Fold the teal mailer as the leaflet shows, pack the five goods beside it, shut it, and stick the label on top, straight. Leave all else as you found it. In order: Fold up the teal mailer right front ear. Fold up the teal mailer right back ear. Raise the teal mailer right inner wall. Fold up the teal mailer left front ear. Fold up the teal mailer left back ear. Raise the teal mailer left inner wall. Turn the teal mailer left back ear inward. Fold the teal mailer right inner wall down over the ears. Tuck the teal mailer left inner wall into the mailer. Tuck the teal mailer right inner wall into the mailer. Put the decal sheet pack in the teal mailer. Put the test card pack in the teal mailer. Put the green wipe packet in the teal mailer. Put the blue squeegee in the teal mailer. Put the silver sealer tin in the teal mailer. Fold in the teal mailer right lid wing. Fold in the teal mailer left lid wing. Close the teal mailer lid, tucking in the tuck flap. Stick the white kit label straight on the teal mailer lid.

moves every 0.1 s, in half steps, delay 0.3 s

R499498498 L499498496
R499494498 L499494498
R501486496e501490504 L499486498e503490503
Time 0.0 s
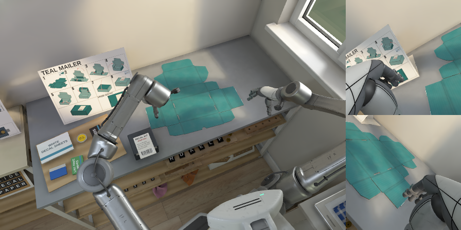C557 R607739417500600500442500582104t509490633i525612635m507613635r489613631e652645329 L475716402500600500558500418104t509510633i525388635m506387635r489387631e441677309

R501474496e500478506 L501476496e501478502
R499464496e500466506 L501464496e501468502
R499454496e496460505 L499454496e503462503
R499446498e494456500 L499446498e505456504
R501450498e497458503 L499450498e503460503
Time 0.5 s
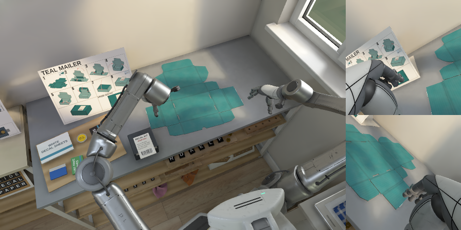C557 R607736417500600500442500582104t509490633i525612635m507613635r489613631e652643328 L475712402500600500558500418104t509510633i525388635m506387635r489387631e441675309

R501456498e500460506 L501458496e501462502
R501458498e500460506 L501460496e501462502
R499458498e498460506 L501456498e501460502
R499460496e500462506 L499458498e501462502
R499458496e500460506 L499458496e501462502
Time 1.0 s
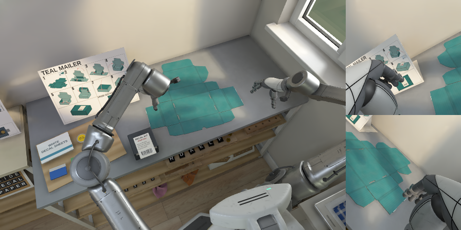C557 R607724417500600500442500582104t509490633i525612635m507613635r489613631e651631328 L475701402500600500558500418104t509510633i525388635m506387635r489387631e441663309

R499456496e500460506 L499458496e501462502
R501454496e498460506 L499456496e501460502
R501456498e498460506 L499456498e503460503
R499458498e500462506 L501458498e503462503
R499460498e500462506 L501460496e501464504
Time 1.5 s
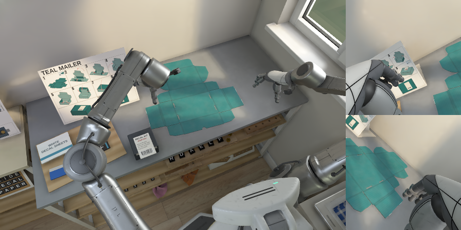C557 R607712417500600500442500582104t509490633i525612635m507613635r489613631e651620328 L475689402500600500558500418104t509510633i525388635m506387635r489387631e441652309

R501458496e500460506 L499460496e501464502
R499456496e500460506 L499458496e501462502
R499456496e500460506 L499456496e503462503
R499460498e500462508 L499460496e501462502
R501468498e503466511 L499468498e501466504
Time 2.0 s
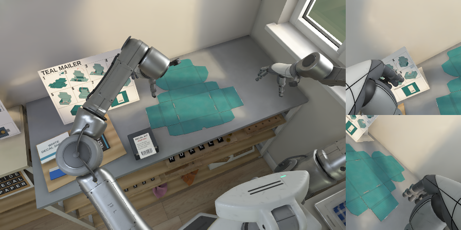C557 R607701418500600500442500582104t509490633i525612635m507613635r489613631e651609328 L475678402500600500558500418104t509510633i525388635m506387635r489387631e441641309

R501478496e503474511 L501478498e501476504
R499490496
hold
hold
hold
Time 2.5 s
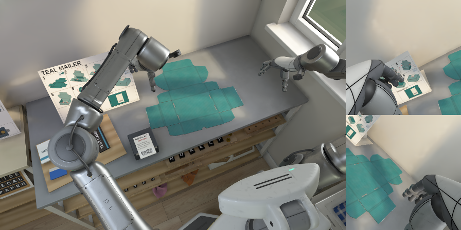C557 R607693417500600500442500582104t509490633i525612635m507613635r489613631e652599329 L475670402500600500558500418104t509510633i525388635m506387635r489387631e441631309

hold
L499496496 B500500499
B503498491
B509494475
B515489459
B519486446
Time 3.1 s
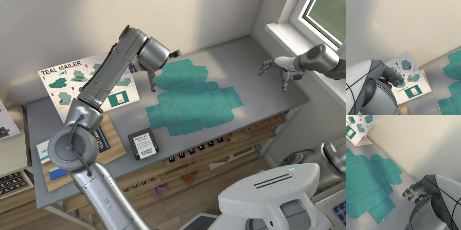C557 R607693417500600500442500582104t509490633i525612635m507613635r489613631e652599328 L475670402500600500558500418104t509510633i525388635m506387635r489387631e441631309

B521484437
B522483434
B521483437
B519485445
B515489457
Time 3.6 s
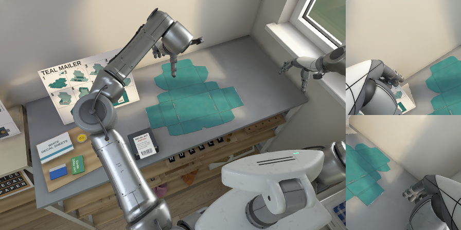C557 R633693418500600499456501590104t509490633i525612635m507613635r489613631e663599323 L500670425500600500544500410104t509510633i525388635m506387635r489387631e452631338

B509494473
B503498489
hold
hold
hold
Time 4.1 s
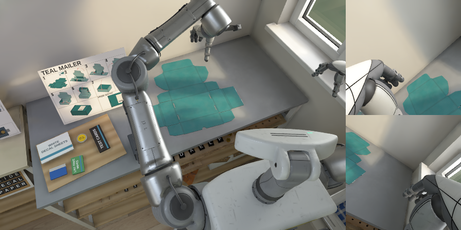C557 R663693413499600500473500596104t509490633i525612635m507613635r489613631e674599313 L533670443499600499527500404104t509510633i525388635m506387635r489387631e469631366

hold
hold
hold
hold
hold
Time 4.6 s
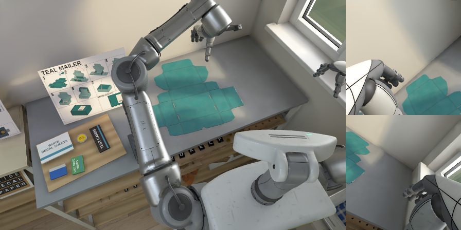C557 R662693412500600500474500596104t509490633i525612635m507613635r489613631e674599313 L533670443500600500526500404104t509510633i525388635m506387635r489387631e470631367

hold
E504502
E524511
E553525
E579538
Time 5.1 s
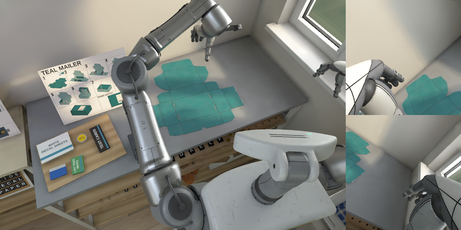C557 R662693412500600500474500596104t509490633i525612635m507613635r489613631e674599313 L533669443500600500526500404104t509510633i525388635m506387635r489387631e469631367

E587541
E571534
hold
hold
hold
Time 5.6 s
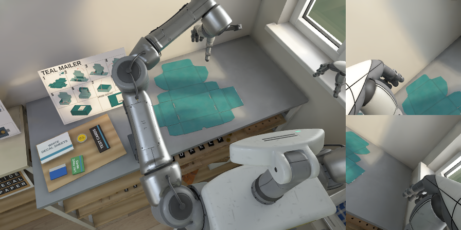C557 R662693412500600500474500596104t509490633i525612635m507613635r489613631e674599313 L533669443500600500526500404104t509510633i525388635m506387635r489387631e470631367

hold
hold
hold
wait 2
L500502494499500497500
L507510488495500492500
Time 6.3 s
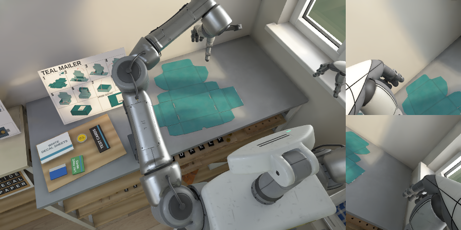C557 R662693412500600500474500596104t509490633i525612635m507613635r489613631e674599313 L533669443500600500526500404104t509510633i525388635m506387635r489387631e470631367

L512520481490500487500e497512503
L518528475486500482500e495510502
L526532467482498476500e490516503
L529538458477496470500e485526505
L535540449473494464500e483532506
L540538442467492459500e479536505
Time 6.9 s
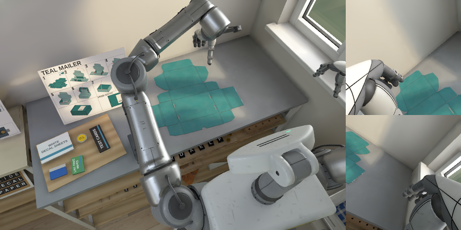C557 R662693412500600500474500596104t509490633i525612635m507613635r489613631e674599313 L536674440509599493526491404104t509510633i525388635m506387635r489387631e468633367

L542534437460488454500e477538504
L543526433454484452500e474540501
L543516433449480448500e472544500
L542506437442476445500e470550499
L537494444436470445500e467552496
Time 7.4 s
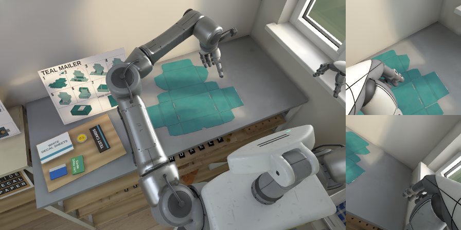C557 R662693412500600500474500596104t509490633i525612635m507613635r489613631e674599313 L548684425542585469524457413104t509510633i525388635m506387635r489387631e462640367

L529484453429466446500e466554493
L521474468422460448500e465556491
L512470485415458449500e464558488
L502468507410454450500e465560486
L507456537410450445500e476566491
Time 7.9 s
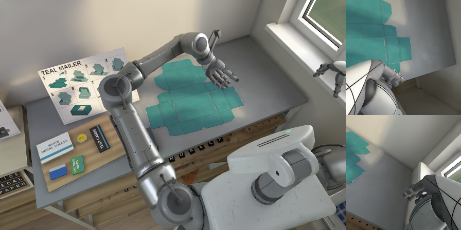C557 R662693412500600500474500596104t509490633i525612635m507613635r489613631e674599313 L561682409582531452508411456104t509510633i525388635m506387635r489387631e453652366

L524436571414446441500e497568503
Re502498507 L534428601414442441500e516564513
L527446618408440445500e525564514
L511486620400444453500e525564512
L497528613394450459500e526564510
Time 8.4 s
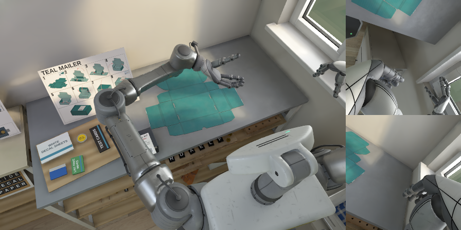C557 R662693412500600500474500596104t509490633i525612635m507613635r489613631e674599313 L566668418592462498464411528104t509510633i525388635m506387635r489387631e447666364

L493568596391454470500e525558508
L493600583393454488500e526530510
L488616568402456505500
L481622548407458517500e528470517
L469618524414460522500e524460516
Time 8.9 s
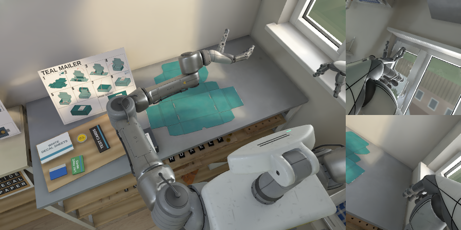C557 R662693412500600500474500596104t509490633i525612635m507613635r489613631e674599313 L568669452557469576418477552104t509510633i525388635m506387635r489387631e454680367

L452616503417460521500e517470511
L422618491416456512500e500490500
L396616481416452501500e484508492
L384614468418450496500e474524485
L395604457426454492500e469532479
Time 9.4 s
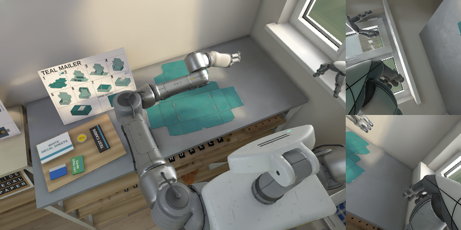C557 R663693412500600500474500596104t509490633i525612635m507613635r489613631e674599313 L560705464522547586403500524104t509510633i525388635m506387635r489387631e459676370

L414584451434460493500e477532482
L432566448444468495500e481528484
L447550454455474495500e485524488
L461536463465480497500e491518490
L474522473477488498500
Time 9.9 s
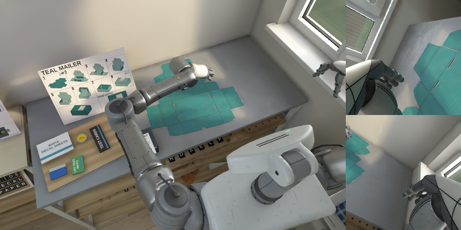C557 R662693412500600500474500596104t509490633i525612635m507613635r489613631e674599313 L532736454498593537402506479104t509510633i525388635m506387635r489387631e452682366

L487510484487494499500
hold
hold
hold
hold
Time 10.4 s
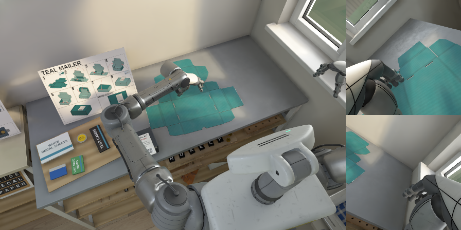C557 R662693412500600500474500596104t509490633i525612635m507613635r489613631e675599313 L523745444497600508407500463104t509510633i525388635m506387635r489387631e448687363

hold
L498496495
hold
hold
hold
R498498499
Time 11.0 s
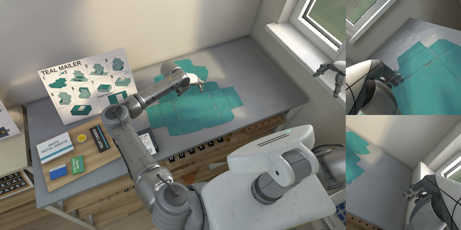C557 R662693412500600500474500596104t509490633i525612635m507613635r489613631e674599313 L523745444497600508407500463104t509510633i525388635m506387635r489387631e448686363

R494500504503496499500
R489504511507492498500
R484510519511488500500e523522518
R478514528513484499500e528528526
R475518535517480496500e537538532
R471520542519478495500e544548535
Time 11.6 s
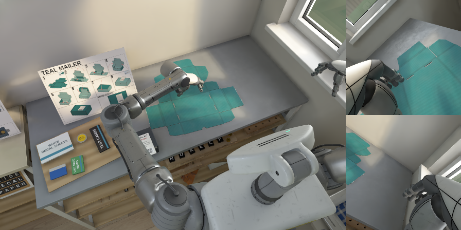C557 R661694415500600503470497595104t509490633i525612635m507613635r489613631e676600314 L523745444497600508407500463104t509510633i525388635m506387635r489387631e448686363

R467524545522476494500e549558540
R464528548523476492500e550566543
R460534549524476488500e552576548
R456538547525476486500e551588550
R454544542521476485500e548596553
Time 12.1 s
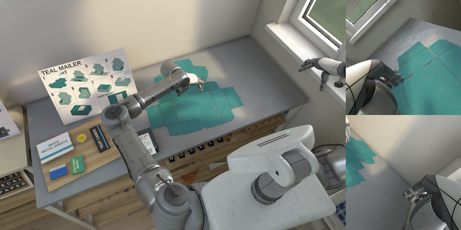C557 R654700427503598519451485586104t509490633i525612635m507613635r489613631e686611322 L523745444497600508407500463104t509510633i525388635m506387635r489387631e448686363

R451550537518476481500e542604557
R447554531514476480500e534610561
R440558528507476481500
R432562525501480487500
R427566517491484496500e503638570
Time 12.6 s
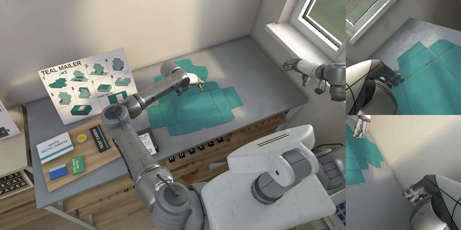C557 R642712440510592537430479569104t509490633i525612635m507613635r489613631e698633335 L523745444497600508407500463104t509510633i525388635m506387635r489387631e448686363

R418564507483484504500e492636565
R410560495478478506500e479626565
R400554480477472508500e467618562
R395544467477468508500e461610556
R396536459479466511500e455602549
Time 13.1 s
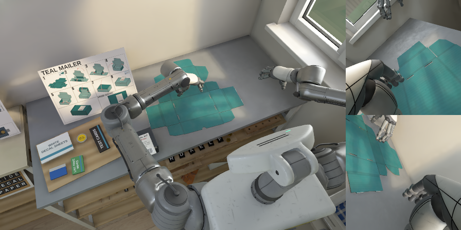C557 R623730445507594532418487556104t509490633i525612635m507613635r489613631e701666352 L523745444497600508407500463104t509510633i525388635m506387635r489387631e448686363

R398526454482462512500e453590544
R407514453484462513500e453578538
R418506453487466512500e453568531
R429500455490470513500e458556524
R445496464493474512500e464542520
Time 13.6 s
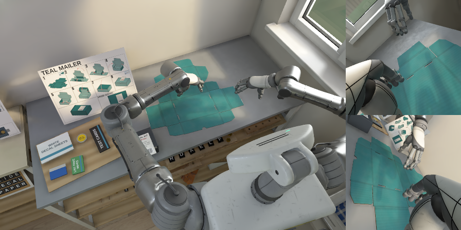C557 R595741435491599513405488529104t509490633i525612635m506613635r489613631e691694365 L523745444497600508407500463104t509510633i525388635m506387635r489387631e448686363

R462496472495480509500e472530517
R477496482496488505500e480518512
R488498491
hold
R499498497
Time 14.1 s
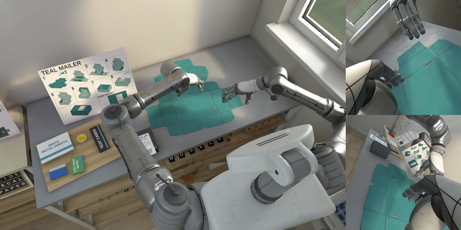C557 R579742425480598502402480507104t509490633i525612635m506613635r489613631e682707371 L523745444497600508407500463104t509510633i525388635m506387635r489387631e448686363

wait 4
R500496496
hold
hold
hold
Li499500500m500503500
Li497500500m499521497r499514501
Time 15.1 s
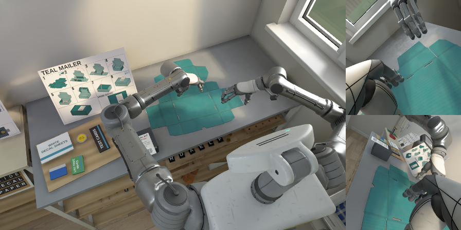C557 R578741425479598501402479506104t509490633i525612635m506613635r489613631e681708371 L523745444497600508407500463104t509510633i525388635m506387635r489387631e448686363

Li494500500m499551481r499542493
Li493500500m500560454r500565465
Lm501542451r501555446
Li497500500m501516465r502528452
hold
Lm500500495r501501492
Lm500500498r500499495
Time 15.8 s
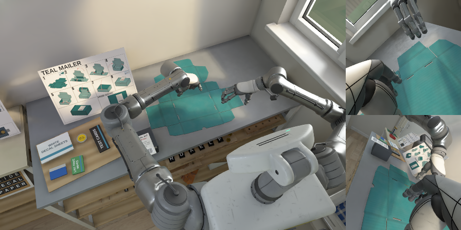C557 R578741425479598501402479506104t509490633i525612635m506613635r489613631e681708371 L523745444497600508407500463075t509510633i518388635m506451595r488452600e448686363

Ri499500500m500497500
Ri497500500m499479497r499486501
Ri494500500m499449481r499458493
Ri493500500m500440454r500435465
Rm501458451r501445446
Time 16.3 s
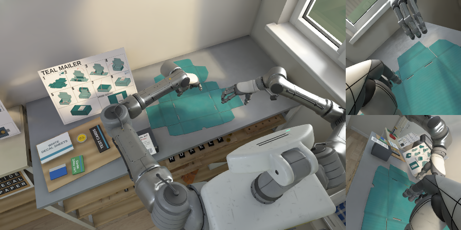C557 R578741425479598501402479506104t509490633i525612635m506612635r489613631e681708371 L523745444497600508407500463074t509510633i516388634m506453580r489457572e448686363

Rm501484465r502473452
hold
Rm500500495r501499492
Rm500500498r500500495
hold
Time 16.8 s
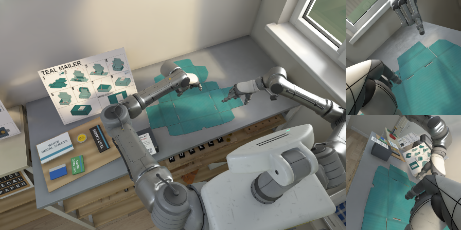C557 R578741425479598501402479506073t509490633i517611635m506548588r489544590e681708371 L523745444497600508407500463074t509510633i516388634m506453580r489457572e448686363

Rr500501497
hold
R497500497t500504501i499498501 L499500497t501496501i500506501
R497504497t501508501i499494501 L499504497t501492501i500510501
R499508497t502511501i500491501 L499508497t502490501i500512501
R499512497t502511500i500490500 L499512497t502489500i500511500
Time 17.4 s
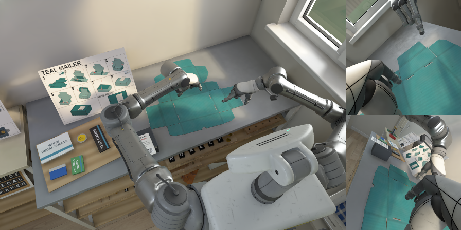C557 R578741425479598501402479506073t509490633i517611635m506547580r489543571e681708371 L523745444497600508407500463074t509510633i516388634m506453580r489457572e448686363

R497514497t502509500i500490500 L500514496t502491499i500510497
R497516497t502509497i500491497 L500516496t502491497i500511494
R499516497t502509493i500490493 L499516497t502491494i500510491
R499516497t503510490i500490490 L499516497t503490491i500510491
R499516497t503510490i500491490 L499516497t503490491i500504495
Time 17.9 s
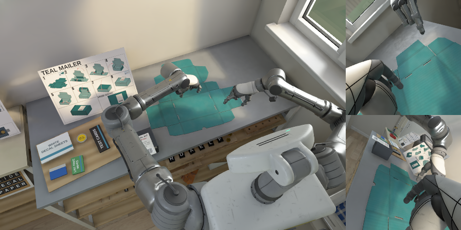C557 R578744425479598501402479506052t511504634i516598636m506547580r490543571e681710371 L523748444497600508407500463051t511496634i517405635m506453580r489457572e448688363

R499516497t500506499i500496500 L499516497t501496495i500503497
R499516497t500498502i500501500 L499516497t501498497
R499516497t500499500i500499499 L499516497
R499516497t500501496i500498496 L499516497t500498499
R499516497t501504497i500499499 L498516495t499500503i500502500
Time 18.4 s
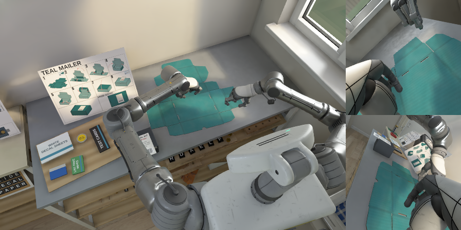C557 R578749425479598501402479506030t514519623i516583625m506547580r490543571e680712370 L523753444497600508407500463030t514481623i517417624m506453580r489457572e449691362

R499514497t500510499i501491498m500500498r500500498 L498518495t500501502i500501500
R499514497t500499500i500499500m501500500r499500500 L499516497t500499500i500501500
R499516497t500497501i500501499 L499516497t500495498i500504499m500500499r500500498
R499516497t500497499m500500501r500500501 L499516497t501499498i500498500r500500499
R499516497i500502500 L499516497t500500499i500498500m501500500
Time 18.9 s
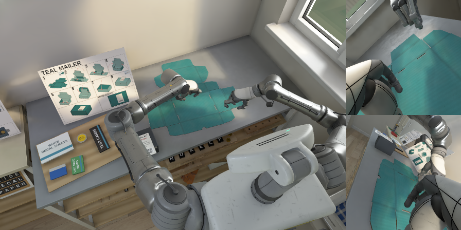C557 R578754425479598501402479506027t515521623i517581624m506547580r490543571e680715369 L523758444497600508407500463030t514482624i517420624m506453580r489457572e450694362

R499516497 L499516497m500500501r500500501
R499514497 L499516497
R499512497 L499512497
R499508497 L499506497
L499502497
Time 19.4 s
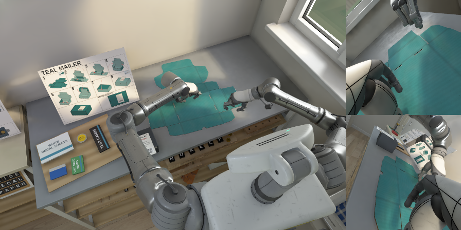C557 R578759425479598501402479506028t515520622i517581624m507547580r489543571e679717368 L523763444497600508407500463028t515480622i517419623m507453580r489457571e451697362

hold
hold
hold
L499502497
L499506497
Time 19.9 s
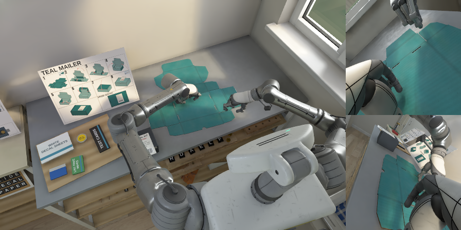C557 R578761425479598501402479506028t515520622i517581624m507547580r489543571e679718367 L523765444497600508407500463029t515481622i517418623m506453580r489457571e451698362

L499510497
L500512496
L500516496
L500520496500500500500t500499500
L498526495
L498532495t500499501
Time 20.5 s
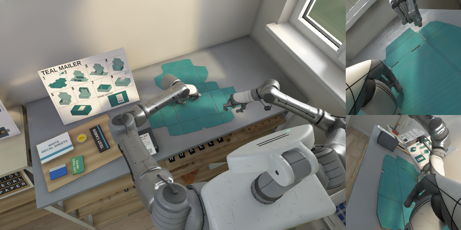C557 R578761424479598501402479506028t515520622i517581624m507547580r489543571e679718367 L523766444497600508407500463029t515481622i517419623m506453580r489457571e452699362

L498532495t500496501i500502501m500500499r500500499
Lt500493501i500504501m500500497r500500497
Lt500491501i500506501
Lt500491501m500500497r500500497
Lt500492501m500500497r500500497
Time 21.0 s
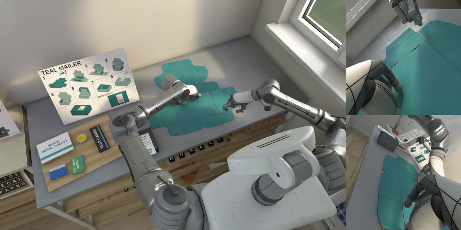C557 R578761424479598501402479506028t515520622i517581624m507547580r489543571e678718367 L523767444497600509407501463030t515482620i517419621m506453580r489457571e452700362

R495508496 L496534494t500494501m500500497r500500497
R491520490 L494538493t500495501i500503501m500500497r500500497
R487524490 L494538493t500497502i500502502m500500497r500499497
R485520494 L494540493t500498502i500501502m500500497
R483512495 Lr500498499
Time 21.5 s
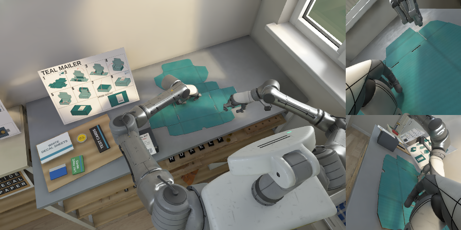C557 R578762424479598501402479506028t515520622i517581624m507547580r489543571e678718367 L523767444497600509407501463026t515479620i517421621m506453575r489457566e453700362

R478502496 Li500500502m501500500r500499501
R478498496 Lm500500502r500500502
R483498495 Lr500501502
R487490495t501508500 Li500501503m500500502
R487482495t502510500
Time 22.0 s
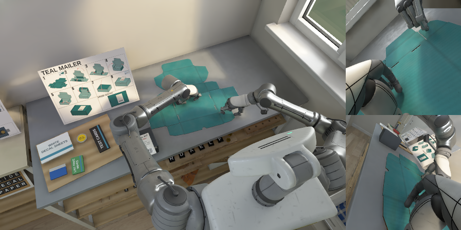C557 R575766422480598501402480506032t514516622i517581624m507547580r489543571e676722367 L523767444497600509407501463026t515479619i517421620m507453572r489455564e453700362

R487474495t502512499 Lt500497502m500500499
R484470496t503515499 Lr500499499
R479466494t503517498
R473464492t503518498 L494542493
R465464491t504520497
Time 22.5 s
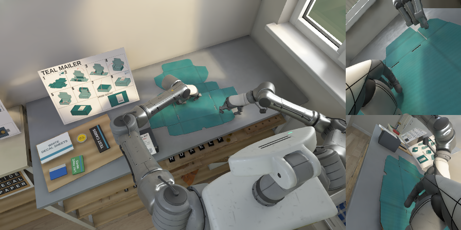C557 R573762421480598501402480506037t513511623i517581624m507547580r489543571e675721369 L524767444497600509407501463027t515480619i517422620m507453574r489456566e453700362

R457468490t504521497 Lt500498503i499499503m500500501r500501501
R448476486t504521496 Li499498503m500500502
R439486485t504521497 Lr500501502
R437502486 Lm500500502r500500502
R443508486501500503500t501503502 Lt500499503i499498503m500500502r500500502
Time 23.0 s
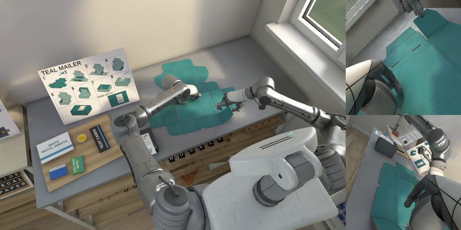C557 R568752420481598502402481506034t514515622i517581624m507547580r489543571e673718373 L524767445497600509407500463027t515480619i517422620m507453573r489455565e453700362

R448514486t499497503 Lm500500502r500500502
R451520487t499493503 Lm500500502
R458530488t498491503
R465536491t498490502 Lm500500501r500500501
R472538494t498490502 Li499498503m500500501
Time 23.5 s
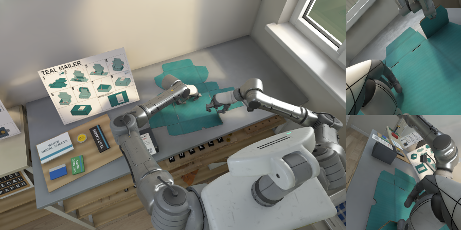C557 R553751415480598502402480506014t517534620i517581624m507547580r489543571e663723377 L523767444497600509407500463026t515480619i517422620m507453576r489456568e453700362

R482536497t499492501
R490532498t499493500
R494522500 Lr500500501
R497512501
Lm500500501
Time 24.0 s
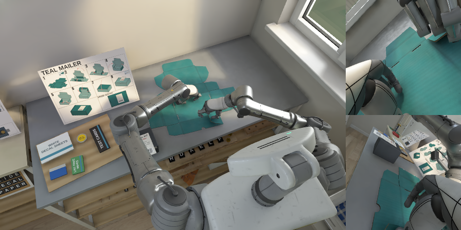C557 R544760413480598501402480506026t515522623i517581624m507547580r489543571e657730377 L523767444497600509407501463026t515480619i517422620m507453578r489456569e453700362

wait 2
Rt500501500
hold
R499504504
Rt500501500
R499504504t500501500
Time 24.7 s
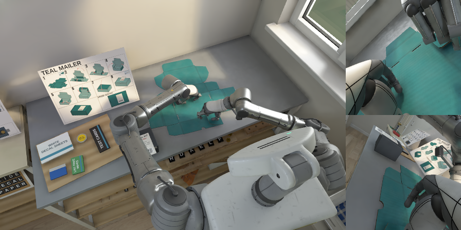C557 R544763413479598502402479506030t514518622i517581624m507547580r489543571e656732376 L523767444497600509407501463026t515480619i517422620m507453579r489456570e453700362

hold
Rt500501501
hold
R499486502t500501501
R501458503
R510430506t500501500
R526412510
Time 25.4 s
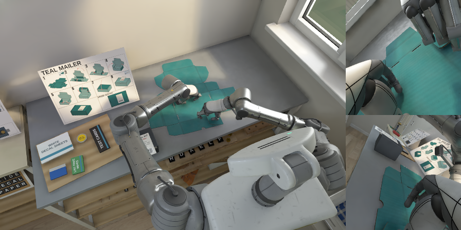C557 R544763413480598502402479506029t515520622i517581624m507547580r489543571e656732376 L523767444497600509407501463026t515480620i517422620m507453579r489456570e453700362

R553422518e541450512
R584450533
R588480554t500499500
R574498580
R546510602
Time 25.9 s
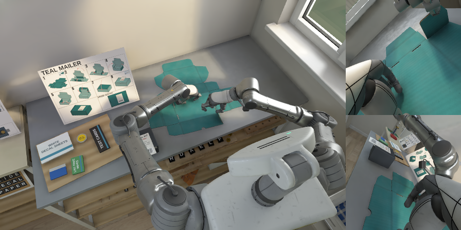C557 R550745415479598502402479506028t515521623i517581624m507547580r489543571e662722380 L523767444497600509407501463026t515480619i517422620m507453579r489456570e453700362

R523518612
R505522614
R496524614
R490530614
R482536611
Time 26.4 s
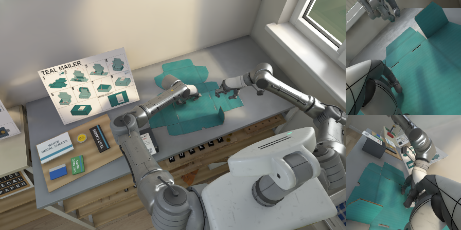C557 R566744434479598501402479505028t515520623i517581624m507547580r489543571e666714382 L523767444497600509407500463026t515480620i517422620m507453579r489456570e453700362

R478542607
R475548604
R478554579
R487558540
R491550512
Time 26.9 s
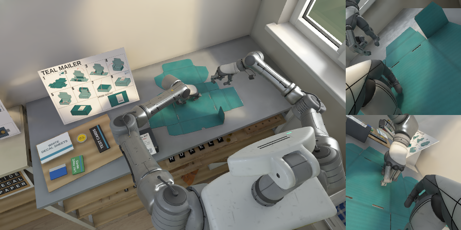C557 R564753467478598500402478505028t515520623i517581624m507547580r489543571e644712395 L523767444497600509407500463026t515480620i517422620m507453579r489456570e453700362

R491534501
R486516497
R479506494
R479502494
R483500495t501503500
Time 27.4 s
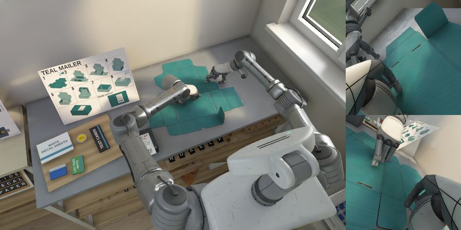C557 R560765478479598501402479506028t515520623i517581624m507547580r489543571e628712400 L523767444497600509407500463026t515480620i517422620m507453579r489456570e453700362

R486496497t501506499
R489486496t502508499
R487478495t502511499
R485474494t502513499
R479470494t503514498
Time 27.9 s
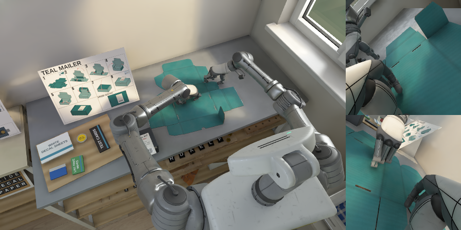C557 R557765477480598502402480505035t513513623i517581624m507547580r489543571e627712400 L523767444497600509407500463026t515480620i517422620m507453579r489456570e453700362

R472466494t503516498
R465466491t503518497
R458470488t504519497
R448478484t504520497e487492506
R440488483t503519498
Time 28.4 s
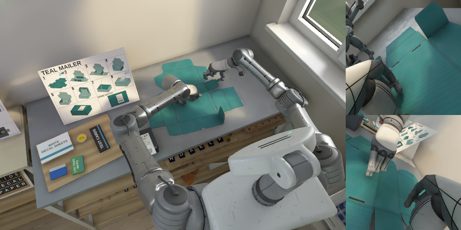C557 R555757476480598502402480505037t513512623i517581624m507547580r489543571e629710400 L524767445497600509407500463027t515480620i517422620m507453579r489456570e453700362

R437502484t502513500
R441508486t500503502 L495544492
R446514485t499497503
R451520487t499494503
R458530488t499492503
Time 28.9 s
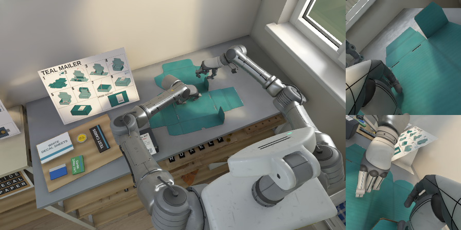C557 R543750472480598502402480505014t517534618i517581624m507547580r489543571e626708402 L523767444497600509407501463026t515479619i517421620m507453579r489456570e453700362

R463536490t498491502
R472538494t499491502
R480536496t499493501
R488534497t499494500
R494526498
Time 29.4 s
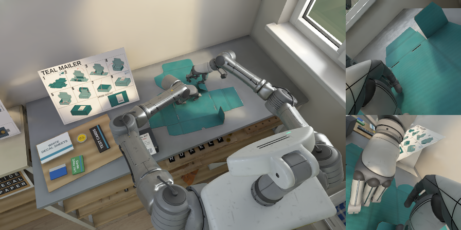C557 R531755469480598501402480506020t516528622i517581624m507547580r489543571e618712401 L523767444497600509407501464026t515479619i517421620m507453579r489456570e453700362

R498518499t500497500
Rt500498500
Rt500499500
hold
hold
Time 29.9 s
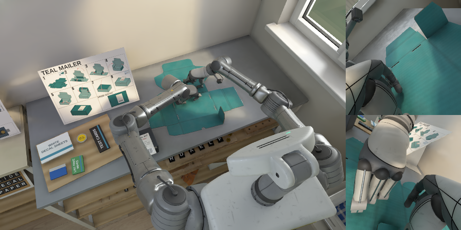C557 R527763468479598502402479506029t514519622i517581624m507547580r489543571e615714400 L523767444497600509407501463026t515479619i517421620m507453579r489456570e453700362

R501474503
R506442502t500499500
R519418505499500497500t500501500
R539412509t500502500e538456517
R570434514499500497500
R599466517
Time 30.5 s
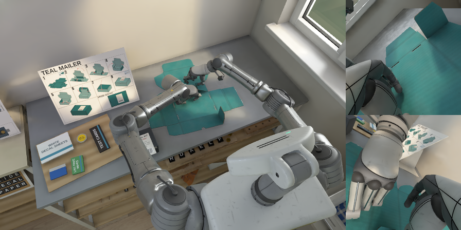C557 R528755468480598502402480506030t514518622i517581624m507547580r489543571e617712400 L523767444497600509407501463026t515479619i517421620m507453579r489456570e453700362

R612494511498500499500
R613512497499500497500
R608524482
R605532472497498497500
R605538468e581510463
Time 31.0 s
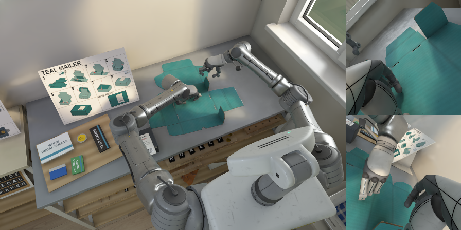C557 R551743470482598502402482506029t515520622i517581624m507547580r489543571e633706401 L523767444497600509407501463026t515479619i517422620m507453579r489456570e453700362

R603540467497500497500
R593552470
R577564474499500497500
R543566484
R511558494499500497500
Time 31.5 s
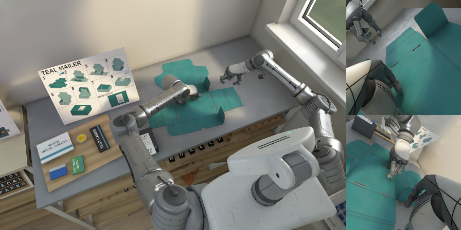C557 R580752462485599502401484506029t515520622i517581624m507547580r489543571e656710391 L523767444497600509407500463026t515480620i517422620m507453579r489456570e453700362

R493542497
R486522499
R478508496
R472504494
R474502494
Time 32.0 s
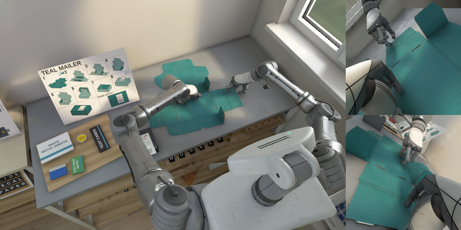C557 R587766459486599501401486506029t515520622i517581624m507547580r489543571e661716385 L523767444497600509407501463026t515480620i517422620m507453579r489456570e453700362

R479498494t501505500
R483492493t502509500
R485484494t502512500
R483476493t503515499
R480472492t503518498
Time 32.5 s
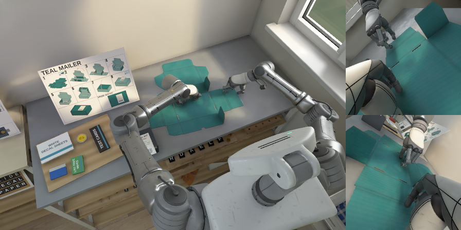C557 R583766458486599502401486506037t513511623i517581624m507547580r489543571e660716385 L524767444497600509407500463027t515480620i517422620m507453579r489456570e453700362

R473470492t504521497
R469470490t504523496
R464474488t505526496
R458478486t505528495
R453482484t505529495
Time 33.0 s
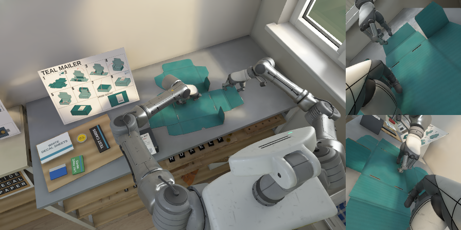C557 R581758457487599502401487506041t512507624i517581624m507547580r489543571e660714386 L524767444497600509407500463027t515480620i517423620m507453579r489456570e453700362

R448490484t505528495
R444500483t504523497
R449510487t502511499
R457512490t500500502
R463514490t499493504i500498500
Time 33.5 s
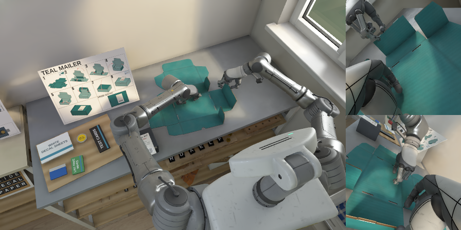C557 R573750455488599502401488506024t516525619i517581624m507547580r489543571e658711389 L523767444497599509407500463026t515480620i517422620m507453579r489456570e453700362

R481516495t498490504i500497500
R502514501t498492504i500498500 Lm500500499
R520510504t499494503i501496500
R528502505500496500500t500503500i500498499
R545506496500480496500t501506499i501496499m500500498r500500498
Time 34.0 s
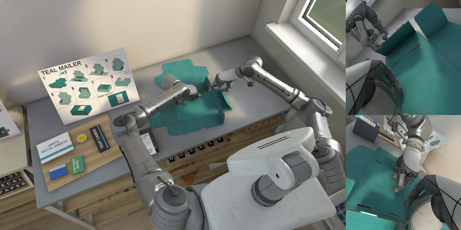C557 R563752452486599501401486506016t517532620i517580624m507547580r489543571e654714390 L523767444497600509407501464026t515479619i517421620m507453579r489456570e453700362

R554510487498466493500i500497499m500500496r500500497
R538506491500474496500t500506499i500496499r500500497
R513502499t500506499i500495499m500500497r500500497
Rt500506499i500495499m500500497r500501497
Rt500507499i501495499m500500497 Lm500500501
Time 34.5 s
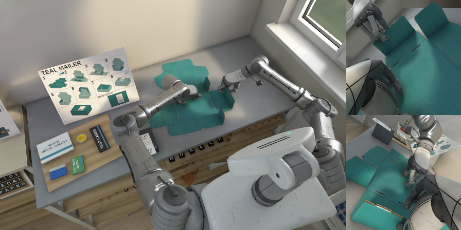C557 R574755450489599500401489490014t516531621i517575623m507547577r489543569e657713389 L523767444497600509407500463026t515480619i517422620m507453578r489456570e453700362

Rt500507499i501495499m500500497r500501498
Rt500507499i501494499r500501498
Rt500507499i501494499m500500498r500501498
Rt500507499i501494499r500501498
Rt500508498i501494498m500501498 Lt500500503
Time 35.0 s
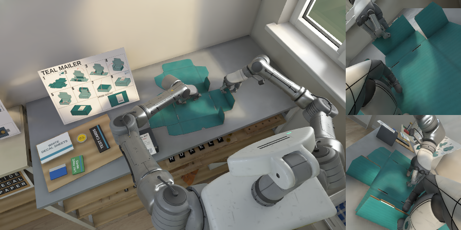C557 R575755450489599499401489489003t518538620i519567621m507547573r489545565e658712389 L523767444497600509407500463026t515480620i517422620m507453579r489456570e453700362

Rt500508498i501493498r500500498
Rt500509497i501493498m500501498
R497500501t500509497i501493498r500501498
R497490501t500511496i501492497e500490504
R496478500t501511496i502491497m500500499e502484507
R488464498t501512495i502491496
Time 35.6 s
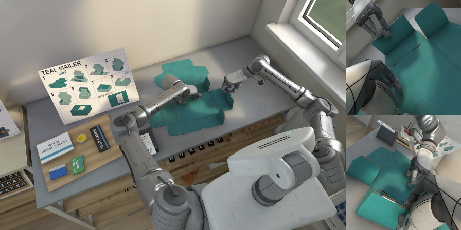C557 R575755450489599499401489489000t519544620i520560620m507548570r489545562e658712389 L523767444497600509407500463026t515480619i517422620m507453579r489456570e453700362

R478456496t501512495i502490496m500500499
R469454492t501513495
R461456489t501513495r500500499
R451460487t501514494i501489494
R444468484t501514494
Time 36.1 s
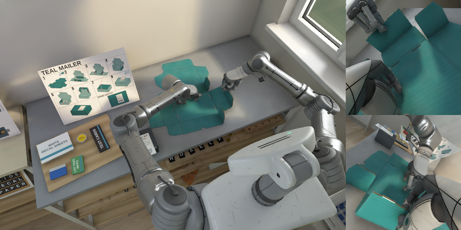C557 R573747450489599499401489489000t519545621i521560622m507548568r489547561e658708390 L523767444497600509407500463027t515480619i517422620m507453579r489456570e453700362

R442476484t501514494
R442484484t502514494
R450492485
R459500488
R477502493
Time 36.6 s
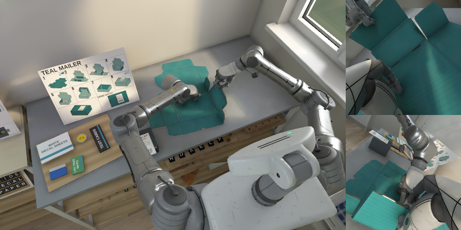C557 R561737446490599499401490489000t519544622i520561623m507548568r489547560e652705395 L523767444497600509407500463026t515480619i517422620m507453579r489456570e453700362

Rt502513494
hold
hold
R513504501500502500500t501507498i501493497 L494524493
R525504503t500500501i500499500 L494506493
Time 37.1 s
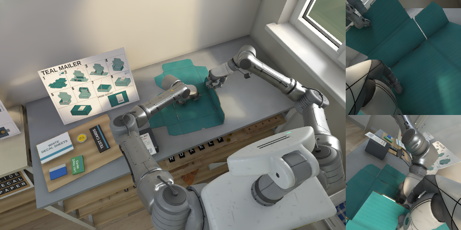C557 R553736444490599499401490488000t519544622i520561623m507548568r489547560e648706396 L523767444497600509407500463026t515480619i517422620m507453579r489456570e453700362

R536506506t500499500i500501500 L496504494
R544510509499502502500 L496504494
R548512510t500499499i500501499 L498498495i500497502
R541510510t500499500 L496488494i500498501m500500501r500501501
R518482503501500498500t499495500i499505500m500500501r500500501 L490466487501498496500
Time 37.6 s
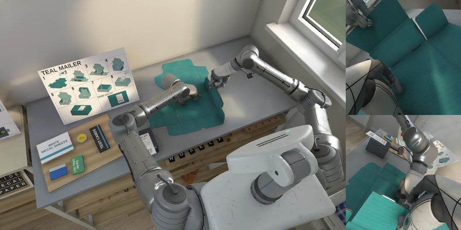C557 R557737445490599500401490489000t518543622i520562624m507548568r489547560e651706395 L523767444497600508407500463025t515478621i517421622m507453579r489456570e452700362

R488452497503498497500t498490500i498508500m500499506r500498505 L480448475500494494500
R439452491504496495500t498487500i498511500r500497507 L462456444502490490500
R400478487505496493500t498486500i498512500m500500506r500497507 L445474416501488487500e413496432
R385508487505496493500t498487500i499512500m500500506r500499506 L435490402499488487500
R392536490506496496500t499490500i499508500m500500506r500500504 L436500400498488489500
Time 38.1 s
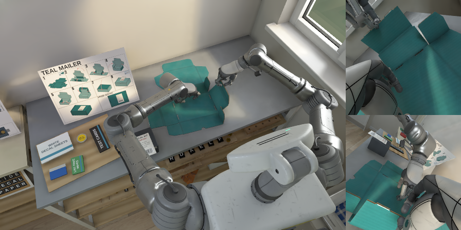C557 R564734448490599500401490489003t518538622i519567623m507548569r489546561e655703394 L521760442499600509408502461028t515479622i517419623m507453580r489457571e447697359

R417570493508496497500i499503500r500500503e429526511 L440504399500488489500
R439596496508496497500 L442504400501488487500
R460610497508496497500 L443510398499488487500
R475612499506496496500 L446520406498490489500
R490594498505498498500 L468538440497492490500
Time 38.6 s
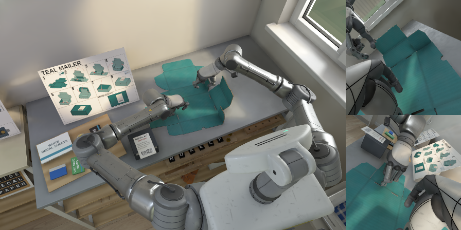C557 R538739446495600504401496485028t515521622i517582623m507547579r489543570e635705401 L505757418508599511414512451028t515479622i517419623m507453580r489457571e423697335

R499576497505498498500 L489548474498494493500
R503564499 L502534494499496497500
R504554501
R507542498t500500501 L506506500
L511512504
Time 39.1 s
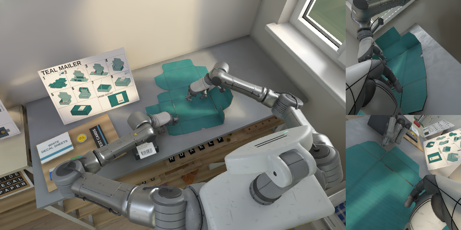C557 R531765445498600508402500481028t515520622i516581623m507547580r489543571e627716398 L495764399517598512420521443028t515480622i517419623m507453580r489457571e413701313

Rt500501503i499502504 L518512509
Ri499502503 L522504509
Rt500504502i500499502m500500499r500500499 L519500507
Rt500507502i500496502m500500496r500500497 L513496505
Rt500507502 L507488503
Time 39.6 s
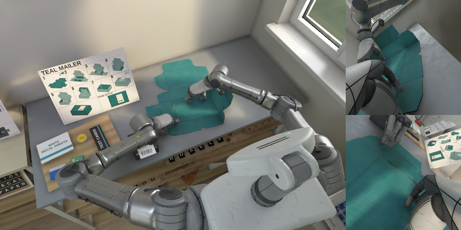C557 R531767446498600510402499481029t515519620i517580621m507547580r489543571e626717397 L497766399517598512421520443028t515480622i517419623m507453580r489457571e414704314

Rt500507502m500500497r500500497 L507478503
Rt500507502m500500497r500500497 L509472504
L513468505t501496499
Rt500507502i500496502m500500497r500500497 L519464507t501495499
Rt500507502m500500497r500501497 L525462508t501494499
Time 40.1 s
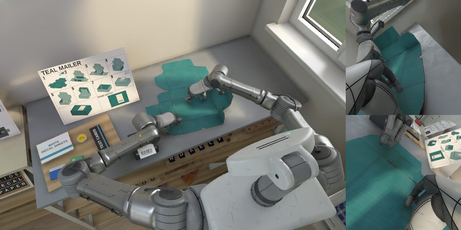C557 R531767446498600510402500481029t515519620i517580620m507547576r489543568e626717397 L500764400517598512421520443031t514483623i517419623m507453580r489457571e415704316

L532464511t501492499
Rt500507502m500500497r500501497 L542468512t502491499
L550474515t502489499
Rt500507502m500500497r500501498 L555482517t502490500
L560496517
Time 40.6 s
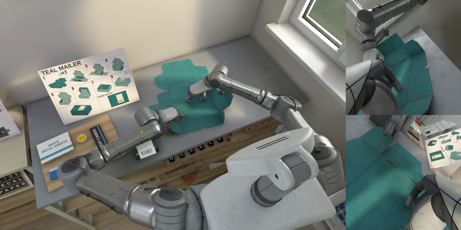C557 R531767446498600510402500481029t515519620i517580620m507548572r489544563e626717397 L504754401516598511420520443034t514486622i517419623m507453580r489457571e416702319

L557508518
Rt500506502m500501499r500502499 L552516516501500498500
Rt500506502 L548524514t500501500
Rt500506502 L541530512
Rt500506502 L532534510t500503501
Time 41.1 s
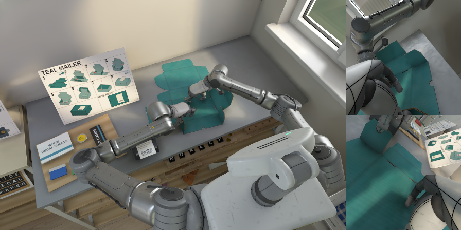C557 R531767446498600509402500481028t515519620i517580620m507548568r489545561e625717397 L518751405516598511420520443023t516475622i517419623m507453580r489457571e423707329

Rt500506502i500497502 L523538507t500503501
L515536506t499504501
L509528504
L506520502t500503500
Lt500503500
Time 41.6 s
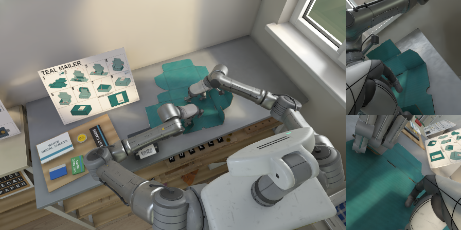C557 R531767446498600510402500481029t515519620i517580620m507549568r489547560e625717397 L528759408517598511421520443025t515476622i517419623m507453580r489457571e431716333

L499504502
hold
hold
hold
hold
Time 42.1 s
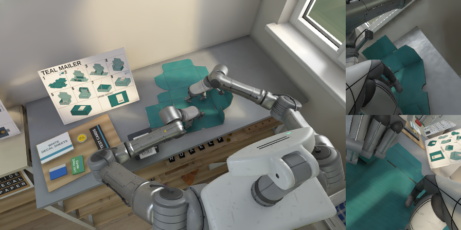C557 R531767446498600510402500481029t515519620i517580620m507549568r489547560e626717397 L529763408517598511421521443028t515480622i517419623m507453580r489457571e432719333

L501502503
L502504505
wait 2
L499500502
L492482499t501496500i500503500
Rt500506502m500500501r500499501 L483462495t500497500
L472456494t501492499i501508498m500500497r500499498
L462462487500502500500t500491498i501509497r500500497
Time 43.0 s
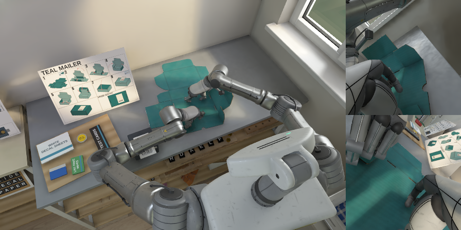C557 R531767446498600510402500481029t515519620i517580620m507549568r489547560e625717397 L529763408517598511421520443029t514481622i517419623m507453580r489457571e433719333

L446484474503510510500t501487497i502513496m500500496r500500497
L432504465506520517500t500490498i501509498m500500497r500500497
L442508473506524522500t500490498i501509498m500500497r500500497
L463502485506524522500t499504503i499495504m500500505r500500504
L484500496502516516500t499504503i499494504e493462512
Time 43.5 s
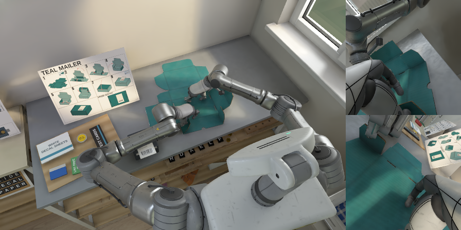C557 R531767446498600509402499481029t515519620i517580620m507549568r489546561e626717397 L519754404515598513418519445013t516471620i518430621m507453577r489457568e424709329

Le498480510
hold
Lt500498500i500502500
Lt501495500i500505500
Lt501495500
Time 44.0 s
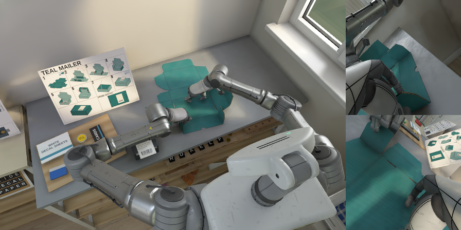C557 R531767446498600510402500481029t515519620i517580620m507549568r489546561e626717397 L510755400502599516409509460011t517469622i518429624m507453580r489457571e419699328

Lt501495500i501505500
Lt501495500i501505500
Lt501495500i501505500
Lt501495500i500505500
Lt501495500i500505500
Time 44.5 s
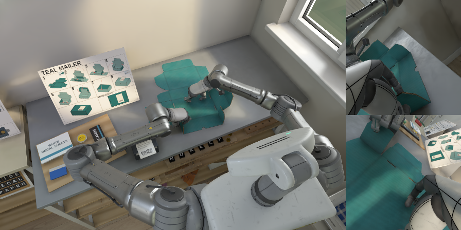C557 R531767446498600510402500481029t515519620i517580620m507549568r489546561e626717397 L510755400502599516409509460005t517464622i518433624m507453580r489457572e419698328

Lt501495500i500505500
Lt501496500i501506500
Lt500497499i500503498
Lt501492496i502508495m500500497r500500497
Lt501486493i502513491
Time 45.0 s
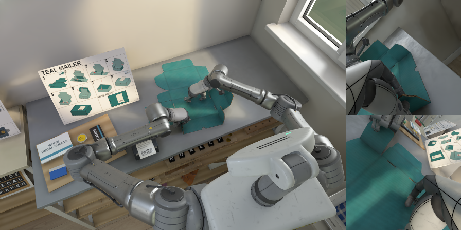C557 R531767446498600510402500481029t515519620i517580620m507549568r489546561e626717397 L510755400502599516409509460000t518457623i519440624m507453580r489457572e419698328

Lt502486493i503514492m500500496r500500497
L501498503t501486494m500500497r500500497
L498494510498500499500t501486494m500500497r500500497
L495490517494500498500t501486494m500500497r500500497
L493488529491500496500t501486494m500500497r500499497
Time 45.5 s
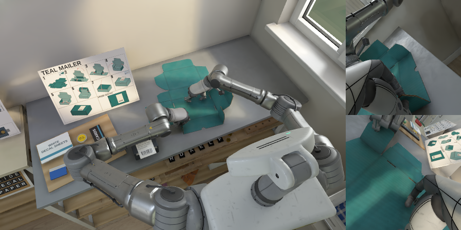C557 R531767446498600510402500481029t515519620i517580620m507549568r489546561e626717397 L510755400502599516409509460000t519455622i519442623m507453577r489457568e419699328

L490488537491502496500t501486494m500500497r500499497
L487490544489502496500t501486494m500500497r500499497
L487496551489500496500t501486494m500500497r500499497
L486502552489500496500t501486494m500500497
L485510550487500495500t501486494m500499497r500499498
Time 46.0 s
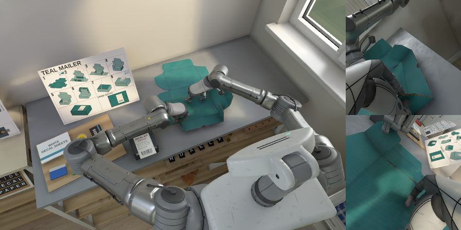C557 R531767446498600510402500481029t515519620i517580620m507549568r489546561e625717397 L508752406506599509409509460000t519455622i520442623m507453572r489456564e420694332

L486516548487500495500t501486494r500499499
L486522546489500496500t501486494
L489526539491502496500t501486494
L491528533491502496500t501486494
L492528525493500497500t501486494
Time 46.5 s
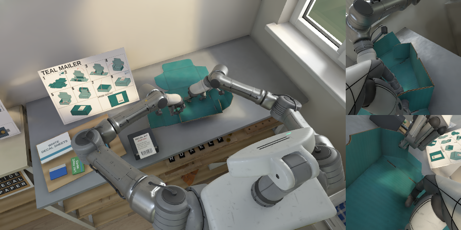C557 R531767446498600510402500481029t515519620i517580620m507549568r489546561e625717397 L505754418511599497409509460000t519455622i520442623m507452568r489454560e425692341

L495524519494500498500t501486494
L495518513496500499500t501486494
L496514509498500499500t501486494
L498510506t501486493
Rt500505502 Lt501486494
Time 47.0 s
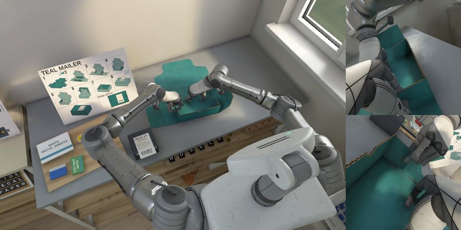C557 R531767446498600510402500481029t515519620i517580620m507549568r489546561e626717397 L504759424514598490409509460000t519456622i520442623m507452568r489454560e432696346

Rt500505502 Lt501486494
Rt500505502 Lt501486494
Rt500505502m500500501 Lt501489495i502510495
L498500499502500501500t500496499i500504499
L501492492503500503500t500501500i499500500e490488494
L505482483507500505500i500499500e480478486
L507474477509498504500t500501500e474476479
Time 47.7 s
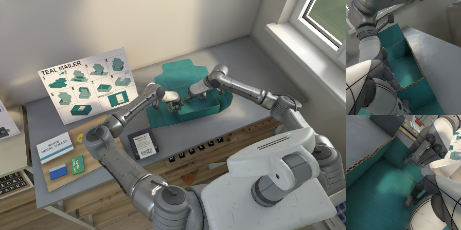C557 R531767446498600510402500481029t515520620i517580620m507549569r489546561e625717397 L504760424514598490409509460000t519456622i520442623m507452568r489454560e432697347

L504458484508496501500t500501500i500499500
L497442501505494498500t500503500i500497500
L476440527505492498500t499508499i499493499m500501504r500501503
L454450551505490498500t498510500i498490500m500501507r500502506
L437480572506488496500t498512500i498489500m500502508r500503507
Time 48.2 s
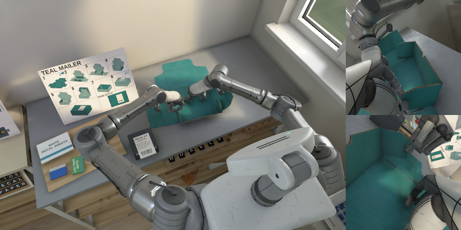C557 R531767446498600510402500481029t515519620i517580620m507549569r489546561e626717397 L504751420512599497410509458000t518458622i519440624m507452568r489454560e427691343

L431512583506488496500t498511500i498489500m500500507r500502507
L434538586506488496500t498512500i499489500m500500505e530526527
L444554583507488498500i499492500m500499504r500500503e540532535
L452568578509488499500t499506500e548544536
L460578568507490498500r500500501e556548537
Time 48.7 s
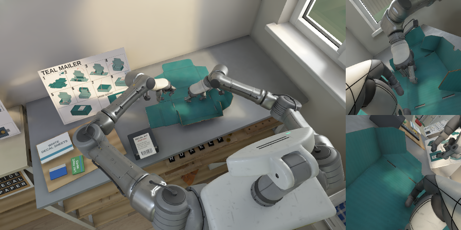C557 R531767446498600510402500481029t515519620i517580620m507549569r489546561e626717397 L490745437515599503415515450017t516473622i517425623m507453577r489457569e427689344

L476576544507490498500e543542523
L495566519506492500500
L506542507
L512524503
L519510505
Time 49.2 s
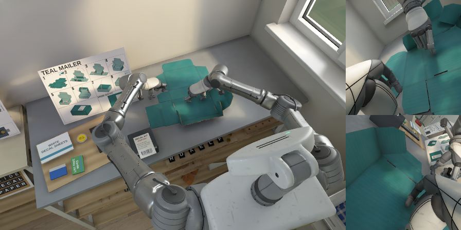C557 R531767446498600509402500481029t515519620i517580620m507549569r489546561e626717397 L480763454518598510420520443028t515480622i517419623m507453580r489457571e439699353

L524508505t500500501
L521506506
L514500503
L509494504
L509484504t501497501
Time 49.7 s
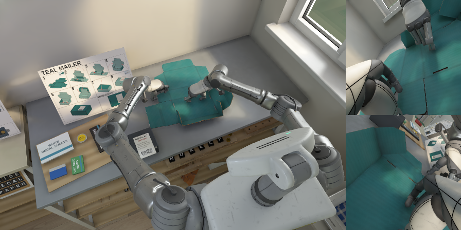C557 R531767446498600510402500481029t515520620i517580620m507549569r489546561e626717397 L483766455517598512420520443029t515481621i517419623m507453580r489457571e442702353

L510474502t501495500
L514470503
L519468505t501492499
L527466508t502491499
L537466510t502489499
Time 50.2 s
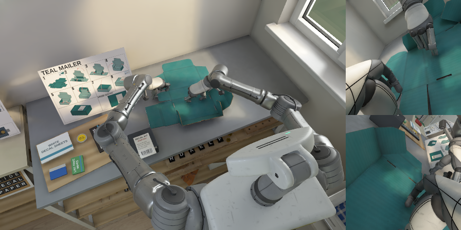C557 R531767446498600510402500481029t515519620i517580620m507549569r489546561e626717397 L485762455517598512420520443033t514485623i517419623m507453580r489457571e441701354

L544470513e513482516
L554478515t503486498e520484521
L562490518t503484498e527492524
L567506520t503484499
L564522518t502489501
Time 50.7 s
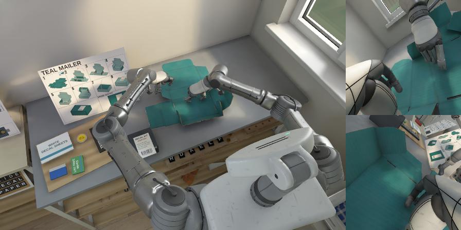C557 R531767446498600510402500482029t515519620i517580620m507549569r489546561e626717397 L491752457516598512420520443035t514487622i517419623m507453580r489457571e441695356

L555530517t500498503
L546532514t499504503
L541532512t499505502
L533536509t499506501
L526538506t499506501
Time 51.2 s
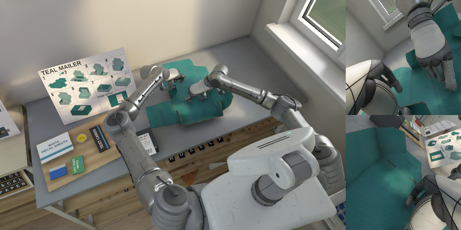C557 R531767446498600509402499481029t515520619i517581620m507549569r489546561e626717397 L505752461516598511420520443018t516470621i517419623m507453580r489457571e449695362

L515536506t499506501
L507530503t499505501
L504522501t499505500
hold
L500508500
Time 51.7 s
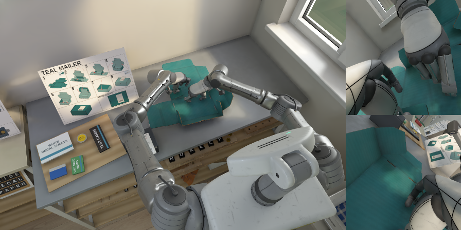C557 R531767446498600510402499481029t515520619i517581620m507549569r489546561e626717397 L513762463517598511420520443026t515478623i517419623m507453580r489457571e457700364

hold
hold
L497478501e490480503
L494446500t499503501
L481418495497500501500
L462410487t500499500
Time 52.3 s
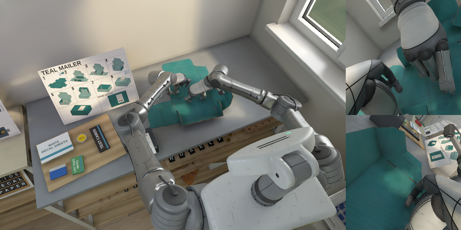C557 R531767446498600510402499481029t515520619i517580620m507549569r489546561e626717397 L514763463517598511420520443028t515480622i517419623m507453580r489457571e458701364

L432432476497500501500
L408466462497500501500e432478459
L403496447497500501500t500499500e428490448
L406510438497500501500e428498437
L417524427497500501500e430506432
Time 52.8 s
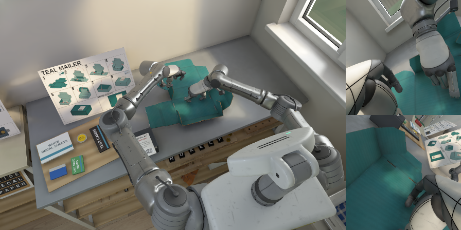C557 R531767446498600510402499481029t515520619i517581620m507549569r489546561e626718397 L502744459515598511420518442029t514481623i517419623m507453580r489457571e447690361

L424532419497502503500e434506427
L430538415
L431540417496500500500
L438552422495500502500
L448564435
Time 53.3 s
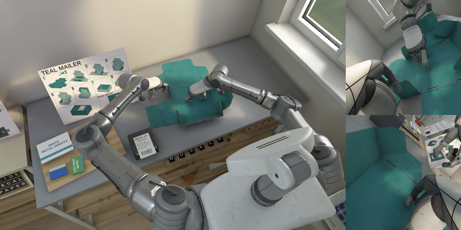C557 R531767446498600510402500481029t515520620i517580620m507549569r489546561e626718397 L479749440513599510420516442029t515481623i517419623m507453580r489457571e427689343

L471566463
L495558490497500501500e506522500
L509540504
L513522505
L521510506
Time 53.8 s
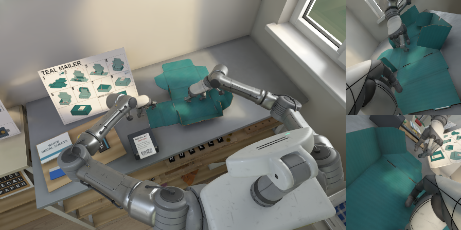C557 R531767446498600510402500481029t515519620i517580620m507549569r489546561e626718397 L467763424512599508420515442029t515481623i517419623m507453580r489457571e417694326

L529508507t500499500
L525506508t500499501
L519502505
L516494504t501496501
L514486503t501493500
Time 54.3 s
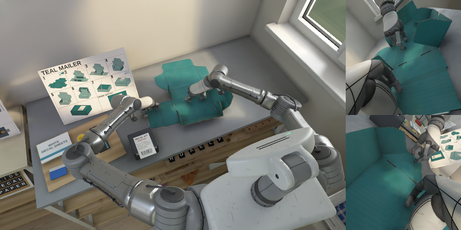C557 R531767446498600510402500481029t515519620i517580620m507549569r489546561e626717397 L471766425511599508420513442030t514482621i517419623m507453580r489457571e419696329

L516476504
Rt500507502i500496502m500500499 L519470505t502489499
Rt500507502r500500499 L524470505t502486499
Rt500507502 L529470507t503484498
Rt500507502m500500499 L533472509t503481497
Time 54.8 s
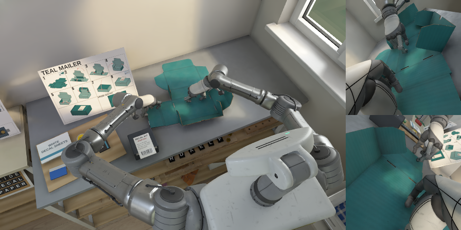C557 R530767446498600510402500482029t515519620i517580620m507549569r489546561e626717397 L473763426511599508420513442037t513489623i517419623m507453580r489457571e419695330

L539474509t504478496
L545478511t504475496
L551484513t505473496e511490521
L555494513t505471496e515500523
L558504516e517512522
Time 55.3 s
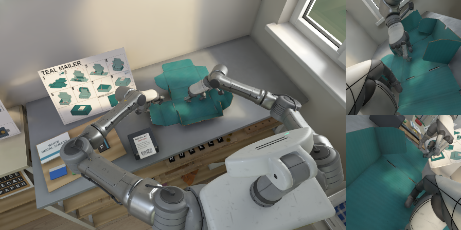C557 R530767446498600510402500481029t515519620i517579620m507549568r489546560e626717397 L478754427510599507419513442040t513492623i517419623m507453580r489457571e419691332

L551520518t502487500e518518520
Rt500505502i500497502 L538520513t499504503i500502500
Rt500504502m500500501r500500501 L518518505t497512505
Rt500504502i500498502m500500502 L497516497t498511504
Rr500500502 L483508493i501504500
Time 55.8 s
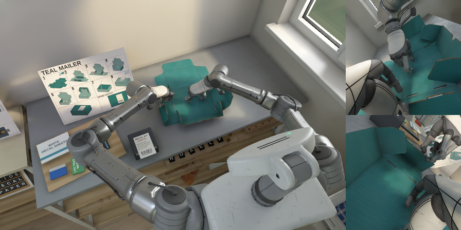C557 R531767446498600509402499481028t515520620i517580620m507549568r489546560e626717397 L489752430511599507419513442011t518463617i517419623m507453580r489457571e423689338

Rm500499502r500499502 L477500489500504500500t500497500i500502499
Rm500499502 L465506474499520504500t501494500i501504499m500500498r500499498
Rt500503502r500499502 L460510461496534505500t500493499i500503499m500500496r500499497
L475508471497526503500t500494499i500504499r500500497
Rm500500501 L491502490t500494499i500505499m500500497r500500497
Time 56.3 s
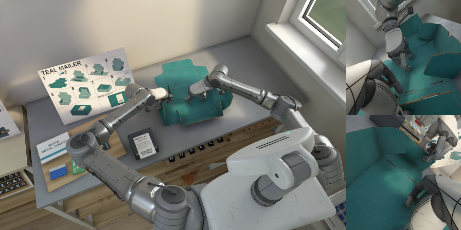C557 R531767446498600510402500481028t515520620i517580620m507548570r489546562e626717397 L487754428511599507418513445019t516473622i517423623m507453580r489457571e422691337

Rt500504502 Lt500494499i501505499m500500497r500499497
Lt500493499i501506499m500500497
Rm500500499r500500499 Lt500493499i501506499m500500497r500499498
Lt500493499i501506499m500500497r500499498
Rr500501499 Lt500492499i501506499
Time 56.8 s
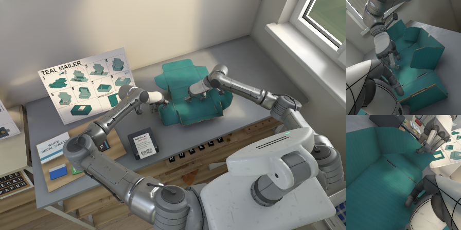C557 R531767446498600510402500481027t515520619i517580620m507548572r489545564e626717397 L482755423510599504410511457007t517464621i518430621m507452575r489456566e420691334

Lt500492498i501506499m500500498r500500498
Lt500492498i501506499r500500498
Lt500492498i501507499m500499498
Lt500492498i501507498r500499499
L501500503t500490497i501508497m500499498r500499499
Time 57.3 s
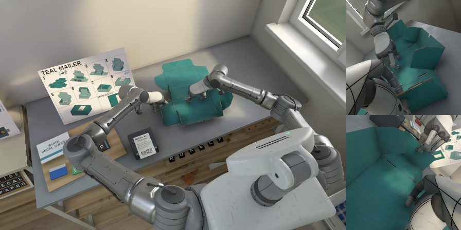C557 R531767446498600510402500481027t515520620i517580620m507548571r489546563e626717397 L482755423510599504410511457000t519456620i520438620m507452571r489455564e420691334

L501490503t501489496i502509496r500499499
L503476503t501489496
L511464504t501488495i502510495m500500499r500500499
L520456508t501488495i501511495
L532454510t501488495
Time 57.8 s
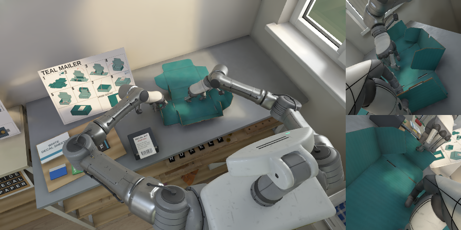C557 R531767446498600510402500481027t515520620i517580620m507548571r489546563e626717397 L482754423510599504410511457000t519454621i520440621m507451568r489454561e420690334

L542454514t501488495e512476524
L550458515t501488494e516474530
L555466517t501487494
L555476517
L555484517
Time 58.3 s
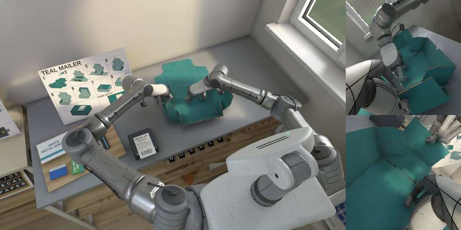C557 R531767446498600510402500481027t515520620i517580620m507548571r489546563e626717397 L490742425510599504410510457000t519455622i521439623m507451568r489454560e421685338

L548492514
L538498513
L520502508t501487495i501514492
hold
L501502503
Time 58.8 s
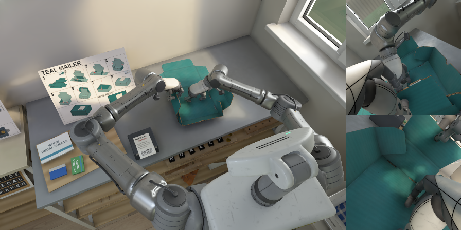C557 R531767446498600510402500481027t515520619i517580620m507548571r489546563e626718397 L502737429509599504410510457000t519455621i520438624m507451568r489454560e427682346

hold
L501504503
L497504501t501490496i502510494
L486504499t501497499i501504498
L474504494t500501500i500499500
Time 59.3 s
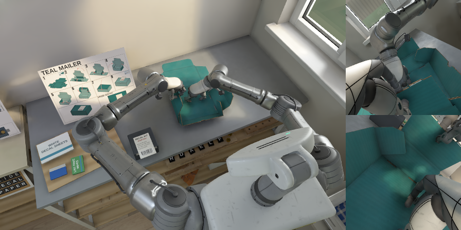C557 R531767446498600510402500481027t515520619i517580620m507548571r489546563e626718397 L505736429509599504410510457000t519455621i519438623m507451568r489454560e428682347

L462508492
L455510489t500501500i500499500
L453514488t500501500i500499500
R508534497t500504502 L459512490e486500482
R508512497t500503503i500499503m500500502r500499502 L474484501497500501500t499505500i499495500m500500501r500500501e492482493
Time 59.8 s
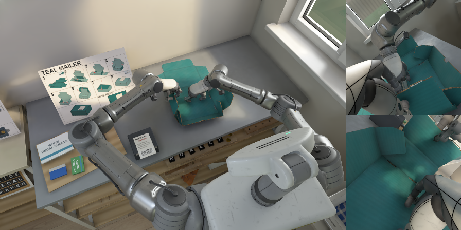C557 R531767446498600510402500481027t515520619i517580620m507548571r489546563e626718397 L498737428510599504410511457000t518457622i519437624m507451568r489454560e426682344

R508490495498502499500t500500502i499502503m500500507r500499506 L493456519t499510500i499492500m500501506r500502505
R517488485494514500500t499499502i499502503 L508466557499502504500t498513500i499489500m500502508r500501506
R527494474491528501500m500500506r500499506 L516490592498502506500t498514500i499489500m500502508r500501506
R533500470489534500500m500500504r500499504 L519514611498502506500t498512501i499490500m500500506r500501506
R530506473489532500500 L518532608500502506500i499495500m500500504
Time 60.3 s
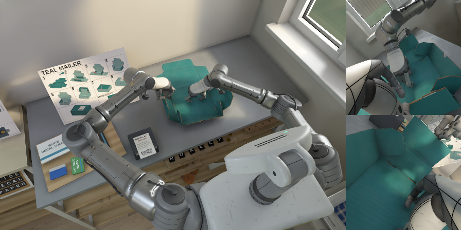C557 R531766446499600508401500483026t515521622i517581623m507547575r489545566e627717397 L491734430509599504410510457006t517464622i518431624m507452571r489455563e423680340

R515524482494520500500 L510566579500502506500t499504500m500499503r500501503e598526573
R505538491i500499500 L503592548500502506500
R502542494i500499500 L499590523r500500501
L500572511t500498500i500502500
R504538495497500497500t500503501i500498501m500500499 L498540506501500503500t501495500i501505500
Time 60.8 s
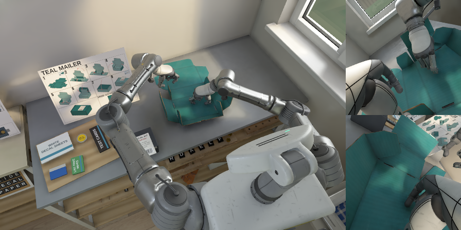C557 R537767440499600501400499507029t515519621i516582623m507547580r489544571e636722393 L494743455505600500409505459025t515478622i517420624m507453579r489456570e445684361

Rt500506501i500495501m500500497r500500497
Rt500508501i500493501 L499502502501500503500t501495500i501505500
R505536493t500508501m500500496r500500497 L500502500t501496500i501505500
Rt500508502m500500497r500500497 Lt501496500i500505500
Rt500507502i501493501m500500497r500500497 Lt501496500i500505500
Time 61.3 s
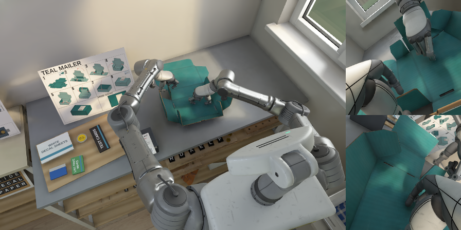C557 R537767440499600501400499508030t515518620i517582621m507547579r489544570e635722392 L494755457504600500409504460019t516474622i518425624m507453580r489456571e454691365

Rt500506502m500500497r500500497 Lt501496500i500505500
Rt500506502m500500497r500500497 Lt501496500i501505500
Rt500505502i500494502m500500497r500501497 Lt501496500i501505500
Rt500504502i500495502m500500497r500501497 Lt501496500i501505500
Rt500504502m500500497 Lt500496500i500505500
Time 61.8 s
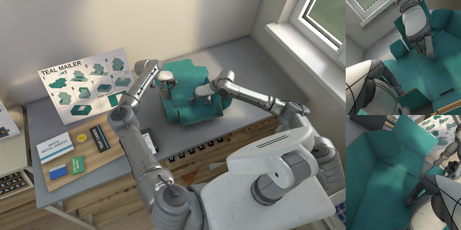C557 R537767440499600501400499508028t515521620i517582621m507547574r489544565e636722392 L494755457503600501409503460009t517467622i518432624m507453579r489456571e454691365

Rt500504502i500496502m500501498r500501499 Lt500496500i500505500
Lt500496500i500505500
Rt500503502i500497502m500500501 Lt501496501i501505500
Rt500503502r500500501 Lt501496500i500500499
Rt500503502m500500502 Lt501495500
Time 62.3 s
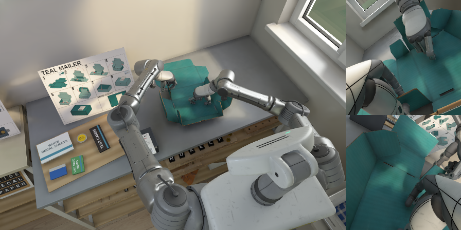C557 R537767440499600501400499508028t515521620i517581621m507548569r489545562e636722392 L494755457503600501409503460000t518462622i519439624m507453579r489456571e454691365

Rt500503502r500500502 L505496493502500505500t500496498i501506497
Rt500503502m500500501 L510490485505500510500t501487494i503515493m500501498r500500497
Rt500503502 L517488479506498517500t502480490i505522487m500500496
L521488474508496523500t503478489i505522486r500500497
L526492467511492521500t503477488m500500497r500500497e466470482
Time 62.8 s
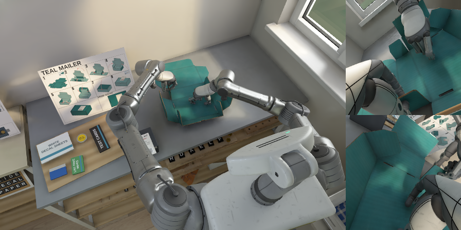C557 R537767440499600501400499508028t515520620i517581621m507548571r489545563e636722392 L495755456501600502408501460000t518457622i519442623m507452580r489456571e452691365

L529496464514490518500t502478488i505522485m500500497r500500497
L530502460518486514500t502478489m500500497r500500497
L532510457520480510500t502478489m500500497r500499497
L532518457521480506500t502478489m500500497r500499497
Ri500497502 L530524462522480504500t502478489m500500497r500499497
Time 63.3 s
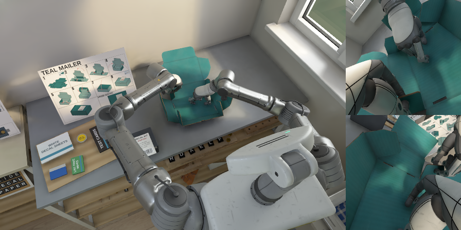C557 R537767440499600501400499507028t515520619i517581621m507548572r489545564e636722392 L500752450482598512412489453000t518457622i520443623m507452574r489456566e443684360

Rt500504502r500500499 L526528467520480499500t503477488m500500497r500499497
Rt500504502 L521528474517482496500t503477489m500499497
Rt500504502 L516526481514486492500t503477489r500499498
L511522487511492489500t503477489r500499499
L507516492507496488500t503477489
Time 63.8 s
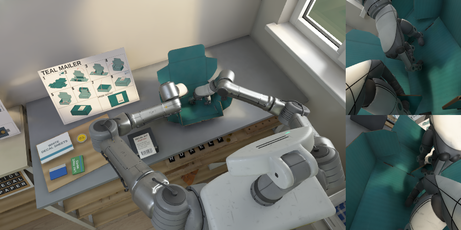C557 R537767440499600501400499507028t515520620i517581621m507548572r489545564e635722392 L505756440474593527424497435000t518457622i520444623m507452569r489455561e437694352

L506514496504498491500t503477489
L505524498500500494500t503477489
L504534500t503477489
L502530501t503478489
L502530501498502499500t503477489
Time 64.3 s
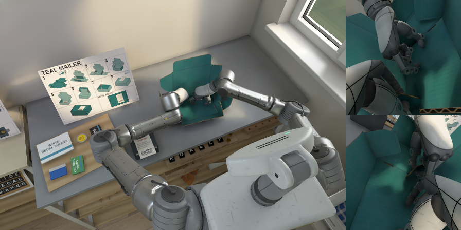C557 R537767440499600501400499508028t515520620i517581621m507548572r489545563e635722392 L507759438479592532429508430000t518457622i520444623m507451568r489454560e435705346

Lt503477489
L500528500t503477489
R504532495t500503502r500500501 Lt503476489
R504510495t500502503i500498503m500499502r500499502 Lt503476489
R504484495t499499503i499501503m500499506r500499505 Lt503476489
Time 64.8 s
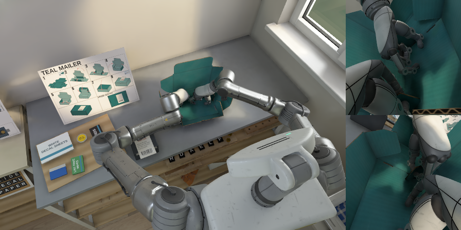C557 R537767440499600501400499508028t515520620i517581621m507548572r489545563e635722392 L508760438480592533428509431000t518458621i520444623m507451566r489454560e436707346

R503454497t499496503i499503503m500499508r500499506 Lt503476489
R502426501t500497500i500502500r500499506 Lt503476489
R504416500t499495503i500504503 Lt503476489
R505416498500502500500t498494505i500506506 Lt503476489
R509420499498512506500t497489509i500506508 Lt503476489
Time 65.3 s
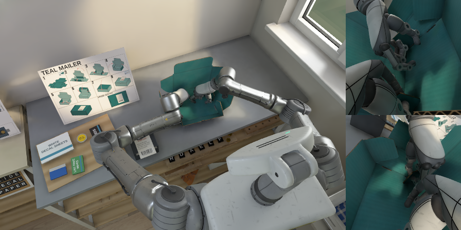C557 R538760439500600500400500508029t514519623i516583624m507546578r489544569e636720394 L508760438480592533428509431000t518459621i520444622m507450566r489454560e436706346

R511422498496522509500t497489508i500509508 Lt503476489
R520428499496528511500t498489505i500511505 Lt503476489
R530434501495532513500t498490502i500511503 Lt503476489
R547450501494534515500t498490501i500512501 Lt503476489
R564468501494534515500t498489500i500511500 Lt503476489
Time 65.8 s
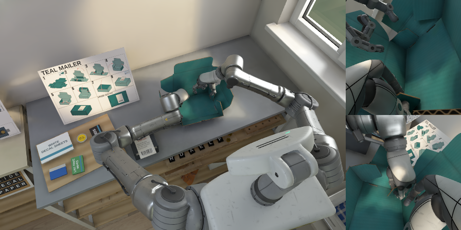C557 R540738439495600500402495519047t512507632i516593634m507547580r489544571e641712396 L508760438480592533428509431000t518459621i520444622m507450566r489454560e436706346

R575486501495534513500i501509499 Lt503476489
R579494501495534513500t499494499i500505499 Lt503476489
R579498501495534513500 Lt503476489
R577500502495534513500 Lt503476489
R577500502495534513500 Lt503476489
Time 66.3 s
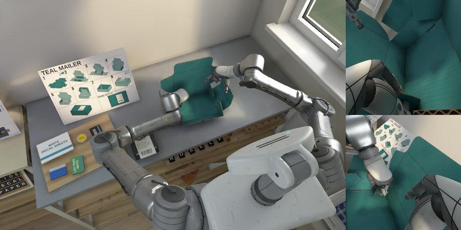C557 R555728439482598499414485549071t509492634i516611635m507547580r489544571e656713389 L508760438480592533428509431000t518459621i520444622m507450566r489454560e436706346

R577500502495534513500 Lt503476489
R576508498495534513500 Lt503476489
R573518494495534513500 Lt503476489
R563534488495534513500 Lt503476489
R551552484495534513500 Lt503476489
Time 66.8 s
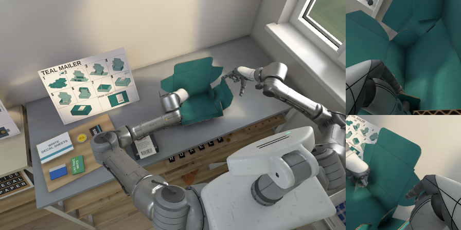C557 R573727439470595503435478572074t509490633i516612634m507547580r489544571e673717374 L508760438480592533428509431000t518459621i520444622m507450566r489454560e436706346

R538566479496528509500 Lt503476489
R523574475498518506500 Lt503476489
R500576478 Lt503476489
R479572481500504500500 Lt503476489
R449546478503508499500 Lt503476489
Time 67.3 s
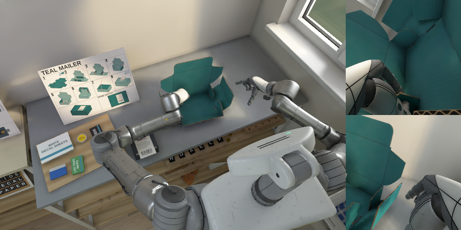C557 R589737436461591509463475589074t509490633i516612634m507547580r489544571e681729354 L508760438480592533428509431000t518459621i520444622m507450566r489454560e436706346

R427518472505512498500 Lt503476489
R422500469512516496500 Lt503476489
R428498470517520494500 Lt503476489
R436496471520524493500 Lt503476489
R444496474523528492500i501498501 Lt503476489
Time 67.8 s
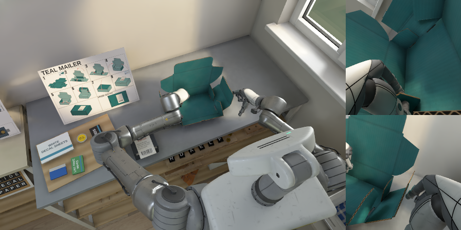C557 R579751429461591516472472592074t509490633i516612634m507547580r489544571e670745345 L508760438480592533428509431000t518459621i520444622m507450566r489454560e436706346

R450498480521528489500i502497501 Lt503476489
R456498487517524485500t500503501i501496502 Lt503476489
R462498504512518485500t500505501 Lt503476489
R467496524505512487500t501512502i501490503m500500498r500500498 Lt503476489
R470496538494508487500t501517502i501485503m500500497r500500497e447490559 Lt503476489
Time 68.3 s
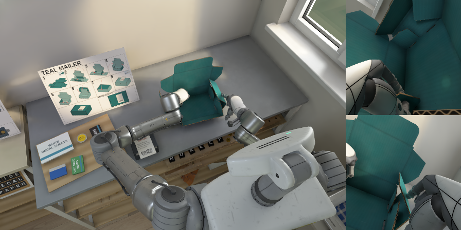C557 R564749423475588541492456589074t509490633i516613634m507547580r489544571e643762338 L508760438480592533428509431000t518459621i520444622m507450566r489454560e436706346

R473494543486506486500t500515502m500500496r500500497e446480571 Lt503476489
R477496538485504488500t499504501i500501500m500500497r500500497 Lt503476489
R480500529489504489500t499502500i500505499r500501498 Lt503476489
R485506516494504489500t499504500i500505499 Lt503476489
R490514505497504490500t500508500i501498500 Lt503476489
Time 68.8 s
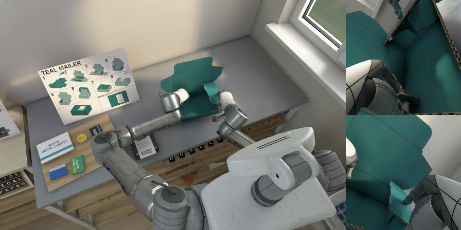C557 R558748429489590542495457590053t510502635i516595638m507547577r489544569e627762348 L508760438480592533428509431000t518459621i520444622m507450566r489454560e436706346

R492518499502504494500t500510501i501496501m500501499 Lt503476489
R495518496505504498500t500511501i501494501r500500499 Lt503476489
R498516495506504500500t500511501i501492501 Lt503476489
R500514494504504501500t499510500m500500499 Lt503476489
R501526492502502501500t499508500 Lt503476489
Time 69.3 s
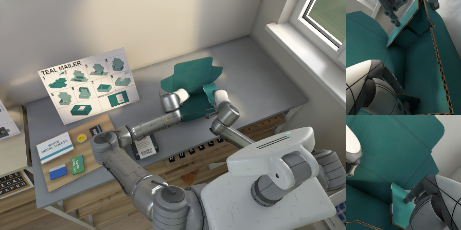C557 R554749432498592539496461592056t510501635i516600637m507547575r489545567e620760353 L508760438480592533428509431000t518459621i520444622m507450566r489454560e436706346

R500538489t499507500i500495500 Lt503476489
R500534494t499506500i500492500 Lt503476489
R502526501t499505500i501486501 Lt503476489
Rt499505499i501482501 Lt503476489
Rt499506499i502481502r500500499 Lt503476489
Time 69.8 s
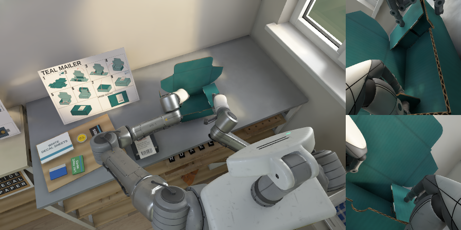C557 R554752429499590544498456590048t512510635i516603637m507547574r489544566e621762348 L508760438480592533428509431000t518459622i520445622m507450566r489454560e436706346

Rt499506499i501480502 Lt503476489
Rt499508499i501478501m500500499 L500526500t502482493i503516491
Rt499508499 L499516502t500494498i501506497m500500501
Rt499508499 L499508502t500501500i499500500
Rt500508499i502477501m500500499 L502506505500500500500i500499500
Rt500509499r500501499 L504506506t500501500
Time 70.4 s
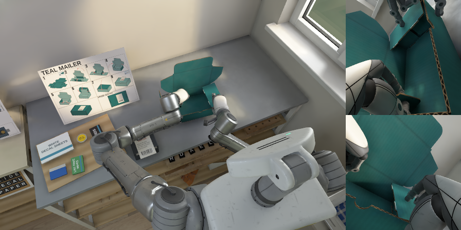C557 R553753428499589545499455589047t512514635i515605635m507547574r490544565e622763347 L508760438480592533428509431000t518459622i520445622m507450566r489454560e436706346

Rt499504500i501483502 Lt500501500i500499500
Rt499500500i501487502 L499504502t500503500i500497500
Rt499500500m500500501r500499501 L499500502t499507500i499490500m500502505r500501504
Rt499501500i501486502 L499494504t499507500m500504508r500503507
Rt499501500 L499480504m499504511r500502508e495478507
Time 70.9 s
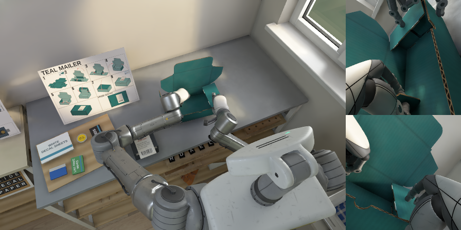C557 R553753429499589546498454589047t512513634i516605634m507547572r489545564e622763347 L508760439480592533428509431000t518461622i520443623m508450566r489454560e436706346

Rt499501500 L499468504i499497501m499500513r500501507
Rt499501500 L499450502t499504501i499495501m499499510r500500504
Rt499501500 L501436498m500499503r500500503
Rt499501500 L494432487t499506500i499494500
Rt499501500 L485434473499502497500t499508500i499492500
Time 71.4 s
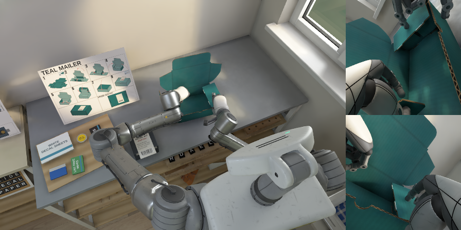C557 R553753429499589545498455589048t512512634i515605634m507547573r489544565e622763346 L508756439480592533428509431008t517468622i519433623m507455577r489456568e435703347

Rt499501500 L460430459499510487500t498510501i498490500
Rt499502500 L439430453497520475500t498511504i499489502
Rt499502500 L423450455496524471500t498511506i499489505m500499500
Rt499501500 L414470462496524471500
Rt499501500 L414484468498522471500t499504502
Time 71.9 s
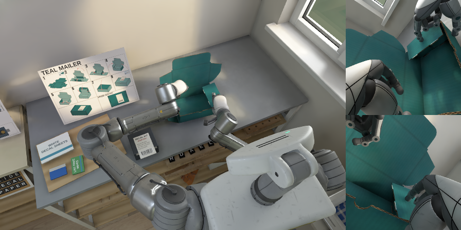C557 R553753429499589545498455589048t512512635i515605634m507547573r489544565e622763346 L504738434485593533426512433023t515477622i517422624m507454580r489456571e427691343

Rt499501500 L421490476499518474500t500502500e469458443
R506518502t499501500e504498506 L426494480498516478500e478516451
Rt499501500 L433504478496518477500t500499499e486556458
Rt499501500 L430536477496524471500e498592471
Rt499501500 L431574479496528466500t500499500
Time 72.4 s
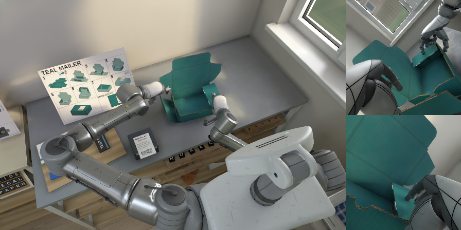C557 R553753429499589545498455589048t512512635i515606634m507547573r489544565e622763347 L483730424515593532420531449040t513488628i516411629m507453580r489456571e412673322

Rt499502500i501484502 L451600489497528464500
Rt499503500i501483502m500500499r500501499 L477610498498526467500
Rt499503500 L509590504500516478500
Rt499503500 L528562506e531544529
Rt499503499m500500499r500500499 L522532504
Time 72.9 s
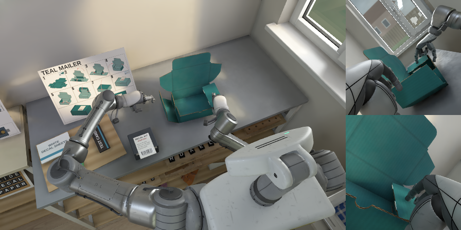C557 R553753428499589545498455589048t512512635i515606634m507547573r489544565e623763347 L468740418542587525421549464039t513487628i516411629m507453580r489456571e413697317

Rt499503499 L510510502
Rt499503500m500500499
Rt499503500
Rt499501500i501485502
Rt499501500m500500501
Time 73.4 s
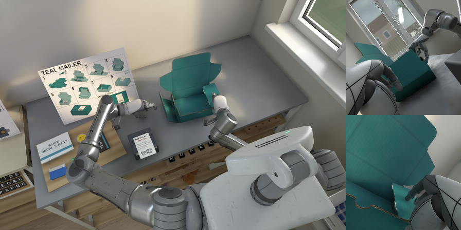C557 R553753429499589545498455589048t512513634i515606634m507547572r489545563e623762347 L470757419556581520425559472039t513487628i516411629m507453580r489456571e420709322

Rt499501500r500500501 L503498499
Rt499501500
Rt499501500 L504498500
Rt499501500
Rt499501500
Rt499501500
R506522502t499501500 L517498505501500498500
R506526502t499501500 L546494514503502493500
R505528504t499501500 L567492520505502487500
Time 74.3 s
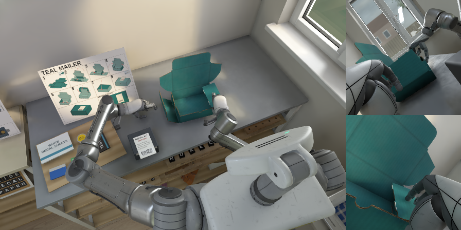C557 R553753429499589545498455589048t512512634i515606634m507547572r489545564e623762347 L470757419555581520424559471039t513487628i516411629m507453580r489456571e420709322

Rt499502499i501483502 L573492522507500481500e529532520
R507526505t500504499i502481502m500500499r500500499 L569490521507498483500
Rt499501499i502484502 L566484519504500489500
Rt499500500i502483503 L562480518
Rt499500500 L556478516
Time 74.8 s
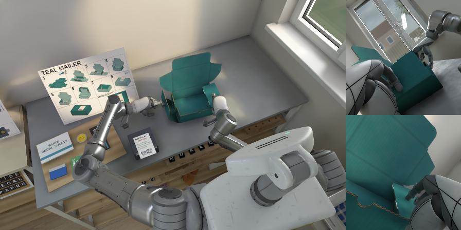C557 R553754428499589546498454589049t512513634i515607634m507547572r489545564e623763346 L482755423563575523430567474039t513487628i516412629m507453580r489456571e424714325

Rt499501500 L552478516497500507500i500499501e502478522
Rt499502500i501481503 L552486516493500519500e496454533
Rt499503500i501480503m500501498r499501498 L552488516488500530500
Rt499503500i502479503 L550492515487500540500
Rt499500500i502482503 L544496513484500545500t501496496i500503496
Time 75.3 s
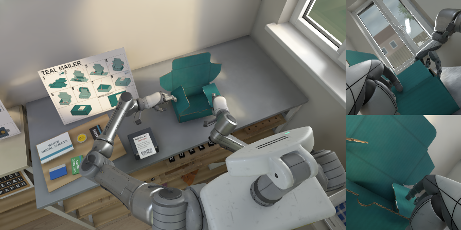C557 R553754428499588547498453588049t512513634i515608633m507547571r489545563e623763346 L497750427566571524433570475039t513487628i516412629m507453580r489456571e428715330

Rt499500500m500500501r500500501 L534500511484498547500t501495495i500505495
Rt499500500 L522506509484498545500t501495495i500505495e524398561
Rt499501500 L513512505485500544500t500499499i500505497
Rt499501500r500499501 L507514503487500540500t500502503i501505499
Rt499501500m500499501 L506516500488500536500i501505500
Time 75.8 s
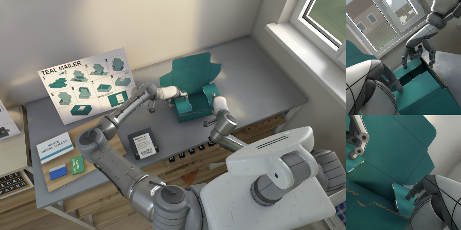C557 R553754428499588547498453588049t512513634i515608633m507548570r489546562e623763346 L509750430535593512413537468035t514484625i516415626m507453580r489456571e429692344

Rt499501500 L504518500491500529500i501505500
Rt499501500 L500516500493500517500i501505500
Rt499501500 L498512499497500507500t500498500i500501500
Rt499501500 L496508499t501492498i500504499m500500499r500500499
Rt499501500 L496504499501500496500t501492498m500500497r500500498
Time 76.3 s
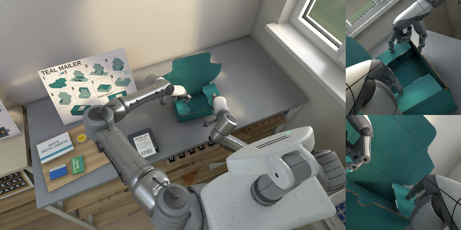C557 R553754428499588547498453588049t512513634i515608633m507548571r489545563e623763346 L509753430504600501406505465033t513486626i517421624m507453580r489456571e437676356

Rt499501500 L496502499503500493500t501492497i501504499r500500497
Rt499501500 L498500499503500493500t500494498i500504499m500500497
Rt499501500 L498500499503500493500t500495498i501505499r500500498
Rt499501500 L500500500503500493500t500495498i501506499m500500498
Rt499501500 L498502499502500494500t500495498r500500499
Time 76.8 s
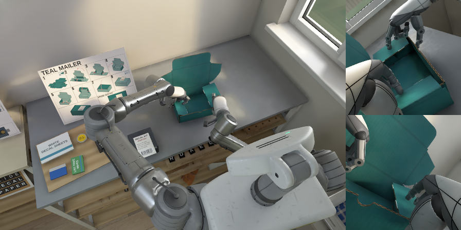C557 R553754428499588547498453588048t512513634i515608633m507547571r489545563e623763346 L507756430502600500406502465027t514481625i517425623m507453578r489456569e436677355

Rt499501500 L498502499501500496500t500494498i501506499r500500499
Rt499501500 Lt500493498i501507498m500500499
Rt499501500 Lt500496499i501506499
Rt499501500 Lt499496499
Rt499501500 Lt499495499i500505499m500500501
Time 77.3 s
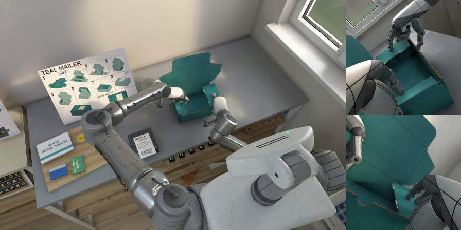C557 R553754428499588547498453588048t512513634i515608633m507547571r489545563e623763346 L507756430508600503407509465022t515478623i518428623m507453576r489456567e434680353

Rt499501500 Lt499495500
Rt499501500 L504500501501500498500t499495499
Rt499501500 L506498502502500494500t500494499i501506498
Rt499501500 Lt500492499i501506498m500500499
Rt499501500 L502500501501500498500t500491499i501506498
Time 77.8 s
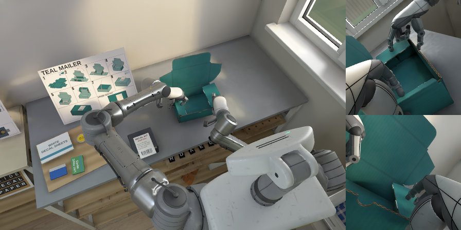C557 R553754428499588547498453588048t512513634i515608633m507547571r489545563e623763346 L507756430508600503407509465018t515476622i518431623m507453575r489456567e434680353

Rt499501500 Lt500490499i501507498r500500499
Rt499501500 L502500501t500490498i501507497m500500499e500496500
Rt499501500r500500501 L502500501t500489497i502508497e500496500
Rt499501500m500500501 L502498501t500488497i502508497m500500499r500499499e500498500
Rt499501500 L502498501t500487497i501508497e503502503
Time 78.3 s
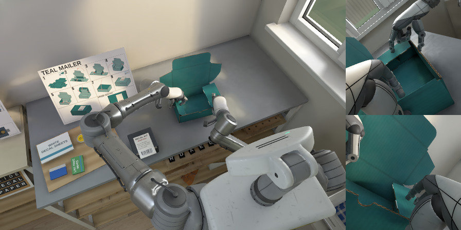C557 R553754428499588547498453588048t512513634i515608633m507547571r489545563e623763346 L507756430511599504407512466013t516474623i519435622m507453575r489456567e433681352

Rt499501500 Lt500487497i501508497m500500499e503502503
Rt499501500 Lt500485496i501509496m500500498r500500499
Rt499501500 Lt500484496i502510496
Rt499501500 Lt500484496i502511495r500500499
Rt499501500 Lt500483495i502511494
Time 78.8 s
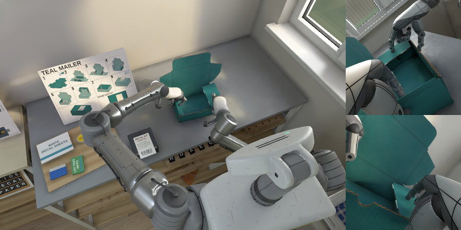C557 R553754428499588547498453588048t512513634i515608633m507547572r489545564e623763346 L506756430511599504407512466009t516471623i520439621m507452574r489455565e433681352

Rt499501500 Lt500482495i501512493m500500499r500499499
Rt499501500 Lt501482494i502512492
Rt499501500 Lt501481494i503513493m500500498r500500499
Rt499501500 Lt501480494i503513492r500500499
Rt499501500 L502502501t501479493i500513492
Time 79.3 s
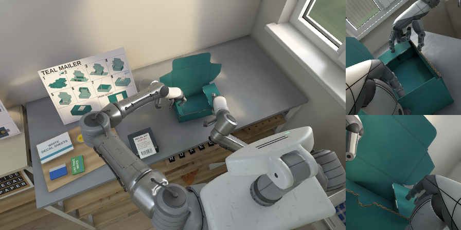C557 R553754428499588547498453588048t512513635i515608633m507547572r489545564e623763346 L506756430511599504407512466009t516471623i519440621m507452572r489455564e433681352

Rt499501500 L498502499t501478493i497513492m500500499r500500499
Rt499501500 L496500499t501478492
Rt499501499 L496502499t502477492i501517491m500500499r500499499
Rt499501499 Lt502476491i504518490
Rt499501500 Lt502476491i504518489r500499499
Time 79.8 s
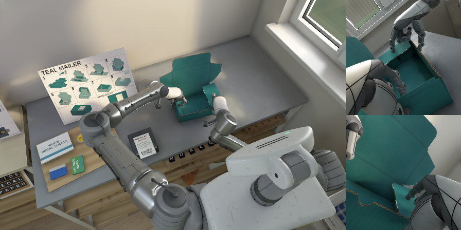C557 R553754428499588547498453588048t512513635i515608633m507547572r489545564e623763346 L506756430512599504407512465007t516469623i522441621m507452570r489454563e433681351

Rt499501500 Lt502476490i504519488m500500499
Rt499502500i501480503m500500499r500500499 Lt502476490r500500499
Rt499502500m500501498r500501498 Lt502476490
Rt499500500i501482503r500500499 L498502499t502476490
Rt499500500m500501500 L498506499t502476490m500499499
Rt499500500m500500501 L496508499t502476490
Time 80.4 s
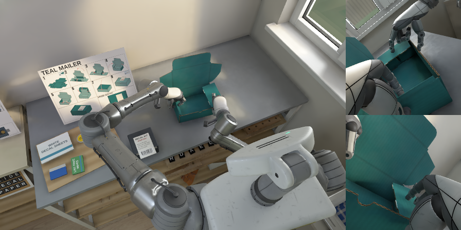C557 R553754428498588547498453588048t512514634i515608633m507547572r489545564e623763346 L505756429512599504407512466005t517468623i520441621m507452568r489453561e432681351

Rt499501500r500500501 L496510499t501476491
Rt499502500i501480503 L496512499t501477491i504520487
Rt499503500i501479503m500500499r500501499 Lt501478491
Rt499505499i501478502m500500498 Lt501478491
Rt499500500i501482503m500500499 Lt501479492i504520487
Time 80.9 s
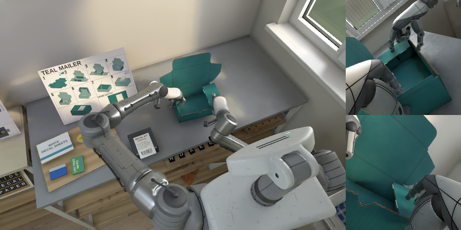C557 R553754428498588547498453588049t512513634i515608633m507548572r489545564e623763346 L505756429511599504407512466005t517467623i520441621m507451567r489454561e432681351

Rt499500500m500500501r500499501 Lt501479492
Rt499500500 Lt501479492
Rt499501500 Lt501479492
Rt499502500i501481503 Lt501479492
Rt499503500i501479503m500500499r500501499 Lt501479492
Rt499501500i501481503 L496514499500500496500t500479492
Rt499500500i501482503 L495520496502500488500t500479492
Rt499500500m500499501r500499501 L495528496t500479493
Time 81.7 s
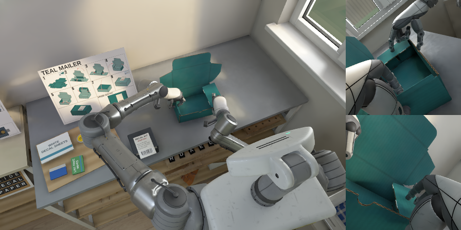C557 R553754428498588547498453588048t513514634i515608633m507548572r489545564e623763346 L505756429511599504407512466004t517466623i520441621m507451567r489454561e432681351

Rt499500500 L497536497498500499500t502477490i503518489
Rt499501500i501481503 L499542497495500507500t502477491
Rt499502500i501479503 L501548498493498512500t502477491i503518490e517500517
Rt499503499i501478502r500501500 L503552499490500515500t502477491e522496521
Rt499504499i501477502m500501499r500501499 L503554497490500513500t502477492e525502525
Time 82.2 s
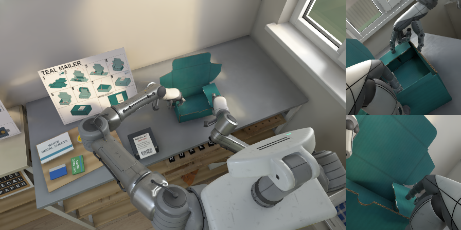C557 R553754428499588547498453588048t512514634i515609633m507547572r489545564e623763346 L505756429515599506407517467005t517466622i520441621m507450566r489454561e431684350

Rt499505499i501475502m500501498 L503552497492500510500t502477492e516514513
Rt499501500i501479503r500500499 L500550496t502476493i502513493e512524509
Rt499498500i501482503m500499500 L500548496t502476493
Rt499498500r500500501 Lt502476493
Rt499499500m500500502 Lt502476492
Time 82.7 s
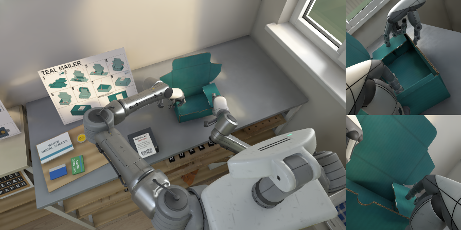C557 R553754428498589546498454589047t513515634i516609633m507548570r489546563e623762346 L505758430500600503406501465002t517467620i521447619m507451563r489454561e436678355

Rt499501500i501480503m500501500 Lt502476492
Rt499502500i501479503m500501499r500500499 Lt502476492
Rt499503500i501478503m500501497r500501498 Lt502476492
Rt499502500r500501497 Lt502476492
Rt499502500 Lt502476493
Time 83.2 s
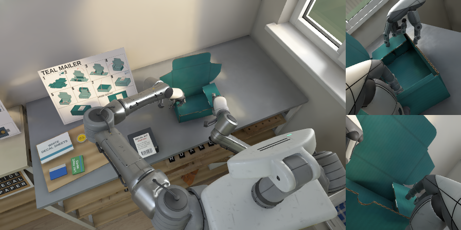C557 R554754428499589546498454589049t513514634i516609633m507548571r489546564e623763346 L505758430501600503406501466002t517468621i521447619m507451563r489454561e436677355

Rt499499500i501481503 Lt502476493
Rt499499500m500499501r500499501 Lt502476493
Rt499499500m500499502r500499502 Lt502476493
Rt499500500i501480503 Lt502476492
Rt499502500i501479503 Lt502476493
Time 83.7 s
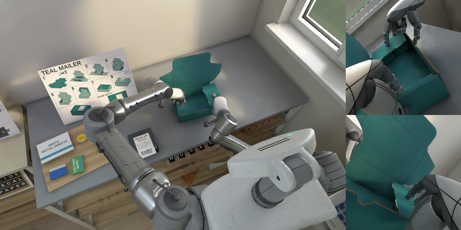C557 R554754428499589546498454589048t513515634i516609633m507549569r489547561e623763346 L505758430501600503406501466003t517468621i521447619m507451563r489454561e436677355

Rt499503500i501478503m500501499r500501499 Lt502476493
Rt499503500m500501498r500501498 Lt502476493
Rt499500500i501480503 Lt502476493
Rt499499500i501481503m500499500r500499500 Lt502476492
Rt499499500m500499502r500499502 Lt502477494i502510494
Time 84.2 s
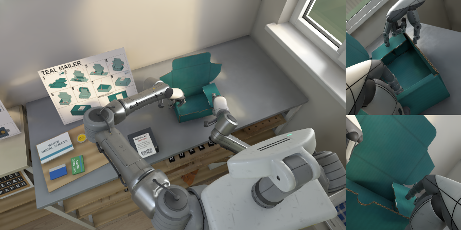C557 R554754428499589546498454589047t513515634i516609633m507548570r489546562e623763346 L505758430500600503406501466003t517468621i521447619m507451563r489454561e436677355

Rt499500500 L495546496t502480495i502507496
Rt499501500i501480503 L491548495t501482496i501506497
Rt499502500i500478503m500500499r500500499 Lt501484496i501504497
Rt499503499i500477502 Lt501485497i501504498
Rt499503499m500501498r500501498 Lt501486497i501503498
Rt499501500i500480503 Lt501486497i500502499
Rt499499500i500482503m500500501r500500501 Lt501487497
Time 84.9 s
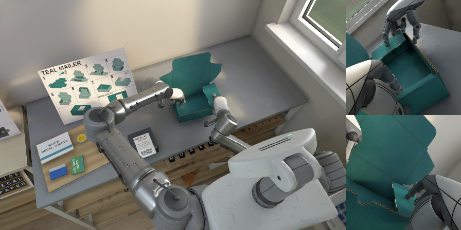C557 R554754428498589546498454589048t513514635i517609633m507548571r489546563e623763346 L505758430500600503406501466003t517468621i521447619m507451563r489454561e436677355

Rt499499500 Lt501487497
Rt499499500 Lt501487498
Rt499501500i500480503 Lt501487498
Rt499502500i500478503 Lt501488498i500501500
Rt499504500i500477503m500500499r500500499 L498504506500500500500t501488498
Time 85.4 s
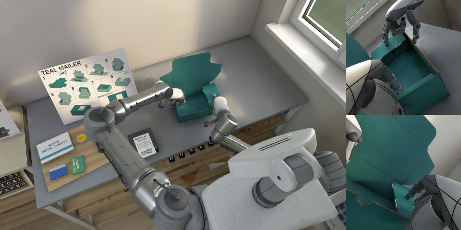C557 R554754428498589546498454589048t513514634i516609633m507548570r489546562e623763346 L505758430500600503406501466003t517468621i521447619m507451563r489454561e436677355

Rt499503500m500501498 Lt501488498
Rt499500500i501481503 Lt501488497i501505498
Rt499499500i502482503m500500501r500500501 Lt501488497
Rt499500500m500499502 Lt501488497
Rt499500500m500499503r500499502 L502500501500500500500t501488496
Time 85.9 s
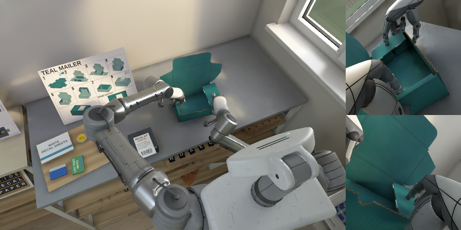C557 R553754428499588547498453588047t513515634i515608633m507548569r489546562e623763346 L504758430499600503406500466002t517466622i520445620m507450565r489454561e436677355

Rt499501500i501481503 Lt501488496
Rt499502500i501480503m500500501r501500500 Lt501488496i501506497
Rt499504499i501479502m500500499r500501499 Lt501488496
Rt499500500i501482503m500500498 Lt501488496
Rt499500500m500500499 L502500501t501488496
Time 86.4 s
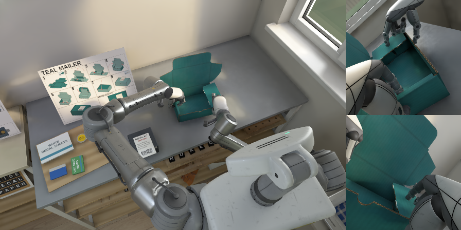C557 R553754428499589546498453589048t512514634i515608633m507548571r489545563e623763346 L504757430499600504406500466002t517465622i520445621m507450566r489454561e436676355

Rt499500500i502482503m500500501r500499501
Rt499501500i502481503 Lt501488496
Rt499502500i502480503m500500501 Lt501488496
R506516502t499503500i501479503m500500499r500501499 Lt501493498i501504498
R507500498t499504499i501477502 Lt500499500i500501500
R511480498t499503499i501479502 Lt500501500i500499500
R519458501t499499500i501485502m500500502r500499502
R528440506496494500500t499502500i500491501m500500504r500498503 Lt500500499i500499500
R535432514499480502500t499502498i500496500r500498504e541478538 Lt500501500i500499500
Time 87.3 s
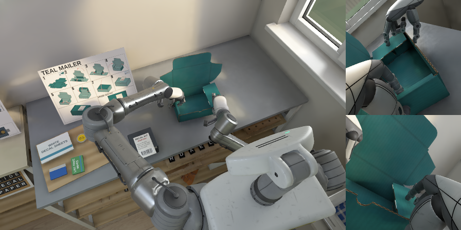C557 R554753428499589545498455589046t513515634i516605634m507548570r489546563e623763347 L504757431499600504406501466002t517466623i520445621m507450567r489454561e435676355

R542440519503464503500t500503498m500500503e579472535 Lt499504499i499495500r500500501
R546454524504454506500t500502499i501498500r500500502e606466524 Lt499508500i498485501m500501506r500502505
R548466532504448506500t499502499i500497500 L503506497498500499500t498510500i497483502m500504508r500503507
R544476530504452506500t499493499i500506498m500499505r500500505 L505514493497500497500t499507500i498486501m500501509r500503507
R526490516502472505500t500496496i500503495 Lt500502500i499494501m499500515r500501505
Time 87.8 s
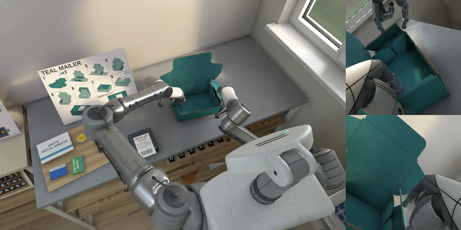C557 R560740430494590543489456589036t513516633i516588636m507548574r489544566e630758354 L504757431499600503406501466005t517468622i520443622m507451567r489454561e435676355

R483506489499518497500t500497496i500502495 L498500499499500502500t500499500m499499516r500500504
Rt500503498i500497499 L496500500501500503500t501498500i500499500m499499517
Rt501515498i501485498m500500498r500500498 Lm500498507
R501500498500500500500t502526494i503474494m500500496r500500497 Lt500498500m500500499
Rt502528492i503471491r500500497
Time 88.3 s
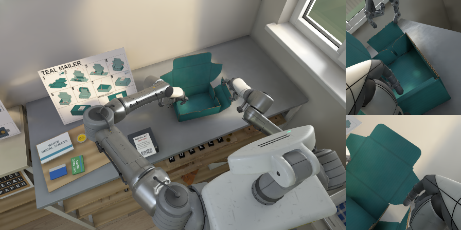C557 R567735435479589541466454582039t513513629i517589632m507547580r489544571e647752356 L505757431500600503406501466022t515477622i517424624m506454578r489457570e435676355

R516496504501488503500t500512496i501489496m500500497r500500497 L503506493r500500501
R535488520503464508500t498485500i498514498m500500502r500500503 L502518488m500501497r500500501
R550484530505448508500t496479500i497520499 L503516486
R555482536505446508500t497482502i498521501 L504500491498500499500m500500498
R550482541505444508500t498488503i499514505m500501503 L500482496r500501502
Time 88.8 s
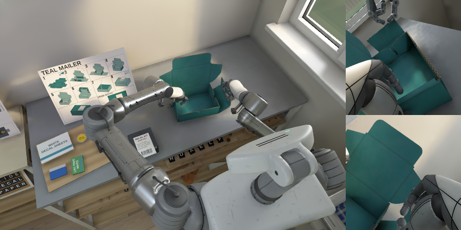C557 R566735435480589541467454582000t518540623i519560624m507547576r489544568e646753356 L505757431500600503406501466020t516475622i517424623m506453583r489456570e435677355

R546482542505444510500t499493504e623338537 L499474497
R544484536505450510500t499495503e601316544 L499468497
R541492531503464508500t499495501 L499466497r500500499
R537500527502474505500e522402532 L499468497
R529504524503474503500t500500499e492476525 L499468497
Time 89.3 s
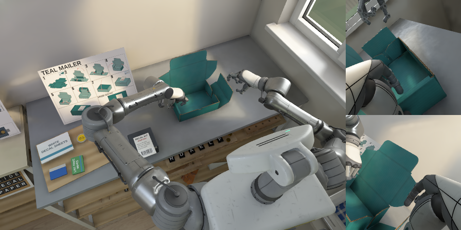C557 R577731445456585528434448555036t513515627i516588629m507547580r489544572e680724361 L505756429500600503406501466020t515475622i517424623m506453581r489457572e434676354

R522518521503464503500e459552523 L509450499501500498500e501472503
R516538515504454506500t500502500 L523430502503498497500e505460504
R512554509503446508500 L551448511505498498500
R504560506503444508500 L581494519505498498500
R494562504504446506500 L573546518506498496500
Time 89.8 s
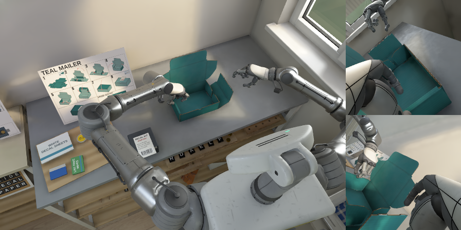C557 R586733452446582516423443531039t513513627i516589629m507547580r489544572e685707368 L506746429500600503406501466020t516475622i517424623m506453581r489457572e433670353

R483564500505448504500 L541586512508498497500
R471556491502464501500 L514608503508498497500e521568512
R465550486501484498500 L504612500e523570511
R475532486 L501582496e517556505
R490512492 L501544496e512536502
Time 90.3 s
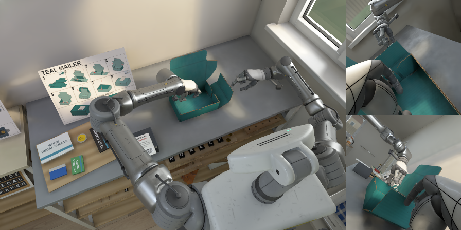C557 R586749453437577491424436489039t513513628i516589629m507547580r489544572e662720381 L522749434502600508407505464020t516474622i517424623m506453581r489457571e441672360

L500524496503500499500e506524500
L500532496e508526501
L500534496
L500532496t500502503i500499501
Lt500501503i500500501
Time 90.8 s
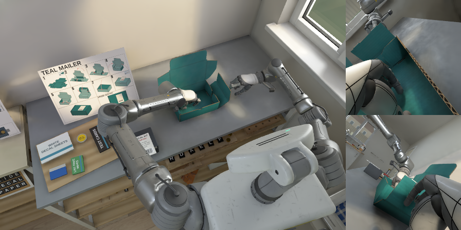C557 R581756451438577487425436483039t513513628i516589629m507547580r489544572e656722383 L522766435503599510407507464020t516475621i517424623m506453581r489457571e445683361

Lt500497502i501505500m500500498r500500498
R499500504 Lt500492501i501509498m500500496r500500497
R491500524500494500500 Lt500490500i501511497r500500497
R480500552500484500500 Lt500490501m501500497r500500497
R465498546499482504500 Lt500494502i500502500m501500497r500500497
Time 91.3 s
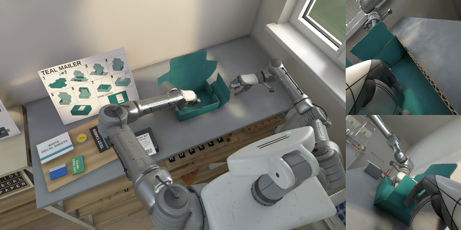C557 R581756451438577487424437483039t513513628i516589629m507547580r489544572e655722384 L522767435503599511407507464020t516475619i517424623m506453580r489457571e445684361

R447492509496490511500 Lt499506504i499491503m500500502r500500503
R441488481495498513500 Lt498509505m500501504
R460490482497500507500 Lt498511505i498489503m499500505
Lt498511505i498491503m500499503
R494500498i500499500 Lt498511505i498492503
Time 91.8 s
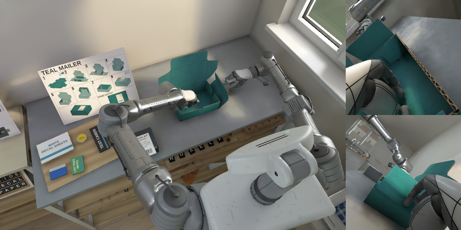C557 R574755458436574480430433477039t513513628i516588629m507547580r489544572e638716395 L522767435503599510407506464008t517467618i519433620m507453575r489457567e445683362

Li499493503
Lt498512506i499493504
R498500499 L498500499500500500500i498492504
Lt497513506
Lt498512504i500497501
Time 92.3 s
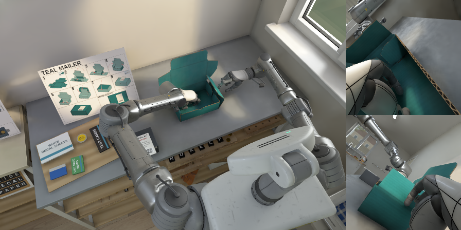C557 R569754456433571479432430478039t513513628i516589629m507547580r489544572e638719394 L523767436503599511407507465015t516471619i518426622m507453580r489457571e446684362

Ri500499500 Li501504498
Lt499507503i501506498
hold
Lt499507502i500501499
R484496492 L495518496t498511501i499496499
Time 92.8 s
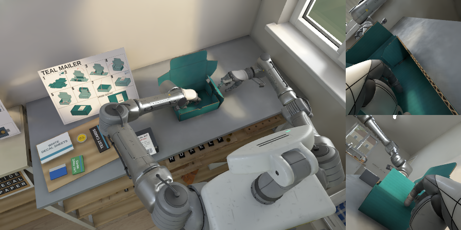C557 R569754456433571479432430478039t513513628i516588629m507547580r489544572e638719393 L523766436503599511407506464025t515477623i517419625m507453581r489457571e446683362

R463492484499502502500 L495530496t498513501
R452488479i501500500 L495532496t498513501i500496500
R450484480500502500500 L493530495i500498500
R449480482503502493500 Lt498512503
R447486482506500479500 Lt498512504
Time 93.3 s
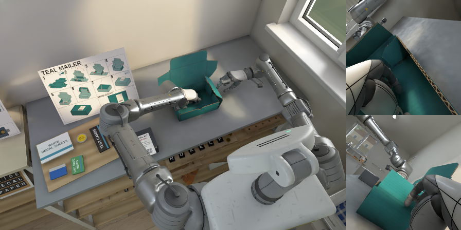C557 R566753455433571479432430479038t513513628i516588629m507547580r489544572e638721392 L524766436502599511407506464026t515478621i517420623m507453581r489457571e446683362

R449490482509500467500
R453492484513500462500e508466518 Lt498512505
R460496487515502456500t501504496i499496496e504460523
R468502488514502452500t501505495i499495495e494458526
R478506491514500454500i500495495
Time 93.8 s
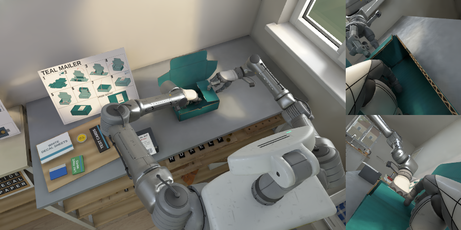C557 R553750450443581482423441477038t513513628i517588629m507547580r489544572e639721392 L524767436502599511407506464028t515480620i517419623m507453581r489457571e447683362

R484510496514500458500t500499502i501495498
R490514498513500462500i501495500
R494516498511500466500i501495500 Lt498511506i500500501
R498518499508500473500i500495500
R500516500505500483500t500502500i500499500
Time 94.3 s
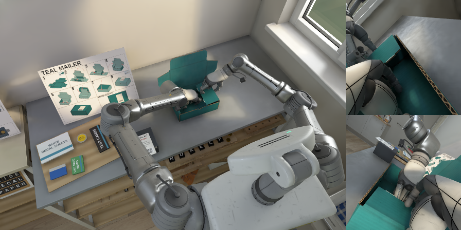C557 R548751448477597493407476472034t514515624i516583624m507547580r489544572e638711398 L524767436502599511407505464028t515480620i517419623m507453581r489457571e447683363

R502512501t501509498i501496499m500500499r500500498
R502508501500498500500t501508498m500500497
R504504501500498506500t501507497i501495499r500500497
R502502501499500508500t500506498i500495499
R502500501497500507500t500506498i500495499m500500498r500500498 Li499500499
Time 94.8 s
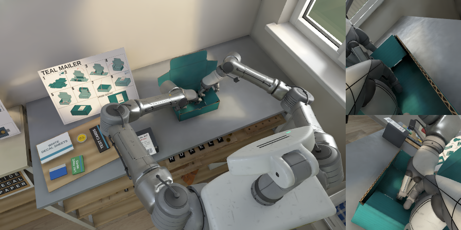C557 R548755448501600500404501472032t513514627i517577623m507547580r489544572e635707400 L524767436502599511407505464027t515479621i517419624m507453581r489457571e447683362

R504500501497500507500t500507498i500495499r500500498 Lt497513505
R502502501497500507500t500507497i501494498m500500498
R502502501498500506500t500508497i501494498m500500498
Rt500510497i501491498r500501499
R500500500t500510498i501492498 Li500500501
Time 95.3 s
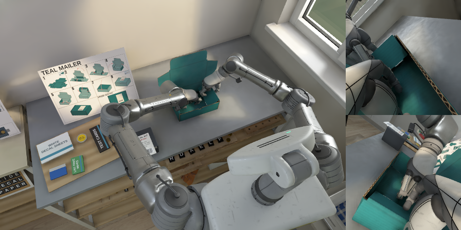C557 R549756448495600499404495471024t515520624i518573622m507548576r489544568e637709399 L524767436502599511407505464027t515479621i516419623m507453581r489457571e447683362

Rt500511498i501492498m500500499r500501498 Lt497513505
Rt500512498i501492498m500500499
Rt500513498i501492498m500500499
Rt500514497i501492497m500500499 Lt497513505
Rt500516496i501492497m500500499r500500499 Li500500499
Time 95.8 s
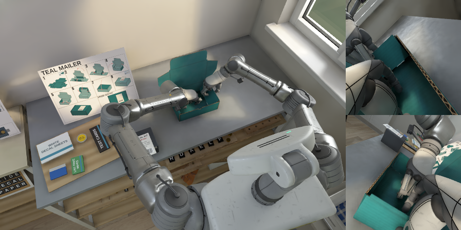C557 R550757449492600498405492471015t515525622i519565621m507547574r489545566e637710398 L524767436501599511407505464027t515479621i516418624m507453581r489457571e447683363

Rt501517496i502492497m500500499
Rt501517496i502491497m500500499r500500499
Rt501518495i502490495r500500499
Rt501519495m500500499
R493500495499500502500t501519494i501490494
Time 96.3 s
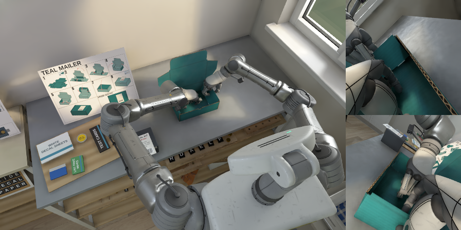C557 R550757449492600498405492471011t516527622i519561621m507547572r489545564e637710398 L524767436501599511407505464028t515480621i517419623m507453581r489457571e447683363

R493498495499500504500t501520494i502489494m500500498r500501499
R493498495498500506500t501521493i502489493
R495498496498500506500t501522493i502488493m500500498
Rt502523493r500500499
R496500499t502524492i503488493m500500499
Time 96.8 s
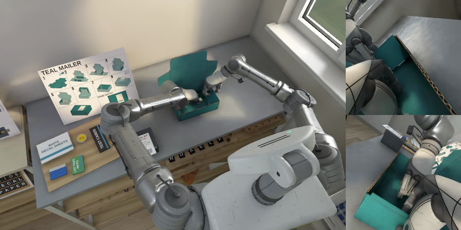C557 R550756449491600497405490471010t516527623i520559621m507548571r489545563e638710398 L524767436501599511407505464028t515480621i517419623m507453581r489457571e447683363

Rt502525492m500500499r500500499
R497500497t502525492i503487492m500500499
R499500497t502526491i501486491r500501499
Rt502526491m500500499
Rt502525491m500500499
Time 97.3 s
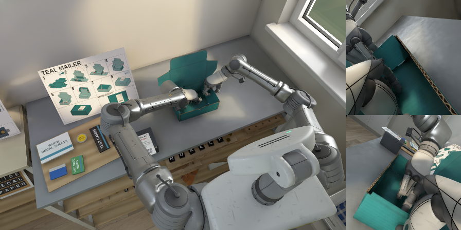C557 R550756449488599496405488471010t516528623i522558620m507549570r489546562e638711398 L524767436501599511407505464028t515479621i517419623m507453581r489457571e447683362

Rt502525491r500500499
Rt502525491
Rt502525491
Rt502525491
Rt502525491
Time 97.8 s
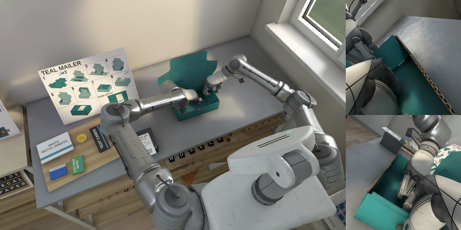C557 R551756449488599496405488471009t516529623i520558620m507549568r489547560e638711398 L524767436501599511407505464027t515479621i517419623m507453581r489457571e447683363

Rt502525491
Rt502525491
R498500499t502525491
R499500502t502525491
R501500503t502524491
R501500503t502524491
R501500503t502524491i503485490
R503500503t502523491
Rt502523491
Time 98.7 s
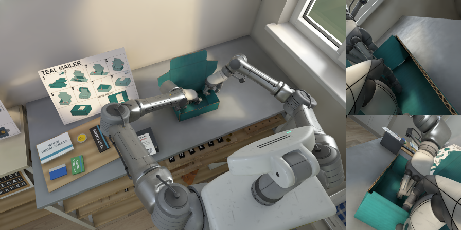C557 R551756449488599496405488471008t516530623i520559621m507549568r489547560e638711398 L524767436502599511407505464027t515479621i517419623m507453581r489457571e447683363

Rt502523491m500499500
Rt502523491
Rt502523491
Rt502523491
R506504502499502504500t502523491
R510508502498502510500t502523491
R510516502496502509500t502522492
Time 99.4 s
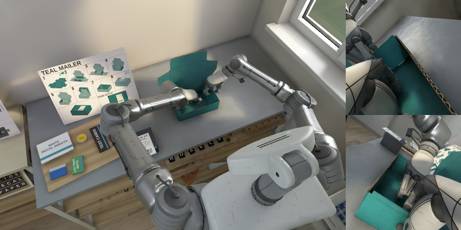C557 R551756449488599496405488471008t516530623i520559621m507549568r489547560e638711398 L524767436502599511407505464027t515479621i517419623m507453581r489457571e447683363

R508524501t502522492i504483489
R506532502498502499500t502521492
R504540501500502496500t502522491i503484491
R502546501500502489500t502522491i503485491 L493530495
R503552499499502485500t502522492
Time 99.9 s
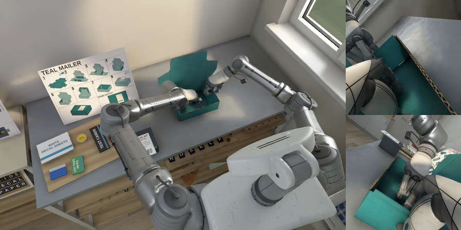C557 R551756449483598496406482471008t516531623i520560621m507550567r489547560e639712397 L524766436502599511407506464026t515478621i517419623m507453581r489457571e447683363

R501554498499500485500t502522492 Lt497515504
R501554498499500487500t502523492i502488493
R503552499497500492500t502523493
Rt502523494i502491495
Rt502523494
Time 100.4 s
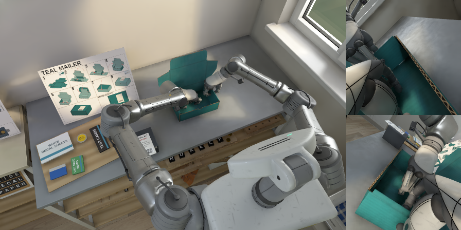C557 R551758449495600502404496471006t516530621i521555618m507549564r489547560e637710398 L524766436502599512407506465026t515478622i517419623m507453581r489457571e447684363

Rt502523494 Lt497515504
Rt502523494
R504540500491500507500t502523494
R503528499489500511500t502523493 Lt497516504
R503518499488502515500t502523493
R502510501490502515500t502523493e507510494
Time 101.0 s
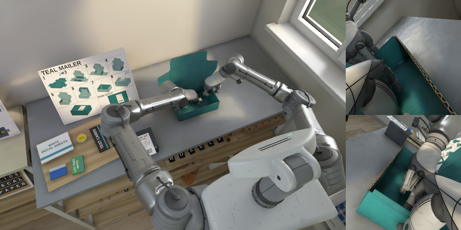C557 R551758449499600503404499471005t516530620i521554618m507549563r489547560e636710399 L524766436502599512407506465027t515479622i517419623m507453581r489457571e447684363

R500510500491500512500t502523493i502491494
R500510500t502523492
Rt502523492
Rt502523491
Rt502523491i502490493
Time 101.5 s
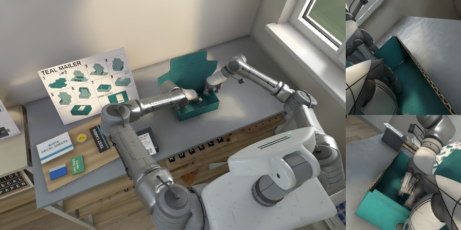C557 R551757449490600499405491471006t516530622i520554619m507550565r489547560e638710398 L524766436501599511407505464028t515480622i517419623m507453581r489457571e447683363

Rt502523491
Rt502523491 Lt497514504
Rt502523491
Rt502523491
Rt502523491
Rt502523491
Rt502523491
Rt502523491
Rt502523491
R498514499497500503500t502523491
R504516501495500509500t502523491 Lt497513504
R510520502492500514500t502523491
R510528502t502523491
R508536501496500500500t502523491
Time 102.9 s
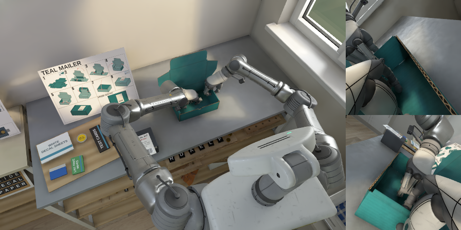C557 R551757449489599498405489471006t516530622i521554619m507550566r489547560e638710398 L524766436502599511407505464028t515480622i517419623m507453581r489457571e447683363

R504544501497500492500t502523491
R502550501499500487500t502523491
R503552499499502487500t502523492i501491494 Lt497515504
R503552499498502489500t502523493
R503552499496500494500t502523493 Lt497516504
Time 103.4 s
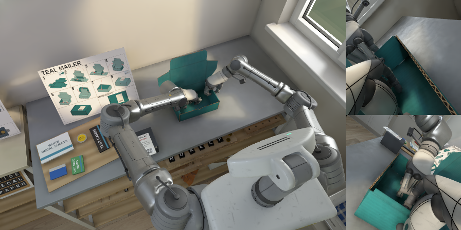C557 R551757449488599499405488470006t516530622i521554619m507550566r489547560e638711398 L524766436502599511407506465026t515478622i517419623m507453581r489457571e447684363

Rt502522493
Rt502522493i500493496
Rt502522494
R506546500t502522494i500493497
R513534501492500505500t502523494 Lt497516504
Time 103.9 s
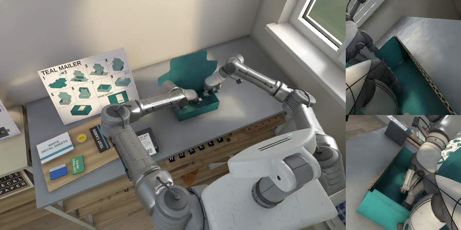C557 R551758449499600503404500471004t516530620i522552617m507549563r489547560e636709399 L524766436502599512407506465027t515479622i517419623m507453581r489457571e447684363

R518520503491500507500t502523494
R521514506t502522493i501492495
R525510508t501521492
R523510507495502502500t503525491i503485491
R520512508496502500500t502524490
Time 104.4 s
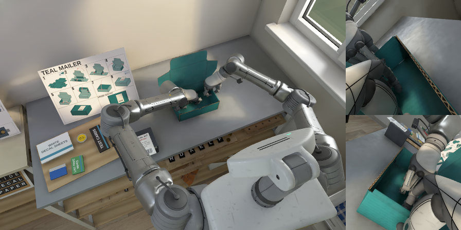C557 R551758449498600502405499470004t517531621i522553619m507549564r489547560e637709399 L524766436502599511407506465027t515479622i517419623m507453581r489457571e447684363

Rt502523490i504482489 Lt497518504
Rt502523490
Rt502523490i504481488
Rt502523490 Lt497518504
Rt502523490 Lt497519504
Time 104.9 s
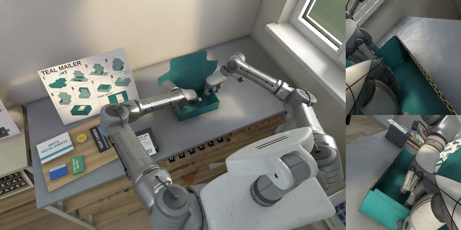C557 R552757450498600501405498469002t517536622i520557622m507551567r489547560e638708399 L523766436502599511407506464026t515478621i517419623m507453581r489457571e447683363

Rt502523489
R517516507t502523489
R515522506t502522489
R515528506t502522489
R513534505t502523489
R513542505t502523490
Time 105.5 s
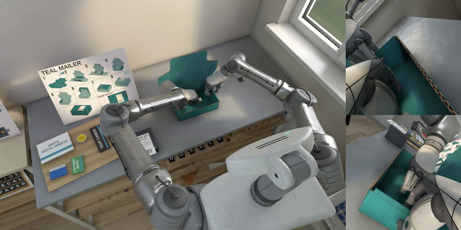C557 R553757450498600500405498470001t517537623i520557622m507551567r489547560e638708399 L524766436502599511407506464026t515478621i517419623m507453581r489457571e447683363

R512546502t503523490 Lt497519504
R510550502496502500500t503524490
R508552501t502524490
R508554501t502525490i503484490
R508554501t502525490
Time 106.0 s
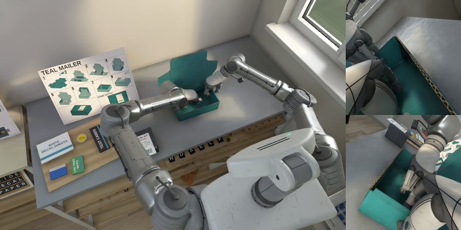C557 R552757450498600502405498470002t517535622i520555621m507550566r489547560e637709399 L524766436502599512407506465026t515478622i517419623m507453581r489457571e447684363

Rt503525491
Rt503526491
Rt503526491
Rt503525492i503487492
Rt502522494i502489494
R508556501t502519495i502491496
Rt502518495i502493496
Rt501517496i501494497
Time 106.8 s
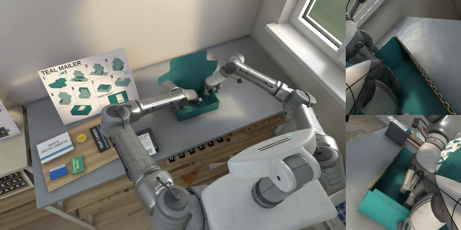C557 R552757450499600503404500470002t517533621i521553620m507549564r489547560e637709399 L524766436502599512407506465027t515479622i517419623m507453581r489457571e447684363

Rt502517496
Rt502516496i498496498
Rt501516496
Rt502516497
Rt501516497i500497499
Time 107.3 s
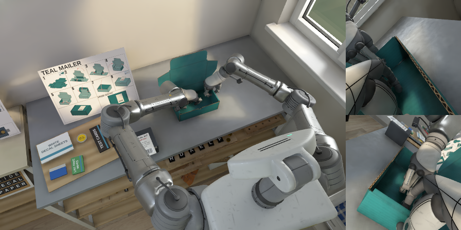C557 R551758450499600503405500470002t517532621i521552620m507549563r489547560e636709399 L524766436502599512407506465028t515480622i517419623m507453581r489457571e447684363

Rt501516497 Lt497516503
Rt501516497 Lt497516504
Rt502516497 Lt497515504
Rt502515497
Rt502515497
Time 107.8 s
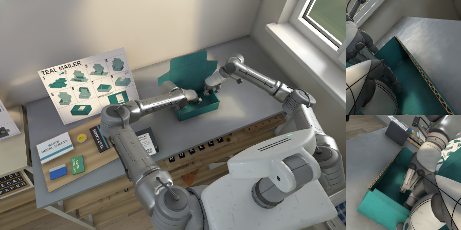C557 R551758450499600503405500470003t517531621i521552620m507549563r489547560e636709399 L524766436502599511407506465029t515480622i517419623m507453581r489457571e447684363

Rt502515497
R510554502t502522494i502491494r500500501 Lt497514504
R510556502t503527491i503487491
R510558502t503527491
Rt503528491
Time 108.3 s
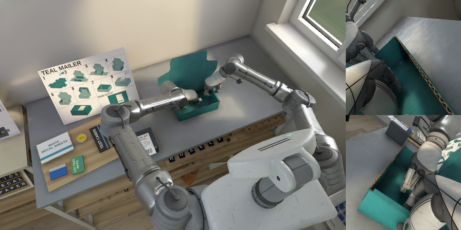C557 R551758450499600503405500470003t517531621i521552620m507549564r489547560e636709399 L524766436502599511407506465029t515480622i517419623m507453581r489457571e447684363

Rt503528491r500500499 Lt497514504
Rt503528491
Rt503528491
Rt503528491 Lt498513504
Rt503528491
Rt503528491
Rt503526492m500500503
Rt501513497i501494496m500500502
Rt500499500i500499500m500500501
Ri500501500 Lt498513504
R514554501m500500502
Rt500502500i499503501m500500502
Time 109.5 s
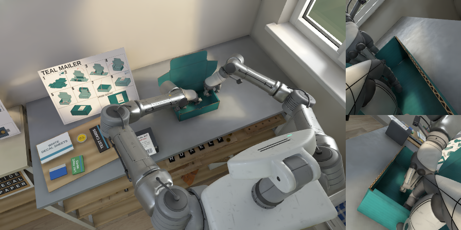C557 R551758450499600503405500470003t517531621i521551620m507549563r489547560e636709399 L523766436502599512407506465028t515480622i517419623m507453581r489457571e447684363

Ri499504501m500500503r500499501
Rt500499500i499508501m500502508r500499502
Rt499495500i498516502m499500516r500499505
Rt498492501i497519502m499500519r500498510
Ri498515502m499500523
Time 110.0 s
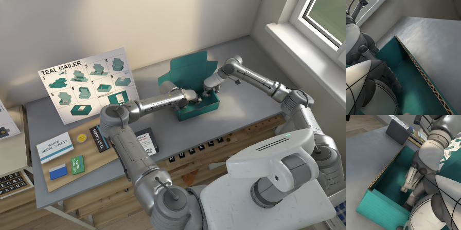C557 R550760449500600503405501470010t516525621i520553620m507548559r489547560e635710399 L523766436502599511407506464027t515478622i517419623m507453581r489457571e447684363

Rt500498501m499505524r500498509
Rt500502500m499505527r500497511
Rt501504500i500501501m499505527r500498512
Rm500505524r500499511
Rt501503500m500503513
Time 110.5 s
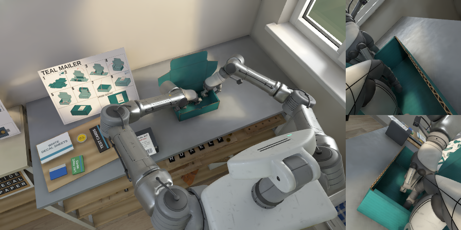C557 R551758449498600504405499470027t514517622i518575623m507547565r489545566e637710399 L524766436502599512407506465028t515480622i517419623m507453581r489457571e447684363

Rt500503500m500504510r501499515 L494532498
Rt501503500m499503509
Rt501503500m499502509r500499516
R509544499491502496500m499500506r500499517
R503526497496502494500m500497503
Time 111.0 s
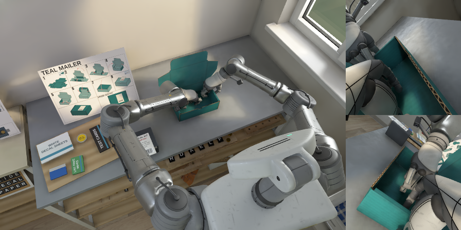C557 R551759450497600505405498470025t515522622i518576624m507551585r489544565e637710398 L524766436502599511407506465028t515480622i517419623m507453581r489457571e447684363

R501514498m500497499
R501504496i499500500m500496499r499502515e498492506
R501496498m500496496r499503514
R499490497m501497496r499505510
R496476499496500499500m501498495r499504506 Lt498511504
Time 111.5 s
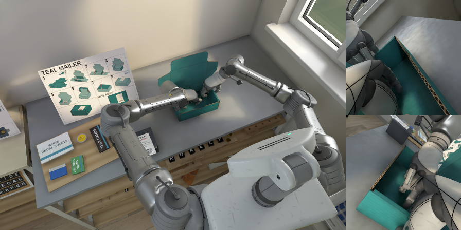C557 R551758450499600506405501470023t515525622i518576624m506552593r490540570e638710398 L524766436501599511407505464029t515481622i517419623m507453581r489457571e447683363

R496454499m500499496r499502496
R503428499m500499497r500501491
R513408501m500499497r500500491 Lt498512504i500499500
R532416500499512502500r500499493 L491518496t497514505i500497502
R556446498498532506500m500499497 L491500496
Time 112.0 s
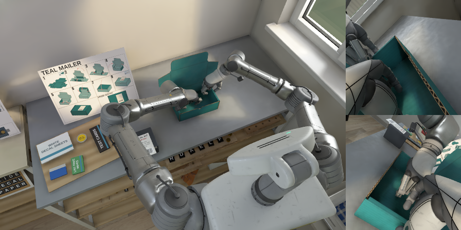C557 R551751449499600504404500470020t516525622i517576624m507548586r489545582e639706400 L524766436501599510407505464029t515481622i517419623m507453581r489457571e447683363

R574470499499546508500r500499498 L493462497e486480492
R579480496501552509500m500501497 L496420494e483452493
R581484491501552509500m500501498 L498386493t501496499e483434493
R582486489501550509500 L495378490t502490497
R580486493501550509500 L471398480501490498500t502490497
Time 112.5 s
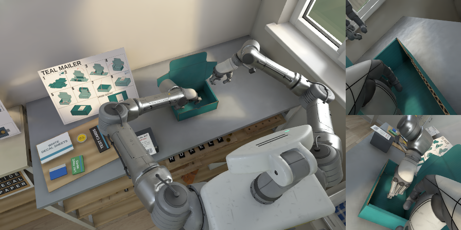C557 R562733450497600504400497490020t516525622i517576624m507546582r489544572e654699397 L523763436502599510407505464041t512492626i517416625m507453581r489457571e445680362

R579486496501552509500 L437428463500474496500t501494498
R577488496499552508500 L411458448500464494500
R576488493500550506500 L400478437500460494500
R578486494502550507500 L397490434500460494500
R578486494502550507500 L396494436500460496500
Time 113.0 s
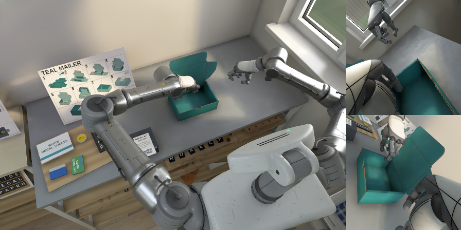C557 R582729449492599507406490533020t516525622i517576624m507547580r489544572e678697380 L519737433503599512409507459034t514484624i517416625m507453581r489457571e435663354

R557490497502538505500 L398494437500460496500
R526498499501516503500 L398492437500460494500
R504502500 L395492438500460496500e456500393
L394494437500460496500e465492392
L396492436500460496500e473488393
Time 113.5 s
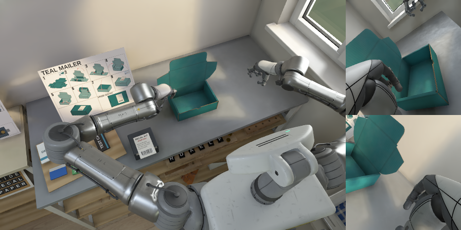C557 R604725448489598513434482573020t516525622i517576624m507547580r489544572e692695365 L490731416503599514433513427033t514483624i517416625m507453581r489457571e414664326

L398492437500460496500e481484396
L398490437501460496500e490478399
L398490437501460496500e497470402
L399492439500460496500
L399492439500460496500
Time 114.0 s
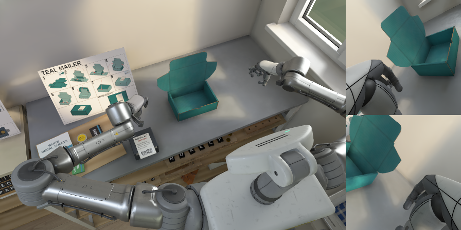C557 R604725448488598513435482574020t516525622i517576624m507547580r489544572e692695364 L462728399502599516466516407033t514483624i517416625m507453581r489457571e404662296

L426492454501470496500
L468496477
hold
hold
hold
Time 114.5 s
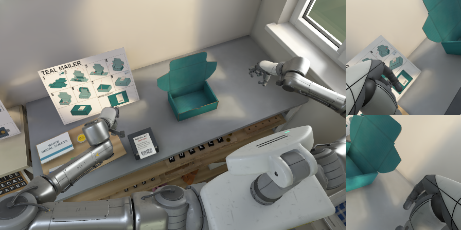C557 R604725448489598513435482574020t516525622i517576624m507547580r489544572e692695364 L436726384501598518500518402033t514483624i517416625m507453581r489457571e406652271

hold
L500498496
R502496494 L500498496
R505496493 L500500496
hold
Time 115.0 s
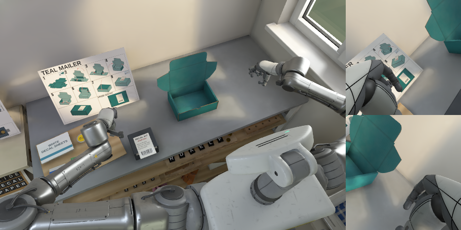C557 R604725448489598513435483574020t516525622i517576624m507547580r489544572e692695364 L435726384501598518501518402033t514483624i517416625m507453581r489457571e406652271

hold
hold
hold
Le497512501
hold
Le496522499
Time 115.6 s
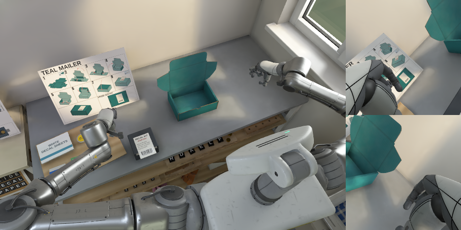C557 R605725447489598513435483574020t516525622i517576624m507547580r489544572e692694364 L435726383500598518501518402033t514483624i517416625m507453581r489457571e406652270

Le495526496
Le495528496
Le496528499
Le496532499
Le496538494
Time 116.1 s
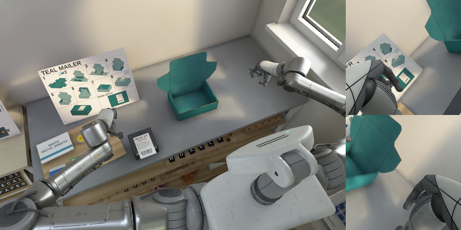C557 R605725447489598513435483574020t516525622i517576624m507547580r489544572e692694364 L435726383501598518501518402033t514483624i517416625m507453581r489457571e405655269

Le496540494
hold
hold
R501500498
hold
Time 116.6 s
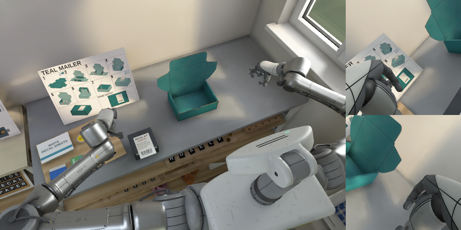C557 R605725447489598513435483574020t516525622i517576624m507547580r489544572e692695364 L435726383501598518501518402032t514483624i517416625m507453581r489457571e405663267

hold
Li500499500
Lt498507504i500488501m499498507r500500503
Lt495524508i502469500m498480530r499494522
Lt493541502i505453492m498440540r497462547
Lt493547489i507455486m500416526r497419541
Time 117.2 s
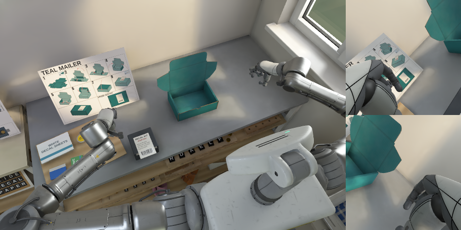C557 R605725447489598513435483574020t516525622i517576624m507547580r489544572e692694364 L435726383500598518501518402033t514483624i517416625m507453581r489457571e405664267

Lt496535483i507472487m501429505r499413518
Li504488492r502440494
Lm501483492r503476491
Lr502488493
Lr501492495
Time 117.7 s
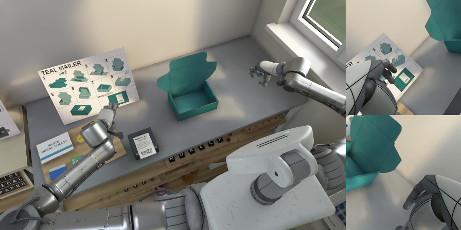C557 R605725447489598513435483574020t516525622i517576624m507547580r489544572e692694364 L435726383500598518501518402104t507528625i523361614m505374620r486387622e405664267

hold
L491498496498498499500t500500499i500502503m500502503r500503503
L462502494496492499500t500496502i500506506m500506506r500508507
L427508489496486499500t501493506i500509509m500509509r500511510
L396510485494482500500t501491509i500511509m500511509r500511510
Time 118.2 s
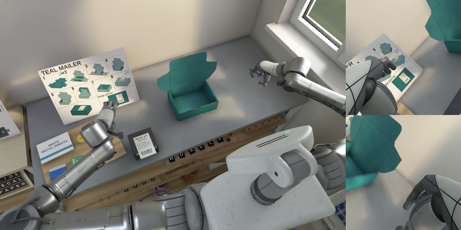C557 R605725447489598513435483574020t516525622i517576624m507547580r489544572e692694364 L435726383500598518501518402104t506539615i525358612m506358612r489357609e405664267

L378512482492478499500t501488509i500511509m500511509r500511509
L371512484494478500500t501494505i500510508r500504504
L371514484494478500500t500496502i500504504m500505504r500505503
L371512484492476499500i500504503m500504503
L371512484491476501500r500503502
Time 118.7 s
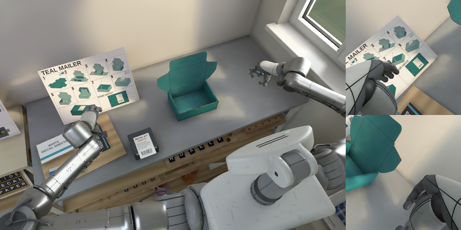C557 R605725447489598513435482574020t516525622i517576624m507547580r489544572e692694364 L414728381500599513515512402104t506529624i525370623m506370624r489371621e406657265

L372514482491476501500t500499500
L372518482491476501500t500497500
L375526484491476501500t500498501i500502501m500501501
L394538486493480502500t500501500i501500500m501500500
L439552491495486502500t500499500i500499499m500499499r500499500
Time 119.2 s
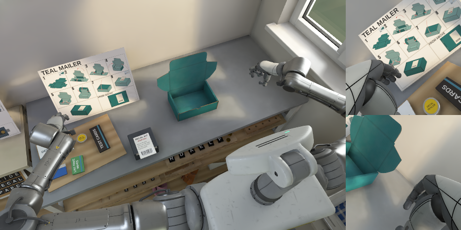C557 R605725447489598513435483574020t516525622i517576624m507547580r489544572e692694364 L378733376500600505535505407104t507525626i525377628m506376629r489376625e405659266

L480554496t500498500i500499499m500499499
L501532498499498502500
Lt500499500r500501500
hold
hold
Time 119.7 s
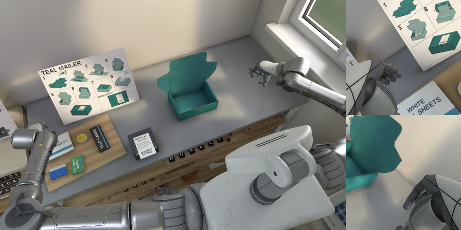C557 R604725447489598513435483574020t516525622i517576624m507547580r489544572e692694364 L356743373501600500549499413104t507523627i525377628m507376629r489375625e403671273

hold
hold
L502498501
L502496501
hold
hold
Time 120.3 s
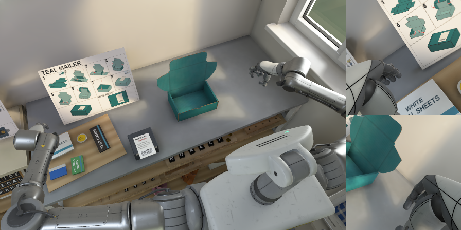C557 R604725447489598513435483574020t516525622i517576624m507547580r489544572e692694364 L356745374500600500549500413104t508521627i525377628m506376628r489376625e403672273

L503528499500498500500
L501558498
L501572498
L501566498
L503548497
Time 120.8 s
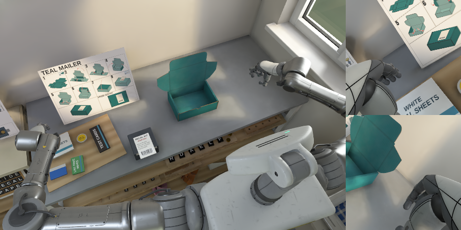C557 R605725447489598513435483574020t516525622i517576624m507547580r489544572e692694364 L356749374500600499550499413104t508521627i525377628m506376628r489376625e403674274

R503498497500502500500 L503524497
L503508497
hold
hold
Lt500498501i500500501m500501501r500501501
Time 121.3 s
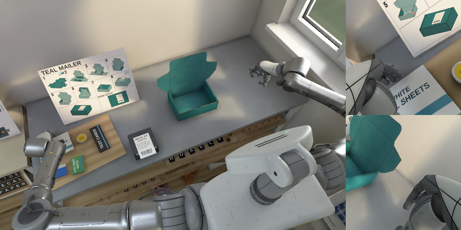C557 R605725447489598513436483575020t516525622i517576624m507547580r489544572e692694364 L356762374501600500550499413104t508521627i525377628m506376628r489376625e404683276

Lt501495503i500504503m500505503r500505503
R501498498 Lt501492505i500508505m500508505r500508505
Lt501490506i500511506m500511506r500511505
Lt501495502i500511505m500511504r500511504
Lt500501499i500511503m500511502r500511502
Li501500500m500512501r500502501
Li500497499m500507501
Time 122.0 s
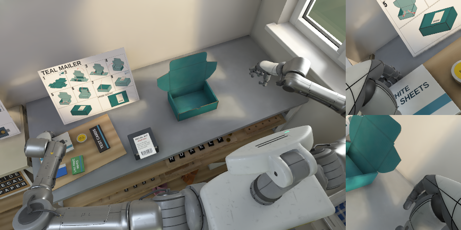C557 R604725447489598513436483575020t516525622i517576624m507547580r489544572e692695364 L356763374500600500550499413104t508514631i525383633m506383633r489384629e404683276

Lm500506501
Lt500494502i499507502m500502501
Lt500486504i500513503m500505501r500501500
Lt500478504i499516503m500508500r500502500
Lt500477504i500514503m500510501r500503500
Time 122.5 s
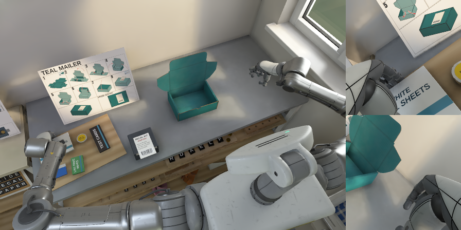C557 R604725447489598513436483575020t516525622i517576624m507547580r489544572e692695364 L356762374500600500550500413104t508516630i525386634m506391635r489389632e404683275

Lt500478503i499514502m500511500
L501498498t499480503r500504501
L501488498t499481503i499516503
L503472499t499481503m499512501r500505501
L502444501t499480503i499515503r500503501
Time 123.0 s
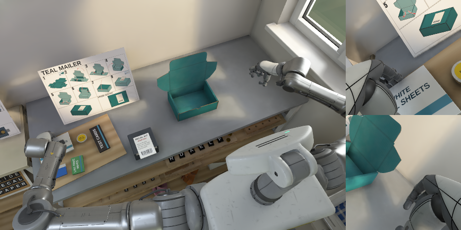C557 R604725447489598513436483575020t516525622i517576624m507547580r489544572e692695364 L356762374500600500550500413104t509511632i525390635m507391635r489390631e404683275

L501424498t499480503i499514502
L503444499t499479503m500510500
L503476499t499479503
Lt499480503r500502500
Lt499480503
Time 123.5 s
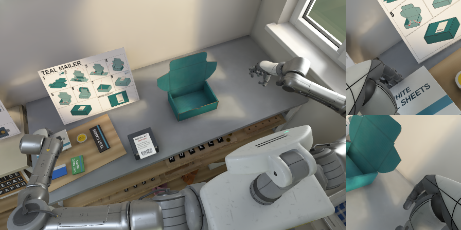C557 R604725447489599513436483575020t516525622i517576624m507547580r489544572e692695364 L356753374500600500550500413104t509512632i525392636m506392635r489391632e403677274

Lt498480503
Lt498480503r500503500
Lt498480503
R503500499 L503496497t498480503
Lt498480503r500504501
Lt498480503
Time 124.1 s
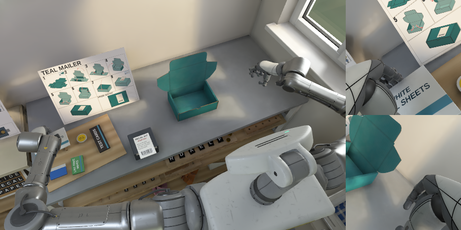C557 R604725447489599513436483575020t516525622i517576624m507547580r489544572e692695364 L356750374500600500550499413104t509512632i525392635m507392635r489391631e403676274

Lt498480503
Lt498480503
L501478498t498480503
L501448498t498481503
L521426506t498481503e501454496
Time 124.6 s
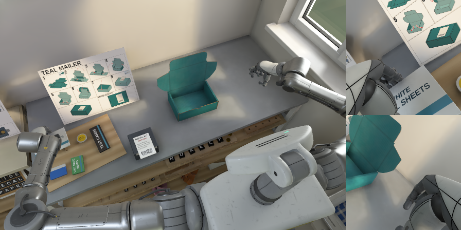C557 R604725447489599513436483575020t516525622i517576624m507547580r489544572e692695364 L356750374500600500550499413104t509512632i525392635m507392635r489391632e403675274

L557422520500502500500t498481503e502458494
L588438532500504500500t497480503e501472503
L609470540500504500500t497480503e500498506
L619490547500506500500t497481503
L621498547t497481503
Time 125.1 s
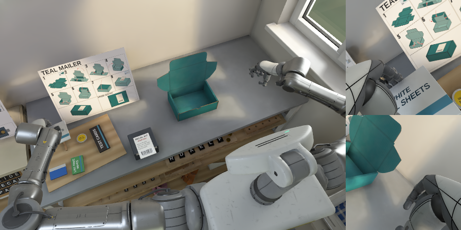C557 R604725447489599513436483575020t516525622i517576624m507547580r489544572e692694364 L363735377500600500549500413104t508513632i525392635m507392635r489391632e404667272

L621500547501504498500t497481503
L621498547501506498500t497481503
L622498545498506499500t497481503
L622498545500506500500t497481503
L621500547501506498500t497481503
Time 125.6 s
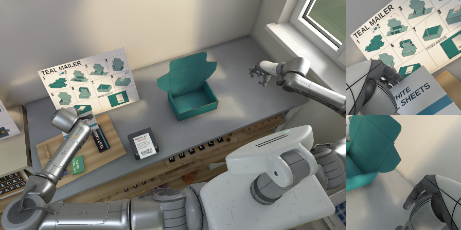C557 R604725447489599513436483575020t516525622i517576624m507547580r489544572e692695364 L395733390500600500546500411104t508513632i525392635m507392635r489391632e403671277

L621498547t497481503e512548580
L621498547500504500500t497481503
L621498547500506500500t497481503
L624498546499506497500t497481503
L622498545498506499500t497481502r501503501
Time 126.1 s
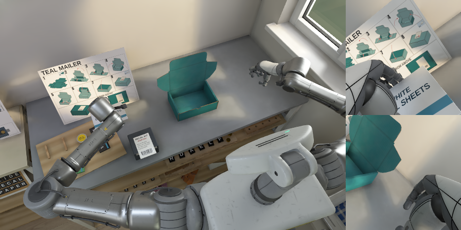C557 R604725447489599513436483575020t516525622i517576624m507547580r489544572e692695364 L428733403500600500542500409104t508513632i525392635m507392635r489391632e405685294

L620498545500506500500t496481502e548534602
L619498547502506501500t496481502e553528600
L619498547t496483502m499511501e563526602
L620498545501504498500t496483502i499515503r500503501e569522598
L620498545501506498500t496483502e577518594
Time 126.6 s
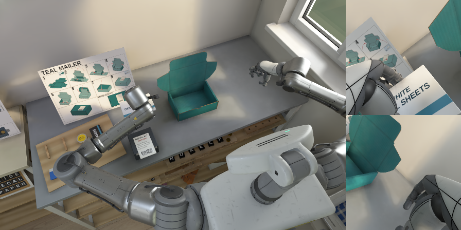C557 R605725447489599513436483575020t516525622i517576624m507547580r489544572e692694364 L458734414500600499538499407104t509512632i525392635m507391635r490391632e414696320

L618500544500506500500t496483502e581514590
L618498544500506500500t496483502e587508585
L620498545t496483502e592504579
L619498547503504499500t496483502r500502500e596500574
L617502546503504499500t496484502e599498566
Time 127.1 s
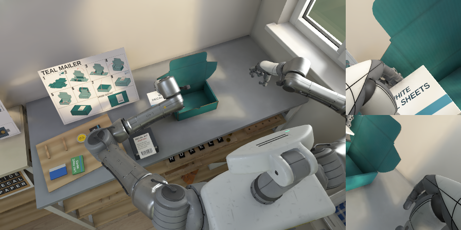C557 R605725447489599513436483575020t516525622i517576624m507547580r489544572e692695364 L494734429500600499533499406104t509512632i525391635m506391635r489390632e433702346

L601526537t495484502
L575564527t495484502r500503501
L544584515t495484502r500504501
L514578503t495484502
L499564497t495483502r500502500
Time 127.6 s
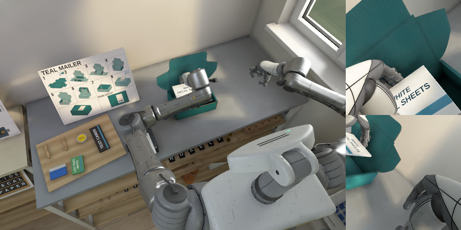C557 R605725447489598513436483575020t516525622i517576624m507547580r489544572e692694364 L524738441500600499531499405104t509512632i525391635m506391635r489390632e459702364

L495552496t495483502m500511500e502522490
L495548496t495483502
L496544499t495483502r501503501
L499536497t495483502
L497522497t495483502
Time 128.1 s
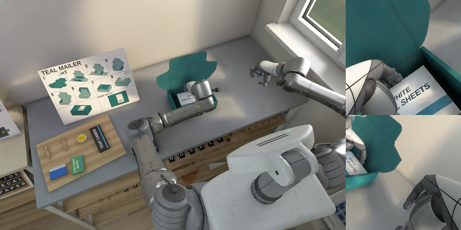C557 R605725447489598513436483575020t516525622i517576624m507547580r489544572e692695364 L528756443500600500531500405104t509512632i525391635m507392635r489390632e465712363

L499508497t497492501i499507501m500505500r500502500
Lt500499500i499500500m499500500r499500500
Lt500501500i500499500m500499500r500499500
Lt500501500r500499500
Lt500500501i500500501m500499500r500499500
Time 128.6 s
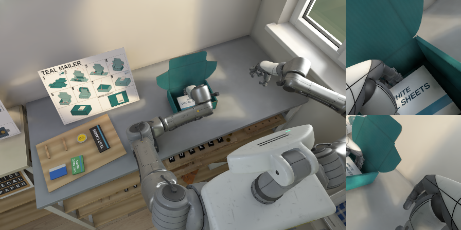C557 R605725447489598513436483575020t516525622i517576624m507547580r489544572e692695364 L528763443500600500531500405104t509512632i525391635m507391635r490390632e466716361

Lt500501500r500498499
Lt500504498i500497499m500494499r500495498
Lt499507497i500493497m500490497r500492496
Lt499507496i500492496m500489496
Li500496498m500489496r499497498
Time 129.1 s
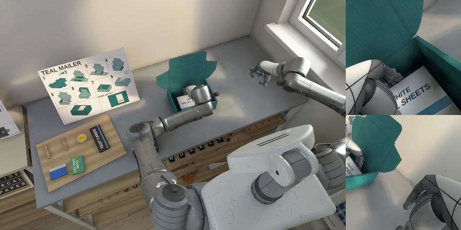C557 R605725447489598513436483575020t516525622i517576624m507547580r489544572e692695364 L528764443500600500531500405104t508514632i525388635m507390635r489388632e466716361

Lt499508495i500500499m500488496
Lt499512493m500488496
Lt498514492i500501500m500488496
Lt497513495i500504502m500496499
Lt498499501i500508503m499500500
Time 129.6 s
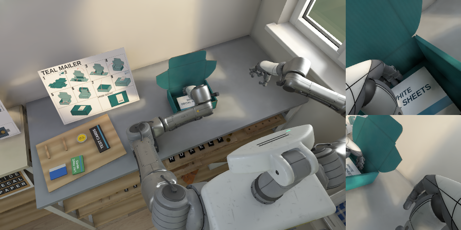C557 R605725447489598513436483575020t516525622i517576624m507547580r489544572e692695364 L528764443500600500531500405104t509512632i525382632m507386633r488381628e466716361

Lt498489503i499512504m500502501
Lt499489501i499508502m500501500
Lt499493500i500512503m500510502r500515503
L499490497t499503498i500507502m500507502r500516503
L498478499t498509496i500503501m500505501
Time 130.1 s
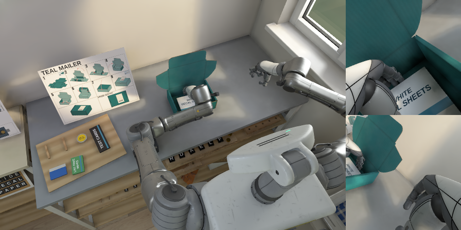C557 R605725447489598513436483575020t516525622i517576624m507547580r489544572e692695364 L528764443500600500531500405104t509510632i525389634m506387634r488381628e466716361

L499470497t499505499i500498500m500499500r500498500
L499462497t500497501i500494498m500494498r500489498
L497456497t500500502i500498500m500497501r500494500e498474512
L499448497t500497503m500499501
L498436493m500501501
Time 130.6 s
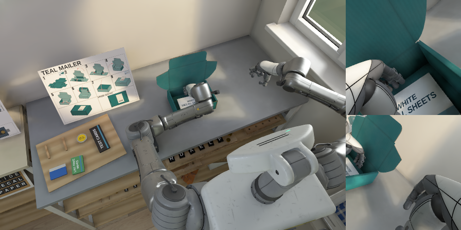C557 R605725447489598513436483575020t516525622i517576624m507547580r489544572e692695364 L528759443500600500531500405104t508515629i525392636m506393635r488394631e466714362

L497424486t501495502
L493424467t500498501
L491432447t500491502i500505501m500502500e475476499
L490454449t500497501i500500499m500501500e477484498
L494480472i500499500m500499500
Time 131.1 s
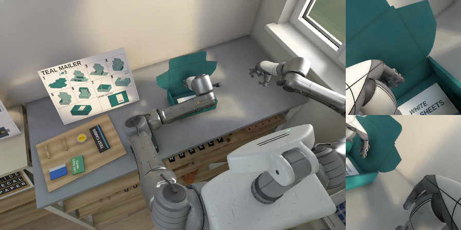C557 R605725447489598513436483575020t516525622i517576624m507547580r489544572e692694364 L528743441500600500531500405103t509510633i525391636m506391635r488390631e463707364

L497496490i500497499m500499500
hold
hold
L499498497
hold
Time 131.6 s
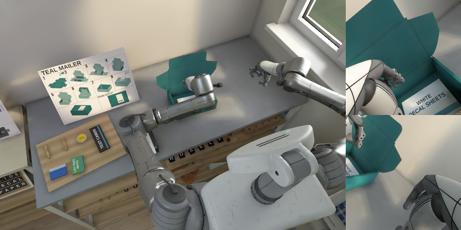C557 R605725447489598513436483575020t516525622i517576624m507547580r489544572e692695364 L526735433500600500531500405099t509506634i525391636m506391635r488390631e459704364

L497498497
hold
L497500497
hold
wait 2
Li500499500
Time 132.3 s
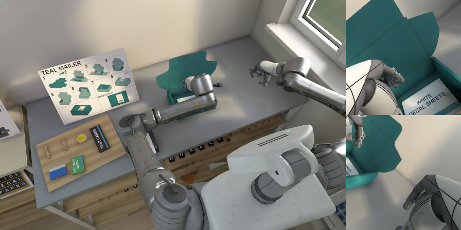C557 R605725447489598513436483575020t516525622i517576624m507547580r489544572e692695364 L526735433500600500531500405100t509507634i525391635m506391635r488390631e459704363

Lt500501499i500498500m500499500
Lt500503499i500498500m500498500r500499500
Li500498500m500497500r500497500
Lm500497500
Lt500501500
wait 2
L467498485500510500500t501496501i500501500m500502500r500503500
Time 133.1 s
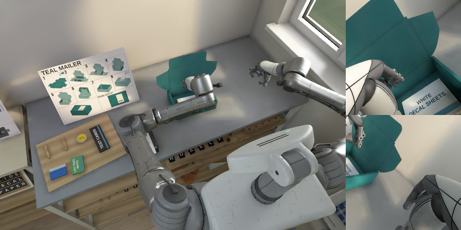C557 R605725447489598513436483575020t516525622i517576624m507547580r489544572e692695364 L526735433500600500531500405104t509510633i525388635m506388635r488387631e459704363

L432498471500522500500t501493501i500504501m500505500r500506500
L398498458500532500500t502490500i500507500m500509500r500509500
L378498450501538498500t502490500i500507499m500510500r500510500e374484406
L370498447501540498500t501497500m500510500r500506500e370472387
L371498445500542500500t500497500i500501499m500505500r500505500
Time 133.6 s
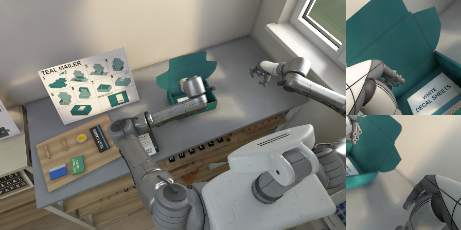C557 R605725447489598513436483575020t516525622i517576624m507547580r489544572e692695364 L517735429500600500520500402096t510505634i525394637m506390635r488391631e451705359

L370498447500542500500t500498500i500502500m500504500
L372498448501542498500t500497500m500499500
L370498447501540498500t500490501i500507501m500502500
L370498447499540497500t500499500i500502500m500501500
L370498447499542497500t500496500i500502500m500502500
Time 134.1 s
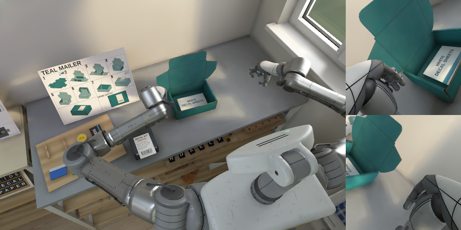C557 R605725447489598513436483575020t516525622i517576624m507547580r489544572e692694364 L483735416500600501482501402080t511497634i525400635m506401635r488401631e419697329

L370498449500540500500t499504499i500498499
L370498449500540500500
L370498449501540498500i500499500
L372498448501540498500m500499500
L372498448500542500500
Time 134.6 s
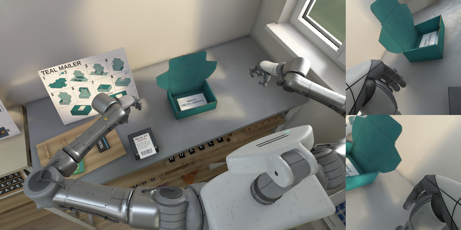C557 R605725447489598513436483575020t516525622i517576624m507547580r489544572e692695364 L448735402500600501446501416074t511493634i525403635m506403635r488401631e405679300

L376508449498542499500
L385522453498538499500
L426540469498526499500
L471554487e504528523
L495536496
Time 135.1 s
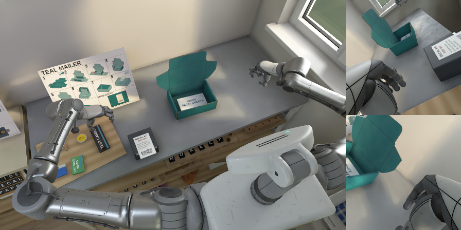C557 R605725447489598513436483575020t516525622i517576624m507547580r489544572e692695364 L414737389502600502418503442077t511495634i525402636m506402635r488401631e403674290

hold
L501498496
hold
hold
hold
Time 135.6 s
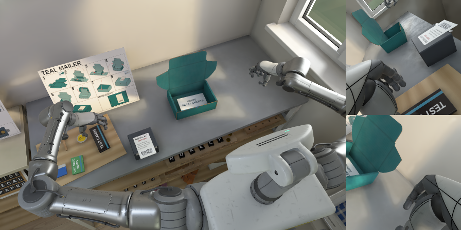C557 R604725447489598513436483575020t516525622i517576624m507547580r489544572e692694364 L407745386503600501414503449077t511496634i525402636m506402635r488401631e404679293

L502498501
L504498501
hold
hold
hold
L501528498
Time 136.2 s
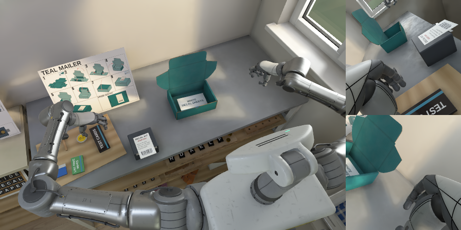C557 R604725447489598513436483575020t516525622i517576624m507547580r489544572e692694364 L407745386502600501414502449077t511496634i525402636m506402635r488401631e404679293

L501558496
L501572498
L501566498
L501546496
L503524497
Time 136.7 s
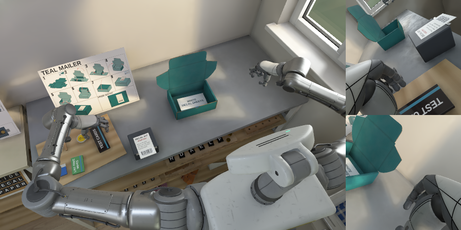C557 R605725447489598513436483575020t516525622i517576624m507547580r489544572e692694364 L408754386503600501414503449077t511496634i525402636m506402635r488401631e404683294

L503508499
Lt500497500i500501500m500502500r500503500
Lt501493500i500504500m500505500r500506500
Lt502490501i500508500m500509500r500509500
Lt502487501i500510500m500510500r500510500
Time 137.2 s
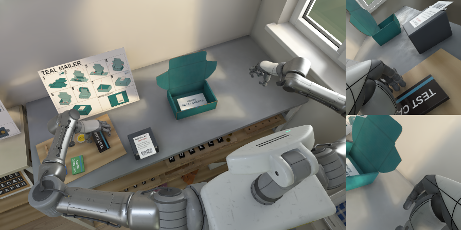C557 R605725447489598513436483575020t516525622i517576624m507547580r489544572e692694364 L408762386502600501414502449078t511496634i525402636m506402635r488401631e405689295

Lt502487501i500511500m500511500r500511500
Lt502488500i500510500m500505500r500505500
Li500505500m500505500r500505500
Lt502489500i500503500m500504500r500503500
Lt502488500
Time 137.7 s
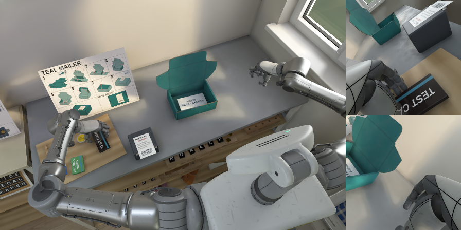C557 R604725447489598513436483575020t516525622i517576624m507547580r489544572e692694364 L407762386501600500414501449062t511493634i525415636m506415635r489415631e405688295

Lt500496500i500503500m500501500
Lt501489499i500506499m500502499
Lt501482498i500509498m500504498
Lt501479498i499510498m500504499r500506500
Lt501479498i499509498m500505499r500507500
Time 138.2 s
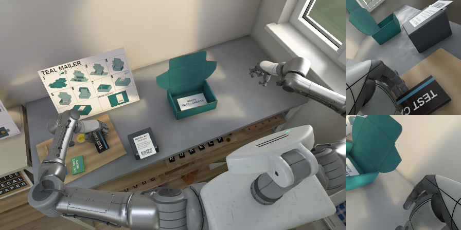C557 R605725447489598513436483575020t516525622i517576624m507547580r489544572e692694364 L407762386501600500414501449056t512491634i525420636m506419636r489419631e405688295

Lt501479498i499509499r500507500
L503492497t501479498r500502500
L503476497t501478498
L501444498t501479498i499510498r500503499e494470498
L503426499t501480498m500505499e494462500
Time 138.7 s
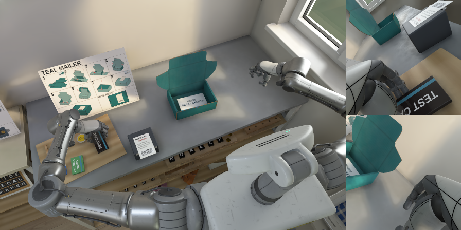C557 R605725447489598513436483575020t516525622i517576624m507547580r489544572e692694364 L407762386501600500414502449051t512490634i525423635m506422635r488422632e405688295

L503446497t501480498
L503478499t501480498r500503499
Lt501480498
Lt501481498
Lt501481498r500502500
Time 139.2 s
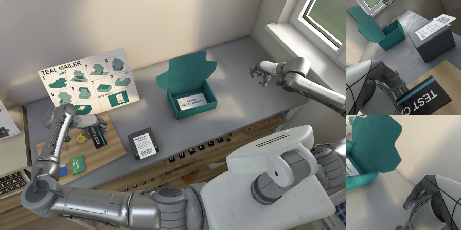C557 R605725447489598513436483575020t516525622i517576624m507547580r489544572e692694364 L408750386502600501414502449051t512489634i525422636m506421635r488422632e404682293

L501498496t501481498
L502498494t501481498
Lt500481498
Lt500481498
Lt500481498
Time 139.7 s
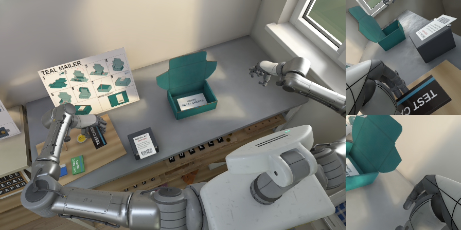C557 R604725447489598513436483575020t516525622i517576624m507547580r489544572e692694364 L408750386502600501414502449051t512489634i525422636m506421635r488422631e404682294

Lt500481498
Lt500481498
L501480496t500481498
L501448498500498500500t500481498
L520424508500488500500t500481498
L555420524500476500500t500481498
L586440538500468500500t500481498
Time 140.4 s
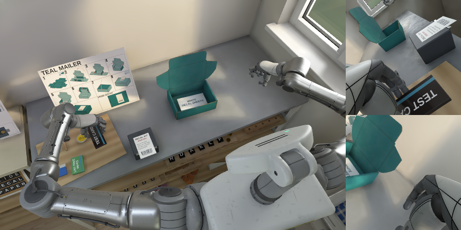C557 R604725447489599513436483575020t516525622i517576624m507547580r489544572e692695364 L408748386502600501414502449051t512489634i525422636m506421635r488422631e404681293

L608470548500466500500t500482498e499482513
L620492555502466501500t500482498
L624498557503464499500t500482498
L624498557503464499500t500481498
L625498555503466499500t500482498
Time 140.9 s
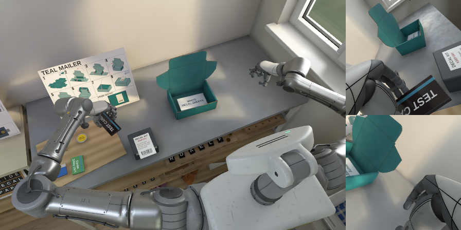C557 R605725447489598513436483575020t516525622i517576624m507547580r489544572e692695364 L427734395501600500430501429051t512489634i525422636m507421635r488422631e404673292

L625498555503466499500t500482498
L624500557503466499500t500482498
L624500557504466501500t499482498
L624500557504466501500t499482498
L624500557502464501500t499482498
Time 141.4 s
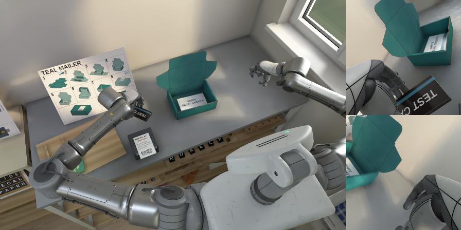C557 R605725447489599513436483575020t516525622i517576624m507547580r489544572e692695364 L460733411501600501457501410051t512489634i525422636m507421635r488422631e406680307

L622500556502464501500t499482498
L622500556502466501500t499482498
L624498557502466501500t499482498
L625500555502464501500t499482498e621518609
L623502554501464503500t499482498
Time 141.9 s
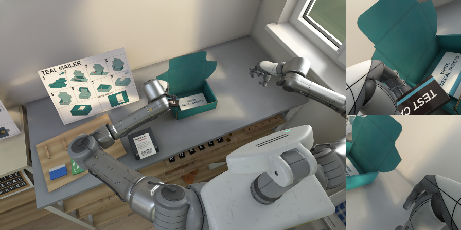C557 R605725447489599513436483575020t516525622i517576624m507547580r489544572e692695364 L492734427501600502488502401051t512489634i525422636m507421635r488422631e422695336

L606524548501472503500t499482498
L582564536502484501500t499482498
L548586519502494501500t499482498
L517580505502498501500t499482498i500510498e529540496
L503564499t499482498r501503499e512530492
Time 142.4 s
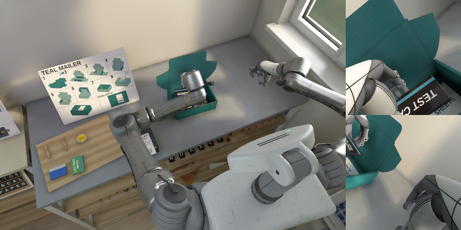C557 R605725447489599513436483575020t516525622i517576624m507547580r489544572e692694364 L521736440500600501516501401051t512489634i525422636m507421635r488422631e453701362

L499548497t499482498e507524492
L500540496t499482498
L499536497t499482498r500501500
L499530497t499482498
L499518497t499482498
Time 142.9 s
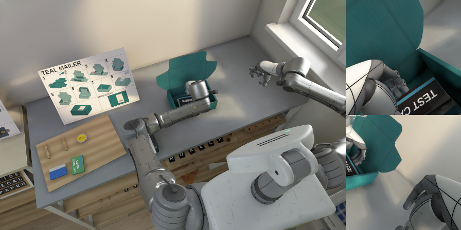C557 R605725447489598513436483575020t516525622i517576624m507547580r489544572e692695364 L527755443499600502519502402051t512489634i526422636m507421635r489423631e461710362

L497506497t499491499i499505499m500503499
L497502497t500501500i500501500m500501500
Li500499500m500499500r500499500
hold
L499500497t500499500i500499500m500498500r500498500
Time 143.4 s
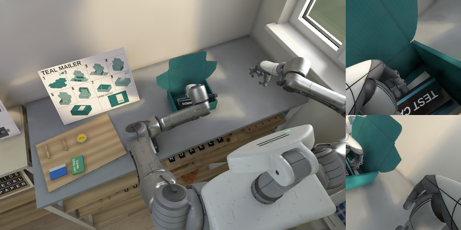C557 R605725447489598513436483575020t516525622i517576624m507547580r489544572e692694364 L527761443499600502519502402052t512489634i525422636m507421635r489423631e462714361

Lt500501500i500498500m500498500r500498500
Lt499504500i500495500m500495500r500494500
Lt499507500i500489500m500489500r500486500
Lt499508500i499488500m500490500r500486500
Li499492500r500491500
hold
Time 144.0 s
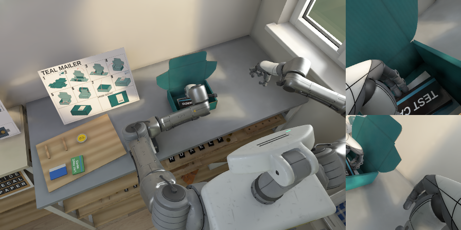C557 R605725447489598513436483575020t516525622i517576624m507547580r489544572e692695364 L527761443499600502519502402059t512492634i526417636m507416635r489418631e462714361

Lt500501500
hold
Lt500499500
hold
Lt500498500
Lt500498500
Lt500497500
hold
Lt501497500
hold
Lt501497500
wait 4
L499490497
L499476497
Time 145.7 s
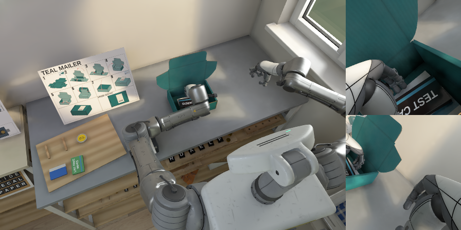C557 R605725447489598513436483575020t516525622i517576624m507547580r489544572e692695364 L527761443499600502519502402071t511495634i525408636m507408635r489407631e462714361

L499456497
L498434499e494464515
L492412493t500499500e485452516
L476390484t500498500e472446511
L447404466500508500500t500498500e440454488
L414442445500522500500t500498500e401470451
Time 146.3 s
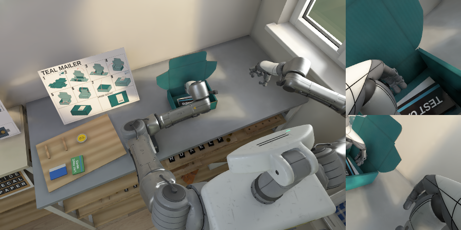C557 R605725447489598513436483575020t516525622i517576624m507547580r489544572e692694364 L527753443499600502519502402070t511494634i525408636m507408635r489407631e461710362

L389476431498532499500
L381494426498536499500
L381500426498536499500
L383502424498536499500
L383502424498536499500e404454377
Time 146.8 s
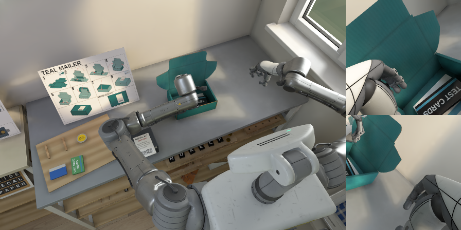C557 R605725447489598513436483575020t516525622i517576624m507547580r489544572e692694364 L511734433500600503505503400068t512491634i525407636m507408635r489407631e441700353

L383500426498536499500
L381500426498536499500
L381500426498536499500
L381500426498534499500
L381500426498534499500
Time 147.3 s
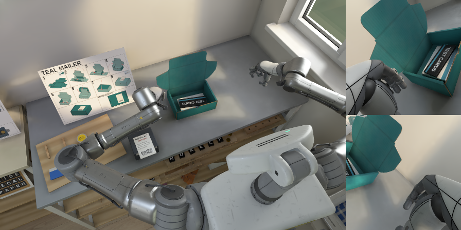C557 R605725447489598513436483575020t516525622i517576624m507547580r489544572e692695364 L483734415500600503475503403068t512491634i525407636m507408635r489407631e413691321

L381502426498536499500
L383502426498534499500
L381500426498534499500
L381498426498536499500
L385498427498536499500
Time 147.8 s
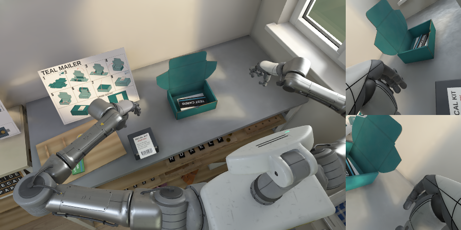C557 R605725447489598513436483575020t516525622i517576624m507547580r489544572e692695364 L448735394501600502441502419068t512491634i525407636m507408635r489407631e403671291

L385500427498536499500
L383502426498536499500
L383502426498534499500e500506500
L385508425497534501500e498514512
L387516426497532501500e496526522
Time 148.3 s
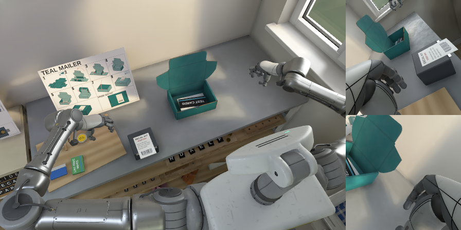C557 R605725447489598513436483575020t516525622i517576624m507547580r489544572e692695364 L417735374502600502418503443068t512491634i525407636m507408635r489407631e404663278

L413536442496524500500
L454554469
L487550489
L500524496
L501502496
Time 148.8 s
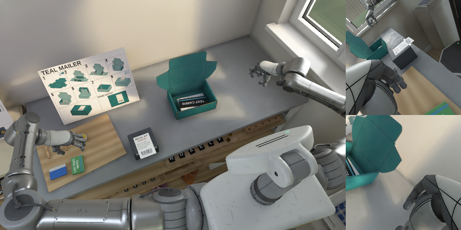C557 R604725447489598513436483575020t516525622i517576624m507547580r489544572e692695364 L388739356503600502405504469068t512491634i525407636m507408635r489407631e403667279

hold
hold
hold
hold
L502498501
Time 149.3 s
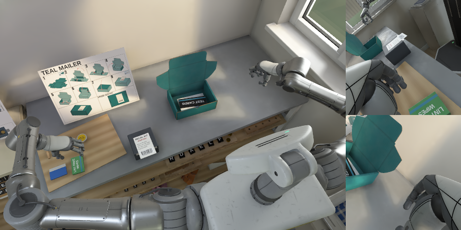C557 R604725447489598513436483575020t516525622i517576624m507547580r489544572e692695364 L386745355503600500405503469068t512491634i525407636m507408635r489407631e403671281

L502498501
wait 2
L503528499500502500500
L503558497
L503570497
L503566497
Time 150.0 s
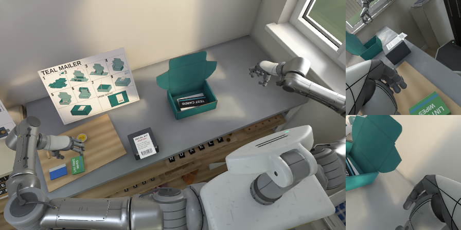C557 R604725447489598513436483575020t516525622i517576624m507547580r489544572e692695364 L386745355503600500405503469068t512491634i525407636m507408635r489407631e403671281

L503546497
L503526497
L503508497
Lt500497501m500502500r499502500
Lt501494501i500504500m500505500r499505500
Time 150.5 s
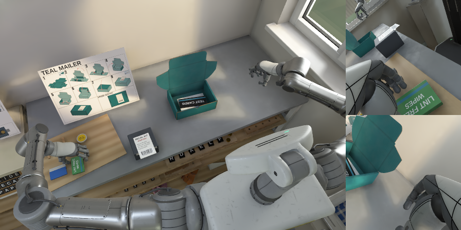C557 R604725447489599513436483575020t516525622i517576624m507547580r489544572e692695364 L386761355503600500405503470068t512491634i525407636m507408635r489407631e403681284

Lt502490501i500507500m500509500r500509500
Lt502489500i500510500m500510500r500511500
Li500504500m500505500r500505500
Lt502490500i500505500m500504500r500504500
Lt502489500i500504500
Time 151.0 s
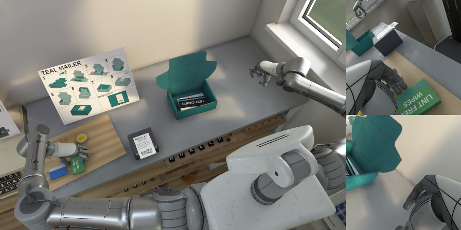C557 R605725447489598513436483575020t516525622i517576624m507547580r489544572e692695364 L386762355502600500405502470063t512491634i525411636m507412635r488411631e403681284

Lt500496500
Lt501489499i500506499m500503499
Lt501482498i499509498m500505499r500506500
Lt501480498
Lt502478497i499508498m500505499
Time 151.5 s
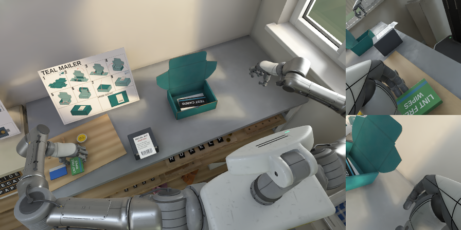C557 R604725447489598513436483575020t516525622i517576624m507547580r489544572e692695364 L386762355501600500405501470054t512490634i525419636m507419635r489419631e403681284

L505500498t502479497
L505492498t502479498i500508499m500505499
L504476500t501479498e500486500
L503444499t501480498i500510499r500503499e498468495
Re499494504 L501426496t501481497i499510498m499506498e499460491
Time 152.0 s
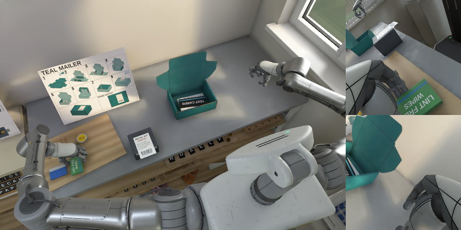C557 R604725447489598513436483575020t516525622i517576624m507547580r489544572e692695364 L386762355502600500405502470050t512488634i524422635m507422635r489423631e403681284

L503446497t501482498
L501480498t501483498i499509498
Lt501483498i499508498m500505499r500502500
Lt501482498
L503492499t501482498
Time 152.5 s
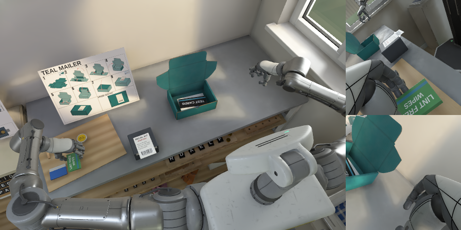C557 R605725447489598513436483575020t516525622i517576624m507547580r489544572e692693364 L386750355502600500405502470050t512487634i525421635m506422635r489422631e403673282

L503462497t501481498i500509499m500506499r500503499
L508432501502496501500t501481498
L535422520502486501500t501481498
L566428541500474500500t500481498
L591456557500470500500t500482498r500502500
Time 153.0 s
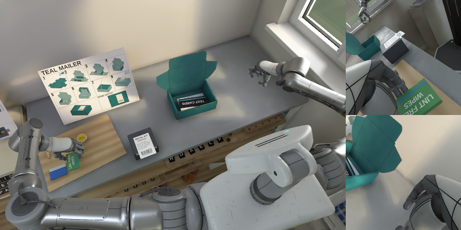C557 R604725447489599513436483575020t516525622i517576624m507547580r489544572e692694364 L386749355503600500405503470050t512487634i524421635m507421635r489422631e403672281

L607482567500468500500t500484498i499508498
L612496571501468498500t500484498e500494511
L612498571503468499500t500485499i499507499
L614500570503468499500t500485499
L616500571503468499500t500483498
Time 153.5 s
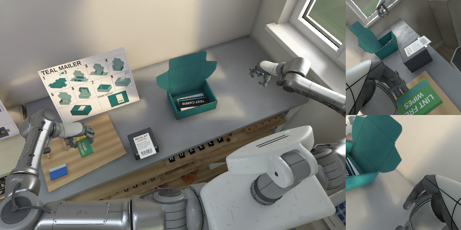C557 R605725447489599513436483575020t516525622i517576624m507547580r489544572e692694364 L404734367501600500413501450050t512487634i525421636m507421636r489422631e404663277

L616500571503468499500t500483498i500508498
L615498573504468500500t500484498
L614498572504468500500t500484498
L616498571504468500500t500484498i499507499
L618498572504468500500t500483498i499508499r500503499
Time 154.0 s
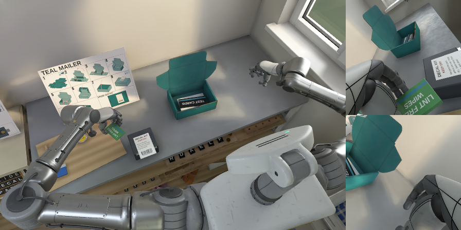C557 R605725447489599513436483575020t516525622i517576624m507547580r489544572e692694364 L431734384501600500430501429050t512488634i525421636m507422636r488422631e403666285

L616498571503468499500t500482498
L614500572503468499500t500482498m500506498
L614500572504468501500t500483498e552566619
L614500572504468501500t500483498r500502500e566560622
L616498571502468501500t500483498e582552626
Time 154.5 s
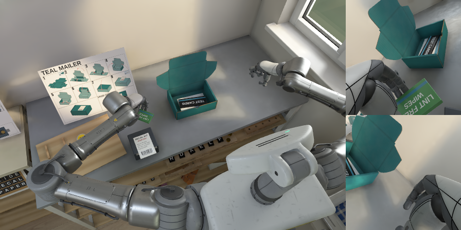C557 R605725447489599513436483575020t516525622i517576624m507547580r489544572e692694364 L462734404501600501454501411050t512488634i525421636m507422636r488423631e407680307

L616498571502468501500t500484498e595542625
L614500570502468501500t500484498e603536615
L614502570502470501500t500484498e615526612
L609508568502472501500t500484498i499507498e617518597
L590544555504482501500t500483498
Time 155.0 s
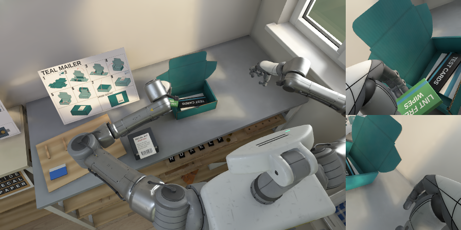C557 R605725447489599513436483575020t516525622i517576624m507547580r489544572e692694364 L492734424501600501483501402050t512488634i525421636m507422635r488423631e425694340

L563578537t500483498
L530586516t500481498i499508499r501503499
L507574503t500480498i499509499
L499562497t500480498m499507498
L501552496t500480498e509524493
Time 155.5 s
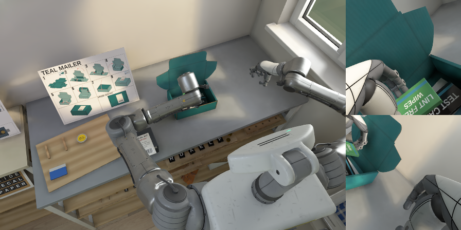C557 R605725447489598513436483575020t516525622i517576624m507547580r489544572e692694364 L520743442500600501505501400050t512488634i525421635m507422635r488423631e451703360

L501532496t500481498
L499514497t500486499i500506499m500505499r500502500
Lt500495500i500502500m500502500r500501500
L499500497t500501500i500499500m500499500r500499500
hold
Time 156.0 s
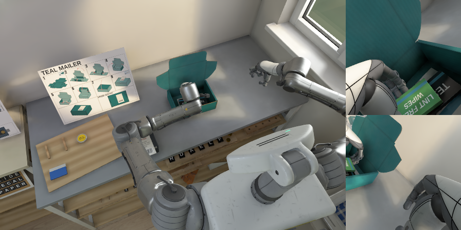C557 R605725447489598513436483575020t516525622i517576624m507547580r489544572e692693364 L521758443500600502505502400050t512487634i524421636m506422635r489423631e454711358

Li500499500m500499500r500499500
Lt500501500i500499500m500499500r500499500
Lt500502500i500497500m500497500r500496500
Lt499505500i500492500m500491500r500490500
Lt499505500i500489500m500488500r500487500
Lt500502500
Lt500499500
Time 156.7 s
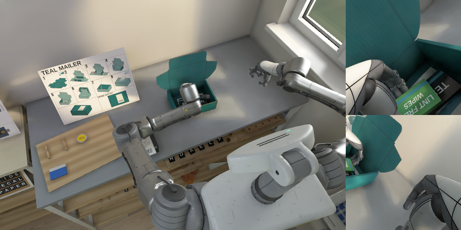C557 R605725447489598513436483575020t516525622i517576624m507547580r489544572e692694364 L521759443500600502505502400055t512490634i525419636m506419636r489421631e454711358

Lt500497500
Lt501497500
hold
L498496499t500498500m500498500
L498484499m500498499
L499466497t500501500i500498500m500496499r500497500
L499442497t499505500i500494500m500492499r500494500
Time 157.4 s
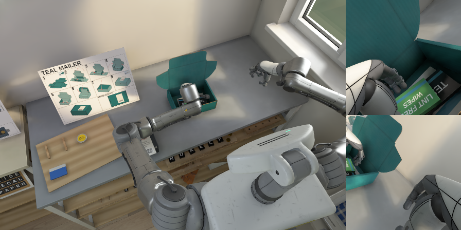C557 R605725447489598513436483575020t516525622i517576624m507547580r489544572e692694364 L521759443500600502505502400067t512491634i525408636m507408636r489408631e454711358

L495424496t499509500i500491500m500488500r500491500
L479406483t498511500i500489500m500485500r500489500e472448506
L452402468t498510500i500490500m499485499r500490500
L420432447498510499500m500495500
L397470430498522499500m500502501
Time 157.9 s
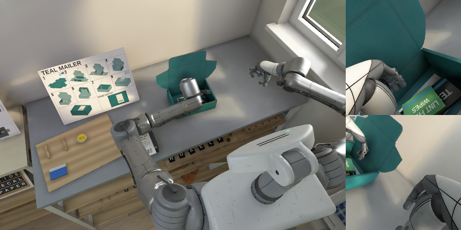C557 R605725447489598513436483575020t516525622i517576624m507547580r489544572e692694364 L521750443500600503505503400074t511493634i525404636m507403635r489404631e453706359

L384494423498526499500m500505501e392480402
L380500421498528499500e397470391
L382500422498528499500e406464384
L385502421498528499500e417458377
L384502423498528499500e428446375
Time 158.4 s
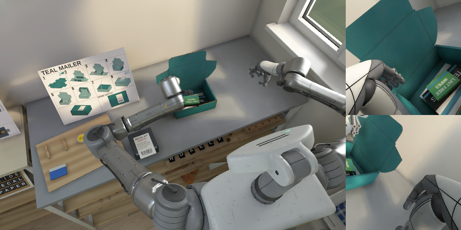C557 R605725447489598513436483575020t516525622i517576624m507547580r489544572e692694364 L499734429500600503493503400097t509505634i525392636m506392635r489392631e430697344

L382500422498528499500
L382500422498528499500
L382502422498528499500
L382500422498528499500
L384500423500526500500
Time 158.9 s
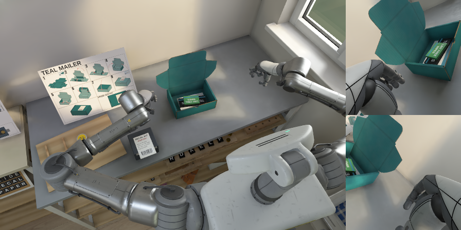C557 R605725447489598513436483575020t516525622i517576624m507547580r489544572e692694364 L469734408501600503467503406097t509505634i525392636m506393635r489392631e408684311

L384500423500526500500
L382500424498526499500
L382500424497528501500
L384500423497528501500
R501498498 L386500423498528499500
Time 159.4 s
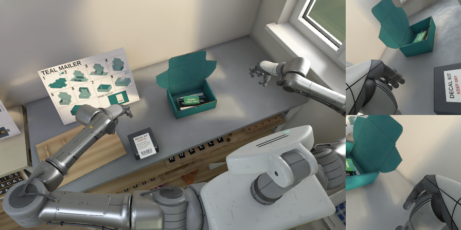C557 R605725447489598513436483575020t516525622i517576624m507547580r489544572e692694364 L441735390501600503446503416097t509505634i525392636m506393635r489392631e403664283

L384498423498528499500
L384500423498528499500
L384502423497528501500e497512507
L385502421497528501500e495516519
L385502421496528500500e494532528
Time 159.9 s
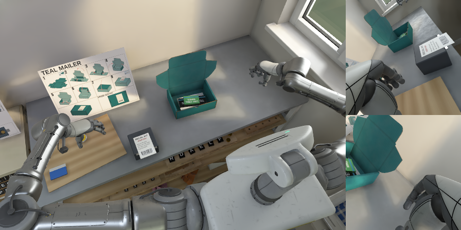C557 R605725447489598513436483575020t516525622i517576624m507547580r489544572e692694364 L406735368502600503424503435097t509505634i525392636m506393635r489392631e405658273

L388512424496526500500e494546536
L397526430497522501500
L435544453
L476556478497504503500
L497538492
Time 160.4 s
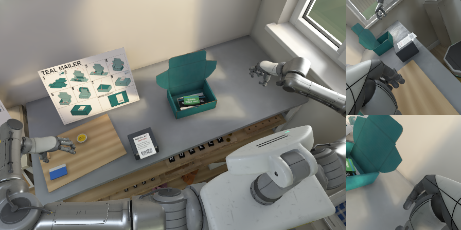C557 R604725447489598513436483575020t516525622i517576624m507547580r489544572e692694364 L376736348503600502410504456097t509505634i525392636m506393635r489392631e404664276

L501512496
hold
hold
hold
hold
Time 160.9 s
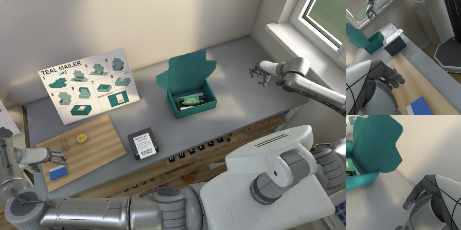C557 R604725447489599513436483575020t516525622i517576624m507547580r489544572e692693364 L366745342503600501408503462097t509505634i525392636m506393635r489392631e403672281

L503528497
L506556496
L506570496
L506566496
L504546495
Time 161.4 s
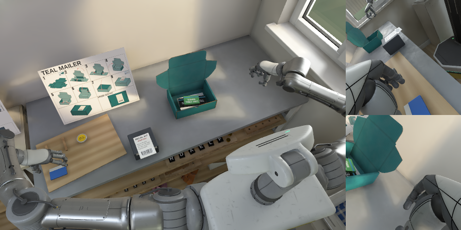C557 R604725447489598513436483575020t516525622i517576624m507547580r489544572e692694364 L367748341502600501408502462097t509505634i525392636m506393635r489392631e403673282

L503524497
L503508497
hold
Lt500497500i500502500m500503500r500504500
Lt501494500i500506500m501507500r500507500
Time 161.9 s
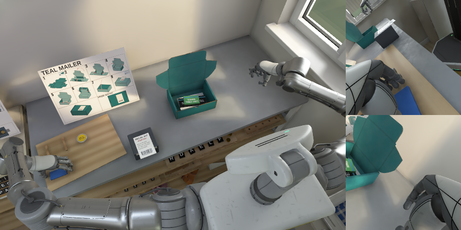C557 R604725447489598513436483575020t516525622i517576624m507547580r489544572e692693364 L367762341502600501408502461097t509506634i525392636m506393635r489392631e403682284

Lt502491500i500509499m501510500r500510500
Lt502488500i500510499m500512500r500511500
L503500499t502487500i500510499m500512500r500510500
Lt502487501i500505500m500505500r500505500
Lt501493500i500505500m500505500r500503500
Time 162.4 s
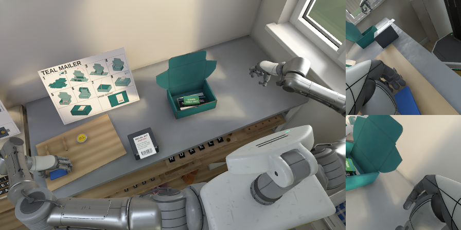C557 R604725447489598513436483575020t516525622i517576624m507547580r489544572e692694364 L367762341502600501408502462087t510503633i525401636m507399635r489401631e403682284

Lt501493500
Li500501500
Lt500494501i500503500m500501500r500504500
Lt501487501i500507501m500503500
Lt501480500i500511500m500505500
Lt501479500
Lt501479499i499510499
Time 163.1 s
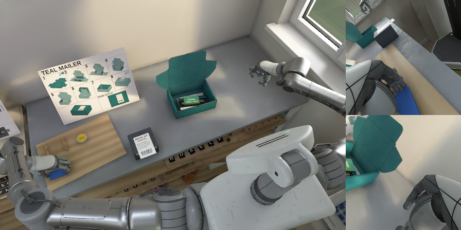C557 R604725447489598513436483575020t516525622i517576624m507547580r489544572e692694364 L367762341502600501408502462073t511496633i525408635m507407635r489410631e403682284

L504496500t501479499r500502500
L504484500t501479499
L503460499t501480499i499511499m500505499e497474501
L501430498t501481499m500506499
L503430499t501481499
L505464498t501481499
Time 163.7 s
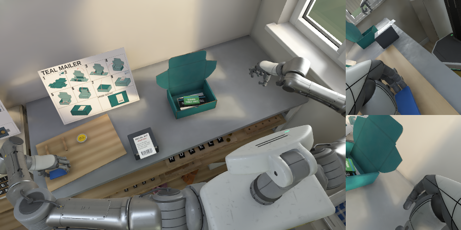C557 R604725447489599513436483575020t516525622i517576624m507547580r489544572e692694364 L367760341502600501408502462070t511494634i525408635m507407636r489413631e403681283

Lt501481499
L500498500t500481499
Lt500481499
L503480499t500481499
L503448497t500481499
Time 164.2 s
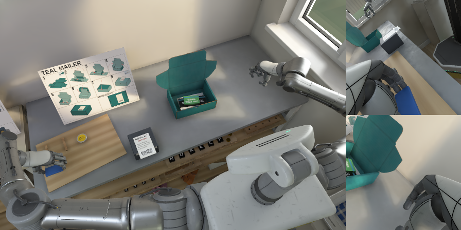C557 R604725447489598513436483575020t516525622i517576624m507547580r489544572e692693364 L367750341502600501408502462070t511494634i525408635m507407636r489413631e403673281

L520424508500494500500t500481499
L551420529500484500500t500481499
L580440548500478500500t500481499
L600468563501474498500t500481499
L611490569501474498500t500481499
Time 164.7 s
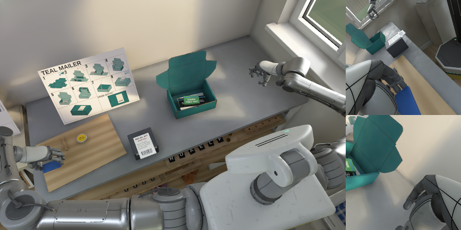C557 R604725447489599513436483575020t516525622i517576624m507547580r489544572e692693364 L370739343502600501409502458070t511494634i525408635m507407636r489413631e403668278

L612498570501474498500t500481499
L614500570503474499500t500481499
L612498570503474499500t500481499
L612498570503474499500t500481499e499500519
L614498570504474500500t500481499
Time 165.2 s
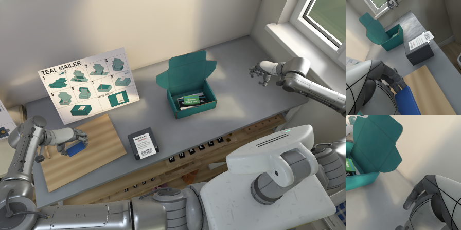C557 R604725447489599513436483575020t516525622i517576624m507547580r489544572e692693364 L397734360501600500421501438070t511494634i525408635m507407636r489413631e405657271

L614498572504474500500t500481499
L614498570503474499500t500481499
L614498570503474499500t500481499
L614498570504474500500t500481499
L616500571504476500500t500481499
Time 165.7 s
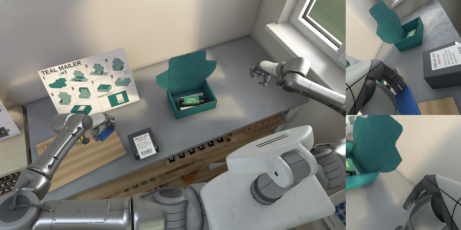C557 R605725447489599513436483575020t516525622i517576624m507547580r489544572e692694364 L427734379501600500439501421070t511494634i525408635m507407636r489413631e404658276

L616500571504476500500t500481499
L614498572504474500500t500481499
L614498572503474499500t500481499
L614498572502474501500t500481499
L614500572502474501500t500481499
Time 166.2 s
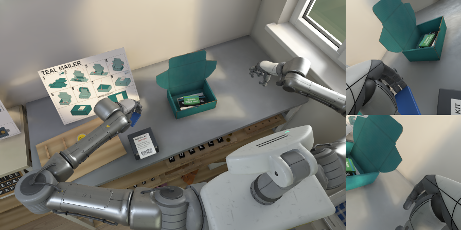C557 R605725447489599513436483575020t516525622i517576624m507547580r489544572e692694364 L457734399501600501459501409070t511494634i525408635m507407636r489413631e404673295

L614500570502474501500t500481499
L614498570504474501500t500481499e582546626
L614498570504474501500t499481499e592536622
L614498570502474501500t499481499e602528617
L614500570502476501500t499481499e610522608
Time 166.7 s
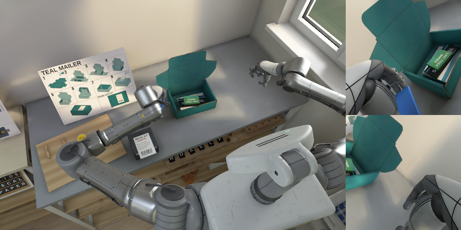C557 R605725447489599513436483575020t516525622i517576624m507547580r489544572e692694364 L487734418501600501483501402070t511494634i525408635m507407636r489413631e416691327

L612500570502480501500t499481499e617514597
L600522563502486501500t499481499e606520574
L580558548t499481499e589534548
L550578530t499481499e561544520
L522576511t499481499e532544500
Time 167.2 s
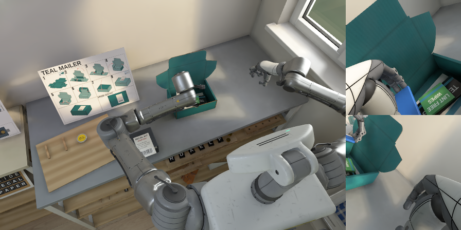C557 R605725447489599513436483575020t516525622i517576624m507547580r489544572e692693364 L517734438500600501504501400070t511494634i525408635m507407636r489413631e443697356

L504560500t499481499e514536492
L500548496t499481499e506530490
L499532497t499481499e508520495
L501520498t499481499e505510498
L501508498t499491500i500506500m500503500e504506500
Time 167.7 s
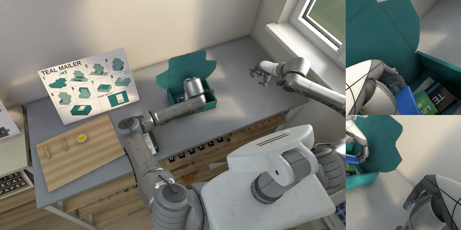C557 R605725447489598513436483575020t516525622i517576624m507547580r489544572e692694364 L526752444500600501505501400070t511494634i525408635m507407636r489413631e456706361

Lt500499500i500501500m500501500
L497500497t500501500i500499500m500499500r500499500
Lm500499500
Lt500501500i500499500m500499500r500498500
Li500499500m500498500r500497500
Lt499504500i500495500m500495500r500493500
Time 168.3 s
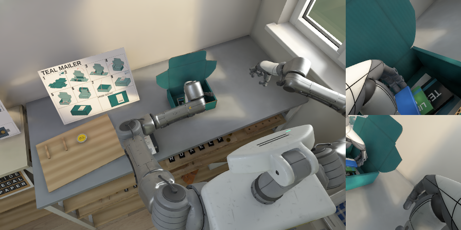C557 R605725447489598513436483575020t516525622i517576624m507547580r489544572e692694364 L526756444500600502505502400073t511496634i525407635m507406636r489413631e457709360

Lt499506500i500491500m500492500r500487500
Lt499504500r500485500
Lt500501500i500496500
Lr500497500
Lt500499500
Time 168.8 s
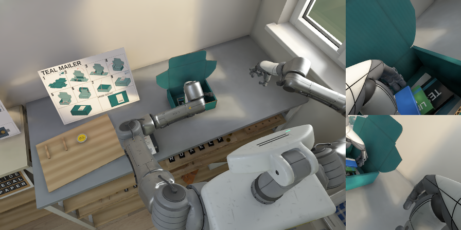C557 R605725447489598513436483575020t516525622i517576624m507547580r489544572e692694364 L526756444500600502505502400085t510501634i525400635m507400636r489403631e457709360

Lt500499500
hold
L499490497
L499476497
L499456497t501496500i500504500m499503500r500504500
L501436498t501495500i500506500m499504500r500505500
L484420492t501495500m500505500r499505500
L456412481t501496500i500504500m500505500r499505500e454450493
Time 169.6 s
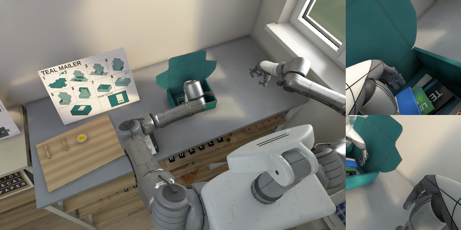C557 R605725447489598513436483575020t516525622i517576624m507547580r489544572e692694364 L526754444500600502505502400087t510500634i525398635m507398636r489397631e457708361

L421428467500504500500t500497500m500501499e427454472
L393462454500508500500t500491500i499505500m500502499r500502500e410474445
L378490448500512500500t500499500i500501500e399486422
L375500447498514499500m500502500
L375500447498514499500
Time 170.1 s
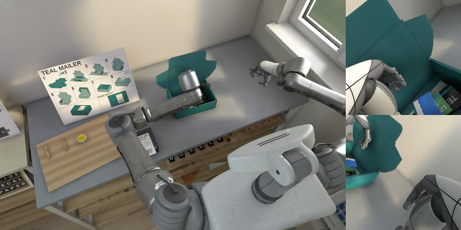C557 R605725447489598513436483575020t516525622i517576624m507547580r489544572e692694364 L517735440500600503504503400074t511494634i525405635m506404635r488404631e447698359

L375502447498512499500i500499500
L377502448498512499500
L377500448500512500500e434460399
L377500448500512500500
L377500448498512499500
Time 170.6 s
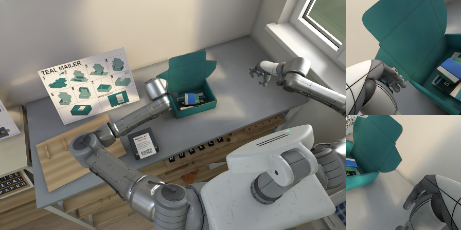C557 R605725447489598513436483575020t516525622i517576624m507547580r489544572e693693364 L484734427500600503492503400071t512493634i525406635m506405635r488405631e421694334

L377500448498512499500
L378500448500512500500
L378500448500512500500
L378500448499512502500
L378498448499512502500
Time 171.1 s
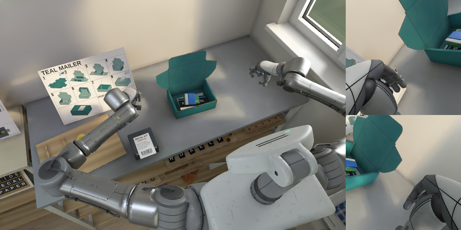C557 R605725447489598513436483575020t516525622i517576624m507547580r489544572e692694364 L451735413501600502480502402071t512493634i525405635m506405635r488405631e407682307

L380500449500512500500
L378500448498512499500
L378500448498512499500
L381506447499512502500e499496487
L385516449499512502500e499510497
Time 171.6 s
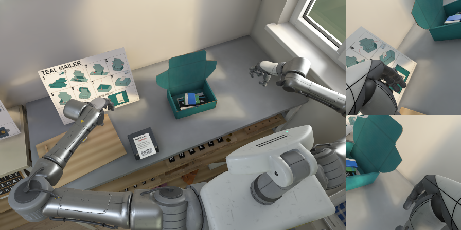C557 R605725447489598513436483575020t516525622i517576624m507547580r489544572e692694364 L418735399501600503469503405071t512493634i525405635m506405635r488405631e403669288

L412532461497510501500e499524513
L457550479e500530515
L490546494
L503520499
hold
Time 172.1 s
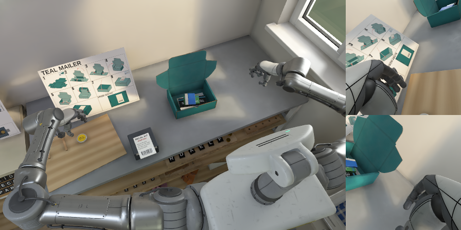C557 R604725447489598513436483575020t516525622i517576624m507547580r489544572e692694364 L387739386501600502459503409071t512493634i525405635m506405635r488405631e403669284

L503498497
hold
hold
L503528499
L503558497
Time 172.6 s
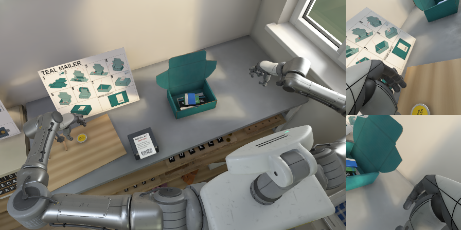C557 R605725447489598513436483575020t516525622i517576624m507547580r489544572e692694364 L386745386501600502459502409071t512493634i525405635m506405635r488405631e403672285

L506570496
L504564495502500501500
L503546497
L503526497
hold
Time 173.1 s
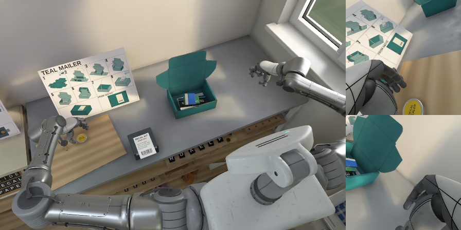C557 R604725447489598513436483575020t516525622i517576624m507547580r489544572e692694364 L386756386501600501459502409071t512493634i525405635m506405635r488405631e403678286

L501502496
L501502498
Lt500497500i500502500m500502500r500502500
Lt501494500i500506500m500505500r500505500
Lt502490500i500509500m500508500r500509500
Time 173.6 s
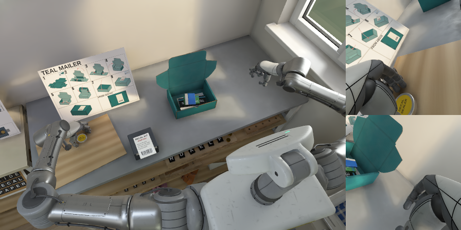C557 R605725447489598513436483575020t516525622i517576624m507547580r489544572e692694364 L386762385501600502459502409071t512493634i525405635m506405635r488405631e404682287

Lt502488500i500511500m500510500r500511500
Lt502487500i500511500m500511500r500511500
Li500505500m500506500r500505500
Lt502488500i500505500m500504500r500505500
Lt500498500i500501500m500499500
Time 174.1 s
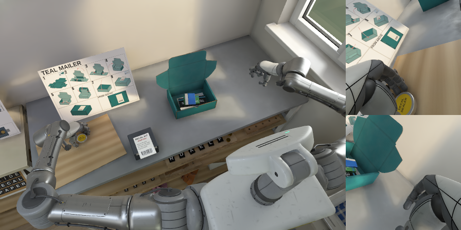C557 R604725447489598513436483575020t516525622i517576624m507547580r489544572e692694364 L386762385500600501459501409059t512490634i525416635m506415635r488415631e404681287

Lt500492500i500504500m500502500
Lt501485499i499507499m500504500
Lt502479498i499509498m500506499
Lt502479497i499508498m500505499
Lt501480497i500508498m500505499r500507500
Lt501481497m500506499
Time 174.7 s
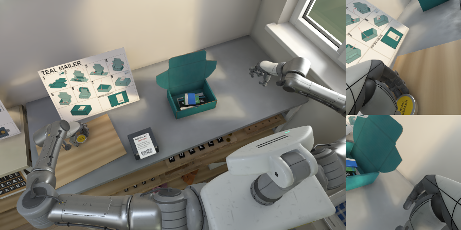C557 R605725447489598513436483575020t516525622i517576624m507547580r489544572e692694364 L386762385500600501459501409046t513486634i524425635m506422635r489422631e404681287

Lt501481497
Lt501480497i499508499r500503500
Lt501480497
L504492501t501480497
L504476501t501481497r500501500
L501444498t501485498i499507498e497470497
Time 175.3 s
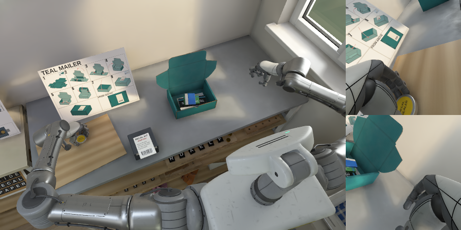C557 R605725447489598513436483575020t516525622i517576624m507547580r489544572e692694364 L386762385500600501459501409043t513484634i525427635m506423635r489429631e404681287

L501424496t500488499i499506499m500505499e497458490
L501446496t500490499i499505499e499472497
L503480499t500491499i499504499m500504499e500494504
Lt500492499i499504499
Lt500493499i500503499
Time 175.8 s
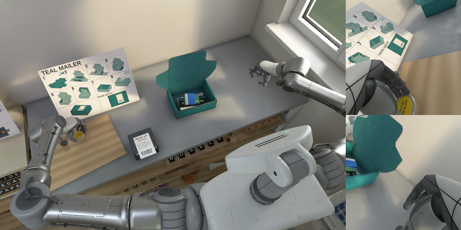C557 R605725447489598513436483575020t516525622i517576624m507547580r489544572e692694364 L386751385500600502459502409043t513483634i525426636m506422636r489430631e403675285

Lt500494499
L503496497t500493499
L503478497t500491499i499504499
L503446499t500488499i499505499m500505499
L520426508500496500500t501488499i499506499
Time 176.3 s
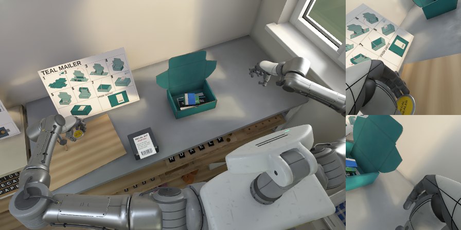C557 R604725447489599513436483575020t516525622i517576624m507547580r489544572e692693364 L386751386501600502459502409043t513484634i525426635m506422636r489430631e403674285

L556422522500490500500t500488499
L589440535500488500500t500489499
L612470544500488500500t500490499i499504499
L622492550501488498500t500491499m500504499
L624498551501488498500t500493499i500503499
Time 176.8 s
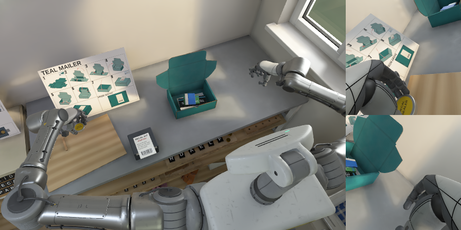C557 R604725447489599513436483575020t516525622i517576624m507547580r489544572e692693364 L392737388501600502462502408043t513483634i525426635m506422636r489430631e403667283

L624498551503488499500t500493499
L624498551503488499500t500493499e505536558
L625500549501488498500t500492499i499504499
L624498551500488500500t500490499m500505498
L624498551502488501500t500489499i499505499
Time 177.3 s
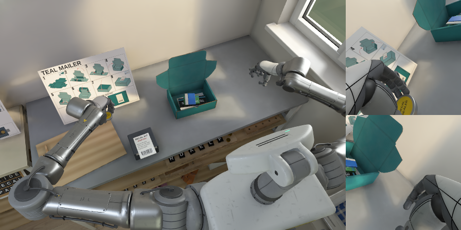C557 R604725447489599513436483575020t516525622i517576624m507547580r489544572e692693364 L427734403500600502474502403043t513484634i525426635m506422636r489430631e403669290

L624500551503488499500t500489499
L622498550503488499500t500488499
L623498548500488500500t500488499
L623498548500488500500t500489499e562540610
L625498549502488501500t500490499e571532609
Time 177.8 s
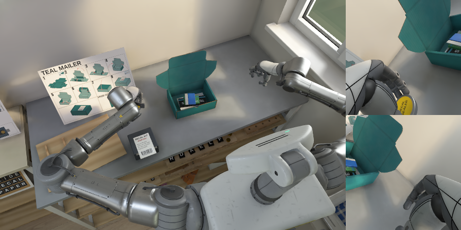C557 R605725447489599513436483575020t516525622i517576624m507547580r489544572e692694364 L457734416500600502484502401043t513483634i525426635m506423635r489430631e408683312

L622498550502488501500t500490499e581528607
L622498550502488501500t500491499e589526601
L620498549500488500500t500491499e596518595
L621500547500488500500t500491499i499504499e604514590
L614516544502490501500t500491499e604518575
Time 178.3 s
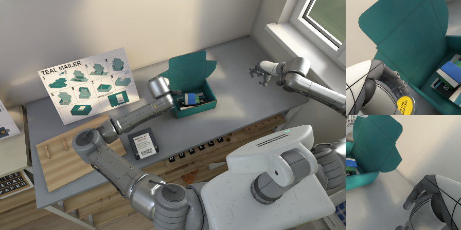C557 R605725447489599513436483575020t516525622i517576624m507547580r489544572e692694364 L494734431500600502497502400043t513483634i525426635m506423635r489430631e426693340

L597546538t500491499e593528553
L565564525t500491499
L527568508t500490499
L501560498t500490499i500505499
L493548495t500490499
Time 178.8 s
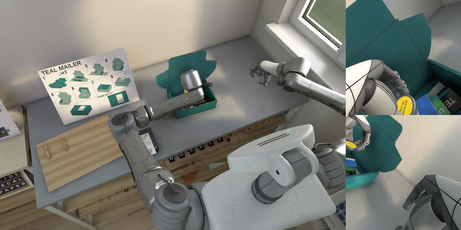C557 R605725447489598513436483575020t516525622i517576624m507547580r489544572e692693364 L524740444499600501505501400043t513483634i524426635m506423635r489430631e452698362

L495534496t500490499
L499520497t500490499
L498508499t500495500i500502500m500503500
Lt500499500i499500500m500501500
Lt500501500i500499500m500499500r500499500
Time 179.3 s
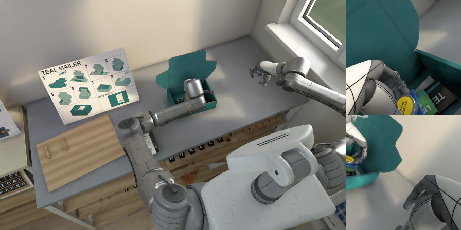C557 R605725447489598513436483575020t516525622i517576624m507547580r489544572e692694364 L525753444499600502505502400043t513483634i525426635m506423635r489430631e457707361

L497502497
Lt500501500i500499500m500499500r500498500
Lt500501500i500498500m500498500r500498500
Lt499505500i500494500m500494500r500494500
Lt499508500i500488500m500491500r500488500
Lt499509499i500488500m500491500r500485500
Lt499508499m500493500r500487500
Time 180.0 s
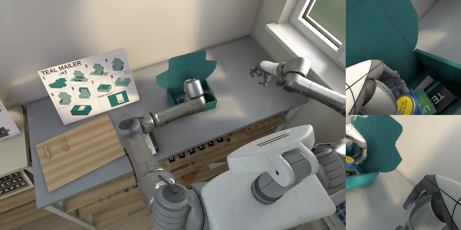C557 R605725447489598513436483575020t516525622i517576624m507547580r489544572e692694364 L525754444500600502505502400047t513485634i525424635m506420636r489428631e457707361

Lt500502500m500497500r500492500
Lt500499500
Lt500497500
Lt500497500
L499490497
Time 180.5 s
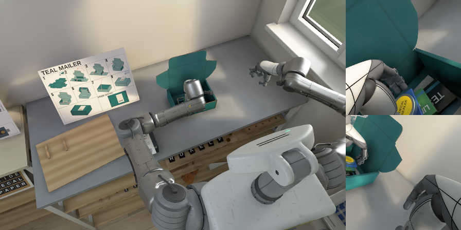C557 R605725447489598513436483575020t516525622i517576624m507547580r489544572e692694364 L525754444500600502505502400067t511493634i525411635m507410636r488410631e457708361

L499476497
L499456497t500499500
L499438497t500498500e497464514
L499446497t500498500e497464514
L499472497t500498500
L499492497
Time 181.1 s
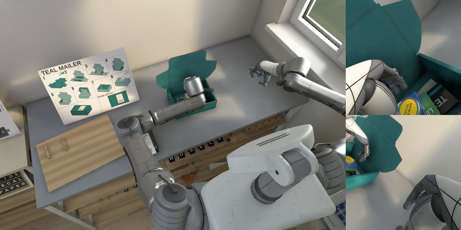C557 R605725447489598513436483575020t516525622i517576624m507547580r489544572e692694364 L525748444500600502505502400064t512490634i525411635m507410636r488410631e456706362

hold
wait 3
L497498497
hold
L497498497
hold
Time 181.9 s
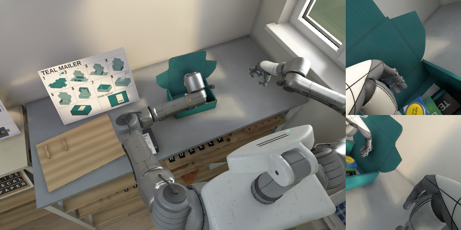C557 R605725447489598513436483575020t516525622i517576624m507547580r489544572e692694364 L525743444500600502505502400062t512488634i525411635m507410636r488410631e455701363

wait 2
Rt499498503i500505504m500500504
Rt497488510i501516511m499505524r500498514
Rt495475512i503528512m498529547r499508540
Rt494471508i504526507m499556548r498548558
Rt496476501i506519500m499554530r498567545
Ri506509498m502539509r501558520
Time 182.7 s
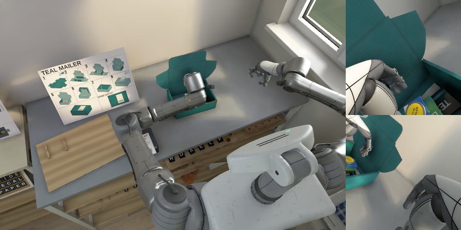C557 R605725447489598513436483575026t515522626i517582629m507547587r489543574e692694364 L525743444500600502505502400062t512488634i525411635m507410636r488410631e455701363

Rm502518501r502525501
Rr501511498
hold
R496498499499500502500t501504501i500496501m500499500r500501499 Lt500498500i500502500m500502500r500502500
R479500509494504510500t501508501i500492501m500495500r500494500 L498498493t501495500i500505500m500506500r500505500
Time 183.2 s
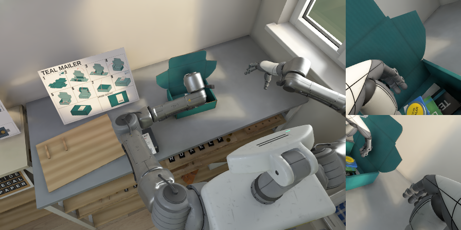C557 R605725447489598513436483575104t509491633i525612635m506609636r488607633e692694364 L525743444500600502505502400062t512488634i525411635m507410636r488410631e455701363

R460502521486508520500t502510501i500489501m500491500r500490500 L499498491498500499500t501491500i500509500m500509500r500509500
R440504532479510532500t502511500i500489500m500489500r500489500 L499500491496500499500t502489500i500511500m500511500r500510500
R426506540476514540500t502510500i500490500m500489500r500489500 L500500489494500500500t502489500i500511500m500511499r500511500
R422506545473516541500t502510500i500490500m500489500r500489500 L501500487492500499500t502490500i500511500m500511500r500511500
R425502548473516543500t502510500i500489500m500489500r500489500 L501498487492500499500t501491500i500511500m500511500r500511500
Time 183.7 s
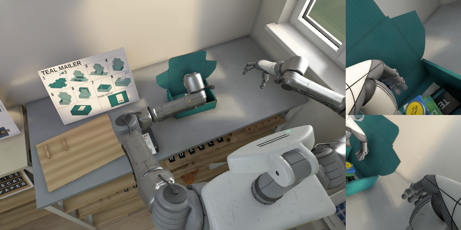C557 R600726450481598508439482577092t510498634i525604636m507608636r488606632e689697367 L525743443500600502505502400053t513484634i525416635m507415636r488415631e455701363

R434496558474516544500t501509500i500491500m500489500r500495500 L500500489494500500500t501491500i500511500m500511500r500511500
R445490569474518544500t500503500i500496500m500495500r500495500 L499502491494500500500t501491501i500505500m500505500r500505500
R456482575474518544500t500503500i500498500m500496500r500497500 L497504497492498499500t501495501i500504500m500505500r500505500
R464476581474518544500t500505499i500496499m500498499 L497504503492498499500t500498499i499504499m500502499
R467476579473516543500t500499500i500499500 L496504505494500500500t500499500i500502500m500502500r500502500
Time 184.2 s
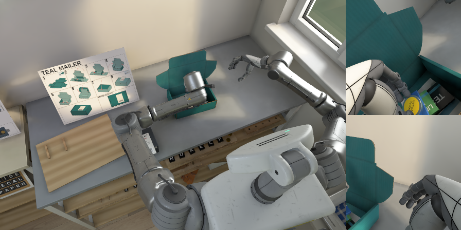C557 R580726463445583489457484589060t512513634i525588636m507590636r489589631e673710379 L525743441500600495505495400021t515469634i525433636m507432636r489432632e455700363

R462478575473516541500t500501500i500499500 L495504507494500500500t500498500
R442488555478516534500i500501500 L495504507494500500500
R424498528485514528500t500501500 L496504505494500500500
R426504503492508516500i500501500 L497504503494500500500
R440506488 L499504504494500500500
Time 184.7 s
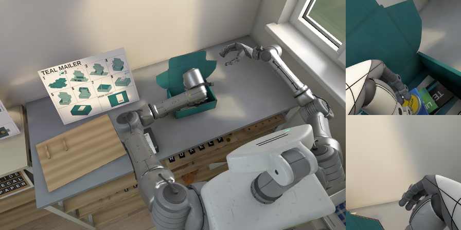C557 R568720484416551481475495597054t513515634i525585636m507586635r489587631e654715390 L525745442501599488506488401011t516464635i525437635m507437635r489436632e457699364

R467502485 L499506504492500499500
R488500491 L499506504492500499500
L497506503494500500500
L497508503494500500500
L497508503494500500500
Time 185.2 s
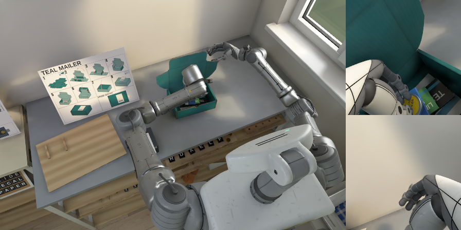C557 R552721486409538482481500598053t513516634i525586635m507586635r489587631e643719392 L524747443501598481506481402009t516462635i525437636m507437635r489436632e460699366

L497506503494500500500
L497506501
L498504499
L498502499
hold
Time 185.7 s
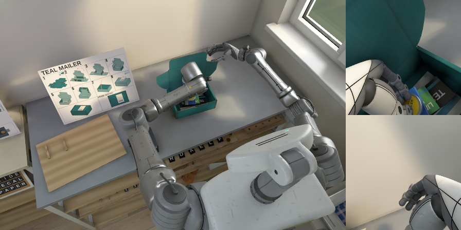C557 R551721486409538483481500598053t513516634i525586635m507586635r489587631e643719392 L524749445502597475506475403009t516462635i525437636m507437635r489436632e462698368

Rt500499500 Li500499500
hold
Li500498501
hold
R497498497 Li500497501
R496498499
Lr500500499
hold
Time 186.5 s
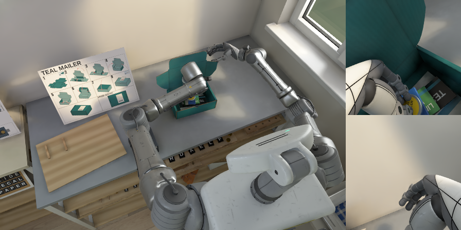C557 R551721486409538483481500598053t513516634i525586635m507586635r489587631e643719392 L524750445501597474506474404009t516462635i525439635m506437635r489436632e463698368

Li500497501
hold
L497502497i501496501
L497508497i501496501r500500501
L497514497
L500518496
L498520495i501494502
L498520495r501501500
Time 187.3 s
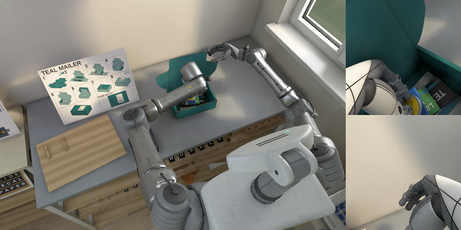C557 R551721486409538483481500598054t513516634i525586635m507586635r489587631e642719392 L524750445502597475506475403008t516462635i525439635m506437635r489436631e463699368

L498522493i501492503
L498524493i502490503m500496501
Li502489504m500496502
Li502488504m500495503
Li502486505m500495503r499500500
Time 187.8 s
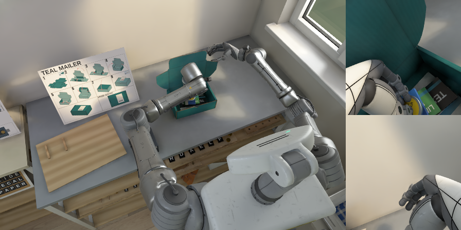C557 R551721486409538483481500598054t513516634i525586635m507586635r489587631e642719392 L524751446502597476506476403006t516462635i524441634m506440634r489437632e463699367

Li503485505m501494503
Li503484505m501493503r499499500
R504498489500502500500 L497526492i503483504
R515498472 Li503482504m500493503
R518498460 L497524490i503481505m500492504
R513500456 Li503480505
R502500456 Li504480505m501492504r500500499
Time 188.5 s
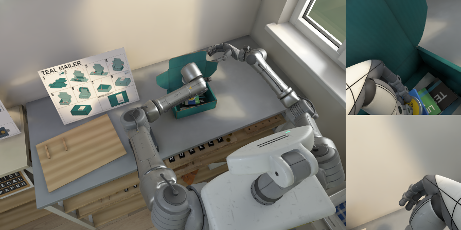C557 R552721485409538483482500598053t513517634i525586635m507586635r489587631e643720392 L524751446502597476506476403005t516462635i524442634m507439634r488436632e463699368

R492500454 Li504479505
R485500456t499495501 Li504478505
R479500460t499494501 Lm500492504
R469500464t499493501 Li504477505
R460502470t499493500 Li504477504m500492504r500500501
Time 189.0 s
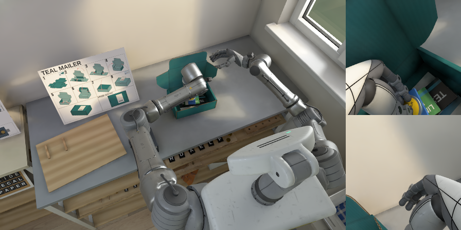C557 R554720473409538484483500598050t514520634i525586635m507586635r489587631e651725385 L524751445501597476506476403007t516462635i524441634m507438635r488437631e463699367

R456500476t500500499i500497500m500497501r500497500 L498526495i505476504
R455500483t500506499i500498500m500499500
R460500487t501511499i499496500m500499500r500495500 Li505475504r501500500
R467500491t501515498i499494499m500498499
R474500496t501510499m500497500r500496500
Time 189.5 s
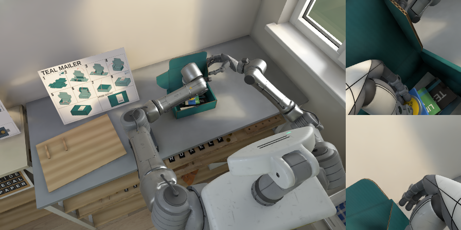C557 R546720465409538484482500598053t513516634i525585635m507585635r489585631e650729382 L524751445501597476506476403008t516462635i524440635m506437635r488436631e463699367

R477500499t500512498i500493499m500495499r500498499 Li505475505
R483498500t500508499r500497499 Lr499500500
R486498499t500508498i500493499m500496499 Li505474505
R485500501t499507499i500493499m500496500 Li505474504
R485500500t499506499i500493499 L496526494
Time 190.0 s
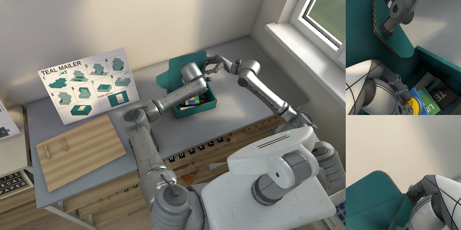C557 R539721463409538483482500598033t515530633i524578635m507581634r489581631e644732382 L524750446501597476506476403008t516462635i525439635m506437635r489436631e463699368

R487500501t499505499m500497500 Li505474503
R487500501t499505499i500494499m500497500
R487500501t499505499m500497500 Li504474503
R489500502t498504499 Li504474503m500494502
R489500502t498504499i499496500m500498500
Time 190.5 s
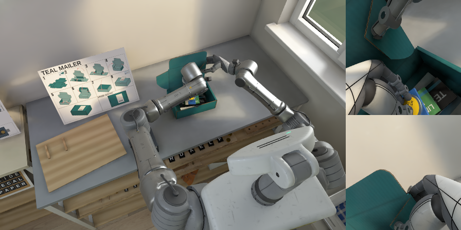C557 R536720463409538483482500598022t516536632i525573634m507576634r489579631e642732383 L524750446502597476506476403009t516462635i525438636m506436636r488436631e463699368

R490500503t498504500i499496500m500498500
R491502501t498503500 Lm501496502
R491502501t497499501i500498500 L498526495496498500500
Rt497500500m500499500
Rt497502499i500498499m500499500 Li504476503m500497502
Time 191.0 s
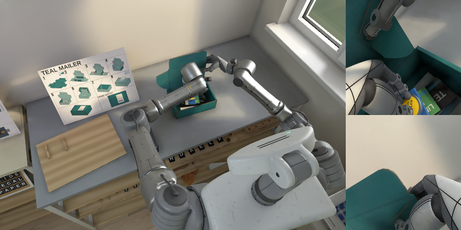C557 R534720464409538483482500598014t517540632i524569634m507572634r489579631e640732384 L524750445501597476505476403011t516462635i525436635m506435636r488436631e463699368

Rt496499500i501501500m500500501
Rt496498501m500500501
Rt496498501i501500501 Li504477504m500498502
Rt496500500
Rt497502499m500499499 Li504478504
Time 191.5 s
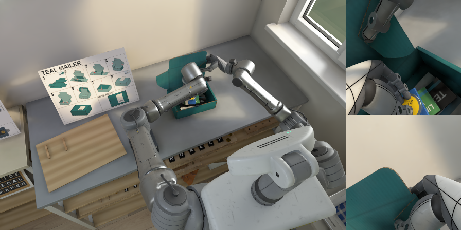C557 R533720464409538483482500598015t517539632i525569634m507571635r489579631e639732384 L524750446502597476506476403010t516462635i525436635m507436636r488436631e463699368

R497502503t497503499m500498500 Lm500498501
Rt497503500
R497502501t497503499
Rt497502500i499498500 Li504479504
Rt496504498i499497499m500499499 Lm500499501
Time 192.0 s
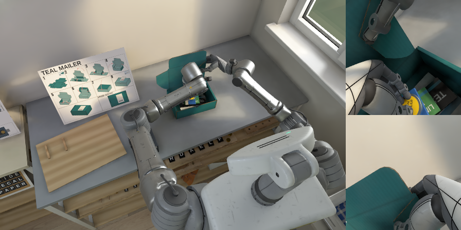C557 R533721464409538483482500598017t516536633i525569635m506570635r489579631e639732384 L524750446502597476506476403010t516462635i525436635m507436636r488436631e463699368

Rt497506498i499496499m500498499 L497528492i503480504
Rt497510497i499494498m500497499 L497528492
Rt497510497r500499500 Lm500499500
Rt496508497m500497499
Rt495506498i500495499m500497499 Li503480504
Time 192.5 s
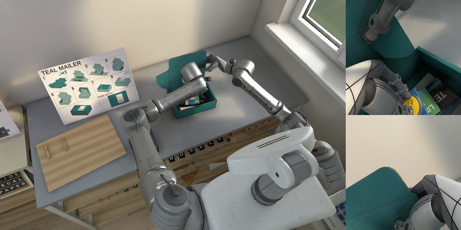C557 R533721464409538483482500598013t517539633i525567635m507569635r489579631e639732384 L524750446502597476506476403010t516462635i525436636m507436636r488436631e463699368

Rt495504498 Li504480503m500500499
Rt495504499r500499500 Lm500501499
Rt494505498
Rt494506498 Lm500501500r501500500
Rt494506498i499495499 Li503480504
Rt494506498
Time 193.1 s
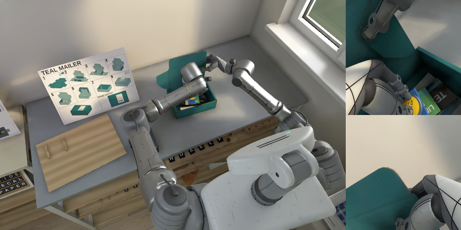C557 R533721464409538484482500598007t517543632i525565634m507567634r489578631e639732384 L524750446502597476506476403010t516462635i525437636m506436635r488436631e463699368

Rt494506498 L497526492
R499500502t493506498m500497500 L497516492
R499500504t495505498 L497504492
Rt498502500i500499500m500499500 L498504495r499500500
R503500499t500501500i500501500m500501500 Li503484502
R506500496t500501500 L500510496i502490501
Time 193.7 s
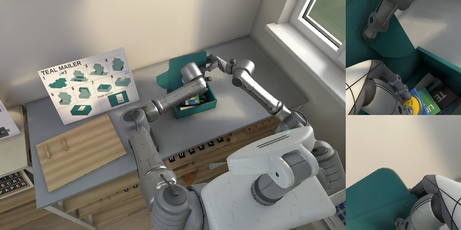C557 R533721464409538483482500598007t517542632i525564635m507566634r489578631e639732384 L524750445502597476506476403010t516462635i525436636m506437635r489436631e463699367

R508500497t500502499i500499499m500500499r500499500 Li501496500
R508500497t500501499i500499500r500499500e510492502 Li500501499
R508500497t500501499m500500499r500501500e510492502 Li500504499
R510498495t500497500i500503500m500504500r500505500 Li500505499
R512498496i500501500m500502500r500503500 Li499505499
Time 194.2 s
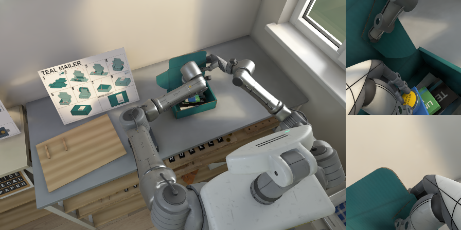C557 R533721465409538483482500598009t517541633i525566635m507568635r489578631e640732384 L523749446502597476507475403016t516462635i527422639m506437635r488436631e463698368

R514498497t499495500i499504499m500504500r500505500 Li499504499
R516498498t499496500i499501499m500501499r500501500 Li499504499
R520498497t499492500i499504499m499505499r500505500 Li500503499r501500500
R525498497t499493500m499504500r500503501 Li500502500
R530500501t498489500i500506499m499507500r500506501 Li500501500
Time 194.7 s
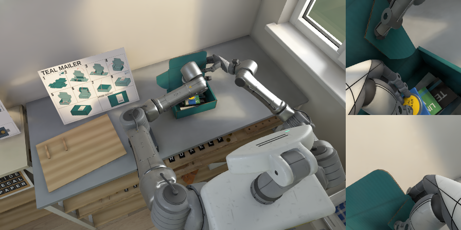C557 R536721464409538484482500598017t516537633i525570636m507571635r489581631e643731383 L524749445502597475506475403012t516462635i526431636m506437635r488436631e463699368

R532500506t498490501i500505500m500506501 L500498494t500501500i500499501m500499500r500499500
R534498513t498490500i500508500m500507500r500507500 L504478484t499505500i500494501m500495500r500495500
R535496516i500507501m500506501r500509500 L504450474t499508499i500489500m500492500r499492500
R545496517t499496500i501506500m500505500r500508500 L491426462t498510500i500489500m500489500r500490500
R561498520i501503500m500502500r500504500 L471416452t498511500i500489500m500489500r500489500
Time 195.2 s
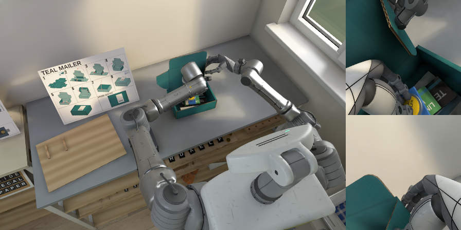C557 R544721465409538483482500598040t514523633i524578634m506580635r489587632e649730382 L524750445501597474506474404009t516462635i525437635m506437635r489436631e463699368

R567498520 L436436456500498494500t498511500i500490500m500489500r500489500e429474468
R566498517t500502500i500499500m500499500r500499500 L404462465503494486500t498512500i500490500m500489500r500488500
R550500492501498496500t501506500i500495500m500495500r500496500 L391480472511488472500
R536504463504496489500t501509500i500492500m500492500r500492500 L392488475515482461500
R519514434511490477500t502511500i500489500m500490500r500490500 L393490471519480456500
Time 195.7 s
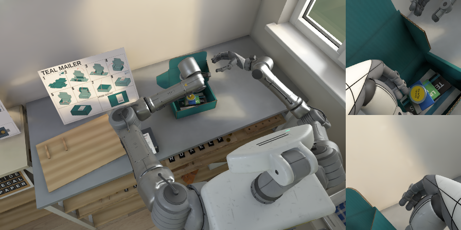C557 R558721471409537484482500598054t513516634i525586635m506586635r489596632e657724382 L518733436503597476507476403038t514476635i525422636m507422635r489422631e452692364

R506522419518486464500t502509500i500489500m500489500r500489500 L393488471519478456500
R497526415522482459500t501508500i500489500m500489500r500489500 L395490472520478454500
R490530417523480457500t501508500i500490500m500489500r500489500 L397492477520478454500e443534383
R476530420521482457500t501508500i500496500m500495500r500489500 L402490498522478455500
R456526425521482457500t501504500i500496500m500495500r500489500 L411486523522478455500
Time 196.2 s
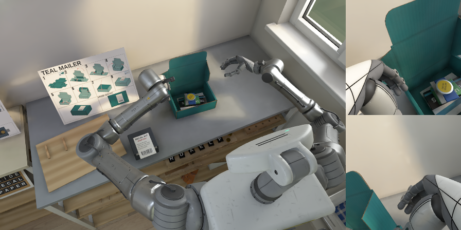C557 R567725460417553482476495597031t515527634i525574635m506576635r489586632e668721375 L491729430538592493515486402053t513484635i525415636m506415635r489414631e425701337

R435518442521482457500i500497500r500488500 L433482551520478454500
R416510461520482459500t500502500r500494500 L456482573519478456500
R407506470520480459500t500504499i499498499r500495500 L469482585521478457500
R406504472523480457500t500499500i499500500 L479482586521478457500
R404504471523482457500t500501500 L510488583516484470500
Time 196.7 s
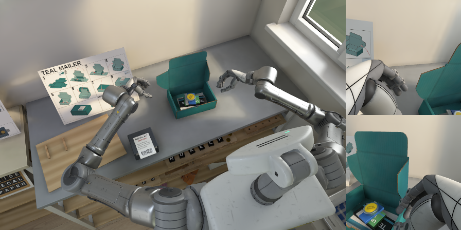C557 R562733441445582485459489591013t516536634i525565635m506565635r489570632e668719377 L470725432568571517529495405053t513484635i525415636m506415635r489414631e417710316

R407506474520484459500t500504499i500498500m500498500 L543494577508490484500
R417516493508490462500t501513496i499493498m500496499 L559502557505494493500
R431528518492498465500t500500501i501500500m501500500 L559508531
R449538538476508467500t499500500i501500500m501500500 L541506512
R466542549470514471500t499493503i501504502m500502501
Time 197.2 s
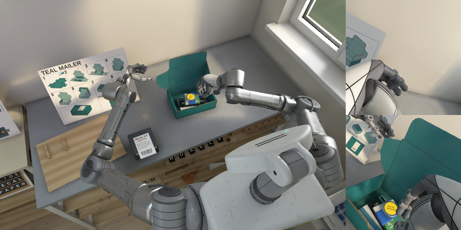C557 R535736434487599499439493579009t517538634i524563635m506563635r489563632e641714395 L469720457584540538543497410053t513484635i525415636m506415635r489414631e429720328

R481544542477512482500i500502501
R491540529488506493500
R501526515
hold
hold
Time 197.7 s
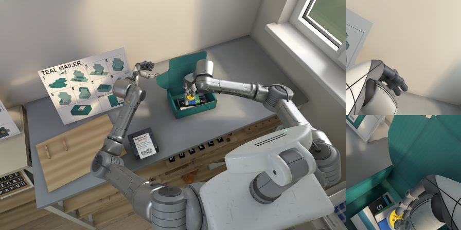C557 R523747443514597480446524580008t517539634i525563636m506563635r489563632e614706403 L476722462583539540544497410053t513484635i525415636m506415635r489414631e435723332

hold
hold
Ri500502501
L504498500
Ri501503501 L506498500
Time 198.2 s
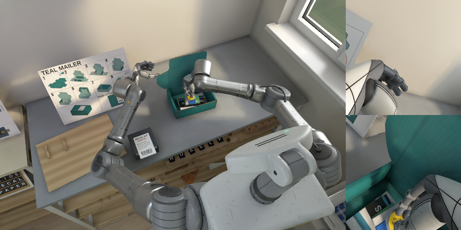C557 R523750445514597478446526580008t516538635i525561635m506563636r489563632e612707403 L476721462583538540544498410053t513484635i525415636m506415635r489414631e435724332

hold
Ri501504501
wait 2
R503504499i500504501
R503510499
R503514497i500505501
R505520498
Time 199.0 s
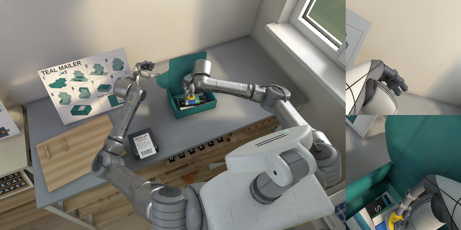C557 R523750445514597479446526580008t516538635i525562635m506563636r489563632e612707403 L477722462583539540544498410053t513484635i525415636m506415635r489414631e436724333

R505524498i501507502
R506524496i502508503m501503501
R506526496i502510504
R506528496i502511504m501505502r500500499
R508528495i502513505m500506503
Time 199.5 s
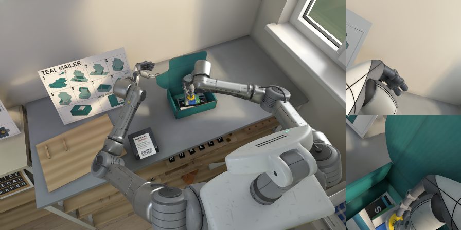C557 R523751445514597479446525581006t516538635i524559634m506560634r489563632e612708403 L477721462583538540544498410053t513484635i525415636m506415635r489414631e436724333

R509528493i503515505m500507504 Lt500500499
Ri503516505m500508504r500501500
Ri503518505m501508504
Ri503519505m501509504
R508530495i503520505m501510504 L504498501e490486503
R507532494i504521505 Le477468499
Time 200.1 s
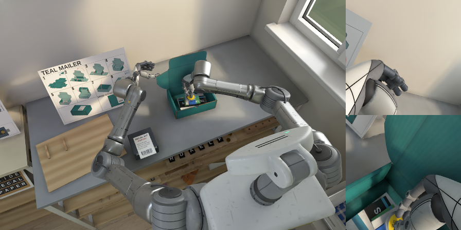C557 R522751445513597480446524581004t516538635i524557633m506560634r489564631e612708403 L477721462583538540544498410053t513484634i525415636m506415635r489414631e436724333

Ri504522505m500511504 Lt500501501e470456501
Ri504523506m500511505r500499500 Le470452501
Ri504524506m500512505 Le476458501
Ri504525506
Ri505527505m501512505
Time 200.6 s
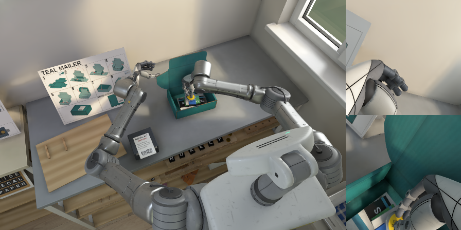C557 R522751445513597480446524581005t516538635i524558633m506561634r489564631e612708403 L477721462583538540544498410053t513484634i525415636m506415635r489414631e431718333

Ri505527505
Ri505528505m501512505
Ri505529505
Ri505530506m501513506 L502500494
R506532496i505530505 L503500475502500501500
Ri505531505 L504500461504500500500
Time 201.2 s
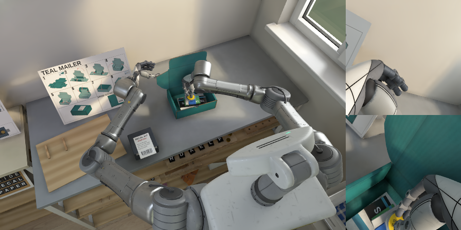C557 R523751445513597480446524581006t516538635i524559634m506562634r489563631e612708403 L477721462583538540544498410054t513484635i525415636m506415635r489414631e428713333

R506534496i506534503r500501501 L512500459t500500499
R506534496i506535502 L521500463
R505534498i506532502 L529500469500500500500t500502499
R505532498i506531502 L535502475t499504500
Ri505527502m500509504 L541502482t499506500
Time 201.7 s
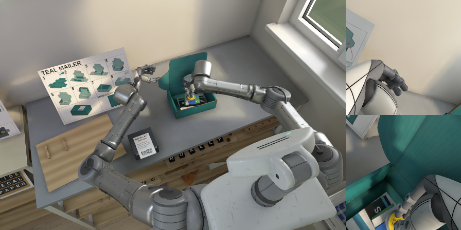C557 R523750445513597480446524581008t516538635i524558637m507565636r489564631e612708403 L479721453583538541544500410051t513481634i525415636m506415635r489414631e427717326

Ri505527501 L546502488t499507501
R504530500i504523500m500508503r500500499 L549502495t499508501
Rm500507503 L550500504t500502501i500502500m500502500r500503500
Ri503518500 L549500511t500496500i500503500m500501500
Ri503515501 L544500513t501487498i499507499m500503499r500505500
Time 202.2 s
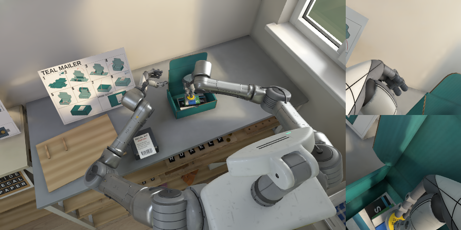C557 R523750445513597481446523581008t516538635i524560636m507565636r489564632e612708403 L488721447583538541545500411051t513481634i525415636m506415635r489414631e430725323

R507528494i503512502 L535500514t502477496i499513498m500506499
L527500513t502478495i499512497m500508498r500505500
Ri502511504 L522500511t502476493i499514497m500508498r500505500e511500515
R507528494i502510505m501510506 L518500509t500482494i499512497m500506499
Ri501509505m501511506 L514500508t499491497i499510498m500503500
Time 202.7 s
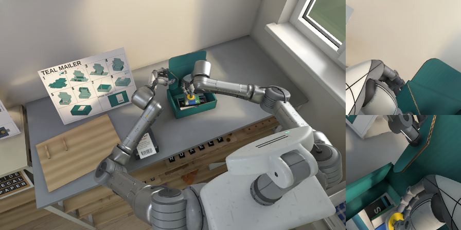C557 R522751445514597480446524581011t516538635i526567632m506562634r489564631e612708403 L498721450583538541544500410038t515473633i524421635m506418635r489418631e437730327

R508530495i501507505 L514500508t499489496i499516496m500508499r500504500
Ri501506504r500499501 L514500508t498493498i499514497m500506499r500505500
Ri501506504m501512505 L516500508t498489497i499516496m500507499r500506500
Ri502509504 L516500508t498489497i499515496m500506499
L516500508t498489496i499515495m500507499r500505500
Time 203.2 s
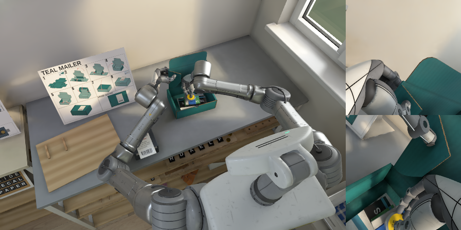C557 R522751445513597481446523581010t516538635i525565634m506562635r489564631e612708403 L501721452583538541545500411010t518455628i524430633m506427633r489424631e440730330

Ri502511504 L518500509t498488495i499515495m500507499r500505500
Ri502512504r500501500 L520500510t498487495i499516495r500505500
Ri502513504m501513504 L520500510t497485494m499507498r500506498
Ri503515504r500501499 L519500507t497484493i498517494r500506498
Ri503516504 Lt497484493m499508497r500506498
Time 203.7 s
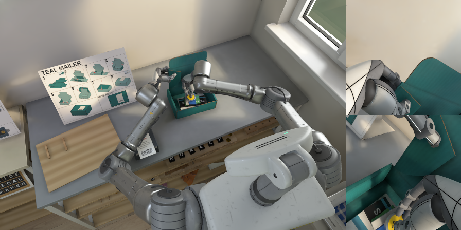C557 R522750445513597481447523581007t516538635i524560635m506562636r489563632e612708403 L502721454583538542545500411002t519452629i524435633m507433633r489431632e441731332

Ri503517504m501513505 L516500504t497483493
Ri503518504m501513505 L517502500t497484493m500508497
Ri504519504 L518504498t497483493
Ri504520504 L517508500t496484493
Ri504520504m501513505 L516510502t496484493
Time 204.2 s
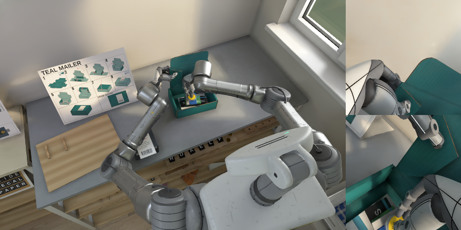C557 R523751445513597481447523581007t516538635i524559635m507562635r488564631e613708403 L503721455583538542545500411001t518452630i523436634m506434634r489433632e442731333

Ri504521504m501513505 L516510502t495484493r500506498
Ri504521504r501499501 Lt495484493
Ri504522504 Lt495485494
Lt494485494
R506526496i505522504 L514510503t494485494
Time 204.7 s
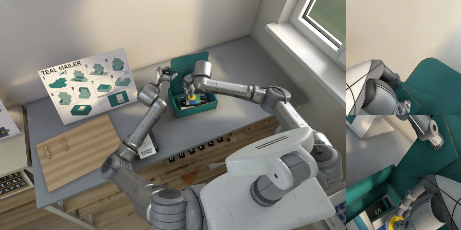C557 R523751445513597481447523581008t516538635i524560635m507563635r489564631e612708403 L503721454583537542545501411001t518452630i524436634m506434634r489433632e443731332

R506514496i505523504 L507510503t494485493
R508496490497502501500t500498500i504525503m501514505r499503500 L504510501t494485493
R511476477503510508500t499495499i503527501m500516503r499506499 Lt493484493
R516452463513518516500t499492499i499509498m500518501r499509499 Lt493484493
R519418458522524521500t498490500i497495498m499509498r500510500 Lt493485493
R520398465525528525500t498489500m499501496r500511500 Lt492485493
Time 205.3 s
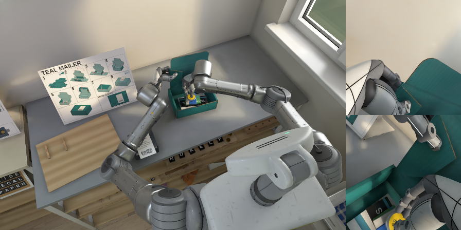C557 R523750445513597480447524581013t516538635i526567637m507567637r489563632e613708403 L503721454583537542545501410001t518453630i524436634m506434634r489433632e442731332

R516390481526528527500t498488500i498498499m500499497r500512500 Lt492485493m500508496r500506498
R511392494521524523500t498488500i499505499m500502498r500512500e510482506 Lt492484493i499515494
R508390501512514513500t498489500i499508500m500506500r500510500e497458518 Lt491484493
R506388502504506506500t499493500i500506500m500505500e487444523 Lt491484494
R506388502501502503500e482438523 Lt491484494i498514495
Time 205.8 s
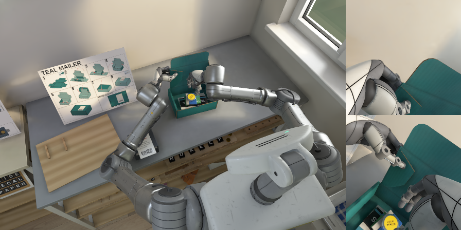C557 R526728437490600500464497593042t514524634i525580636m506583636r489579631e623710401 L503721454583537541544501410002t518454630i524437634m506435634r489434632e442731332

R500392511e476432523 Lt491484494
R490402531 Lt491484493
R477422553 Lt491484492
R462456575 Lt492483492i498516494m499509496
R454484591 Lt492483493r500506497
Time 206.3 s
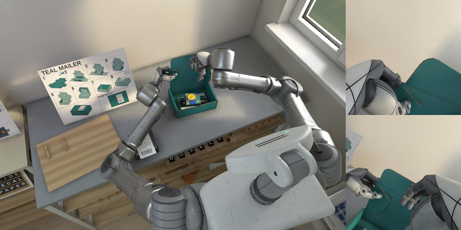C557 R527698439484598507471489595059t512513634i525588636m507588636r488588631e620696407 L503721454583537541544500410001t518454630i524437634m507435633r489434632e442731332

R450498596 Lt492483493i498515494
R452508595 Lt492482493m500509496
R455526588 Lt492482492r500505498
R467542569e457496496 Lt492482492
R484552537e483516495 Lt492482492
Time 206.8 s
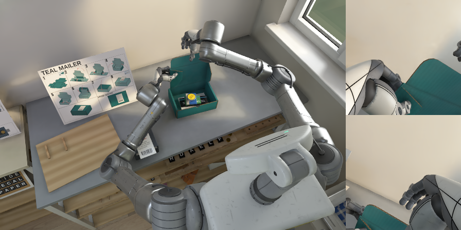C557 R516687459485599505471491595059t512513634i525588636m507589636r489589631e606683409 L503721454583537541544500410001t518454630i524438634m506436633r489434631e442731332

R501544503 Lt492482492
R513522473 Lt492482492
R517502457 Lt492482492
R517498451 Lt492482492
R516506453 Lt492481492
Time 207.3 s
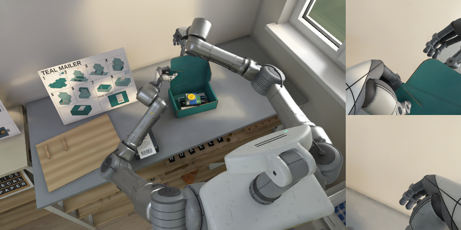C557 R508697473484599506471490595059t512513634i525588636m507589636r489589631e598683408 L503721454583537541544500410001t518454630i524437634m507436634r489434631e442731332

R516514455 Lt492480492i499513495
R514524458t499495500 Lt492480491i499512495
R512530464t499492500 Lt492480491
R511534472t498489500 Lt492479490i498510495
R509540478t498487500 Lt492478490
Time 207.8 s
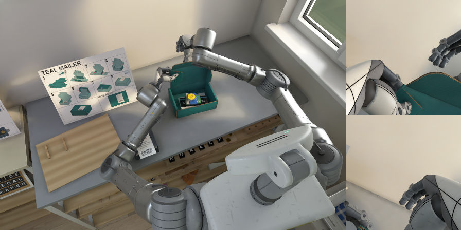C557 R512698461484598507471488595053t513519634i525588636m507589636r489589631e605689408 L504721454583537541544500410002t518456631i524439634m507437633r489434631e442731332

R506544485t498485500 Lt492478491i498510496
R504542495t498485500 Lt492479491
R502538501t498489500 Lt492479491
R500534506t499493500e503510497 Lt492480491i498512495
R499526508t499497500 Lt492480491
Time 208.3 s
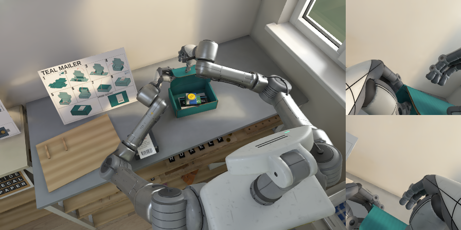C557 R514706454483598507471489595057t513516633i525588636m507589636r489589631e609697407 L504721454583537541544500410002t518456631i525439634m507437633r489434631e442731332

R502514505t500500501 Lt492480491
Rt500502501 Lt492480491
Rt501504501 Lt491481492
Rt501505500 Lt491481492
Rt501506500 Lt491481492
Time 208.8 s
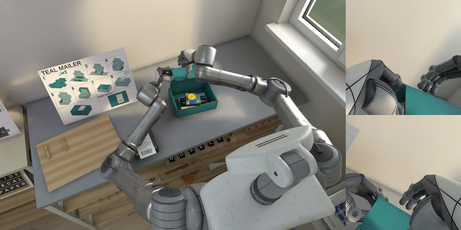C557 R514713455484598506471489595067t511505633i525588636m507589636r489589631e610699406 L503721454583537541544501410002t518455631i525439634m507436633r489434631e442731332

Rt501507500 Lt491481492
Rt501508500 Lt491481492m499509495
Rt502509500 L502500501500500500500t491481492
Rt502510500 Lt491481492
Rt502511500 L503500499t491481492
Rt502511500 Lt491481492
Rt502512500 L503498499500500500500t491481491
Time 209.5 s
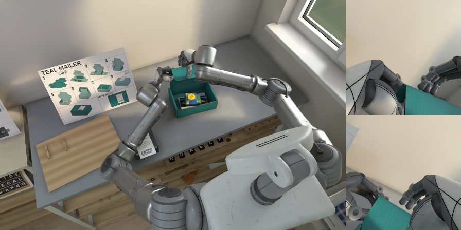C557 R514713455484599506471490595064t512508634i525588636m507589636r489589631e610699406 L503721454584536541544501410001t518455631i525438634m506436633r489434631e442731332

Rt502512500 Lt491481491
Rt502513500 Lt491481491
Lt491482492
Lt491481491i498514494m500510495
Rt502510499 Lt491482491
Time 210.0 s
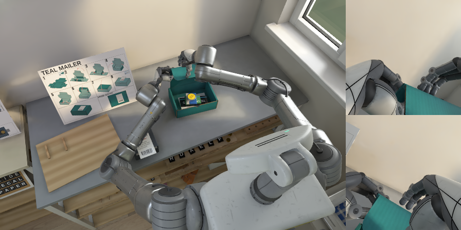C557 R514713455484599506471490595062t512510634i525588636m507589636r489589631e610699406 L503721455584535541543502410001t518454631i525438634m506436633r489434631e442731332

R501504503502502501500t501507500i500498500m500497500r500498500 Lt495488495i498509497m500506497r500503499
R502504507498502499500t500505500m500499500 Lt498497499i499502499m499502499r500501500
R503504510494504498500t501509499i500495499m500497499r500495500 Lt500501500i500499500m499500500r500499500
R503506508490502498500t501514498i499494499m500497499 L503498497m499499500
R502506505488502497500t501511499i500497500m500498500r500496500 Lm500501500
R501504503488500497500t501513499i500496500m500497500r500497500 L503500499497504503500m500500499
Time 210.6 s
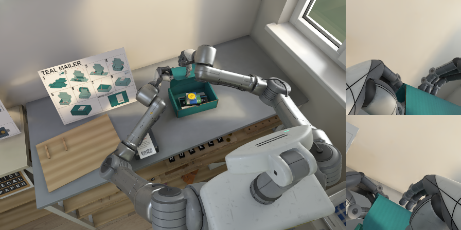C557 R514713455485599505472491595058t512512634i525587636m507587636r489587631e609699406 L503721455584535541543502410002t518455631i525437635m507436633r489434631e442731332

R501504498491500496500t501512499i500496500m500497500 L500500500494508504500t500503500i500499499m500498499r500497500
R503504499494500498500t501512499i500495500m500496500 L499500497t498510502i499495500m500494500r500494500
Rt501511499i500496500m500496500r500498500 L496500494i499496500m500496501r500497500
Rt500510499i500496500m500496500r500499500 L497498492t498514502i499493500m500494501r500496500
Rt500507499 L497498492t498512502i500496501m500496501
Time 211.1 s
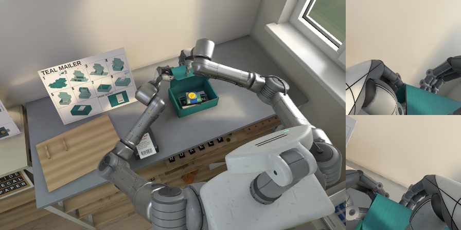C557 R514714456487599495473501596048t513519634i525581635m507584635r489582631e607696407 L503721455585537539541501409005t518456631i526435635m506434634r489433631e439728333

Rt500505500r500499500 L497498492t497515502i500494501m500493501r499494500
Rt500503500i500499500 L496498494i500497501m500496501r499497500
Rt500502500 L494498493t498512500i500495500m500494500r500495500
L493498491t499507500i500498500m500498500r500498500
Rt500501500i500501500 L492498488i500495500m500495500r500495500
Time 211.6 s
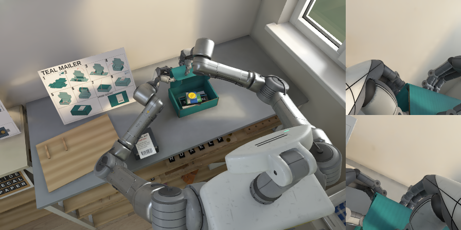C557 R514714456488599493473503596039t514524634i525578635m507580635r489582631e606696407 L502722453585538537540500408029t515472634i525427635m506426635r489427631e438727331

Rm500499500 L488498487t500497500
L484498485t500498500i500493500m500493500r500494500
L478498485t500500499i500494500r500494500
L473498487m500497500
L468498490
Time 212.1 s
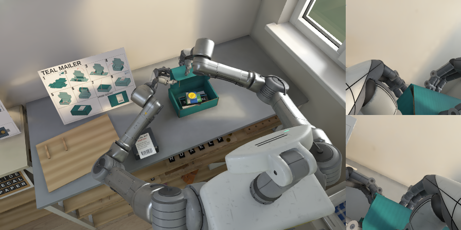C557 R514714456488599493473503596039t514523634i525578635m507579635r489581631e606696407 L499721451585538537540500408049t513484634i525420636m506418635r489419631e435727329

Rt500501500 L464498493
L460498493
L447498488
L434498481e455454472
L430498477
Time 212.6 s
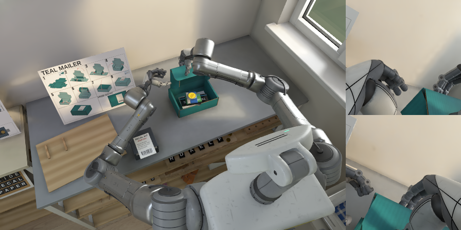C557 R514714456488599493473503596040t514523634i525579635m507579635r489581631e606696407 L490721448585538537540500408054t513484634i525415636m506414635r489414631e430723324

L439498480
L468498490
hold
hold
hold
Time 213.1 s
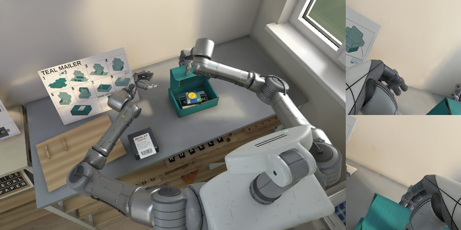C557 R514714456488599493473503596040t514523634i525579635m507579635r489581631e606696407 L474721444585538537540500408054t513484634i525415636m506414635r489414631e419713316

Li500499500
Lt499504501i499494501m500508497r500503499
Lt498512502i496485502m499527483r499521491
Lt497519501i494480500m499537462r500539471
Lt497520499i494481498m500529454r500538452
Lt498515498i495488497m501513464r502522452
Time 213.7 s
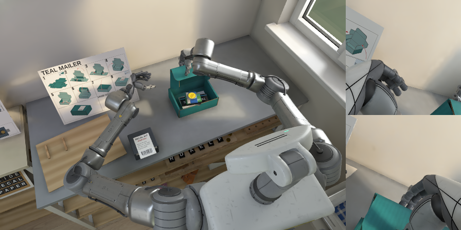C557 R514714456488599493473503596040t514523634i525579635m507579635r489581631e606696407 L472721444585538537540500408056t513486634i524411636m506418633r489415631e418712316

Lr501506472
Lm501500493r501501490
Lr500499495
R504504495500498500500 L500498496t501496501i500502501
R508510486500488500500t500501500 L494496487501500503500t501492501i500506501
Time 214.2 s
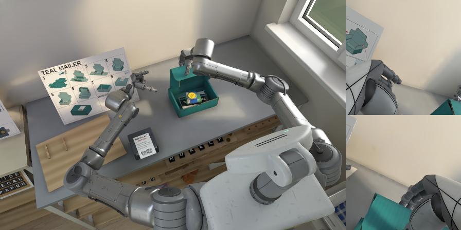C557 R514714456488599493473503596040t514523634i525579635m507579635r489581631e606696407 L472721444585538537540500408073t509510633i517388634m506453582r489457575e418712316

R512516475502482501500t500500499r500499500 L488494480504500506500t502489501i500509501
R518520466504488501500t500500499m500501500 L489494479507500516500t502489500i500510500
R521524463505496504500 L494494483508500523500t502490500i500510500
R520528460507500505500t500500501 L496494483509500525500t502491500i500510500
R519530462511500504500t500500501 L496496483509500525500t502490500i500510500
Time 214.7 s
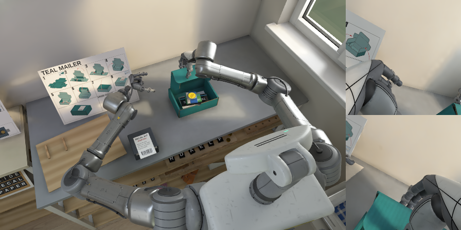C557 R516716452488599493465502594040t514523634i525579635m507579635r489581631e609698406 L470721441583540538540503408060t510501634i516396635m507453580r489456571e417711313

R516532463517500505500r500498500 L495496481510500523500t502489500i500511500
R516532465521500506500t500506499i500497500m500498500r500494500 L497496481512500524500t502490500i500511500
R516534465526498510500t501507499 L499498480511500526500t502491500i500511500
R517536468532498512500t501507499r500499500e542554469 L501500481509500525500t501492500i499511500
R516538470534500513500t501506499r500499500e542556465 L501500481510500523500t501493500i500511500
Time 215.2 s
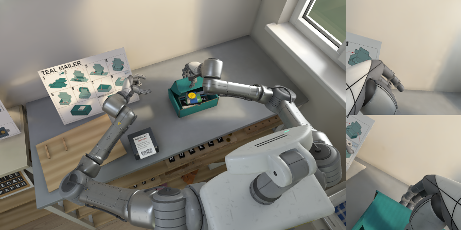C557 R519723442484599505465489593043t514521634i525579635m507580635r489580631e618708403 L467720437572555543538521410037t513485634i517412635m507453580r489456571e416712308

R513540471534500513500t501504500i500499500e536560458 L498502482510500523500t501493500i500505500
R513540473532500512500r500499500e532558457 L501502481509500525500t499502500
R511540477530500512500t500503500i500499500m500499500 L501502481511500526500t500497499i501506499m500500499r500500499
R510538480528500511500t500502500 L503502482512500524500t500499500i500502500m499500500r500501500
R508536484526500510500 L501504481510500523500t501496500
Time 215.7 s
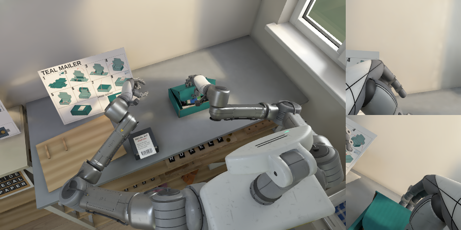C557 R522731435473590534467458585041t514521634i525578636m507579635r489578632e628722394 L466721432558566549531537413018t515474634i516426636m507453580r489456571e416715304

R507534488522500509500m500499500 L502504479509500525500t500499500i499500500r500500501
R505532491517500507500i499500500 L504504480509500525500t500495499i500506499m500500499r500499499
R504528495513500505500 L504504480509500525500t500499500i499500500m501500500r500499500
R504522495504498501500t500502500r500499500 L504504480511500526500t500498500i500502500
R504510495485500494500t500501500i501500500m500499500r500499500e499488513 L503504482512500524500t500501501i500497501m500500501
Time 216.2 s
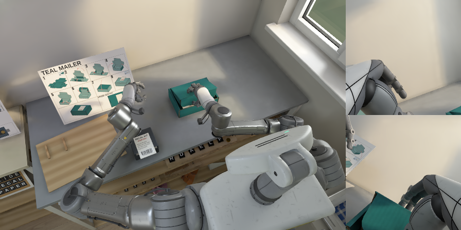C557 R524739431465577553472437573043t514520635i525578636m507580636r489579632e635735383 L465723427541572556521552417016t515472634i517428635m506453580r489457571e417719299

R505502493466500487500t500499500i501500500m500501500r500501500e488470530 L503506482510498523500i500498500
R505502493457500483500t499497500i501500500e484464537 L503504482509498525500
R504506489455500483500t500498500i500499500m500499500r500499500e480466535 L504504480509500525500
R505510487461500485500t500497500i499500500r500499500e481474527 L504506480509500525500
R505512487468500488500t499497500i500502500m500500499r500502500e486480518 L503504482510500523500
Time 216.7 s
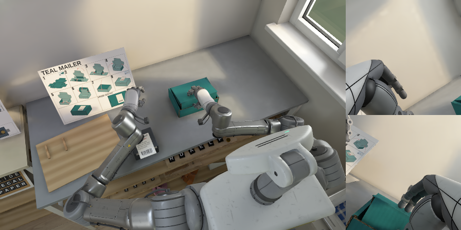C557 R525742429468584543470448580042t514523634i525579636m507582636r489580632e635735383 L464724422523574563508563423014t515471634i517429635m507453580r489456571e419724294

R506516490480500492500t499494500i500507500m500504499r500507500 L502502484508500518500
R505520491489500496500t499493500i500509500m500508499r500510500 L502502488506500513500
R504518495m499507499
R503512499 L503500499
Rt500500499r500501499
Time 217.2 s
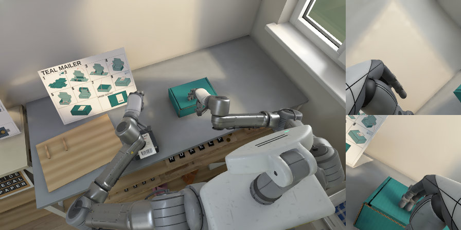C557 R526746426478596518465475590049t513518635i525581636m507585636r489582632e632729388 L464726418509572569495570428015t515471634i517428635m507453580r489456571e421728289

hold
hold
R502484501m500502502
R506460502t500502501i500498500m500501502r500498500
R520432510t501505501i500495500m500495501r500495500
R540416520501496498500t501509501i500491500m500490500r500492500e529448531
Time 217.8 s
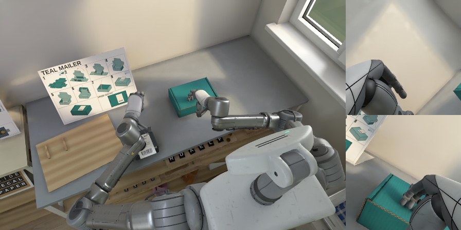C557 R526748425479596517465476591059t513514634i525588636m506590634r489589631e632730387 L464726418507571570493570429015t515471634i517428635m507453580r489456571e421729288

R564430534500480496500t502511500i500490500m500488500r500490500e572432524
R582456547498464493500t502510500i500494500m500488500r500490500e607426507
R592474555498456493500t501504500i500494500m500495500r500495500e619422493
R593484558500454494500t500503500m500495500r500496500
R595486559500452494500t500503499i500495499m500498499
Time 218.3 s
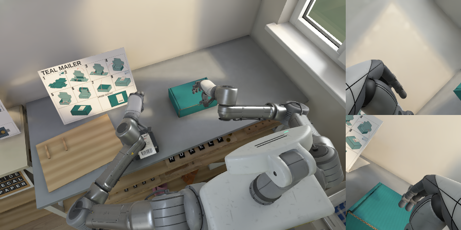C557 R532734428479596516462477590047t513520635i525582636m506585636r489583631e639720393 L463726418507571570493570429015t515471634i517428635m507453580r489456571e421729288

R593488558498452493500t500501500i500499500m500498500r500499500
R593486560498454493500m500499500
R593488560500454494500t500499500i500501500
R593488560501454492500
R593486560501454492500
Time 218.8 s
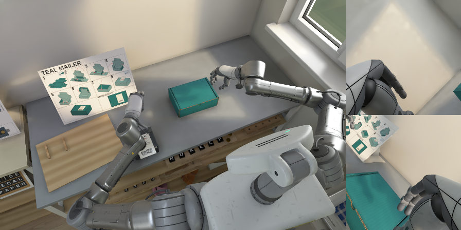C557 R556729443482598507427482566030t515528634i525573635m506575635r489574631e666697390 L464726418507571570493570429015t515471634i517428635m507453580r489456571e421729288

R591484559499454491500
R583488552498456493500
R550492530500472496500
R518496509
hold
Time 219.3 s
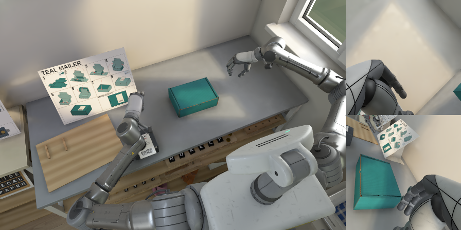C557 R583726461489599500404489525030t515527634i525574635m506574636r489575631e670682390 L464726418507571570493570429015t515471634i517428635m507453580r489456571e421729288

R501500496499500497500
R501500498
hold
hold
hold
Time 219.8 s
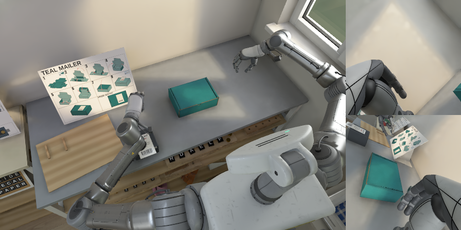C557 R590725465491600499401491512030t515527634i525574635m506574636r489575631e668682392 L464726418507571570493570429015t515471634i517428635m507453580r489456571e421729288

R501496496
R502496494
hold
hold
hold
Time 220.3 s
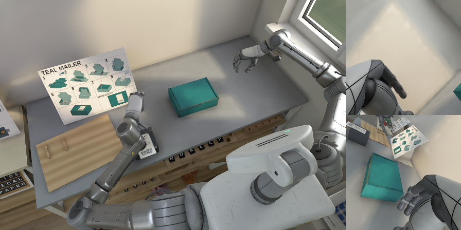C557 R590725465491600498401491512030t515527634i525574635m506574636r489575631e667682392 L464726418507571570493570429015t515471634i517428635m507453580r489456571e421729288

E494501
E475505
E447510
E415517
E387522
E363527
E348530
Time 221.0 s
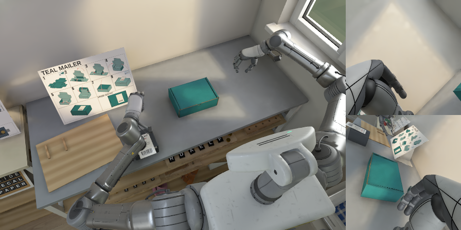C557 R590725464491600498401491512030t515527634i525574635m506574636r489575631e668682392 L464726418507571570493570429015t515471634i517428635m507453580r489456571e421729288

E341532
E343531
E355529
E375525
E402519
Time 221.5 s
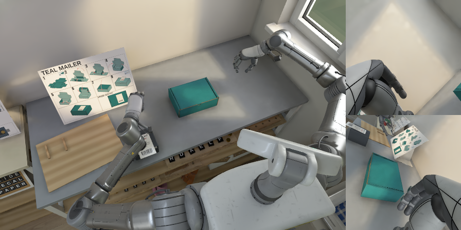C557 R590725464491600498401491512030t515527634i525574635m506574636r489575631e668682392 L464726418507571570493570429015t515471634i517428635m507453580r489456571e421729288

E435513
hold
hold
hold
hold
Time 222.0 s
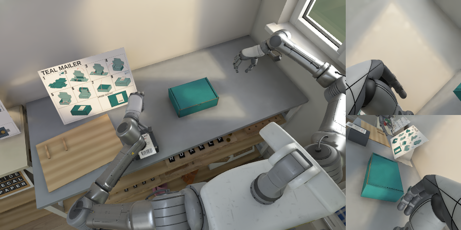C557 R590725464491600498401491512030t515527634i525574635m506574636r489575631e668682392 L464726418507571570493570429015t515471634i517428635m507453580r489456571e421729288

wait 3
E506498
E524493
E552487
E584479
E613472
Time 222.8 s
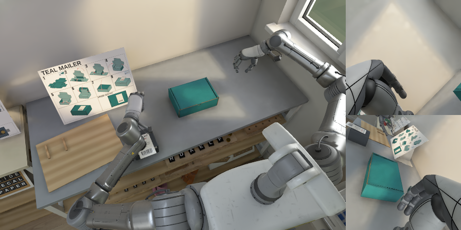C557 R590725464491600498401491512030t515527634i525574635m506574636r489575631e668682392 L464726418507571570493570429015t515471634i517428635m507453580r489456571e421729288

E637466
E653462
E660460
E658460
E648463
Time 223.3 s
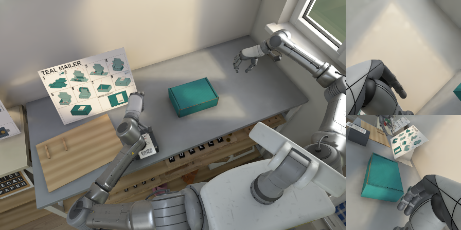C557 R590725464491600498401491512030t515527634i525574635m506574636r489575631e668682392 L464726418507571570493570429015t515471634i517428635m507453580r489456571e421729288

E629468
E603474
E571482
hold
hold
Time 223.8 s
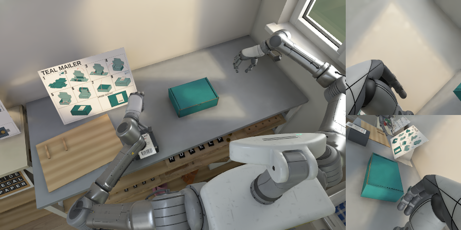C557 R590725464491600498401491512030t515527634i525574635m506574636r489575631e668682392 L464726418507571570493570429015t515471634i517428635m507453580r489456571e421729288

hold
hold
hold
hold
hold
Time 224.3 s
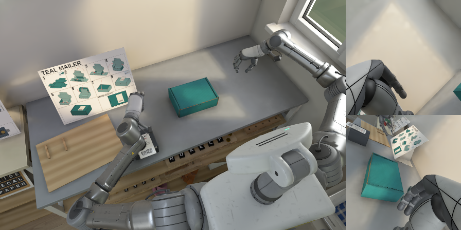C557 R590725464491600498401491512030t515527634i525574635m506574636r489575631e668682392 L464726418507571570493570429015t515471634i517428635m507453580r489456571e421729288

B498500500
B491500500
B480500500
B468500500
B457500500
B448500500
B441500500
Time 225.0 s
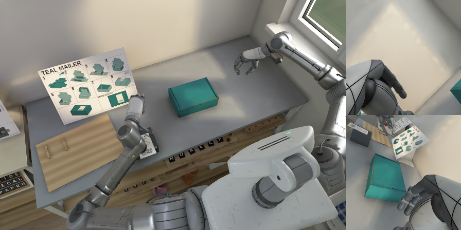C557 R591726460491600498401492512030t515527634i525574635m506574636r489575631e669682388 L465727413507571570493570429014t515471634i517428635m507453580r489456571e422729284

B437500499
B436500499
B436500500
B439500500
B443500500
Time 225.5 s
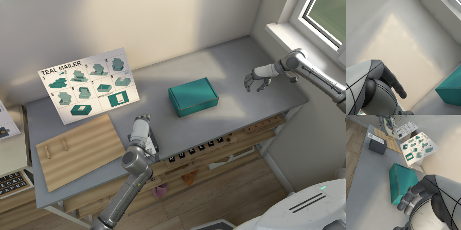C557 R600725429491600498401491512030t515527634i525574635m506574636r489575631e677682360 L474726383507571570493570429014t515471634i517428635m507453580r489456571e430729257

B451500500
B461500500
B472500500
B483500500
hold
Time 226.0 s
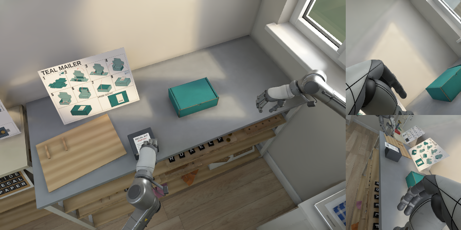C557 R607724402491600499401491512030t515527634i525574635m506574636r489575631e685682330 L481726356507571570493570429014t515471634i517428635m507453580r489456571e438729227

hold
hold
hold
hold
hold
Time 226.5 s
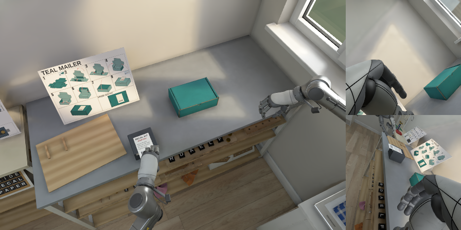C557 R609725395491600498401491512030t515527634i525574635m506574636r489575631e686682322 L483726349507571570493570429014t515471634i517428635m507453580r489456571e440729219

hold
hold
L494514498500488500500
L487528495500474500500
L483540495502464501500
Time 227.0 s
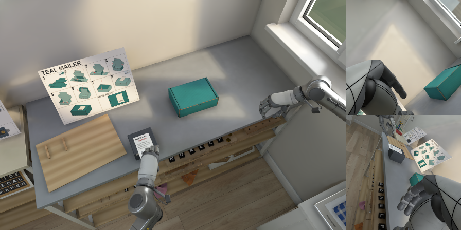C557 R610725394491600498401491512030t515527634i525574635m506574636r489575631e687682322 L483726348507571570493570429014t515471634i517428635m507453580r489456571e440729219

L479550498502456501500
L480558502500450500500e597586517
L482560506500452500500e596574524
L489552511501468503500e572550520
L491546516501484503500
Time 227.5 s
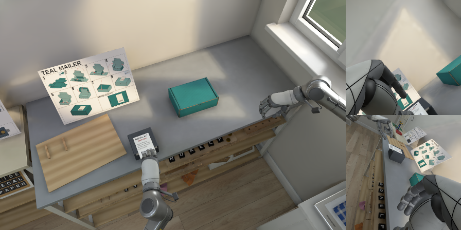C557 R610725394491600498401491512030t515527634i525574635m506574636r489575631e687682322 L478736348487571569514570430014t515471634i517428635m507453580r489456571e453744218

L486532527
L482518538
L479506543
L482500538t501497500i500501500
L489492521
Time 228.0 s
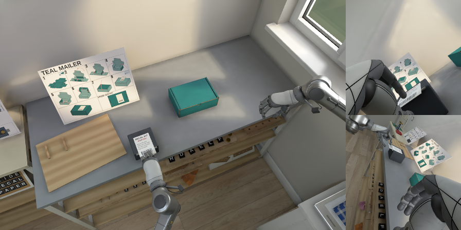C557 R610725394491600498401491512030t515527634i525574635m506574636r489575631e687682322 L474748352473571565527571435015t515471634i517428635m507453580r489456571e469755222

L498486506t501491498i501508498m500500498r500500499
R500496496 L502484496t500498500i499502500m500500499r500501500e490490509
L501488494t501496500i500503500m500500501e490492504
L501494494m500500501r500500501
L501500494t500497500i500503500
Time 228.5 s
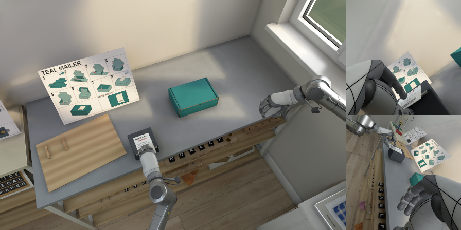C557 R610725394491600498401491512030t515527634i525574635m506574636r489575631e687682322 L471747361473571565527571435007t516466634i517432634m507453579r489456571e469754229

L502502494t501496500i500503500
L502502494i500503500
L501502494t500496500i500503500
L501502494t500497500i500503500
Lt500497500i500504500
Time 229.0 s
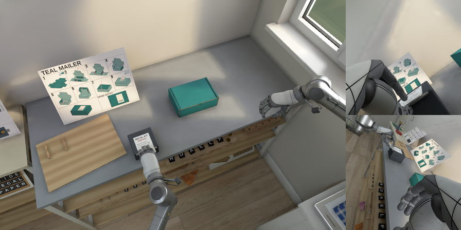C557 R610725394491600498401491512030t515527634i525574635m506574636r489575631e687682322 L471747359473571565527571435002t516462634i517435635m507453580r489456572e468753229

Lt500497500i500504500
Lt500496500i500504500
Li500499500
Lt501489496i502512496m500500499r500500498
Lt502478490i505524489m500500496r500500497
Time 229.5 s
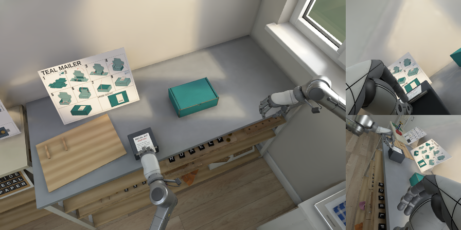C557 R610725394491600498401491512030t515527634i525574635m506574636r489575631e687682322 L472747359473570566527571435000t517458634i517438636m507453580r489456572e468754228

Lt503470484i507534482r500500497
Lt502473486i507534482r500500497
L501498492t502474486i507534481m500500497r500500497
L504490484t502474486m500500497r500500497
L508480477t502474486m500500497r500500497
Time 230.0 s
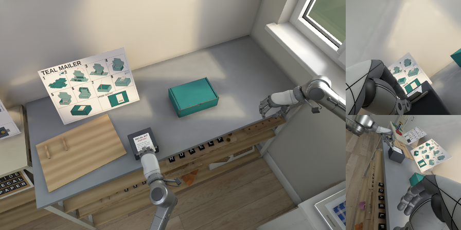C557 R610725394491600498401491512030t515527634i525574635m506574636r489575631e687682322 L471747359473570566527571435000t518452633i517440635m507453577r489456569e468754228

L513468471t502475487m500500497r500499497
L513456471t502476488m500500497r500499497
L509442473t502477488m500500497r500499497
L508428477t502477488m500500497r500499497e473478517
L507416479t502476488m500500497e469470528
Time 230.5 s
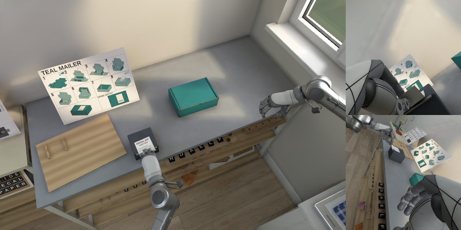C557 R610725394491600498401491512030t515527634i525574635m506574636r489575631e687682322 L473742355473570566527571435000t519450632i518441635m507453573r489456564e467753226

L505416483t502476488m500499498r500499499e473470534
L503426488t501476488m500499498r500499499
L503448493t501476488
L502476496t501476488
Lt501476488
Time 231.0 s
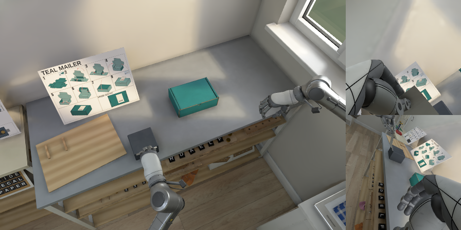C557 R610725394491600498401491512030t515527634i525574635m506574636r489575631e687682322 L475724350473570566527571435000t519451632i518441635m507452569r489454561e461748230

L499498497t501476488
Lt501476488i507533481
Lt501476488
Lt501476488
L497500497t501476488
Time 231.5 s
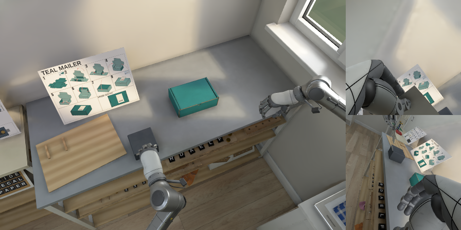C557 R610725394491600498401491512030t515527634i525574635m506574636r489575631e687682322 L476718349473571565527571435000t519451632i518441635m507451568r489454560e459746234

Lt501476488
Lt501476488
L499498497t501476488
Lt501477488
Lt501477488
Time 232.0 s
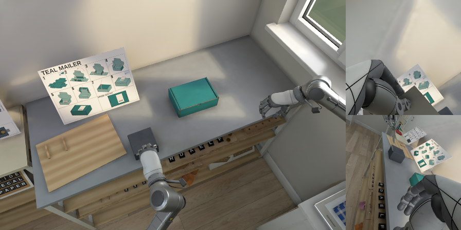C557 R610725394491600498401491512030t515527634i525574635m506574636r489575631e687682322 L475718349473571565527571435000t518451632i518441635m507451568r489454560e459746233

Lt501477488 B505500500
Lt500477488 B513500500
Lt500477488 B522500500
Lt500477488 B530500500
Lt500477488 B537500500
Lt500477488 B543500500
Lt500477488 B548500500
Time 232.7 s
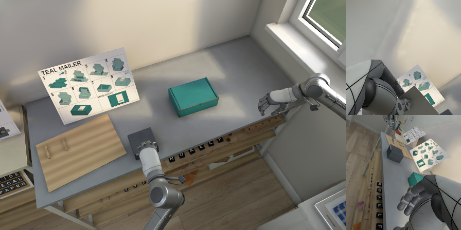C557 R609724397491600499401491512030t515527634i525574635m506574636r489575631e685682327 L474717352473570566527571435000t518451632i518441635m507451568r489454560e458746238

Lt500477489 B551500500
Lt500477489 B552500500
Lt500477489 B551500500
Lt500477488i507533480 B548500500
Lt500476488 B545500500
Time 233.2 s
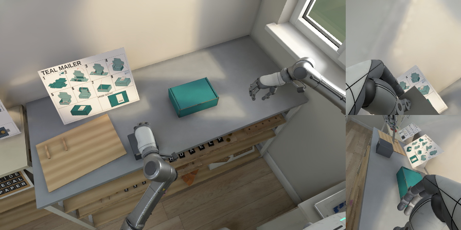C557 R603725420491600499401491512030t515527634i525574635m506574636r489575631e679682350 L468718374473570566527571435000t518451632i518442635m507451568r489454560e451746261

Lt500476488 B539500500
Lt500477488 B532500500
Lt500477488 B524500500
Lt500477488 B515500500
Lt500477489 B506500500
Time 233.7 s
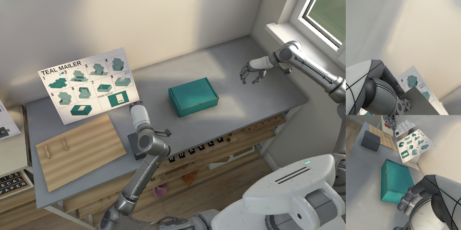C557 R596725445491600498401491512030t515527634i525574635m506574636r489575631e673682374 L462718399473571565527571435000t518451632i518442635m507451568r489454560e445746285

Lt500477489
Lt500477489
Lt500477489
Lt500477488
Lt500477488
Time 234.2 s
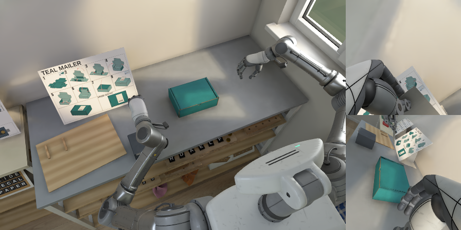C557 R594725453491600498401491512030t515527634i525574635m506574636r489575631e671681381 L459718408473570565527571435000t518452632i518442635m507451568r489454560e443746292

Lt500477489
Lt500477489i507533480
Lt500477489
Lt499477489
R494498499 L502498501t499477489
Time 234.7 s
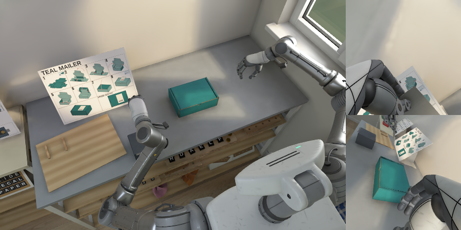C557 R594725454491600498401491512030t515527634i525574635m506574636r489575631e671682381 L459718408473571565527571435000t518452632i518442635m507451568r489454560e443746292

R470498509498498499500 L520498509t499477489
R443500521499496497500 L542500520t499477489
R413502535498492495500 L562500533499502502500t499477489
R395504542496490494500 L576500541t499477489e544506565
R385502545498492495500 L582498542500504500500t499477489e550502567
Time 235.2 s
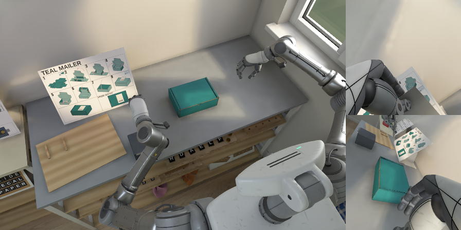C557 R591725454491600498401491512030t515527634i525574635m506574636r489575631e668682383 L461717409473571565527571435000t518452632i518442635m507451568r489454560e444746294

R389500542498492495500 L582498542t499477489e553502564
R409498531500492496500 L585498541500502500500t499477489e556500563
R432498521 L585498541499502502500t499477489e557496561
R467498510501498498500 L585498540499504502500t499477489e556494557
L585498540t499477489e558492553
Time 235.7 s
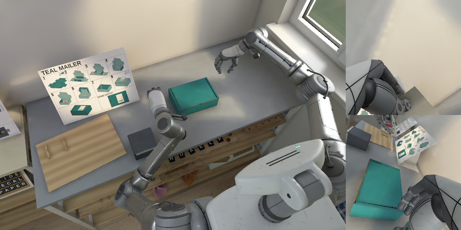C557 R565726466496600493400496504030t515527634i525574635m506574636r489575631e637682396 L481718420474571566525571434000t518452632i518442635m507451568r489454560e457748310

L584498542500504500500t499477489e559490551
L584498542t499477489e559486551
L584498542t499477489i507534479e544472556
L584500542500504500500t499477489e518450564
L580500541t499477489e517446562
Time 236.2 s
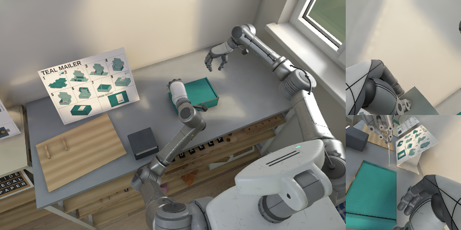C557 R556726469497600492400498502030t515527634i525574635m506574636r489575631e623679399 L504718432474571566523570433000t518452632i518442635m507451568r489454560e473746325

L573504538500504500500t499477489e536462548
L554514525t499477489e535484526
L530526511500502500500t499477489
L510532502500502500500t499477489
L500534496t499477489
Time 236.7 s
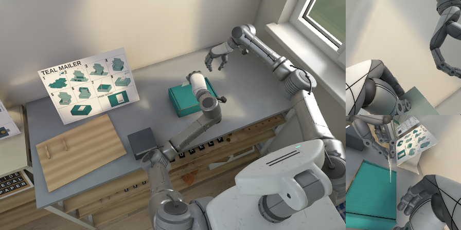C557 R556726469497600493400498502030t515527634i525574635m506574636r489575631e624679399 L526719444475571566521571432000t518452632i518442635m507451568r489454560e483736340

L499534491t499477489
L501532487t499477489
L502532486t499477489
L504532484t499476489
L505532483t499476489e497510488
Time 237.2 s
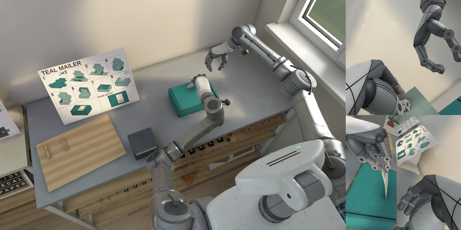C557 R556726469497600493400498502030t515527634i525574635m506574636r489575631e624680399 L531728445475571566520571432000t518452632i518442635m507451568r489454560e486738339

L504532480t499476489
L501518487t499476489
Lt499475488
Lt499475488
Lt499475488
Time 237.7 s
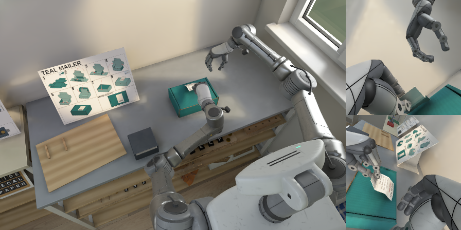C557 R556726469497600493400498502030t515527634i525574635m506574636r489575631e624679399 L532737442475571566520571432000t518453633i518443634m507451568r489454560e485743335

Lt499475488
Lt499475488
R498496495 Lt499475488
L497496497t499475488
R497496497 Lt499475488
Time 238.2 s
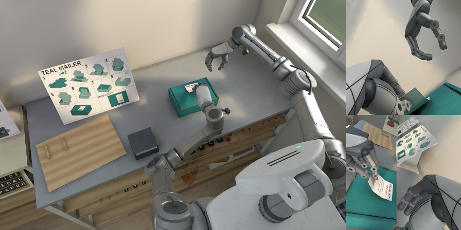C557 R556726469497600493400498502030t515527634i525574635m506574636r489575631e624680399 L532738441475571566520571432000t518453633i518443634m507452568r489454560e486743334

Lt499475488
R498498495 Lt499475488
Lt499475488
R491500492 L499500497t499475488
R474504485502496501500 L500502500500498500500t499475488
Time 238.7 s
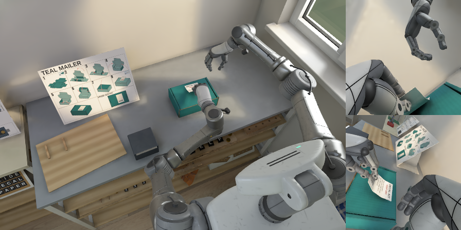C557 R556726469497600493400497502030t515527634i525574635m506574636r489575631e623679399 L532738441475571566520571432000t518453633i518443634m507452568r489454560e485743334

R456510477502492501500 L500502500t499475488
R441514470500490500500 L500502500500498500500t499475488
R434516465500490500500 L498502499500498500500t499475488
R431516464500490500500 Lt499475488
R434518465500490500500e449504498 Lt499475488
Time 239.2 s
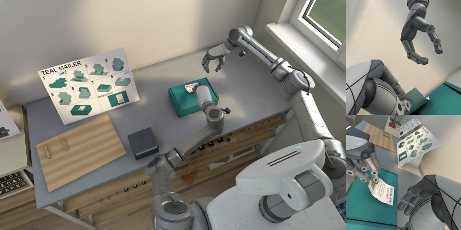C557 R551728467497600493400497499030t515527634i525574635m506574636r489575631e621681399 L532738441475571566521570432000t518453633i518443634m507452568r489454560e486743334

R434518465500490500500 Lt499475488
R442526469 Lt499475488
R455544472502496501500 Lt500475488
R474550480 Lt500475488
R490544487500500500500 Lt500475488
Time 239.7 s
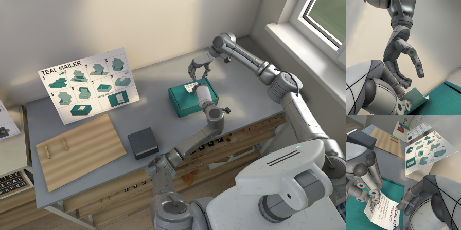C557 R533733459498600492401497489030t515527634i525574635m506574636r489575631e610683398 L532739442474571566521570432000t518453633i518443634m507452568r489454560e487743335

R499528491 L501498498t500475488
Lt500475488
R502498496 Lt500475488
Lt500475488
Lt500475488
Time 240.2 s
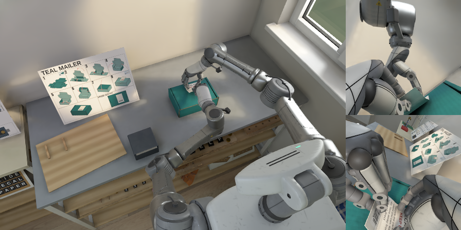C557 R526745455498600492401498488030t515527634i525574635m506574636r489575631e606690397 L532739442474571566521570432000t518453633i518443634m507452568r489454560e487743334

Lt500475488
Lt500475488
R502498496 Lt500475488
Lt500475488
Lt500475488
Lt500475488
Lt500475488
Lt500475488
R500502496 Lt500475488
R500508496 Lt500475488
R500514496 Lt500475488
R502518496 Lt500475488
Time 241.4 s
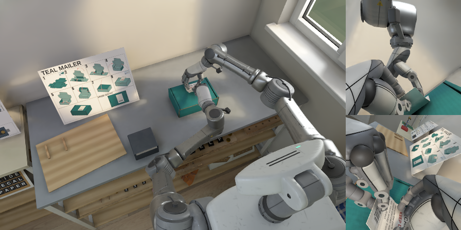C557 R526745455498600492401497488030t515527634i525574635m506574636r489575631e607690397 L532739442474571566521570432000t518453633i518443634m507452568r489454560e487743335

R502518496 Lt500475488
Lt500475488
Rt500503500i500498500 Lt500475488
Rt500508499i500496499m500499500 Lt500475488
Rt501509498 Lt500481492i505525486
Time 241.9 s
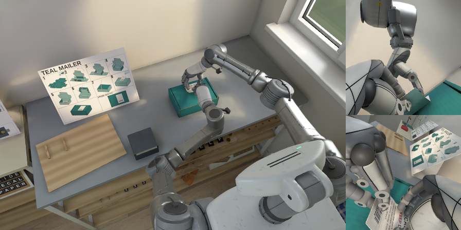C557 R526745455498600493401497488031t515527634i525574635m506573635r489575631e606690397 L532739442474571566521570432000t518453633i518443634m507452568r489454560e487743335

R502520496t501508498 L500498500t500493498i502509497
Rt500507499 L499498502t500501500i500499500
Rt500504500 L498500504
Rt500505500i500499500m500499501 L498502506t500500499i500501500
R502520496t500504500 L498502504
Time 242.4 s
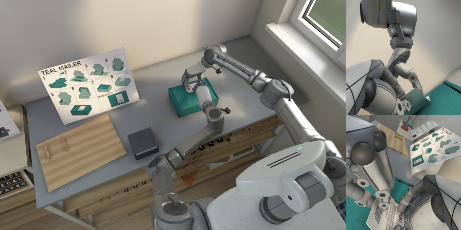C557 R526746455498600493401498488025t515530633i525570634m506573634r489575631e606690397 L532739442474571566521571432000t518454633i518442635m507451568r489454560e487743335

Rt500503500 L500502500t500501500i500500499
Rt500502500i500501501m500499501 Lt499506500i499495499m500500501r500501501
Rt500501500i500502501 Lt498511501i498490499m500501505r500502505
Rt499500500m500500501 Lt498513501i498490500r500501507
Rt500499500i500502500 Lt498512501i499495501m500501508r500500507
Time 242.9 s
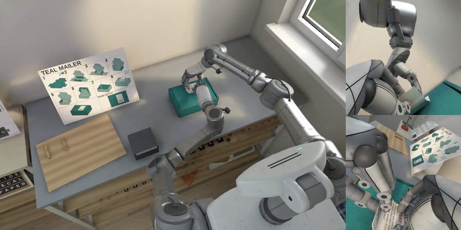C557 R526745455498600493401498488024t515531633i525569634m506573634r489575631e605691397 L532739442474571566521570432000t518456633i518441635m507451568r489454560e487743335

Rt499498501 L496500498t498511501i499498501m500500505r500501506
L499502491i500499501m500499504r500502504
Rt500499501 L501504483t499506501m500500502r500501503
L504506476t499503501m500500502
L507504475t501496500m499500502
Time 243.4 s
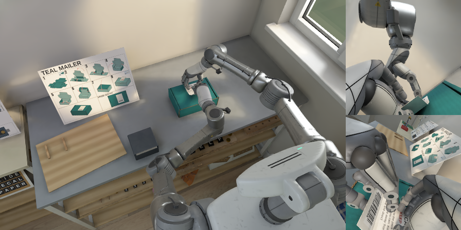C557 R526746455498600493401497488025t515531633i525572635m506573634r489575631e605691397 L533739442474571566521571432013t515471634i516431635m507453576r489456569e487743335

L506502485t501494500m499500502
Rt500498500m500501501 Lm500500502
Lt501497500
Ri500501500 L498500499m500500501
Rt500501501i500499500m500500501 L500498496t500501500i500498500
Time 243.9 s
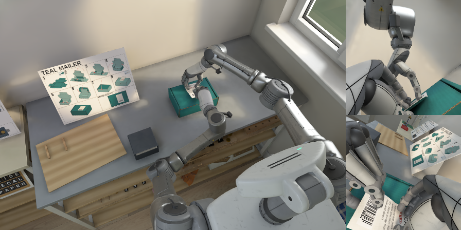C557 R526745455498600493401498488026t515531633i525572635m506573634r489575631e605690397 L534740437474571566521571432013t515470635i517430635m506453579r489456571e487745332

Rt500505500i500497499 L504496484t499505500i499495500
Rt500507499i499496499m500499501 L505488472t500501500i500499500e496504494
Rt500505499 L483460458t499503500i499497500e478504491
Rt500503500i500500501m500499501 L452436449t499505500i500494500e457502488
Rt500501500i500502500 L418442452493502497500t499509500i500490500e435498479
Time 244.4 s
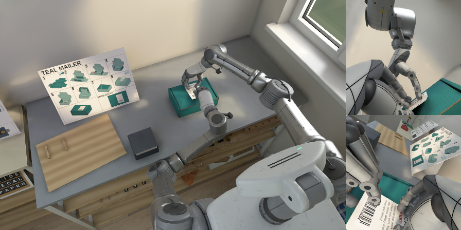C557 R526745455498600493401498488025t515531633i525571635m506573634r489575631e605691397 L535740435474571566521570432015t515471635i516428635m507453580r489456571e488746331

Rt499499500i500502500m500500501 L397462461483506495500t498511500i500489500e419494472
Ri500502500 L387474465477510492500t498511499i499489500e409488468
Rt499498501 L386478467477510492500t498511499i499489500e407482467
Rt500501500i501500500m500500501 L386478467475510493500t498511500i500489500e408474465
R503520497t500503500i500499500 L386476467475510493500t498512500i500489500e408466465
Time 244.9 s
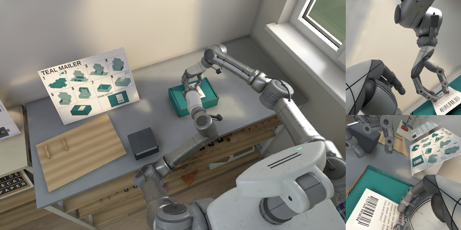C557 R526746455498600493401497488024t516531633i524571634m506572634r489575631e605691397 L517728423479577561520564426030t513481635i516417636m507453580r489456571e474746326

Rt500503500 L388476467475512493500t498512500i500489500e408458461
R503522497t500502500 L390480468475512493500t498511500i500489500e411452458
Rt500502500 L388478467475510492500t498511500i500490500e412446456
Rt500501500 L397480471477510492500t499510499i501490499
L435486483484506496500
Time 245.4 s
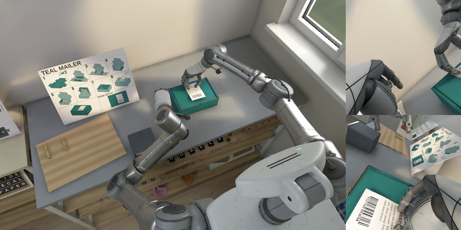C557 R526746455498600493401497488024t516531633i524571635m507572634r489575631e605691397 L486723413490590543515544411056t511499634i516399636m507453580r489456571e448739316

Ri500501500
L502500501
hold
hold
Rt500502500i500499500
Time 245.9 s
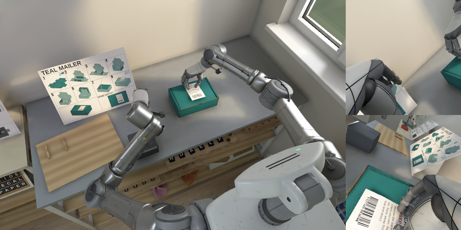C557 R526746455498600493401498488024t515531633i524571635m506572634r489575631e605691397 L469720407497595531511531406073t509510633i517389635m507453580r489456571e432728307

L501502503
Rt500503500 L502504505
Rt500502500
Rt500502500
L502500501
hold
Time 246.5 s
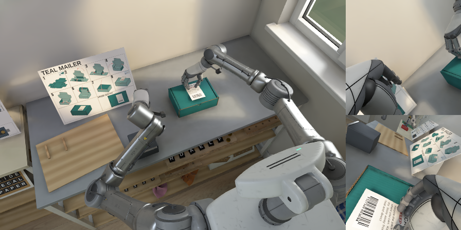C557 R526746455498600493401498488024t515531633i524571635m507572634r489575631e605691397 L469720408496595531512531406073t509510633i517389635m507453580r489456571e433729307

R504522495t500501500
R508522492i500501500
R512522488
R516524477
R519524465t500501501i500499500
R520524458t499500501
R518524458
R520524458t499496501i500501500
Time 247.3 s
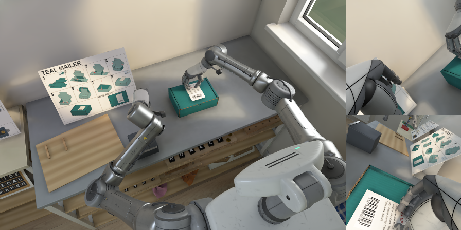C557 R527746453498600494401497488021t516534632i524571635m506571633r489575631e609692397 L469721408496595531512531406073t509510633i517389635m507453580r489456571e433729307

R519522460t499495502m500503502
R519522460t498493502i501502501e533512494
R519522460i501502501
R520524458
R516524461t499493502
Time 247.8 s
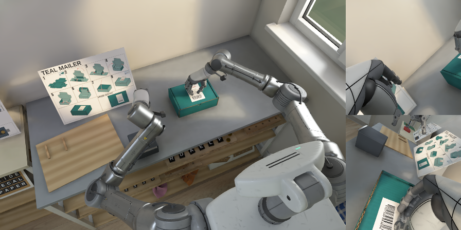C557 R530746444498600494401497488017t517537632i524570634m506570633r489575631e622696396 L469720408496595531512531406073t509510633i517389635m507453580r489456571e433729307

R514524473
hold
Rt499493502i500502501
hold
R505520493
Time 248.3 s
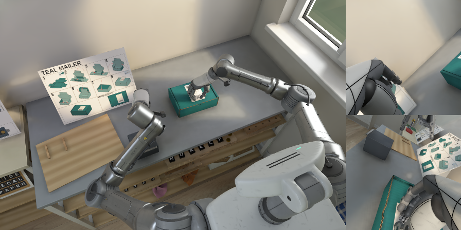C557 R533746437497600494401497488019t516536632i525571635m506571633r489575631e630696395 L469720408496595531512531406073t509510633i517389635m507453580r489456571e433729307

R504508495i500502500
R503490497m501503502
R503468497t498491501i501504500m501505501r500502500
R505448498t499497500i500501500m500502500r500500501
R516440503t499495500i500504500m500504500r500503500
R530442506502504501500t499493500i500506500m500506500r500506500
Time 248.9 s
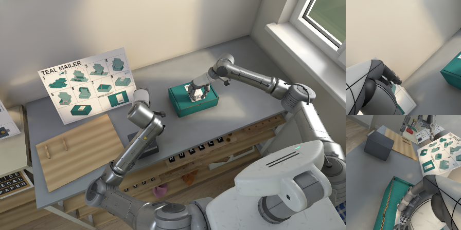C557 R534745436498600492401497488027t515530634i524573635m507573635r489575631e630696395 L469721409496595531512531406073t509510633i517389635m507453580r489456571e433729307

R545454512501512503500t498490500i500510500m500510500r500510500
R555466515503518503500t498489500i500511500m500511500r500511500e551484491
R563476516503522503500t498489500i500511500m500511500r500511500e560486486
R563482516502524505500t498489500i500511500m500511500r500511500e559492484
R565486517502524505500t498489500i500511500m500511500r500511500
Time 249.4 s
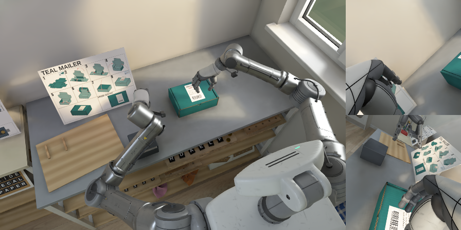C557 R539732438497600494400497492043t514521634i525580635m507580635r489581631e636690395 L469720408496595531512531406073t509510633i517389635m507453580r489456571e433729307

R565488517503524503500t498488499i500511500m500511500r500511500 L501498498
R563488516503524503500t498488499i500511500m500511500r500511500
R565488517503522503500t498489499i500509500m500511500r500511500
R563488516505522504500t498489499i500510499m500511500r500509500
R563488516503524503500m500508500r500508500
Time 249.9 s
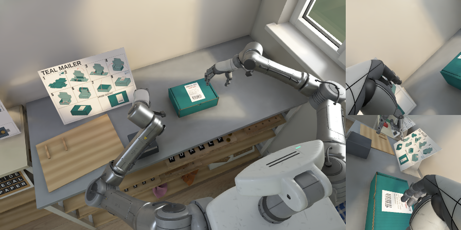C557 R558727444492600498402492516081t511503634i525600636m507600635r489600632e654687390 L469720408496595531511531406073t509510633i517389635m507453580r489456571e433729307

R565488517503524503500i500505500
R563488516504522506500
R564488514505522504500
R564488514503524503500
R563486516503524503500e534482475
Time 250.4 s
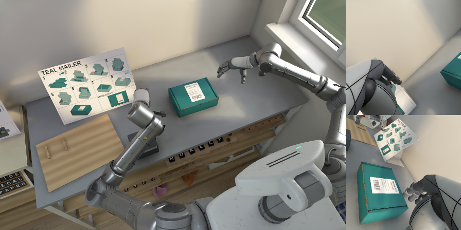C557 R575724449488599504408488537104t509490633i525612635m507612635r488613632e668685382 L469720408496595531511531406073t509510633i517389635m507453580r489456571e433729307

R556488515503522503500
R535492509
R513496501502504501500
R501498498
hold
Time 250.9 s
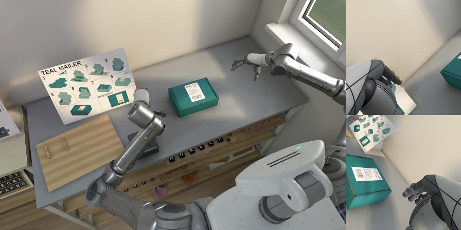C557 R591721454486599509418483555104t509490633i525612635m507613635r488614632e680682374 L469720408496595531511531406073t509510633i517389635m507453580r489456571e433729307

hold
hold
hold
hold
hold
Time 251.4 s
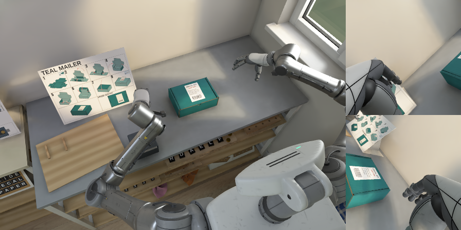C557 R591721454485598510418483555104t509490633i525612635m507613635r488614632e681681373 L469720408496595531511531406073t509510633i517389635m507453580r489456571e433729307

hold
hold
hold
hold
hold
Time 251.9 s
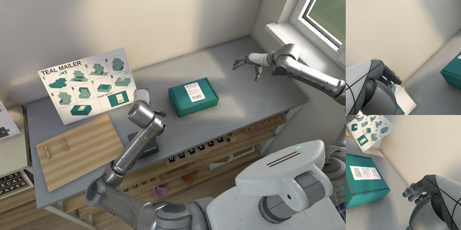C557 R591721454486598510418483555104t509490633i525612635m507613635r488614632e681681373 L469720408496595531511531406073t509510633i517389635m507453580r489456571e433729307

done
